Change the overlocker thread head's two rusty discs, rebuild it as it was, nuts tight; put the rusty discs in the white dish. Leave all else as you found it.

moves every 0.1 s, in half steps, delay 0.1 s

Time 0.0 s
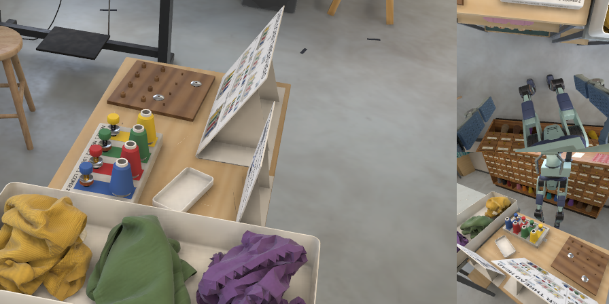C536 R378699604500600500518500402138e299596589

hold
B503501500
B510505500
B520510500
B529516500
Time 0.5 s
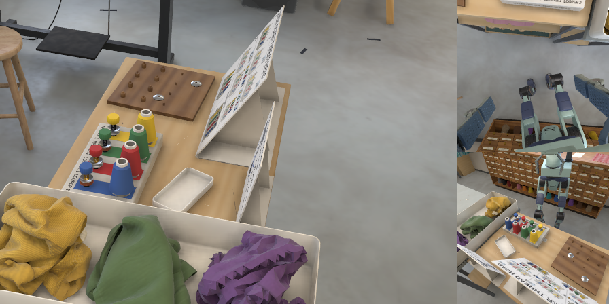C536 R381699606500600500518500402138e300596590

B538520500
B545523500
B551526500
B555528500
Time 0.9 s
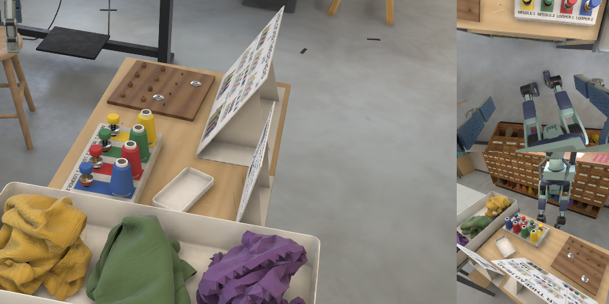C536 R396699618500600500518500402138e314596601

B558530500
B560531500
B559530500
B555528500
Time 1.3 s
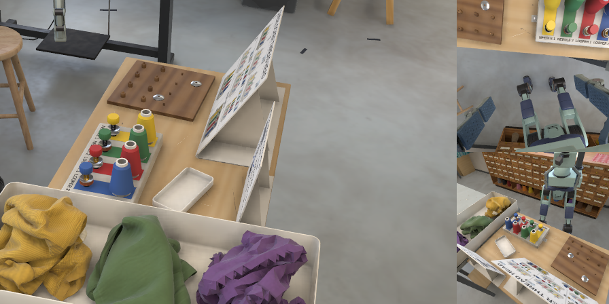C536 R419699636500600500518500402138e337596618

B552526500
B546524500
B539520500
B531516500
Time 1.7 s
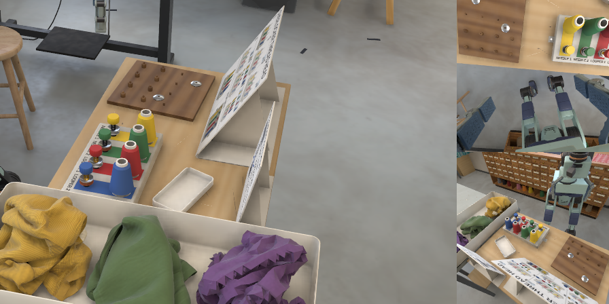C536 R439699651500600499518500402138e357596634

B523512500
B513507500
hold
hold
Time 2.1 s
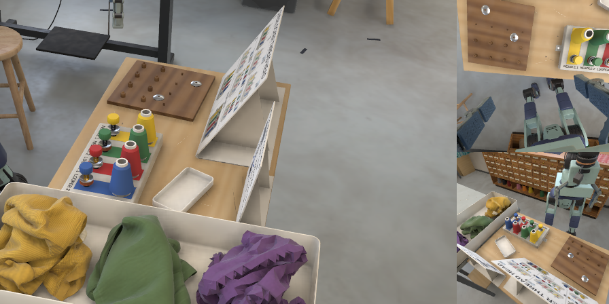C536 R447699657499600499518499402138e367596641

hold
hold
hold
hold
R500498488500546500460
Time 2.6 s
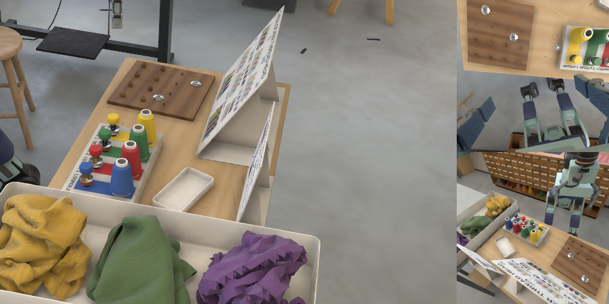C536 R446699656500600500518500402138e366596641

R503498473500594500460
R503510457501612498460
R503524446501610498460
R503538431502610501460
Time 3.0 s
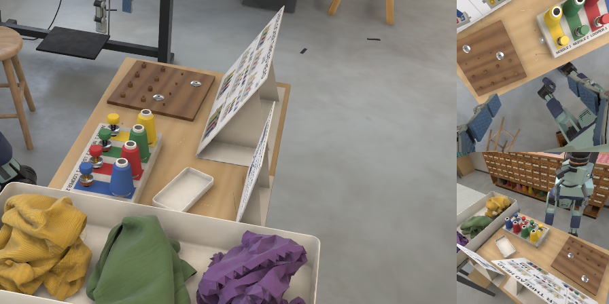C536 R447701650501600500453500412115e366596640

R505546421502610501460
R505552416500610500460
R505556416497610501463
R505558416499610502500
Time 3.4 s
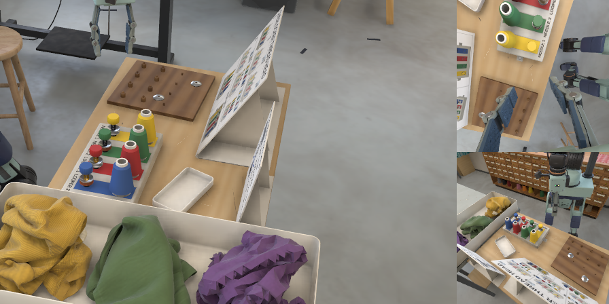C536 R448711633500600501403500476057e371597638

R505562413500612500500
R505562416498610499500
R505562421498610499500
R505558432498608499500
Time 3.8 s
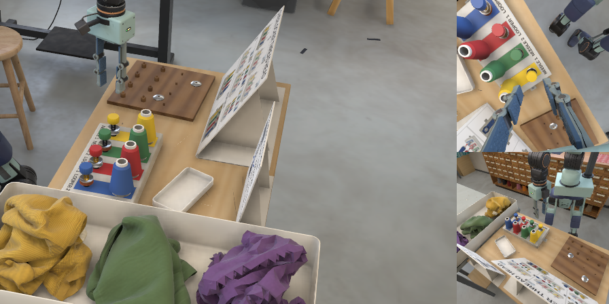C536 R449725614499600501418499557042e382600635

R502552440498612499500
R503544454498612499500
R503536469498610499500
R502526482497610501500
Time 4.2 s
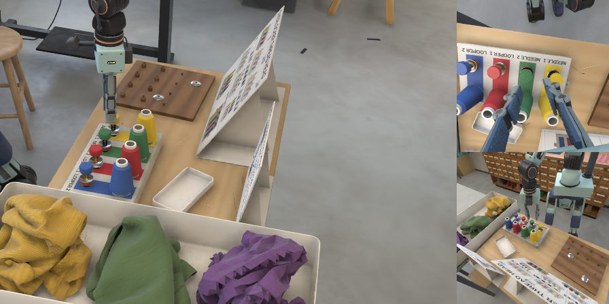C536 R449736602500600501488499599042e393605634

R501518491499602502500
R500508496500564500500
R501502498498522499500e504502512
hold
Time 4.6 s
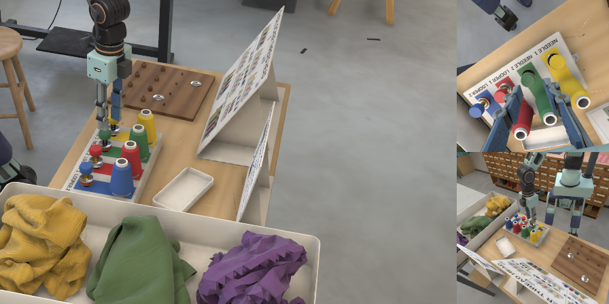C536 R450739600500600500546500589042e399608637

hold
R488504497500472500500
R479510496500450500500
R483520497500462500500
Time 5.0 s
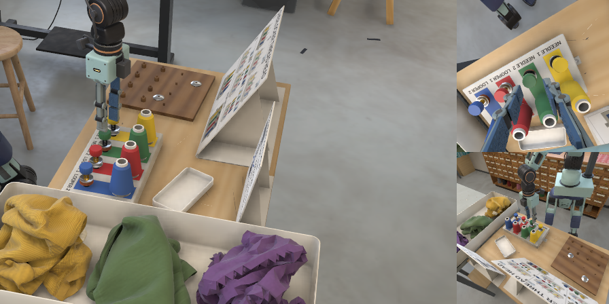C536 R448740600500600500535500594042e399607638

R496530500
R500532500
R500526500
R500518500
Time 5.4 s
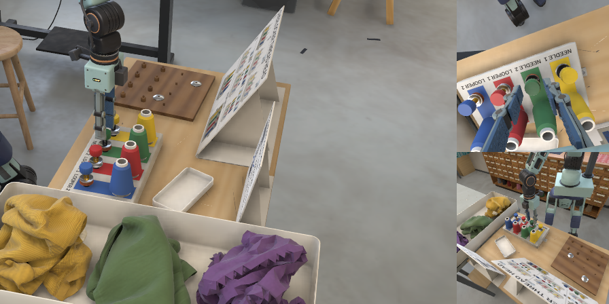C536 R447745600500600500524500597042e401609635

R500514500500500500479
hold
R500502500
hold
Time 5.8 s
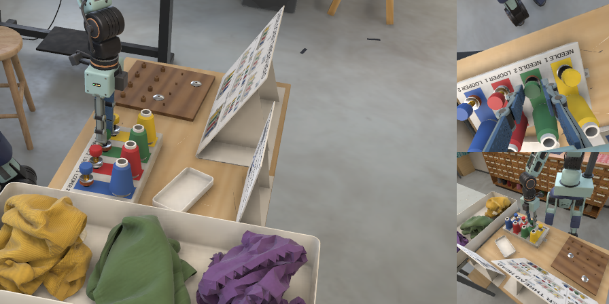C536 R447748600500600500524501597030e403610635

hold
hold
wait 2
R501500503501452498500
R501500503500402500500
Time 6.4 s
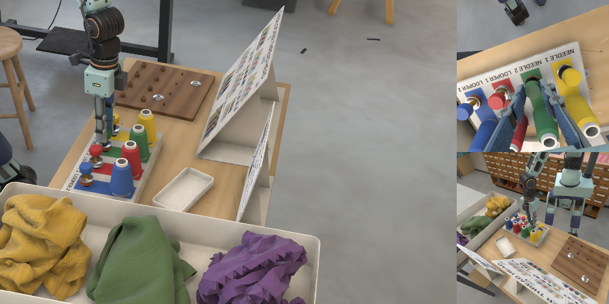C536 R447748600500600500524501597029e403610635

R501500503502382501500
R501500503502380501500
R501500503501382498500
R501500503503382499500
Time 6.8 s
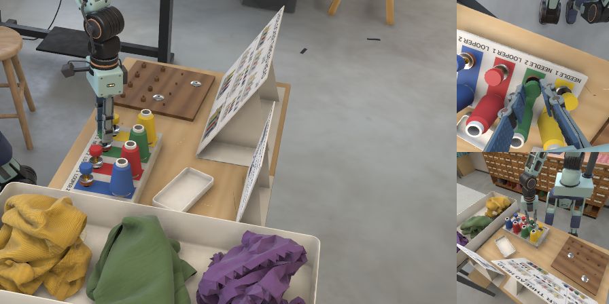C536 R447748599500600499448500585029e401609629

R501500503502384501500
R500500504500380500500
R500500504500380500500e484498462
R500500504502382501500
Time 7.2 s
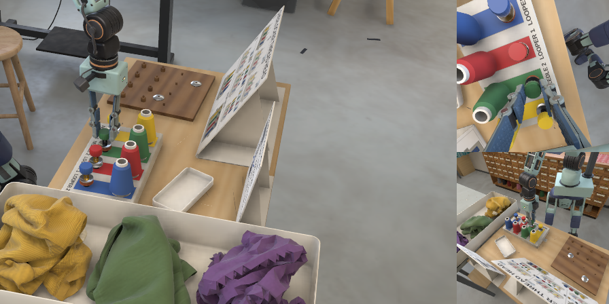C536 R447748599500600499401500514029e398609623

R500498504502382501500
R500498504502382501500
R500498504502384501500
R500498504500384500500
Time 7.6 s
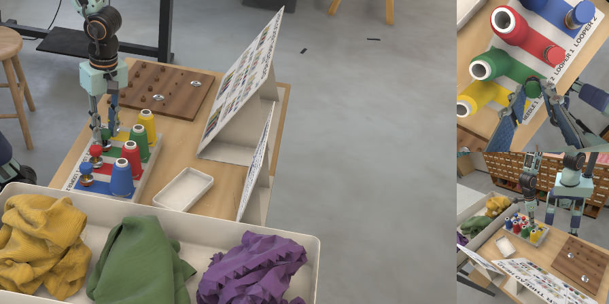C536 R447748599500600499426500432029e395609615

R500498504500382500500
R500498504500380500500
R500498504500380500500
R500498504500382500500e484510462
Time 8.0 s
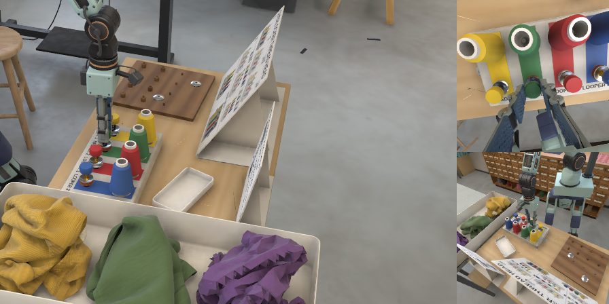C536 R447748599500600500504500400029e392610609

R501498506500380500500
R500498504500380500500
R501498506501380498500
R500498504501382498500
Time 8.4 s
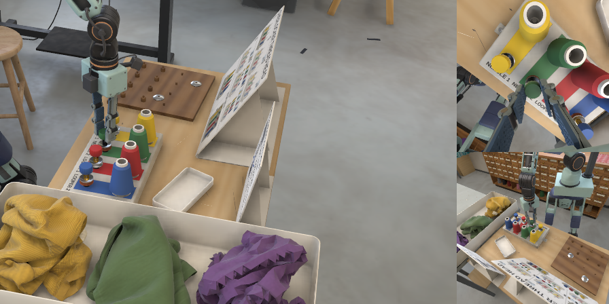C536 R447748599500600500580500440029e389612601

R501498506501384498500
R501498506501382498500e479520454
R501498506501382498500
R501498506501384498500
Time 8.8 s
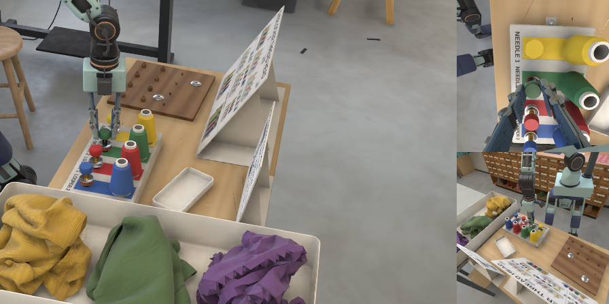C536 R447748599499600499597501524029e386615592

R501498506501380498500
R501498506503382499500
R501498506503380499500e480534450
R501496506501390498510
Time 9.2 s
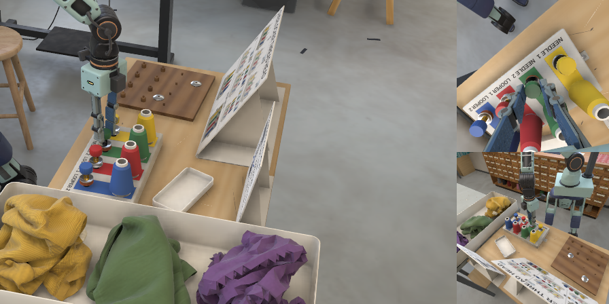C536 R447748599499600499544501590029e383621583

R501496506503432499508
R501498506503474499500
hold
hold
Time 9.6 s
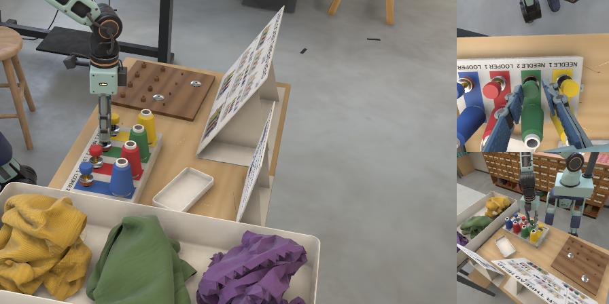C536 R447748600500600500493500600037e381625578

hold
hold
R500500500500550500500
R500500500500598500500
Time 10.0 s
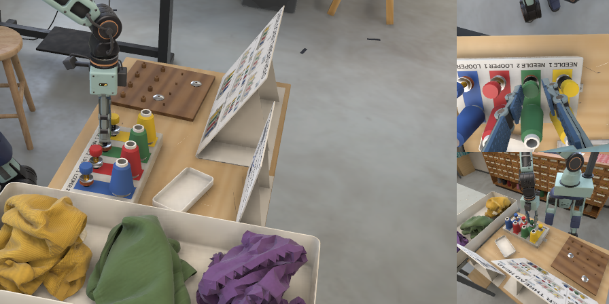C536 R447748600500600500496500600037e380625577

R500500500500616500500e514470537
R500500500502614501500
R500500500502616501500
R500500500499616502500
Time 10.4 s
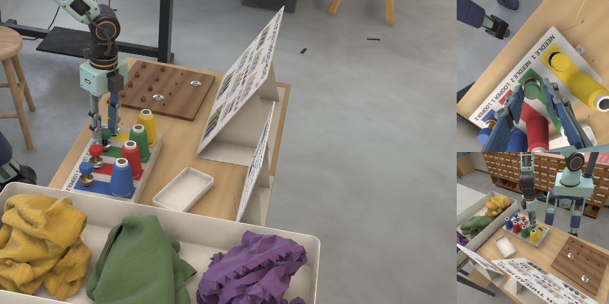C536 R447748600500600501574500567037e383619585

R500500500499614502500
R501500498500618500500
R500498500500616500500e511486535
R500498500502616501500
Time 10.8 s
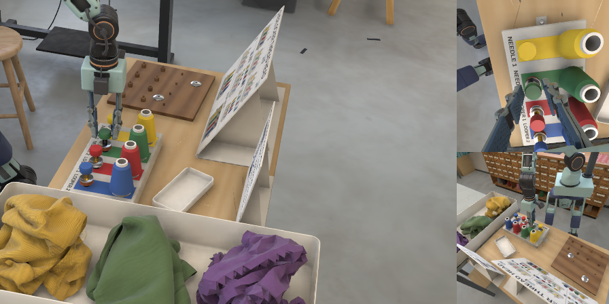C536 R447748600500600500599500485037e387614595

R498500499502616501500
R501500498500616500500
R500500500499616502500
R500500500501618503500
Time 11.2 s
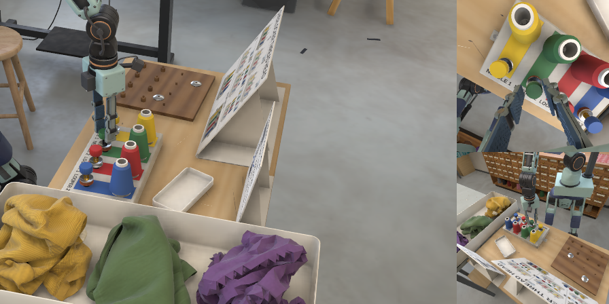C536 R447748600500600500552500415037e390611603

R500500500502616501500
R500500500500614500500
R500500500499614502500
R500500500499616502500e511496528
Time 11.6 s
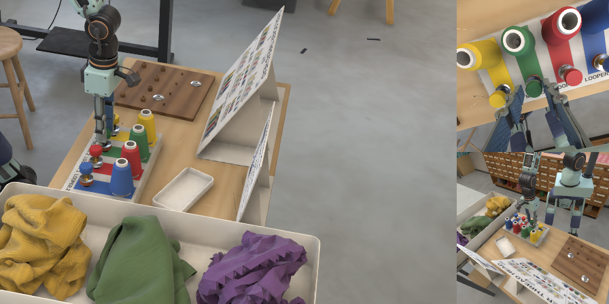C536 R447748600500600500467500406037e393609611

R500500500500616500500
R498500499500616500500
R500500500500616500500
R500500500500614500500
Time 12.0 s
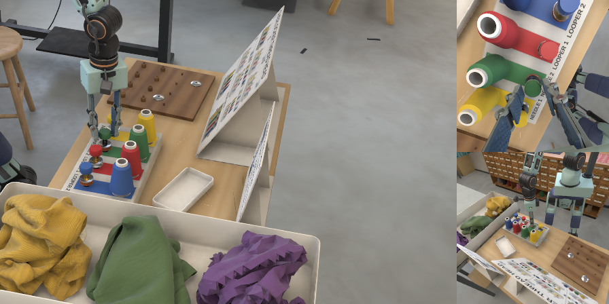C536 R447748600500600500406500465037e396609617

R500500500500616500500
R500500500500618500500
R500502500500614500500
R498502499500616500500e513502525
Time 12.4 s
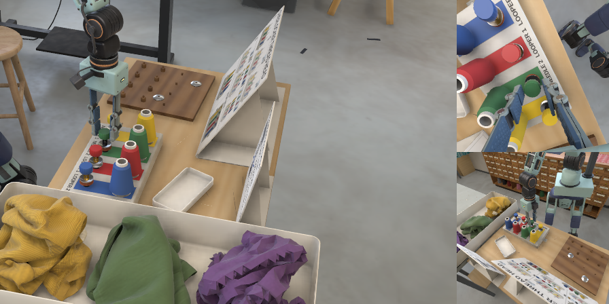C536 R447748600500600500413500549037e398609624

R498500499500618500500
R500500500500618500500
R502500501500614500500
R501500498500608500484
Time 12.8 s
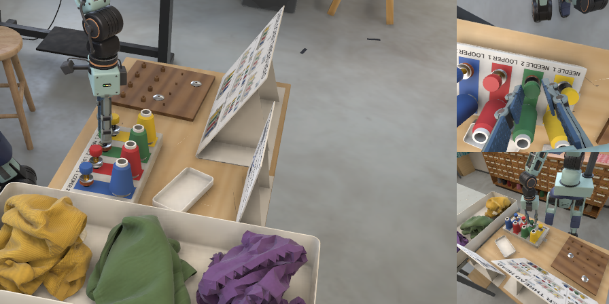C536 R447748600500600500483500599037e401609631

R500500500500566500500
R500500500500524500500
hold
hold
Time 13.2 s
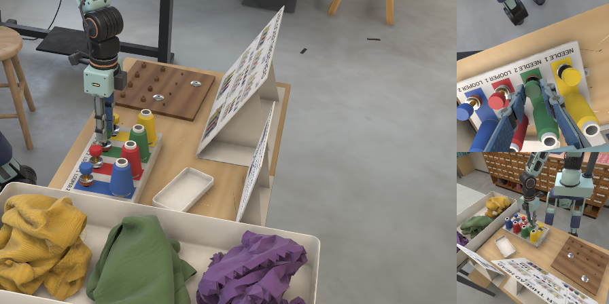C536 R447748600500600500524500597029e403610635

hold
R499500502500450500500
R499500502500402500500e485494467
R501500503500384500500
R501500503499382502500
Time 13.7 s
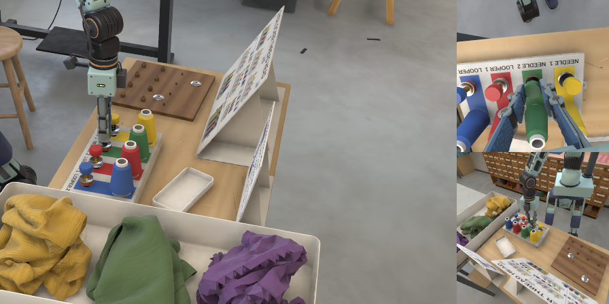C536 R447748599500600500489500599029e402609632

R501500503500382500500
R501500503500384500500
R501500503500380500500
R501500503500380500500
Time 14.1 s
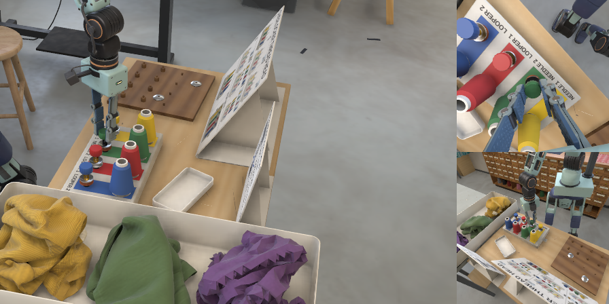C536 R447748599500600500417500555029e399609626

R501500503501384498500e481498462
R500498504500384500500
R500498504500382500500
R500498504502382501500
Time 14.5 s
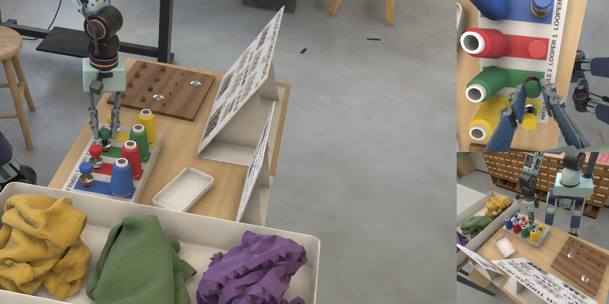C536 R447748599500600499405500470029e396609619

R500498504502384501500
R500498504502384501500
R500498504500384500500e484506462
R501498506500382500500
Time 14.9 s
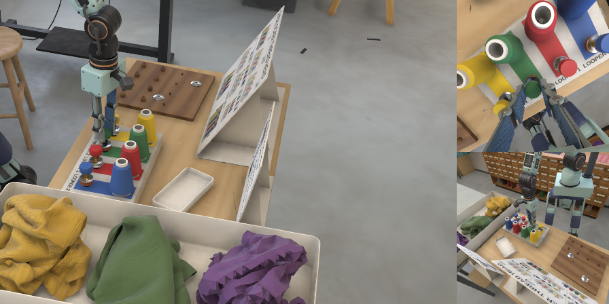C536 R447748599500600499462500407029e393609613

R501498506500382500500
R501498506500382500500
R501498506500380500500
R501498506500380500500
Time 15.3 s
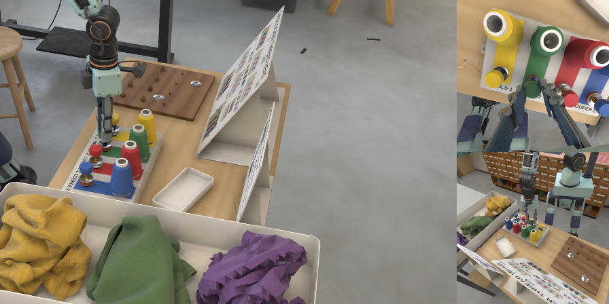C536 R447748599500600500546500411029e390611605

R501498506501382498500
R501498506501382498500
R501498506501382498500e482518453
R501498506501384498500
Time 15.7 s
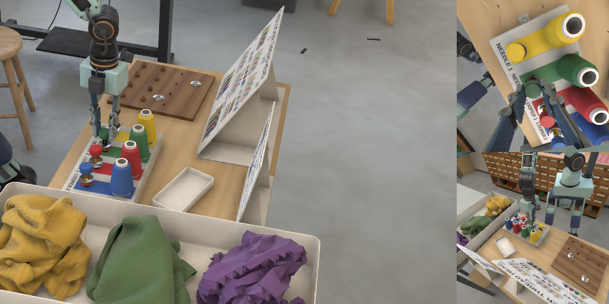C536 R447748599500600499598500480029e388613597

R501498506501380498500
R500498507501382498500
R500498507501382498500
R500498507503382499500
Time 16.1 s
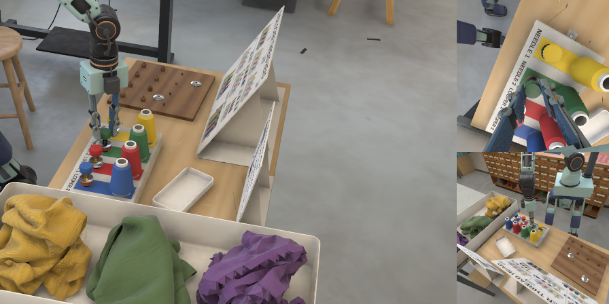C536 R447748599500600499578501562029e384617588

R500498507503382499500e480536450
R501496506501388498510
R501496506503430499508
R500498504502476501500
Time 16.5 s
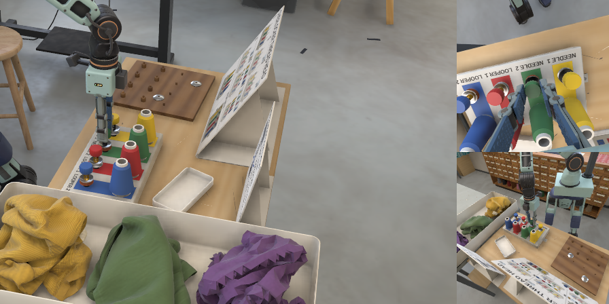C536 R447748599500600499503501600031e381624579

R500502500
hold
hold
hold
hold
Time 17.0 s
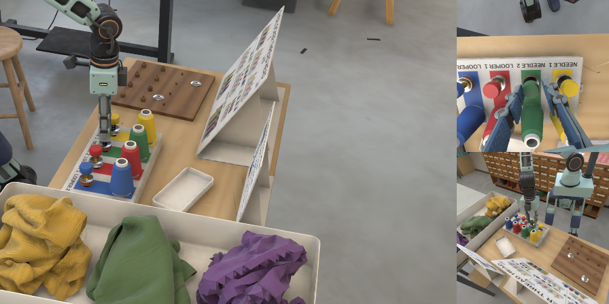C536 R447747600499600500493500600037e380625577

R500500500500548500500
R500500500500598500500
R502498501500614500500
R500500500500614500500e513474536
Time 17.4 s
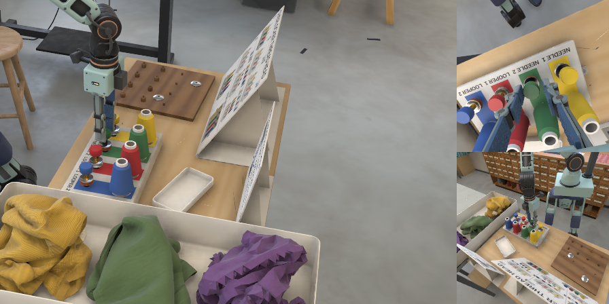C536 R447748600500600500538500592037e382622581

R501500498500616500500
R500500500502616501500
R500500500502616501500
R500500500499614502500
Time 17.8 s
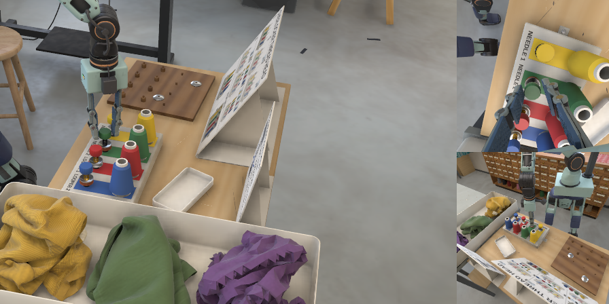C536 R447748600500600501596500529037e385616590

R500498500499616502500
R500498500500616500500
R498500499500616500500e512488534
R500500500500616500500
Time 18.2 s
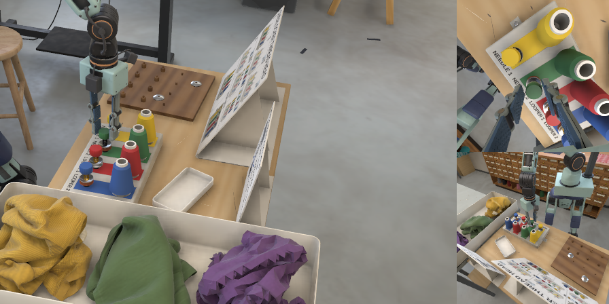C536 R447747600500600500583500445037e388612600

R500500500502616501500
R500500500502616501500
R501500498499614502500
R501500498499614502500
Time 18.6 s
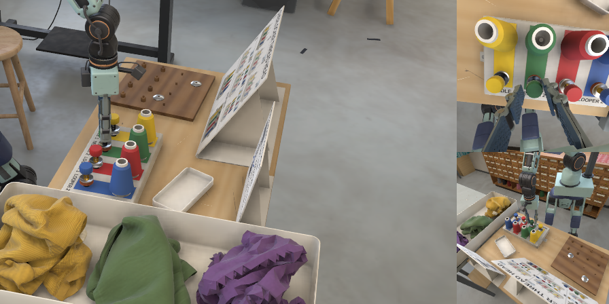C536 R447747600500600500511500401037e391610607

R500500500500616500500
R500500500500614500500e510496525
R500500500500614500500
R500500500500616500500
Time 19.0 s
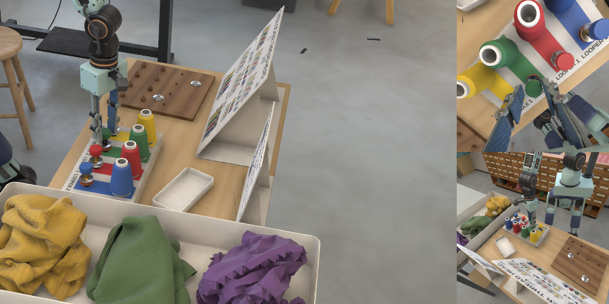C536 R447747600500600500430500429037e394609614

R499500502500614500500
R500500500500618500500
R500500500502616501500
R500500500502614501500
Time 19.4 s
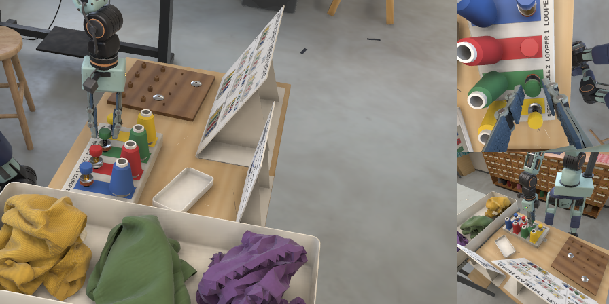C536 R447747600500600500400500508037e397608621

R498502499500618500500e510502525
R500500500500614500500
R498500499500616500500
R500500500499614502500
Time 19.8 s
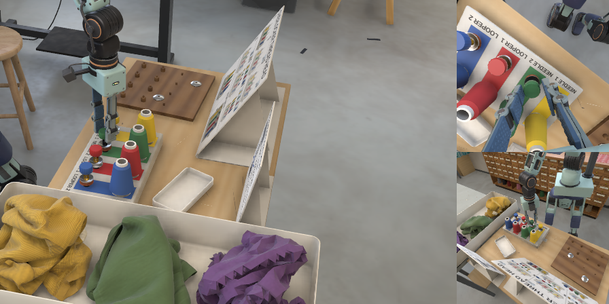C536 R447747600500600501443500582037e399609627

R500500500499616502500
R501500498500610500484
R500500500500566500500
hold
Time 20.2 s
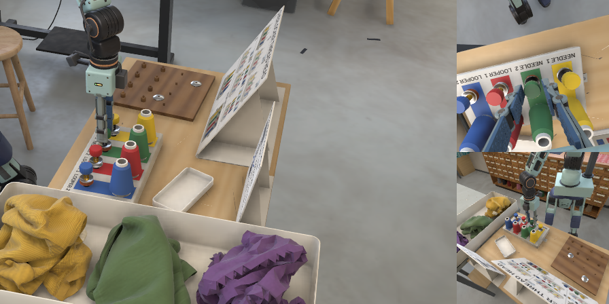C536 R447747600500600500520500598033e403610634

R501500503500502500500
hold
hold
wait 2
R501500503500450500500e491496480
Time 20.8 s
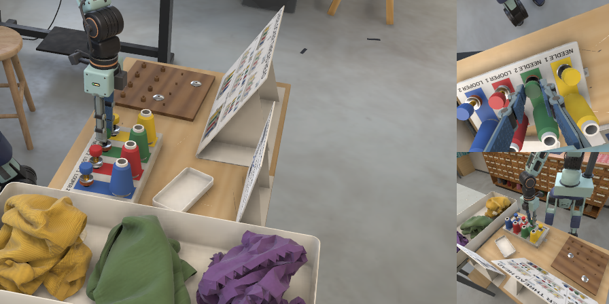C536 R447747600500600500524500597029e403610635

R501500503500400500500
R501500503500384500500
R501500503500382500500
R501500503500380500500
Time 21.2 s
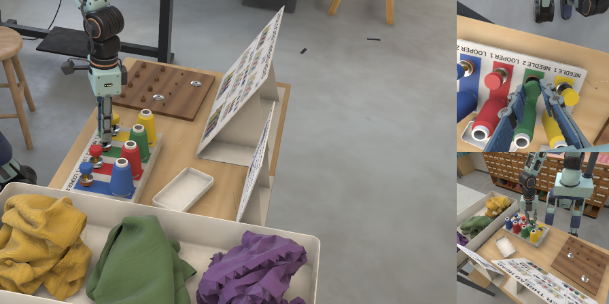C536 R447747599500600500458500591029e401609630

R501500503500380500500
R500500504501382498500
R500500504501380498500e483498463
R500500504501384498500
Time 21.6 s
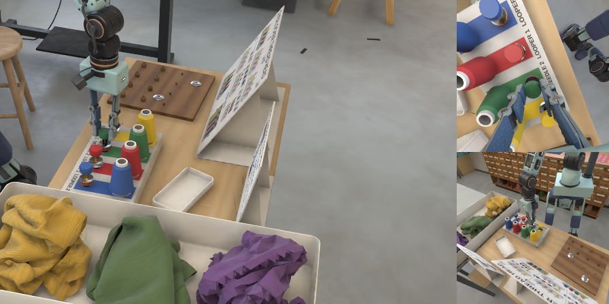C536 R447747599500600500403500524029e398609624

R500500504501382498500
R500500504501382498500
R500500504501382498500
R500500504501380498500
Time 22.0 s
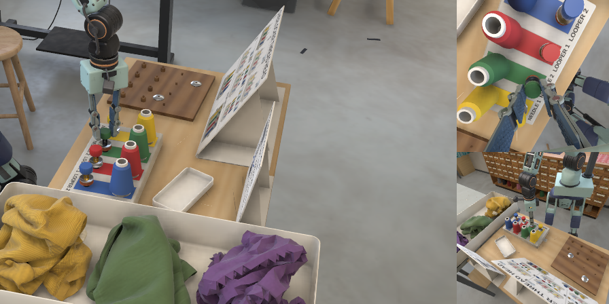C536 R447747599500600499418500442029e395608617

R500500504500380500500
R500500504500382500500e485506460
R500500504502380501500
R500500504500380500500
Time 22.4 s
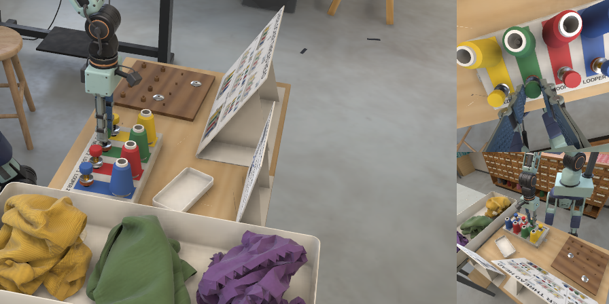C536 R447747599500600500493500400029e392609610

R500500504500380500500
R500498504500384500500
R500498504500382500500
R500498504501380498500
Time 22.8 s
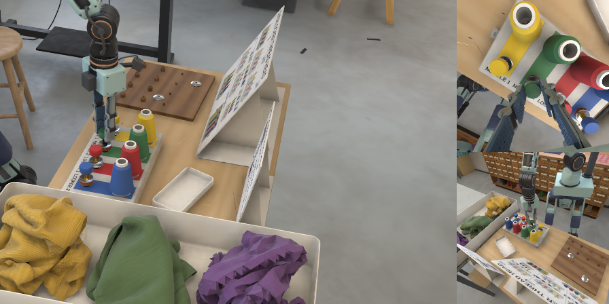C536 R447747599500600500573500432029e390611603

R500498504501384498500
R501498506501384498500e481520455
R501498506501382498500
R501498506501380498500
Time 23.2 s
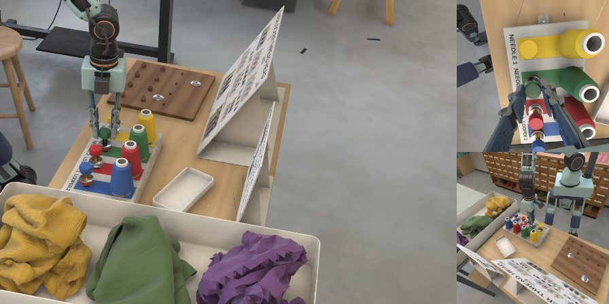C536 R447747599500600500599500512029e386614595

R501498506501380498500
R501498506501382498500
R501498506501382498500
R501498506501382498500e481534451
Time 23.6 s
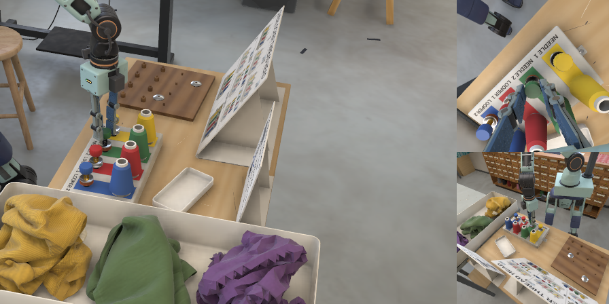C536 R447747599499600499554501584029e383619586

R501498506501388498510
R501498506501432498508
R501498506503472499500
hold
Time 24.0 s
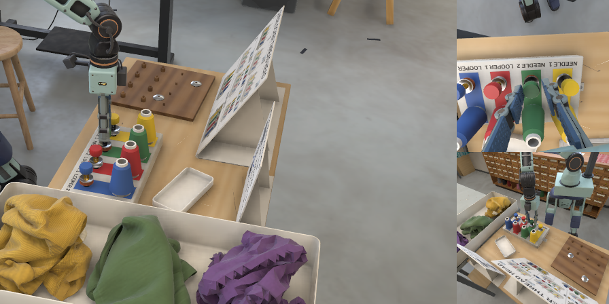C536 R447747600500600499493501600037e380625578

hold
hold
R500500500500548500500
R500500500500598500500
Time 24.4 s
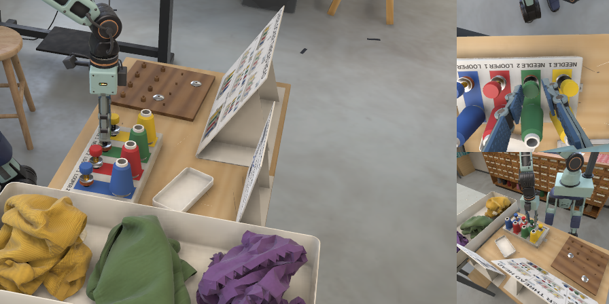C536 R447747600500600500496500600037e380625577

R502500501500618500500
R500500500500616500500e515472540
R500500500499616502500
R501498498501616503500
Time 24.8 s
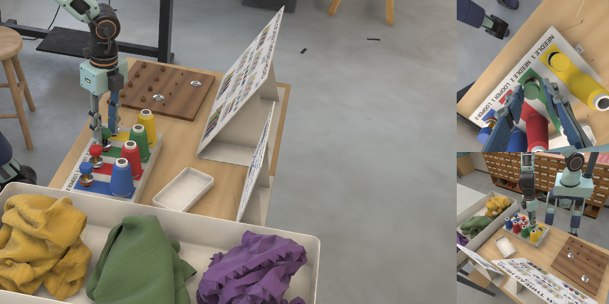C536 R447747600500600500574500567037e383619586

R501498498502616501500
R498500499500616500500
R499500502500616500500
R502500501500614500500
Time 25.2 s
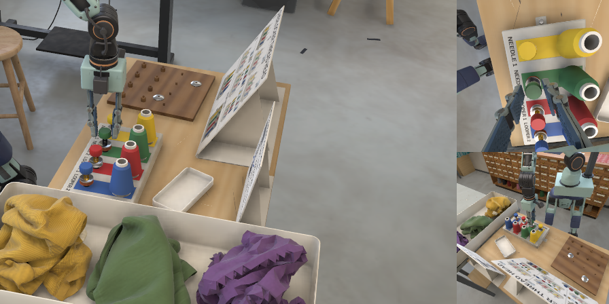C536 R447747600500600500599500485037e386614595

R501500498499614502500e513490532
R500500500501616503500
R498500499502616501500
R500500500500616500500
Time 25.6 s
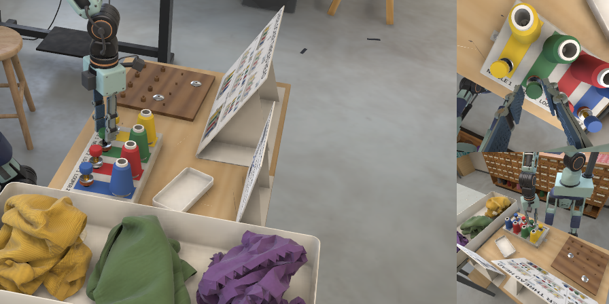C536 R447747600500600500552500415037e389611603

R500500500500616500500
R500500500500616500500
R498500499502618501500
R500500500502614501500
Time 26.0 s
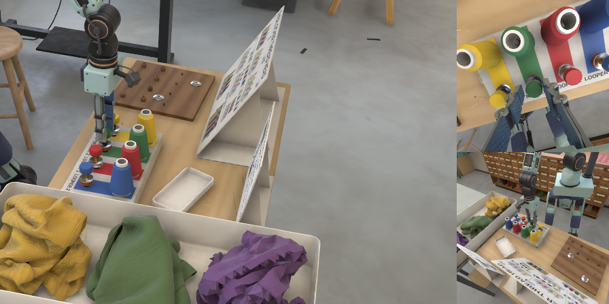C536 R447747600500600500468500405037e392609611

R501500498499618502500
R500500500499614502500e512498526
R500500500500616500500
R498500499500618500500
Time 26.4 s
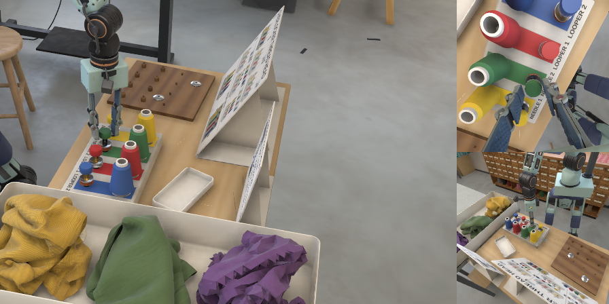C536 R447747600500600500406500465037e395608617

R500500500500616500500
R500500500500616500500
R500500500500616500500
R500500500500614500500
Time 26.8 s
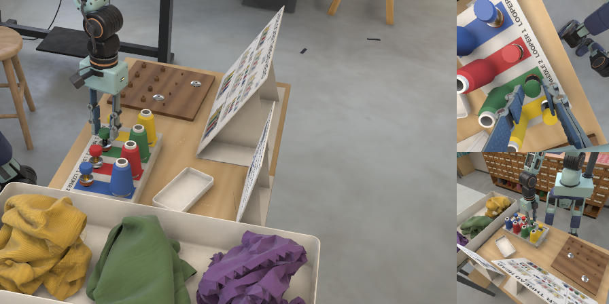C536 R447747600500600500414500550037e398608624

R500500500500616500500e511504524
R500500500500616500500
R500500500500614500500
R500500500500608500484
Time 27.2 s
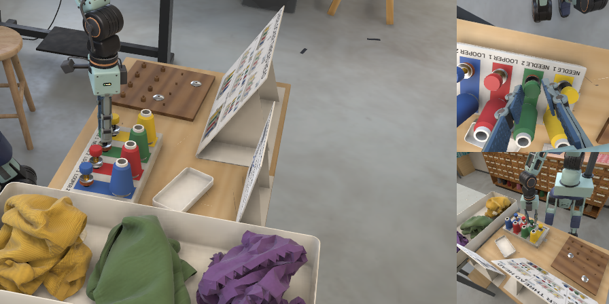C536 R447747600500600500483500598037e400609630

R500502500500568500500
R500502500500522500500
hold
hold
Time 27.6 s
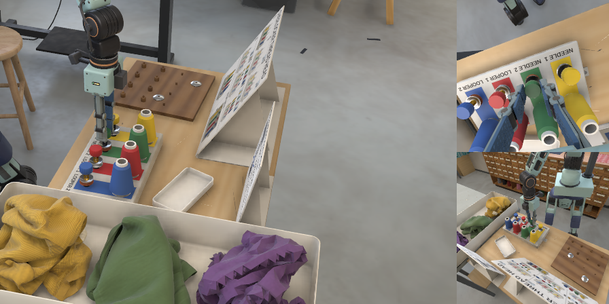C536 R447747599500600500525500597029e402610634

hold
R499500502502450501500
R499500502502400501500
R499500502500382500500
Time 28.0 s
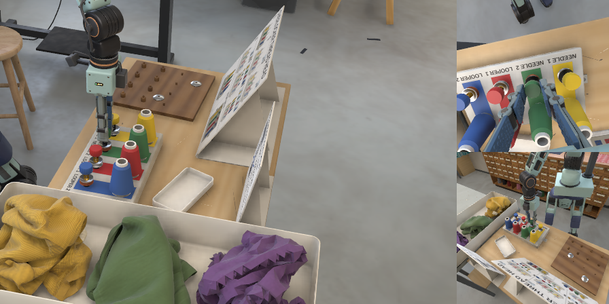C536 R447747599500600500500500600029e402610633

R499500502500384500500
R499500502500386500500
R499500502500382500500e485496464
R501500503500384500500
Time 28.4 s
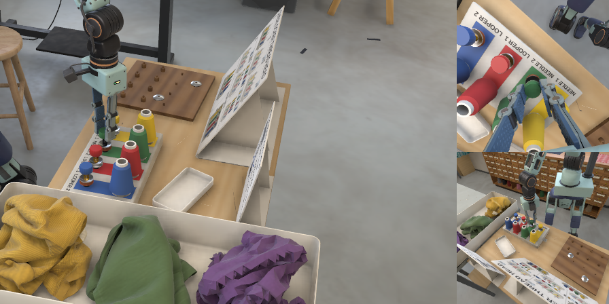C536 R447747599500600500423500564029e399609627

R501500503500382500500
R501500503500384500500
R501500503500384500500
R501500503500386500500
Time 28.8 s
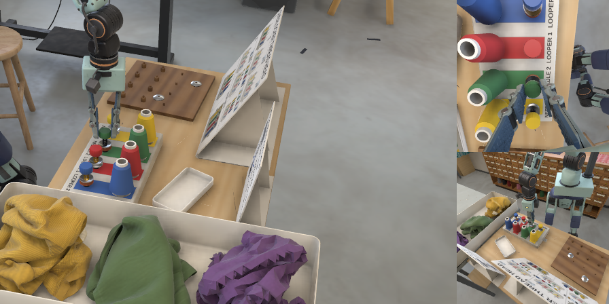C536 R447747599500600500402500480029e396608620

R501500503500384500500e485502464
R501500503500384500500
R501500503500384500500
R502500504500382500500
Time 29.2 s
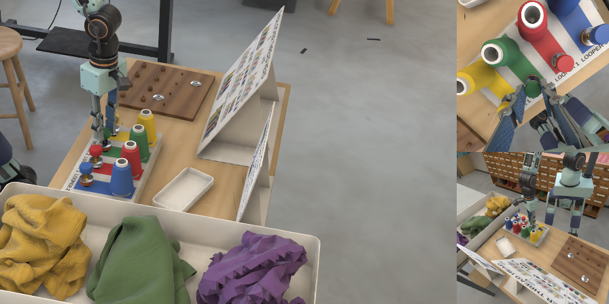C536 R447747599500600500452500412029e393609613

R501500506500382500500
R501500506501384498500
R501498506501384498500
R501498506500384500500
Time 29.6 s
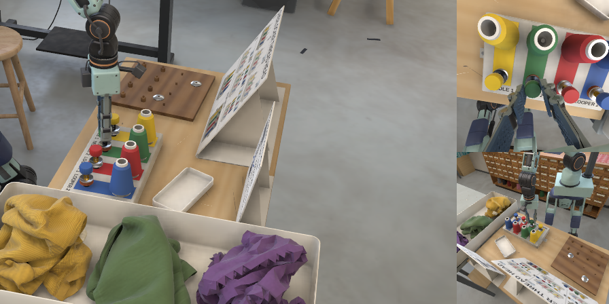C536 R447747599500600500538500408029e391610607

R501496506501386498500e483512459
R501496506501384498500
R501496506501382498500
R500494507501384498500
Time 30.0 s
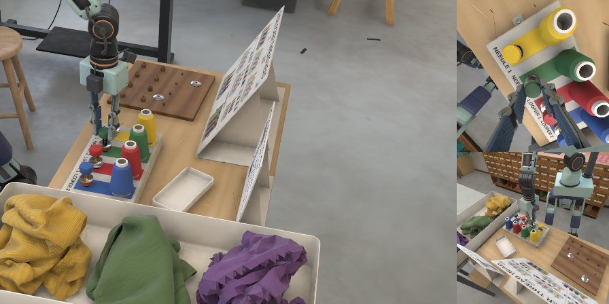C536 R447747599499600499595500469029e388612599

R500494507501382498500
R500494507501382498500e478522453
R500492507501386498500
R500492507503386499500
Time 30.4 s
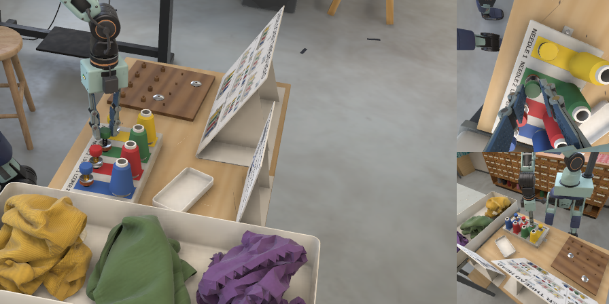C536 R447747599500600499584501554029e384616590

R500492507503384499500
R500492507503382499500
R499496506501392498500
R501500503503434499500
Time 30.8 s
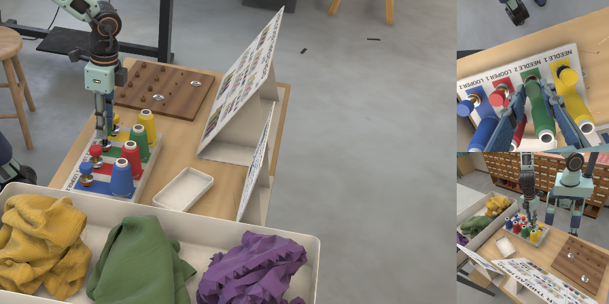C536 R447746600500600499513501599029e381622581

hold
R501502498500496500500
hold
hold
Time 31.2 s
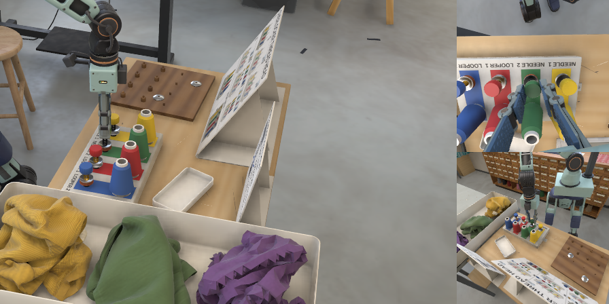C536 R447746600500600500492500600029e379624578

R500492500
R500484500500508500500
R501476513500542500500
R505474527501580503500e508466540
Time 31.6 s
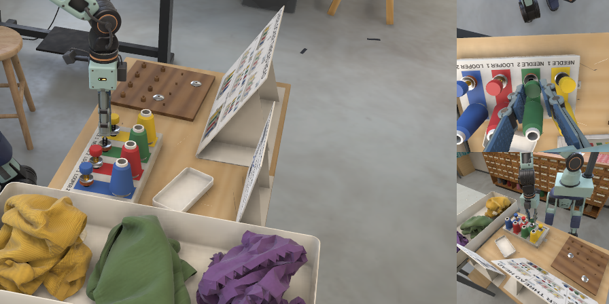C536 R447744600500600500499500600029e378623578

R508478547501596503500e520464555
R511488566500598500500e531464564
R513496581500598500500
R514502594502600501500
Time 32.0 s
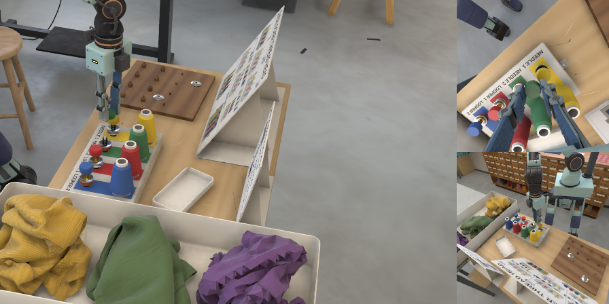C536 R449740612500600500565500576029e382615590

R513508596502598501500
R513512596502598501500
R514514598502602501500
R516516599500602500500
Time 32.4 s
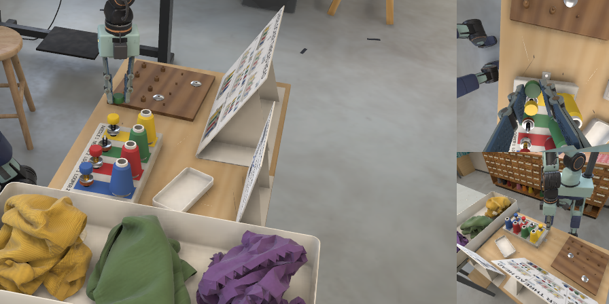C536 R452742633500600500599500512029e393611606

R515518597500600500500e544504570
R514520594502598501500e541510566
R514524594502600501500e543512571
R513528596500600500500e539514577
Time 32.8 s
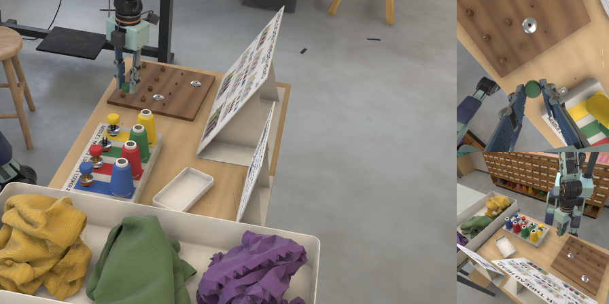C536 R455746654500600500580500440029e402612622

R513530588500598500500
R513530581500600500500
R511534566500600500500
R506538546501594498500
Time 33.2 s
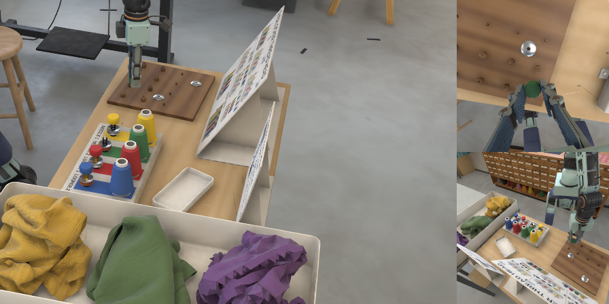C536 R458753673499600500518500402029e411616639

R503538525501558498500
R502536508501520498500
R500530500
R499520497500500500513
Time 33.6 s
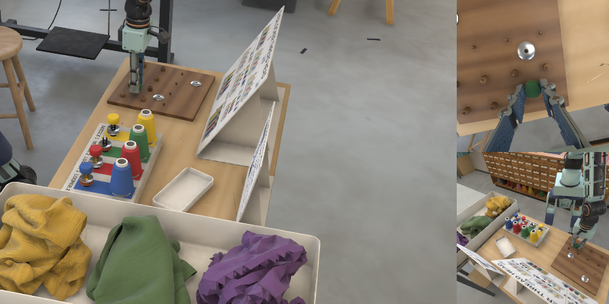C536 R459761677500600500483500402029e415620649

R498508499
R500502500
hold
hold
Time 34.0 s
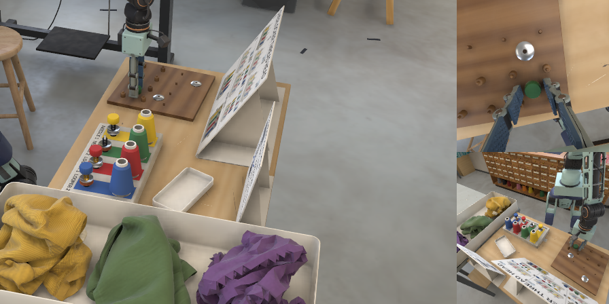C536 R459763677500600500483500402042e416621650

hold
R500492500
R500484500
R500476500
R499470497500500500482
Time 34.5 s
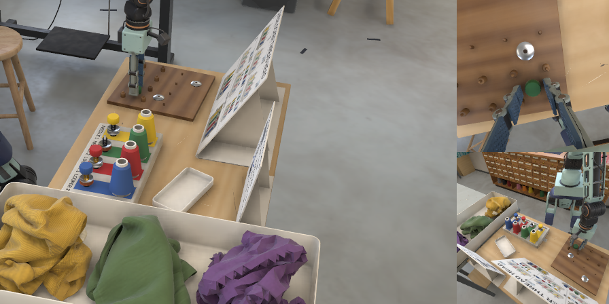C536 R459761677500600500483500401042e415620649

R497464482
R494462461
R490464437
R488464417
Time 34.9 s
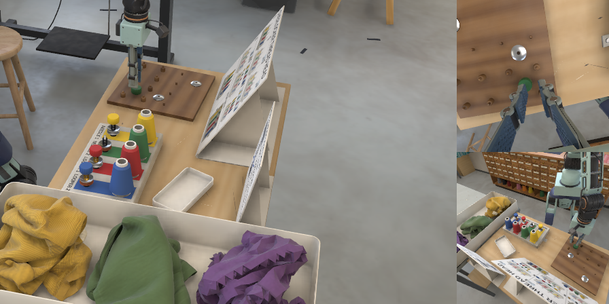C536 R458753671500600500483500401024e410616646

R485466403
R484470398e460476444
R484474391e461480445
R484476391
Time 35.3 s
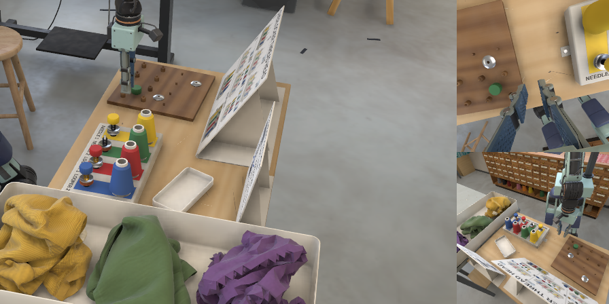C536 R455746650500600500483500401024e401609634

R483480392
R485482389
R483486388
R484490391
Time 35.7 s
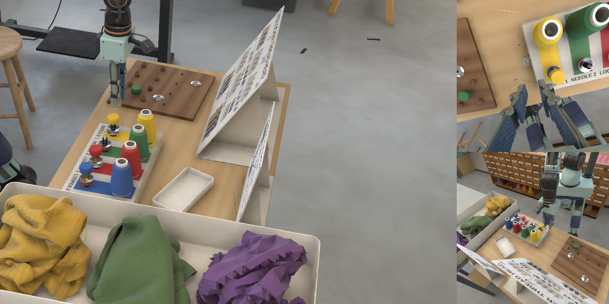C536 R451741626500600501483501401024e393606625

R485496396
R487504407
R489518427
R492530448
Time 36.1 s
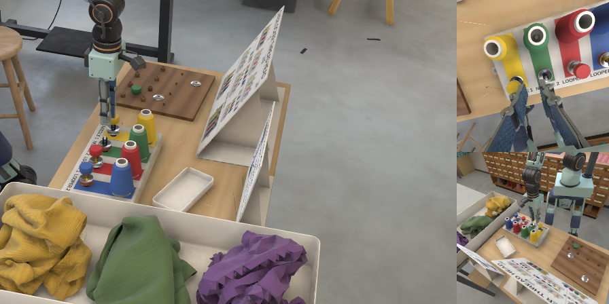C536 R447741604500600501483501402024e390606617

R496534472
R500532493498500499500
R499530502
R499524502
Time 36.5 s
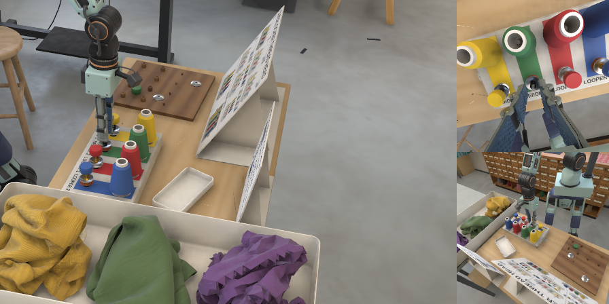C536 R447748599500600500483500401024e393609612

R500518500
R500512500
R500506500
hold
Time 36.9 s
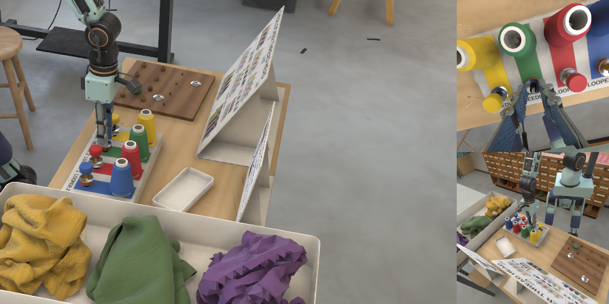C536 R447752599500600500483500401024e396611611

hold
R500500500500500500485
hold
hold
hold
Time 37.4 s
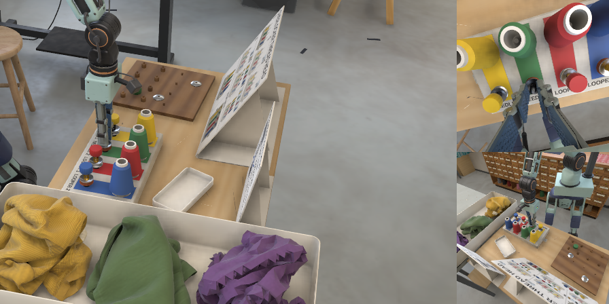C536 R447752599500600500483500401013e396611611

hold
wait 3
R500488500
R500474500
R500458500
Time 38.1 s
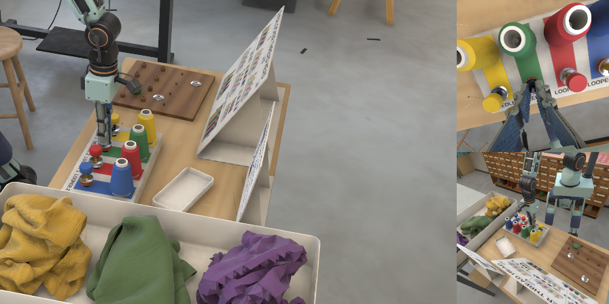C536 R447751599500600500483500401012e396611611

R502450504
R512450526e475482517
R523460554
R532476577
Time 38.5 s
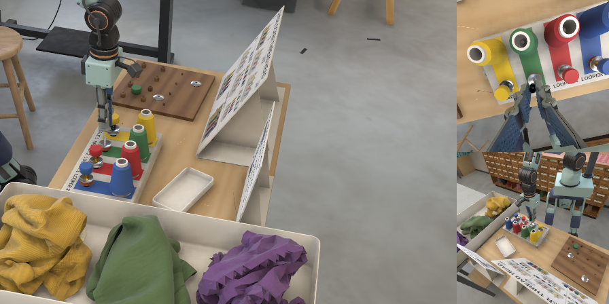C536 R448741602501600500483500402012e390606615

R540488594
R543500600
R542506602
R541508601
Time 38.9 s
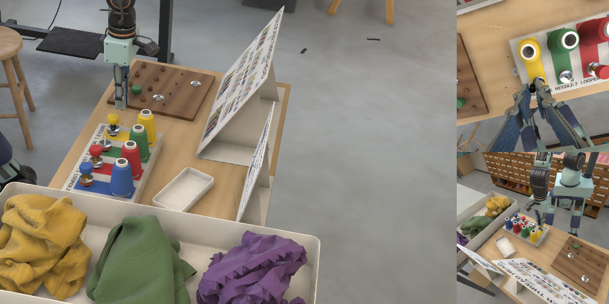C536 R456738621500600499483499402012e393606622

R541510604
R542512599
R542514599
R542518602
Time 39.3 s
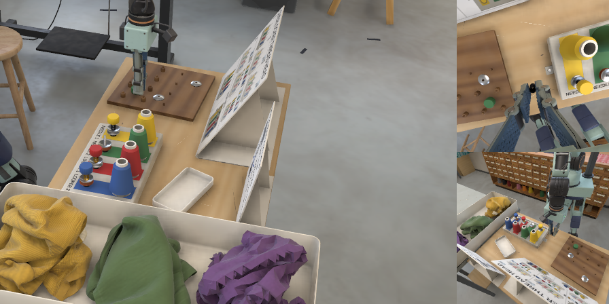C536 R465740643500600499483499402012e402610630

R542520599
R542520599e547538539
R543522600
R542526599
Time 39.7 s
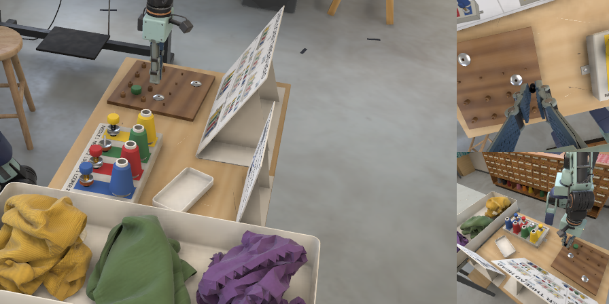C536 R474744665500600499483499402012e413617639

R539530595
R533530582
R529528567
R522530552503500499500
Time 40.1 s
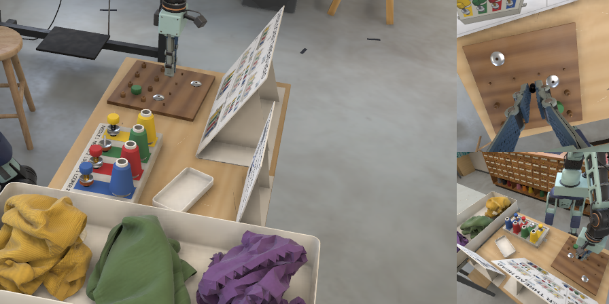C536 R483750685500600499483499402012e422628650

R515530533
R508526517
R503518507
R500510500
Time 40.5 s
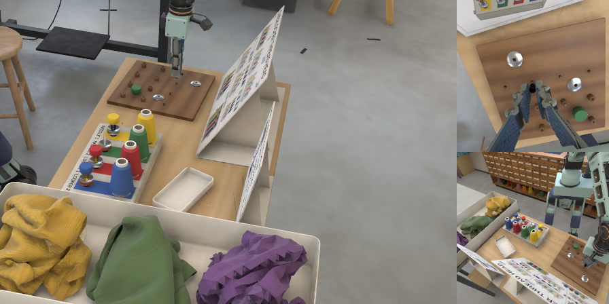C536 R486756693500600500483500402012e426635655

hold
hold
hold
R500510500
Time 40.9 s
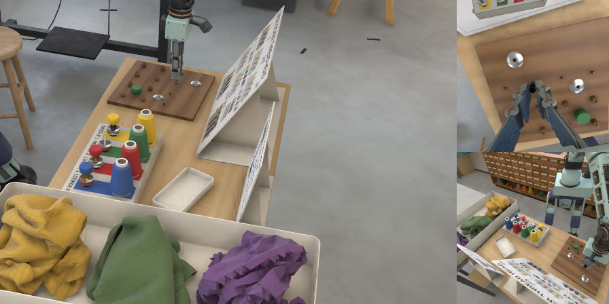C536 R486758693500600500483500402012e427636656

R500518500
R500520500
R500514500
R500508500
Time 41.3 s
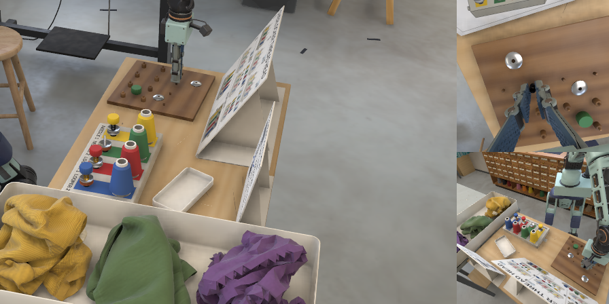C536 R486761693500600500483500402012e427637656

hold
hold
hold
R500500500500500500512
hold
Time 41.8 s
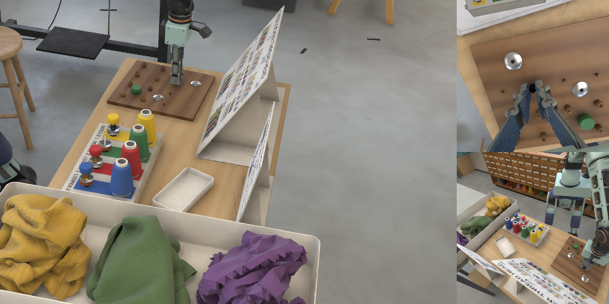C536 R486762693500600500483500402012e428638656

hold
hold
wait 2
R500494500
R500488500
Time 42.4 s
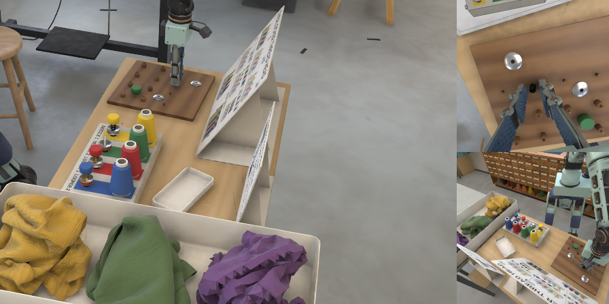C536 R486762693500600500483500402024e428638656

R500480500
R498474499500500500518
R493470484
R485466467
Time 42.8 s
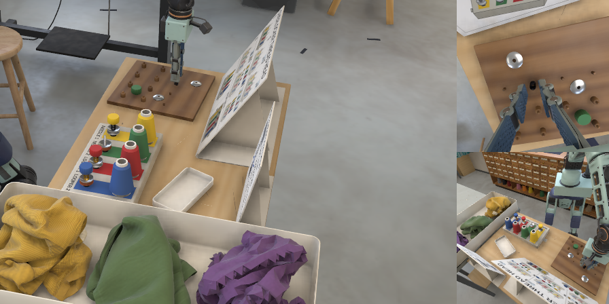C536 R486758693500600500483500402026e426635656

R479466447
R471468430
R464470414e467454447
R462470403e461452442
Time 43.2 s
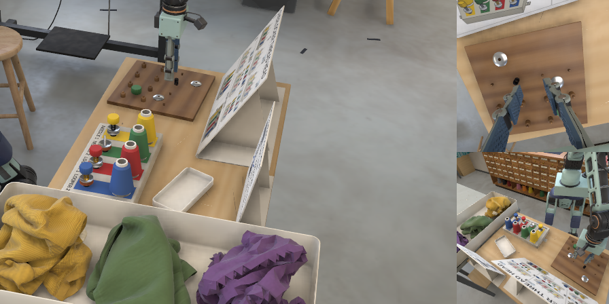C536 R482751682500600501483501402042e421627649

R458474401e459456446
R458478401e456460449
R458480398e456464454
R458482401e457470456
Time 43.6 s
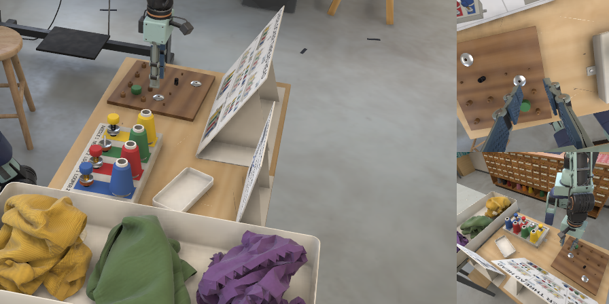C536 R473745661501600501483501402042e411616637

R458484401e456474458
R459484399497500501500e456476461
R459486399
R458490401
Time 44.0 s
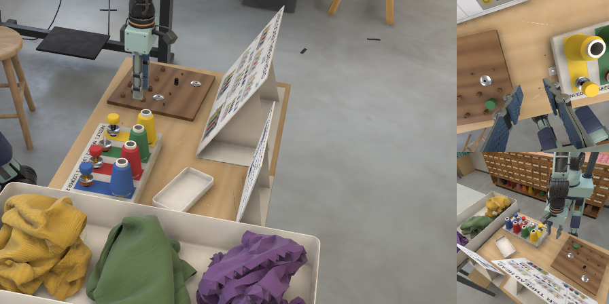C536 R463741639501600500483501401042e401610627

R458494398
R458496398
R460502402
R461510407
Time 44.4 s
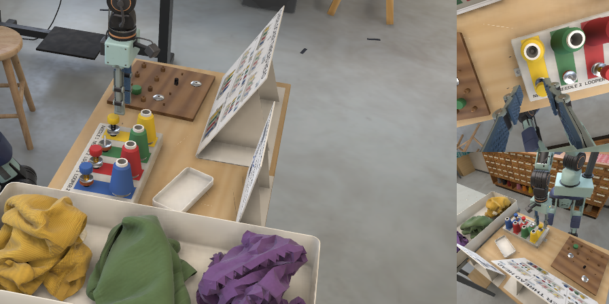C536 R454739617501600500483500401042e393606620

R470522424
R476532445
R488540471
R496540491
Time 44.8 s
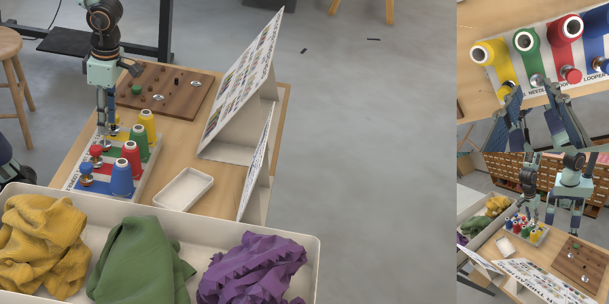C536 R447744600500600501483501401042e391608613

R500536500
R501532503
R501522503
R500514500
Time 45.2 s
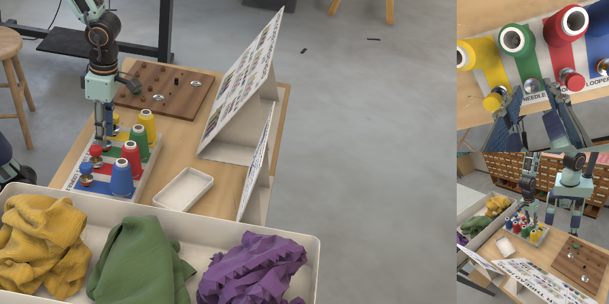C536 R447752599500600500483500401042e396611610

R500508500
hold
hold
R501498498500500500484
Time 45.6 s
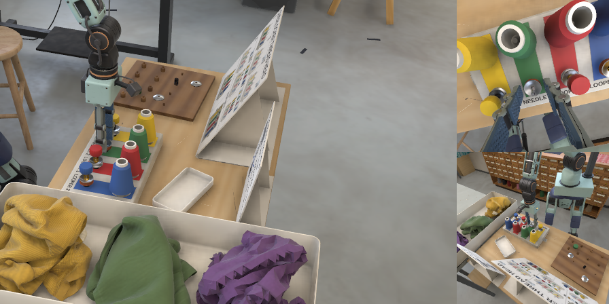C536 R447754599500600500483500401042e397612610

hold
R500500500
hold
hold
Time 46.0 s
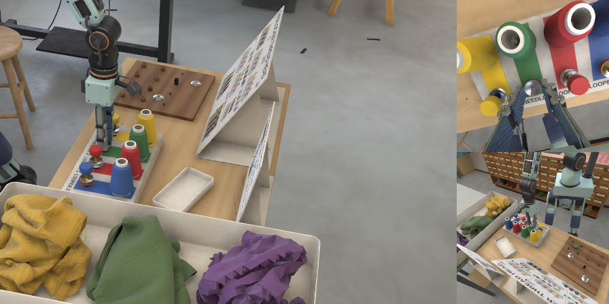C536 R447754599500600500483500401031e397612610

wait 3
R500488500
R500474500
R500456500
R500446504
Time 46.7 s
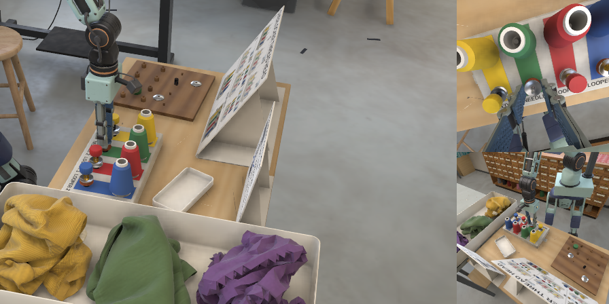C536 R447751599500600500483500401031e395611611

R505450529
R511460559
R515476585
R517490601
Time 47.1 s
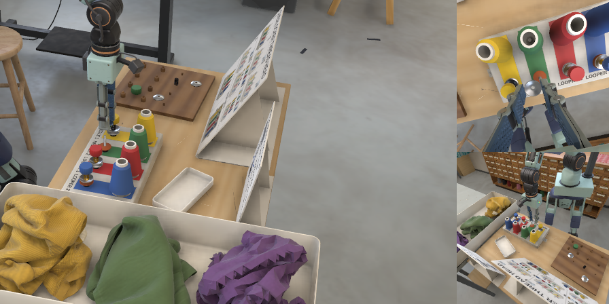C536 R448741606500600500483500402031e390606617

R517502605e515500528
R519506609
R517510608
R519512606
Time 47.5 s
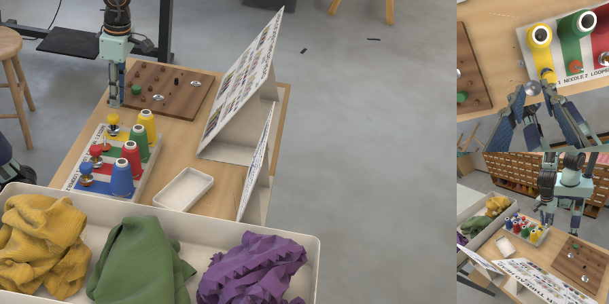C536 R452740628500600499483499402031e393605624

R520514604
R518518603
R517522608
R517522605
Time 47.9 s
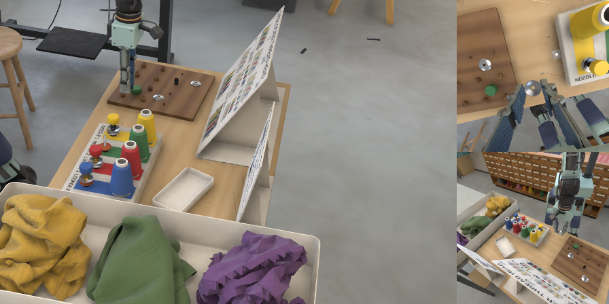C536 R456743651500600499483499402031e400608633

R518522603
R517526601
R517530598
R515532589e536536541
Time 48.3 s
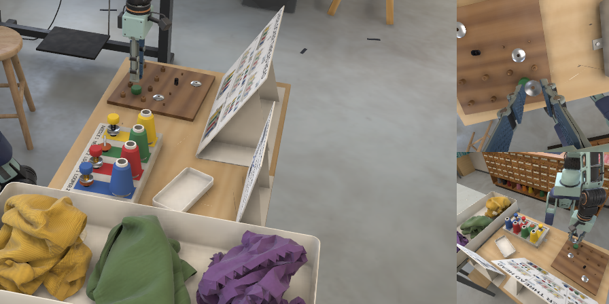C536 R460748674500600499483499402031e408614645

R512534571e533534535
R509538553
R506540528503500499500
R502538508
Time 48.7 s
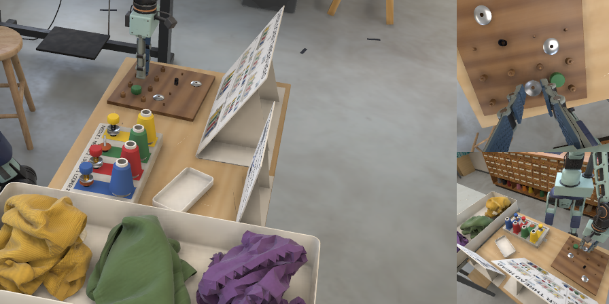C536 R463756690500600499483499402031e416622654

R500528500
R498520499500500500511
hold
hold
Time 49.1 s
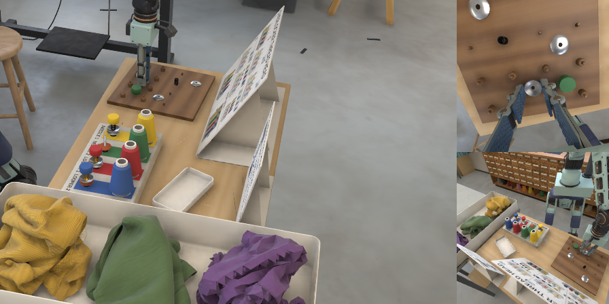C536 R463763691500600500483500402032e419626656

R500500500
hold
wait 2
R500492500
R500484500
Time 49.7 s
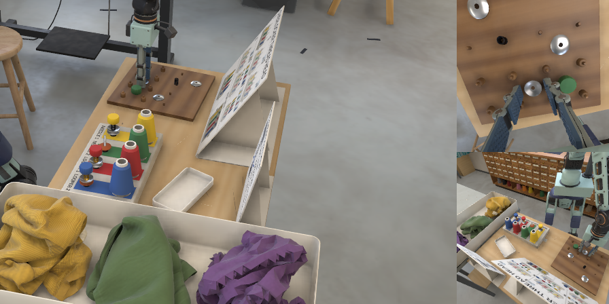C536 R463763691500600500483500402042e419626656

R500474500
R500468496500500500497
R497464479
R492462460
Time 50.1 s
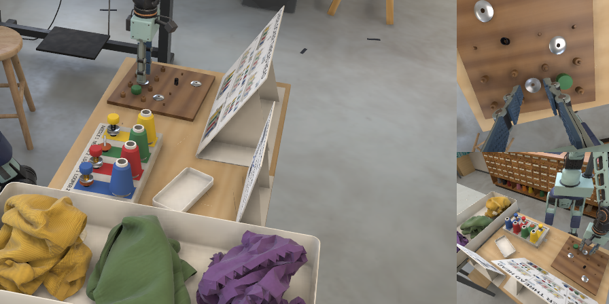C536 R463758691500600500483500401040e417623654

R490462437
R485466418
R483470402
R484472398
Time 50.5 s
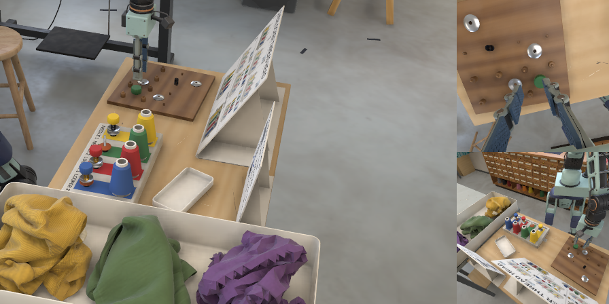C536 R461750678500600500483500402039e410616646

R482474397
R481478394
R483480392
R483482395
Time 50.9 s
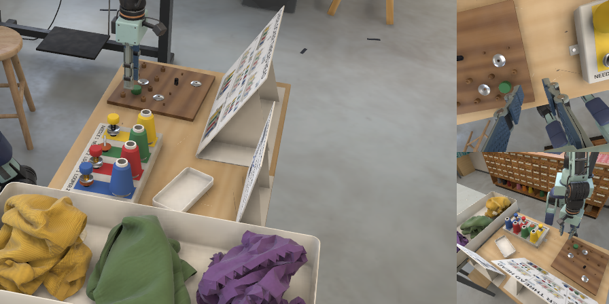C536 R456744655500600501483501402039e401609635

R481484394
R481486391
R483490392498500499500e472494459
R482492390
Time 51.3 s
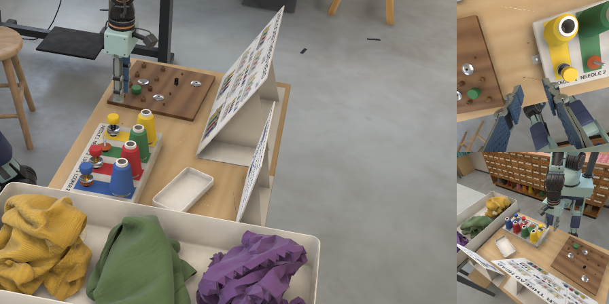C536 R452741632500600501483501401039e394606626

R483498392
R483506395
R484522412
R489534434
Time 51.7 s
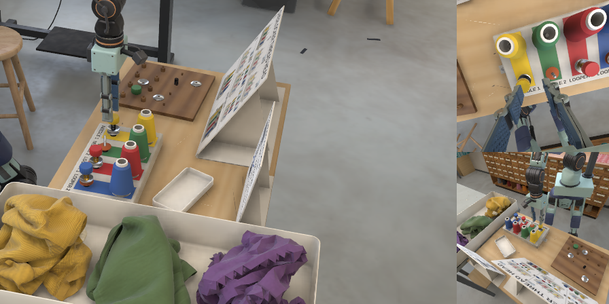C536 R448740608500600501483501401039e389606617

R495542464
R497548489
R499546502
R501536503
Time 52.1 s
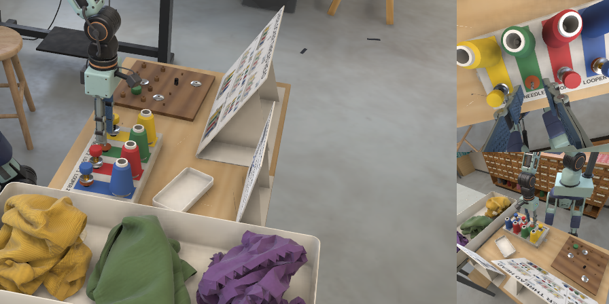C536 R447749599500600501483501401039e394610610

R500526500
R500518500
R500510500
hold
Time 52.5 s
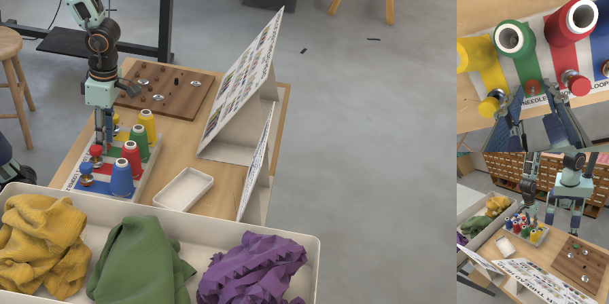C536 R447756599500600500483500401039e398613609

R500500500
R500500500500500500487
hold
hold
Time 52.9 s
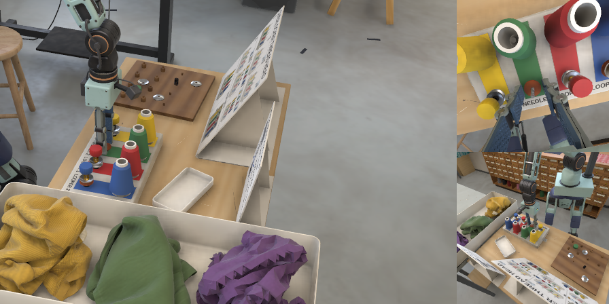C536 R447756599500600500483500401033e398613609

hold
hold
hold
R500492500
R500482500
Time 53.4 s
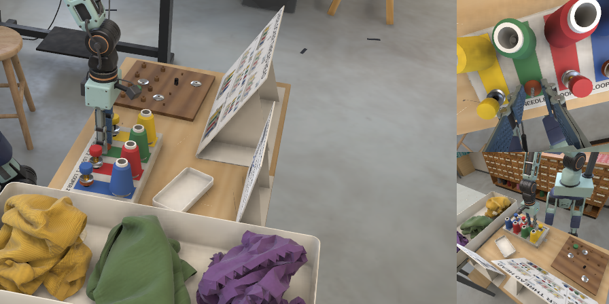C536 R447756599500600500483500401031e398613609

R500472500
R500466500
R500458500
R503452499
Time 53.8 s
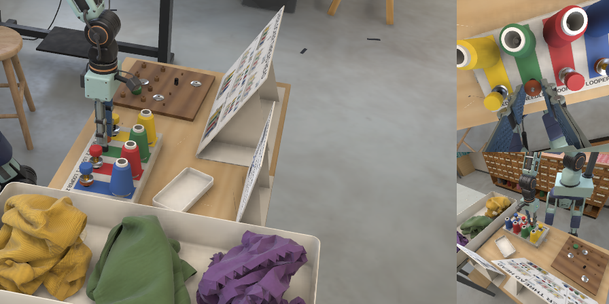C536 R446749599500600500483500401031e395610610

R509444494
R518438486
R540440471
R562448454
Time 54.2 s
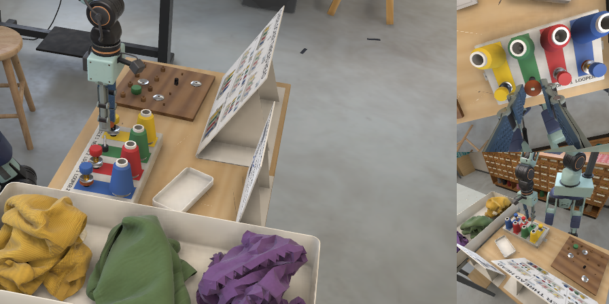C536 R450737597500600500483500401031e389606614

R576466443e530526464
R580482439
R583498439
R583512439
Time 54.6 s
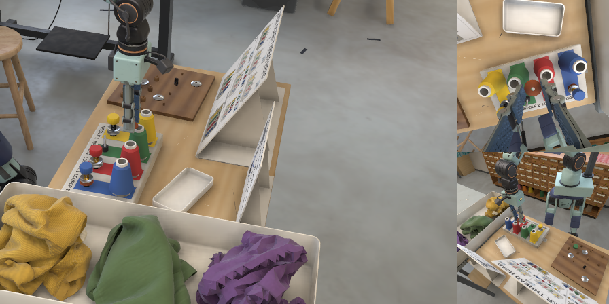C536 R466730585499600501483501401031e394611607

R579526441
R578538443
R570554449
R562566454
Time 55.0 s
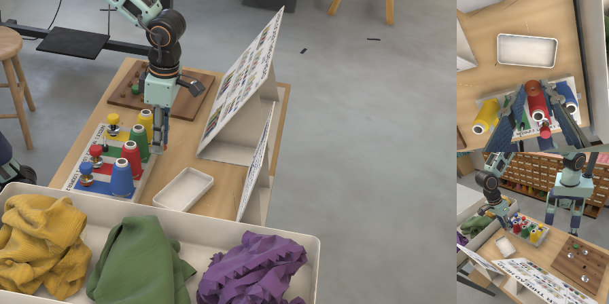C536 R483736572499600501483501401031e408625599

R546570465
R531568477
R519558488
R510548495499502497500
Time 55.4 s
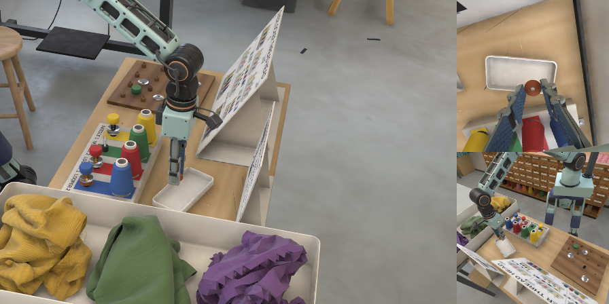C536 R492751565499600500483500401031e418642594

R504534498
R501520498
R500508500
hold
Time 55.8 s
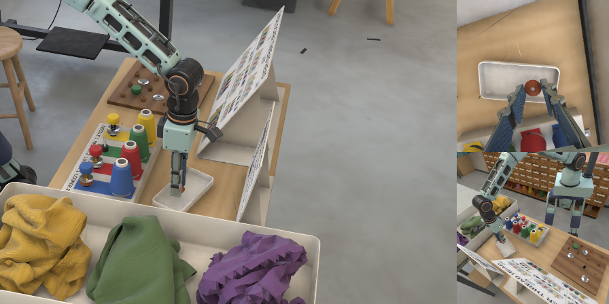C536 R493757565500600500482500402031e420646593

R500500500
hold
R500502500
R500512500
R500522500
R500528500
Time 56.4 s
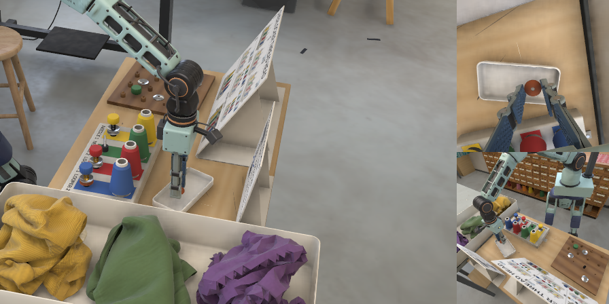C536 R493759565500600500482500402031e421647593

R499528502
R500522500
R500516500500500500510
R500508500500500500508
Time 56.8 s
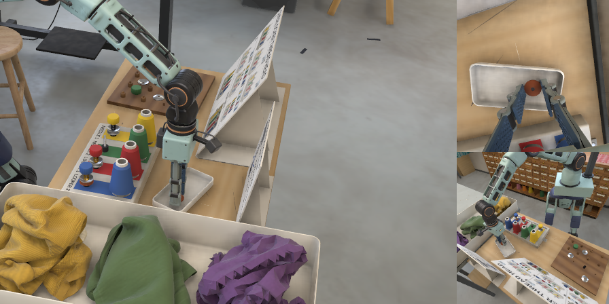C536 R493764565500600500482500402031e422650592

hold
hold
hold
hold
R500490500
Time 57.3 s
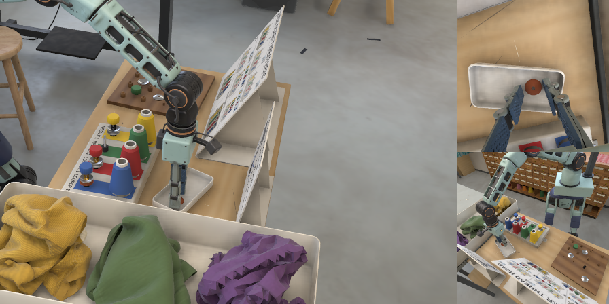C536 R493765565500600500482500402039e422651592

R500478500
R500466500
R500458504
R501456524
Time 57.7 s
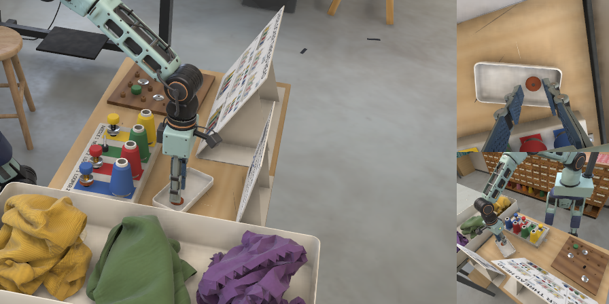C536 R493759565500600500482500402039e421648592

R504462550e493466522
R505470579e497464531
R504478595e502464542
R506484603e505468548
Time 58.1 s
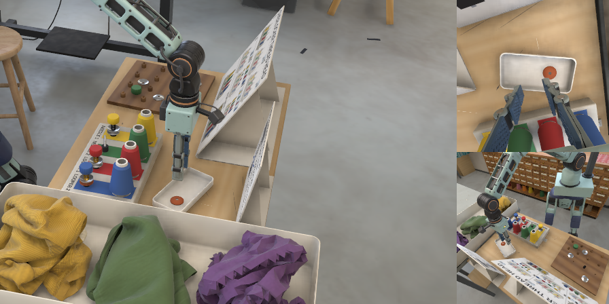C536 R494752578501600500482500402039e419640597

R508488604e506474546
R506492603
R505492602
R505494605
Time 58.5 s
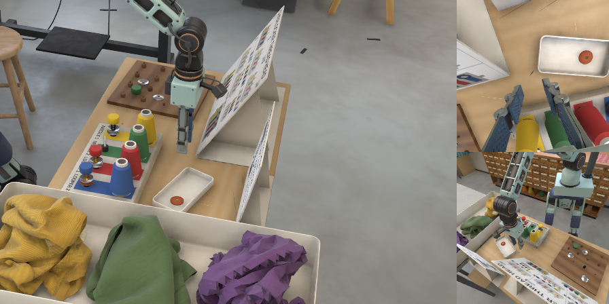C536 R495749600501600500482500402039e421634608

R506496607
R506498603
R508498604
R506500603
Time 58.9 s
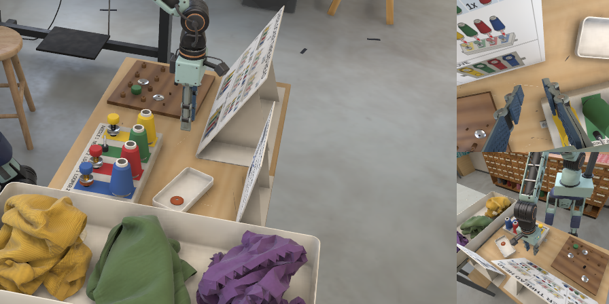C536 R497749623501600500482500402039e422631619

R507500606
R507502606
R506504607
R505504605e514514546
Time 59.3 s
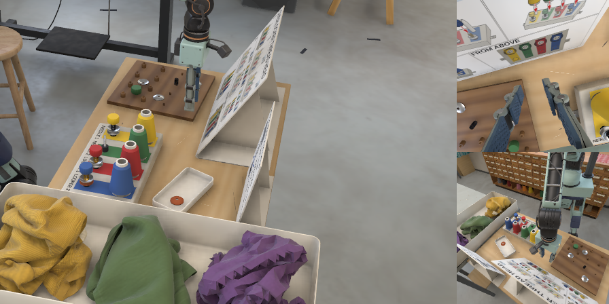C536 R498749646501600500482500402039e425631631

R505504605e515518545
R506506603
R507510606502498501500
R507512606
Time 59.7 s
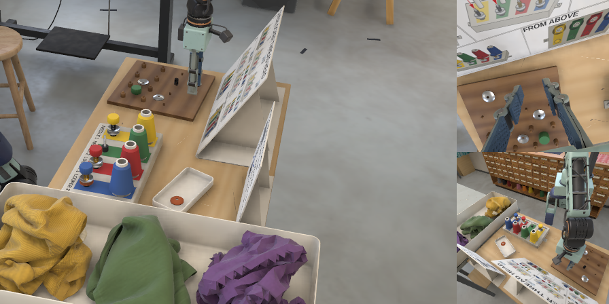C536 R500750669500600500482500402039e428635642

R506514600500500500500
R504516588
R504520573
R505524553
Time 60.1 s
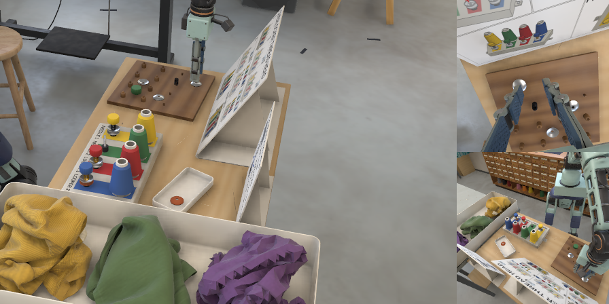C536 R501753690500600499482499402039e431642654

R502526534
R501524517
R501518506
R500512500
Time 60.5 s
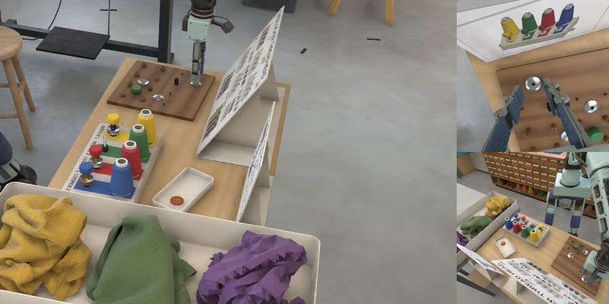C536 R501759696500600500482500402039e432648660

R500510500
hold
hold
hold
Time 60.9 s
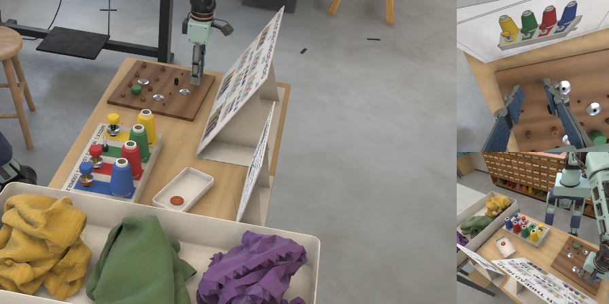C536 R501760696500600500482500402039e433649660

R500488500
R498478496
R491472485
R483474471
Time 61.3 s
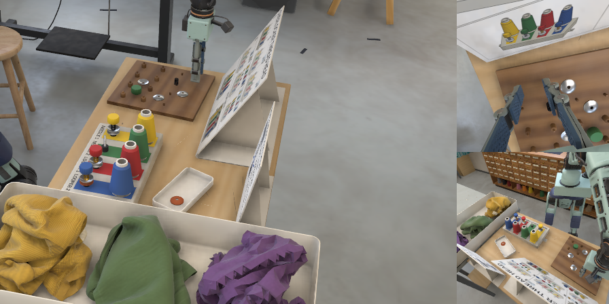C536 R501757696500600500482500402039e432647660

R477482455
R468496445
R473512452
R481522469
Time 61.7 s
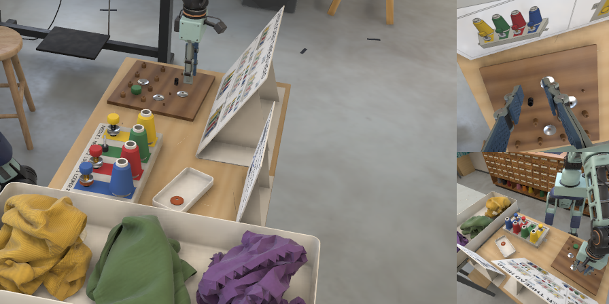C536 R495755686501600500482500402039e429639654

R492524486
R498520496
R498514499
R500510500
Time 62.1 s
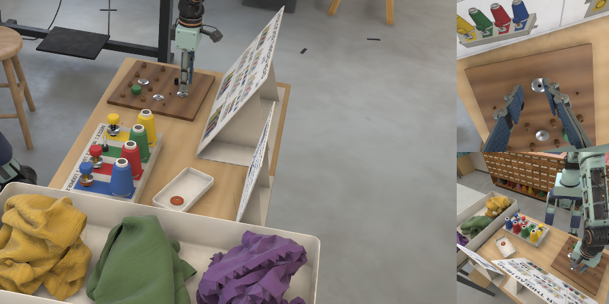C536 R494759683500600500482500402039e429638652

hold
hold
hold
R499488502
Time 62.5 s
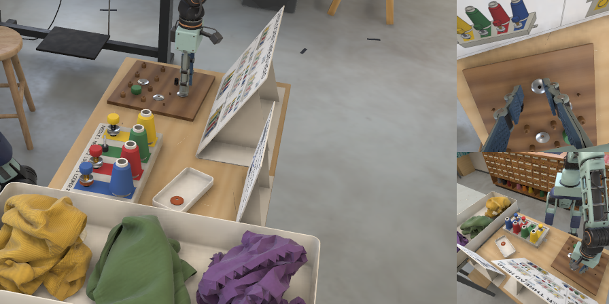C536 R494760683500600500482500402039e429639652

R498478499
R496480495
R493488489
R494498487
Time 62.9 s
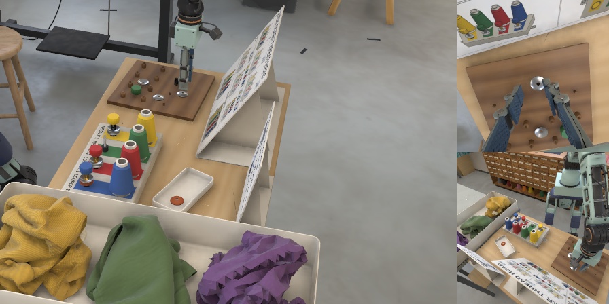C536 R493757682500600500483500402039e428637652

R494506487
R497516493
R499516497
R500514500
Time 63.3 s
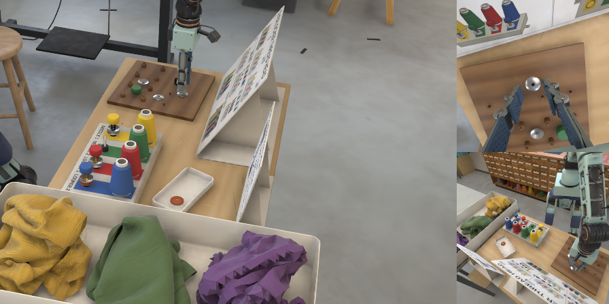C536 R492758680500600500482500402039e428636650

R500510500
hold
hold
hold
R500510500e506506494
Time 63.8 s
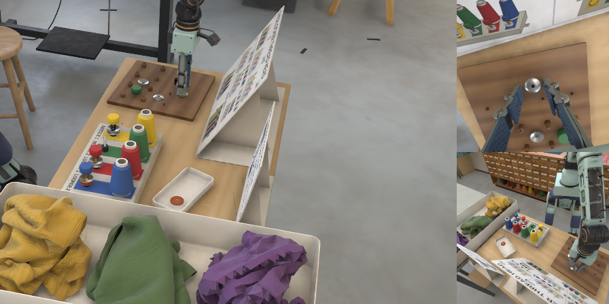C536 R492760680500600500482500402039e428637651

R499520502
R499522502
R498516499
R501508498
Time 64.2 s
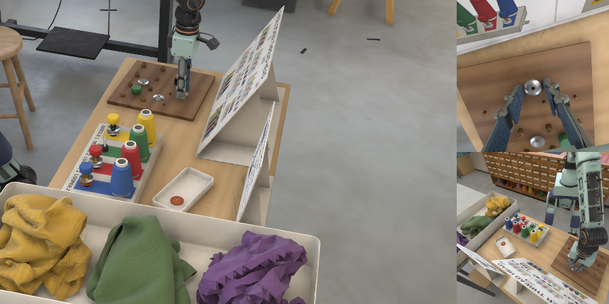C536 R492763680500600500482500402039e430639650

hold
R500508500
R500508500500500500491
hold
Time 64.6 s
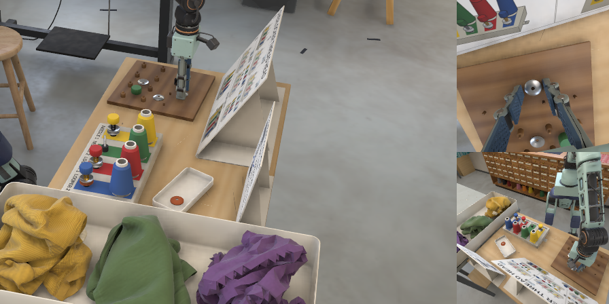C536 R492764680500600499482500402039e430639651

hold
hold
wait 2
R500508500500500500505
hold
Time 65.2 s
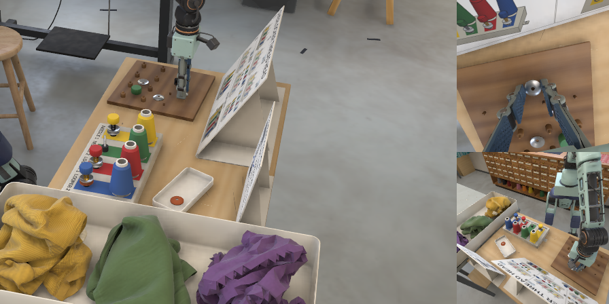C536 R492764680500600499482499402031e430639651

hold
hold
R500504500500496500500
R500498500500488500500
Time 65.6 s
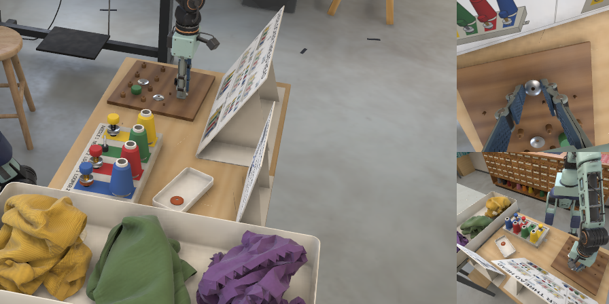C536 R492764680500600499482499402036e430639651

R498498499500482500500
R498504499500482500500
R500508500501486498500
hold
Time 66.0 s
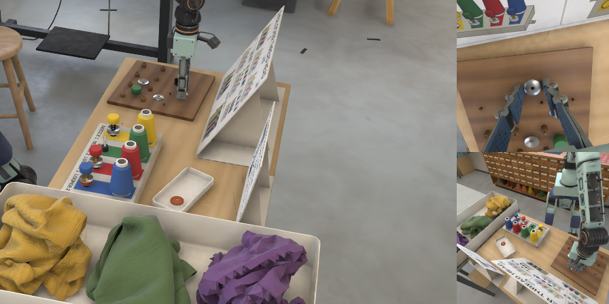C536 R492763680500600499493499400036e430639650

hold
R500508500502500501494
hold
hold
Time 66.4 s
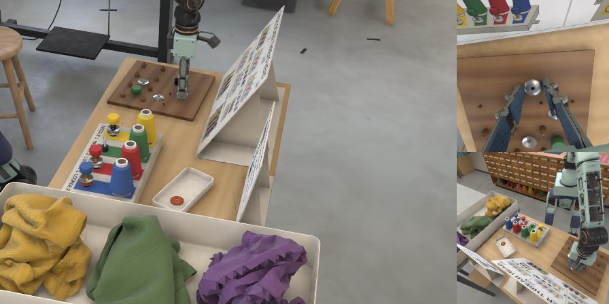C536 R492763680500600500496500400036e430639649

R501508503500500500500
hold
hold
R501500503
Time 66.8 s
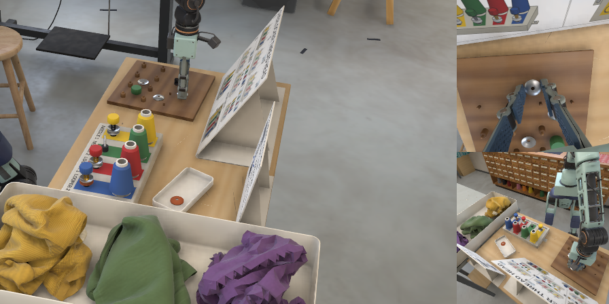C536 R492764680500600499496499400031e430640649

R501492503
R500482500
R500474500
R500482500
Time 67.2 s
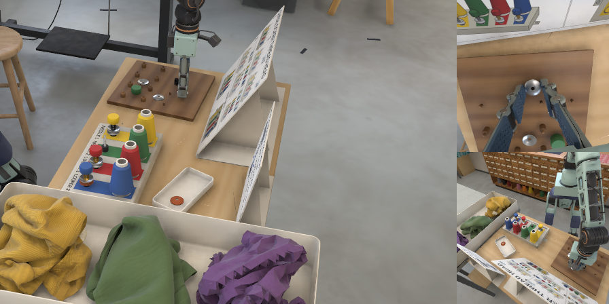C536 R492762680500600500496500400031e429638649

hold
hold
hold
R500492500
R501482498
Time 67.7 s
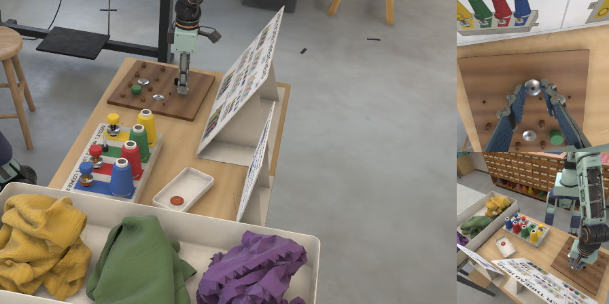C536 R492759680500600500496500400031e429637649

R496470491
R488464481500502500500
R477462465500504500500
R471460449
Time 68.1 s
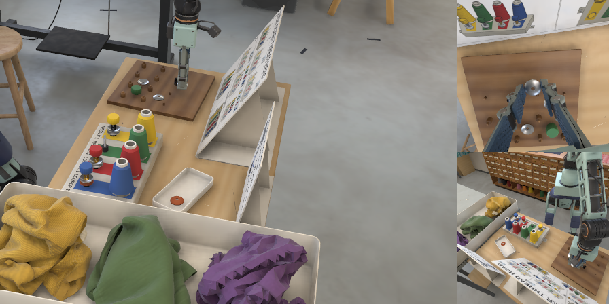C536 R491754678500600500495500400031e426633647

R464458430499504502500
R457460421
R453464416500502500500
R453468416500504500500
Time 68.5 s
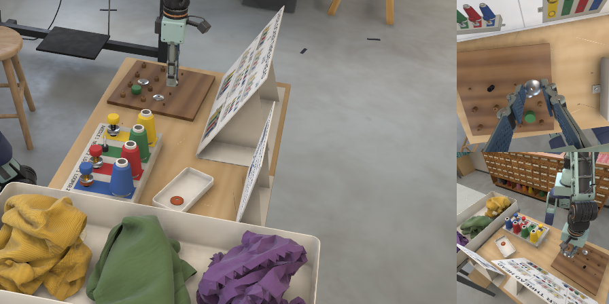C536 R483745664501600500493500400031e417622639

R451470413499504502500
R451474413
R450476410501504503500
R452480411e452474463
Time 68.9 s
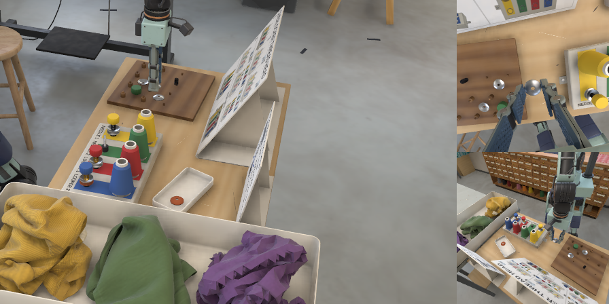C536 R472738645501600500490500400031e405612631

R450484410499504502500e453478466
R450488410
R450494410499504502500
R452500411
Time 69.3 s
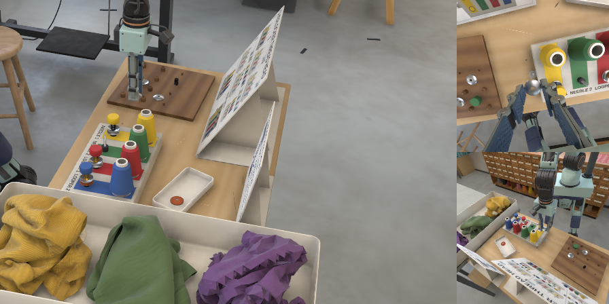C536 R461734625501600500488500401031e394607624

R453508414499504502500
R454516419
R465526436499502502500
R474536451497504501500
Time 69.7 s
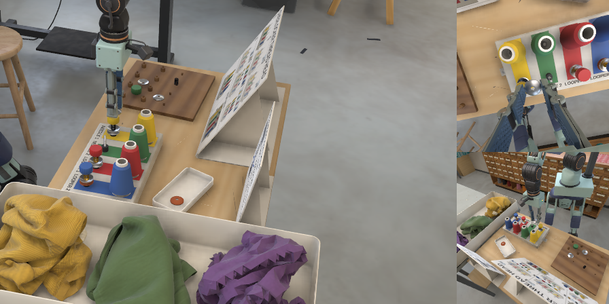C536 R450736607500600500485500401031e388605618

R485540472
R493534489500504500500
R498522496
R498512499
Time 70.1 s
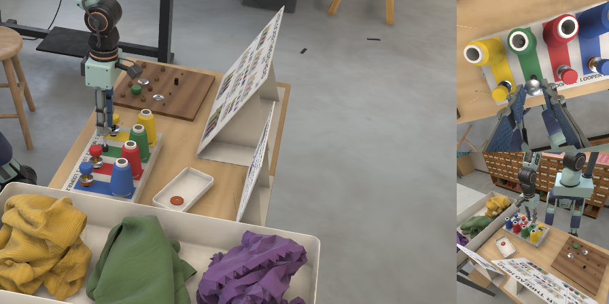C536 R447744600500600500483500402031e391607614

hold
hold
hold
R500506500
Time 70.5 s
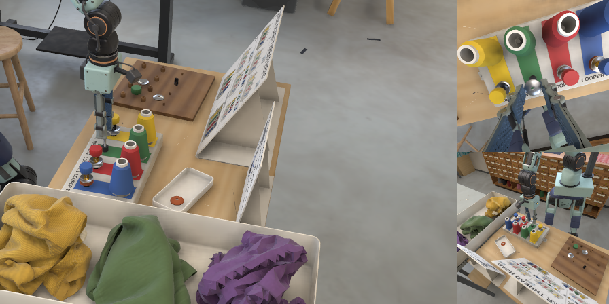C536 R446745599500600500482500402031e392608614

R500510500
R500510500
R501508498
R501508498
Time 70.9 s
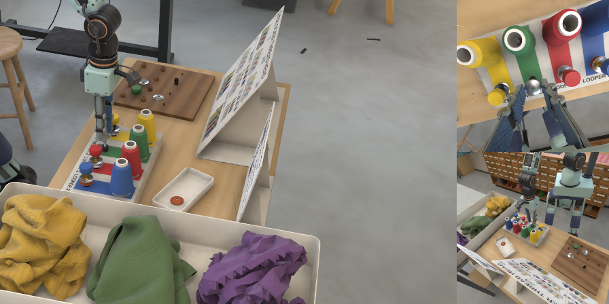C536 R446747599500600500482500402031e393609613

R502510501
R500514500
R500520500
R500526500
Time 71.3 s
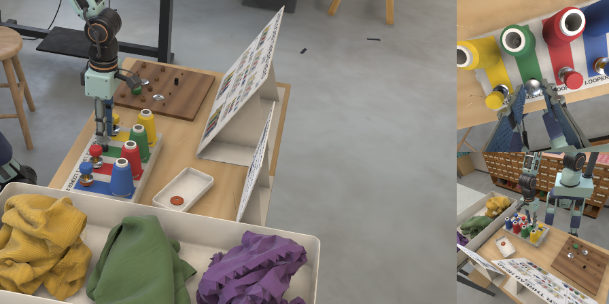C536 R447750599500600500482500402031e395610612

R500526500
R499520502
R500514500
R500508500
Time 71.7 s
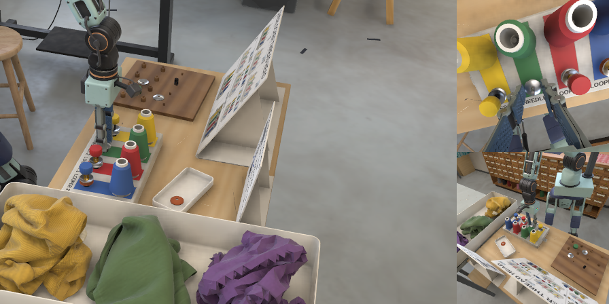C536 R447755599500600500482500402031e398612611

hold
hold
hold
R500500500500500500508
hold
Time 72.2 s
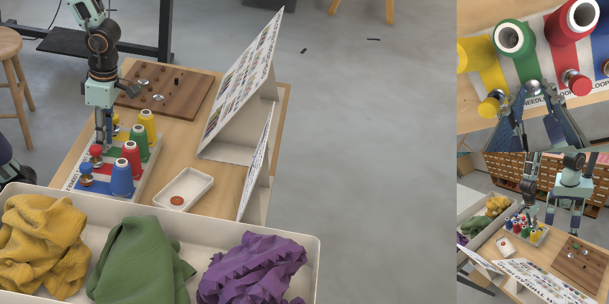C536 R447756599500600500482500402031e399613611

hold
hold
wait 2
R500486500
R500468500
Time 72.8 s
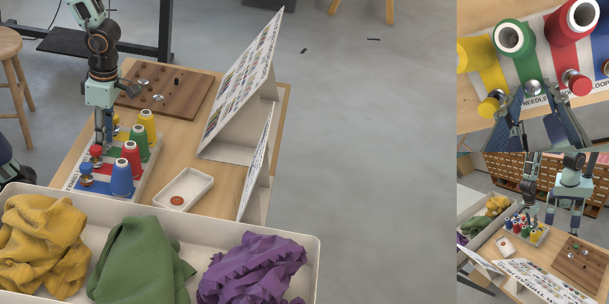C536 R446756599500600500482500402040e399613611

R500450500
R501442506500500500503
R506446528
R512456557
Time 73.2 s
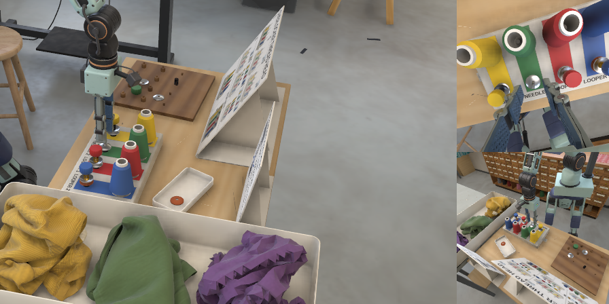C536 R447746600500600500482500402040e393608614

R513476581
R516490595
R517502598e515500528
R517506598e519504526
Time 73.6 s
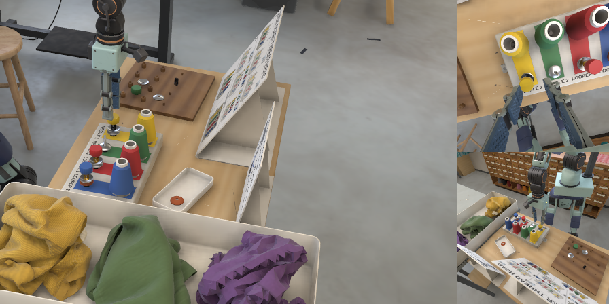C536 R449740616500600499482500402043e390605622

R516508599e522506528
R517510601
R518514599
R518516596
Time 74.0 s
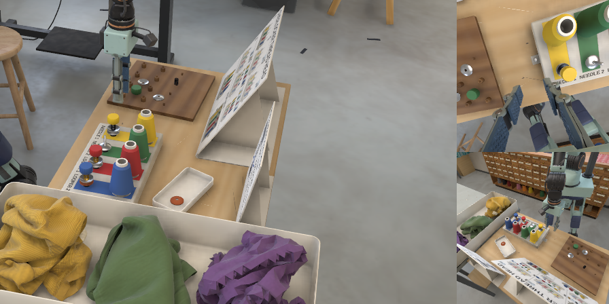C536 R453741638500600499482499402043e395606629

R516516595
R516518599
R517522598
R518524596
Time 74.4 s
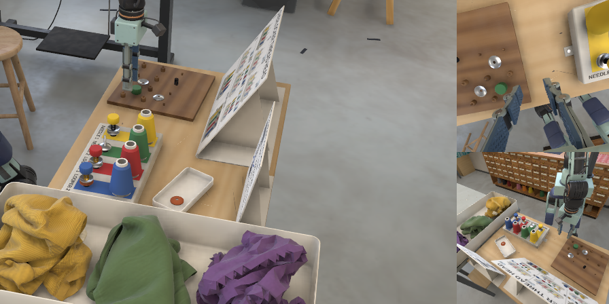C536 R457745659500600499482499402043e402610638

R516524595
R515526592
R513528581
R511530568
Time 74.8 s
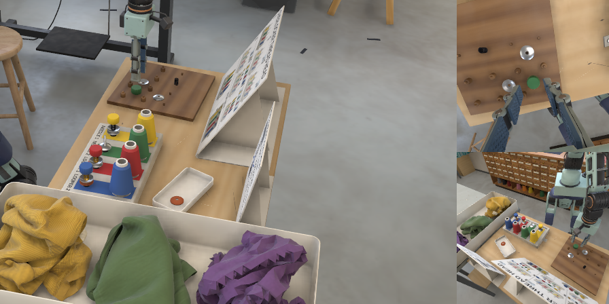C536 R461750679500600499482499402043e410616649

R508528547
R505528529
R502524515
R501518506
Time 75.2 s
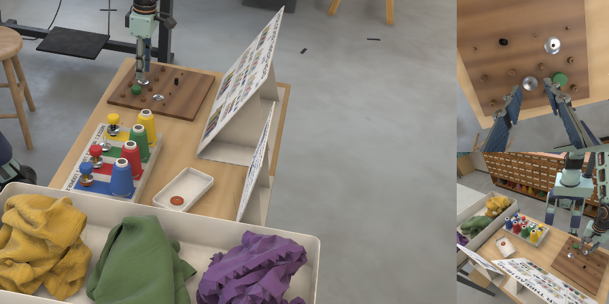C536 R462757690500600499482499402043e415622656

R500514500
R500510500
R500504500
hold
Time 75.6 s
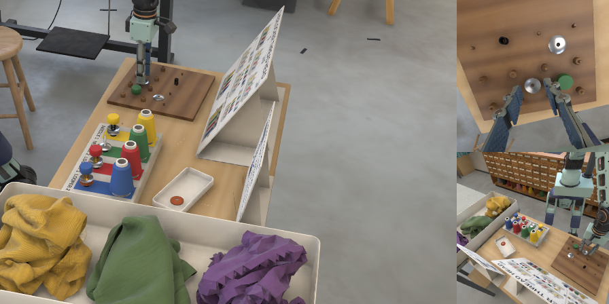C536 R463760691500600499482500402043e416624658

hold
hold
R500506500
R500514500
R500516500
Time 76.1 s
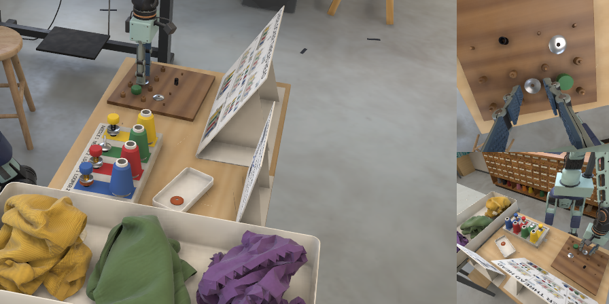C536 R463761691501600500482500402043e417624658

R500512500
hold
hold
R500500500500500500483
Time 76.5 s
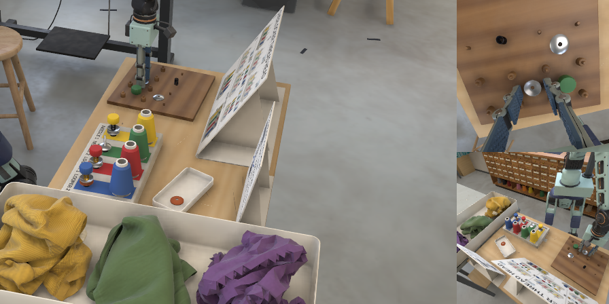C536 R463763691500600500482500402043e418625658

hold
hold
hold
hold
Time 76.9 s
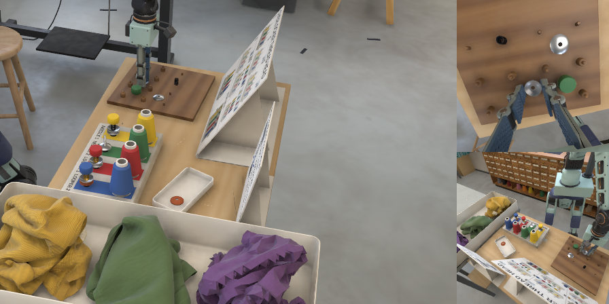C536 R463763691500600500482500402031e418625658

hold
R500492500
R500482500e497492486
R500472500e492488483
R500466496e485482486
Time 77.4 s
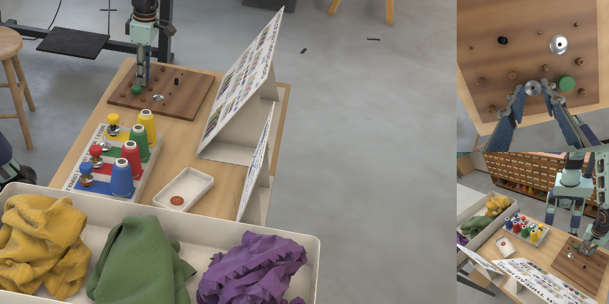C536 R463761691501600499482500402031e417624657

R497462482
R492460460
R488466436
R487470419
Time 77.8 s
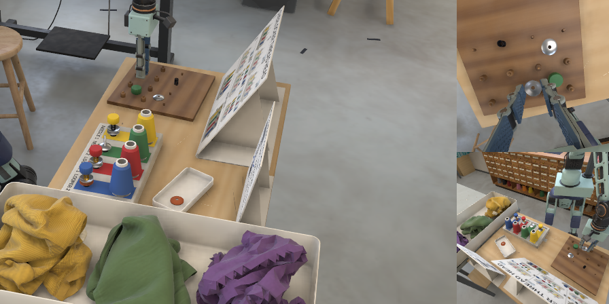C536 R462753687501600500482500402031e413619653

R485472403
R484476398
R483478399
R482480397
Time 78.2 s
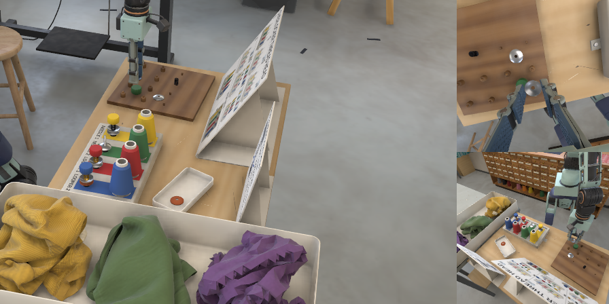C536 R459747667501600500482500402031e405612641

R482482397
R484484398
R483486395
R481488394
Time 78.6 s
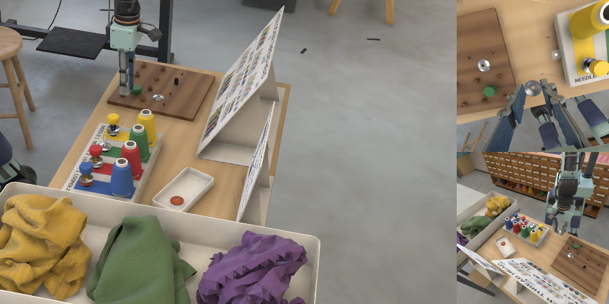C536 R455743645501600500482500402031e398607632

R484490398
R482492397
R481496398
R484500405
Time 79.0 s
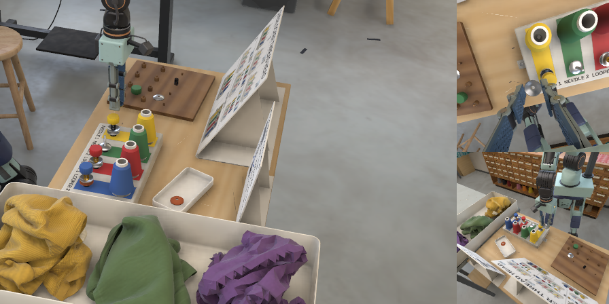C536 R451741622500600500482500402031e392605623

R487504419
R489508434e496506469
R493512451
R496516469
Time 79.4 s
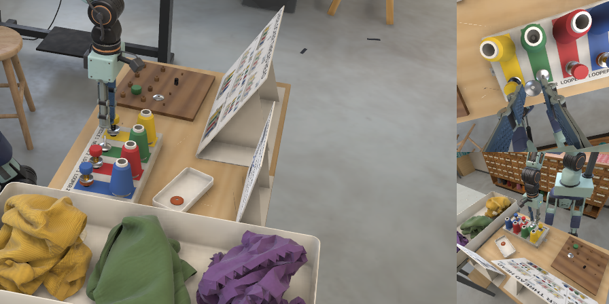C536 R447742604500600500482500402031e390606616

R498516485
R499510494
R500504500
hold
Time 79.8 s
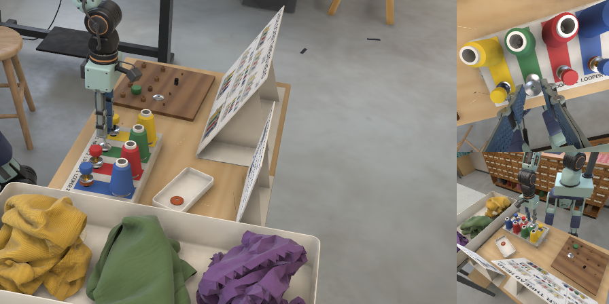C536 R447745599500600500482500402031e392608613

hold
hold
R500506500
R500510500
R498512499
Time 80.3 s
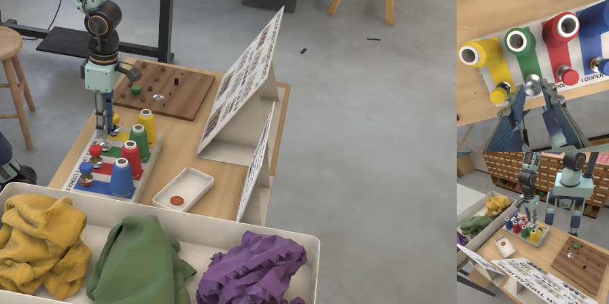C536 R447745599500600500482500402031e392608613

R498512499
R500514500
R500518500
R500522500
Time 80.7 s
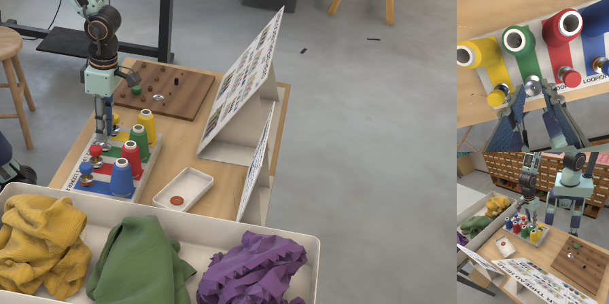C536 R447748599500600500482500402031e394609612

R500524500
R500520500
R500514500
R500508500
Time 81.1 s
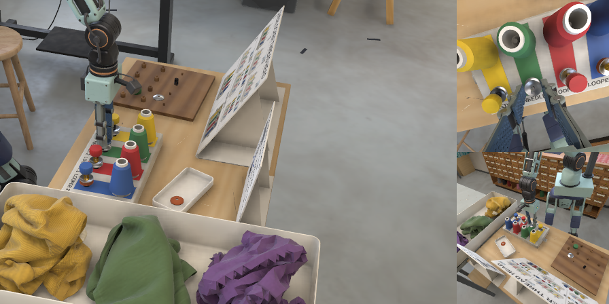C536 R447753599500600500482500402031e397611611

hold
hold
R500500500500500500511
hold
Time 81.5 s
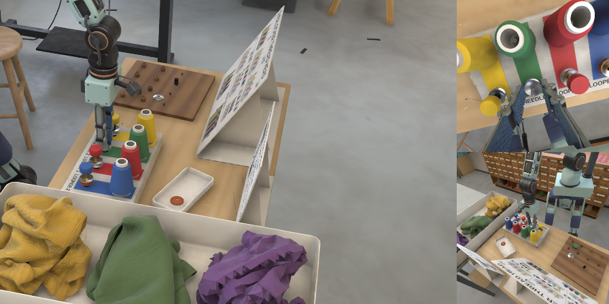C536 R447754599500600500482500402031e398612611

hold
hold
hold
hold
R500488500
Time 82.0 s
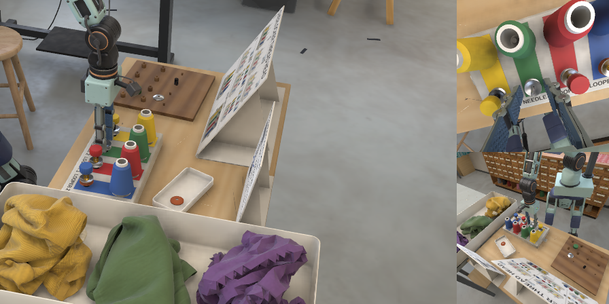C536 R447754599500600500482500402042e398612611

R500472500
R500458500
R502450504500500500482
R512450526
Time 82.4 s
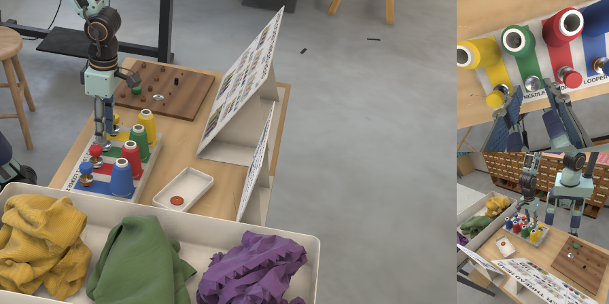C536 R447747599500600500482500402042e394609612

R522458552
R532474577
R539488593
R543498600
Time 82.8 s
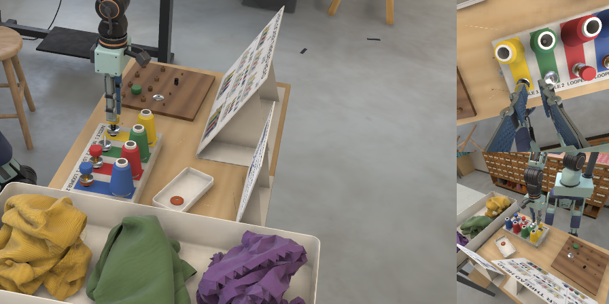C536 R452739612500600500482500402024e391606619

R542504599
R540508598
R542508599e538518526
R542510599
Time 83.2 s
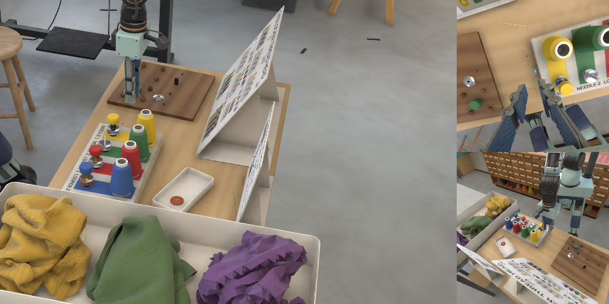C536 R461740633500600499482499402024e398608627

R542514599
R540516598
R542518599
R541520597
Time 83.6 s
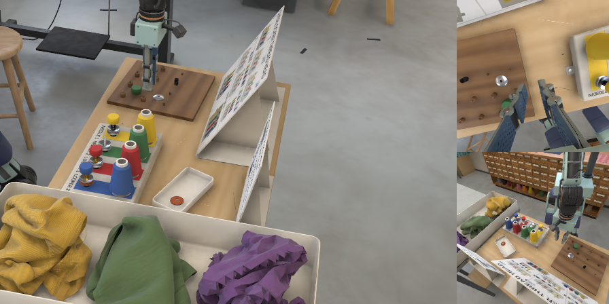C536 R470743655500600499482499402024e408613635

R539522595
R539522595
R539524593
R536528586
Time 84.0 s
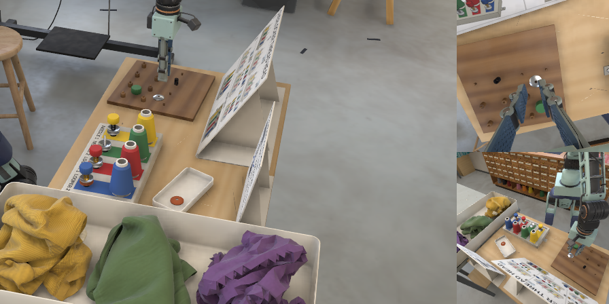C536 R479748676500600499482499402024e417622645

R530528573
R524524553
R518524539
R511522524
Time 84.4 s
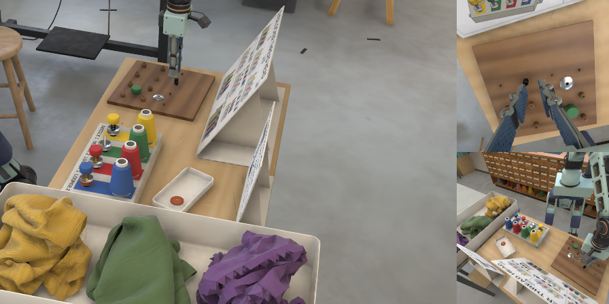C536 R485754691500600499482499402024e424631655

R505516510
R502506504
hold
hold
hold
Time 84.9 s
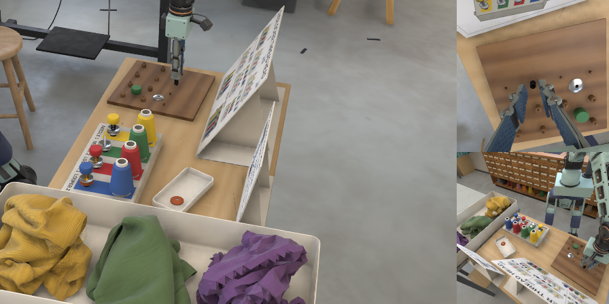C536 R487756693500600499482499402024e426635657

hold
R500508500
R499516502
R499520502
R500520500
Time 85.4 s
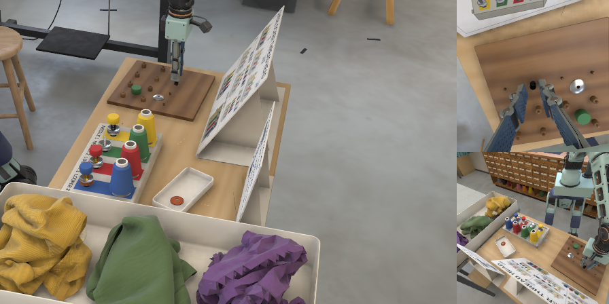C536 R487759693500600499482500402024e426635657

R500516500
R500510500
hold
R500502500
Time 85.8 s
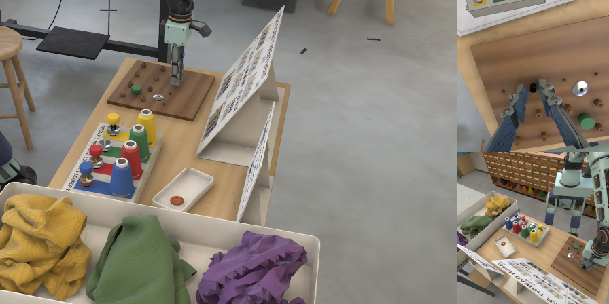C536 R487762693500600499482500402024e427637658

R500502500502500501484
Re505504492
hold
hold
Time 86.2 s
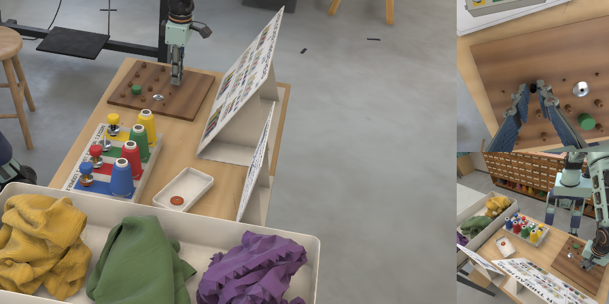C536 R487762693500600500482500402013e428638657

hold
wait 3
R498492499
R498482499
R500472500
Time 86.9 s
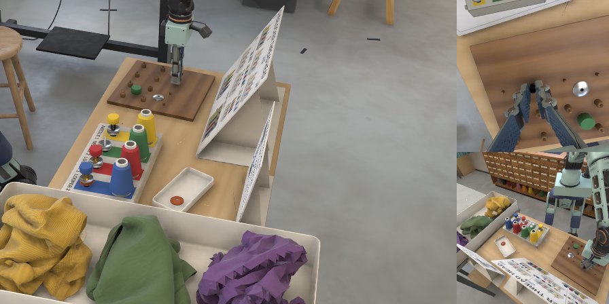C536 R486761693500600500482500402012e427637657

R499464497
R495462482
R486464463
R476466440
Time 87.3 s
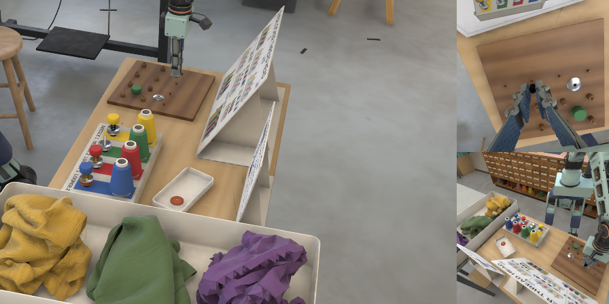C536 R486754692500600500482500402012e425633655

R468470426499500502500
R464472414
R462476410
R461478407
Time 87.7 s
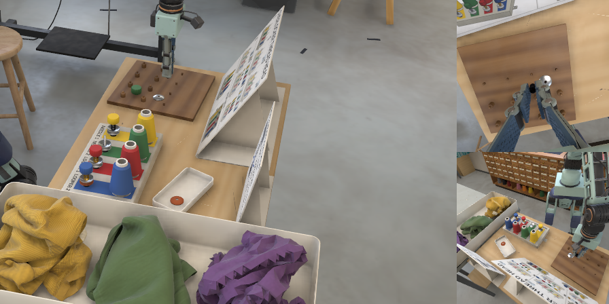C536 R479747676500600500482500402012e418623646

R461482407
R461484407
R461484407e460472454
R461486405e460474454
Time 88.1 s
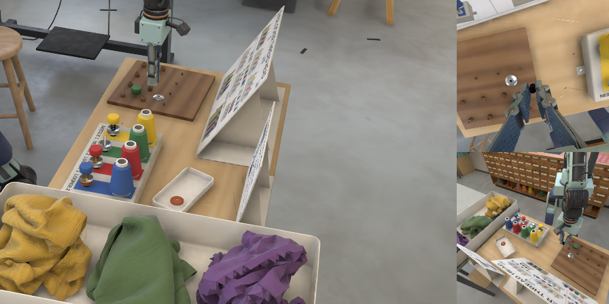C536 R471743656500600500482500402012e409614636

R461488407e461478461
R461490407e460480466
R461490405e462482467
R462492406
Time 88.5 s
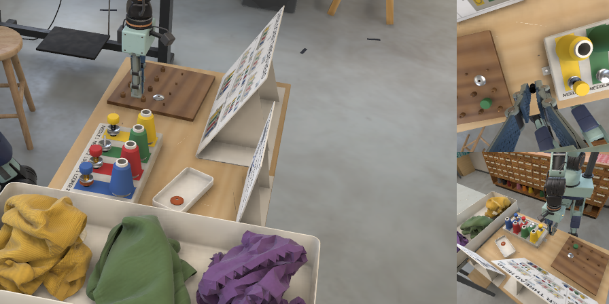C536 R462740635500600500482500402012e400609627

R462494406
R461498407
R464500414498500499500
R470506427
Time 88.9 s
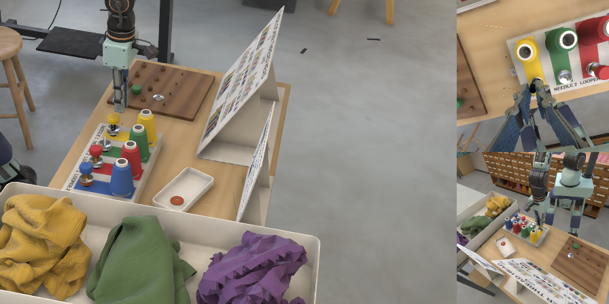C536 R453739614500600500482500402012e392606620

R474508439
R481514455
R488518474
R494516487
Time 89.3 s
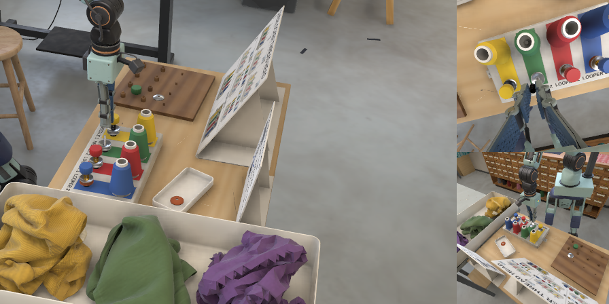C536 R447741601500600500482500402012e390606615

R498510496
R500506500
hold
hold
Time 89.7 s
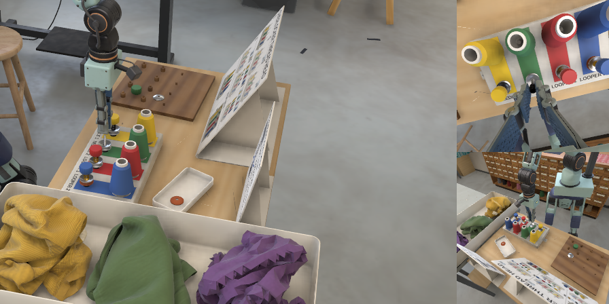C536 R447743599500600500482500402012e391607614

hold
R500504500
R500508500
R500510500
R500512500
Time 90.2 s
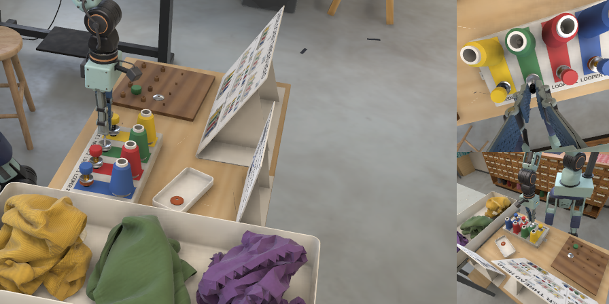C536 R447744599500600500482500402012e391608614

R498516499
R498518499
R500522500
R502522501
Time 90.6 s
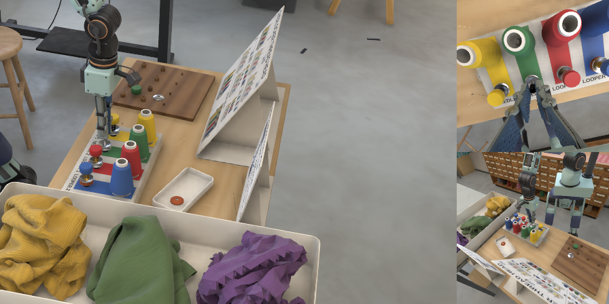C536 R446748599500600500482500402012e393609612

R499518502
R500514500
hold
hold
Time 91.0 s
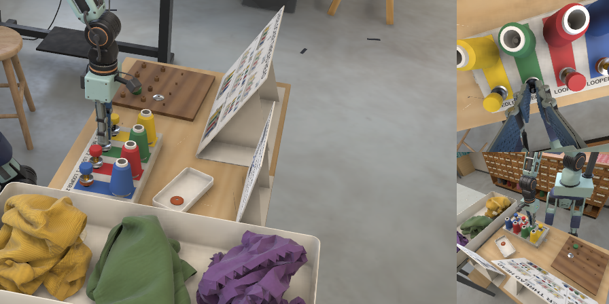C536 R447752599500600500482500402012e396611611

hold
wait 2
R500500500500500500512
hold
hold
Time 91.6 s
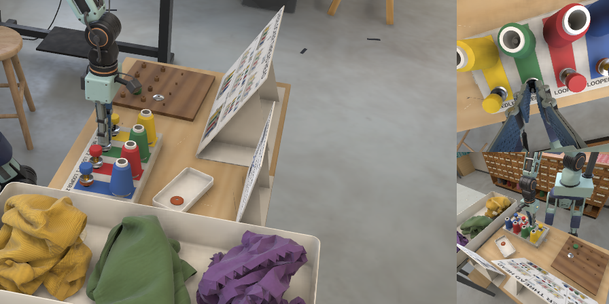C536 R447752599500600500482500402013e396611611

hold
hold
hold
R500490500
R500480500
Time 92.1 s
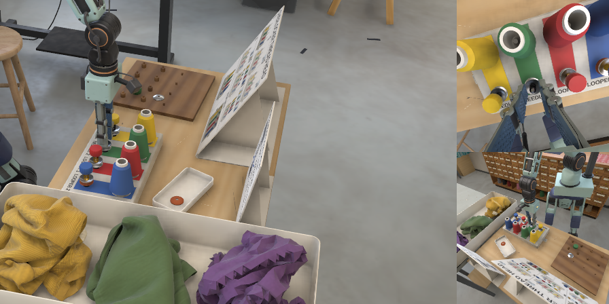C536 R447752599500600500482500402024e396611611

R500466500
R500460504500500500518
R504458524
R507464549
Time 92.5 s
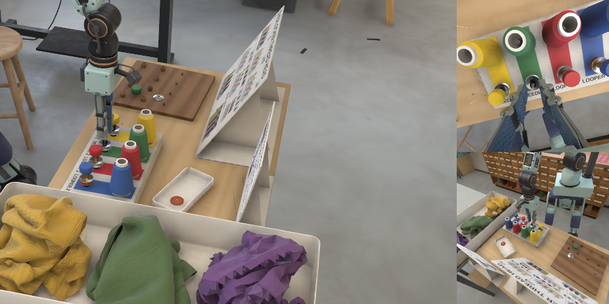C536 R447745600500600500482500402024e392608614

R512478578
R514492598
R516504607
R518508610e521504530
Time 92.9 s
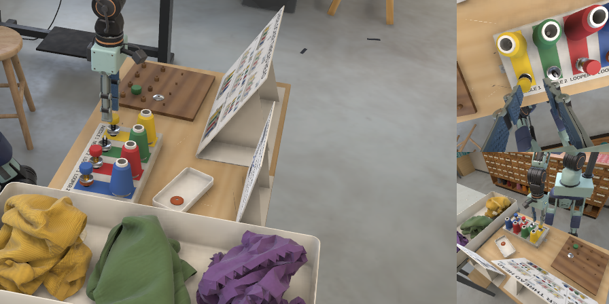C536 R449740615500600499482499402042e390605622

R517514608
R517518608
R516520607
R515522604
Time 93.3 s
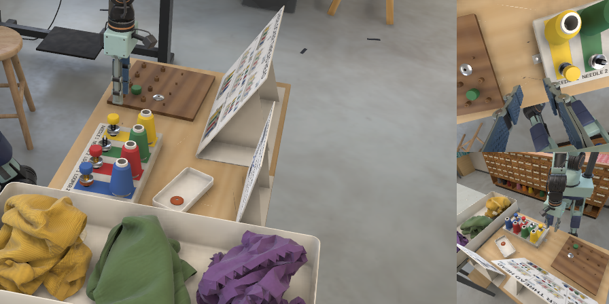C536 R453743639500600499482499402042e396607629

R517524605
R515528601
R514528591
R512528576
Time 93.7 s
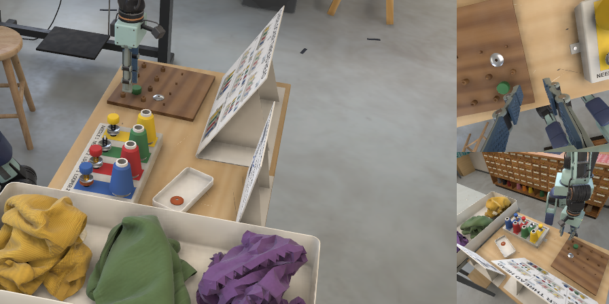C536 R456748662500600499482499402042e405611640

R509526557
R507526545
R505522527
R501516513502500501500
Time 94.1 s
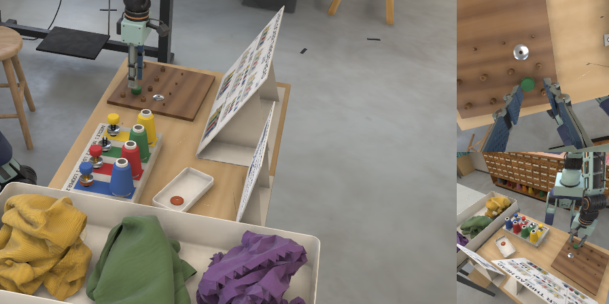C536 R459754675500600499482499402042e411616648

hold
R502502501
hold
hold
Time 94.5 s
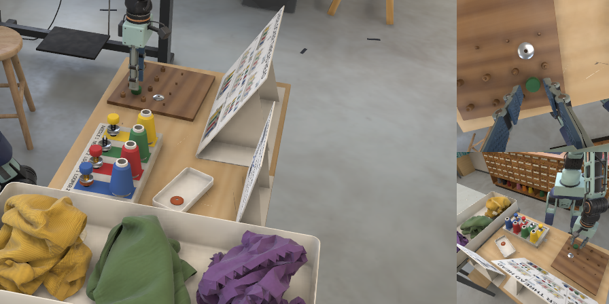C536 R459757677500600500482500402042e413618649

R498508499
R498516499
R500522500
R500522500
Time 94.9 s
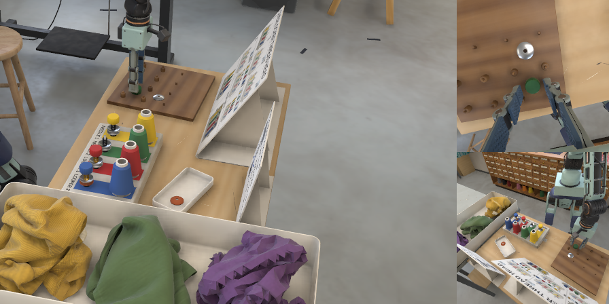C536 R459759677500600500482500402042e413619649

R500520500
R500514500
hold
R500502500
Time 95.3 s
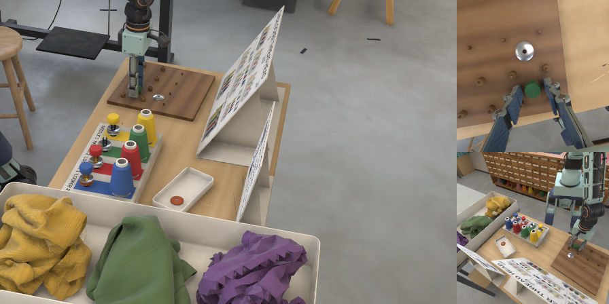C536 R459763677500600500482500402042e416621650

R500500500500500500482
hold
hold
hold
hold
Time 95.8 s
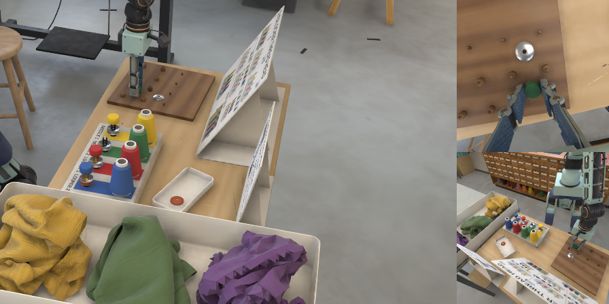C536 R459763677500600500482500402029e416621650

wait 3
R500492500
R500482500
R500472500
R499466497500492500500
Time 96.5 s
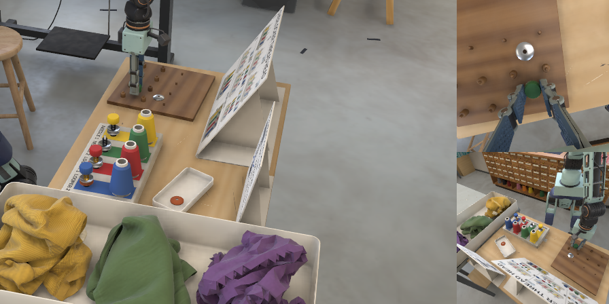C536 R459761677500600500482500402029e415620650

R498460485500458500500e481478462
R495456466500422500500e481478441
R492458441500404500500
R487464423500402500500
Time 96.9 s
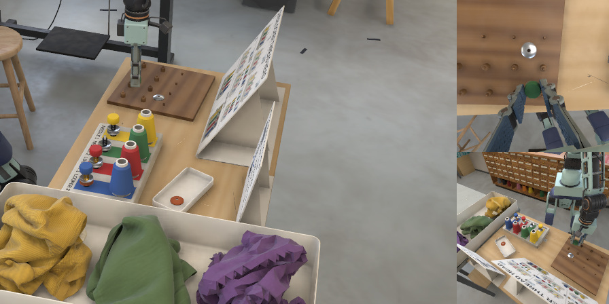C536 R458752673500600500513499401029e410616642

R485470411500402500500
R486474402499400502500
R487478400499400502500
R485480399500400500500
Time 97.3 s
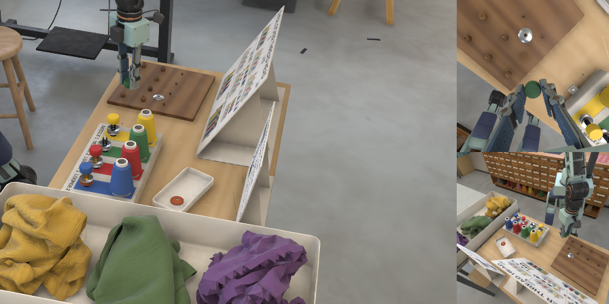C536 R455745654500600500577500437029e403611626

R484484398500400500500
R485486399498402499500e458504424
R485490399497402501500
R485492399499402502500
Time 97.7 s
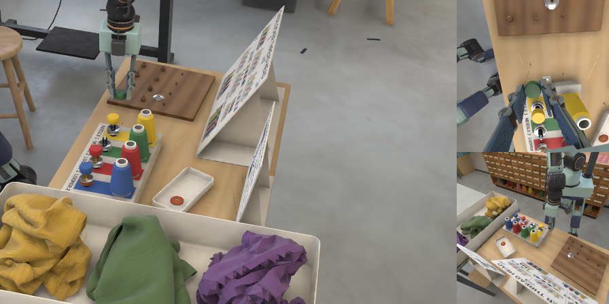C536 R452741632500600500600500507029e393610609

R486496402500400500500
R485500408498400499500
R487504419498400499500
R491508435498402499500
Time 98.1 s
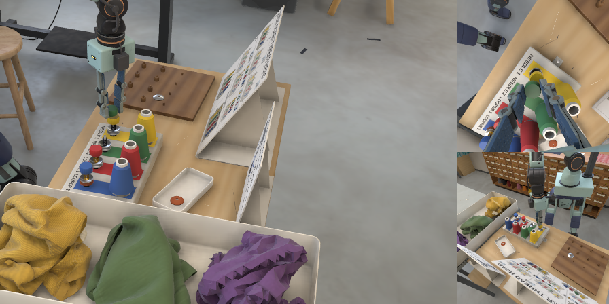C536 R448740611500600500568500573029e384614593

R493514451498400499500
R494516468498408499500
R498514485500440500500e493530465
R500510496e502516482
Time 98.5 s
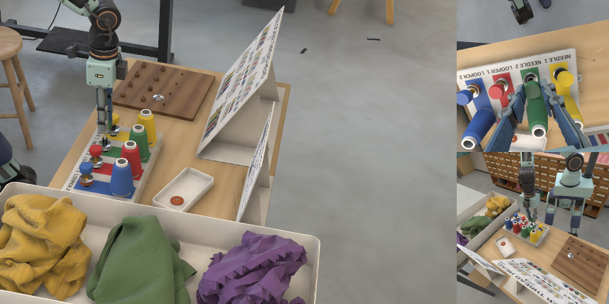C536 R447743599500600500502500600029e378621580

R500506500e503504495
hold
hold
hold
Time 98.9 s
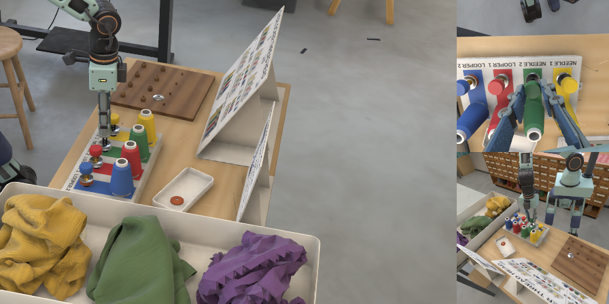C536 R447744599500600500493500600029e378623578

R500506500
R498512499
R500512500
R500510500
R500508500
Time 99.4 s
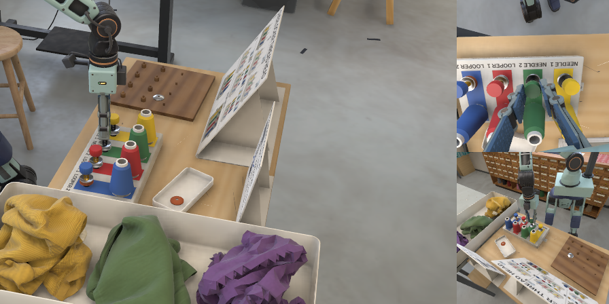C536 R447746599500600500493500600029e379624578

R500508500
hold
hold
R498504499500546500500
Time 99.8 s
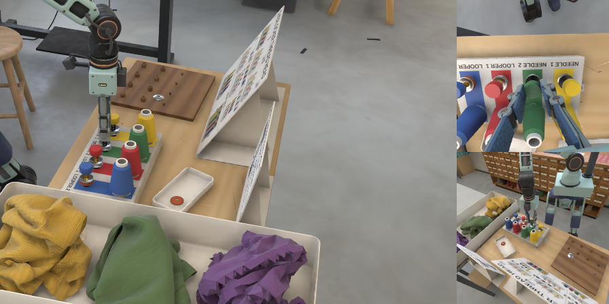C536 R447747599500600500493500600029e380625578

R498504499500592500500
R498506499499610502500
R498506499501612503500
R498506499501614503500e517480537
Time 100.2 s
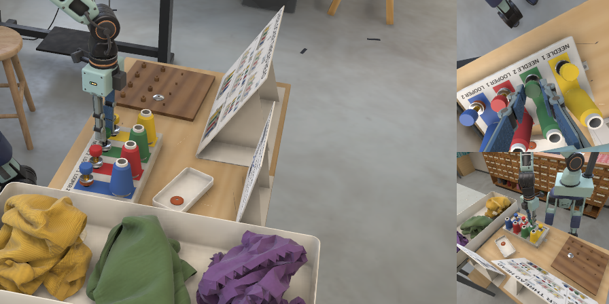C536 R447747599500600500545500590029e382620584

R498506499499614502500
R498506499499614502500
R498506499499614502500
R498506499500612500500
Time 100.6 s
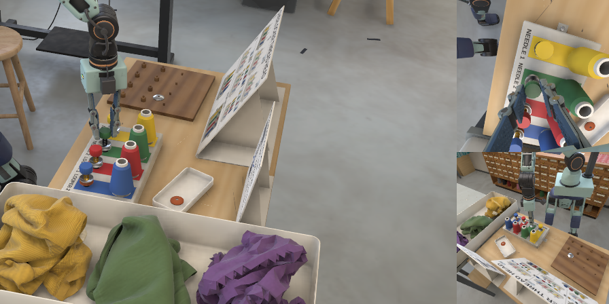C536 R447747599500600500597500526029e385615592

R498506499502614501500
R498506499501612503500e517492529
R498506499501614503500
R498506499501614503500
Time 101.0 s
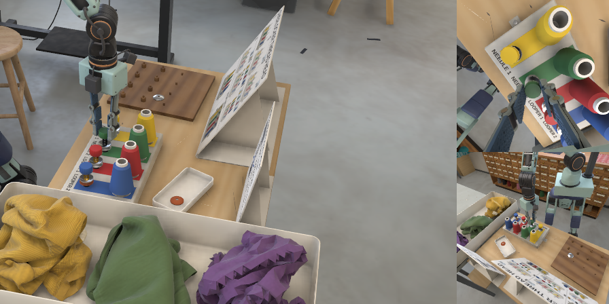C536 R447747599501600500584499446029e388612600

R499506497499612502500
R499506497500612500500
R499506497500612500500
R499506497502610501500
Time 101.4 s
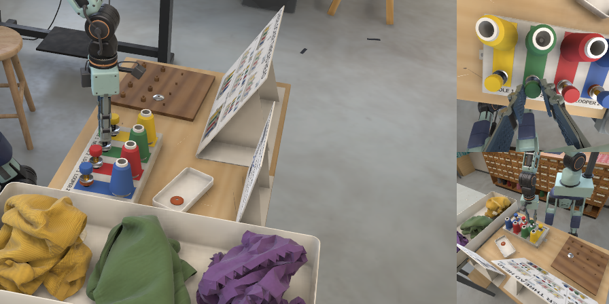C536 R447747599501600500514500401029e391610608

R499506497502612501500
R499506497499612502500e516500524
R499506497499614502500
R499506497500612500500
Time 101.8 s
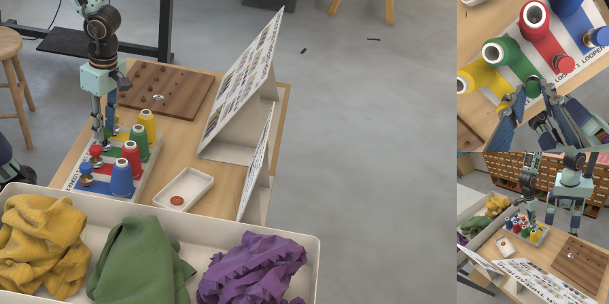C536 R447747599500600500436500423029e394609614

R499506497500612500500
R498506496500614500500
R499506494500614500500
R499506494500614500500
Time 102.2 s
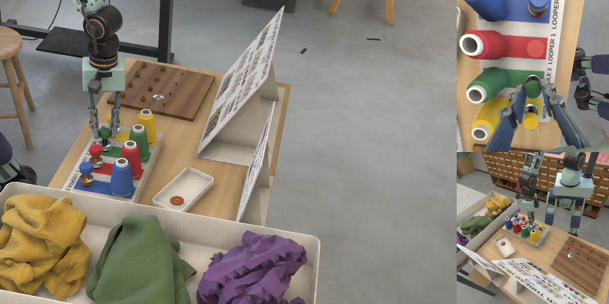C536 R447747599500600500400500495029e397608621

R498506496500612500500
R498506496499612502500
R498506496499614502500e517506525
R498506496499612502500
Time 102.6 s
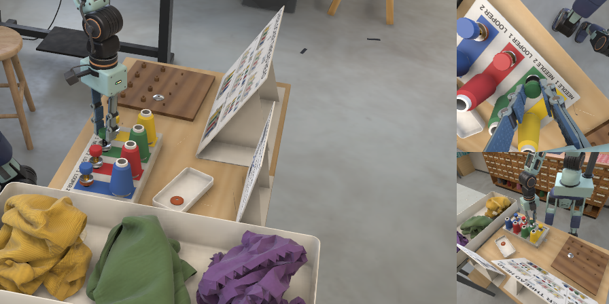C536 R447747599500600500430500572029e400609628

R499506494500612500500
R498506496500614500500
R498506496499606502510
R498506496499566502508
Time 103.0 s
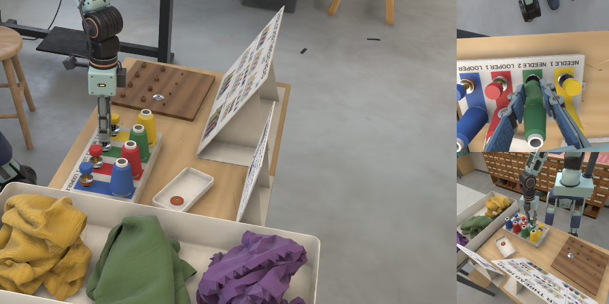C536 R447747599501600500507500600029e402610633

R500504496500524500500
R500502500500504500500
R500500500
hold
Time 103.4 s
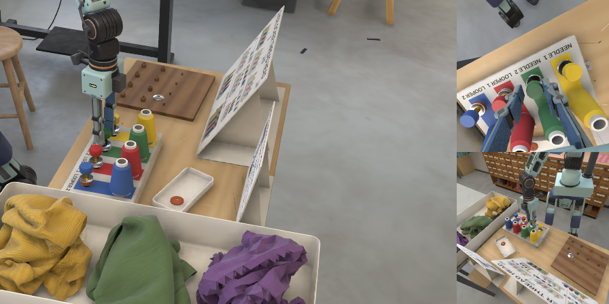C536 R447748599500600500536500593037e404611636

R500500500
hold
hold
R500500500500454500500
R500500500500408500500
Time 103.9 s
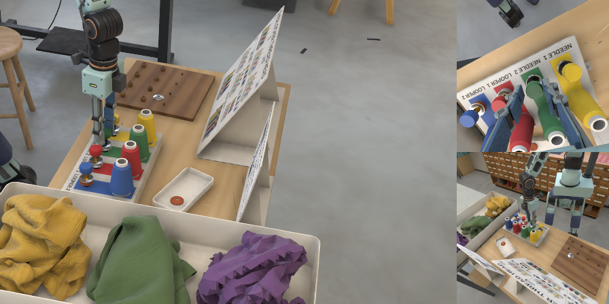C536 R447748599500600500531500595037e404611636

R500500500500392500500
R500500500500390500500e483494466
R500500500500388500500
R500500500500388500500
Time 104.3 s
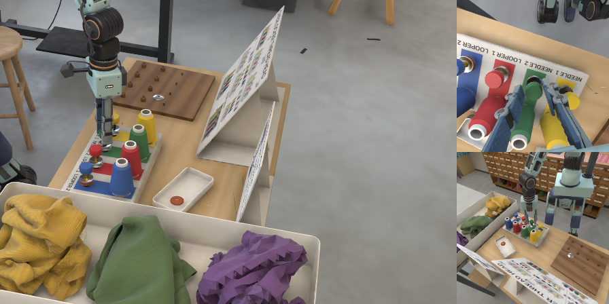C536 R446748599500600500452500588037e402610630

R502500501500388500500
R500500500500390500500
R500498500500392500500
R500498500500390500500e485498464
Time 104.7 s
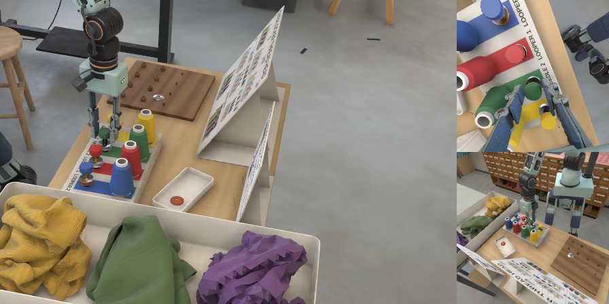C536 R447748599500600499403500523037e399609624

R500500500500388500500
R500502500500390500500
R501502503500390500500
R500500500500392500500
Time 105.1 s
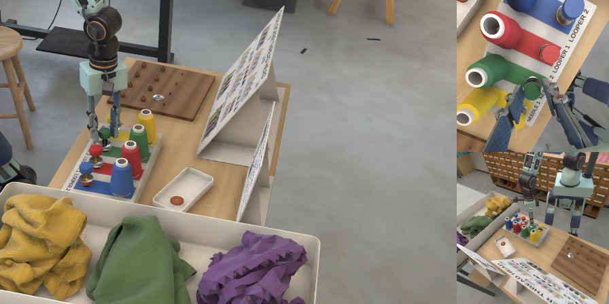C536 R447748599500600499419500442037e396609617

R500500500500390500500
R500500500500390500500
R500500500500390500500
R500500500500388500500
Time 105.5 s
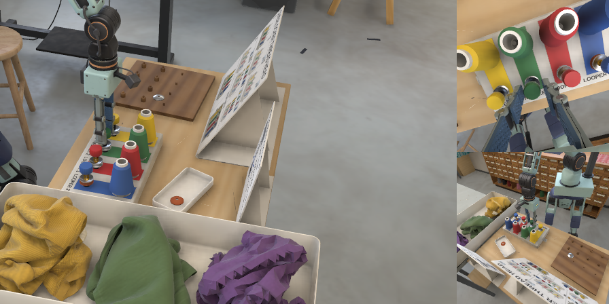C536 R447748599500600499488499401037e393609611

R500500500500388500500e486510463
R500500500500392500500
R500500500500388500500
R501500503500390500500
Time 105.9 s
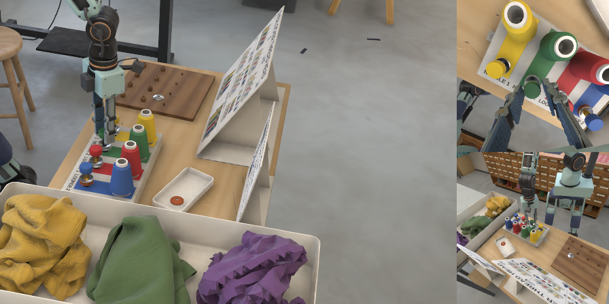C536 R446748599500600500566500425037e390611603

R500500500500390500500
R498500499500388500500
R500500500500390500500e483518459
R500500500500392500500
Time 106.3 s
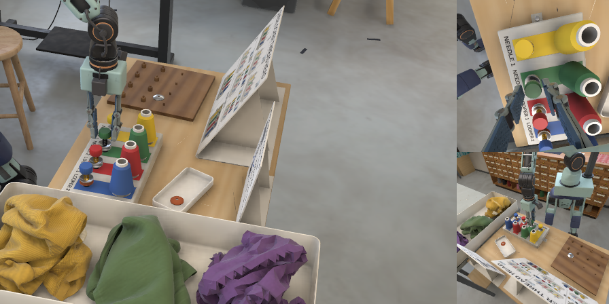C536 R446748599500600500600500500037e387614596

R500500500500392500500
R499500502501388498500
R500500500501390498500
R500500500498390499500e484528457
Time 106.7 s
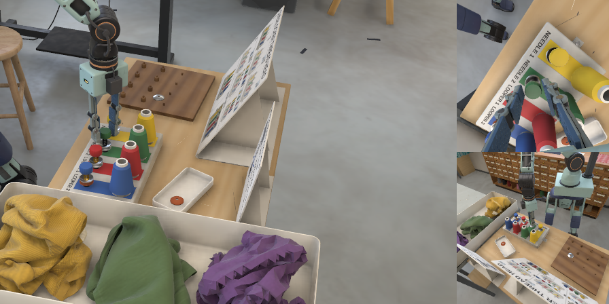C536 R446748599500600500567500574037e384618587

R502500501498390499500
R500502500500398500484
R500502500500436500500
R500500500500480500500
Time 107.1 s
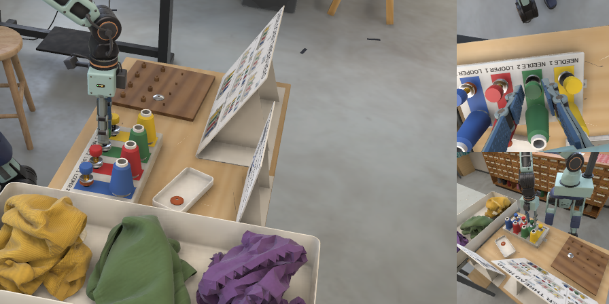C536 R447748599500600500497500600034e381624578

R500498500500496500500
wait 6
R498498499
hold
hold
R498498499500546500500
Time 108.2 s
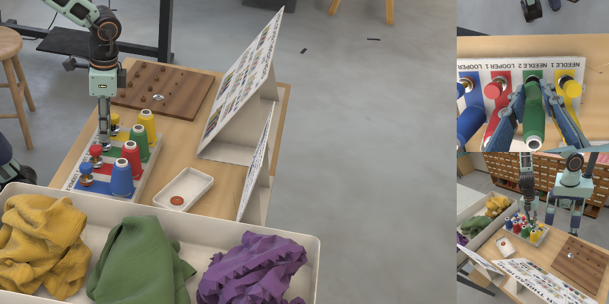C536 R447748599500600500493500600028e380625577

R498498499500594500500
R498498499500612500500
R499498497502612501500
R499498497502612501500e511476535
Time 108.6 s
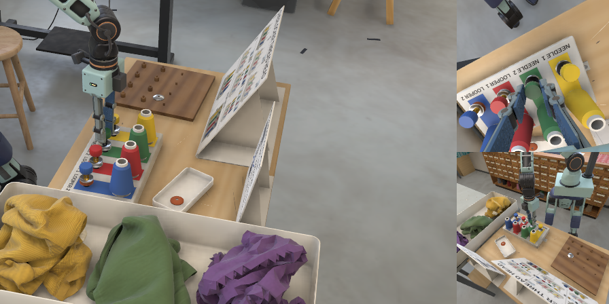C536 R447748599500600499546501589028e382620584

R499498497500612500500
R499498497500614500500
R499498497500612500500
R498498496500612500500
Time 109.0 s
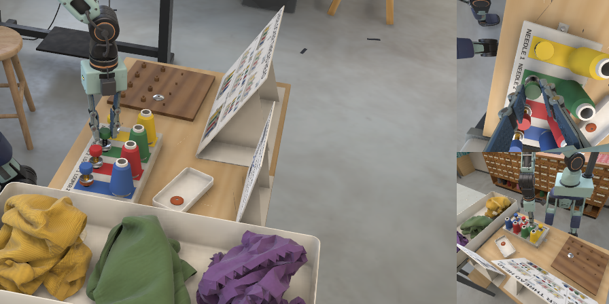C536 R447748599500600500597500526028e386615592

R498498496500612500500e512484534
R498498496500614500500
R498498496500614500500
R498498496499610502500
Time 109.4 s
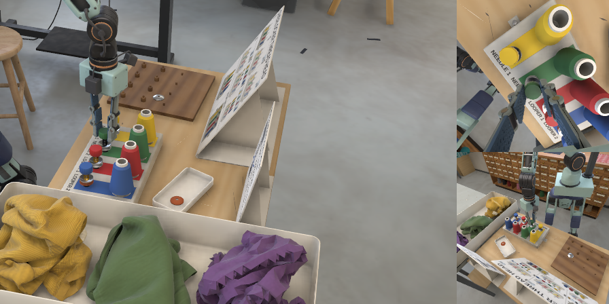C536 R447748599501600500583500444028e389612600

R498498496501614503500
R498498496502612501500
R498498496502614501500
R498498496502614501500e510496525
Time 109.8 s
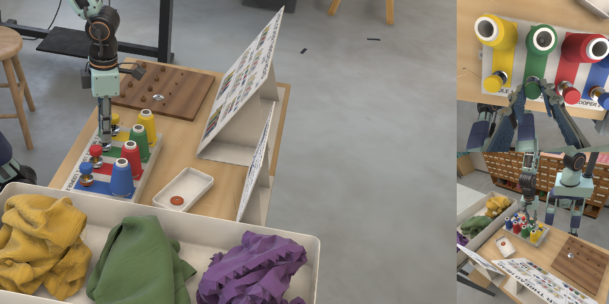C536 R447748599501600499515499401028e392610608

R498498496502612501500
R498500496502614501500
R498500496502612501500
R498500496500612500500
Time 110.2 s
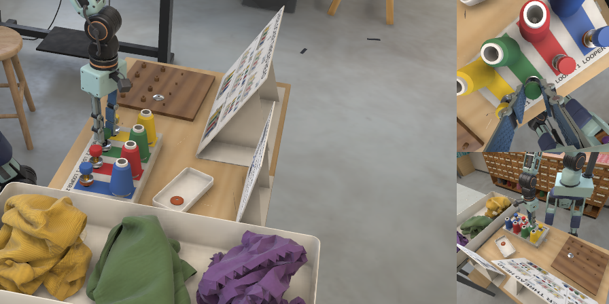C536 R447748599500600499436500423028e395609614

R498500496500612500500
R498500496500610500500e507500523
R498500496500612500500
R498500496500614500500
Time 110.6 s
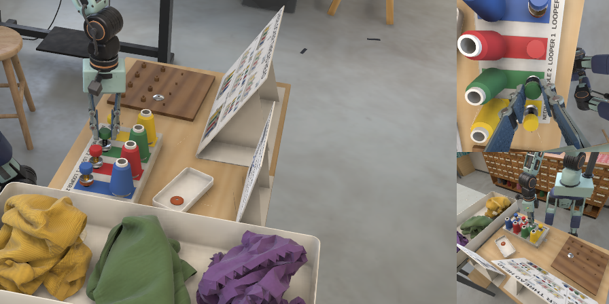C536 R447748599500600500400500495028e397609620

R498500496500612500500
R498500496500612500500
R498500496500614500500
R499500494500612500500
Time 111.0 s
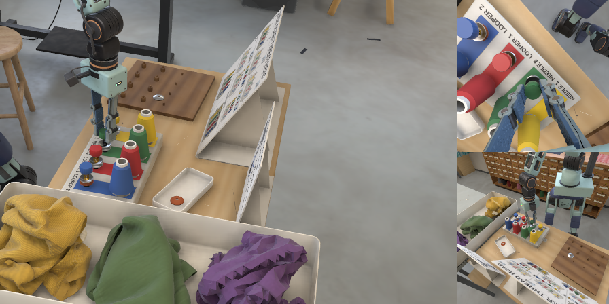C536 R447748599500600500430500572028e400609627

R499500494499612502500e512504526
R499500494499612502500
R497500493500606500510
R497500493500564500508
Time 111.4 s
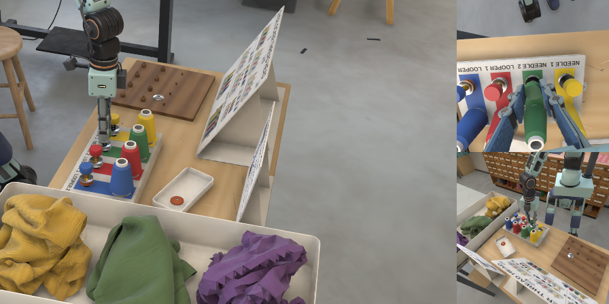C536 R447748599500600500507500600028e403610633

R499500494500524500500
R500500500
hold
hold
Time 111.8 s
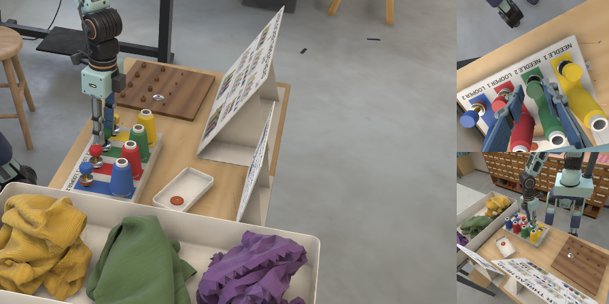C536 R446748599500600500536500593037e404611635

hold
hold
R500502500
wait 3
R500500500499454502500
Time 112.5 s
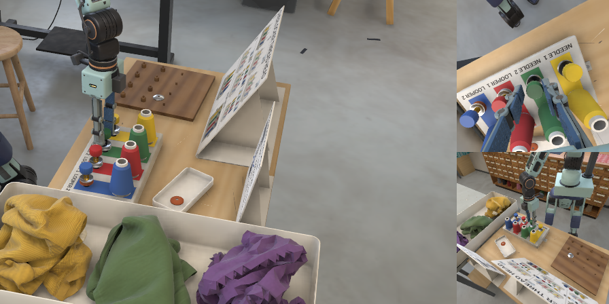C536 R446748599500600500535500594037e404611635

R500500500499406502500
R500500500500392500500
R499500502500390500500
R499500502500388500500
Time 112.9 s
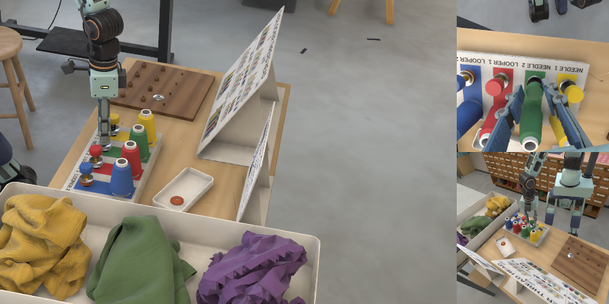C536 R446748599500600499471500596037e402610631

R500500500500390500500
R500500500500388500500
R502500501502390501500e486496463
R502498501502392501500
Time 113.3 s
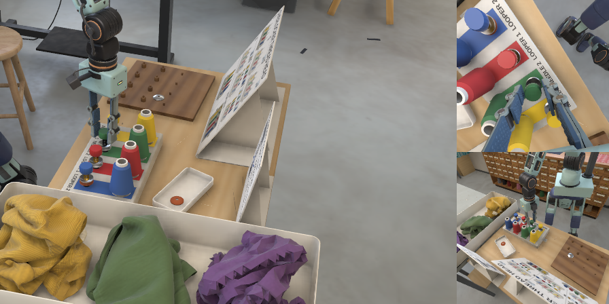C536 R446749599500600499409500542037e399609625

R501500498500390500500
R500500500500388500500
R499500502500390500500
R500500500500388500500
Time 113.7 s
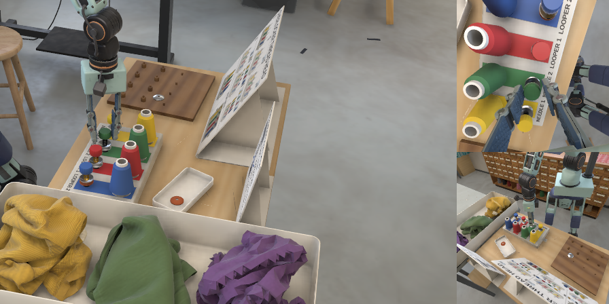C536 R446748599500600499408500461037e397609618

R500500500500388500500
R500500500500388500500
R500500500500390500500
R500500500500390500500e484506462
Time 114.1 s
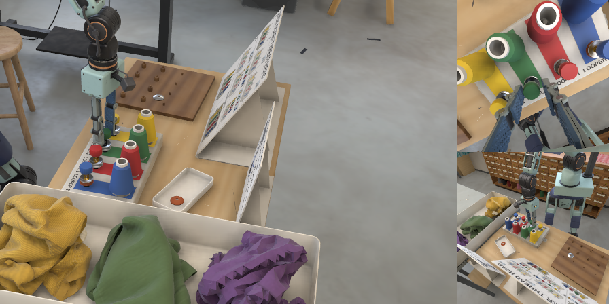C536 R446748599500600499469499405037e394609612

R500500500500392500500
R500500500500390500500
R501500503500390500500
R500500500500388500500
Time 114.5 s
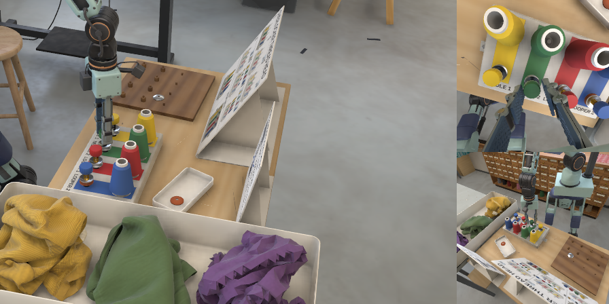C536 R446748599500600499549499413037e391611605

R500500500500388500500
R500500500500390500500
R499500502500392500500e485516460
R500500500500392500500
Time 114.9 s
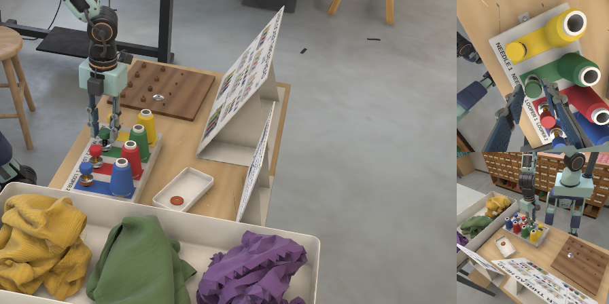C536 R446748599500600500598500478037e388613597

R500500500500390500500
R502500501500390500500
R500500500500388500500
R498500499500388500500e481526455
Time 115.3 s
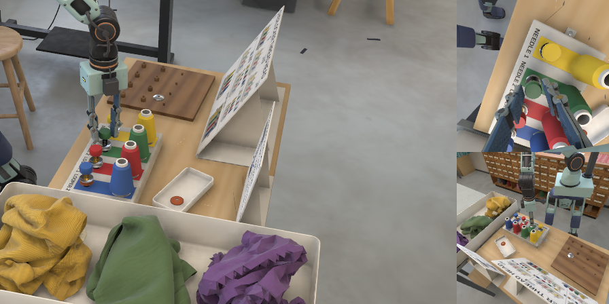C536 R446748599499600500581501558037e385617589

R500500500501388498500
R500502500501390498500
R500502500498398499484
R500500500498438499500
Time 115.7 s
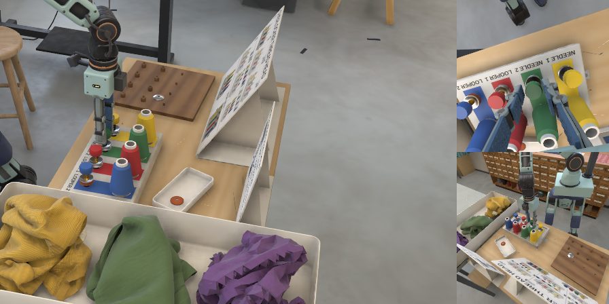C536 R446748599500600500511500599037e381623579

R500500500500478500500
hold
hold
hold
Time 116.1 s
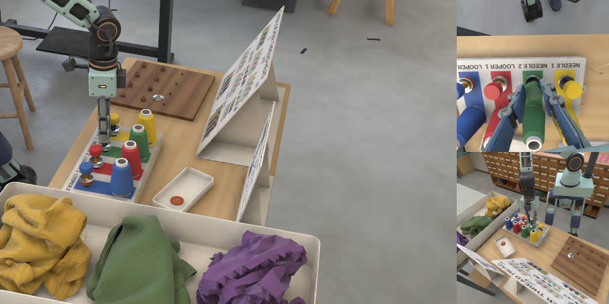C536 R446749599500600500492500600029e380625577

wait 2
R501500498500548500500
R501500498500594500500
R499500497502614501500e511472535
R499500497502614501500
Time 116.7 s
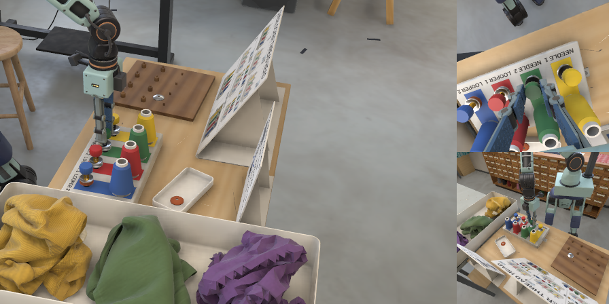C536 R446749599500600499535500594029e382622581

R499500497500614500500
R499500497500612500500
R499500497500614500500e513480536
R498500496500614500500
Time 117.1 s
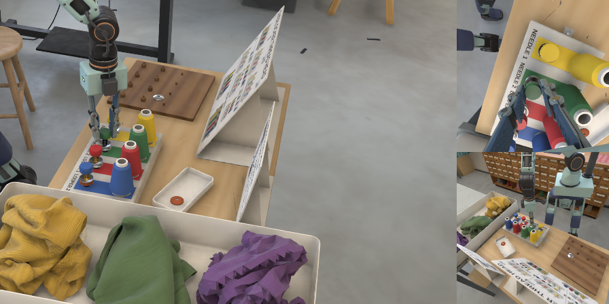C536 R447749599500600500593500536029e385617589

R498500496502614501500
R498500496502616501500
R498500496499614502500
R498500496499614502500
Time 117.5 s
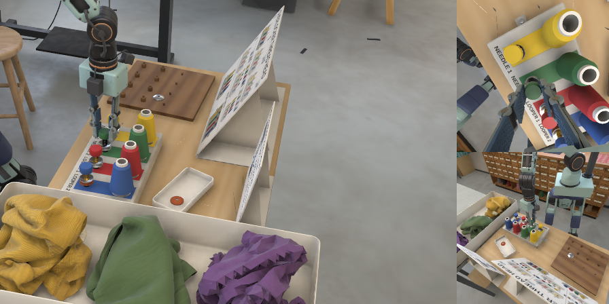C536 R447749599501600500589500455029e388613597

R496500495499614502500
R496500495501612503500
R496500495501614503500e514494527
R496500495501614503500
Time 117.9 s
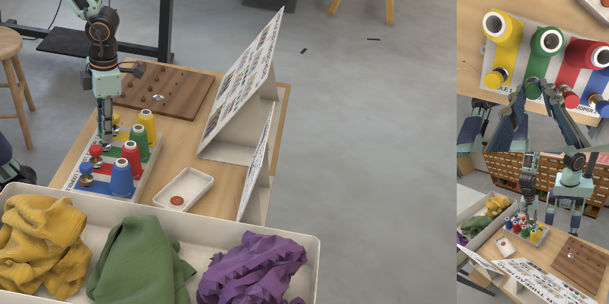C536 R447748599501600500525500403029e391610606

R495500497501612503500
R495500497502612501500
R495500497502614501500
R495502497502616501500
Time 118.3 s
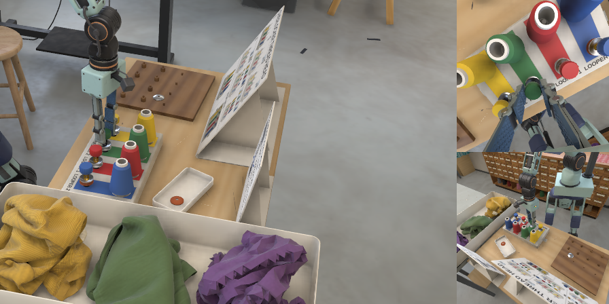C536 R447749599501600500446500416029e394609612

R495500497502616501500
R497500498500614500500
R497502498500614500500e510500525
R497502498500614500500
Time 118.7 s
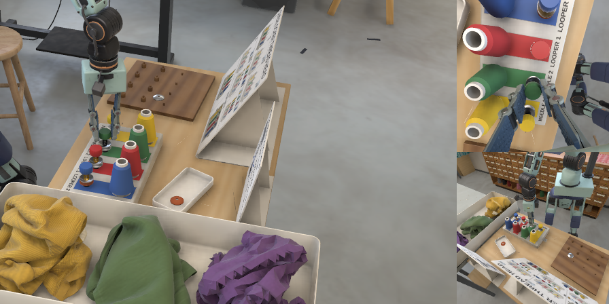C536 R447749599500600500401500484029e397609619

R497502498500616500500
R498502496500612500500
R498502496500614500500
R498502496500612500500
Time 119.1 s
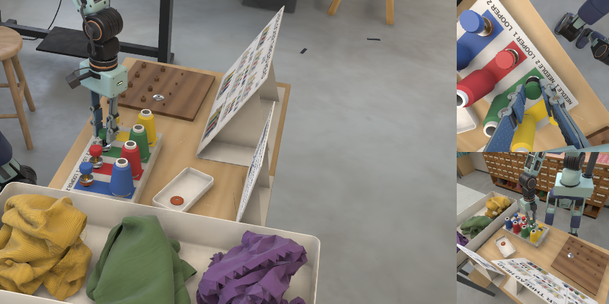C536 R447749599500600500423500564029e400609625

R498502496500614500500e512504526
R498502496500614500500
R499502494500614500500
R499502494500604500510
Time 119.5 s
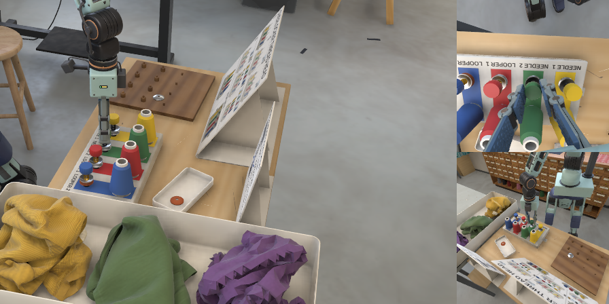C536 R447749599500600500496500600029e402610631

R499502494500568500508
R500500496500526500500
hold
hold
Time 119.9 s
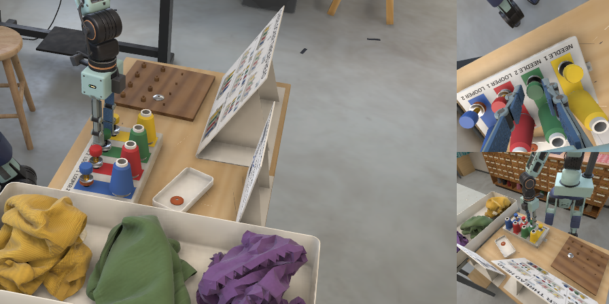C536 R446749599500600500535500594037e404611636

hold
R500500500499454502500
R500500500499408502500
R501500498500390500500
R500500500500390500500e484492462
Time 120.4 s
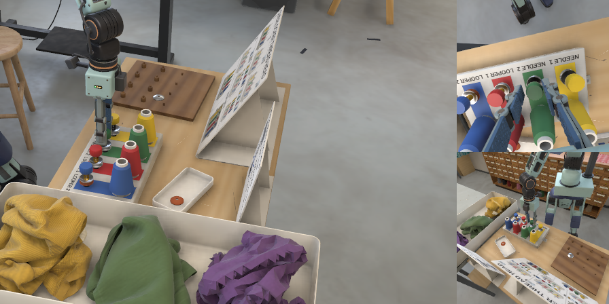C536 R446749599500600499501501600037e403610633

R500500500500388500500
R500500500500388500500
R500500500500390500500
R500500500500392500500
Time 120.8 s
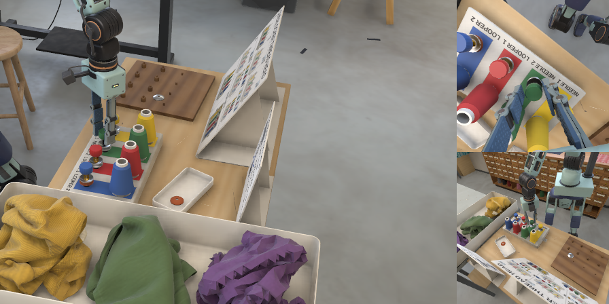C536 R446749599500600499426500567037e400609626

R500500500502390501500
R502498501502390501500
R502498501500390500500
R500500500500392500500
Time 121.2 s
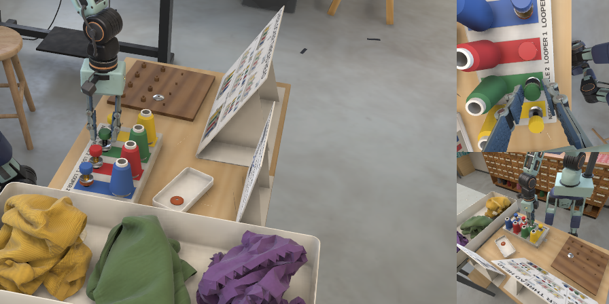C536 R446749599500600500400500490037e398609620

R500500500500390500500
R500500500500390500500e483504463
R499500502500388500500
R500500500500388500500
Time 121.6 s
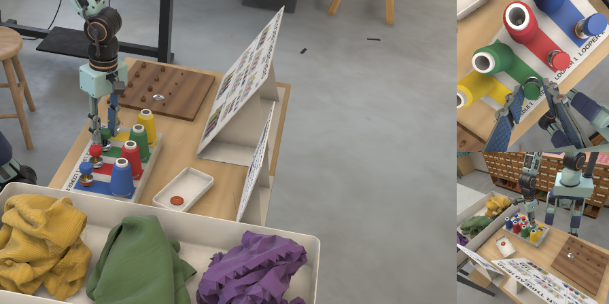C536 R447749599500600499440499420037e395609613

R500500500500390500500
R500502500500390500500
R500502500500388500500
R500500500500390500500
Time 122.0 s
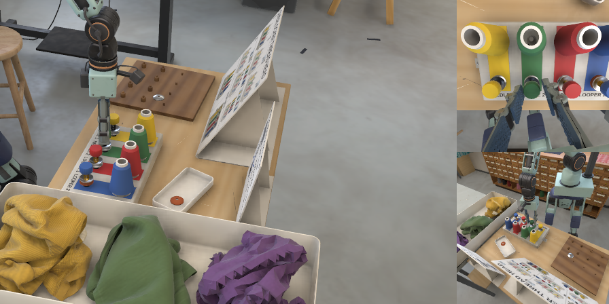C536 R446749599500600499520499402037e392610606

R499498502500390500500
R499500502500390500500
R500500500500392500500e486516458
R500500500500392500500
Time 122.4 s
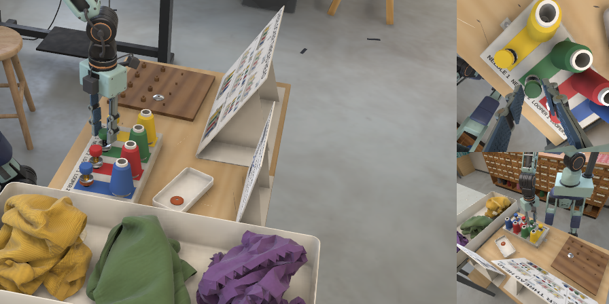C536 R446749599500600500587500450037e389612599

R501500498500392500500
R500500500500390500500
R500500500500390500500
R499500502500388500500
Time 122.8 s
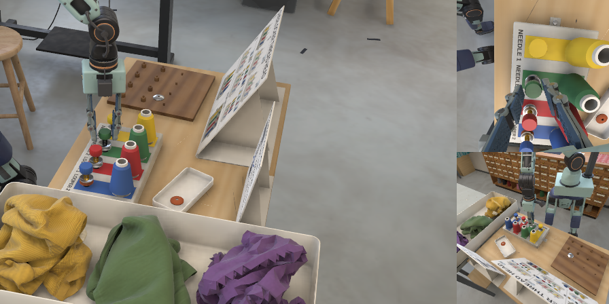C536 R446749599500600500595501530037e386616591

R499502502501390498500e483528456
R500502500501390498500
R500500500498390499500
R502498501498396499484
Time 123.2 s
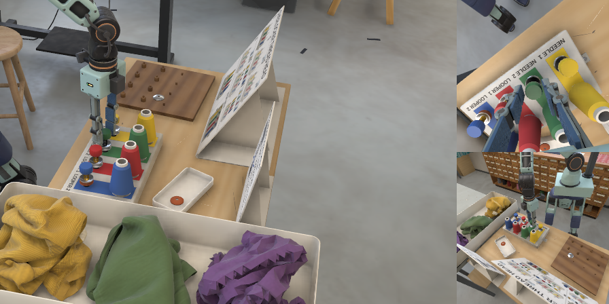C536 R446749599500600500542500591037e382622582

R500500500500436500500
hold
hold
R501500498500500500500
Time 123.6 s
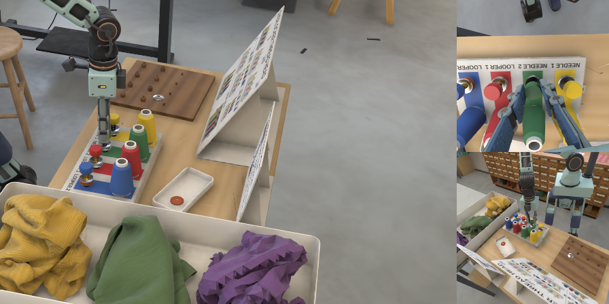C536 R446749599500600500493500600029e380625577

hold
hold
hold
R501500498500548500500e504490512
R501500498500594500500
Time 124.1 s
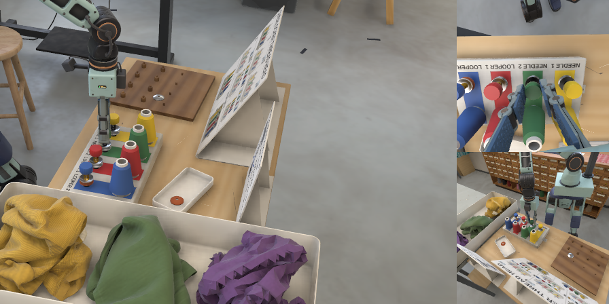C536 R446749599500600500492500600029e380625577

R501500498500612500500
R501502498500612500500
R499502497500614500500
R499502497502614501500e514478537
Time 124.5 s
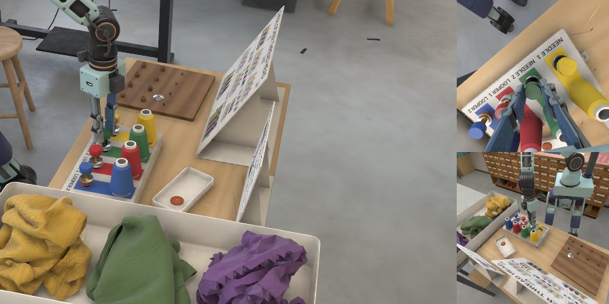C536 R446749599500600500562500578029e383620585

R500502496502616501500
R499502494499614502500
R498502496499612502500
R498502496499612502500e514486535
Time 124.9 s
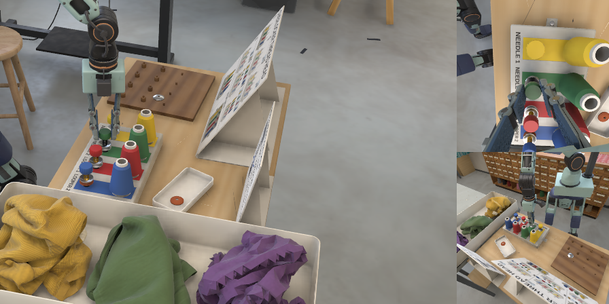C536 R447749599500600500600500504029e387615593

R498502496499616502500
R496502495501612503500
R496502495501614503500
R496502495501614503500
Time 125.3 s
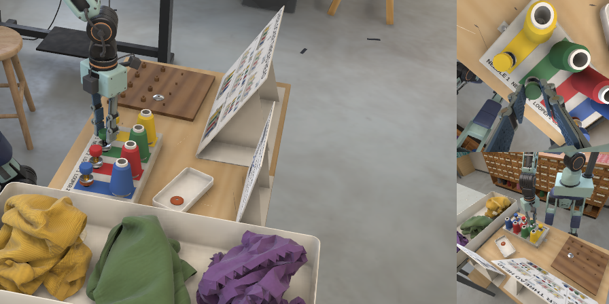C536 R447749599501600500571499429029e389612601

R496502495501612503500
R496502495502614501500
R495502497502614501500
R495502497502614501500e511498524
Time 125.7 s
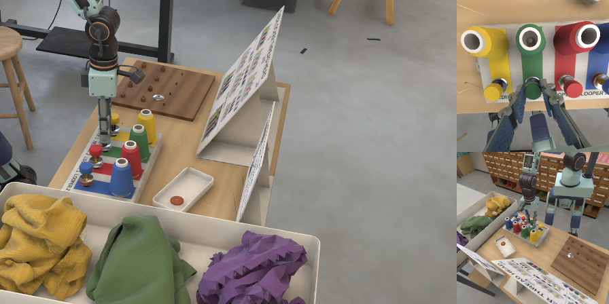C536 R447749599501600499495499400029e393610609

R495502497502614501500
R495502497502614501500
R495502497502614501500
R497502498502612501500
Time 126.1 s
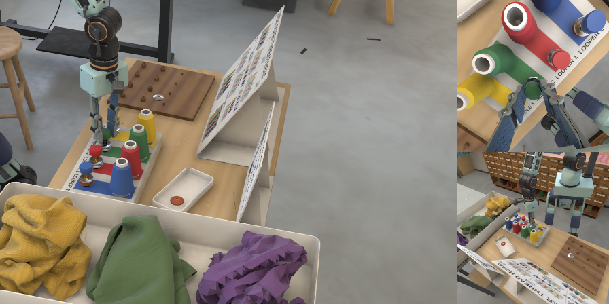C536 R447749599500600499422499438029e396609616

R497502498500614500500
R497502498500612500500
R497502498500612500500
R497502498500614500500e511502524
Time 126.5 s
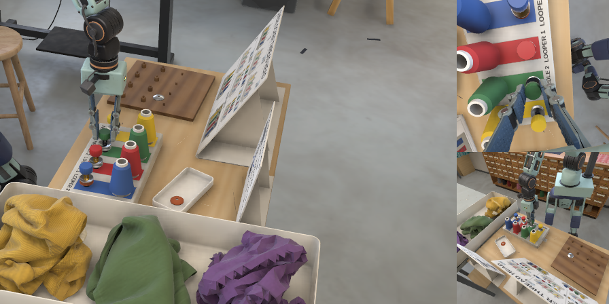C536 R447749599500600500401500516028e398609622

R497502498500614500500
R498502496500614500500
R498502496500614500500
R498502496500612500500
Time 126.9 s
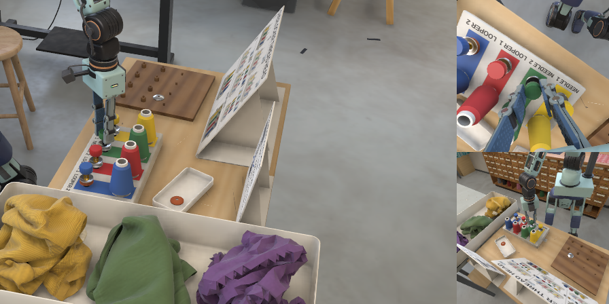C536 R446749599500600500447500585028e401609628

R499502494500612500500
R499502494500608500500
R499502494499568502500e509506515
R501502494497530501500
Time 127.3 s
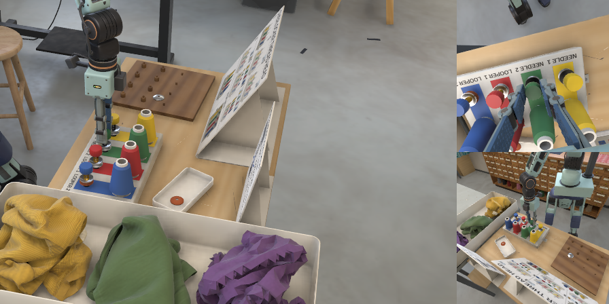C536 R446749600500600501523499597029e404611635

hold
hold
R503502492498502499513
hold
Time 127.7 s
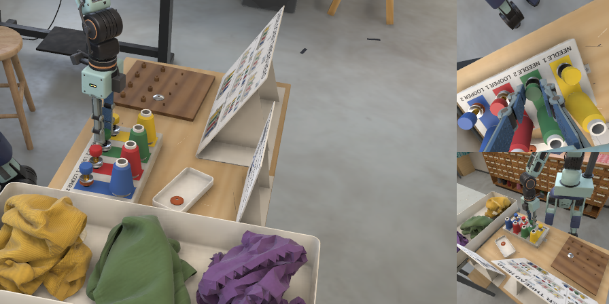C536 R446749600500600500534500594029e404611635

hold
hold
hold
hold
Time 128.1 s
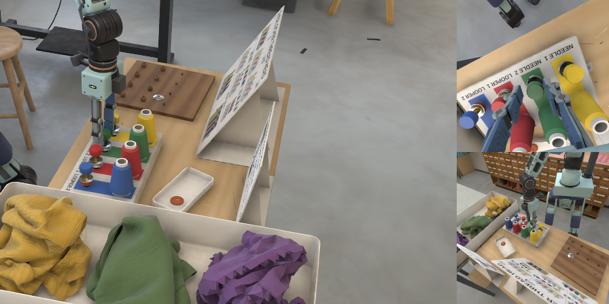C536 R446749599500600500535500594042e404611635

R500490500
R500478500
R500466500
R502460497500502500500
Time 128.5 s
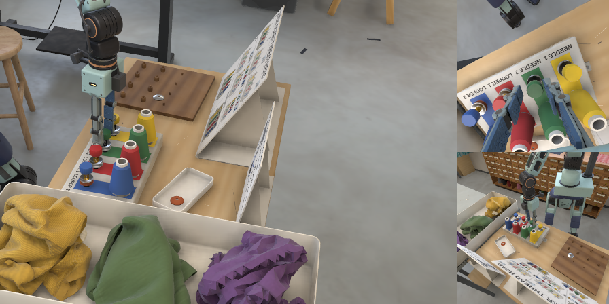C536 R446747599500600500535500594042e403610636

R497464482500506500500
R494470461500510500500
R491480440500512500500
R489488427500512500500
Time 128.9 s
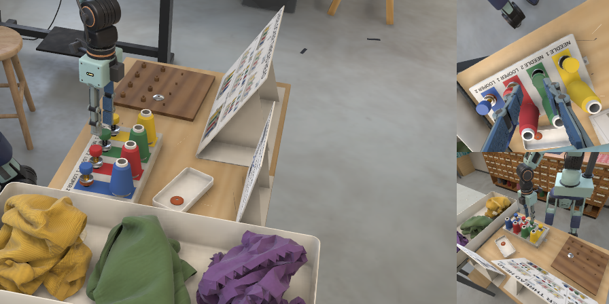C536 R446739595500600500539500592042e398607636

R486496420500512500500
R485500418500514500500
R486504425500514500500
R488508436499512502500
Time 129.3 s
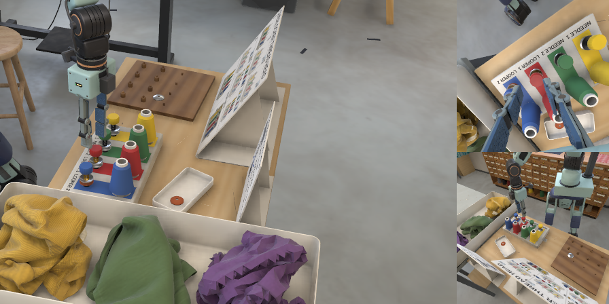C536 R443737578500600500548500588042e401609629

R493512451499512502500
R495516464500512500500
R495514478498512499500
R499510490498512499500
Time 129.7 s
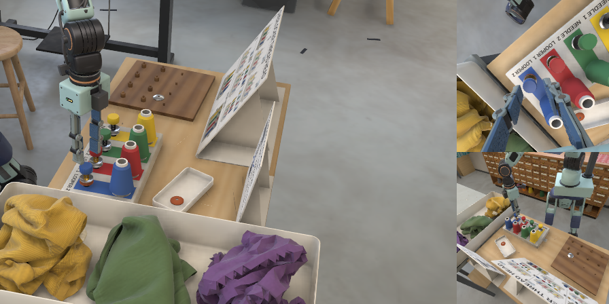C536 R441740566499600500556500583042e405613623

R499506497
hold
hold
hold
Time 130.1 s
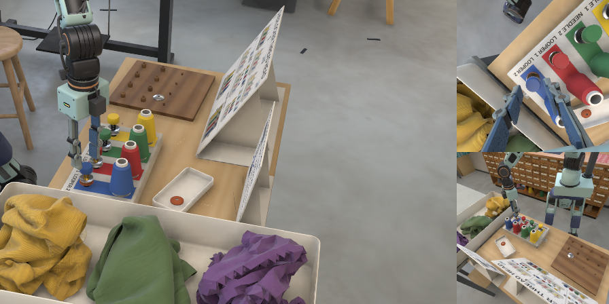C536 R441741565500600500560500580042e406614622

R500510500
R500520500500502500500
R502524501
R502524501
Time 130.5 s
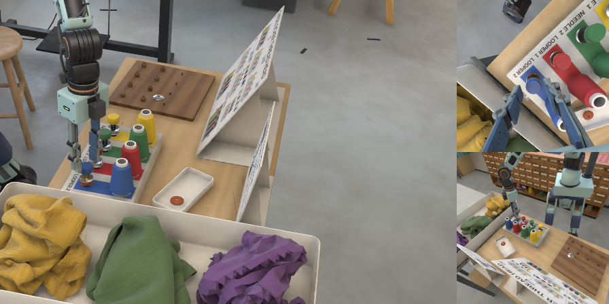C536 R441744565500600500561500579042e407615622

R500520500
R500514500
R500506500
hold
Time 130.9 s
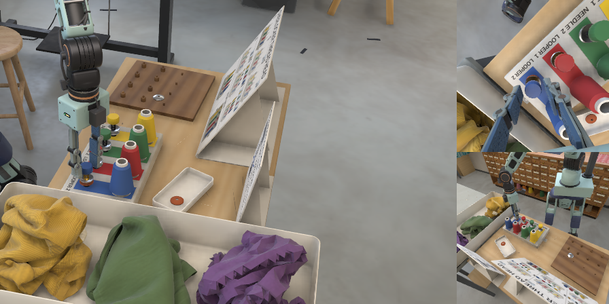C536 R441748565500600500561500579042e409617620

R500500500
R500500500500500500479
hold
hold
hold
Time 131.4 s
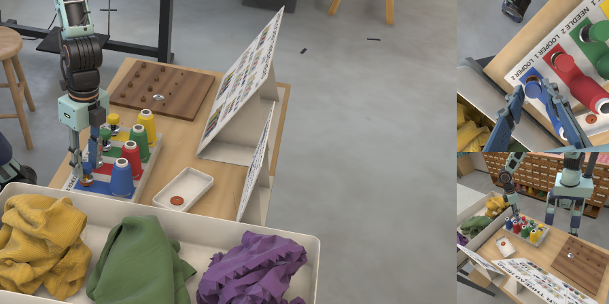C536 R441748565500600500561500579031e409617620

hold
hold
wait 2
R500500500500450500500
R500500500500402500500e474488470
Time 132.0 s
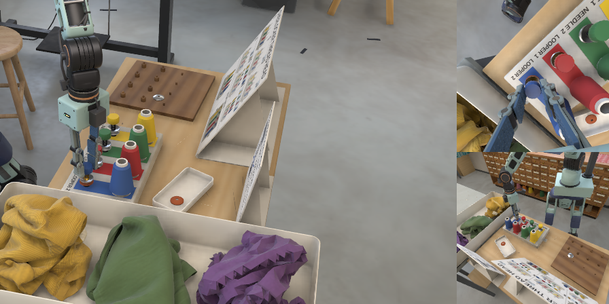C536 R441748565500600500561500579029e409617620

R500500500500384500500
R500500500500384500500
R500500500500384500500
R500500500500384500500
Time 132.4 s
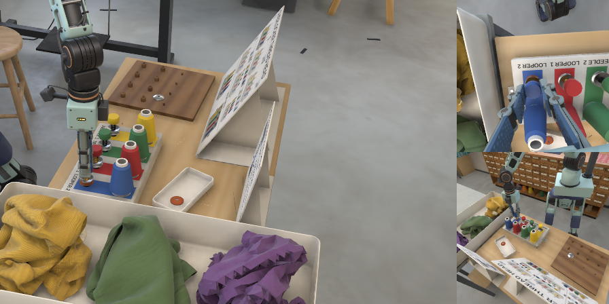C536 R441748565500600500485500599029e404615614

R502500501500384500500
R502500501500382500500
R501500503500384500500e472496469
R501500503500384500500
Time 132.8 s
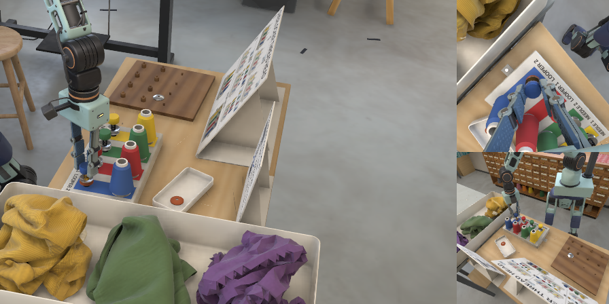C536 R441748565500600500414500552029e399614608

R501500503500384500500
R501500503500384500500
R501500503500384500500
R501500503502382501500
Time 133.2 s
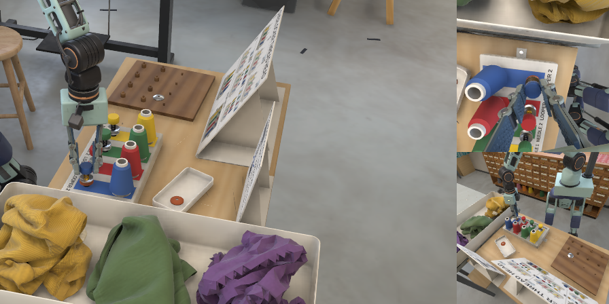C536 R441748565500600499405500468029e394613602

R501498503502384501500
R501498503500384500500
R501498503500384500500e474506467
R501498503500384500500
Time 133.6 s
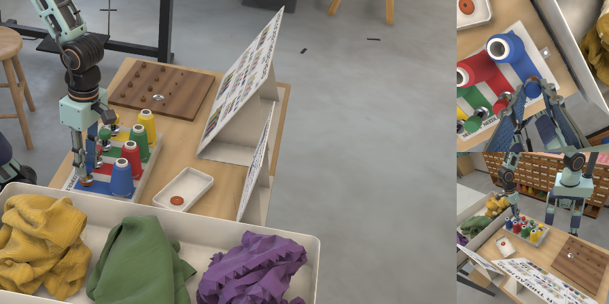C536 R441748565500600500465500406029e389614596

R501498503500386500500
R501498503500386500500
R501498503500384500500
R501498503498384499500
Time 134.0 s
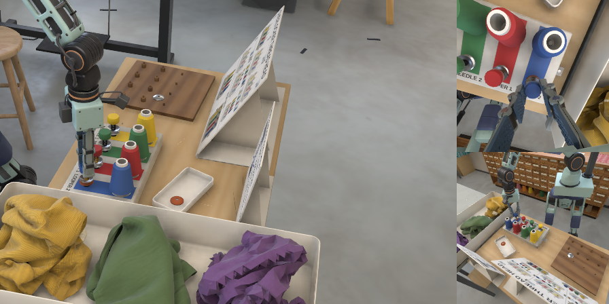C536 R441748565500600500550500413029e383616589

R501498503500386500500e470516465
R501498503501384498500
R501498503501384498500
R501498503501384498500
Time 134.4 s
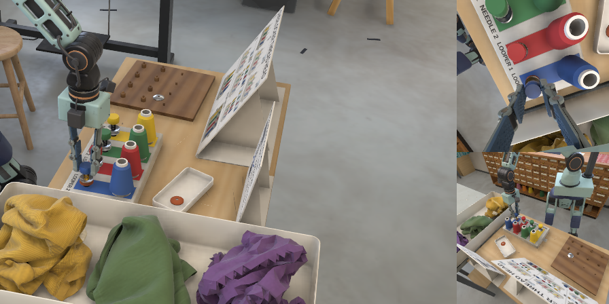C536 R440748565499600499599500483029e378619582

R501498503501386498500
R502498504501384498500
R502498504501384498500
R502498504501390498510
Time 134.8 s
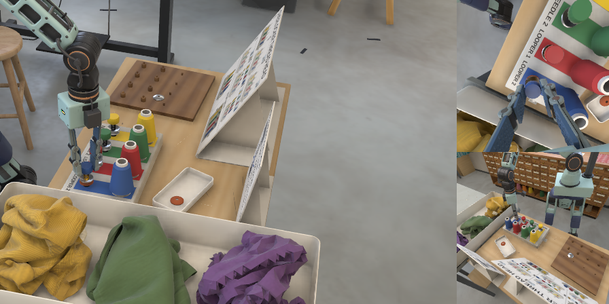C536 R440748565500600499576501565029e372624575

R502498504501434498508e482520477
R501498503500478500500
hold
hold
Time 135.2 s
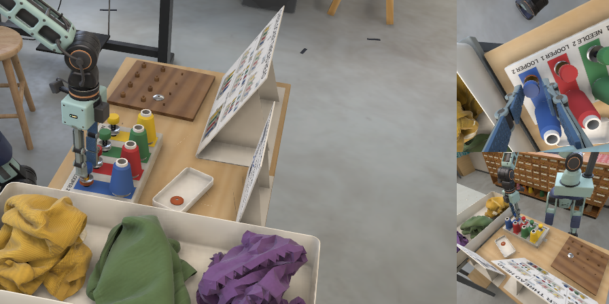C536 R441748565500600499533501594037e369628571

hold
R500500500501548498500
R500500500501598498500
R500500500502614501500
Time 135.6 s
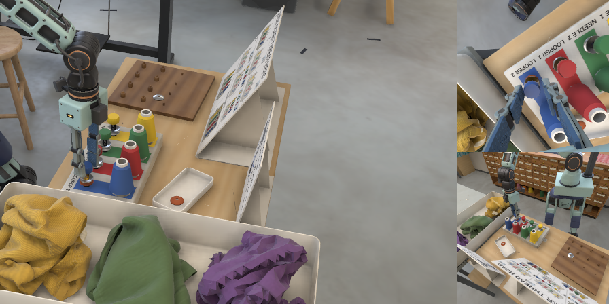C536 R441748565500600500556500583037e370626572

R500500500502614501500
R501500498500616500500e523480531
R500500500500616500500
R500500500502616501500
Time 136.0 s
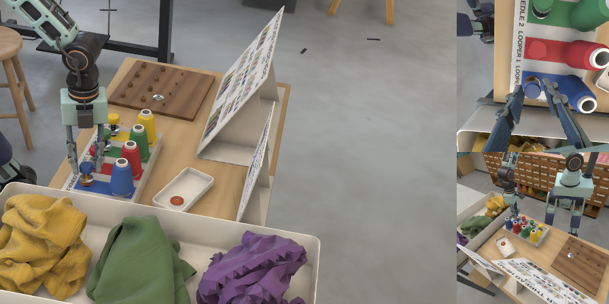C536 R441748565500600500599500510037e375621579

R500500500502614501500
R500500500500614500500
R500500500500616500500
R500500500502618501500
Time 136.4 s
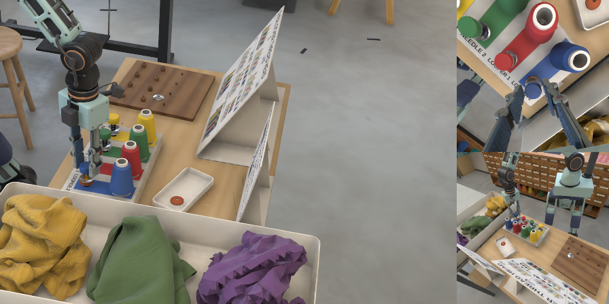C536 R441748565501600500571500430037e381617587

R500500500502614501500e522492525
R500500500499618502500
R500500500499614502500
R500500500500616500500
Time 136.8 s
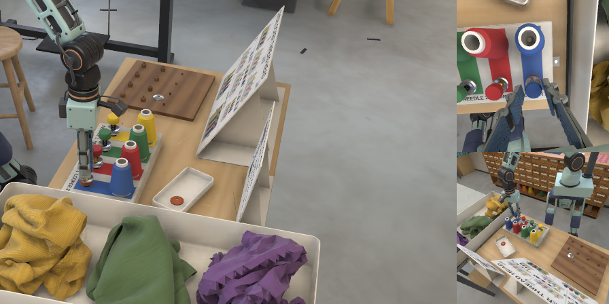C536 R441748565500600499491499400037e386615593

R498500499500614500500
R500500500500616500500e518496523
R500500500500616500500
R498500499500616500500
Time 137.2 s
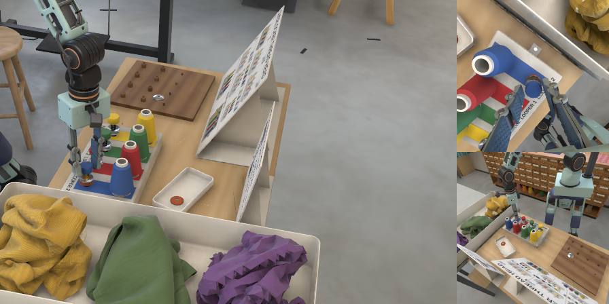C536 R441748565500600499418500443037e391614599

R500500500500618500500
R502500501500616500500
R500500500500614500500
R500500500500616500500
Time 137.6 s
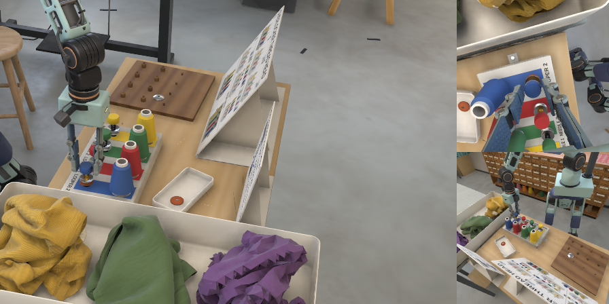C536 R441748565500600500404500527037e397614606

R500500500500616500500
R500500500500618500500e520502524
R498500499500618500500
R498500499500616500500
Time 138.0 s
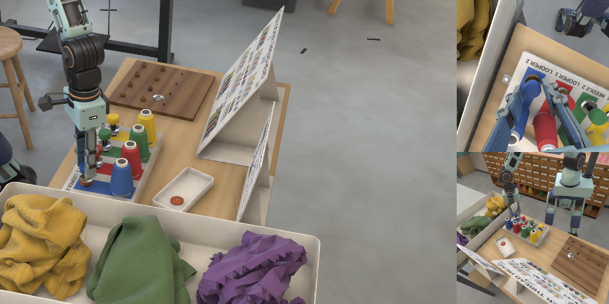C536 R441748565500600500460500592037e402614611

R500502500500614500500
R500502500500614500500
R500500500500606500484
R500500500500566500500
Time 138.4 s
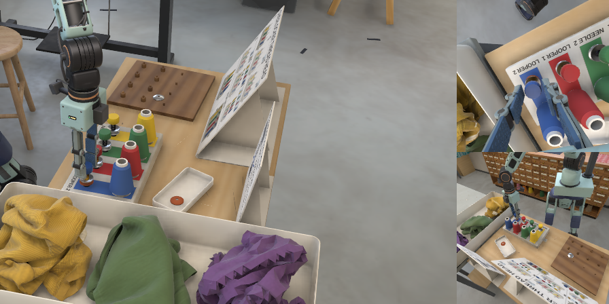C536 R441748565500600500544500590037e407616618

hold
hold
R500500500500500500500
hold
hold
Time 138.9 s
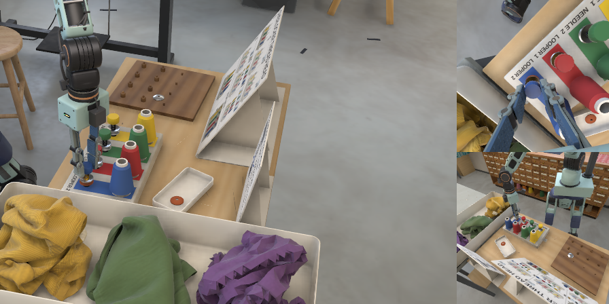C536 R441748565500600500561500579029e409617620

R500500500499450502500e485492483
R500500500499402502500
R500500500500384500500
R500500500500384500500
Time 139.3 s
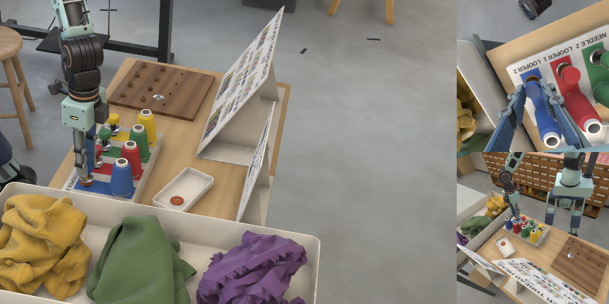C536 R441748565500600500518500598029e406616617

R500500500500384500500
R500500500500384500500
R502500501500382500500
R502500501500384500500
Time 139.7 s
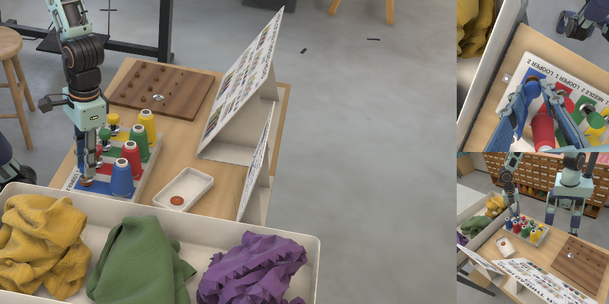C536 R441748565500600500436500577029e401614611

R501500503500384500500
R501500503500386500500
R501500503500382500500e471498468
R501498503500384500500
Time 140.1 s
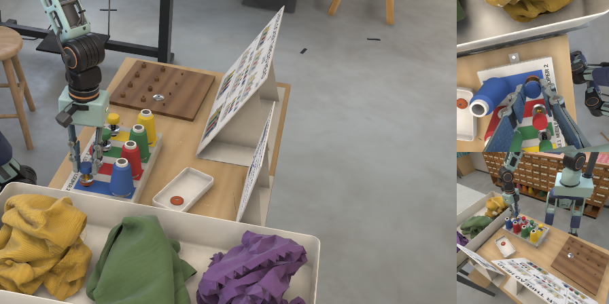C536 R441748565500600499400500499029e397613606

R501498503502386501500
R501498503502382501500
R501498503502386501500
R501498503500384500500
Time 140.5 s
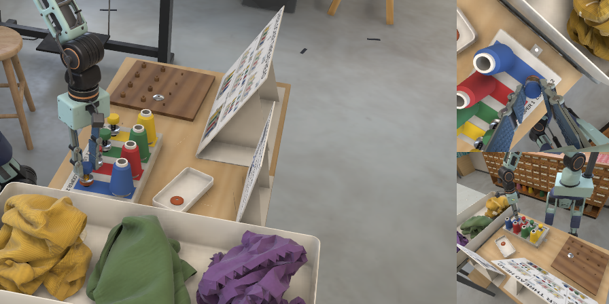C536 R441748565500600499437499422029e391614599

R501498503500386500500
R501498503500382500500
R501498503500382500500e472510466
R501498503500386500500
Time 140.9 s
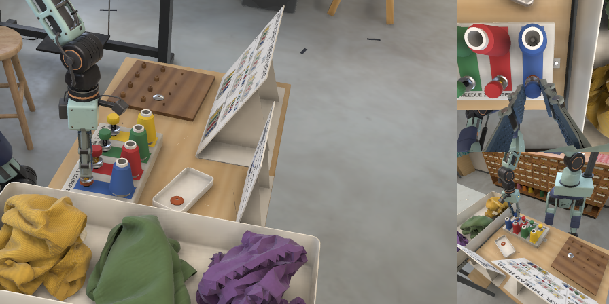C536 R441748565500600500519500402029e386615593

R501498503500382500500
R501498503500382500500
R501498503500384500500
R501498503498384499500
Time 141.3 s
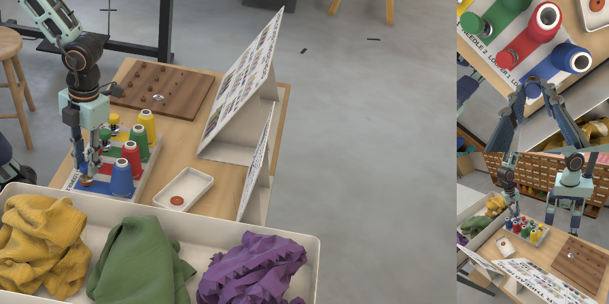C536 R441748565499600500588500452029e381617586

R501498503501382498500e470520465
R501498503501384498500
R501498503501382498500
R502498504501386498500e471526463
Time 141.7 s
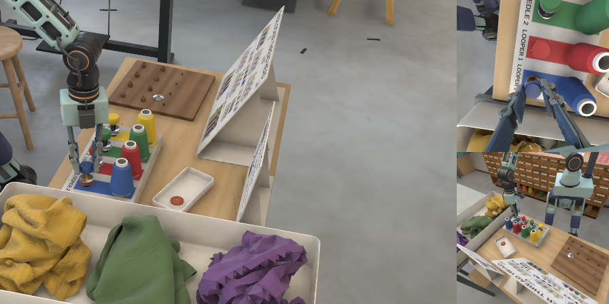C536 R440748565499600499593501537029e375621579

R502498504501384498500
R502498504501392498510
R502496504501434498508
R501498503500474500500
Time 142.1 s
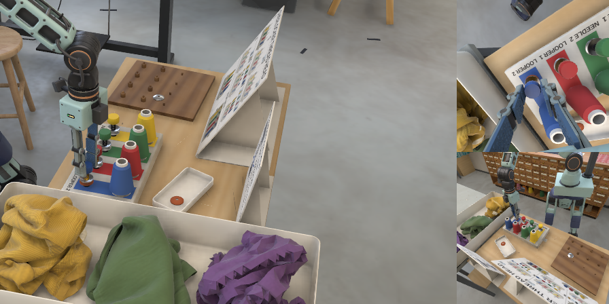C536 R441747565500600500537500593035e370627572

hold
hold
hold
R500500500501550498500
R500500500500598500500e517480522
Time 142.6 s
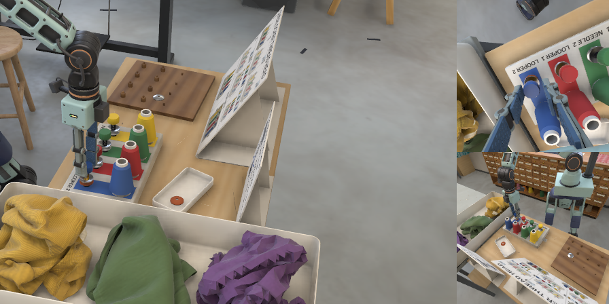C536 R441747565500600499533501594037e369627571

R500500500502618501500
R501502498502616501500
R500500500500614500500
R500498500500616500500
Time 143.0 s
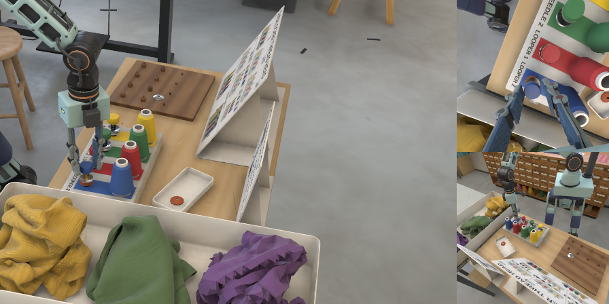C536 R441748565500600500591500542037e374623577

R500500500500616500500
R500500500500616500500
R500500500502618501500
R500500500500618500500e522488528
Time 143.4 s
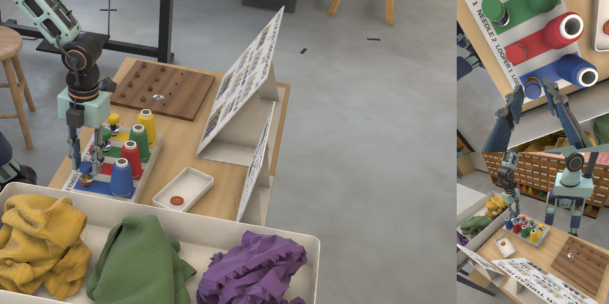C536 R441748565500600500590500457037e379618585

R500500500500614500500
R500500500500616500500
R500500500502614501500
R500500500502618501500
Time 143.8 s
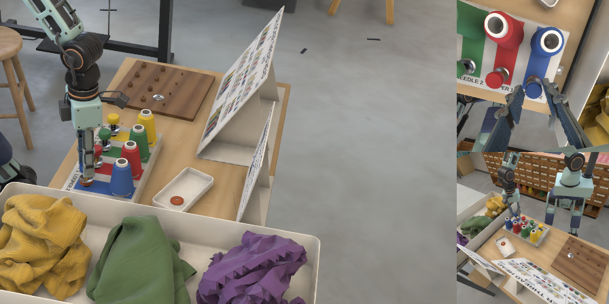C536 R441748565500600500525499403037e385615591

R500500500500618500500
R500500500500614500500
R498500499500614500500e520496524
R499500497500614500500
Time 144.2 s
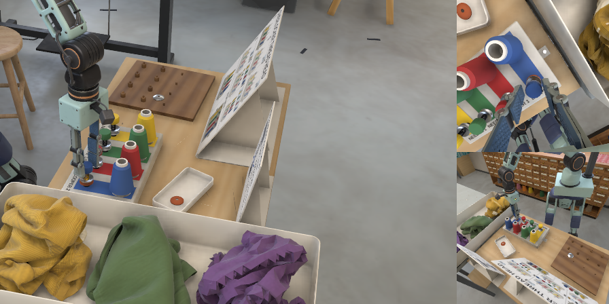C536 R441748565500600500440500420037e390614598

R500500500500614500500
R502500501500614500500
R500500500500614500500
R498500499500616500500
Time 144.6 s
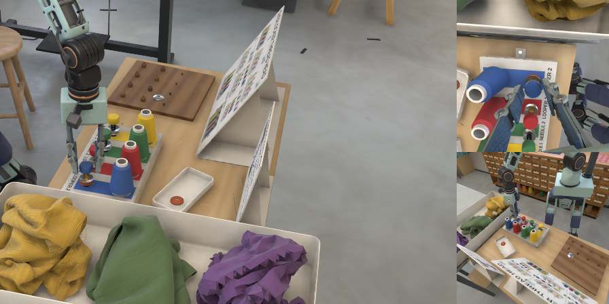C536 R441747565500600499400500494037e395613604

R500500500500614500500e519502522
R500500500500616500500
R498500499500614500500
R500500500500616500500
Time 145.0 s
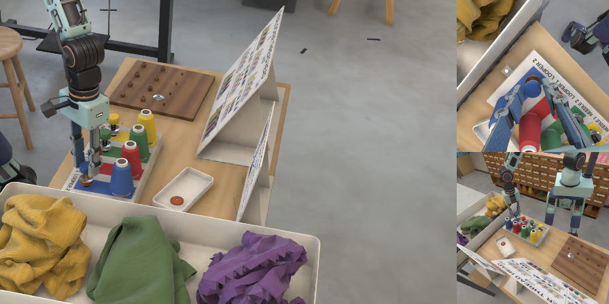C536 R441747565500600499432500573037e400614610

R500500500500616500500
R500502500500614500500
R500502500500612500500
R500500500500606500484e518508523
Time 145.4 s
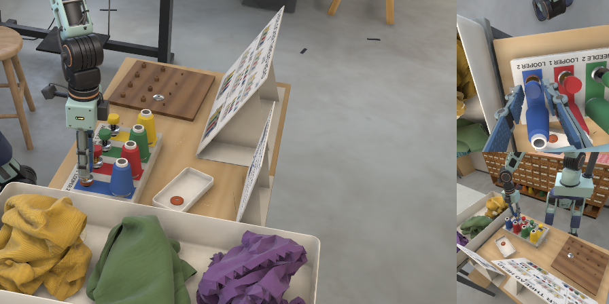C536 R441748565500600500514500599037e406615616

R500500500500568500500
hold
hold
hold
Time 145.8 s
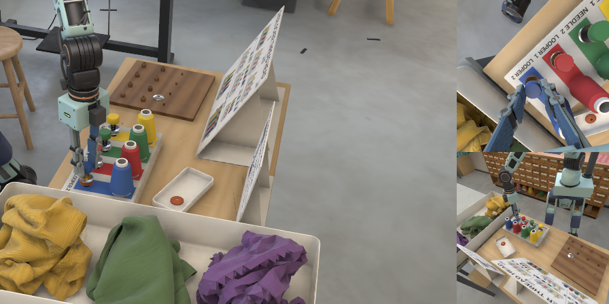C536 R441748565500600500561500579029e409617620

hold
R500500500500452500500
R500500500500402500500
R500500500500382500500
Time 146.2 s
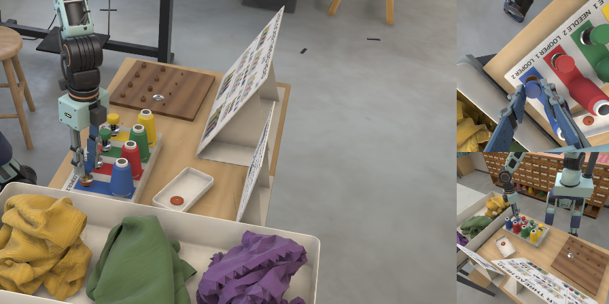C536 R441748565500600500550500587029e408616619

R500500500500384500500
R500500500500386500500
R500500500498386499500
R500500500498384499500e471492470
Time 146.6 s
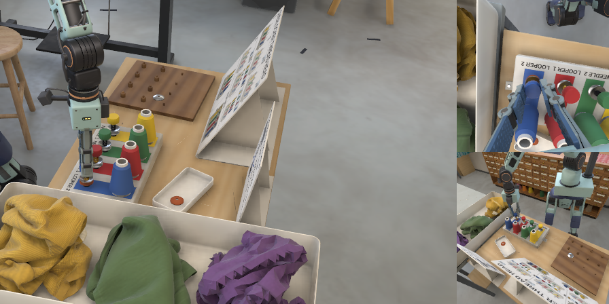C536 R441747565500600500464500593029e403615613

R500500500500382500500
R500500500500382500500
R501500503500384500500
R501500503500384500500
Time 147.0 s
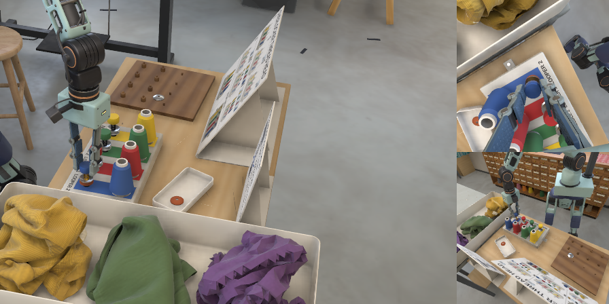C536 R441747565500600499405500532029e397613607

R501500503500382500500
R502498501500386500500
R502498501502386501500e472504466
R501498503502384501500
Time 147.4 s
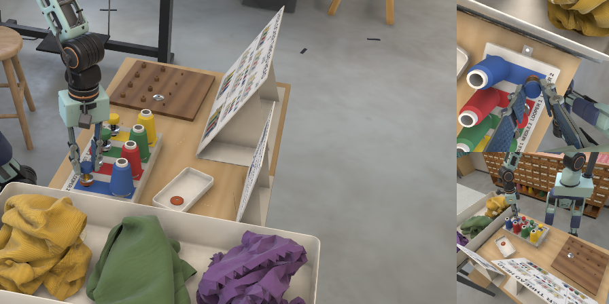C536 R441747565500600499415500447029e393613601

R501498503500382500500
R501498503500384500500
R501498503500384500500
R501498503500384500500
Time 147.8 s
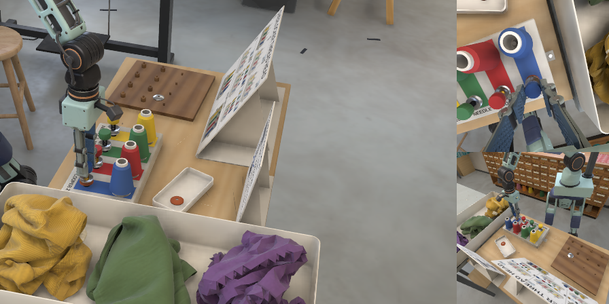C536 R441747565500600500486500401029e387614594

R501498503500386500500
R501498503500384500500e472512466
R501498503500384500500
R501498503501384498500
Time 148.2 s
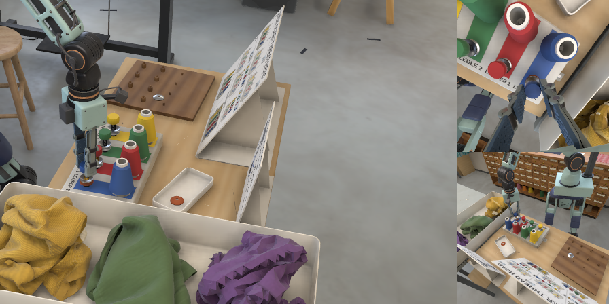C536 R441748565499600499568500426029e382617588

R501498503501386498500
R502498504501382498500
R502498504501384498500
R502498504501382498500
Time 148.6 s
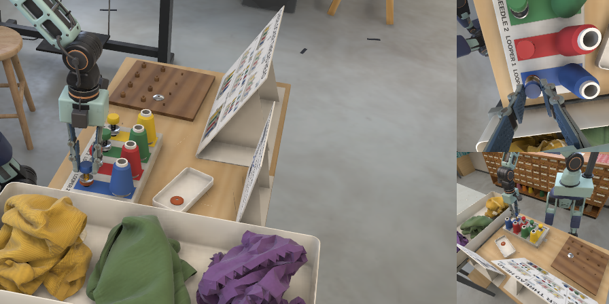C536 R440748565499600499600501504029e376620581

R502498504501382498500e470526462
R502498504501384498500
R502498504501392498510
R502498504501434498508
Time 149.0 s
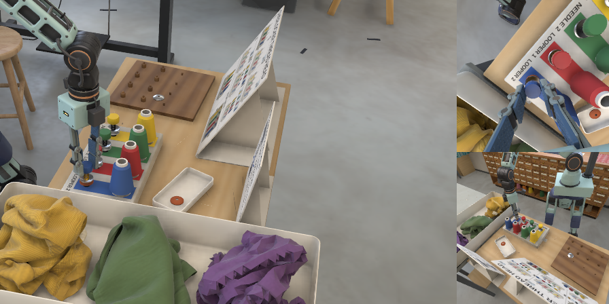C536 R440748565499600499559501581029e371625573

R502498504501478498500
hold
R498500499
hold
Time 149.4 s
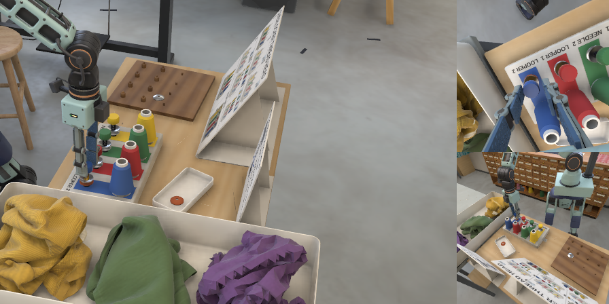C536 R441747565500600500533500594037e369627571

hold
hold
R500502500500548500500
R500502500500598500500e518480523
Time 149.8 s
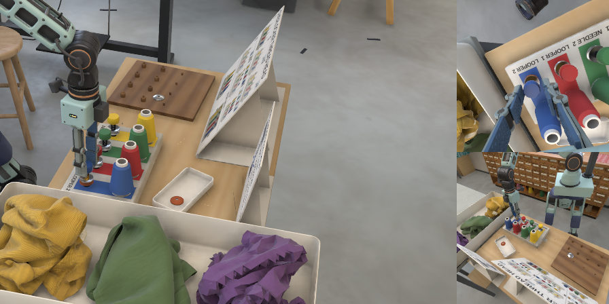C536 R441747565500600500538500593037e369627571

R499500502502614501500
R500500500502618501500
R500500500500616500500
R500498500500616500500
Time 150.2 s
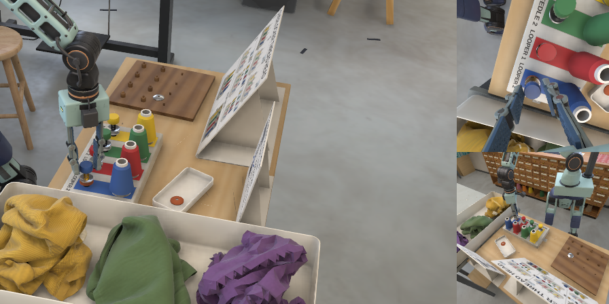C536 R441747565500600500595500531037e373622577

R500498500502614501500
R501500498502616501500
R500502500500618500500e524486529
R500500500500616500500
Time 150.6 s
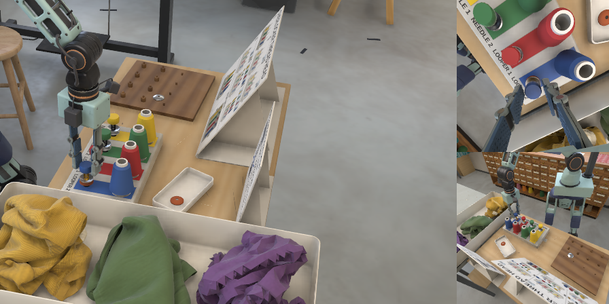C536 R441747565500600500585500447037e379618585

R498500499502614501500
R501498498500616500500
R500500500499616502500
R499500502502616501500
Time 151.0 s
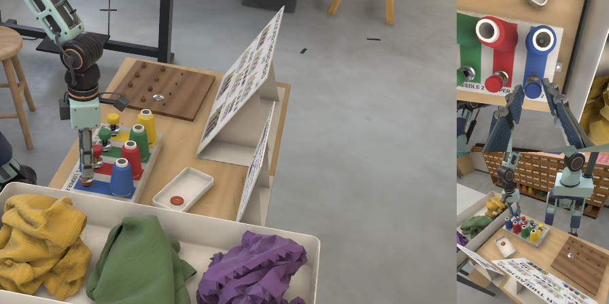C536 R441747565500600500513500401037e385615592

R500500500500614500500e518496523
R500500500500614500500
R500500500500616500500
R500500500500614500500
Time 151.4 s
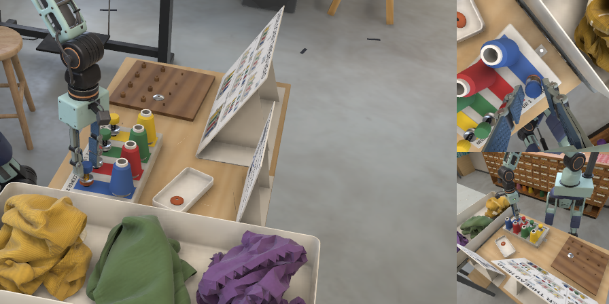C536 R441747565500600500433500426037e389614598

R500500500500618500500
R500500500500614500500
R500500500500616500500
R500500500500616500500
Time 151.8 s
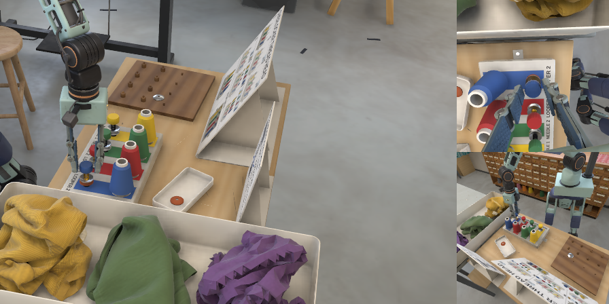C536 R441747565500600499400500505037e395613604

R498500499500616500500e519502522
R498500499500618500500
R500502500501616498500
R502502501500614500500
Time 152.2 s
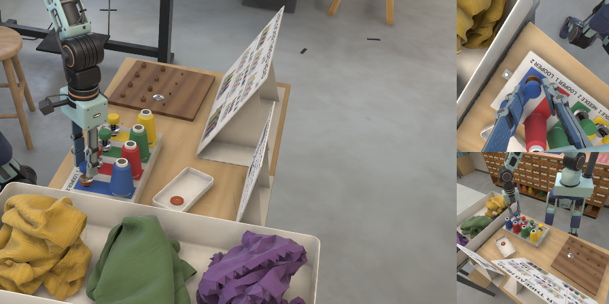C536 R441747565500600500441500581037e400614610

R500500500500614500500
R500500500500614500500
R498500499500614500500
R500500500500608500484e520508524
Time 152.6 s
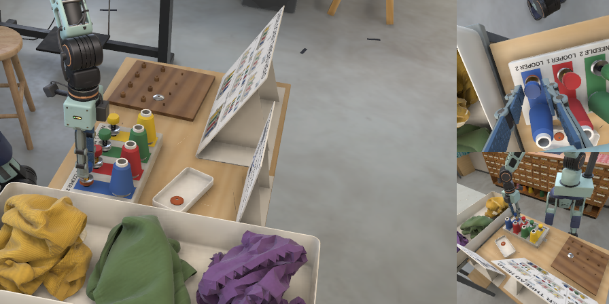C536 R441747565500600500525500597037e405615616

R500500500500566500500
hold
hold
hold
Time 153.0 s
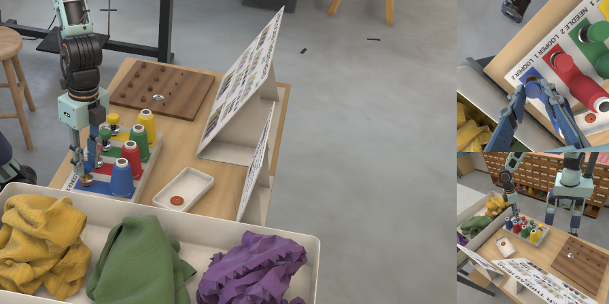C536 R441747565500600500561500579029e408616620

hold
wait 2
R500500500500452500500
R500500500500402500500
R500500500500386500500
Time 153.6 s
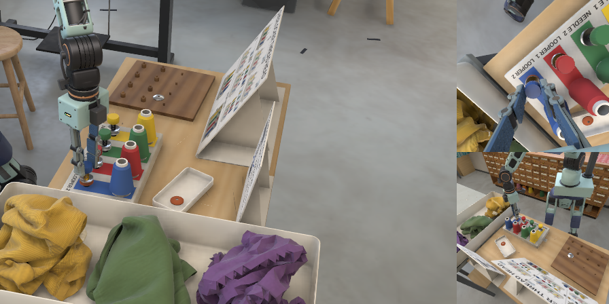C536 R441747565500600500549500587029e407616619

R500500500500382500500
R500500500500384500500
R500500500500386500500
R502500501498384499500e471494470
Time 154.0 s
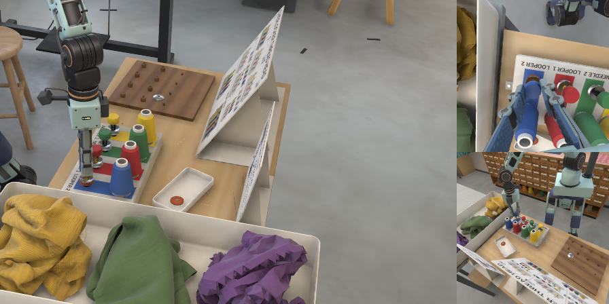C536 R441747565500600500464500593029e402614613

R502500501498384499500
R501500503500386500500
R501500503500384500500
R501500503500384500500
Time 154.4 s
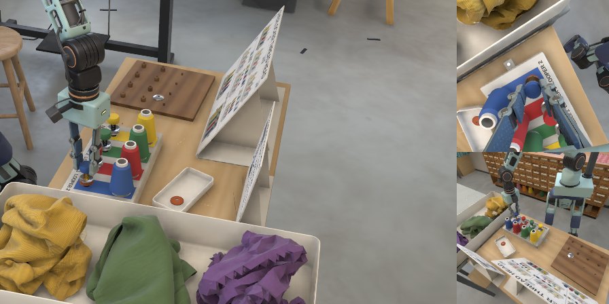C536 R441747565499600500405500532029e397614606

R501500503500382500500
R501500503501382498500
R501500503500382500500e472502466
R501500503500384500500
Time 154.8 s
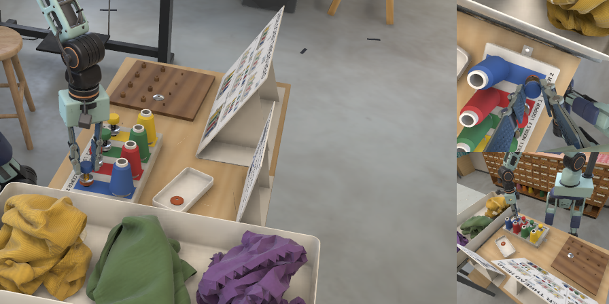C536 R441747565500600499415500447029e392613601

R501498503500386500500
R501498503500386500500
R501498503500386500500
R501496503500382500500
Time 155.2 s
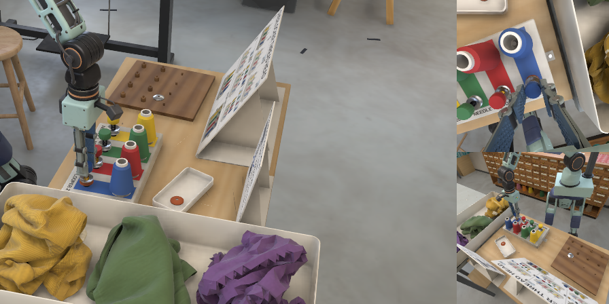C536 R441747565500600499486499401029e387614594

R501496503500384500500
R501496503500386500500
R501494503500386500500e471512468
R501494503500386500500
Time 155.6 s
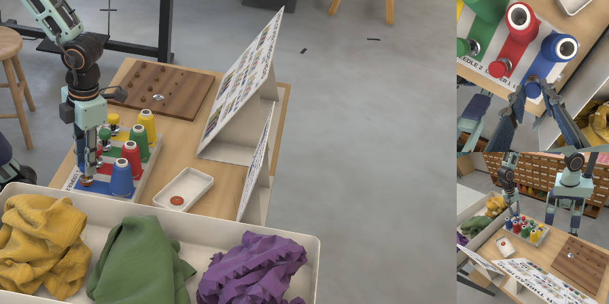C536 R441747565500600500568500427029e382616588

R501494503500384500500
R501492503501386498500
R501492503501382498500
R501492503500384500500
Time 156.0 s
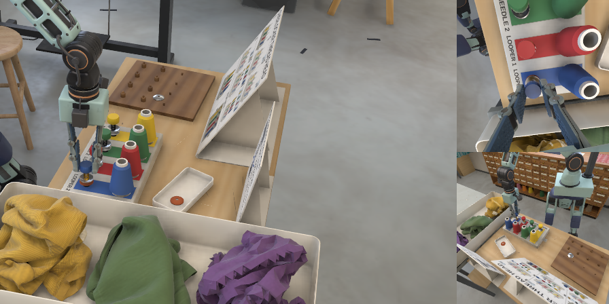C536 R440747565500600500600500505029e376620581

R502492504501386498500e468524464
R501492503501386498500e468528464
R500500500500392500500e472530466
R498502499500432500500
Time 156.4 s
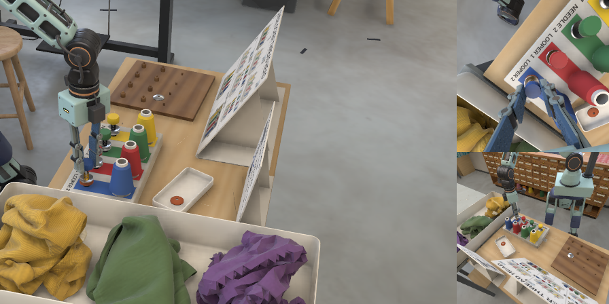C536 R441746565500600500560500580029e370625574

R500500500500478500500
hold
hold
R500492500
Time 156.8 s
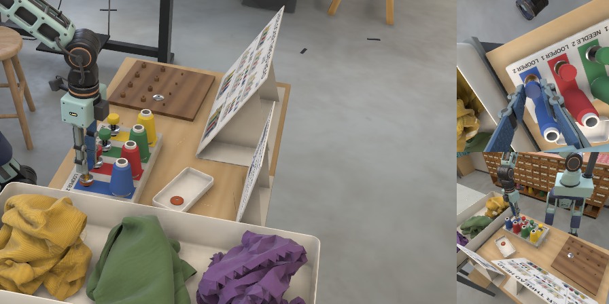C536 R441746565500600500533500594029e368627571

R501482503500504500500
R502476515500530500500
R505476534500558500500
R509478557500570500500
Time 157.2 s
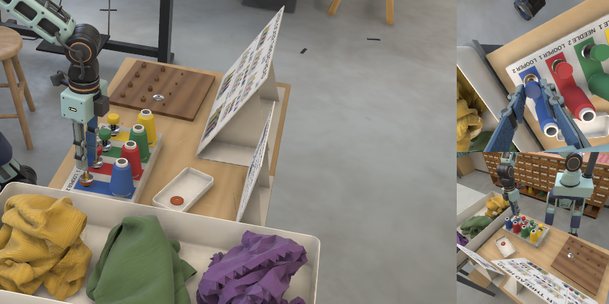C536 R441743566500600500542500591029e368625573

R511482577502572501500
R514488594502570501500
R519492606502572501500
R518496610502570501500
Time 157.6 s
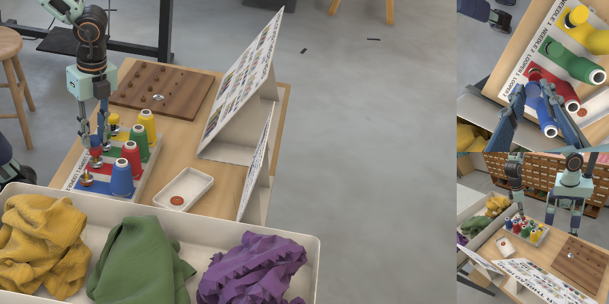C536 R444739582500600500582500557029e374615586

R516500609502570501500
R517502612502572501500e539482558
R518504610500570500500e539486555
R516506609500572500500
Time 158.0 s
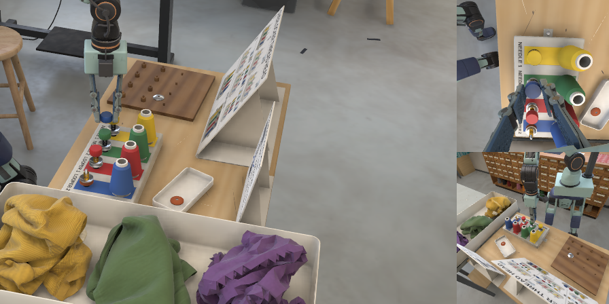C536 R448739607500600499600500506029e383610600

R518508610502572501500
R516510609503570499500
R516512609501572498500
R516516609500572500500
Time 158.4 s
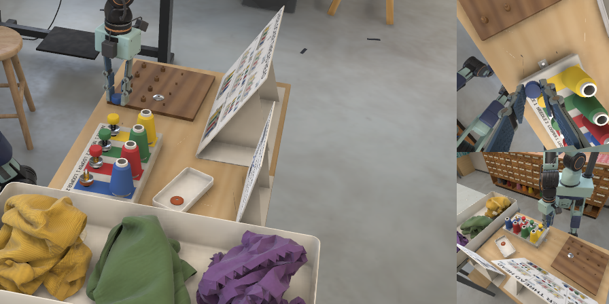C536 R452741631500600499589500454029e393608613

R517518608502570501500
R519522609503572499500
R516526607501572498500
R516530599500570500500e541524563
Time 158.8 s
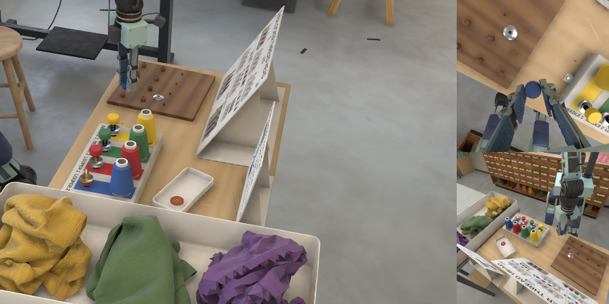C536 R456745655499600500552500414029e403611628

R515536589500572500500e541528563
R511544568501572498500
R507548545501564498500
R502546523501542498500
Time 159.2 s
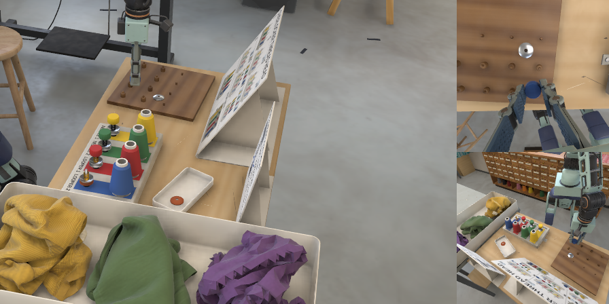C536 R459753674499600499501499400029e411616643

R501540506
R498530499
R499520497500500500513
R500510500
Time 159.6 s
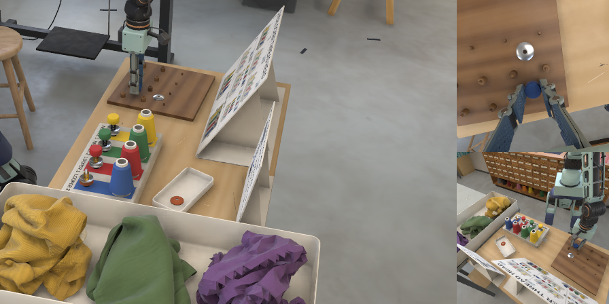C536 R459762677500600500482499402029e416621648

hold
R500500500
hold
hold
R500492500
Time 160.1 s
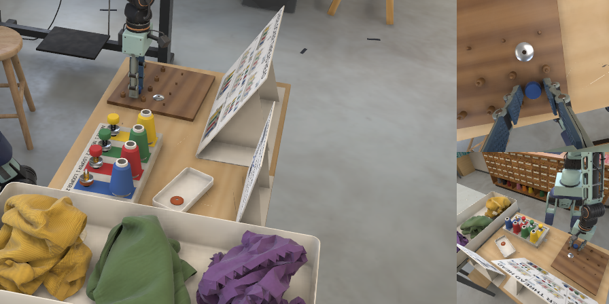C536 R459763677500600499482499402042e417622648

R500484500
R500476500
R499470497500500500482
R498462485
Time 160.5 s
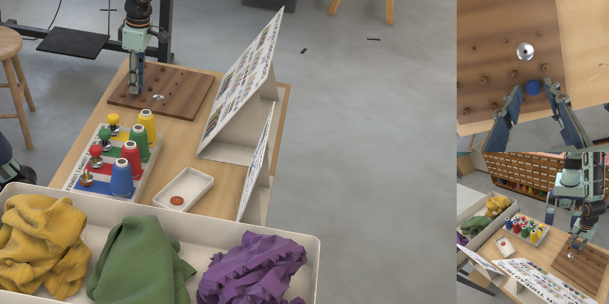C536 R459759677500600500482500402042e415620648

R495456466
R491458440
R487464419
R486468406
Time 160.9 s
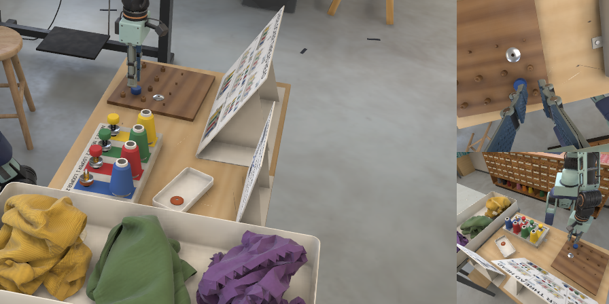C536 R457750667500600499482500402024e408614642

R484470398
R483474395
R483478392e463482451
R482482390e464486452
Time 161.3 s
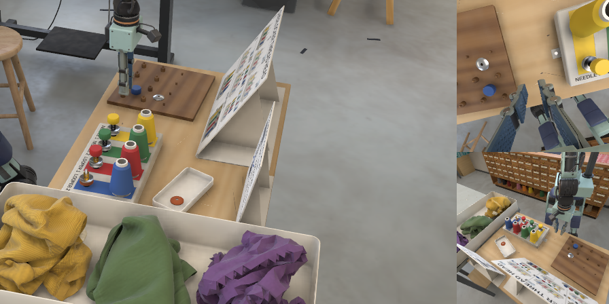C536 R454744645500600500482500402024e399608632

R483484392
R483486392
R484486391
R484488391498500499500
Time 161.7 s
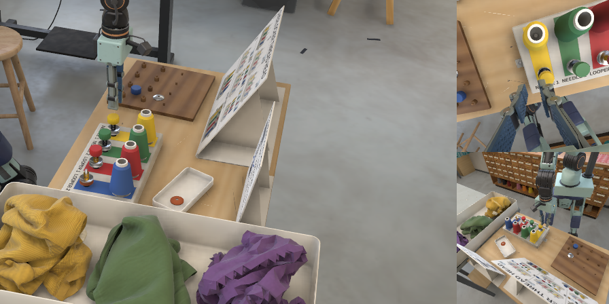C536 R450740621500600500482500402024e392605622

R484492391
R483494392
R482496390
R482500390
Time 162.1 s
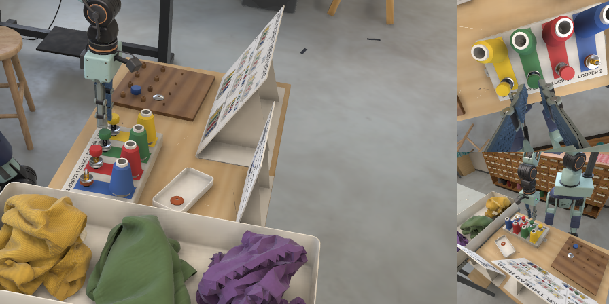C536 R446738597500600500482500402024e387605614

R484504391
R483508395e494520449
R485514408
R489526427
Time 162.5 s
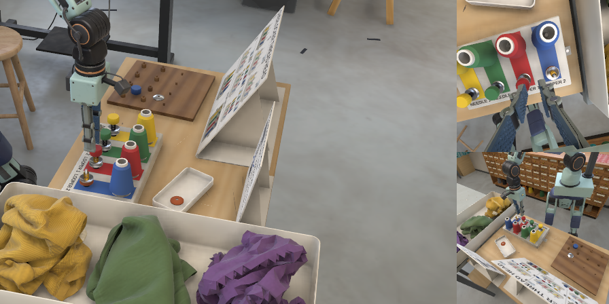C536 R442740574500600500482500402024e385609604

R491534450
R496536476
R498534492
R500528500
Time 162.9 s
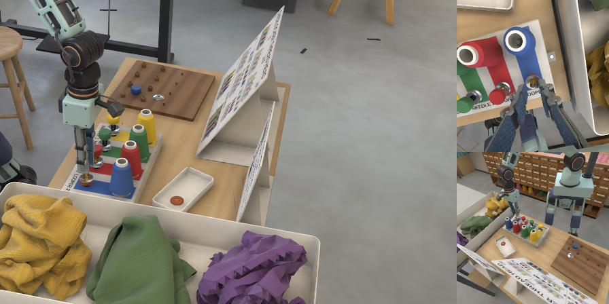C536 R440747565500600500482500402024e387614596

R502524501
R500518500
R500512500
R500506500
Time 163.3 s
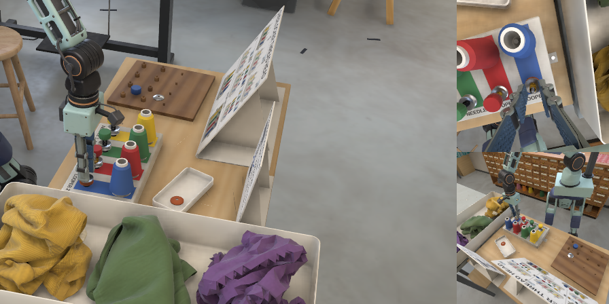C536 R440752565500600500482500402024e390616594

hold
hold
R500500500500500500485
hold
hold
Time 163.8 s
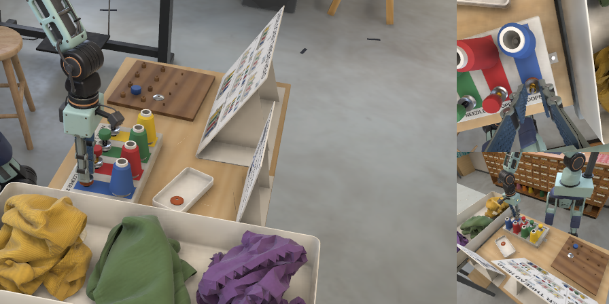C536 R441752565500600500482500402023e390616594

hold
hold
hold
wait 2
R500488500
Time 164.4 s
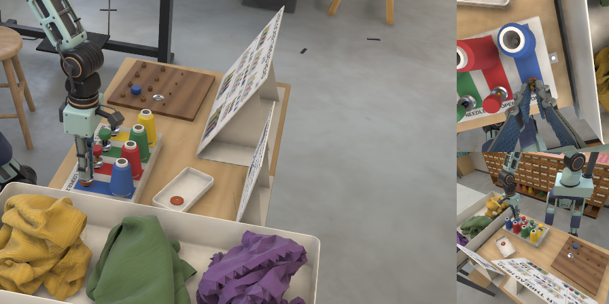C536 R441752565500600500482500402012e390616594

R500474500
R500458500
R502448504
R508444524
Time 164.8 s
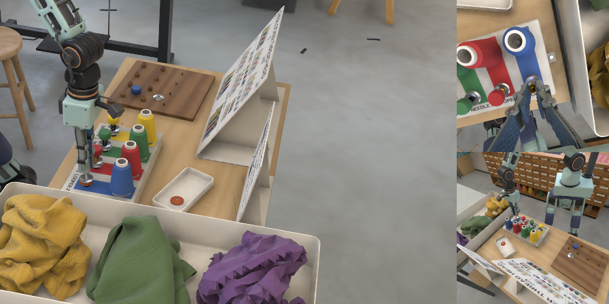C536 R441745565500600499482499402012e388614596

R517446548
R528456576
R533472594
R536482605
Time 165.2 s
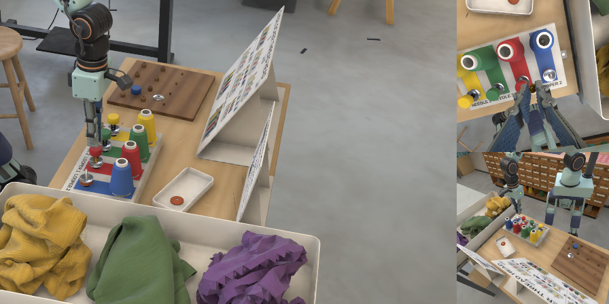C536 R445735577500600499482499402012e385608605

R536488605
R537492606
R539496607e517500525
R539500607
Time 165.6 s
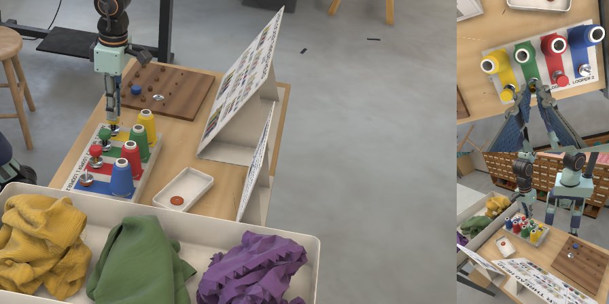C536 R453732600500600499482499402012e387605615

R537502606
R537504603
R536506605
R536508605
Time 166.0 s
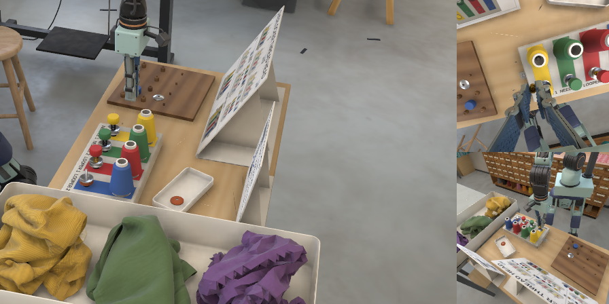C536 R462733623500600499482499402012e393607621

R537510606
R537514603
R537516606503500499500
R537516603
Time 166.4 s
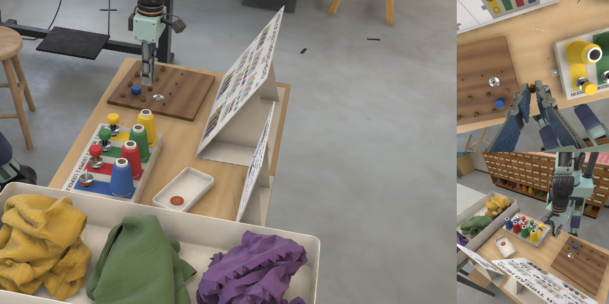C536 R470735647500600499482499402012e402610629

R535518602
R535524602
R536528601e549542542
R536534601e550548545
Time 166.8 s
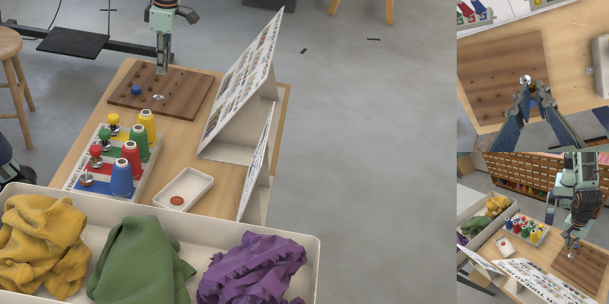C536 R478740669499600499482499402012e412617638

R535538595
R529542582
R522544563
R515544540
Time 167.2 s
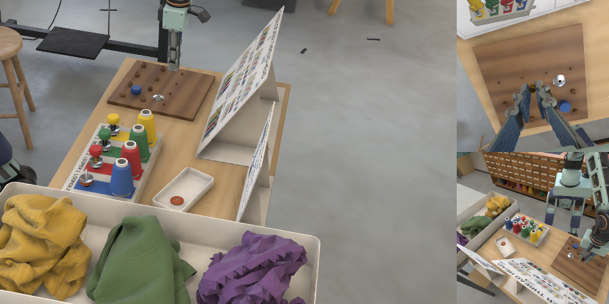C536 R485749689499600499482499402012e423629649

R510542522
R504532509
R501522503
hold
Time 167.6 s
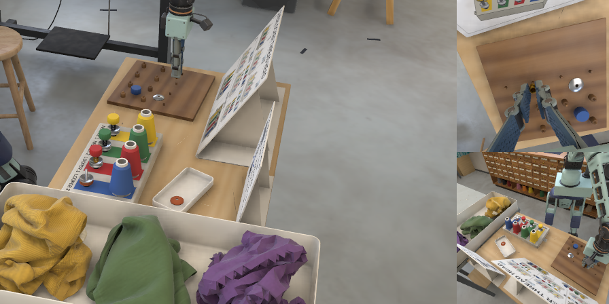C536 R486757693500600500482500402012e427635654

hold
hold
hold
R498510499
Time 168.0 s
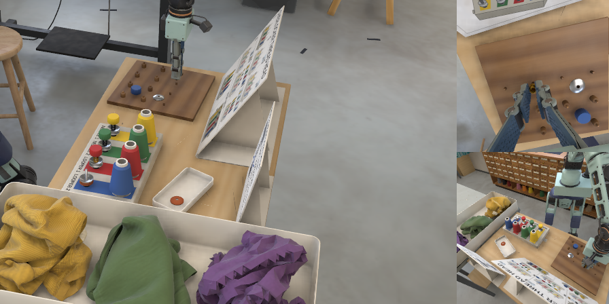C536 R486757693500600500482500402012e427636654

R498520499
R500522500
R500516500
hold
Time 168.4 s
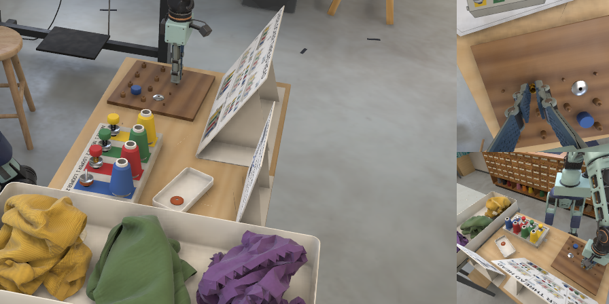C536 R486761693500600500482500402012e428638655

hold
R500500500
hold
R500500500499500502512
hold
R500500500500500500500
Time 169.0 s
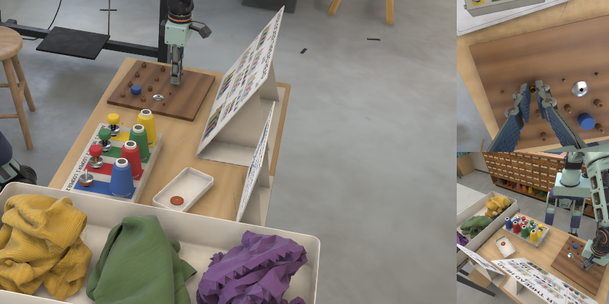C536 R486762693500600500482500402012e429638655

hold
hold
hold
R500494500
R500488500
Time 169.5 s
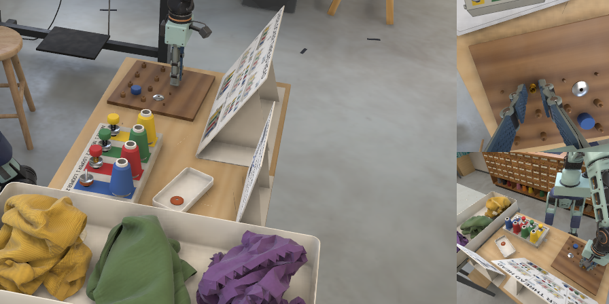C536 R486762693500600500482499402024e429638655

R500480500
R498474499500500500518
R496464491
R493454477
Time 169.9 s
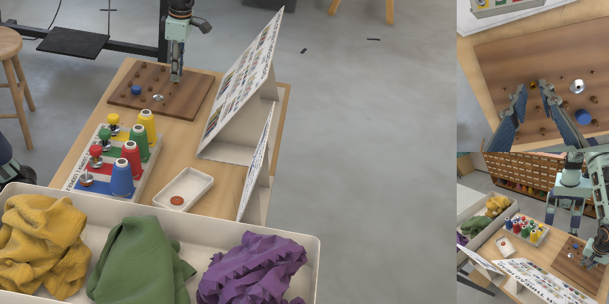C536 R486758693500600500482500402027e427636654

R485450455
R477452436e469452452
R471458418e464452444
R469462407e460452444
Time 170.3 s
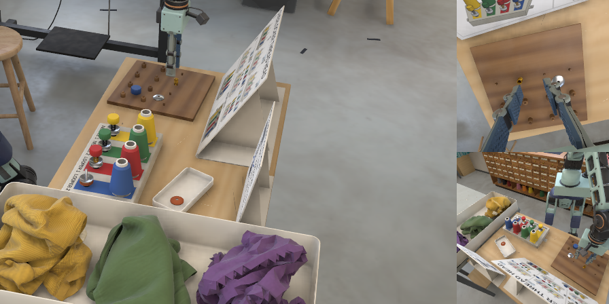C536 R483747684500600500482500402042e421627647

R464466399
R463472397
R464478395
R463480397
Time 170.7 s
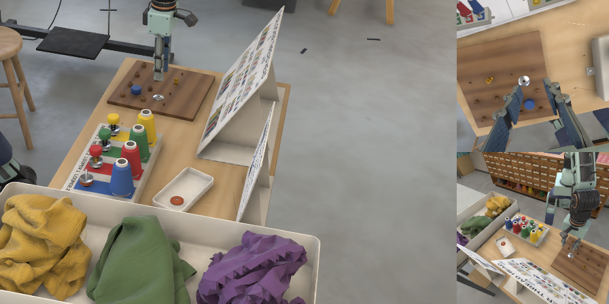C536 R475740662501600500482500402042e411616635

R463482394
R464484392
R463488397
R464490392
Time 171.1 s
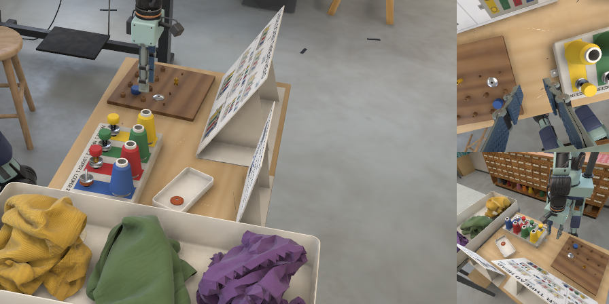C536 R467736640500600500482500402042e401610626

R464492395
R464494395
R462496391
R463498394e471498463
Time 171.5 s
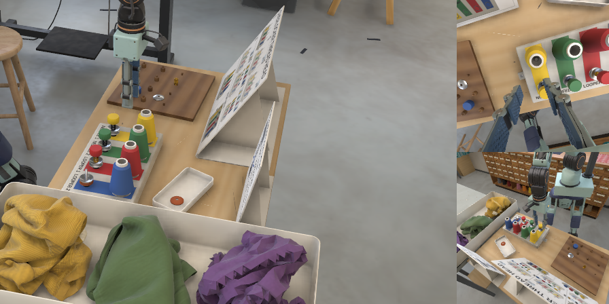C536 R459734616500600500482500402042e393607619

R463502394
R463504394
R464508395498500499500
R463514397
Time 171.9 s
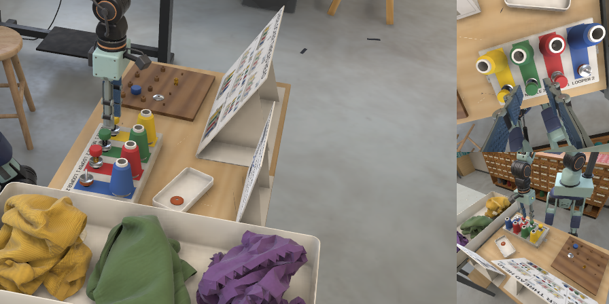C536 R451734593500600500482500402042e387607611

R465520398
R469526407
R473538426
R481546451
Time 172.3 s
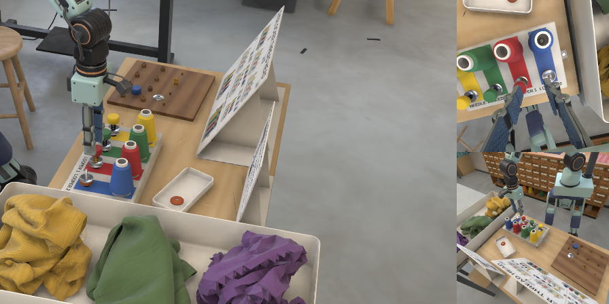C536 R443738571500600500482500402042e385610601

R493546477
R499542494
R499538502
R500530500
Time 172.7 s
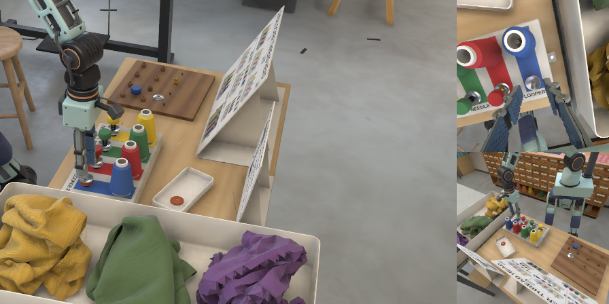C536 R440748565500600500482500402042e388615595

R500522500e507512488
R500514500e504508490
R500508500e503504495
hold
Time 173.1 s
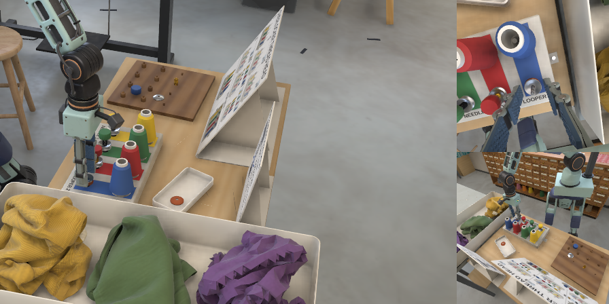C536 R440754565500600500482500402042e390617593

hold
R500500500500500500484
hold
hold
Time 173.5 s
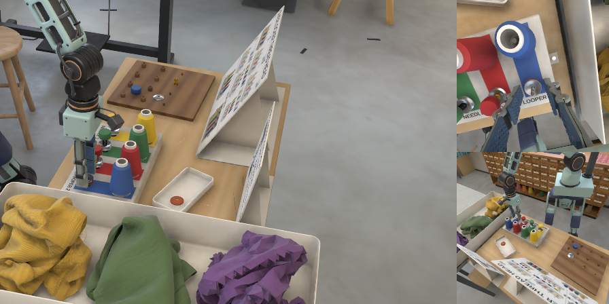C536 R440754565500600500482500402040e390617592

hold
hold
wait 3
R500486500
R500472500
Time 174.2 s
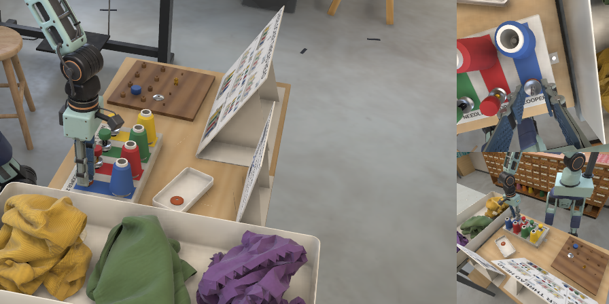C536 R440754565500600500482500402031e390617592

R500458500
R501450506
R504448528
R510456556
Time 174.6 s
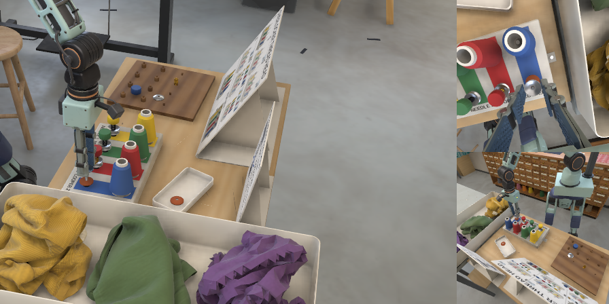C536 R441746565500600500482500402031e387613596

R515470582
R518482599
R517494605
R517500608
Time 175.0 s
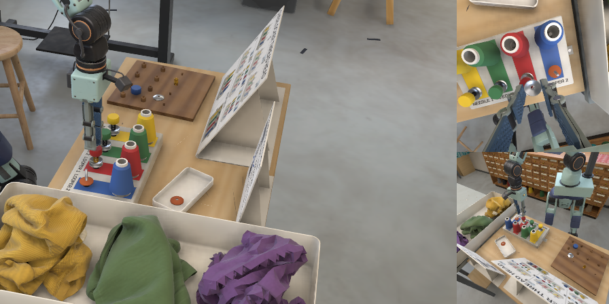C536 R443738581500600499482499402031e385607607

R519502606
R519504609
R519506606e515500528
R519508606
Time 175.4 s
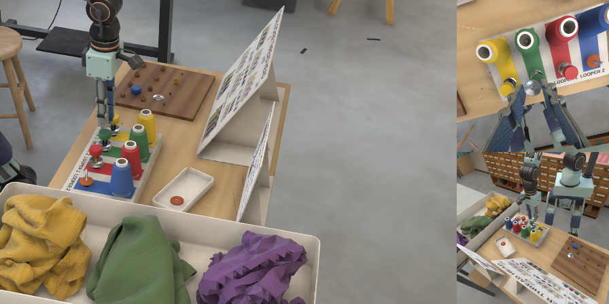C536 R448739605500600499482499402031e388605616

R518510603
R517512605
R517514605
R519514606
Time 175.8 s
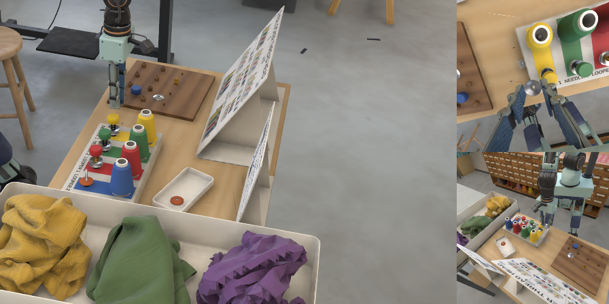C536 R452741628500600499482499402031e393606624

R519514606
R517516605
R517518608
R520520604e540524537
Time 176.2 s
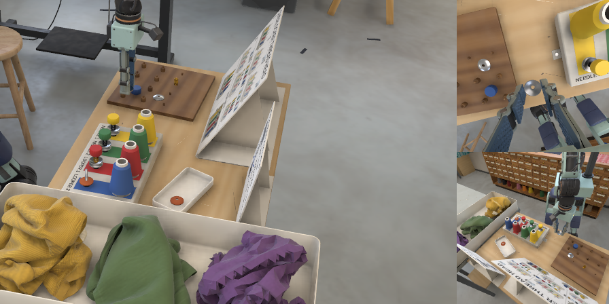C536 R456744651500600499482499402031e400609633

R518522603502500501500e541528540
R516524602e539530548
R516528599e536532551
R516530591e535534550
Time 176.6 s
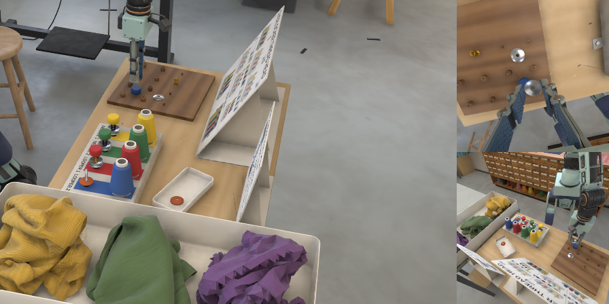C536 R460749674499600499482499402031e409615643

R513534570e528534541
R508538552e526532533
R504540528
R504538509
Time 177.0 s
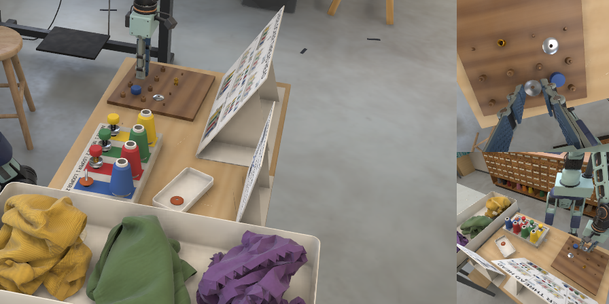C536 R462756690499600499482499402031e416623652

R500530500
R499518497501500498511
R499510497
hold
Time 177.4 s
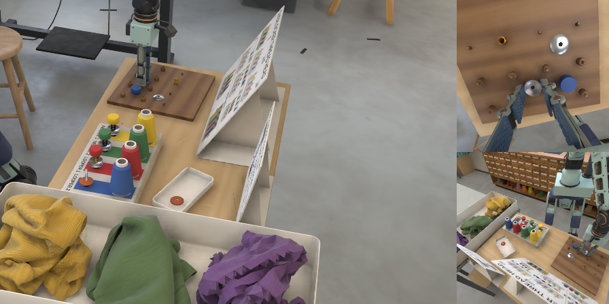C536 R463763691500600500482500402033e420626655

hold
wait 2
R500492500
R500482500
R500472500
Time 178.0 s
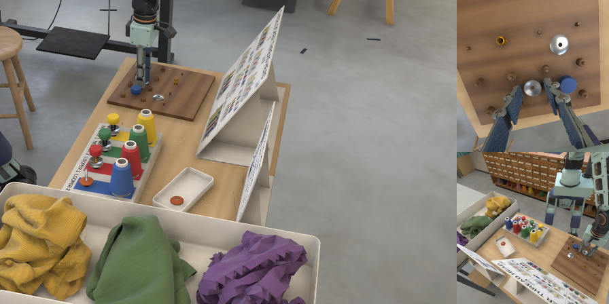C536 R463763691500600500482500402042e419626655

R499466497500500500497
R496464481
R492462460
R488464436
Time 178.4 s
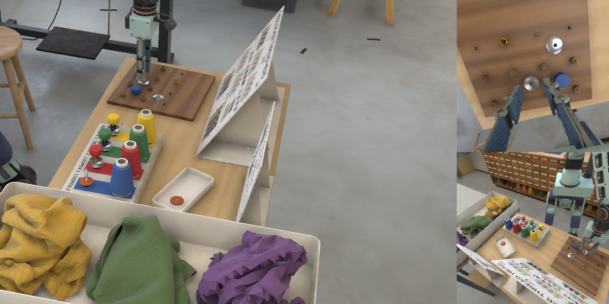C536 R462756690500600500482500402039e416622652

R487468419
R485472403
R484474398
R481476394
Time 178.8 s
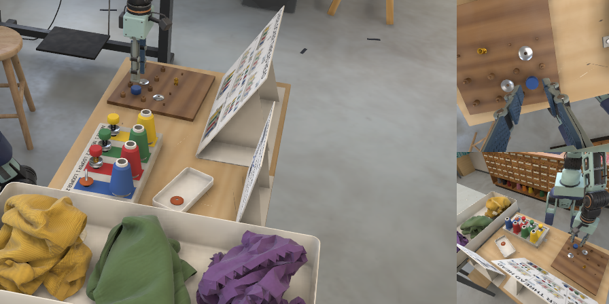C536 R459749673501600500482500402039e408614642

R482480397
R483482392
R481482394
R483484392e465486454
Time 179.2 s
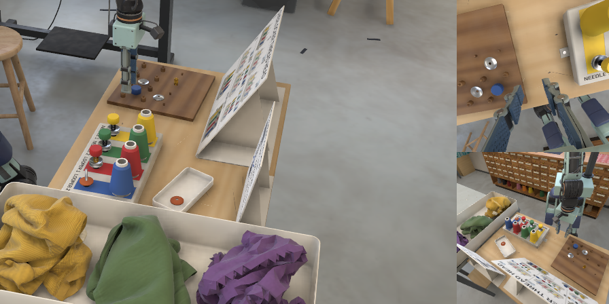C536 R455744650500600500482501402039e400608631

R481486391e468490457
R483488392e470492462
R481488394e472494466
R483490395e476496466
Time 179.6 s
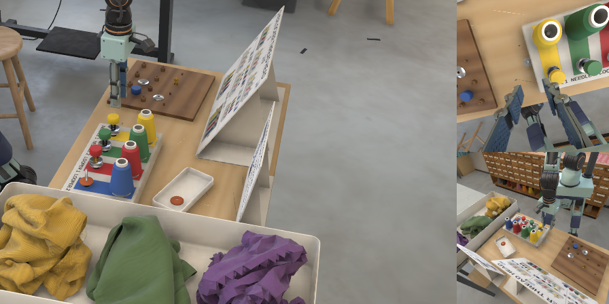C536 R451741626500600501482501402039e392606622

R483492395e481498467
R481494391497500501500e482502465
R481496394
R483498392
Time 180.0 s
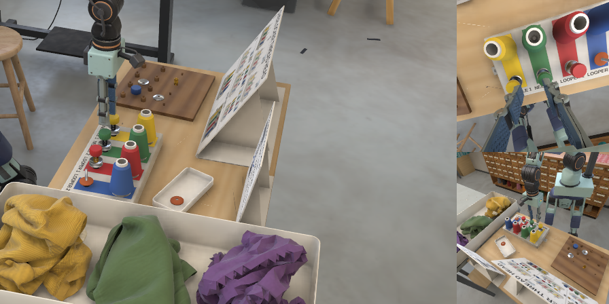C536 R447739603500600500482500402039e387606614

R484500391
R481506394
R482512397
R484524412
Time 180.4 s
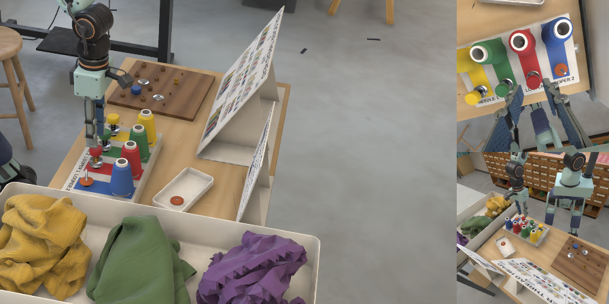C536 R443739579500600500482500402039e385608605

R488536436
R495546466
R499550490
R502544501
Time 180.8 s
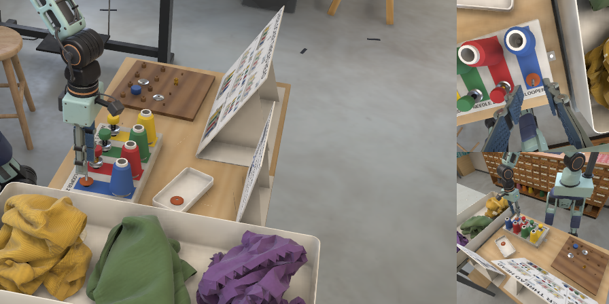C536 R440746565500600500482500402039e387614595

R501536503
R500528500
R500520500
R500510500
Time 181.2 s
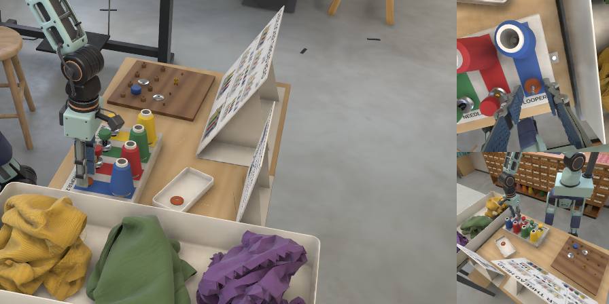C536 R440755565499600500482500402039e391618592

hold
hold
R502498501500500500487
hold
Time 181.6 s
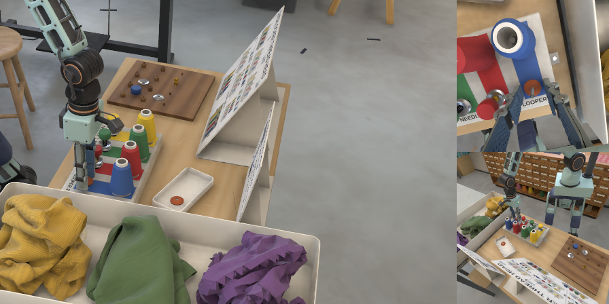C536 R440756565500600500482500402039e392618592

R500500500
hold
hold
hold
R500492500
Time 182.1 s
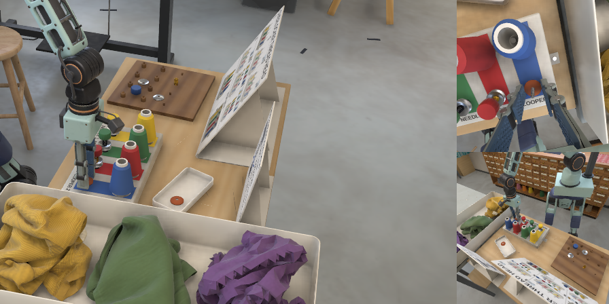C536 R440756565500600500482500402031e392618592

R500484500
R500472500
R500464500
R500458500e476482511
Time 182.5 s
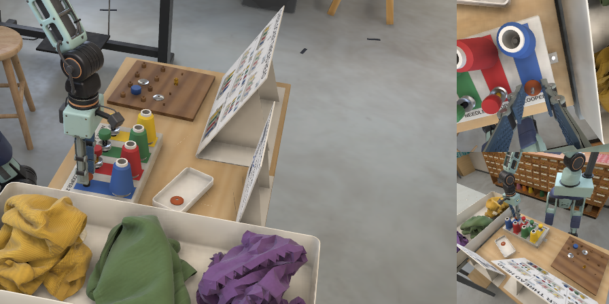C536 R440751565500600500482500402031e390617594

R503454499
R509442501
R523436505
R547440511
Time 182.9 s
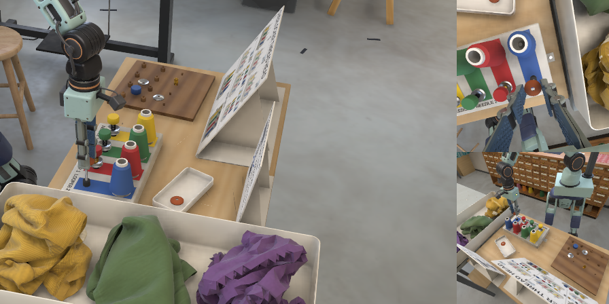C536 R442740565500600499482499402031e385612597

R575448516
R594468519
R600488520
R603506520
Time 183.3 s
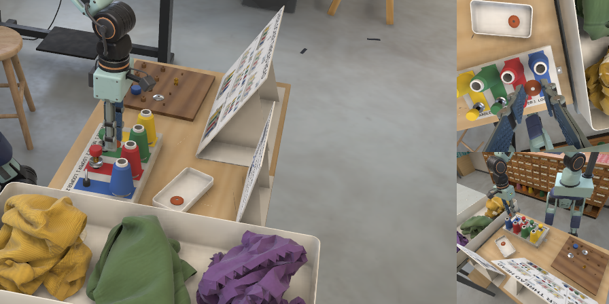C536 R459730569499600500482500402031e390613600

R602516522
R600528520
R596540520e566562489
R588550517
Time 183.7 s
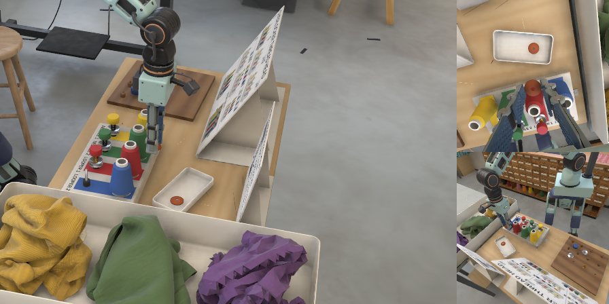C536 R481735573498600500482500402031e405624599

R582558516
R567564514
R547562508499500497500
R527554505
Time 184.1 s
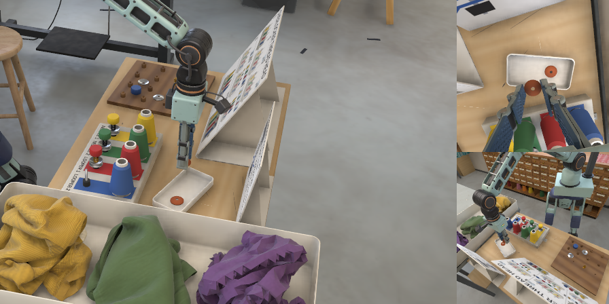C536 R497747576499600500482499402031e420640598

R517548503
R507534500
R503520499
R500508500
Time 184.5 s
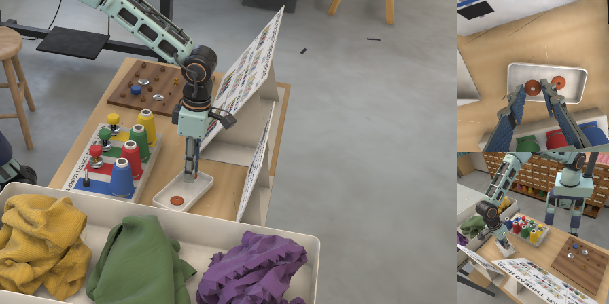C536 R500756577500600500482500402031e424648598

hold
hold
R500512500
R500524500
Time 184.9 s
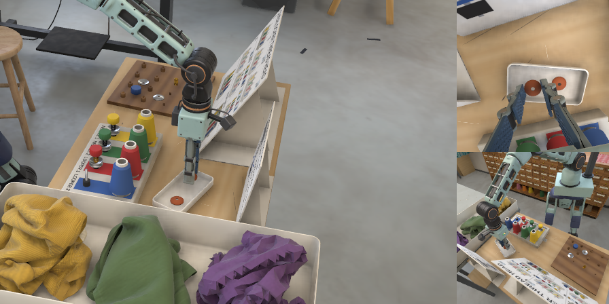C536 R500757577500600500482500402031e424648598

R500530500
R500528500
R499524502
R500518500500500500510
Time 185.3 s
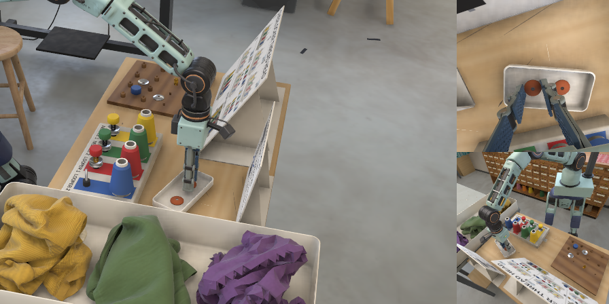C536 R500764577500600500482500402031e426651597

R500508500500500500508
hold
hold
hold
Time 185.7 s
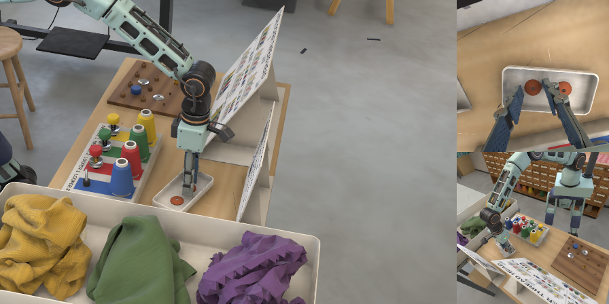C536 R500765577500600500482500402039e426653597

hold
R500490500
R500478500
R500464500
R500456504
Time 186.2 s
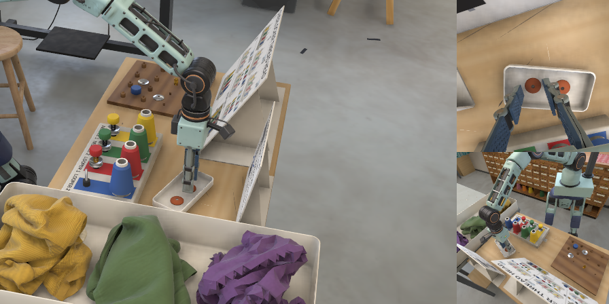C536 R500762577500600500482500402039e426651597

R494458525
R487464551500498500500
R480472577
R477478594500496500500
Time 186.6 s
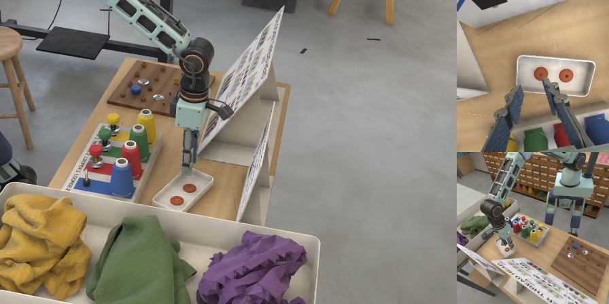C536 R498753585500600500483500401039e423643600

R473486599e486454538
R471490602e487460539
R473494603501498503500e492466542
R474496606
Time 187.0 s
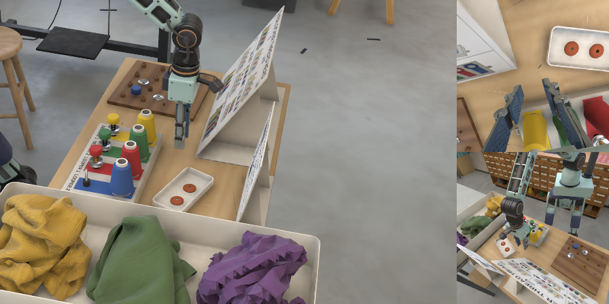C536 R492751606500600499485499401039e420632609

R473498603502498501500
R472498601500496500500
R472500601
R472502605502498501500
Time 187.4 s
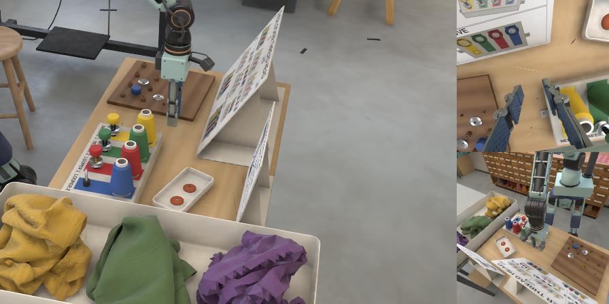C536 R486750629500600499487499401039e418626620

R473504603502498501500
R473506603502498501500
R473510603502498501500
R474512597e504502543
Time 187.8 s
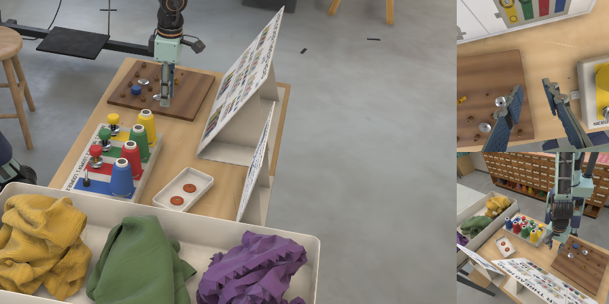C536 R481751652500600499488499401039e418623632

R476514587500496500500e506506539
R481516571
R485522554
R489526536502498501500
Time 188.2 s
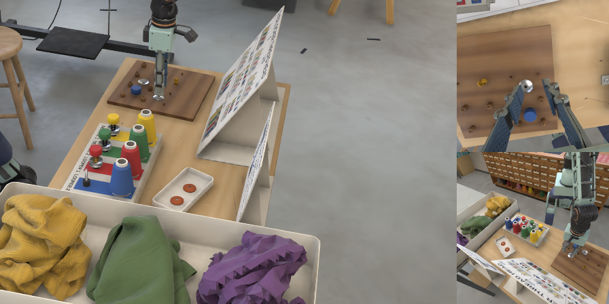C536 R476755670500600499490499400039e419624641

R496524518
R501518506
R500512500
R498510499
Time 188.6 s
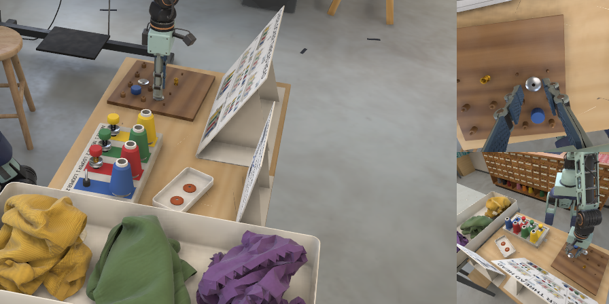C536 R475759673500600500491499400039e421626644

hold
hold
hold
R501510498
R501520498
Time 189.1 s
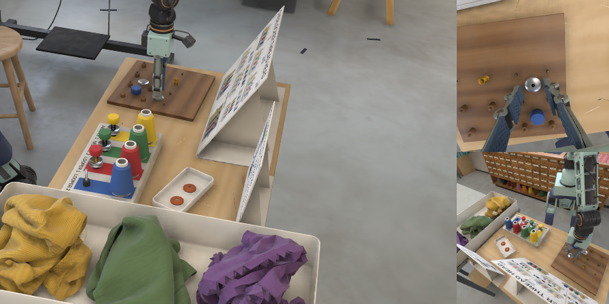C536 R475760673500600500491500400039e422627644

R501522498
R500516500
R500508500
R500508500500500500491
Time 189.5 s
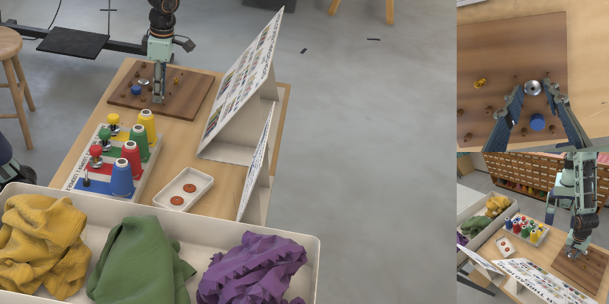C536 R475764673500600500491500400039e423629645

hold
hold
hold
hold
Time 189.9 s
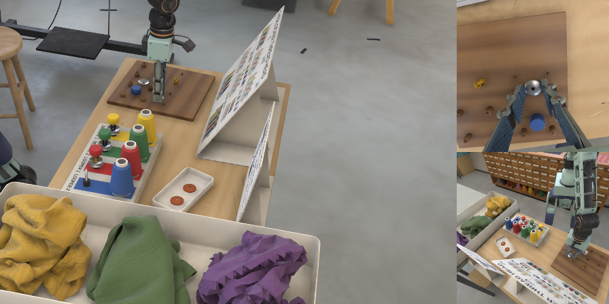C536 R475764673500600499491499400031e423629645

hold
R500502500
R500494500
R500482500
R499474502
R500482500
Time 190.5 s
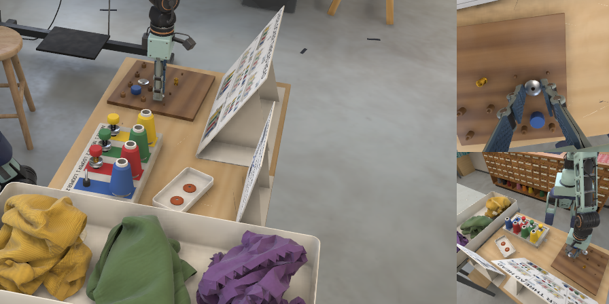C536 R475761673500600500491500400031e423628645

hold
hold
hold
R500490500
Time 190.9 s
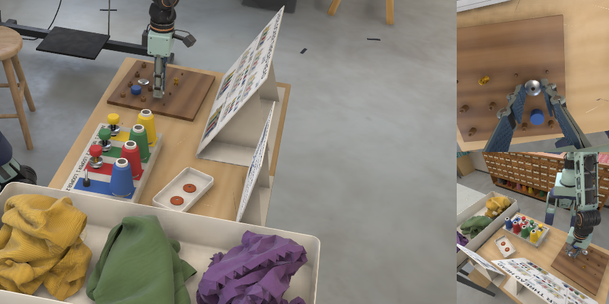C536 R475760673500600500491500400031e421627644

R500480500
R498468496
R495460490
R493450474500502500500
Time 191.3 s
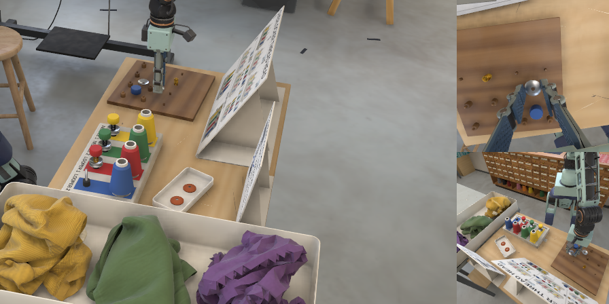C536 R475754672500600500491500400031e420624644

R487446457
R479450435
R474456418500502500500
R471460406
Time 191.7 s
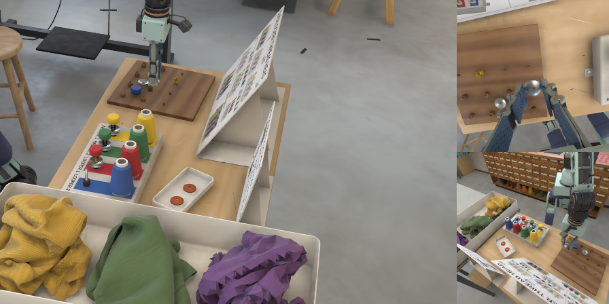C536 R471744661501600500490500401031e412616638

R470468408499502502500
R471478406
R471482406499502502500e464482459
R470484401e463484461
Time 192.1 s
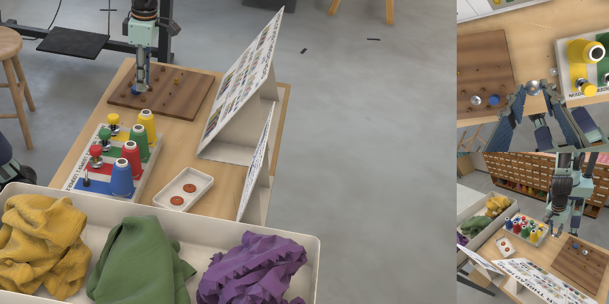C536 R465737641500600500488500401031e401609630

R468488400499502502500
R470492405
R471494404500502500500
R468498400
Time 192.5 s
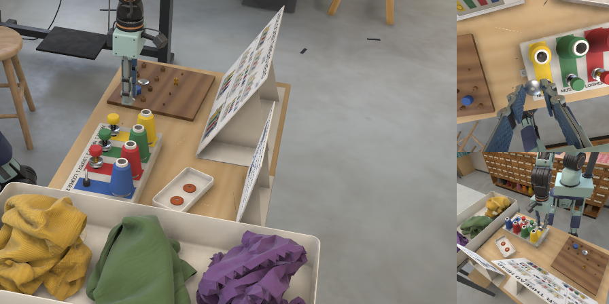C536 R458734619500600500487500401031e393606622

R468500400497502501500
R471502404
R471504404499502502500
R470508401500504500500
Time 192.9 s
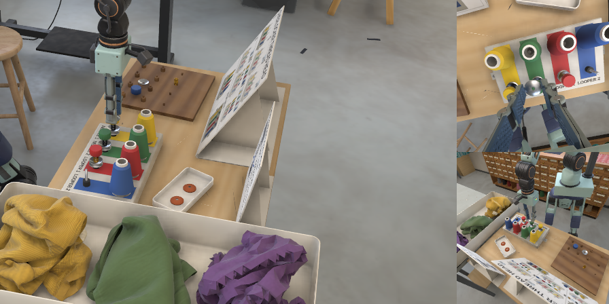C536 R451735598500600500486500401031e389606616

R471512404
R470516405
R471518411
R477522424497502501500e496518457
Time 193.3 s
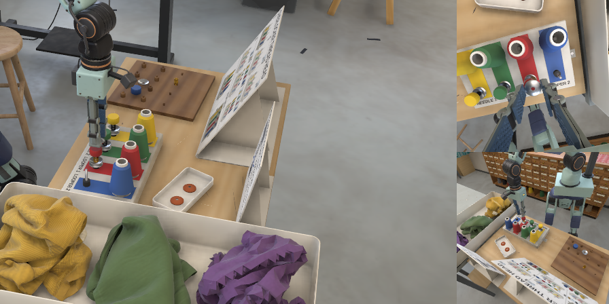C536 R444737577500600500484500401031e387608607

R482526442e500518462
R487528461500502500500e505516473
R493526477500502500500
R497520489
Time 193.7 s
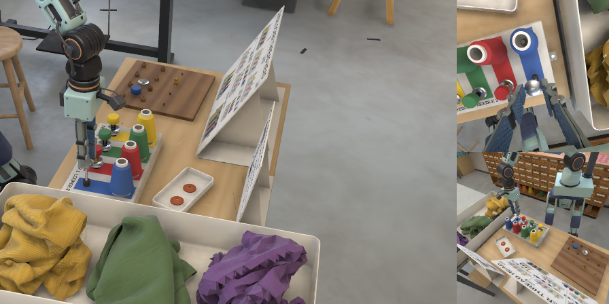C536 R441743566500600500483500401031e387612599

R499512497
hold
hold
hold
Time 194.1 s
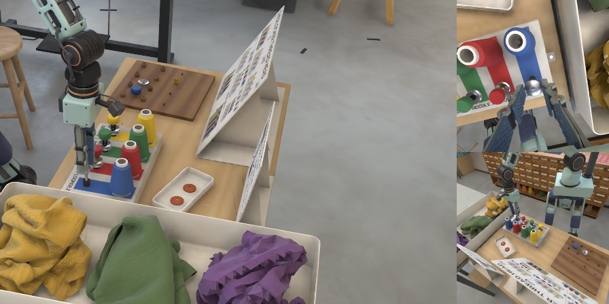C536 R441745565500600500483500402031e388613597

R500506500
R502510501
R502510501
R500506500
R500506500
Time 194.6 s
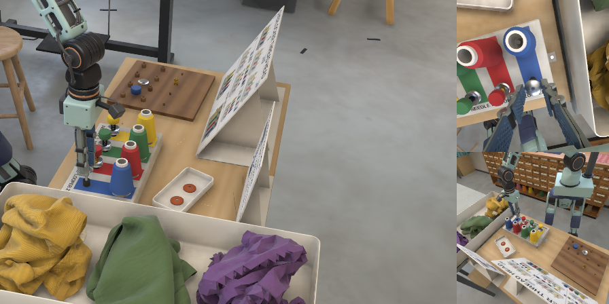C536 R441747565500600500483500402031e389614597

R500510500
R500516500
R500522500
R500526500
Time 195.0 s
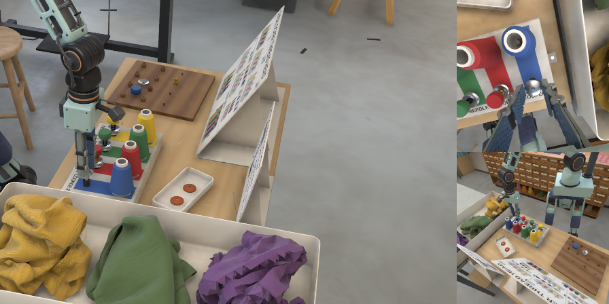C536 R441749565500600500483500402031e390615596

R500524500
R500520500
R500516500
hold
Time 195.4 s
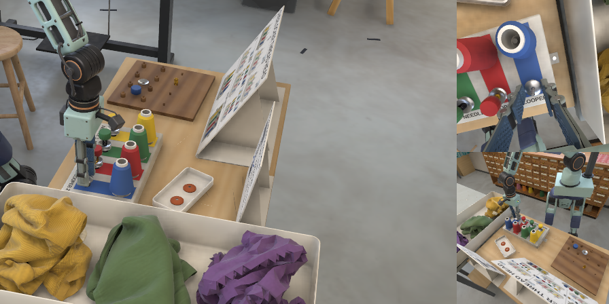C536 R441755565499600500483500402031e392617594

hold
hold
R500500500500500500508
hold
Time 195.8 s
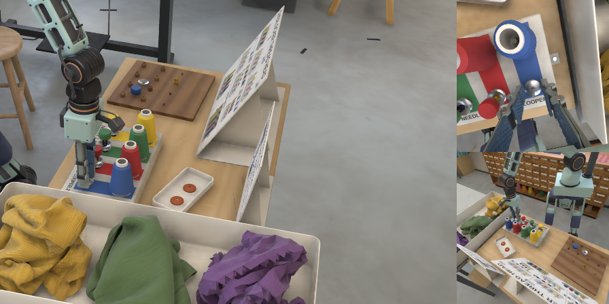C536 R441755565500600500483500401031e393618594

hold
hold
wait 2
R500486500
R500470500
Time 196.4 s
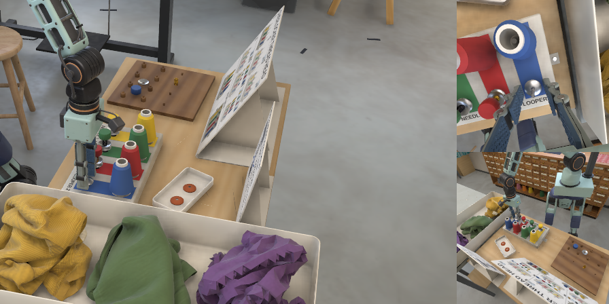C536 R441755565500600500483500401040e393618594

R500452500
R501440506500500500503
R505436529
R511446559
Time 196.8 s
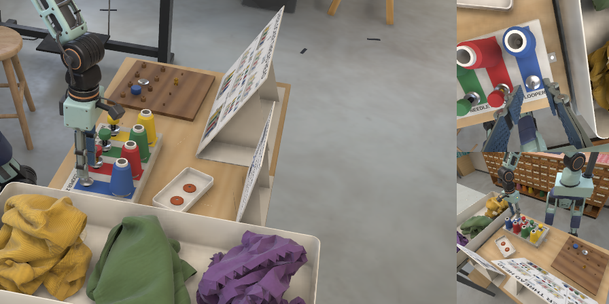C536 R441746565500600500483499402040e389613598

R515464585
R518480603
R517492612
R518498610
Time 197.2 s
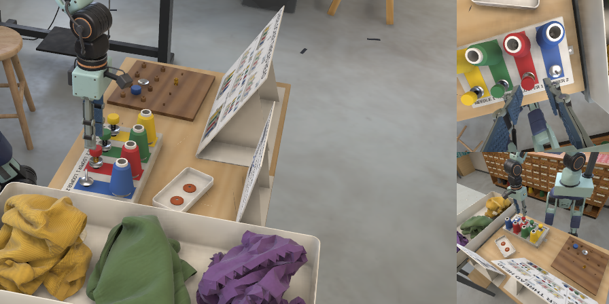C536 R444737582500600499483499402043e386606609

R520502612
R518506610e510496530
R520508612
R520510612
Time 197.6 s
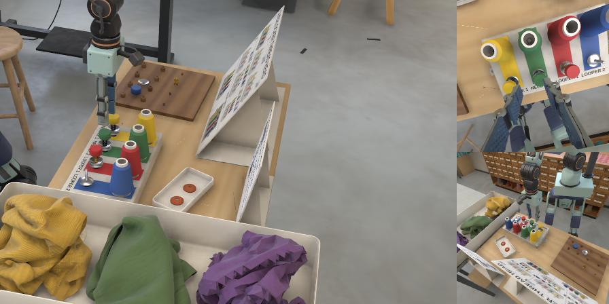C536 R448737606500600499483499402043e388604618

R520512612
R518514610
R517516608
R517518608
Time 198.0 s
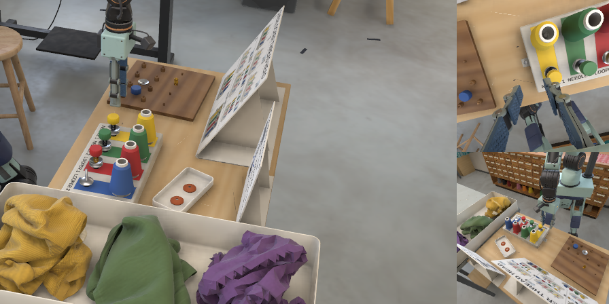C536 R452740631500600499483499402043e393605626

R520518607
R519520606
R518522610503500499500
R517524608
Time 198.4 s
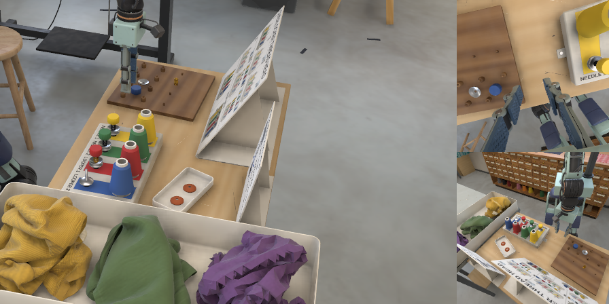C536 R456744654500600499483499402043e401609636

R519528606e541532544
R517530605e541536547
R515530589
R513530574
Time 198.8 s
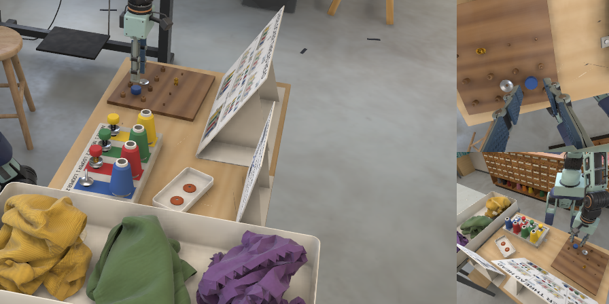C536 R460750678500600499483499402043e410616646

R510532556
R505530536
R502524515
R502520504
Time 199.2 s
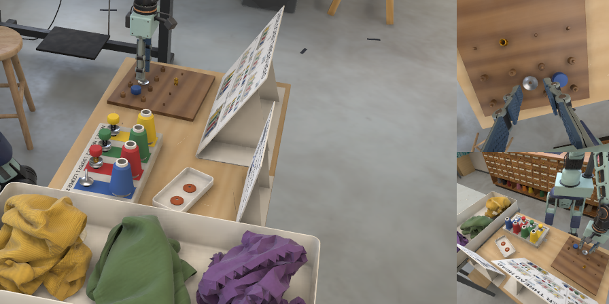C536 R463757691500600499483499402043e416622655

R500514500
R500508500
R498504499
hold
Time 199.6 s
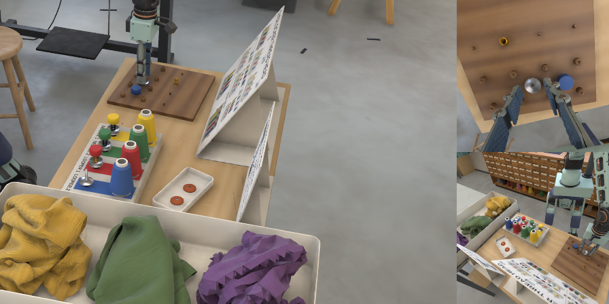C536 R463760691500600500483500402043e417624656

hold
hold
R502506501
R502514501
R500516500
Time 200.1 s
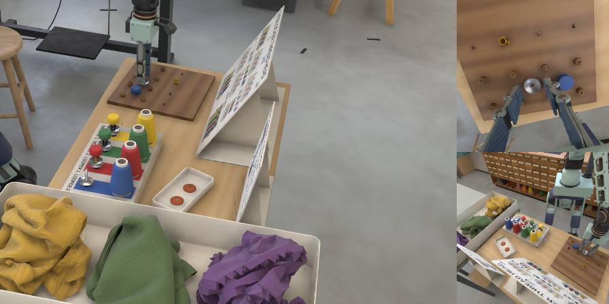C536 R463761691500600500483500402043e418624656

R500510500
R500506500
hold
hold
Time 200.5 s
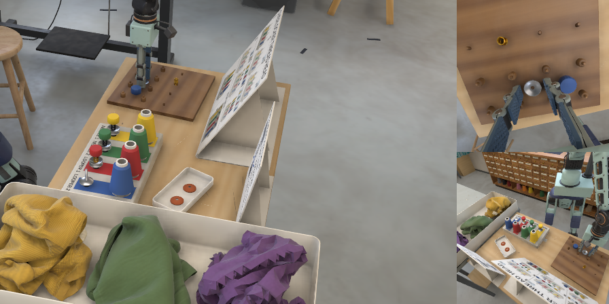C536 R463763691500600500483500402043e419626656

R500500500500500500483
hold
hold
hold
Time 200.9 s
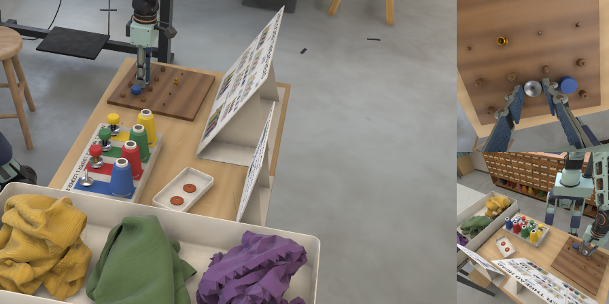C536 R463763691500600500483500402031e419626657

hold
hold
R500492500
R500482500
R500472500
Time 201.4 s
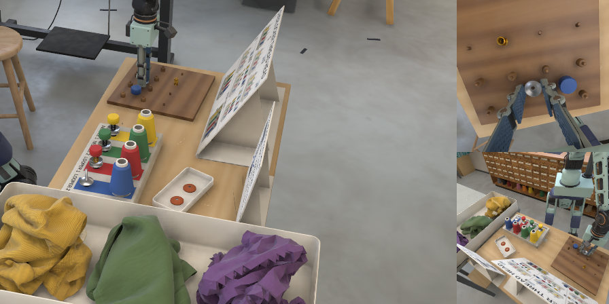C536 R463763691500600500483500402031e418626656

R499464497
R496460483
R495458464
R489460439
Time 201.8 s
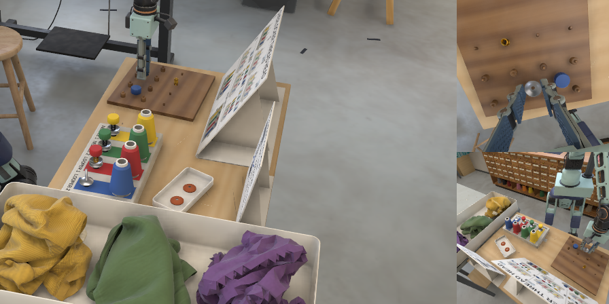C536 R463755690500600500483500402031e415621654

R486466420
R484470405
R483474399
R483478399e467476447
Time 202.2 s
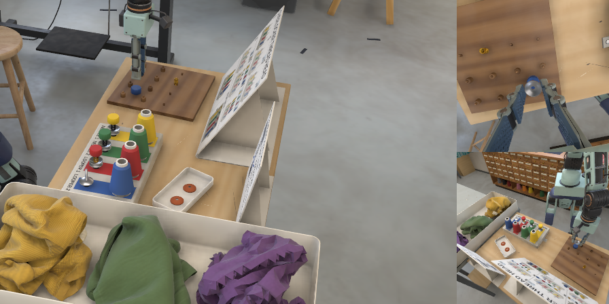C536 R460748673501600500483500402031e407613644

R483480395
R484484393
R481486394
R480486396
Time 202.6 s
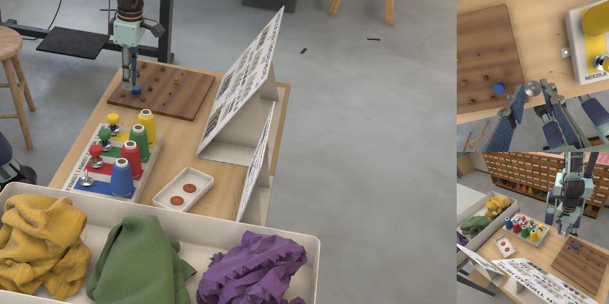C536 R456743651500600500483500402031e399608633

R481486394
R483490395
R483492395
R483494395
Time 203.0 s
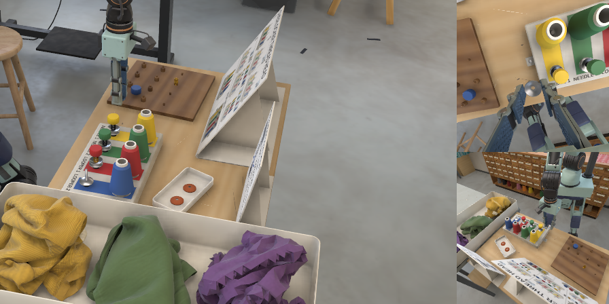C536 R452740628500600500483500402031e393605624

R483494395
R481496394
R481496394
R483498395e487508457
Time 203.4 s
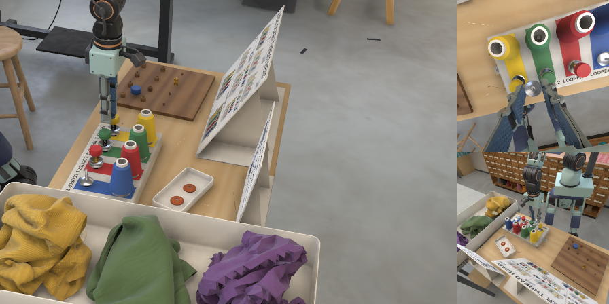C536 R448739604500600501483501402031e389605616

R483500392
R482504397
R483508407
R487510416
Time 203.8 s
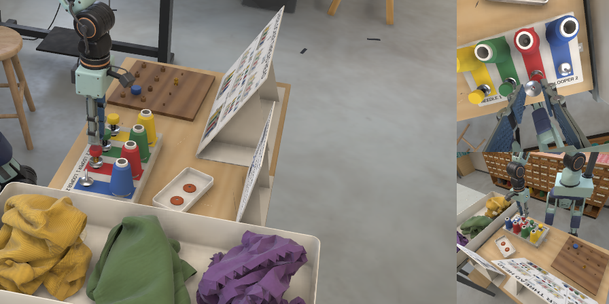C536 R443739582500600501483501402031e386608607

R490514433
R492518453
R493520470
R497516486
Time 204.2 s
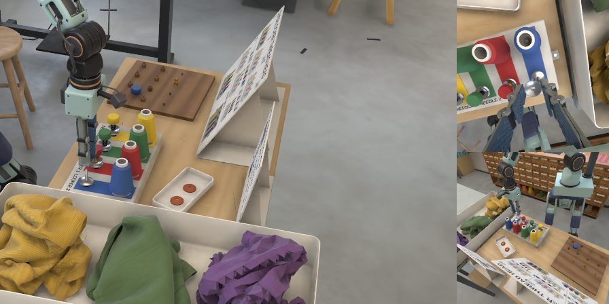C536 R441742567500600501483501402031e387612599

R499512494
R500506500498500499500
hold
hold
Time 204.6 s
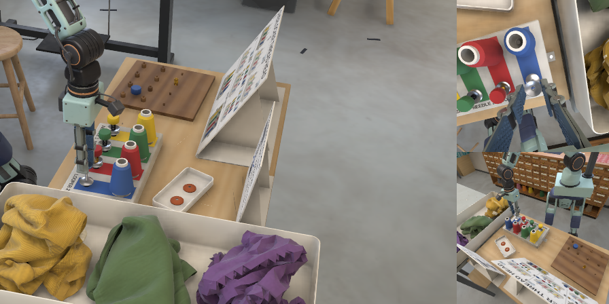C536 R440745565500600500483500402031e388613598

hold
R500504500
R500510500
R500512500
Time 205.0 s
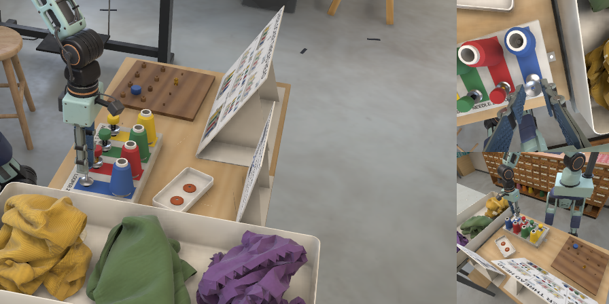C536 R440746565500600500483500402031e388613598

R501512498
R500514500
R500518500
R500522500
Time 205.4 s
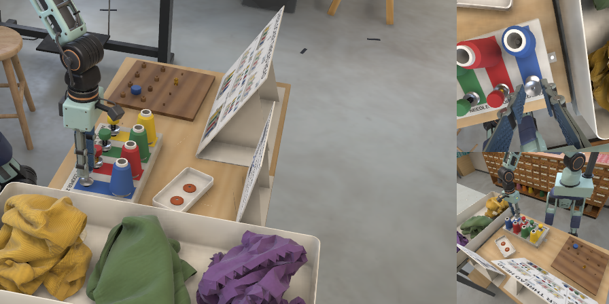C536 R440749565500600500483500402031e389614596

R500524500
R500522500
R500514500
R500506500
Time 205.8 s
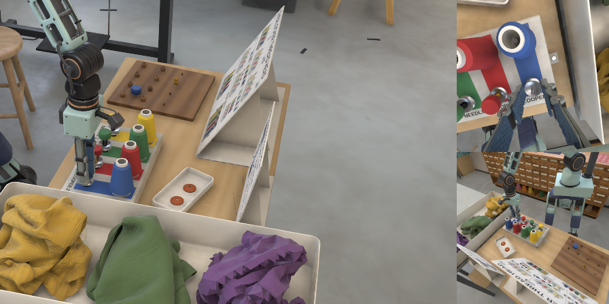C536 R440753565500600500483500402031e391617595

hold
hold
R500500500500500500511
hold
hold
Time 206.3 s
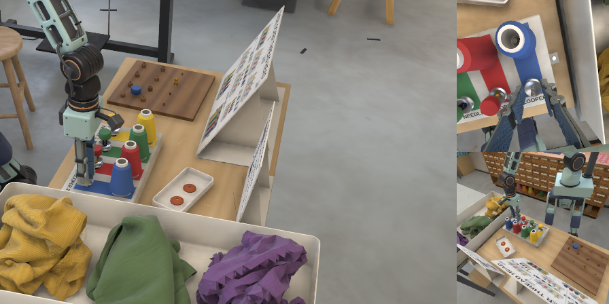C536 R440754565500600500483500402032e392617594

hold
hold
hold
R500488500
R500474500
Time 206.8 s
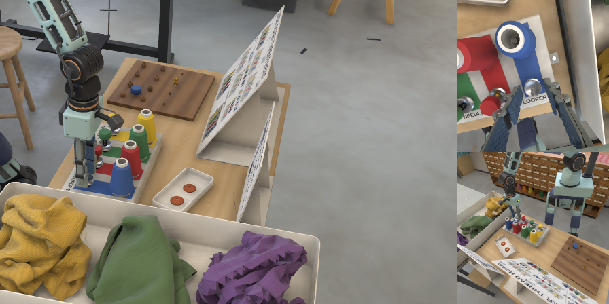C536 R440754565500600500483500402042e392617594

R500458500
R502448504500500500482
R510446525
R518450551
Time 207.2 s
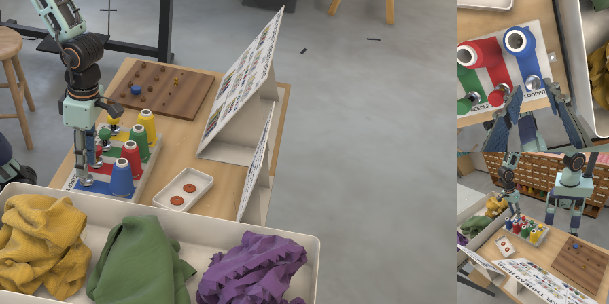C536 R441745565500600500483500402040e388613598

R527462578
R533474594e502482542
R536482601e507488538
R537486603
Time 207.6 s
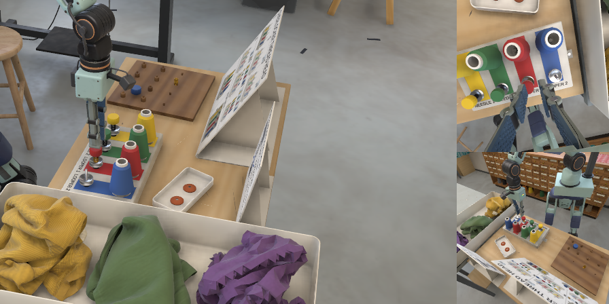C536 R446737581500600499483499402024e387608607

R537490603
R537494603502500501500
R537496603
R536498605
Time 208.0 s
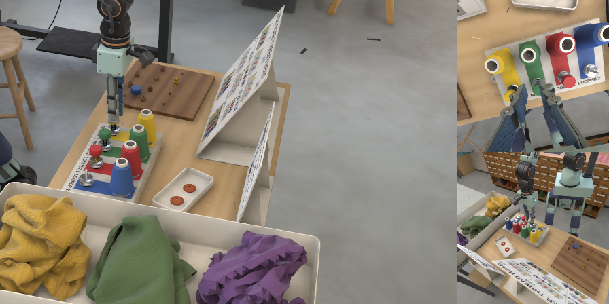C536 R454734603500600499482499402024e390606616

R536502605
R537504603
R538504602
R537506606
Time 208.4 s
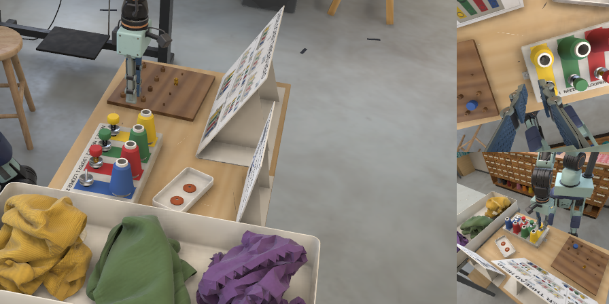C536 R462735626500600499482499402024e396607624

R535510602e537520528
R535512602e539522529
R536514601
R535516602
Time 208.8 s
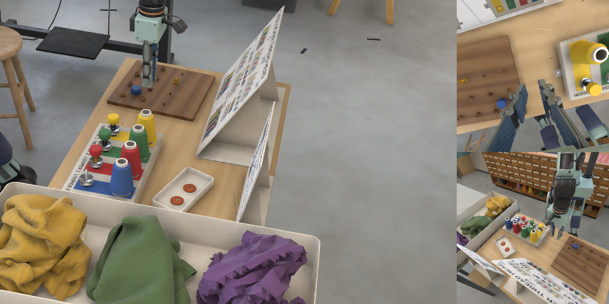C536 R470736648500600499482499402024e405612631

R536520601
R537524603
R536530601
R531536593
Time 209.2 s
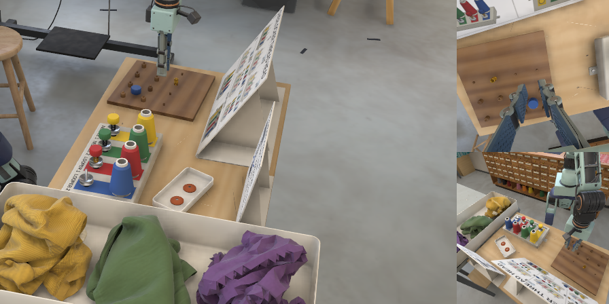C536 R479741671500600499482499402024e415619642

R528540579
R523542564
R516544546
R511540528
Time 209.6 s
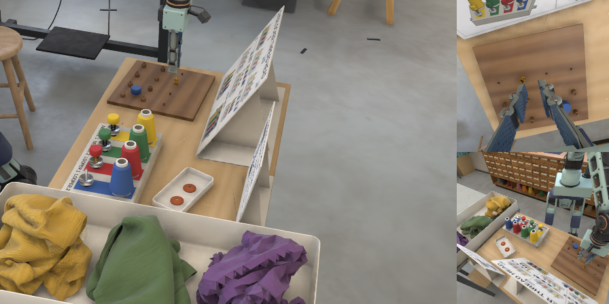C536 R485749689499600499483499402024e423630652

R505532515
R503520507
R502508501
hold
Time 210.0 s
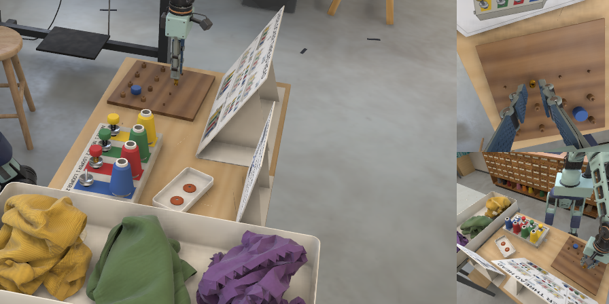C536 R486756693500600499483499402024e426635656

hold
R500508500
R499516502
R499520502
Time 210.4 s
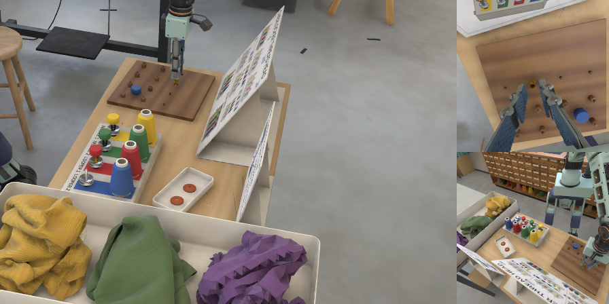C536 R487757693500600499483500402024e426635656

R500518500
R501516498
R500512500
hold
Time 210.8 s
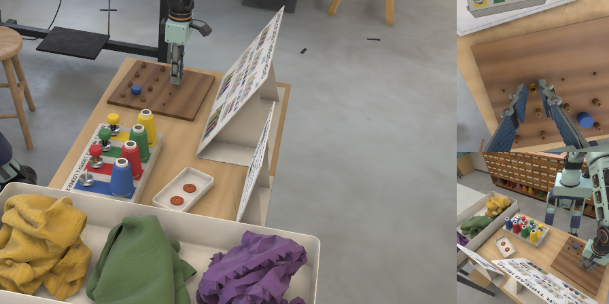C536 R487761693500600499483499402024e428637656

hold
R500500500500500500484
hold
hold
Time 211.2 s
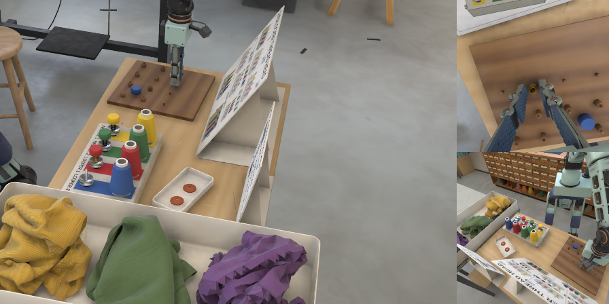C536 R486762693500600499483499402024e428638656

hold
hold
hold
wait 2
R500492500
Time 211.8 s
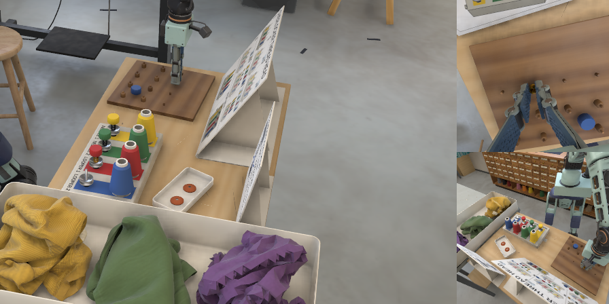C536 R486762693500600499483499402012e428638656

R500482500e497492489
R500472500
R499464497
R496452491
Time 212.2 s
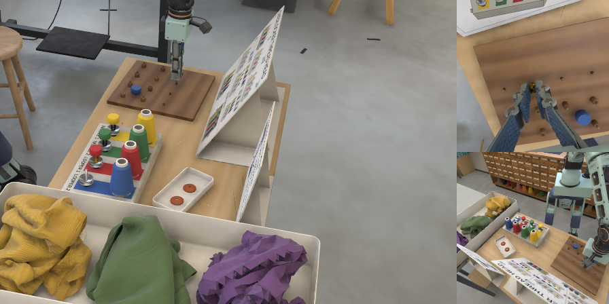C536 R486757693500600499483500402012e427636655

R490446478
R485446455
R477448431
R470454415
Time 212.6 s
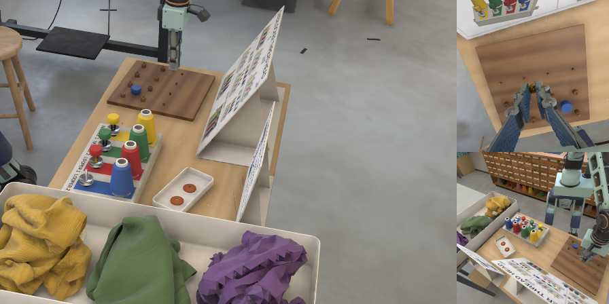C536 R484746686501600500483500402012e422628651

R467462409
R468470404
R467474399
R465478398
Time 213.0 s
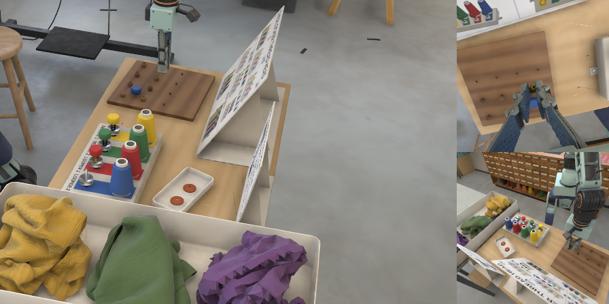C536 R477738666501600500483500402012e412617640

R464482399
R464486399
R466488401
R467490399
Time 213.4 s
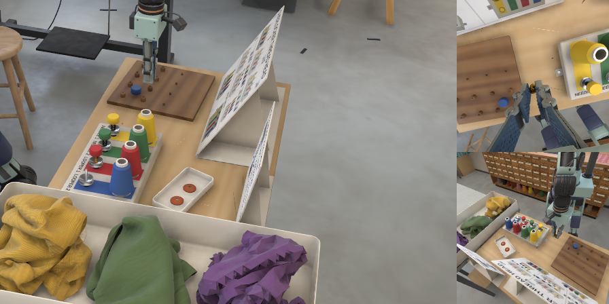C536 R469734644501600500483500402012e402610631

R465492398e465486462
R463494397
R463496397
R464498399
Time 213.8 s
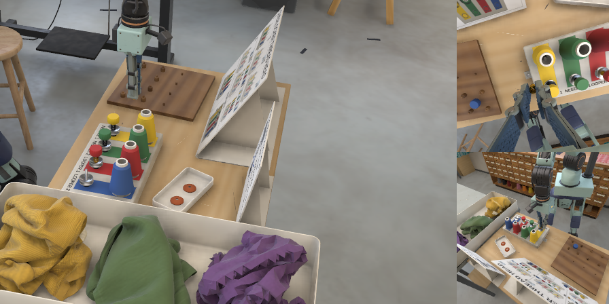C536 R461733621500600500483500402012e394607623

R463500397
R466502396
R467506399
R464508399
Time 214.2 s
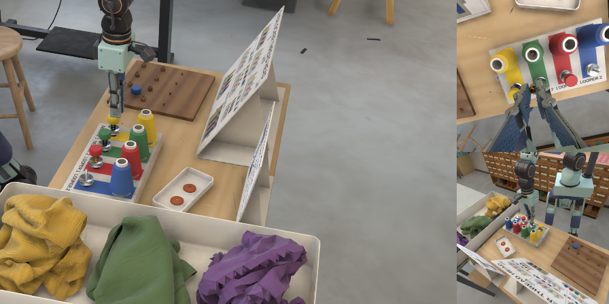C536 R453733599500600500483500402012e389606616

R466510401
R468514404
R467518409
R472522421e493516458
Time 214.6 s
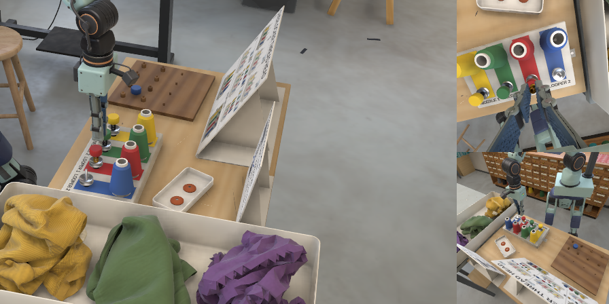C536 R445736577500600501483500402012e386607608

R479524440
R486528458
R492528476
R495520490
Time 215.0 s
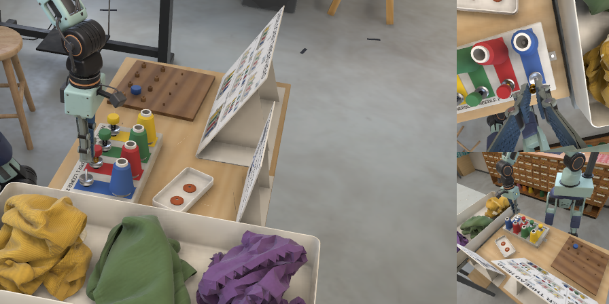C536 R441741566500600500483500402012e386611599

R498512496
hold
hold
hold
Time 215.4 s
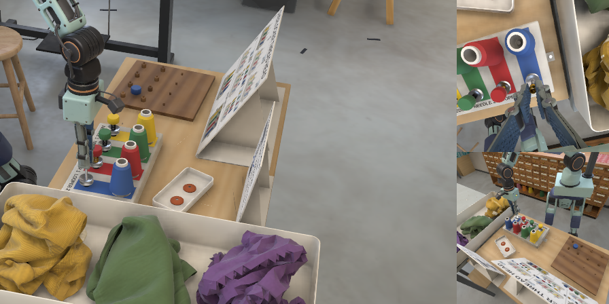C536 R441743565500600500483500402012e387612598

R499504502
R499510502
R500512500
R500512500
R500514500
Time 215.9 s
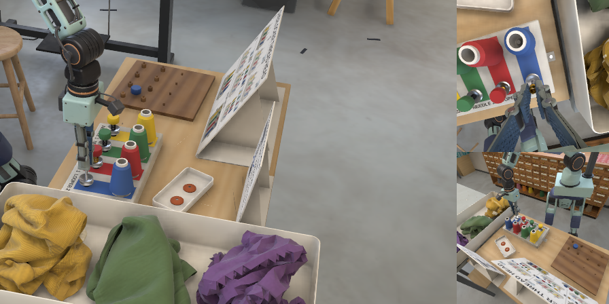C536 R440745565500600500483500402012e388613597

R500520500
R500522500
R500522500
R500518500
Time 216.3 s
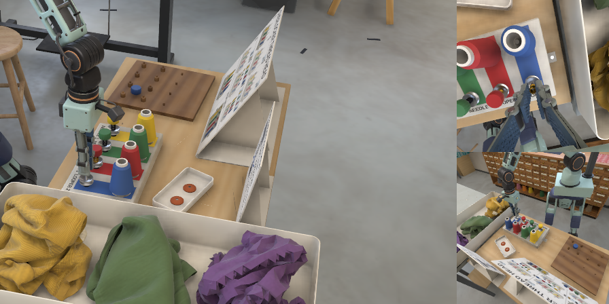C536 R440749565500600500483500402012e390615596

R500514500
hold
R500502500
hold
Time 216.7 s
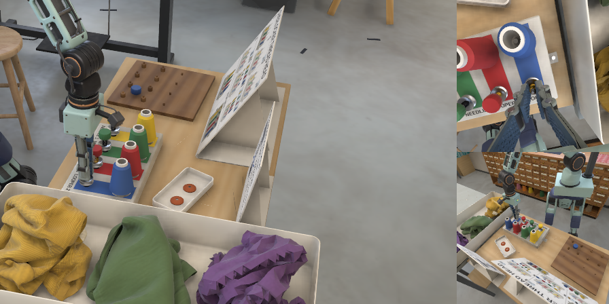C536 R440752565500600500483500402012e391616595

hold
R500500500500500500512
hold
hold
hold
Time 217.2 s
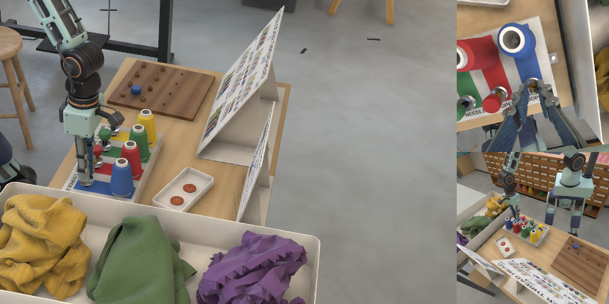C536 R441752565500600500483500402024e391616595

hold
hold
R500490500
R500478500
R500466500
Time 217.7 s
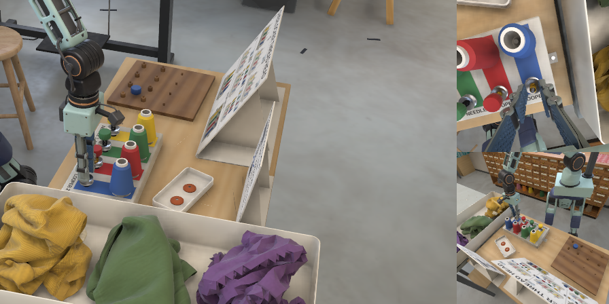C536 R440751565500600500483500402024e391616595

R501458503500500500518
R504456524
R508460547500500500500
R512472576
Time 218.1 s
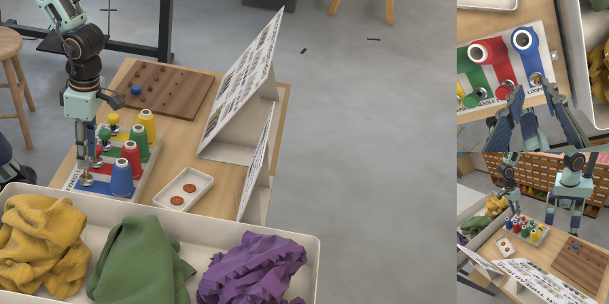C536 R441742568500600500482500402041e387612599

R517482598
R519490606
R517496608
R516500609
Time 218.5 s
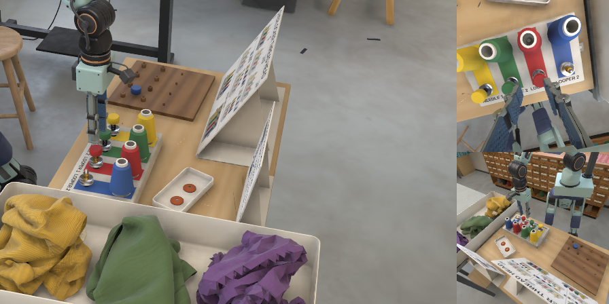C536 R445738589500600499482499402042e386606610

R516504609
R517506608e512496529
R517508608
R516510607
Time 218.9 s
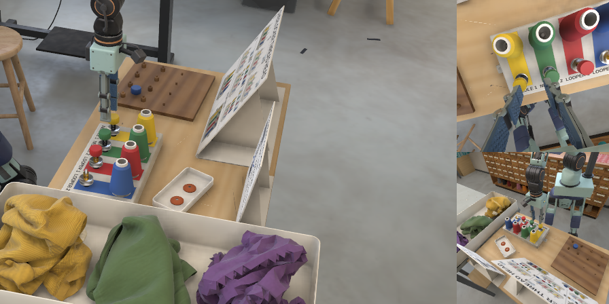C536 R449739613500600499482499402042e389605619

R516512607
R517514608
R517516605
R517520608
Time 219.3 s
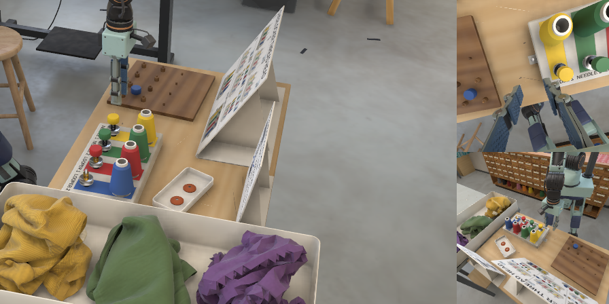C536 R452742636500600499482499402042e394606627

R517522608
R516524602
R515526601
R514528591e537528535
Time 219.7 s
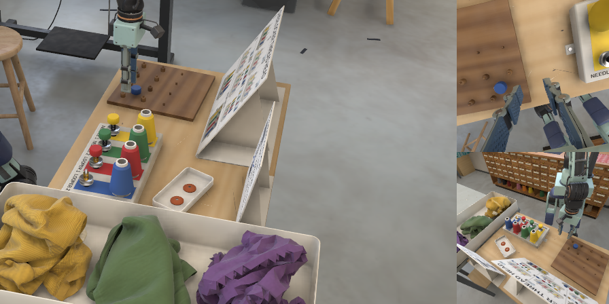C536 R456747659500600499482499402042e402610637

R512530578e536528530
R510530556e530524528
R506528539e523520524
R504524524e517516515
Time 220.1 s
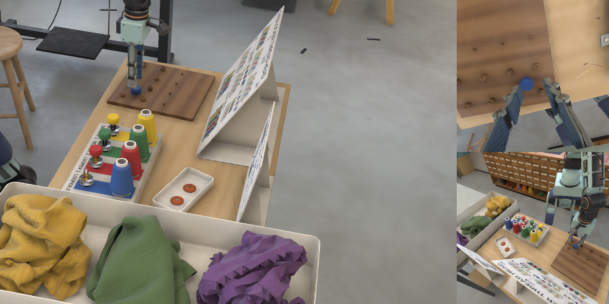C536 R458753674500600499482499402042e410615645

R501518510e512510507
R501508503e506504501
Re502502501
hold
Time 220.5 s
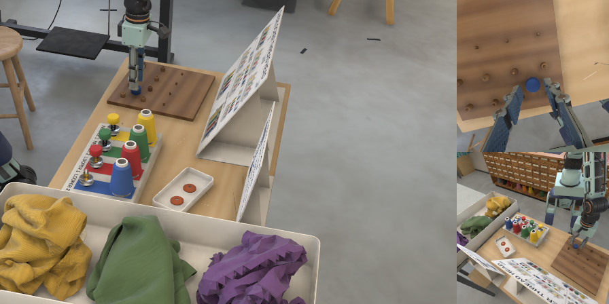C536 R459757677500600499482499402042e413618647

R500500500
R500502500
R500510500
R500518500
R500522500
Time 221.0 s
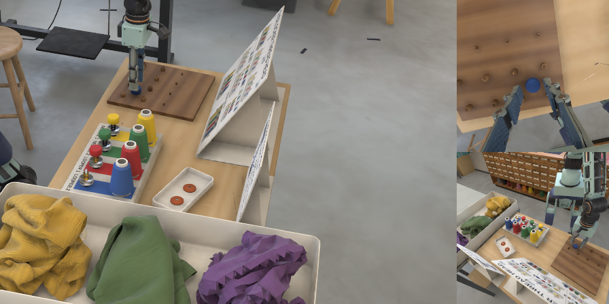C536 R459757677500600499483499402042e413618647

R500522500
R500518500
R500514500
hold
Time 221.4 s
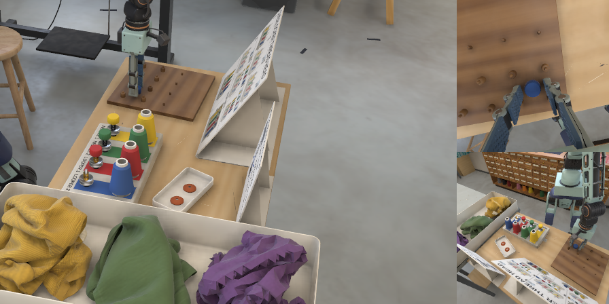C536 R459762677500600499483499402042e416621649

hold
R500500500500500500482
hold
hold
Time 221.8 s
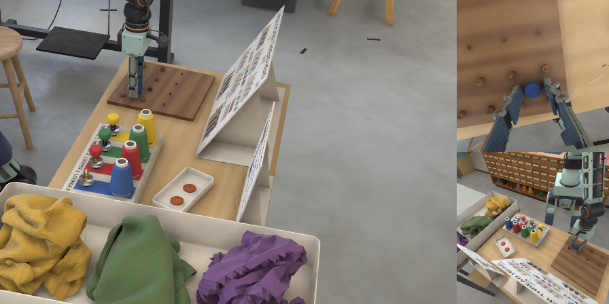C536 R459763677500600499483499402041e416621649

hold
hold
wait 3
R500492500
R500482500
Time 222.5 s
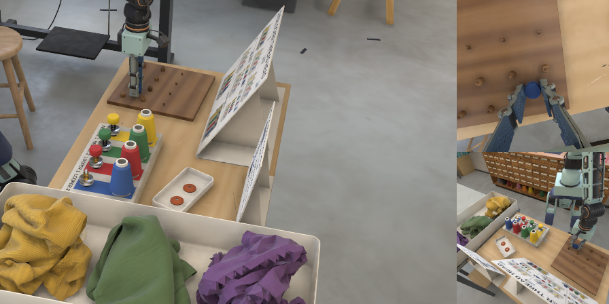C536 R459763677500600499483499402029e416622649

R500472500
R498464499502496501500
R497458486502472501500
R496454469500446500500
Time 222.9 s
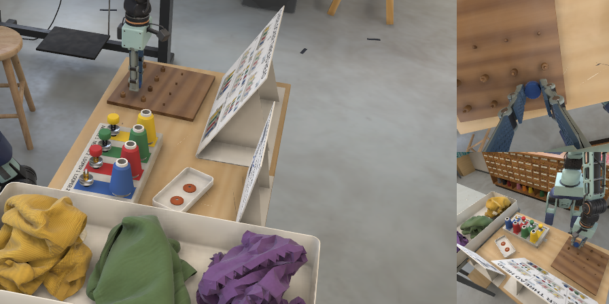C536 R459757677500600500484500401029e413618647

R492456445500434500500
R488460424499432502500
R485466408499432502500
R484472401500430500500
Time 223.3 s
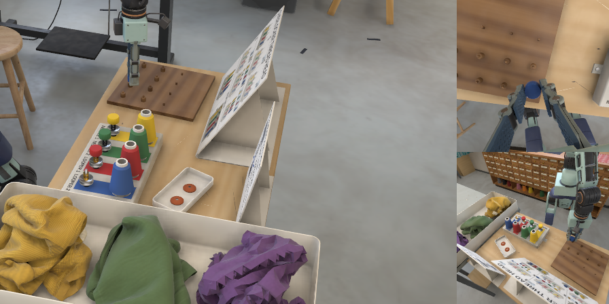C536 R457748666500600500529500404029e406612636

R485476399500430500500
R485480399499432502500
R484484398497434501500
R485486396498432499500
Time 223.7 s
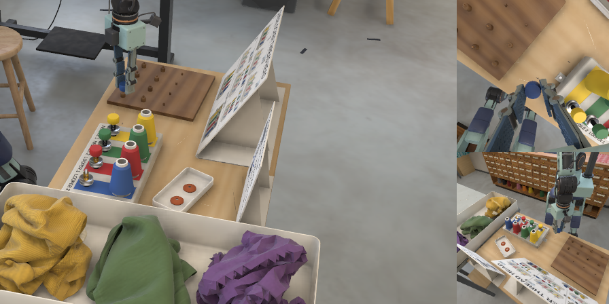C536 R453742644500600500573500432029e397608621

R484488398500430500500
R483490395499430502500e461504438
R485492396497432501500e463508439
R485494396498432499500
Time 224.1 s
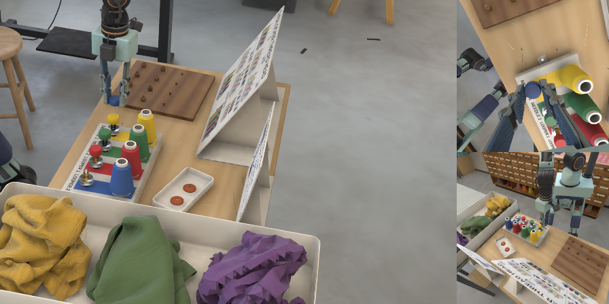C536 R450739621500600500597500477029e388608608

R483496395500430500500
R483498395500430500500
R485500396498432499500
R484502398498432499500
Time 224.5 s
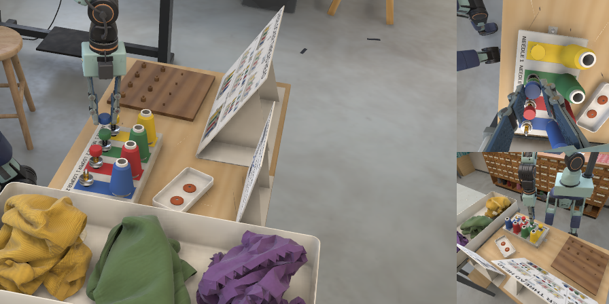C536 R446738598500600500596500528029e380611595

R483504399498430499500
R486508406498432499500
R489512420498432499500
R490514433497432501500
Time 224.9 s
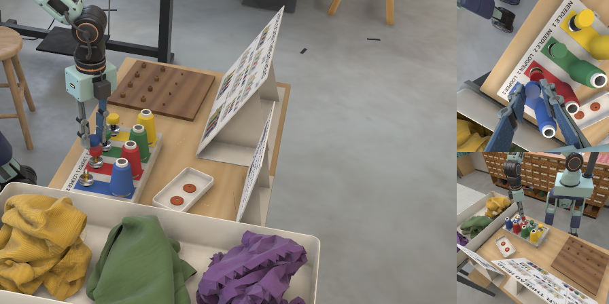C536 R442739576500600500569500572029e372618582

R492518453498432499500
R495520471498436499500
R498516485498462499500
R500512496498486499500
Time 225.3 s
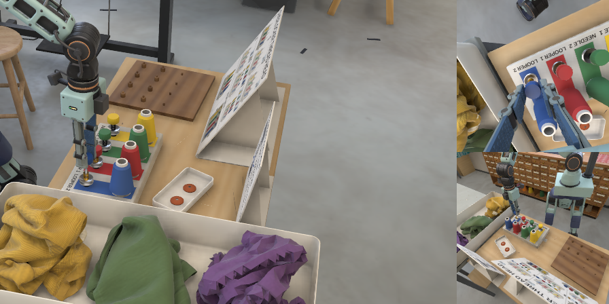C536 R440743565500600500526500597029e367625573

hold
hold
hold
R500506500
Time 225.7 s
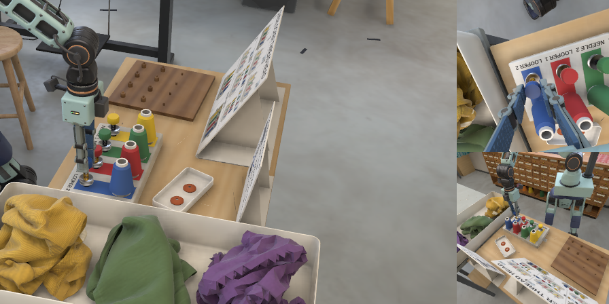C536 R440745565500600499520500598029e367626572

R500510500e501510491
R500512500
R500510500
R499510502
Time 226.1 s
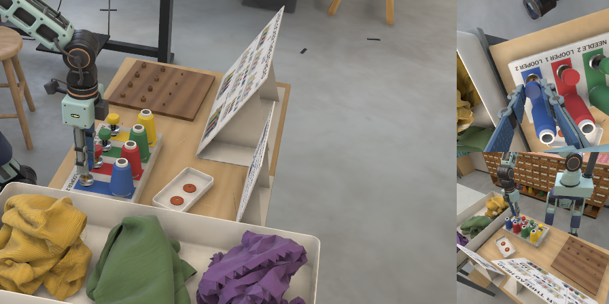C536 R440747564500600500520500598029e367628571

R500508500
R500504500
hold
hold
R500504500502546501500
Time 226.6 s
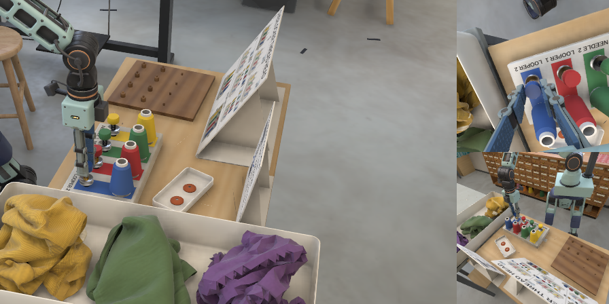C536 R440747565500600499520501598029e368628570

R500504500502592501500
R500504500502610501500
R500504500502614501500
R500504500502612501500e525480528
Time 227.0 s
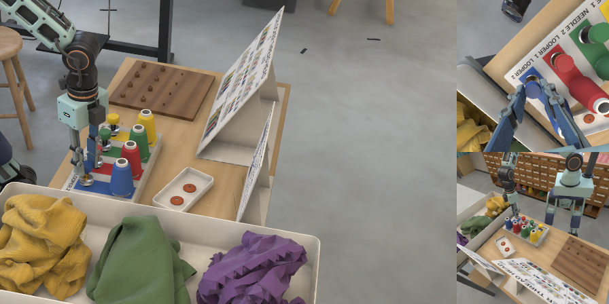C536 R440747565500600500568500573029e372624575

R500504500500612500500
R498506499500612500500
R498506499502612501500
R498506499502614501500
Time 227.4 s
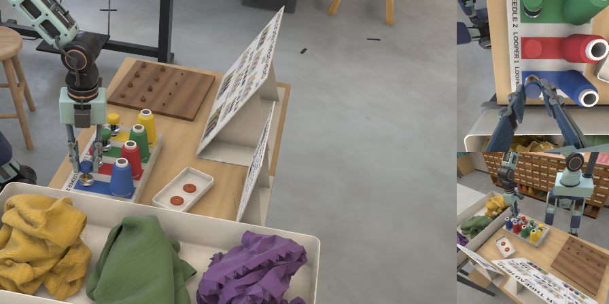C536 R440747565500600499600500500029e377619582

R498506499502612501500e525490528
R498506499501612503500
R498506499501614503500
R498506499502614501500
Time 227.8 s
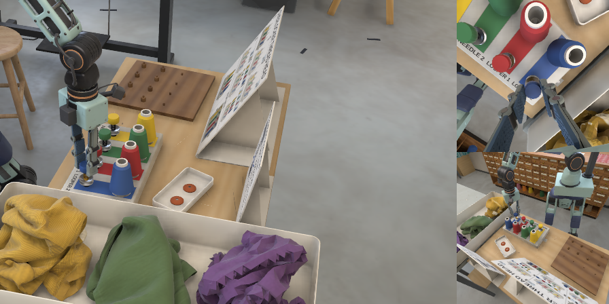C536 R441747565501600500566499425029e382616589

R498506499502614501500e523496524
R498506499501612503500
R498506499501610503500
R498506499500612500500
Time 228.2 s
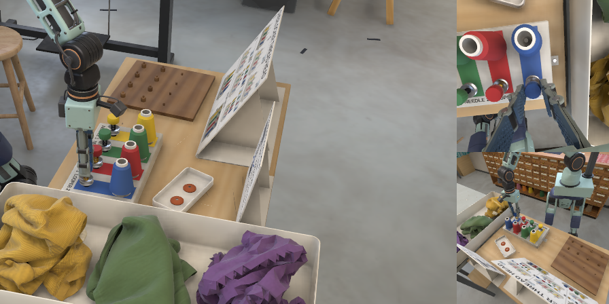C536 R441747565500600500487500401029e387614595

R498506499500614500500
R498506499502612501500
R498506499502614501500e522500518
R498506499500614500500
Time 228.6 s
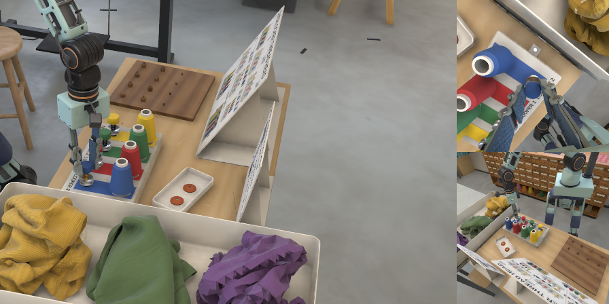C536 R441747565500600500418500442029e393614601

R497506498500612500500
R498506496500612500500
R498506496500614500500
R498506496500614500500
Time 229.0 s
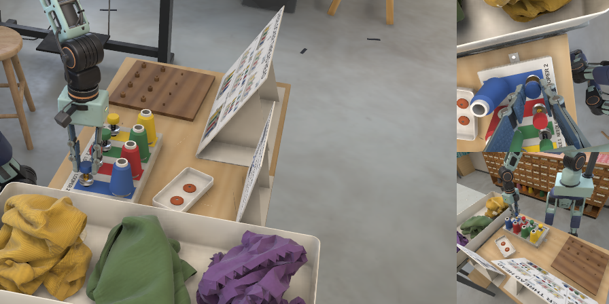C536 R441747565500600500403500522029e397613606

R498506496500612500500
R498506496500612500500e523508524
R498506496499612502500
R498506496499612502500
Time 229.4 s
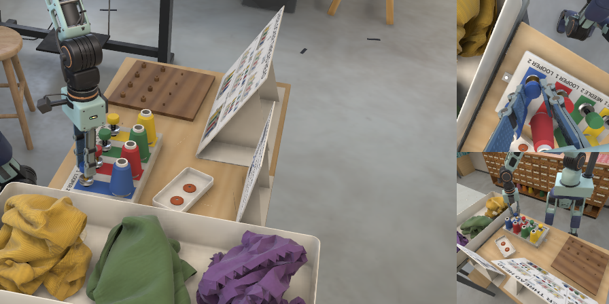C536 R441747565501600500452500588029e402614612

R498506496500612500500
R498506496500614500500e526512523
R498506496499606502510
R498506496499566502508
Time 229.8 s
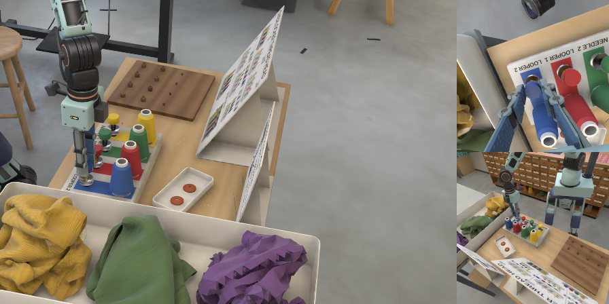C536 R441748565501600500533500594029e407616618

hold
R499502497500504500500
R500500500
hold
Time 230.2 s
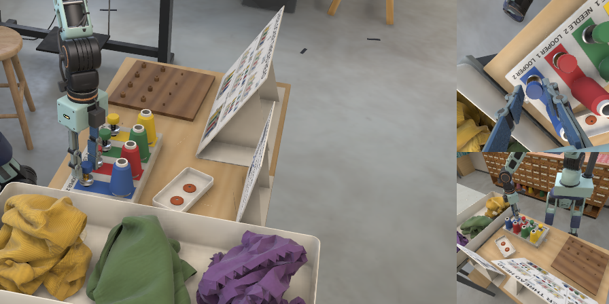C536 R440748564500600499559500581037e409617620

hold
hold
R500500500500454500500
R500500500500408500500
R500498500500390500500
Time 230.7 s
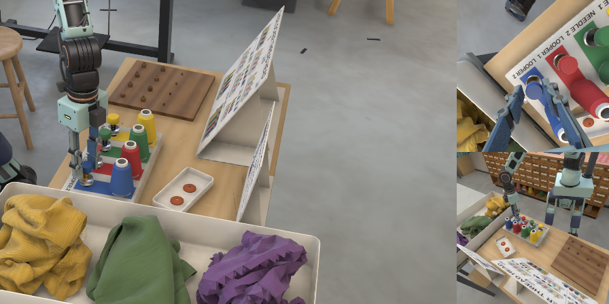C536 R440748565500600499547500588037e409617619

R500500500500388500500
R502500501500392500500
R500500500500392500500
R500500500500388500500e474494467
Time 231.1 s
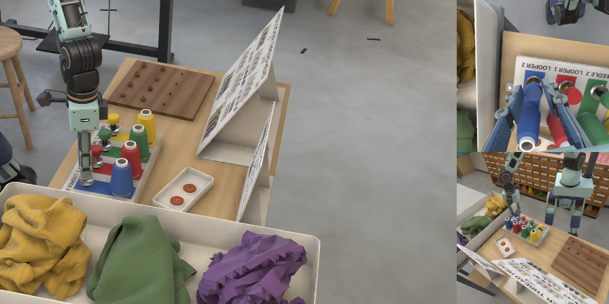C536 R440748565500600500467500594037e404615613

R500500500500390500500
R500498500500390500500
R502500501500390500500
R502500501500390500500
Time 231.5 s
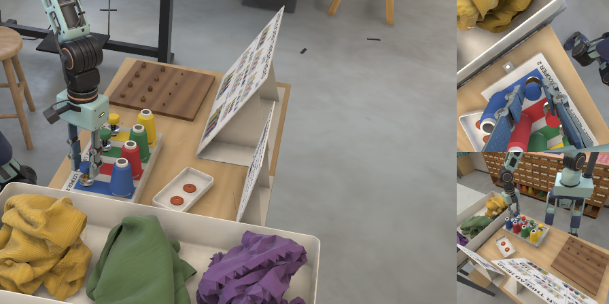C536 R440748565500600500408500538037e398614607

R500500500500390500500
R500500500500390500500
R500500500500390500500e474502470
R500500500500390500500
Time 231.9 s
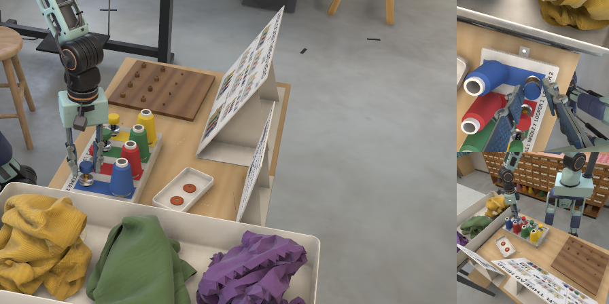C536 R440748565500600500410500456037e394614602

R500500500500392500500
R500500500500388500500
R500500500500392500500
R500500500500390500500
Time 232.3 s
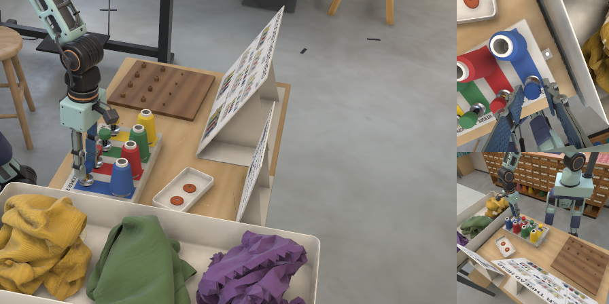C536 R440748565500600500473500404037e389615596

R500500500500390500500e475508468
R500500500500388500500
R500500500498390499500
R501502503498388499500
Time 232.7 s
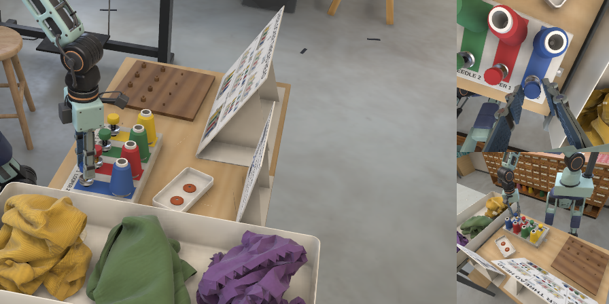C536 R440748564500600500553500415037e384616589

R499500502500390500500
R500500500500390500500e470518465
R500500500500390500500
R500500500500392500500
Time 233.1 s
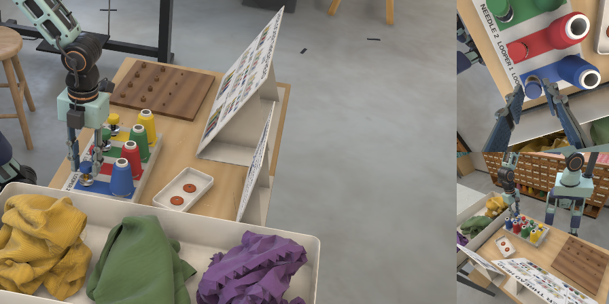C536 R440748565500600499599500484037e378619583

R500500500500390500500
R500500500500388500500
R500500500498388499500
R500500500498392499500
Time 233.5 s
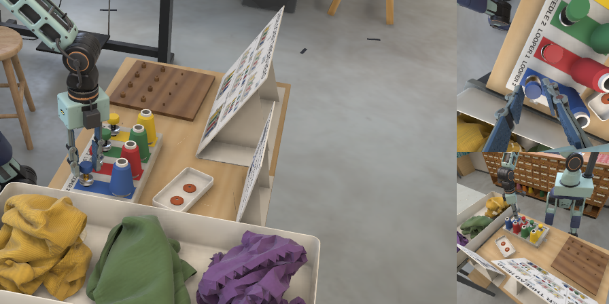C536 R440748565500600500578500562037e373624576

R500500500500396500484e475530465
R500500500500436500500
hold
R500502500500498500500
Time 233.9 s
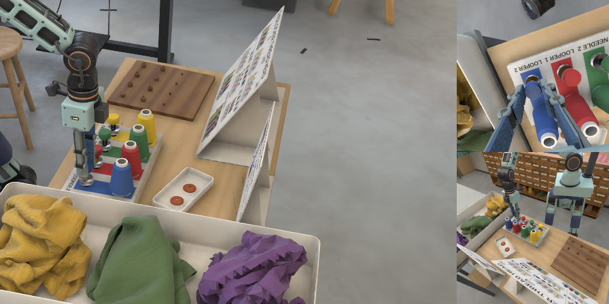C536 R440748565500600499520501598029e368628570

hold
hold
R500502500500548500500
R500502500502594501500
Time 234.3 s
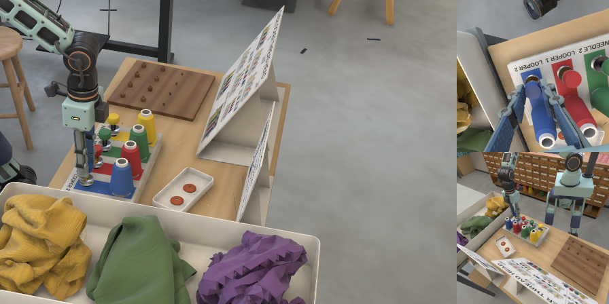C536 R440748565500600499519501598029e368628570

R500502500502612501500
R500502500500610500500
R500502500500612500500
R500502500502612501500e521482527
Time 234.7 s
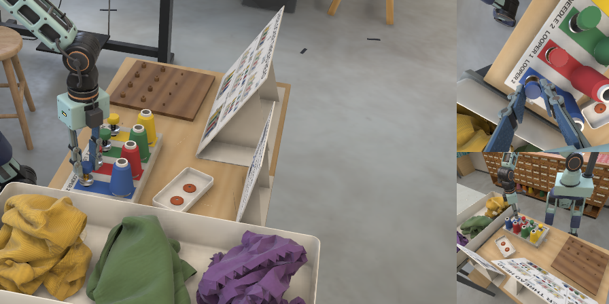C536 R440748565500600499582500558029e373623577

R498502499500612500500
R498502499500610500500
R498502499500612500500
R498502499500612500500
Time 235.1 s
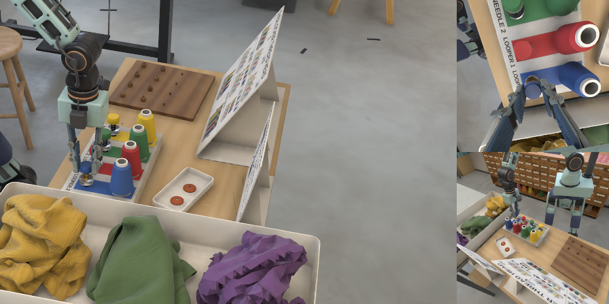C536 R440748565500600500598500478029e378619583

R498502499502612501500
R498502499502612501500e523492524
R498502499502610501500
R498502499502608501500
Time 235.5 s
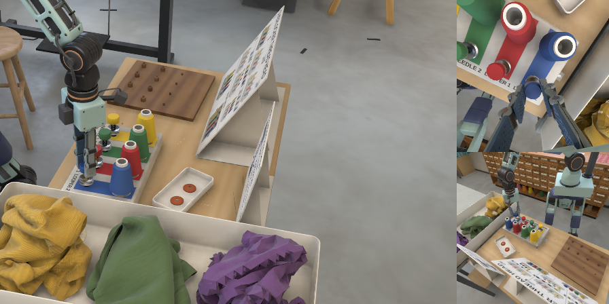C536 R441748565500600500547499412029e384616590

R498502499502610501500
R498502499502610501500
R498504499502610501500
R498504499502610501500e522500521
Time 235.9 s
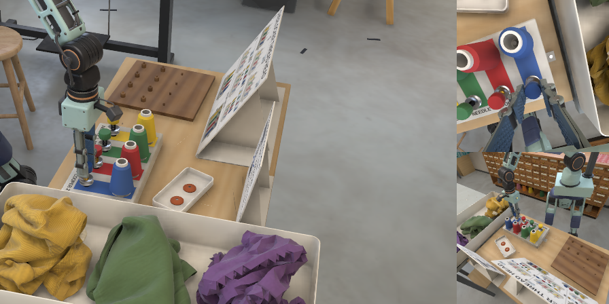C536 R441748565501600500467500406029e389614596

R498504499502612501500
R498504499502610501500
R498504499502610501500
R498504499500610500500
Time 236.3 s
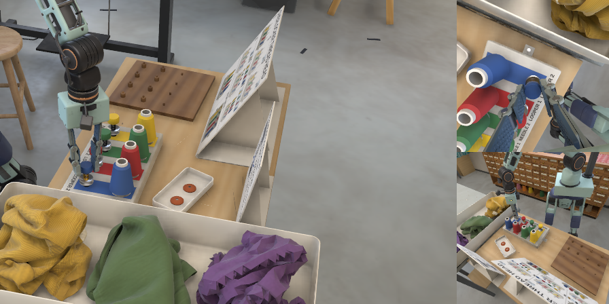C536 R441748565500600500408500462029e394614602

R497504498500612500500e521502523
R498504496500610500500
R498504496500610500500
R498504496500610500500
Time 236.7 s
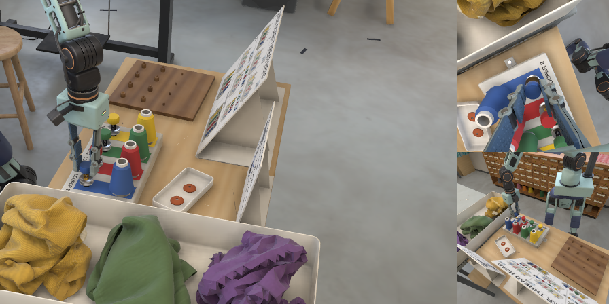C536 R441748565501600500410500544029e399614607

R498504496499608502500
R498504496501610503500e523508524
R498504496502610501500
R498504496500610500500
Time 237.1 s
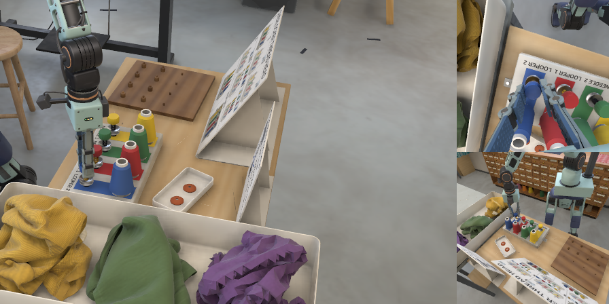C536 R441748565501600500473500596029e403615613

R498504496499612502500
R498504496499604502510
R498504496499564502508
R498504496499522502500
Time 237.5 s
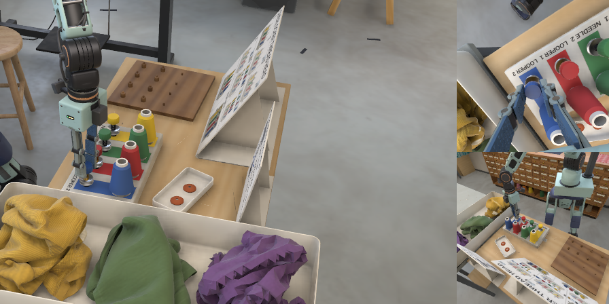C536 R441748565501600500551500586029e409617620

hold
hold
hold
hold
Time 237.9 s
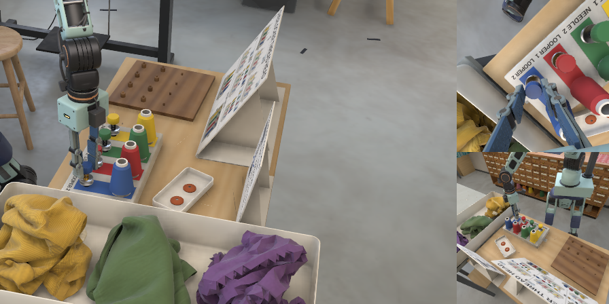C536 R440748565500600499560500580037e410618620

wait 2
R500500500
hold
R502500501
hold
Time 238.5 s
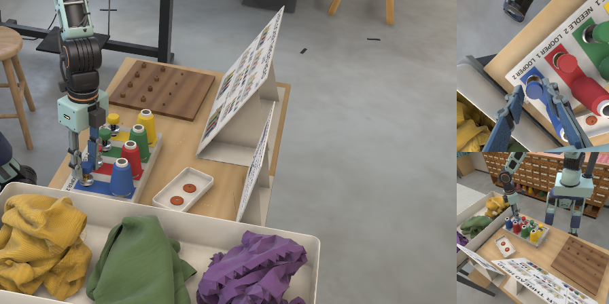C536 R440749565500600499559501581037e410618620

hold
hold
R500500500500454500500
R500500500500408500500
R498500499500390500500
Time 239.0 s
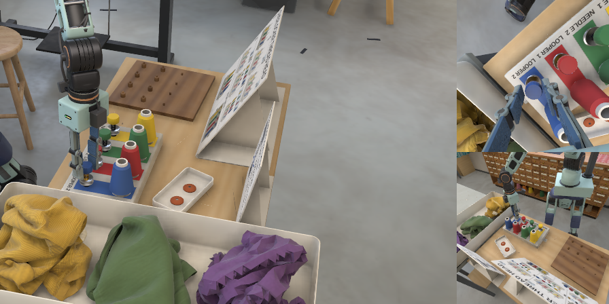C536 R441749565500600499548501588037e409617620

R500500500502390501500e470488465
R500500500500388500500
R501498498500388500500
R499500502500390500500
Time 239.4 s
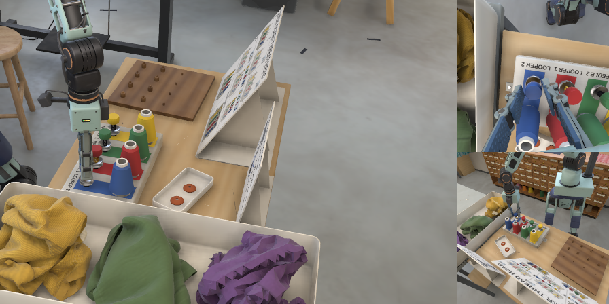C536 R441749565500600499466501594037e403615613

R502500501500390500500
R500500500500390500500
R500500500500390500500
R500500500500390500500
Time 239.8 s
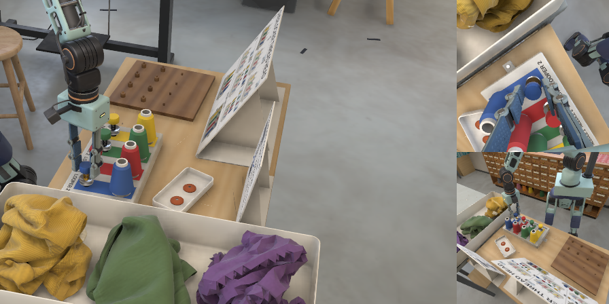C536 R441749565500600499407500538037e399614607

R500500500500390500500
R500500500500392500500
R500500500500390500500e475502468
R500500500500388500500
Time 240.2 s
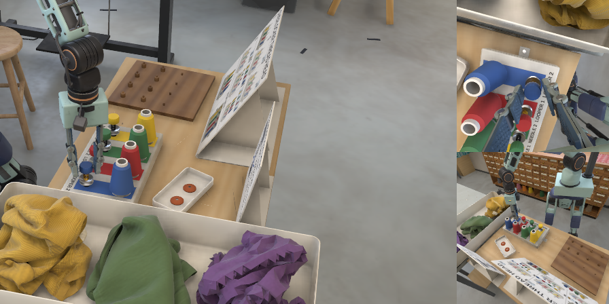C536 R441749565500600499410500457037e394614602

R500500500500388500500
R501500503499392502500
R502500501499392502500
R500500500500390500500
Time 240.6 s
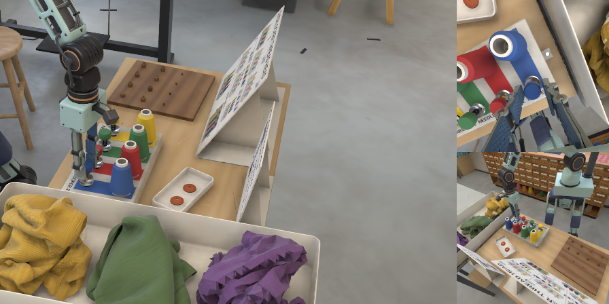C536 R441749565500600499472499404037e389614596

R498500499500388500500e470510465
R500500500500392500500
R500500500500390500500
R499500502500390500500
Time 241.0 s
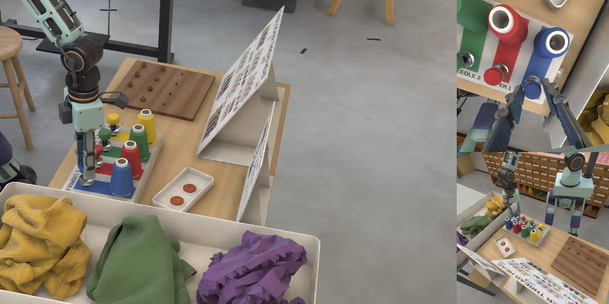C536 R440749565500600499553499415037e383616589

R500500500500390500500
R500500500500388500500
R500500500500390500500
R500500500500390500500
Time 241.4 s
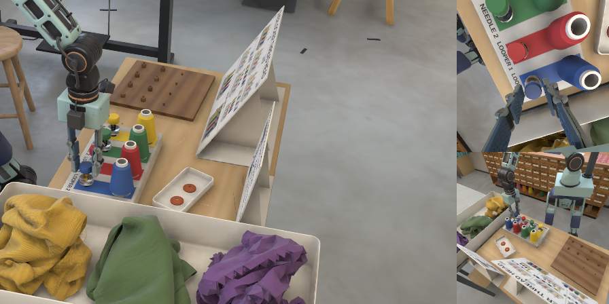C536 R440749565500600500599500483037e378619583

R500500500500392500500e472524466
R500500500500390500500
R500500500498390499500
R502500501499392497500
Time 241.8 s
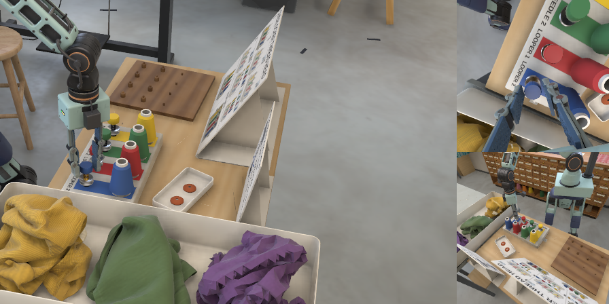C536 R440749565499600500578501562037e373624575

R499502502500398500484
R500500500500436500500
R501500498500478500500
hold
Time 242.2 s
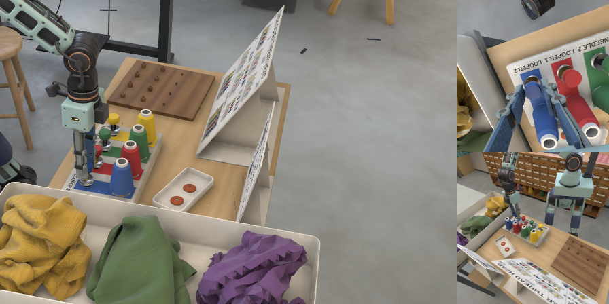C536 R440749565500600499521501598029e368628570

hold
hold
hold
hold
R502500501500548500500
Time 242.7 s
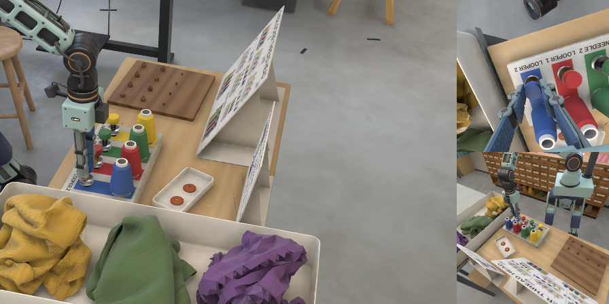C536 R440749565500600499519501598028e368629570

R500500500502594501500e518480521
R500500500502610501500
R500500500500610500500
R500500500500612500500
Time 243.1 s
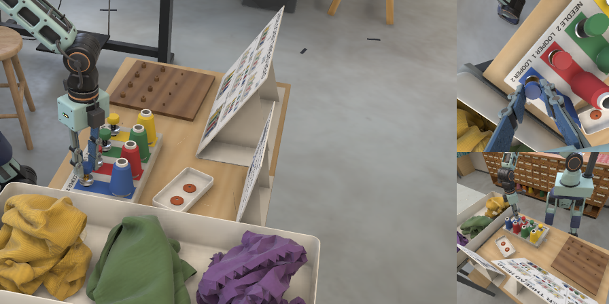C536 R440749565500600499575501566028e372625574

R500502500501612498500
R500502500501612498500e521482527
R500502500500612500500
R500502500500612500500
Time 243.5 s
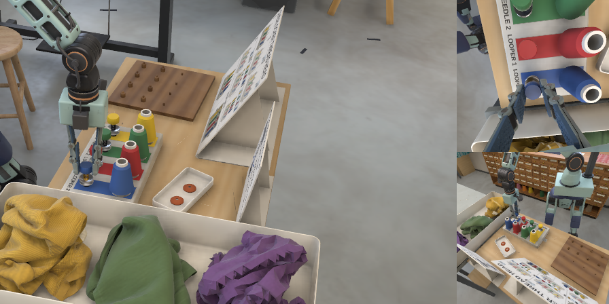C536 R440749565500600499599500487028e377620581

R500502500500610500500
R500502500500610500500
R500502500500610500500
R498502499500612500500e518492523
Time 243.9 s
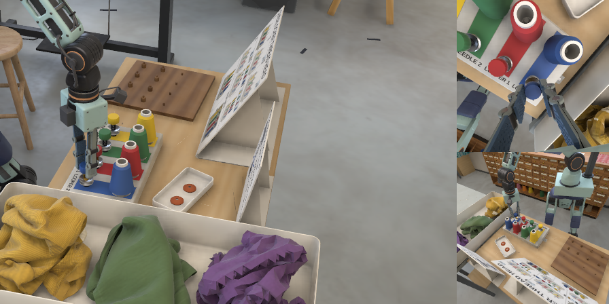C536 R441749565500600499557500418028e383617588

R498502499501610498500
R498502499501610498500
R498502499502610501500
R498502499502610501500
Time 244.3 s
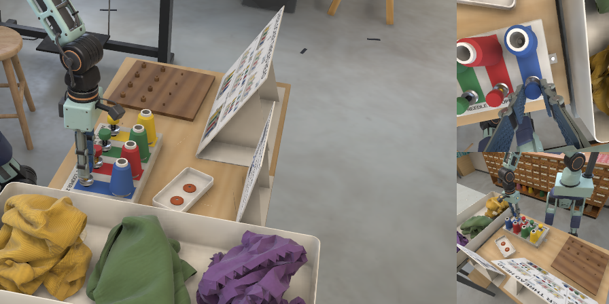C536 R441749565500600499477499403028e387615594

R498502499502612501500
R498502499502610501500
R498502499501610498500
R498502499501612498500
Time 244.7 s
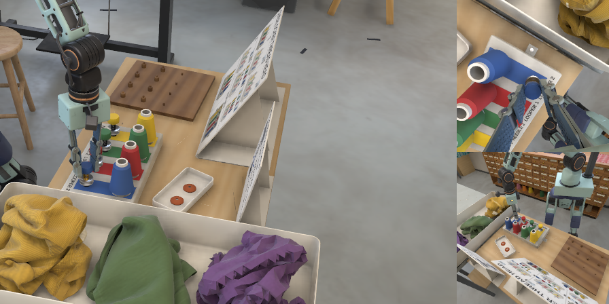C536 R441749565500600499412500452028e393614600

R498502499500610500500e519502519
R498502499500608500500
R498502499500610500500
R498502499500610500500
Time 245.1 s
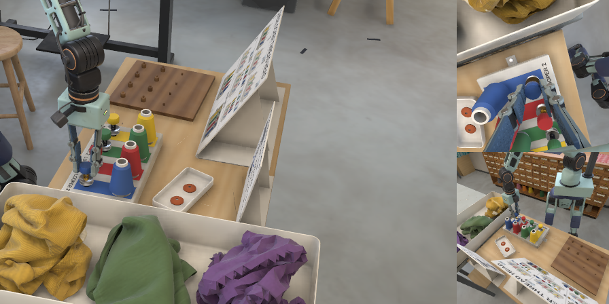C536 R441749565500600500406500534028e397614606

R498502499500610500500
R498502499500612500500
R498502499500610500500
R499502497500608500500
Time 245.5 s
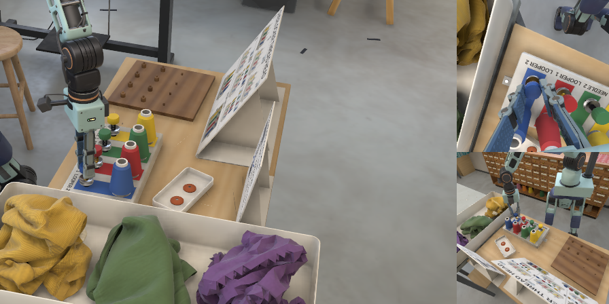C536 R441749565500600500462500593028e403615612

R499502497500610500500e521508523
R499504497500610500500
R499504497500602500510
R499502497500564500509
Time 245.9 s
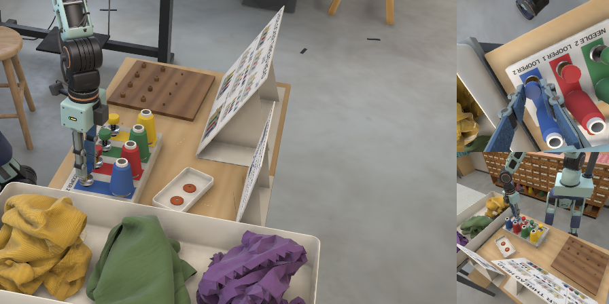C536 R441749565500600500543500590028e408617618

hold
R498502499500502500500
hold
hold
hold
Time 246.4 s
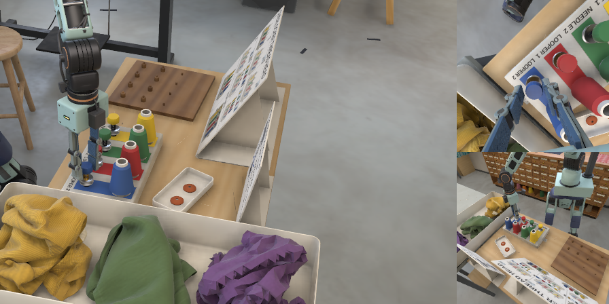C536 R440749565500600500559500580038e410618620

R500500500500454500500
R500500500500406500500
R502500501500388500500
R502498501500388500500
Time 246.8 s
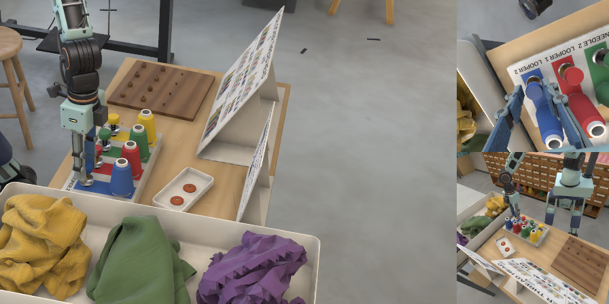C536 R440749565500600500518500598038e408617617

R502498501500390500500
R500500500500390500500e472492469
R500500500500390500500
R500500500500390500500
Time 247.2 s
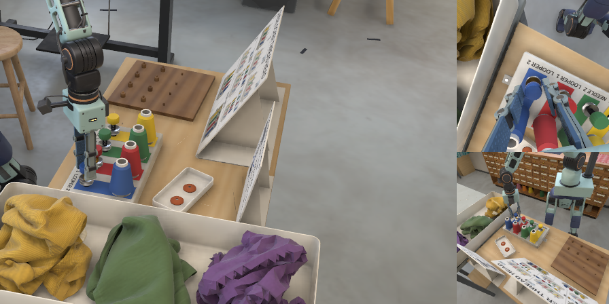C536 R441749565500600500439500580037e402615611

R500500500500388500500
R500500500500390500500
R500500500500388500500
R500500500500392500500
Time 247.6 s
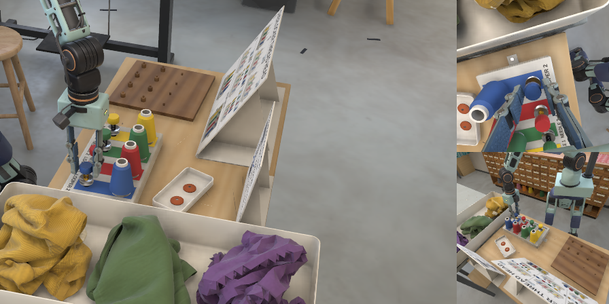C536 R440749565500600500400500506037e398614606

R500500500500392500500e474500470
R500500500500388500500
R500500500500388500500
R501500503500390500500
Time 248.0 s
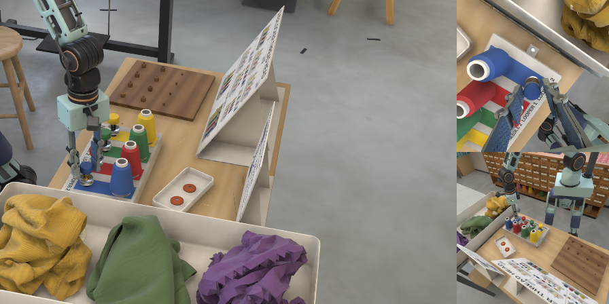C536 R440749565500600499428500431038e392614599

R501500503500390500500
R500500500500388500500
R500500500500388500500
R500500500500390500500e474510467
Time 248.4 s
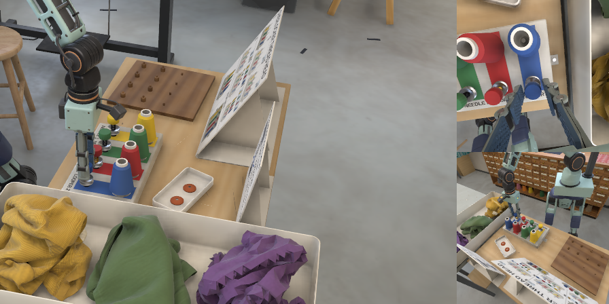C536 R441749565500600500504500400038e388615594

R500500500500390500500
R500500500500392500500
R500500500500388500500
R500500500498390499500
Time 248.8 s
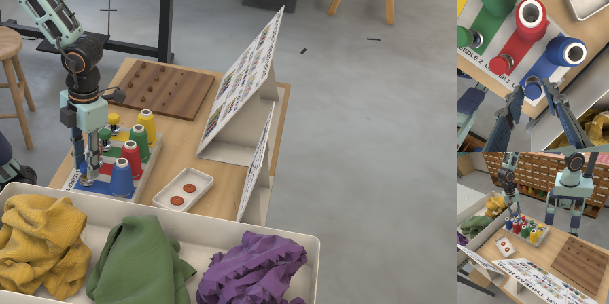C536 R440749565500600500576500436037e382617587

R500500500498388499500
R500500500500390500500e470520465
R500500500500392500500
R500500500500390500500
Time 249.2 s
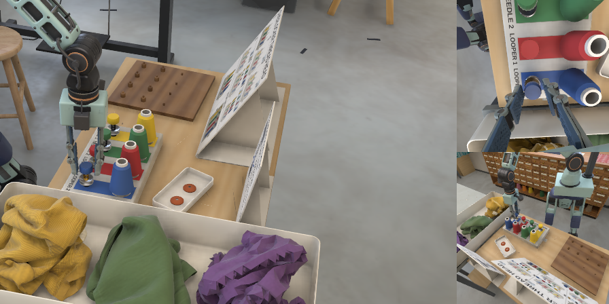C536 R440749565500600500599500515038e377621581

R499500502500390500500
R500500500500390500500
R500500500500388500500
R500500500500398500483e475528468
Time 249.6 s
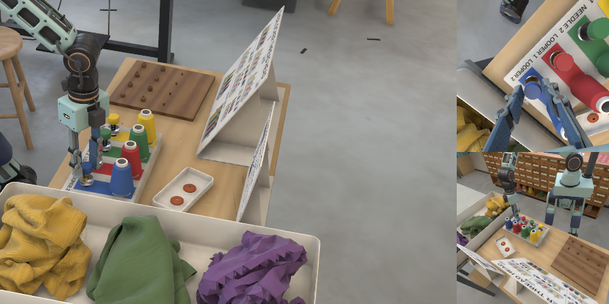C536 R440749565500600500555501584037e371625574

R500502500500438500500
R500502500501476498500
hold
hold
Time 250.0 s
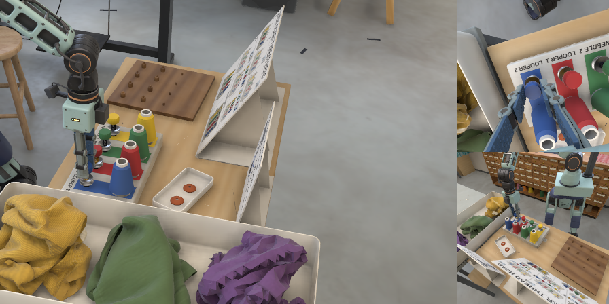C536 R440749565500600500519500598029e368630569

R502500501500502500500
hold
hold
R500500500500546500500
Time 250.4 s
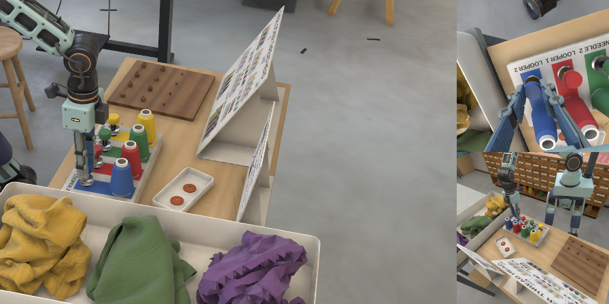C536 R440749565500600500520500598029e368629569

R500500500500592500500
R500500500500610500500
R500500500500612500500
R500500500502608501500e521480527
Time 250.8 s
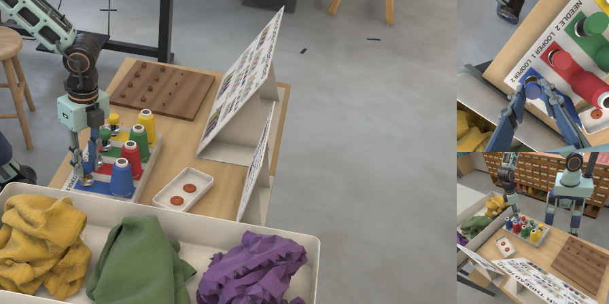C536 R440749565500600499575500566029e372625574

R500500500502612501500
R500500500500610500500
R500500500500612500500
R500502500500612500500
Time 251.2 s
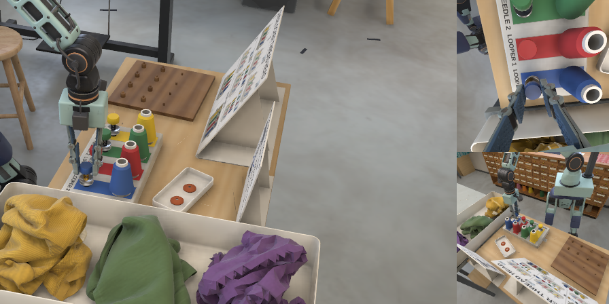C536 R440749565500600500599500488029e377620581

R500502500500612500500e524486527
R500502500500610500500
R500502500500612500500
R498502499500612500500
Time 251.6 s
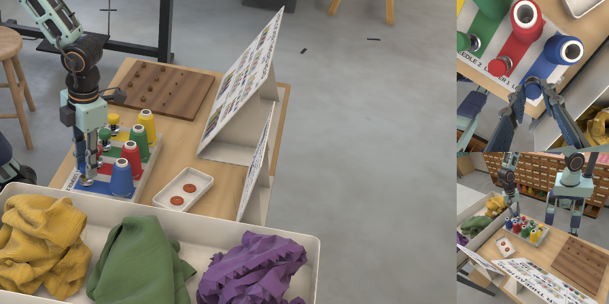C536 R441749565500600499557499418029e383617587

R498502499502612501500
R498502499502610501500
R498502499502610501500
R498502499502612501500e519498522
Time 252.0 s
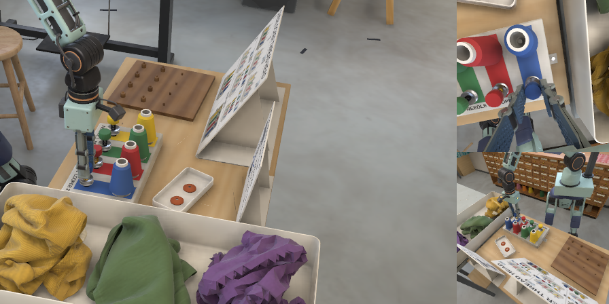C536 R441749565500600499477499403029e388615594

R498502499502610501500
R498502499500612500500
R498502499500610500500
R498502499500610500500
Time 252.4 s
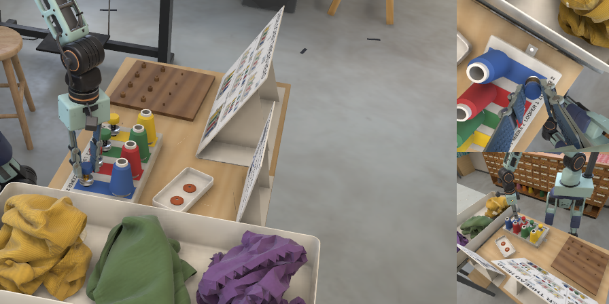C536 R441749565500600500412500453029e393614600

R498502499500610500500
R498502499500612500500e518502521
R498502499500612500500
R498502499500612500500
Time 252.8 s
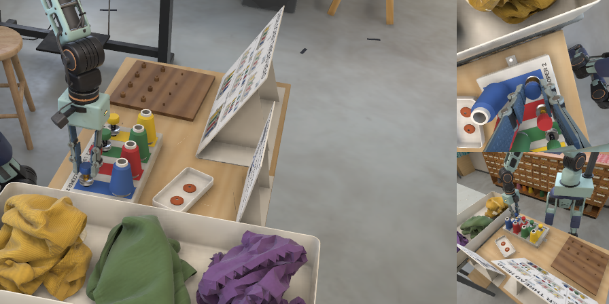C536 R441749565500600500406500534029e398614606

R498502499500610500500
R498502499500608500500
R498502499500610500500
R499502497500610500500
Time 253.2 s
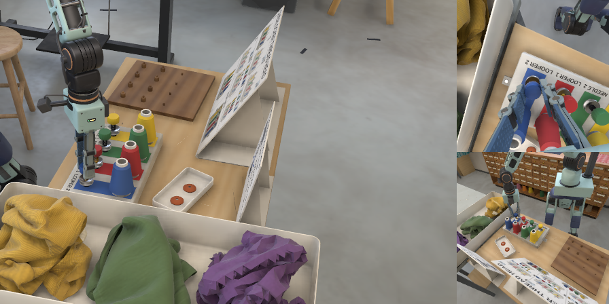C536 R441749565500600500461500592029e403615612

R499502497500614500500
R501502498497612501500e525510528
R502502497499604502500
R502502497500566500500
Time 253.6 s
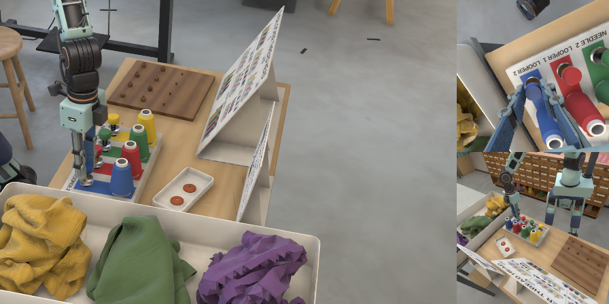C536 R440749565500600500541500591029e408617618

R500502496498526499500
hold
hold
R500502496499526502500
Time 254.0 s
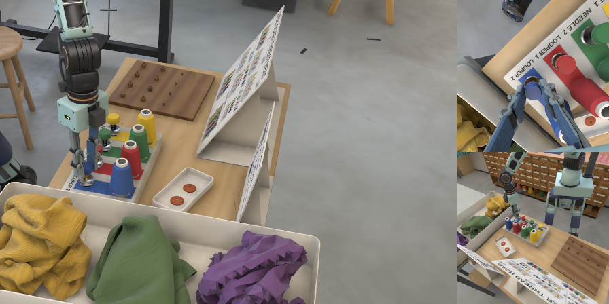C536 R441749565501600500559500581028e409617620

R500502496499546502500
R501502494500536500500
R499502494500514500500
hold
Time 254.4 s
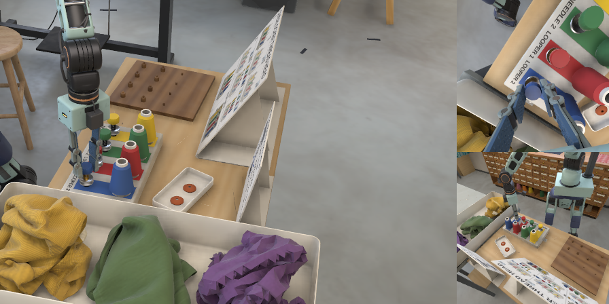C536 R441749565500600500575500566029e411618621

hold
R499502494500502500513
hold
hold
hold
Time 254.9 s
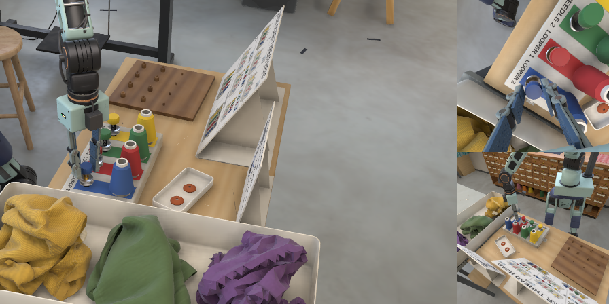C536 R440749565500600500576500565038e411619621

R501500503
hold
hold
hold
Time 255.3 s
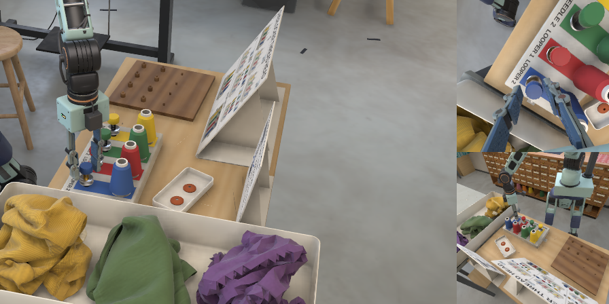C536 R440749565500600500576500565042e411619621

R500490500
R500478500e498494515
R500466500e496490526
R500458500500498500528
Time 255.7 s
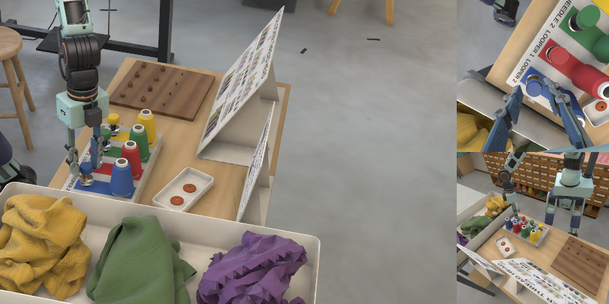C536 R440746565500600500576500565042e411618623

R497452501
R490446501
R481446504
R468450506
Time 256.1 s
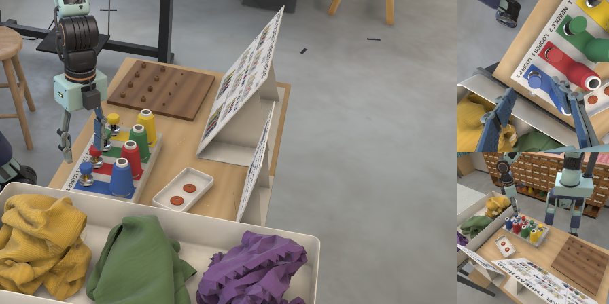C536 R439735565501600500576500565070e406613627

R455452507
R444458510499500502500
R441468511
R444476510
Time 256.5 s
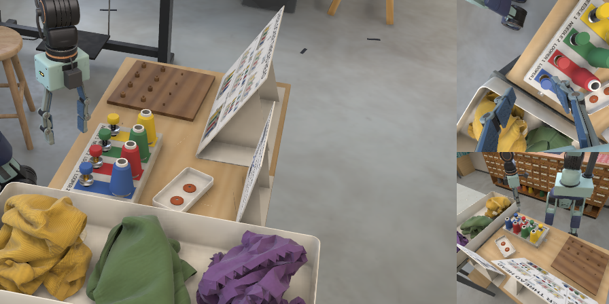C536 R429725567501600499576500565070e395606631

R450482509
R460488508
R479496503
R493500500
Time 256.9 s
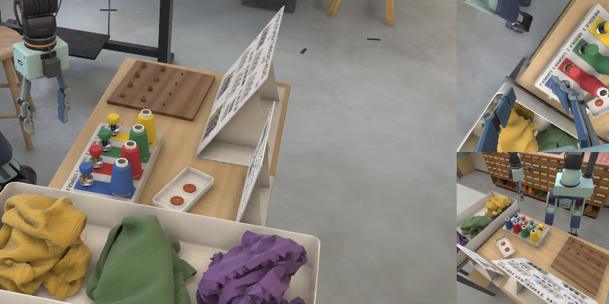C536 R419722569500600499576500565070e385601632

hold
hold
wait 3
R501498498
hold
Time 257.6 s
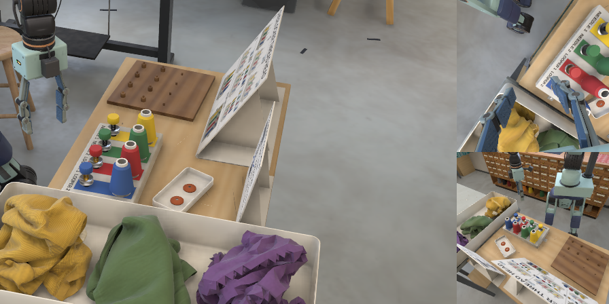C536 R418722569500600500576500565070e385601632

hold
hold
hold
hold
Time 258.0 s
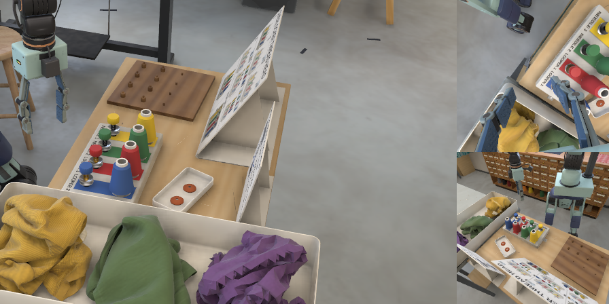C536 R418721569500600500576500565070e385601632

hold
hold
hold
hold
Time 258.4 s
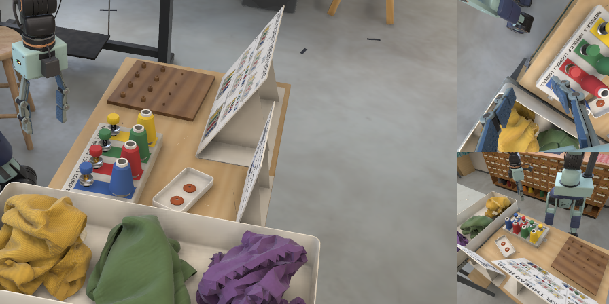C536 R418721569500600500576500565070e385601632

done
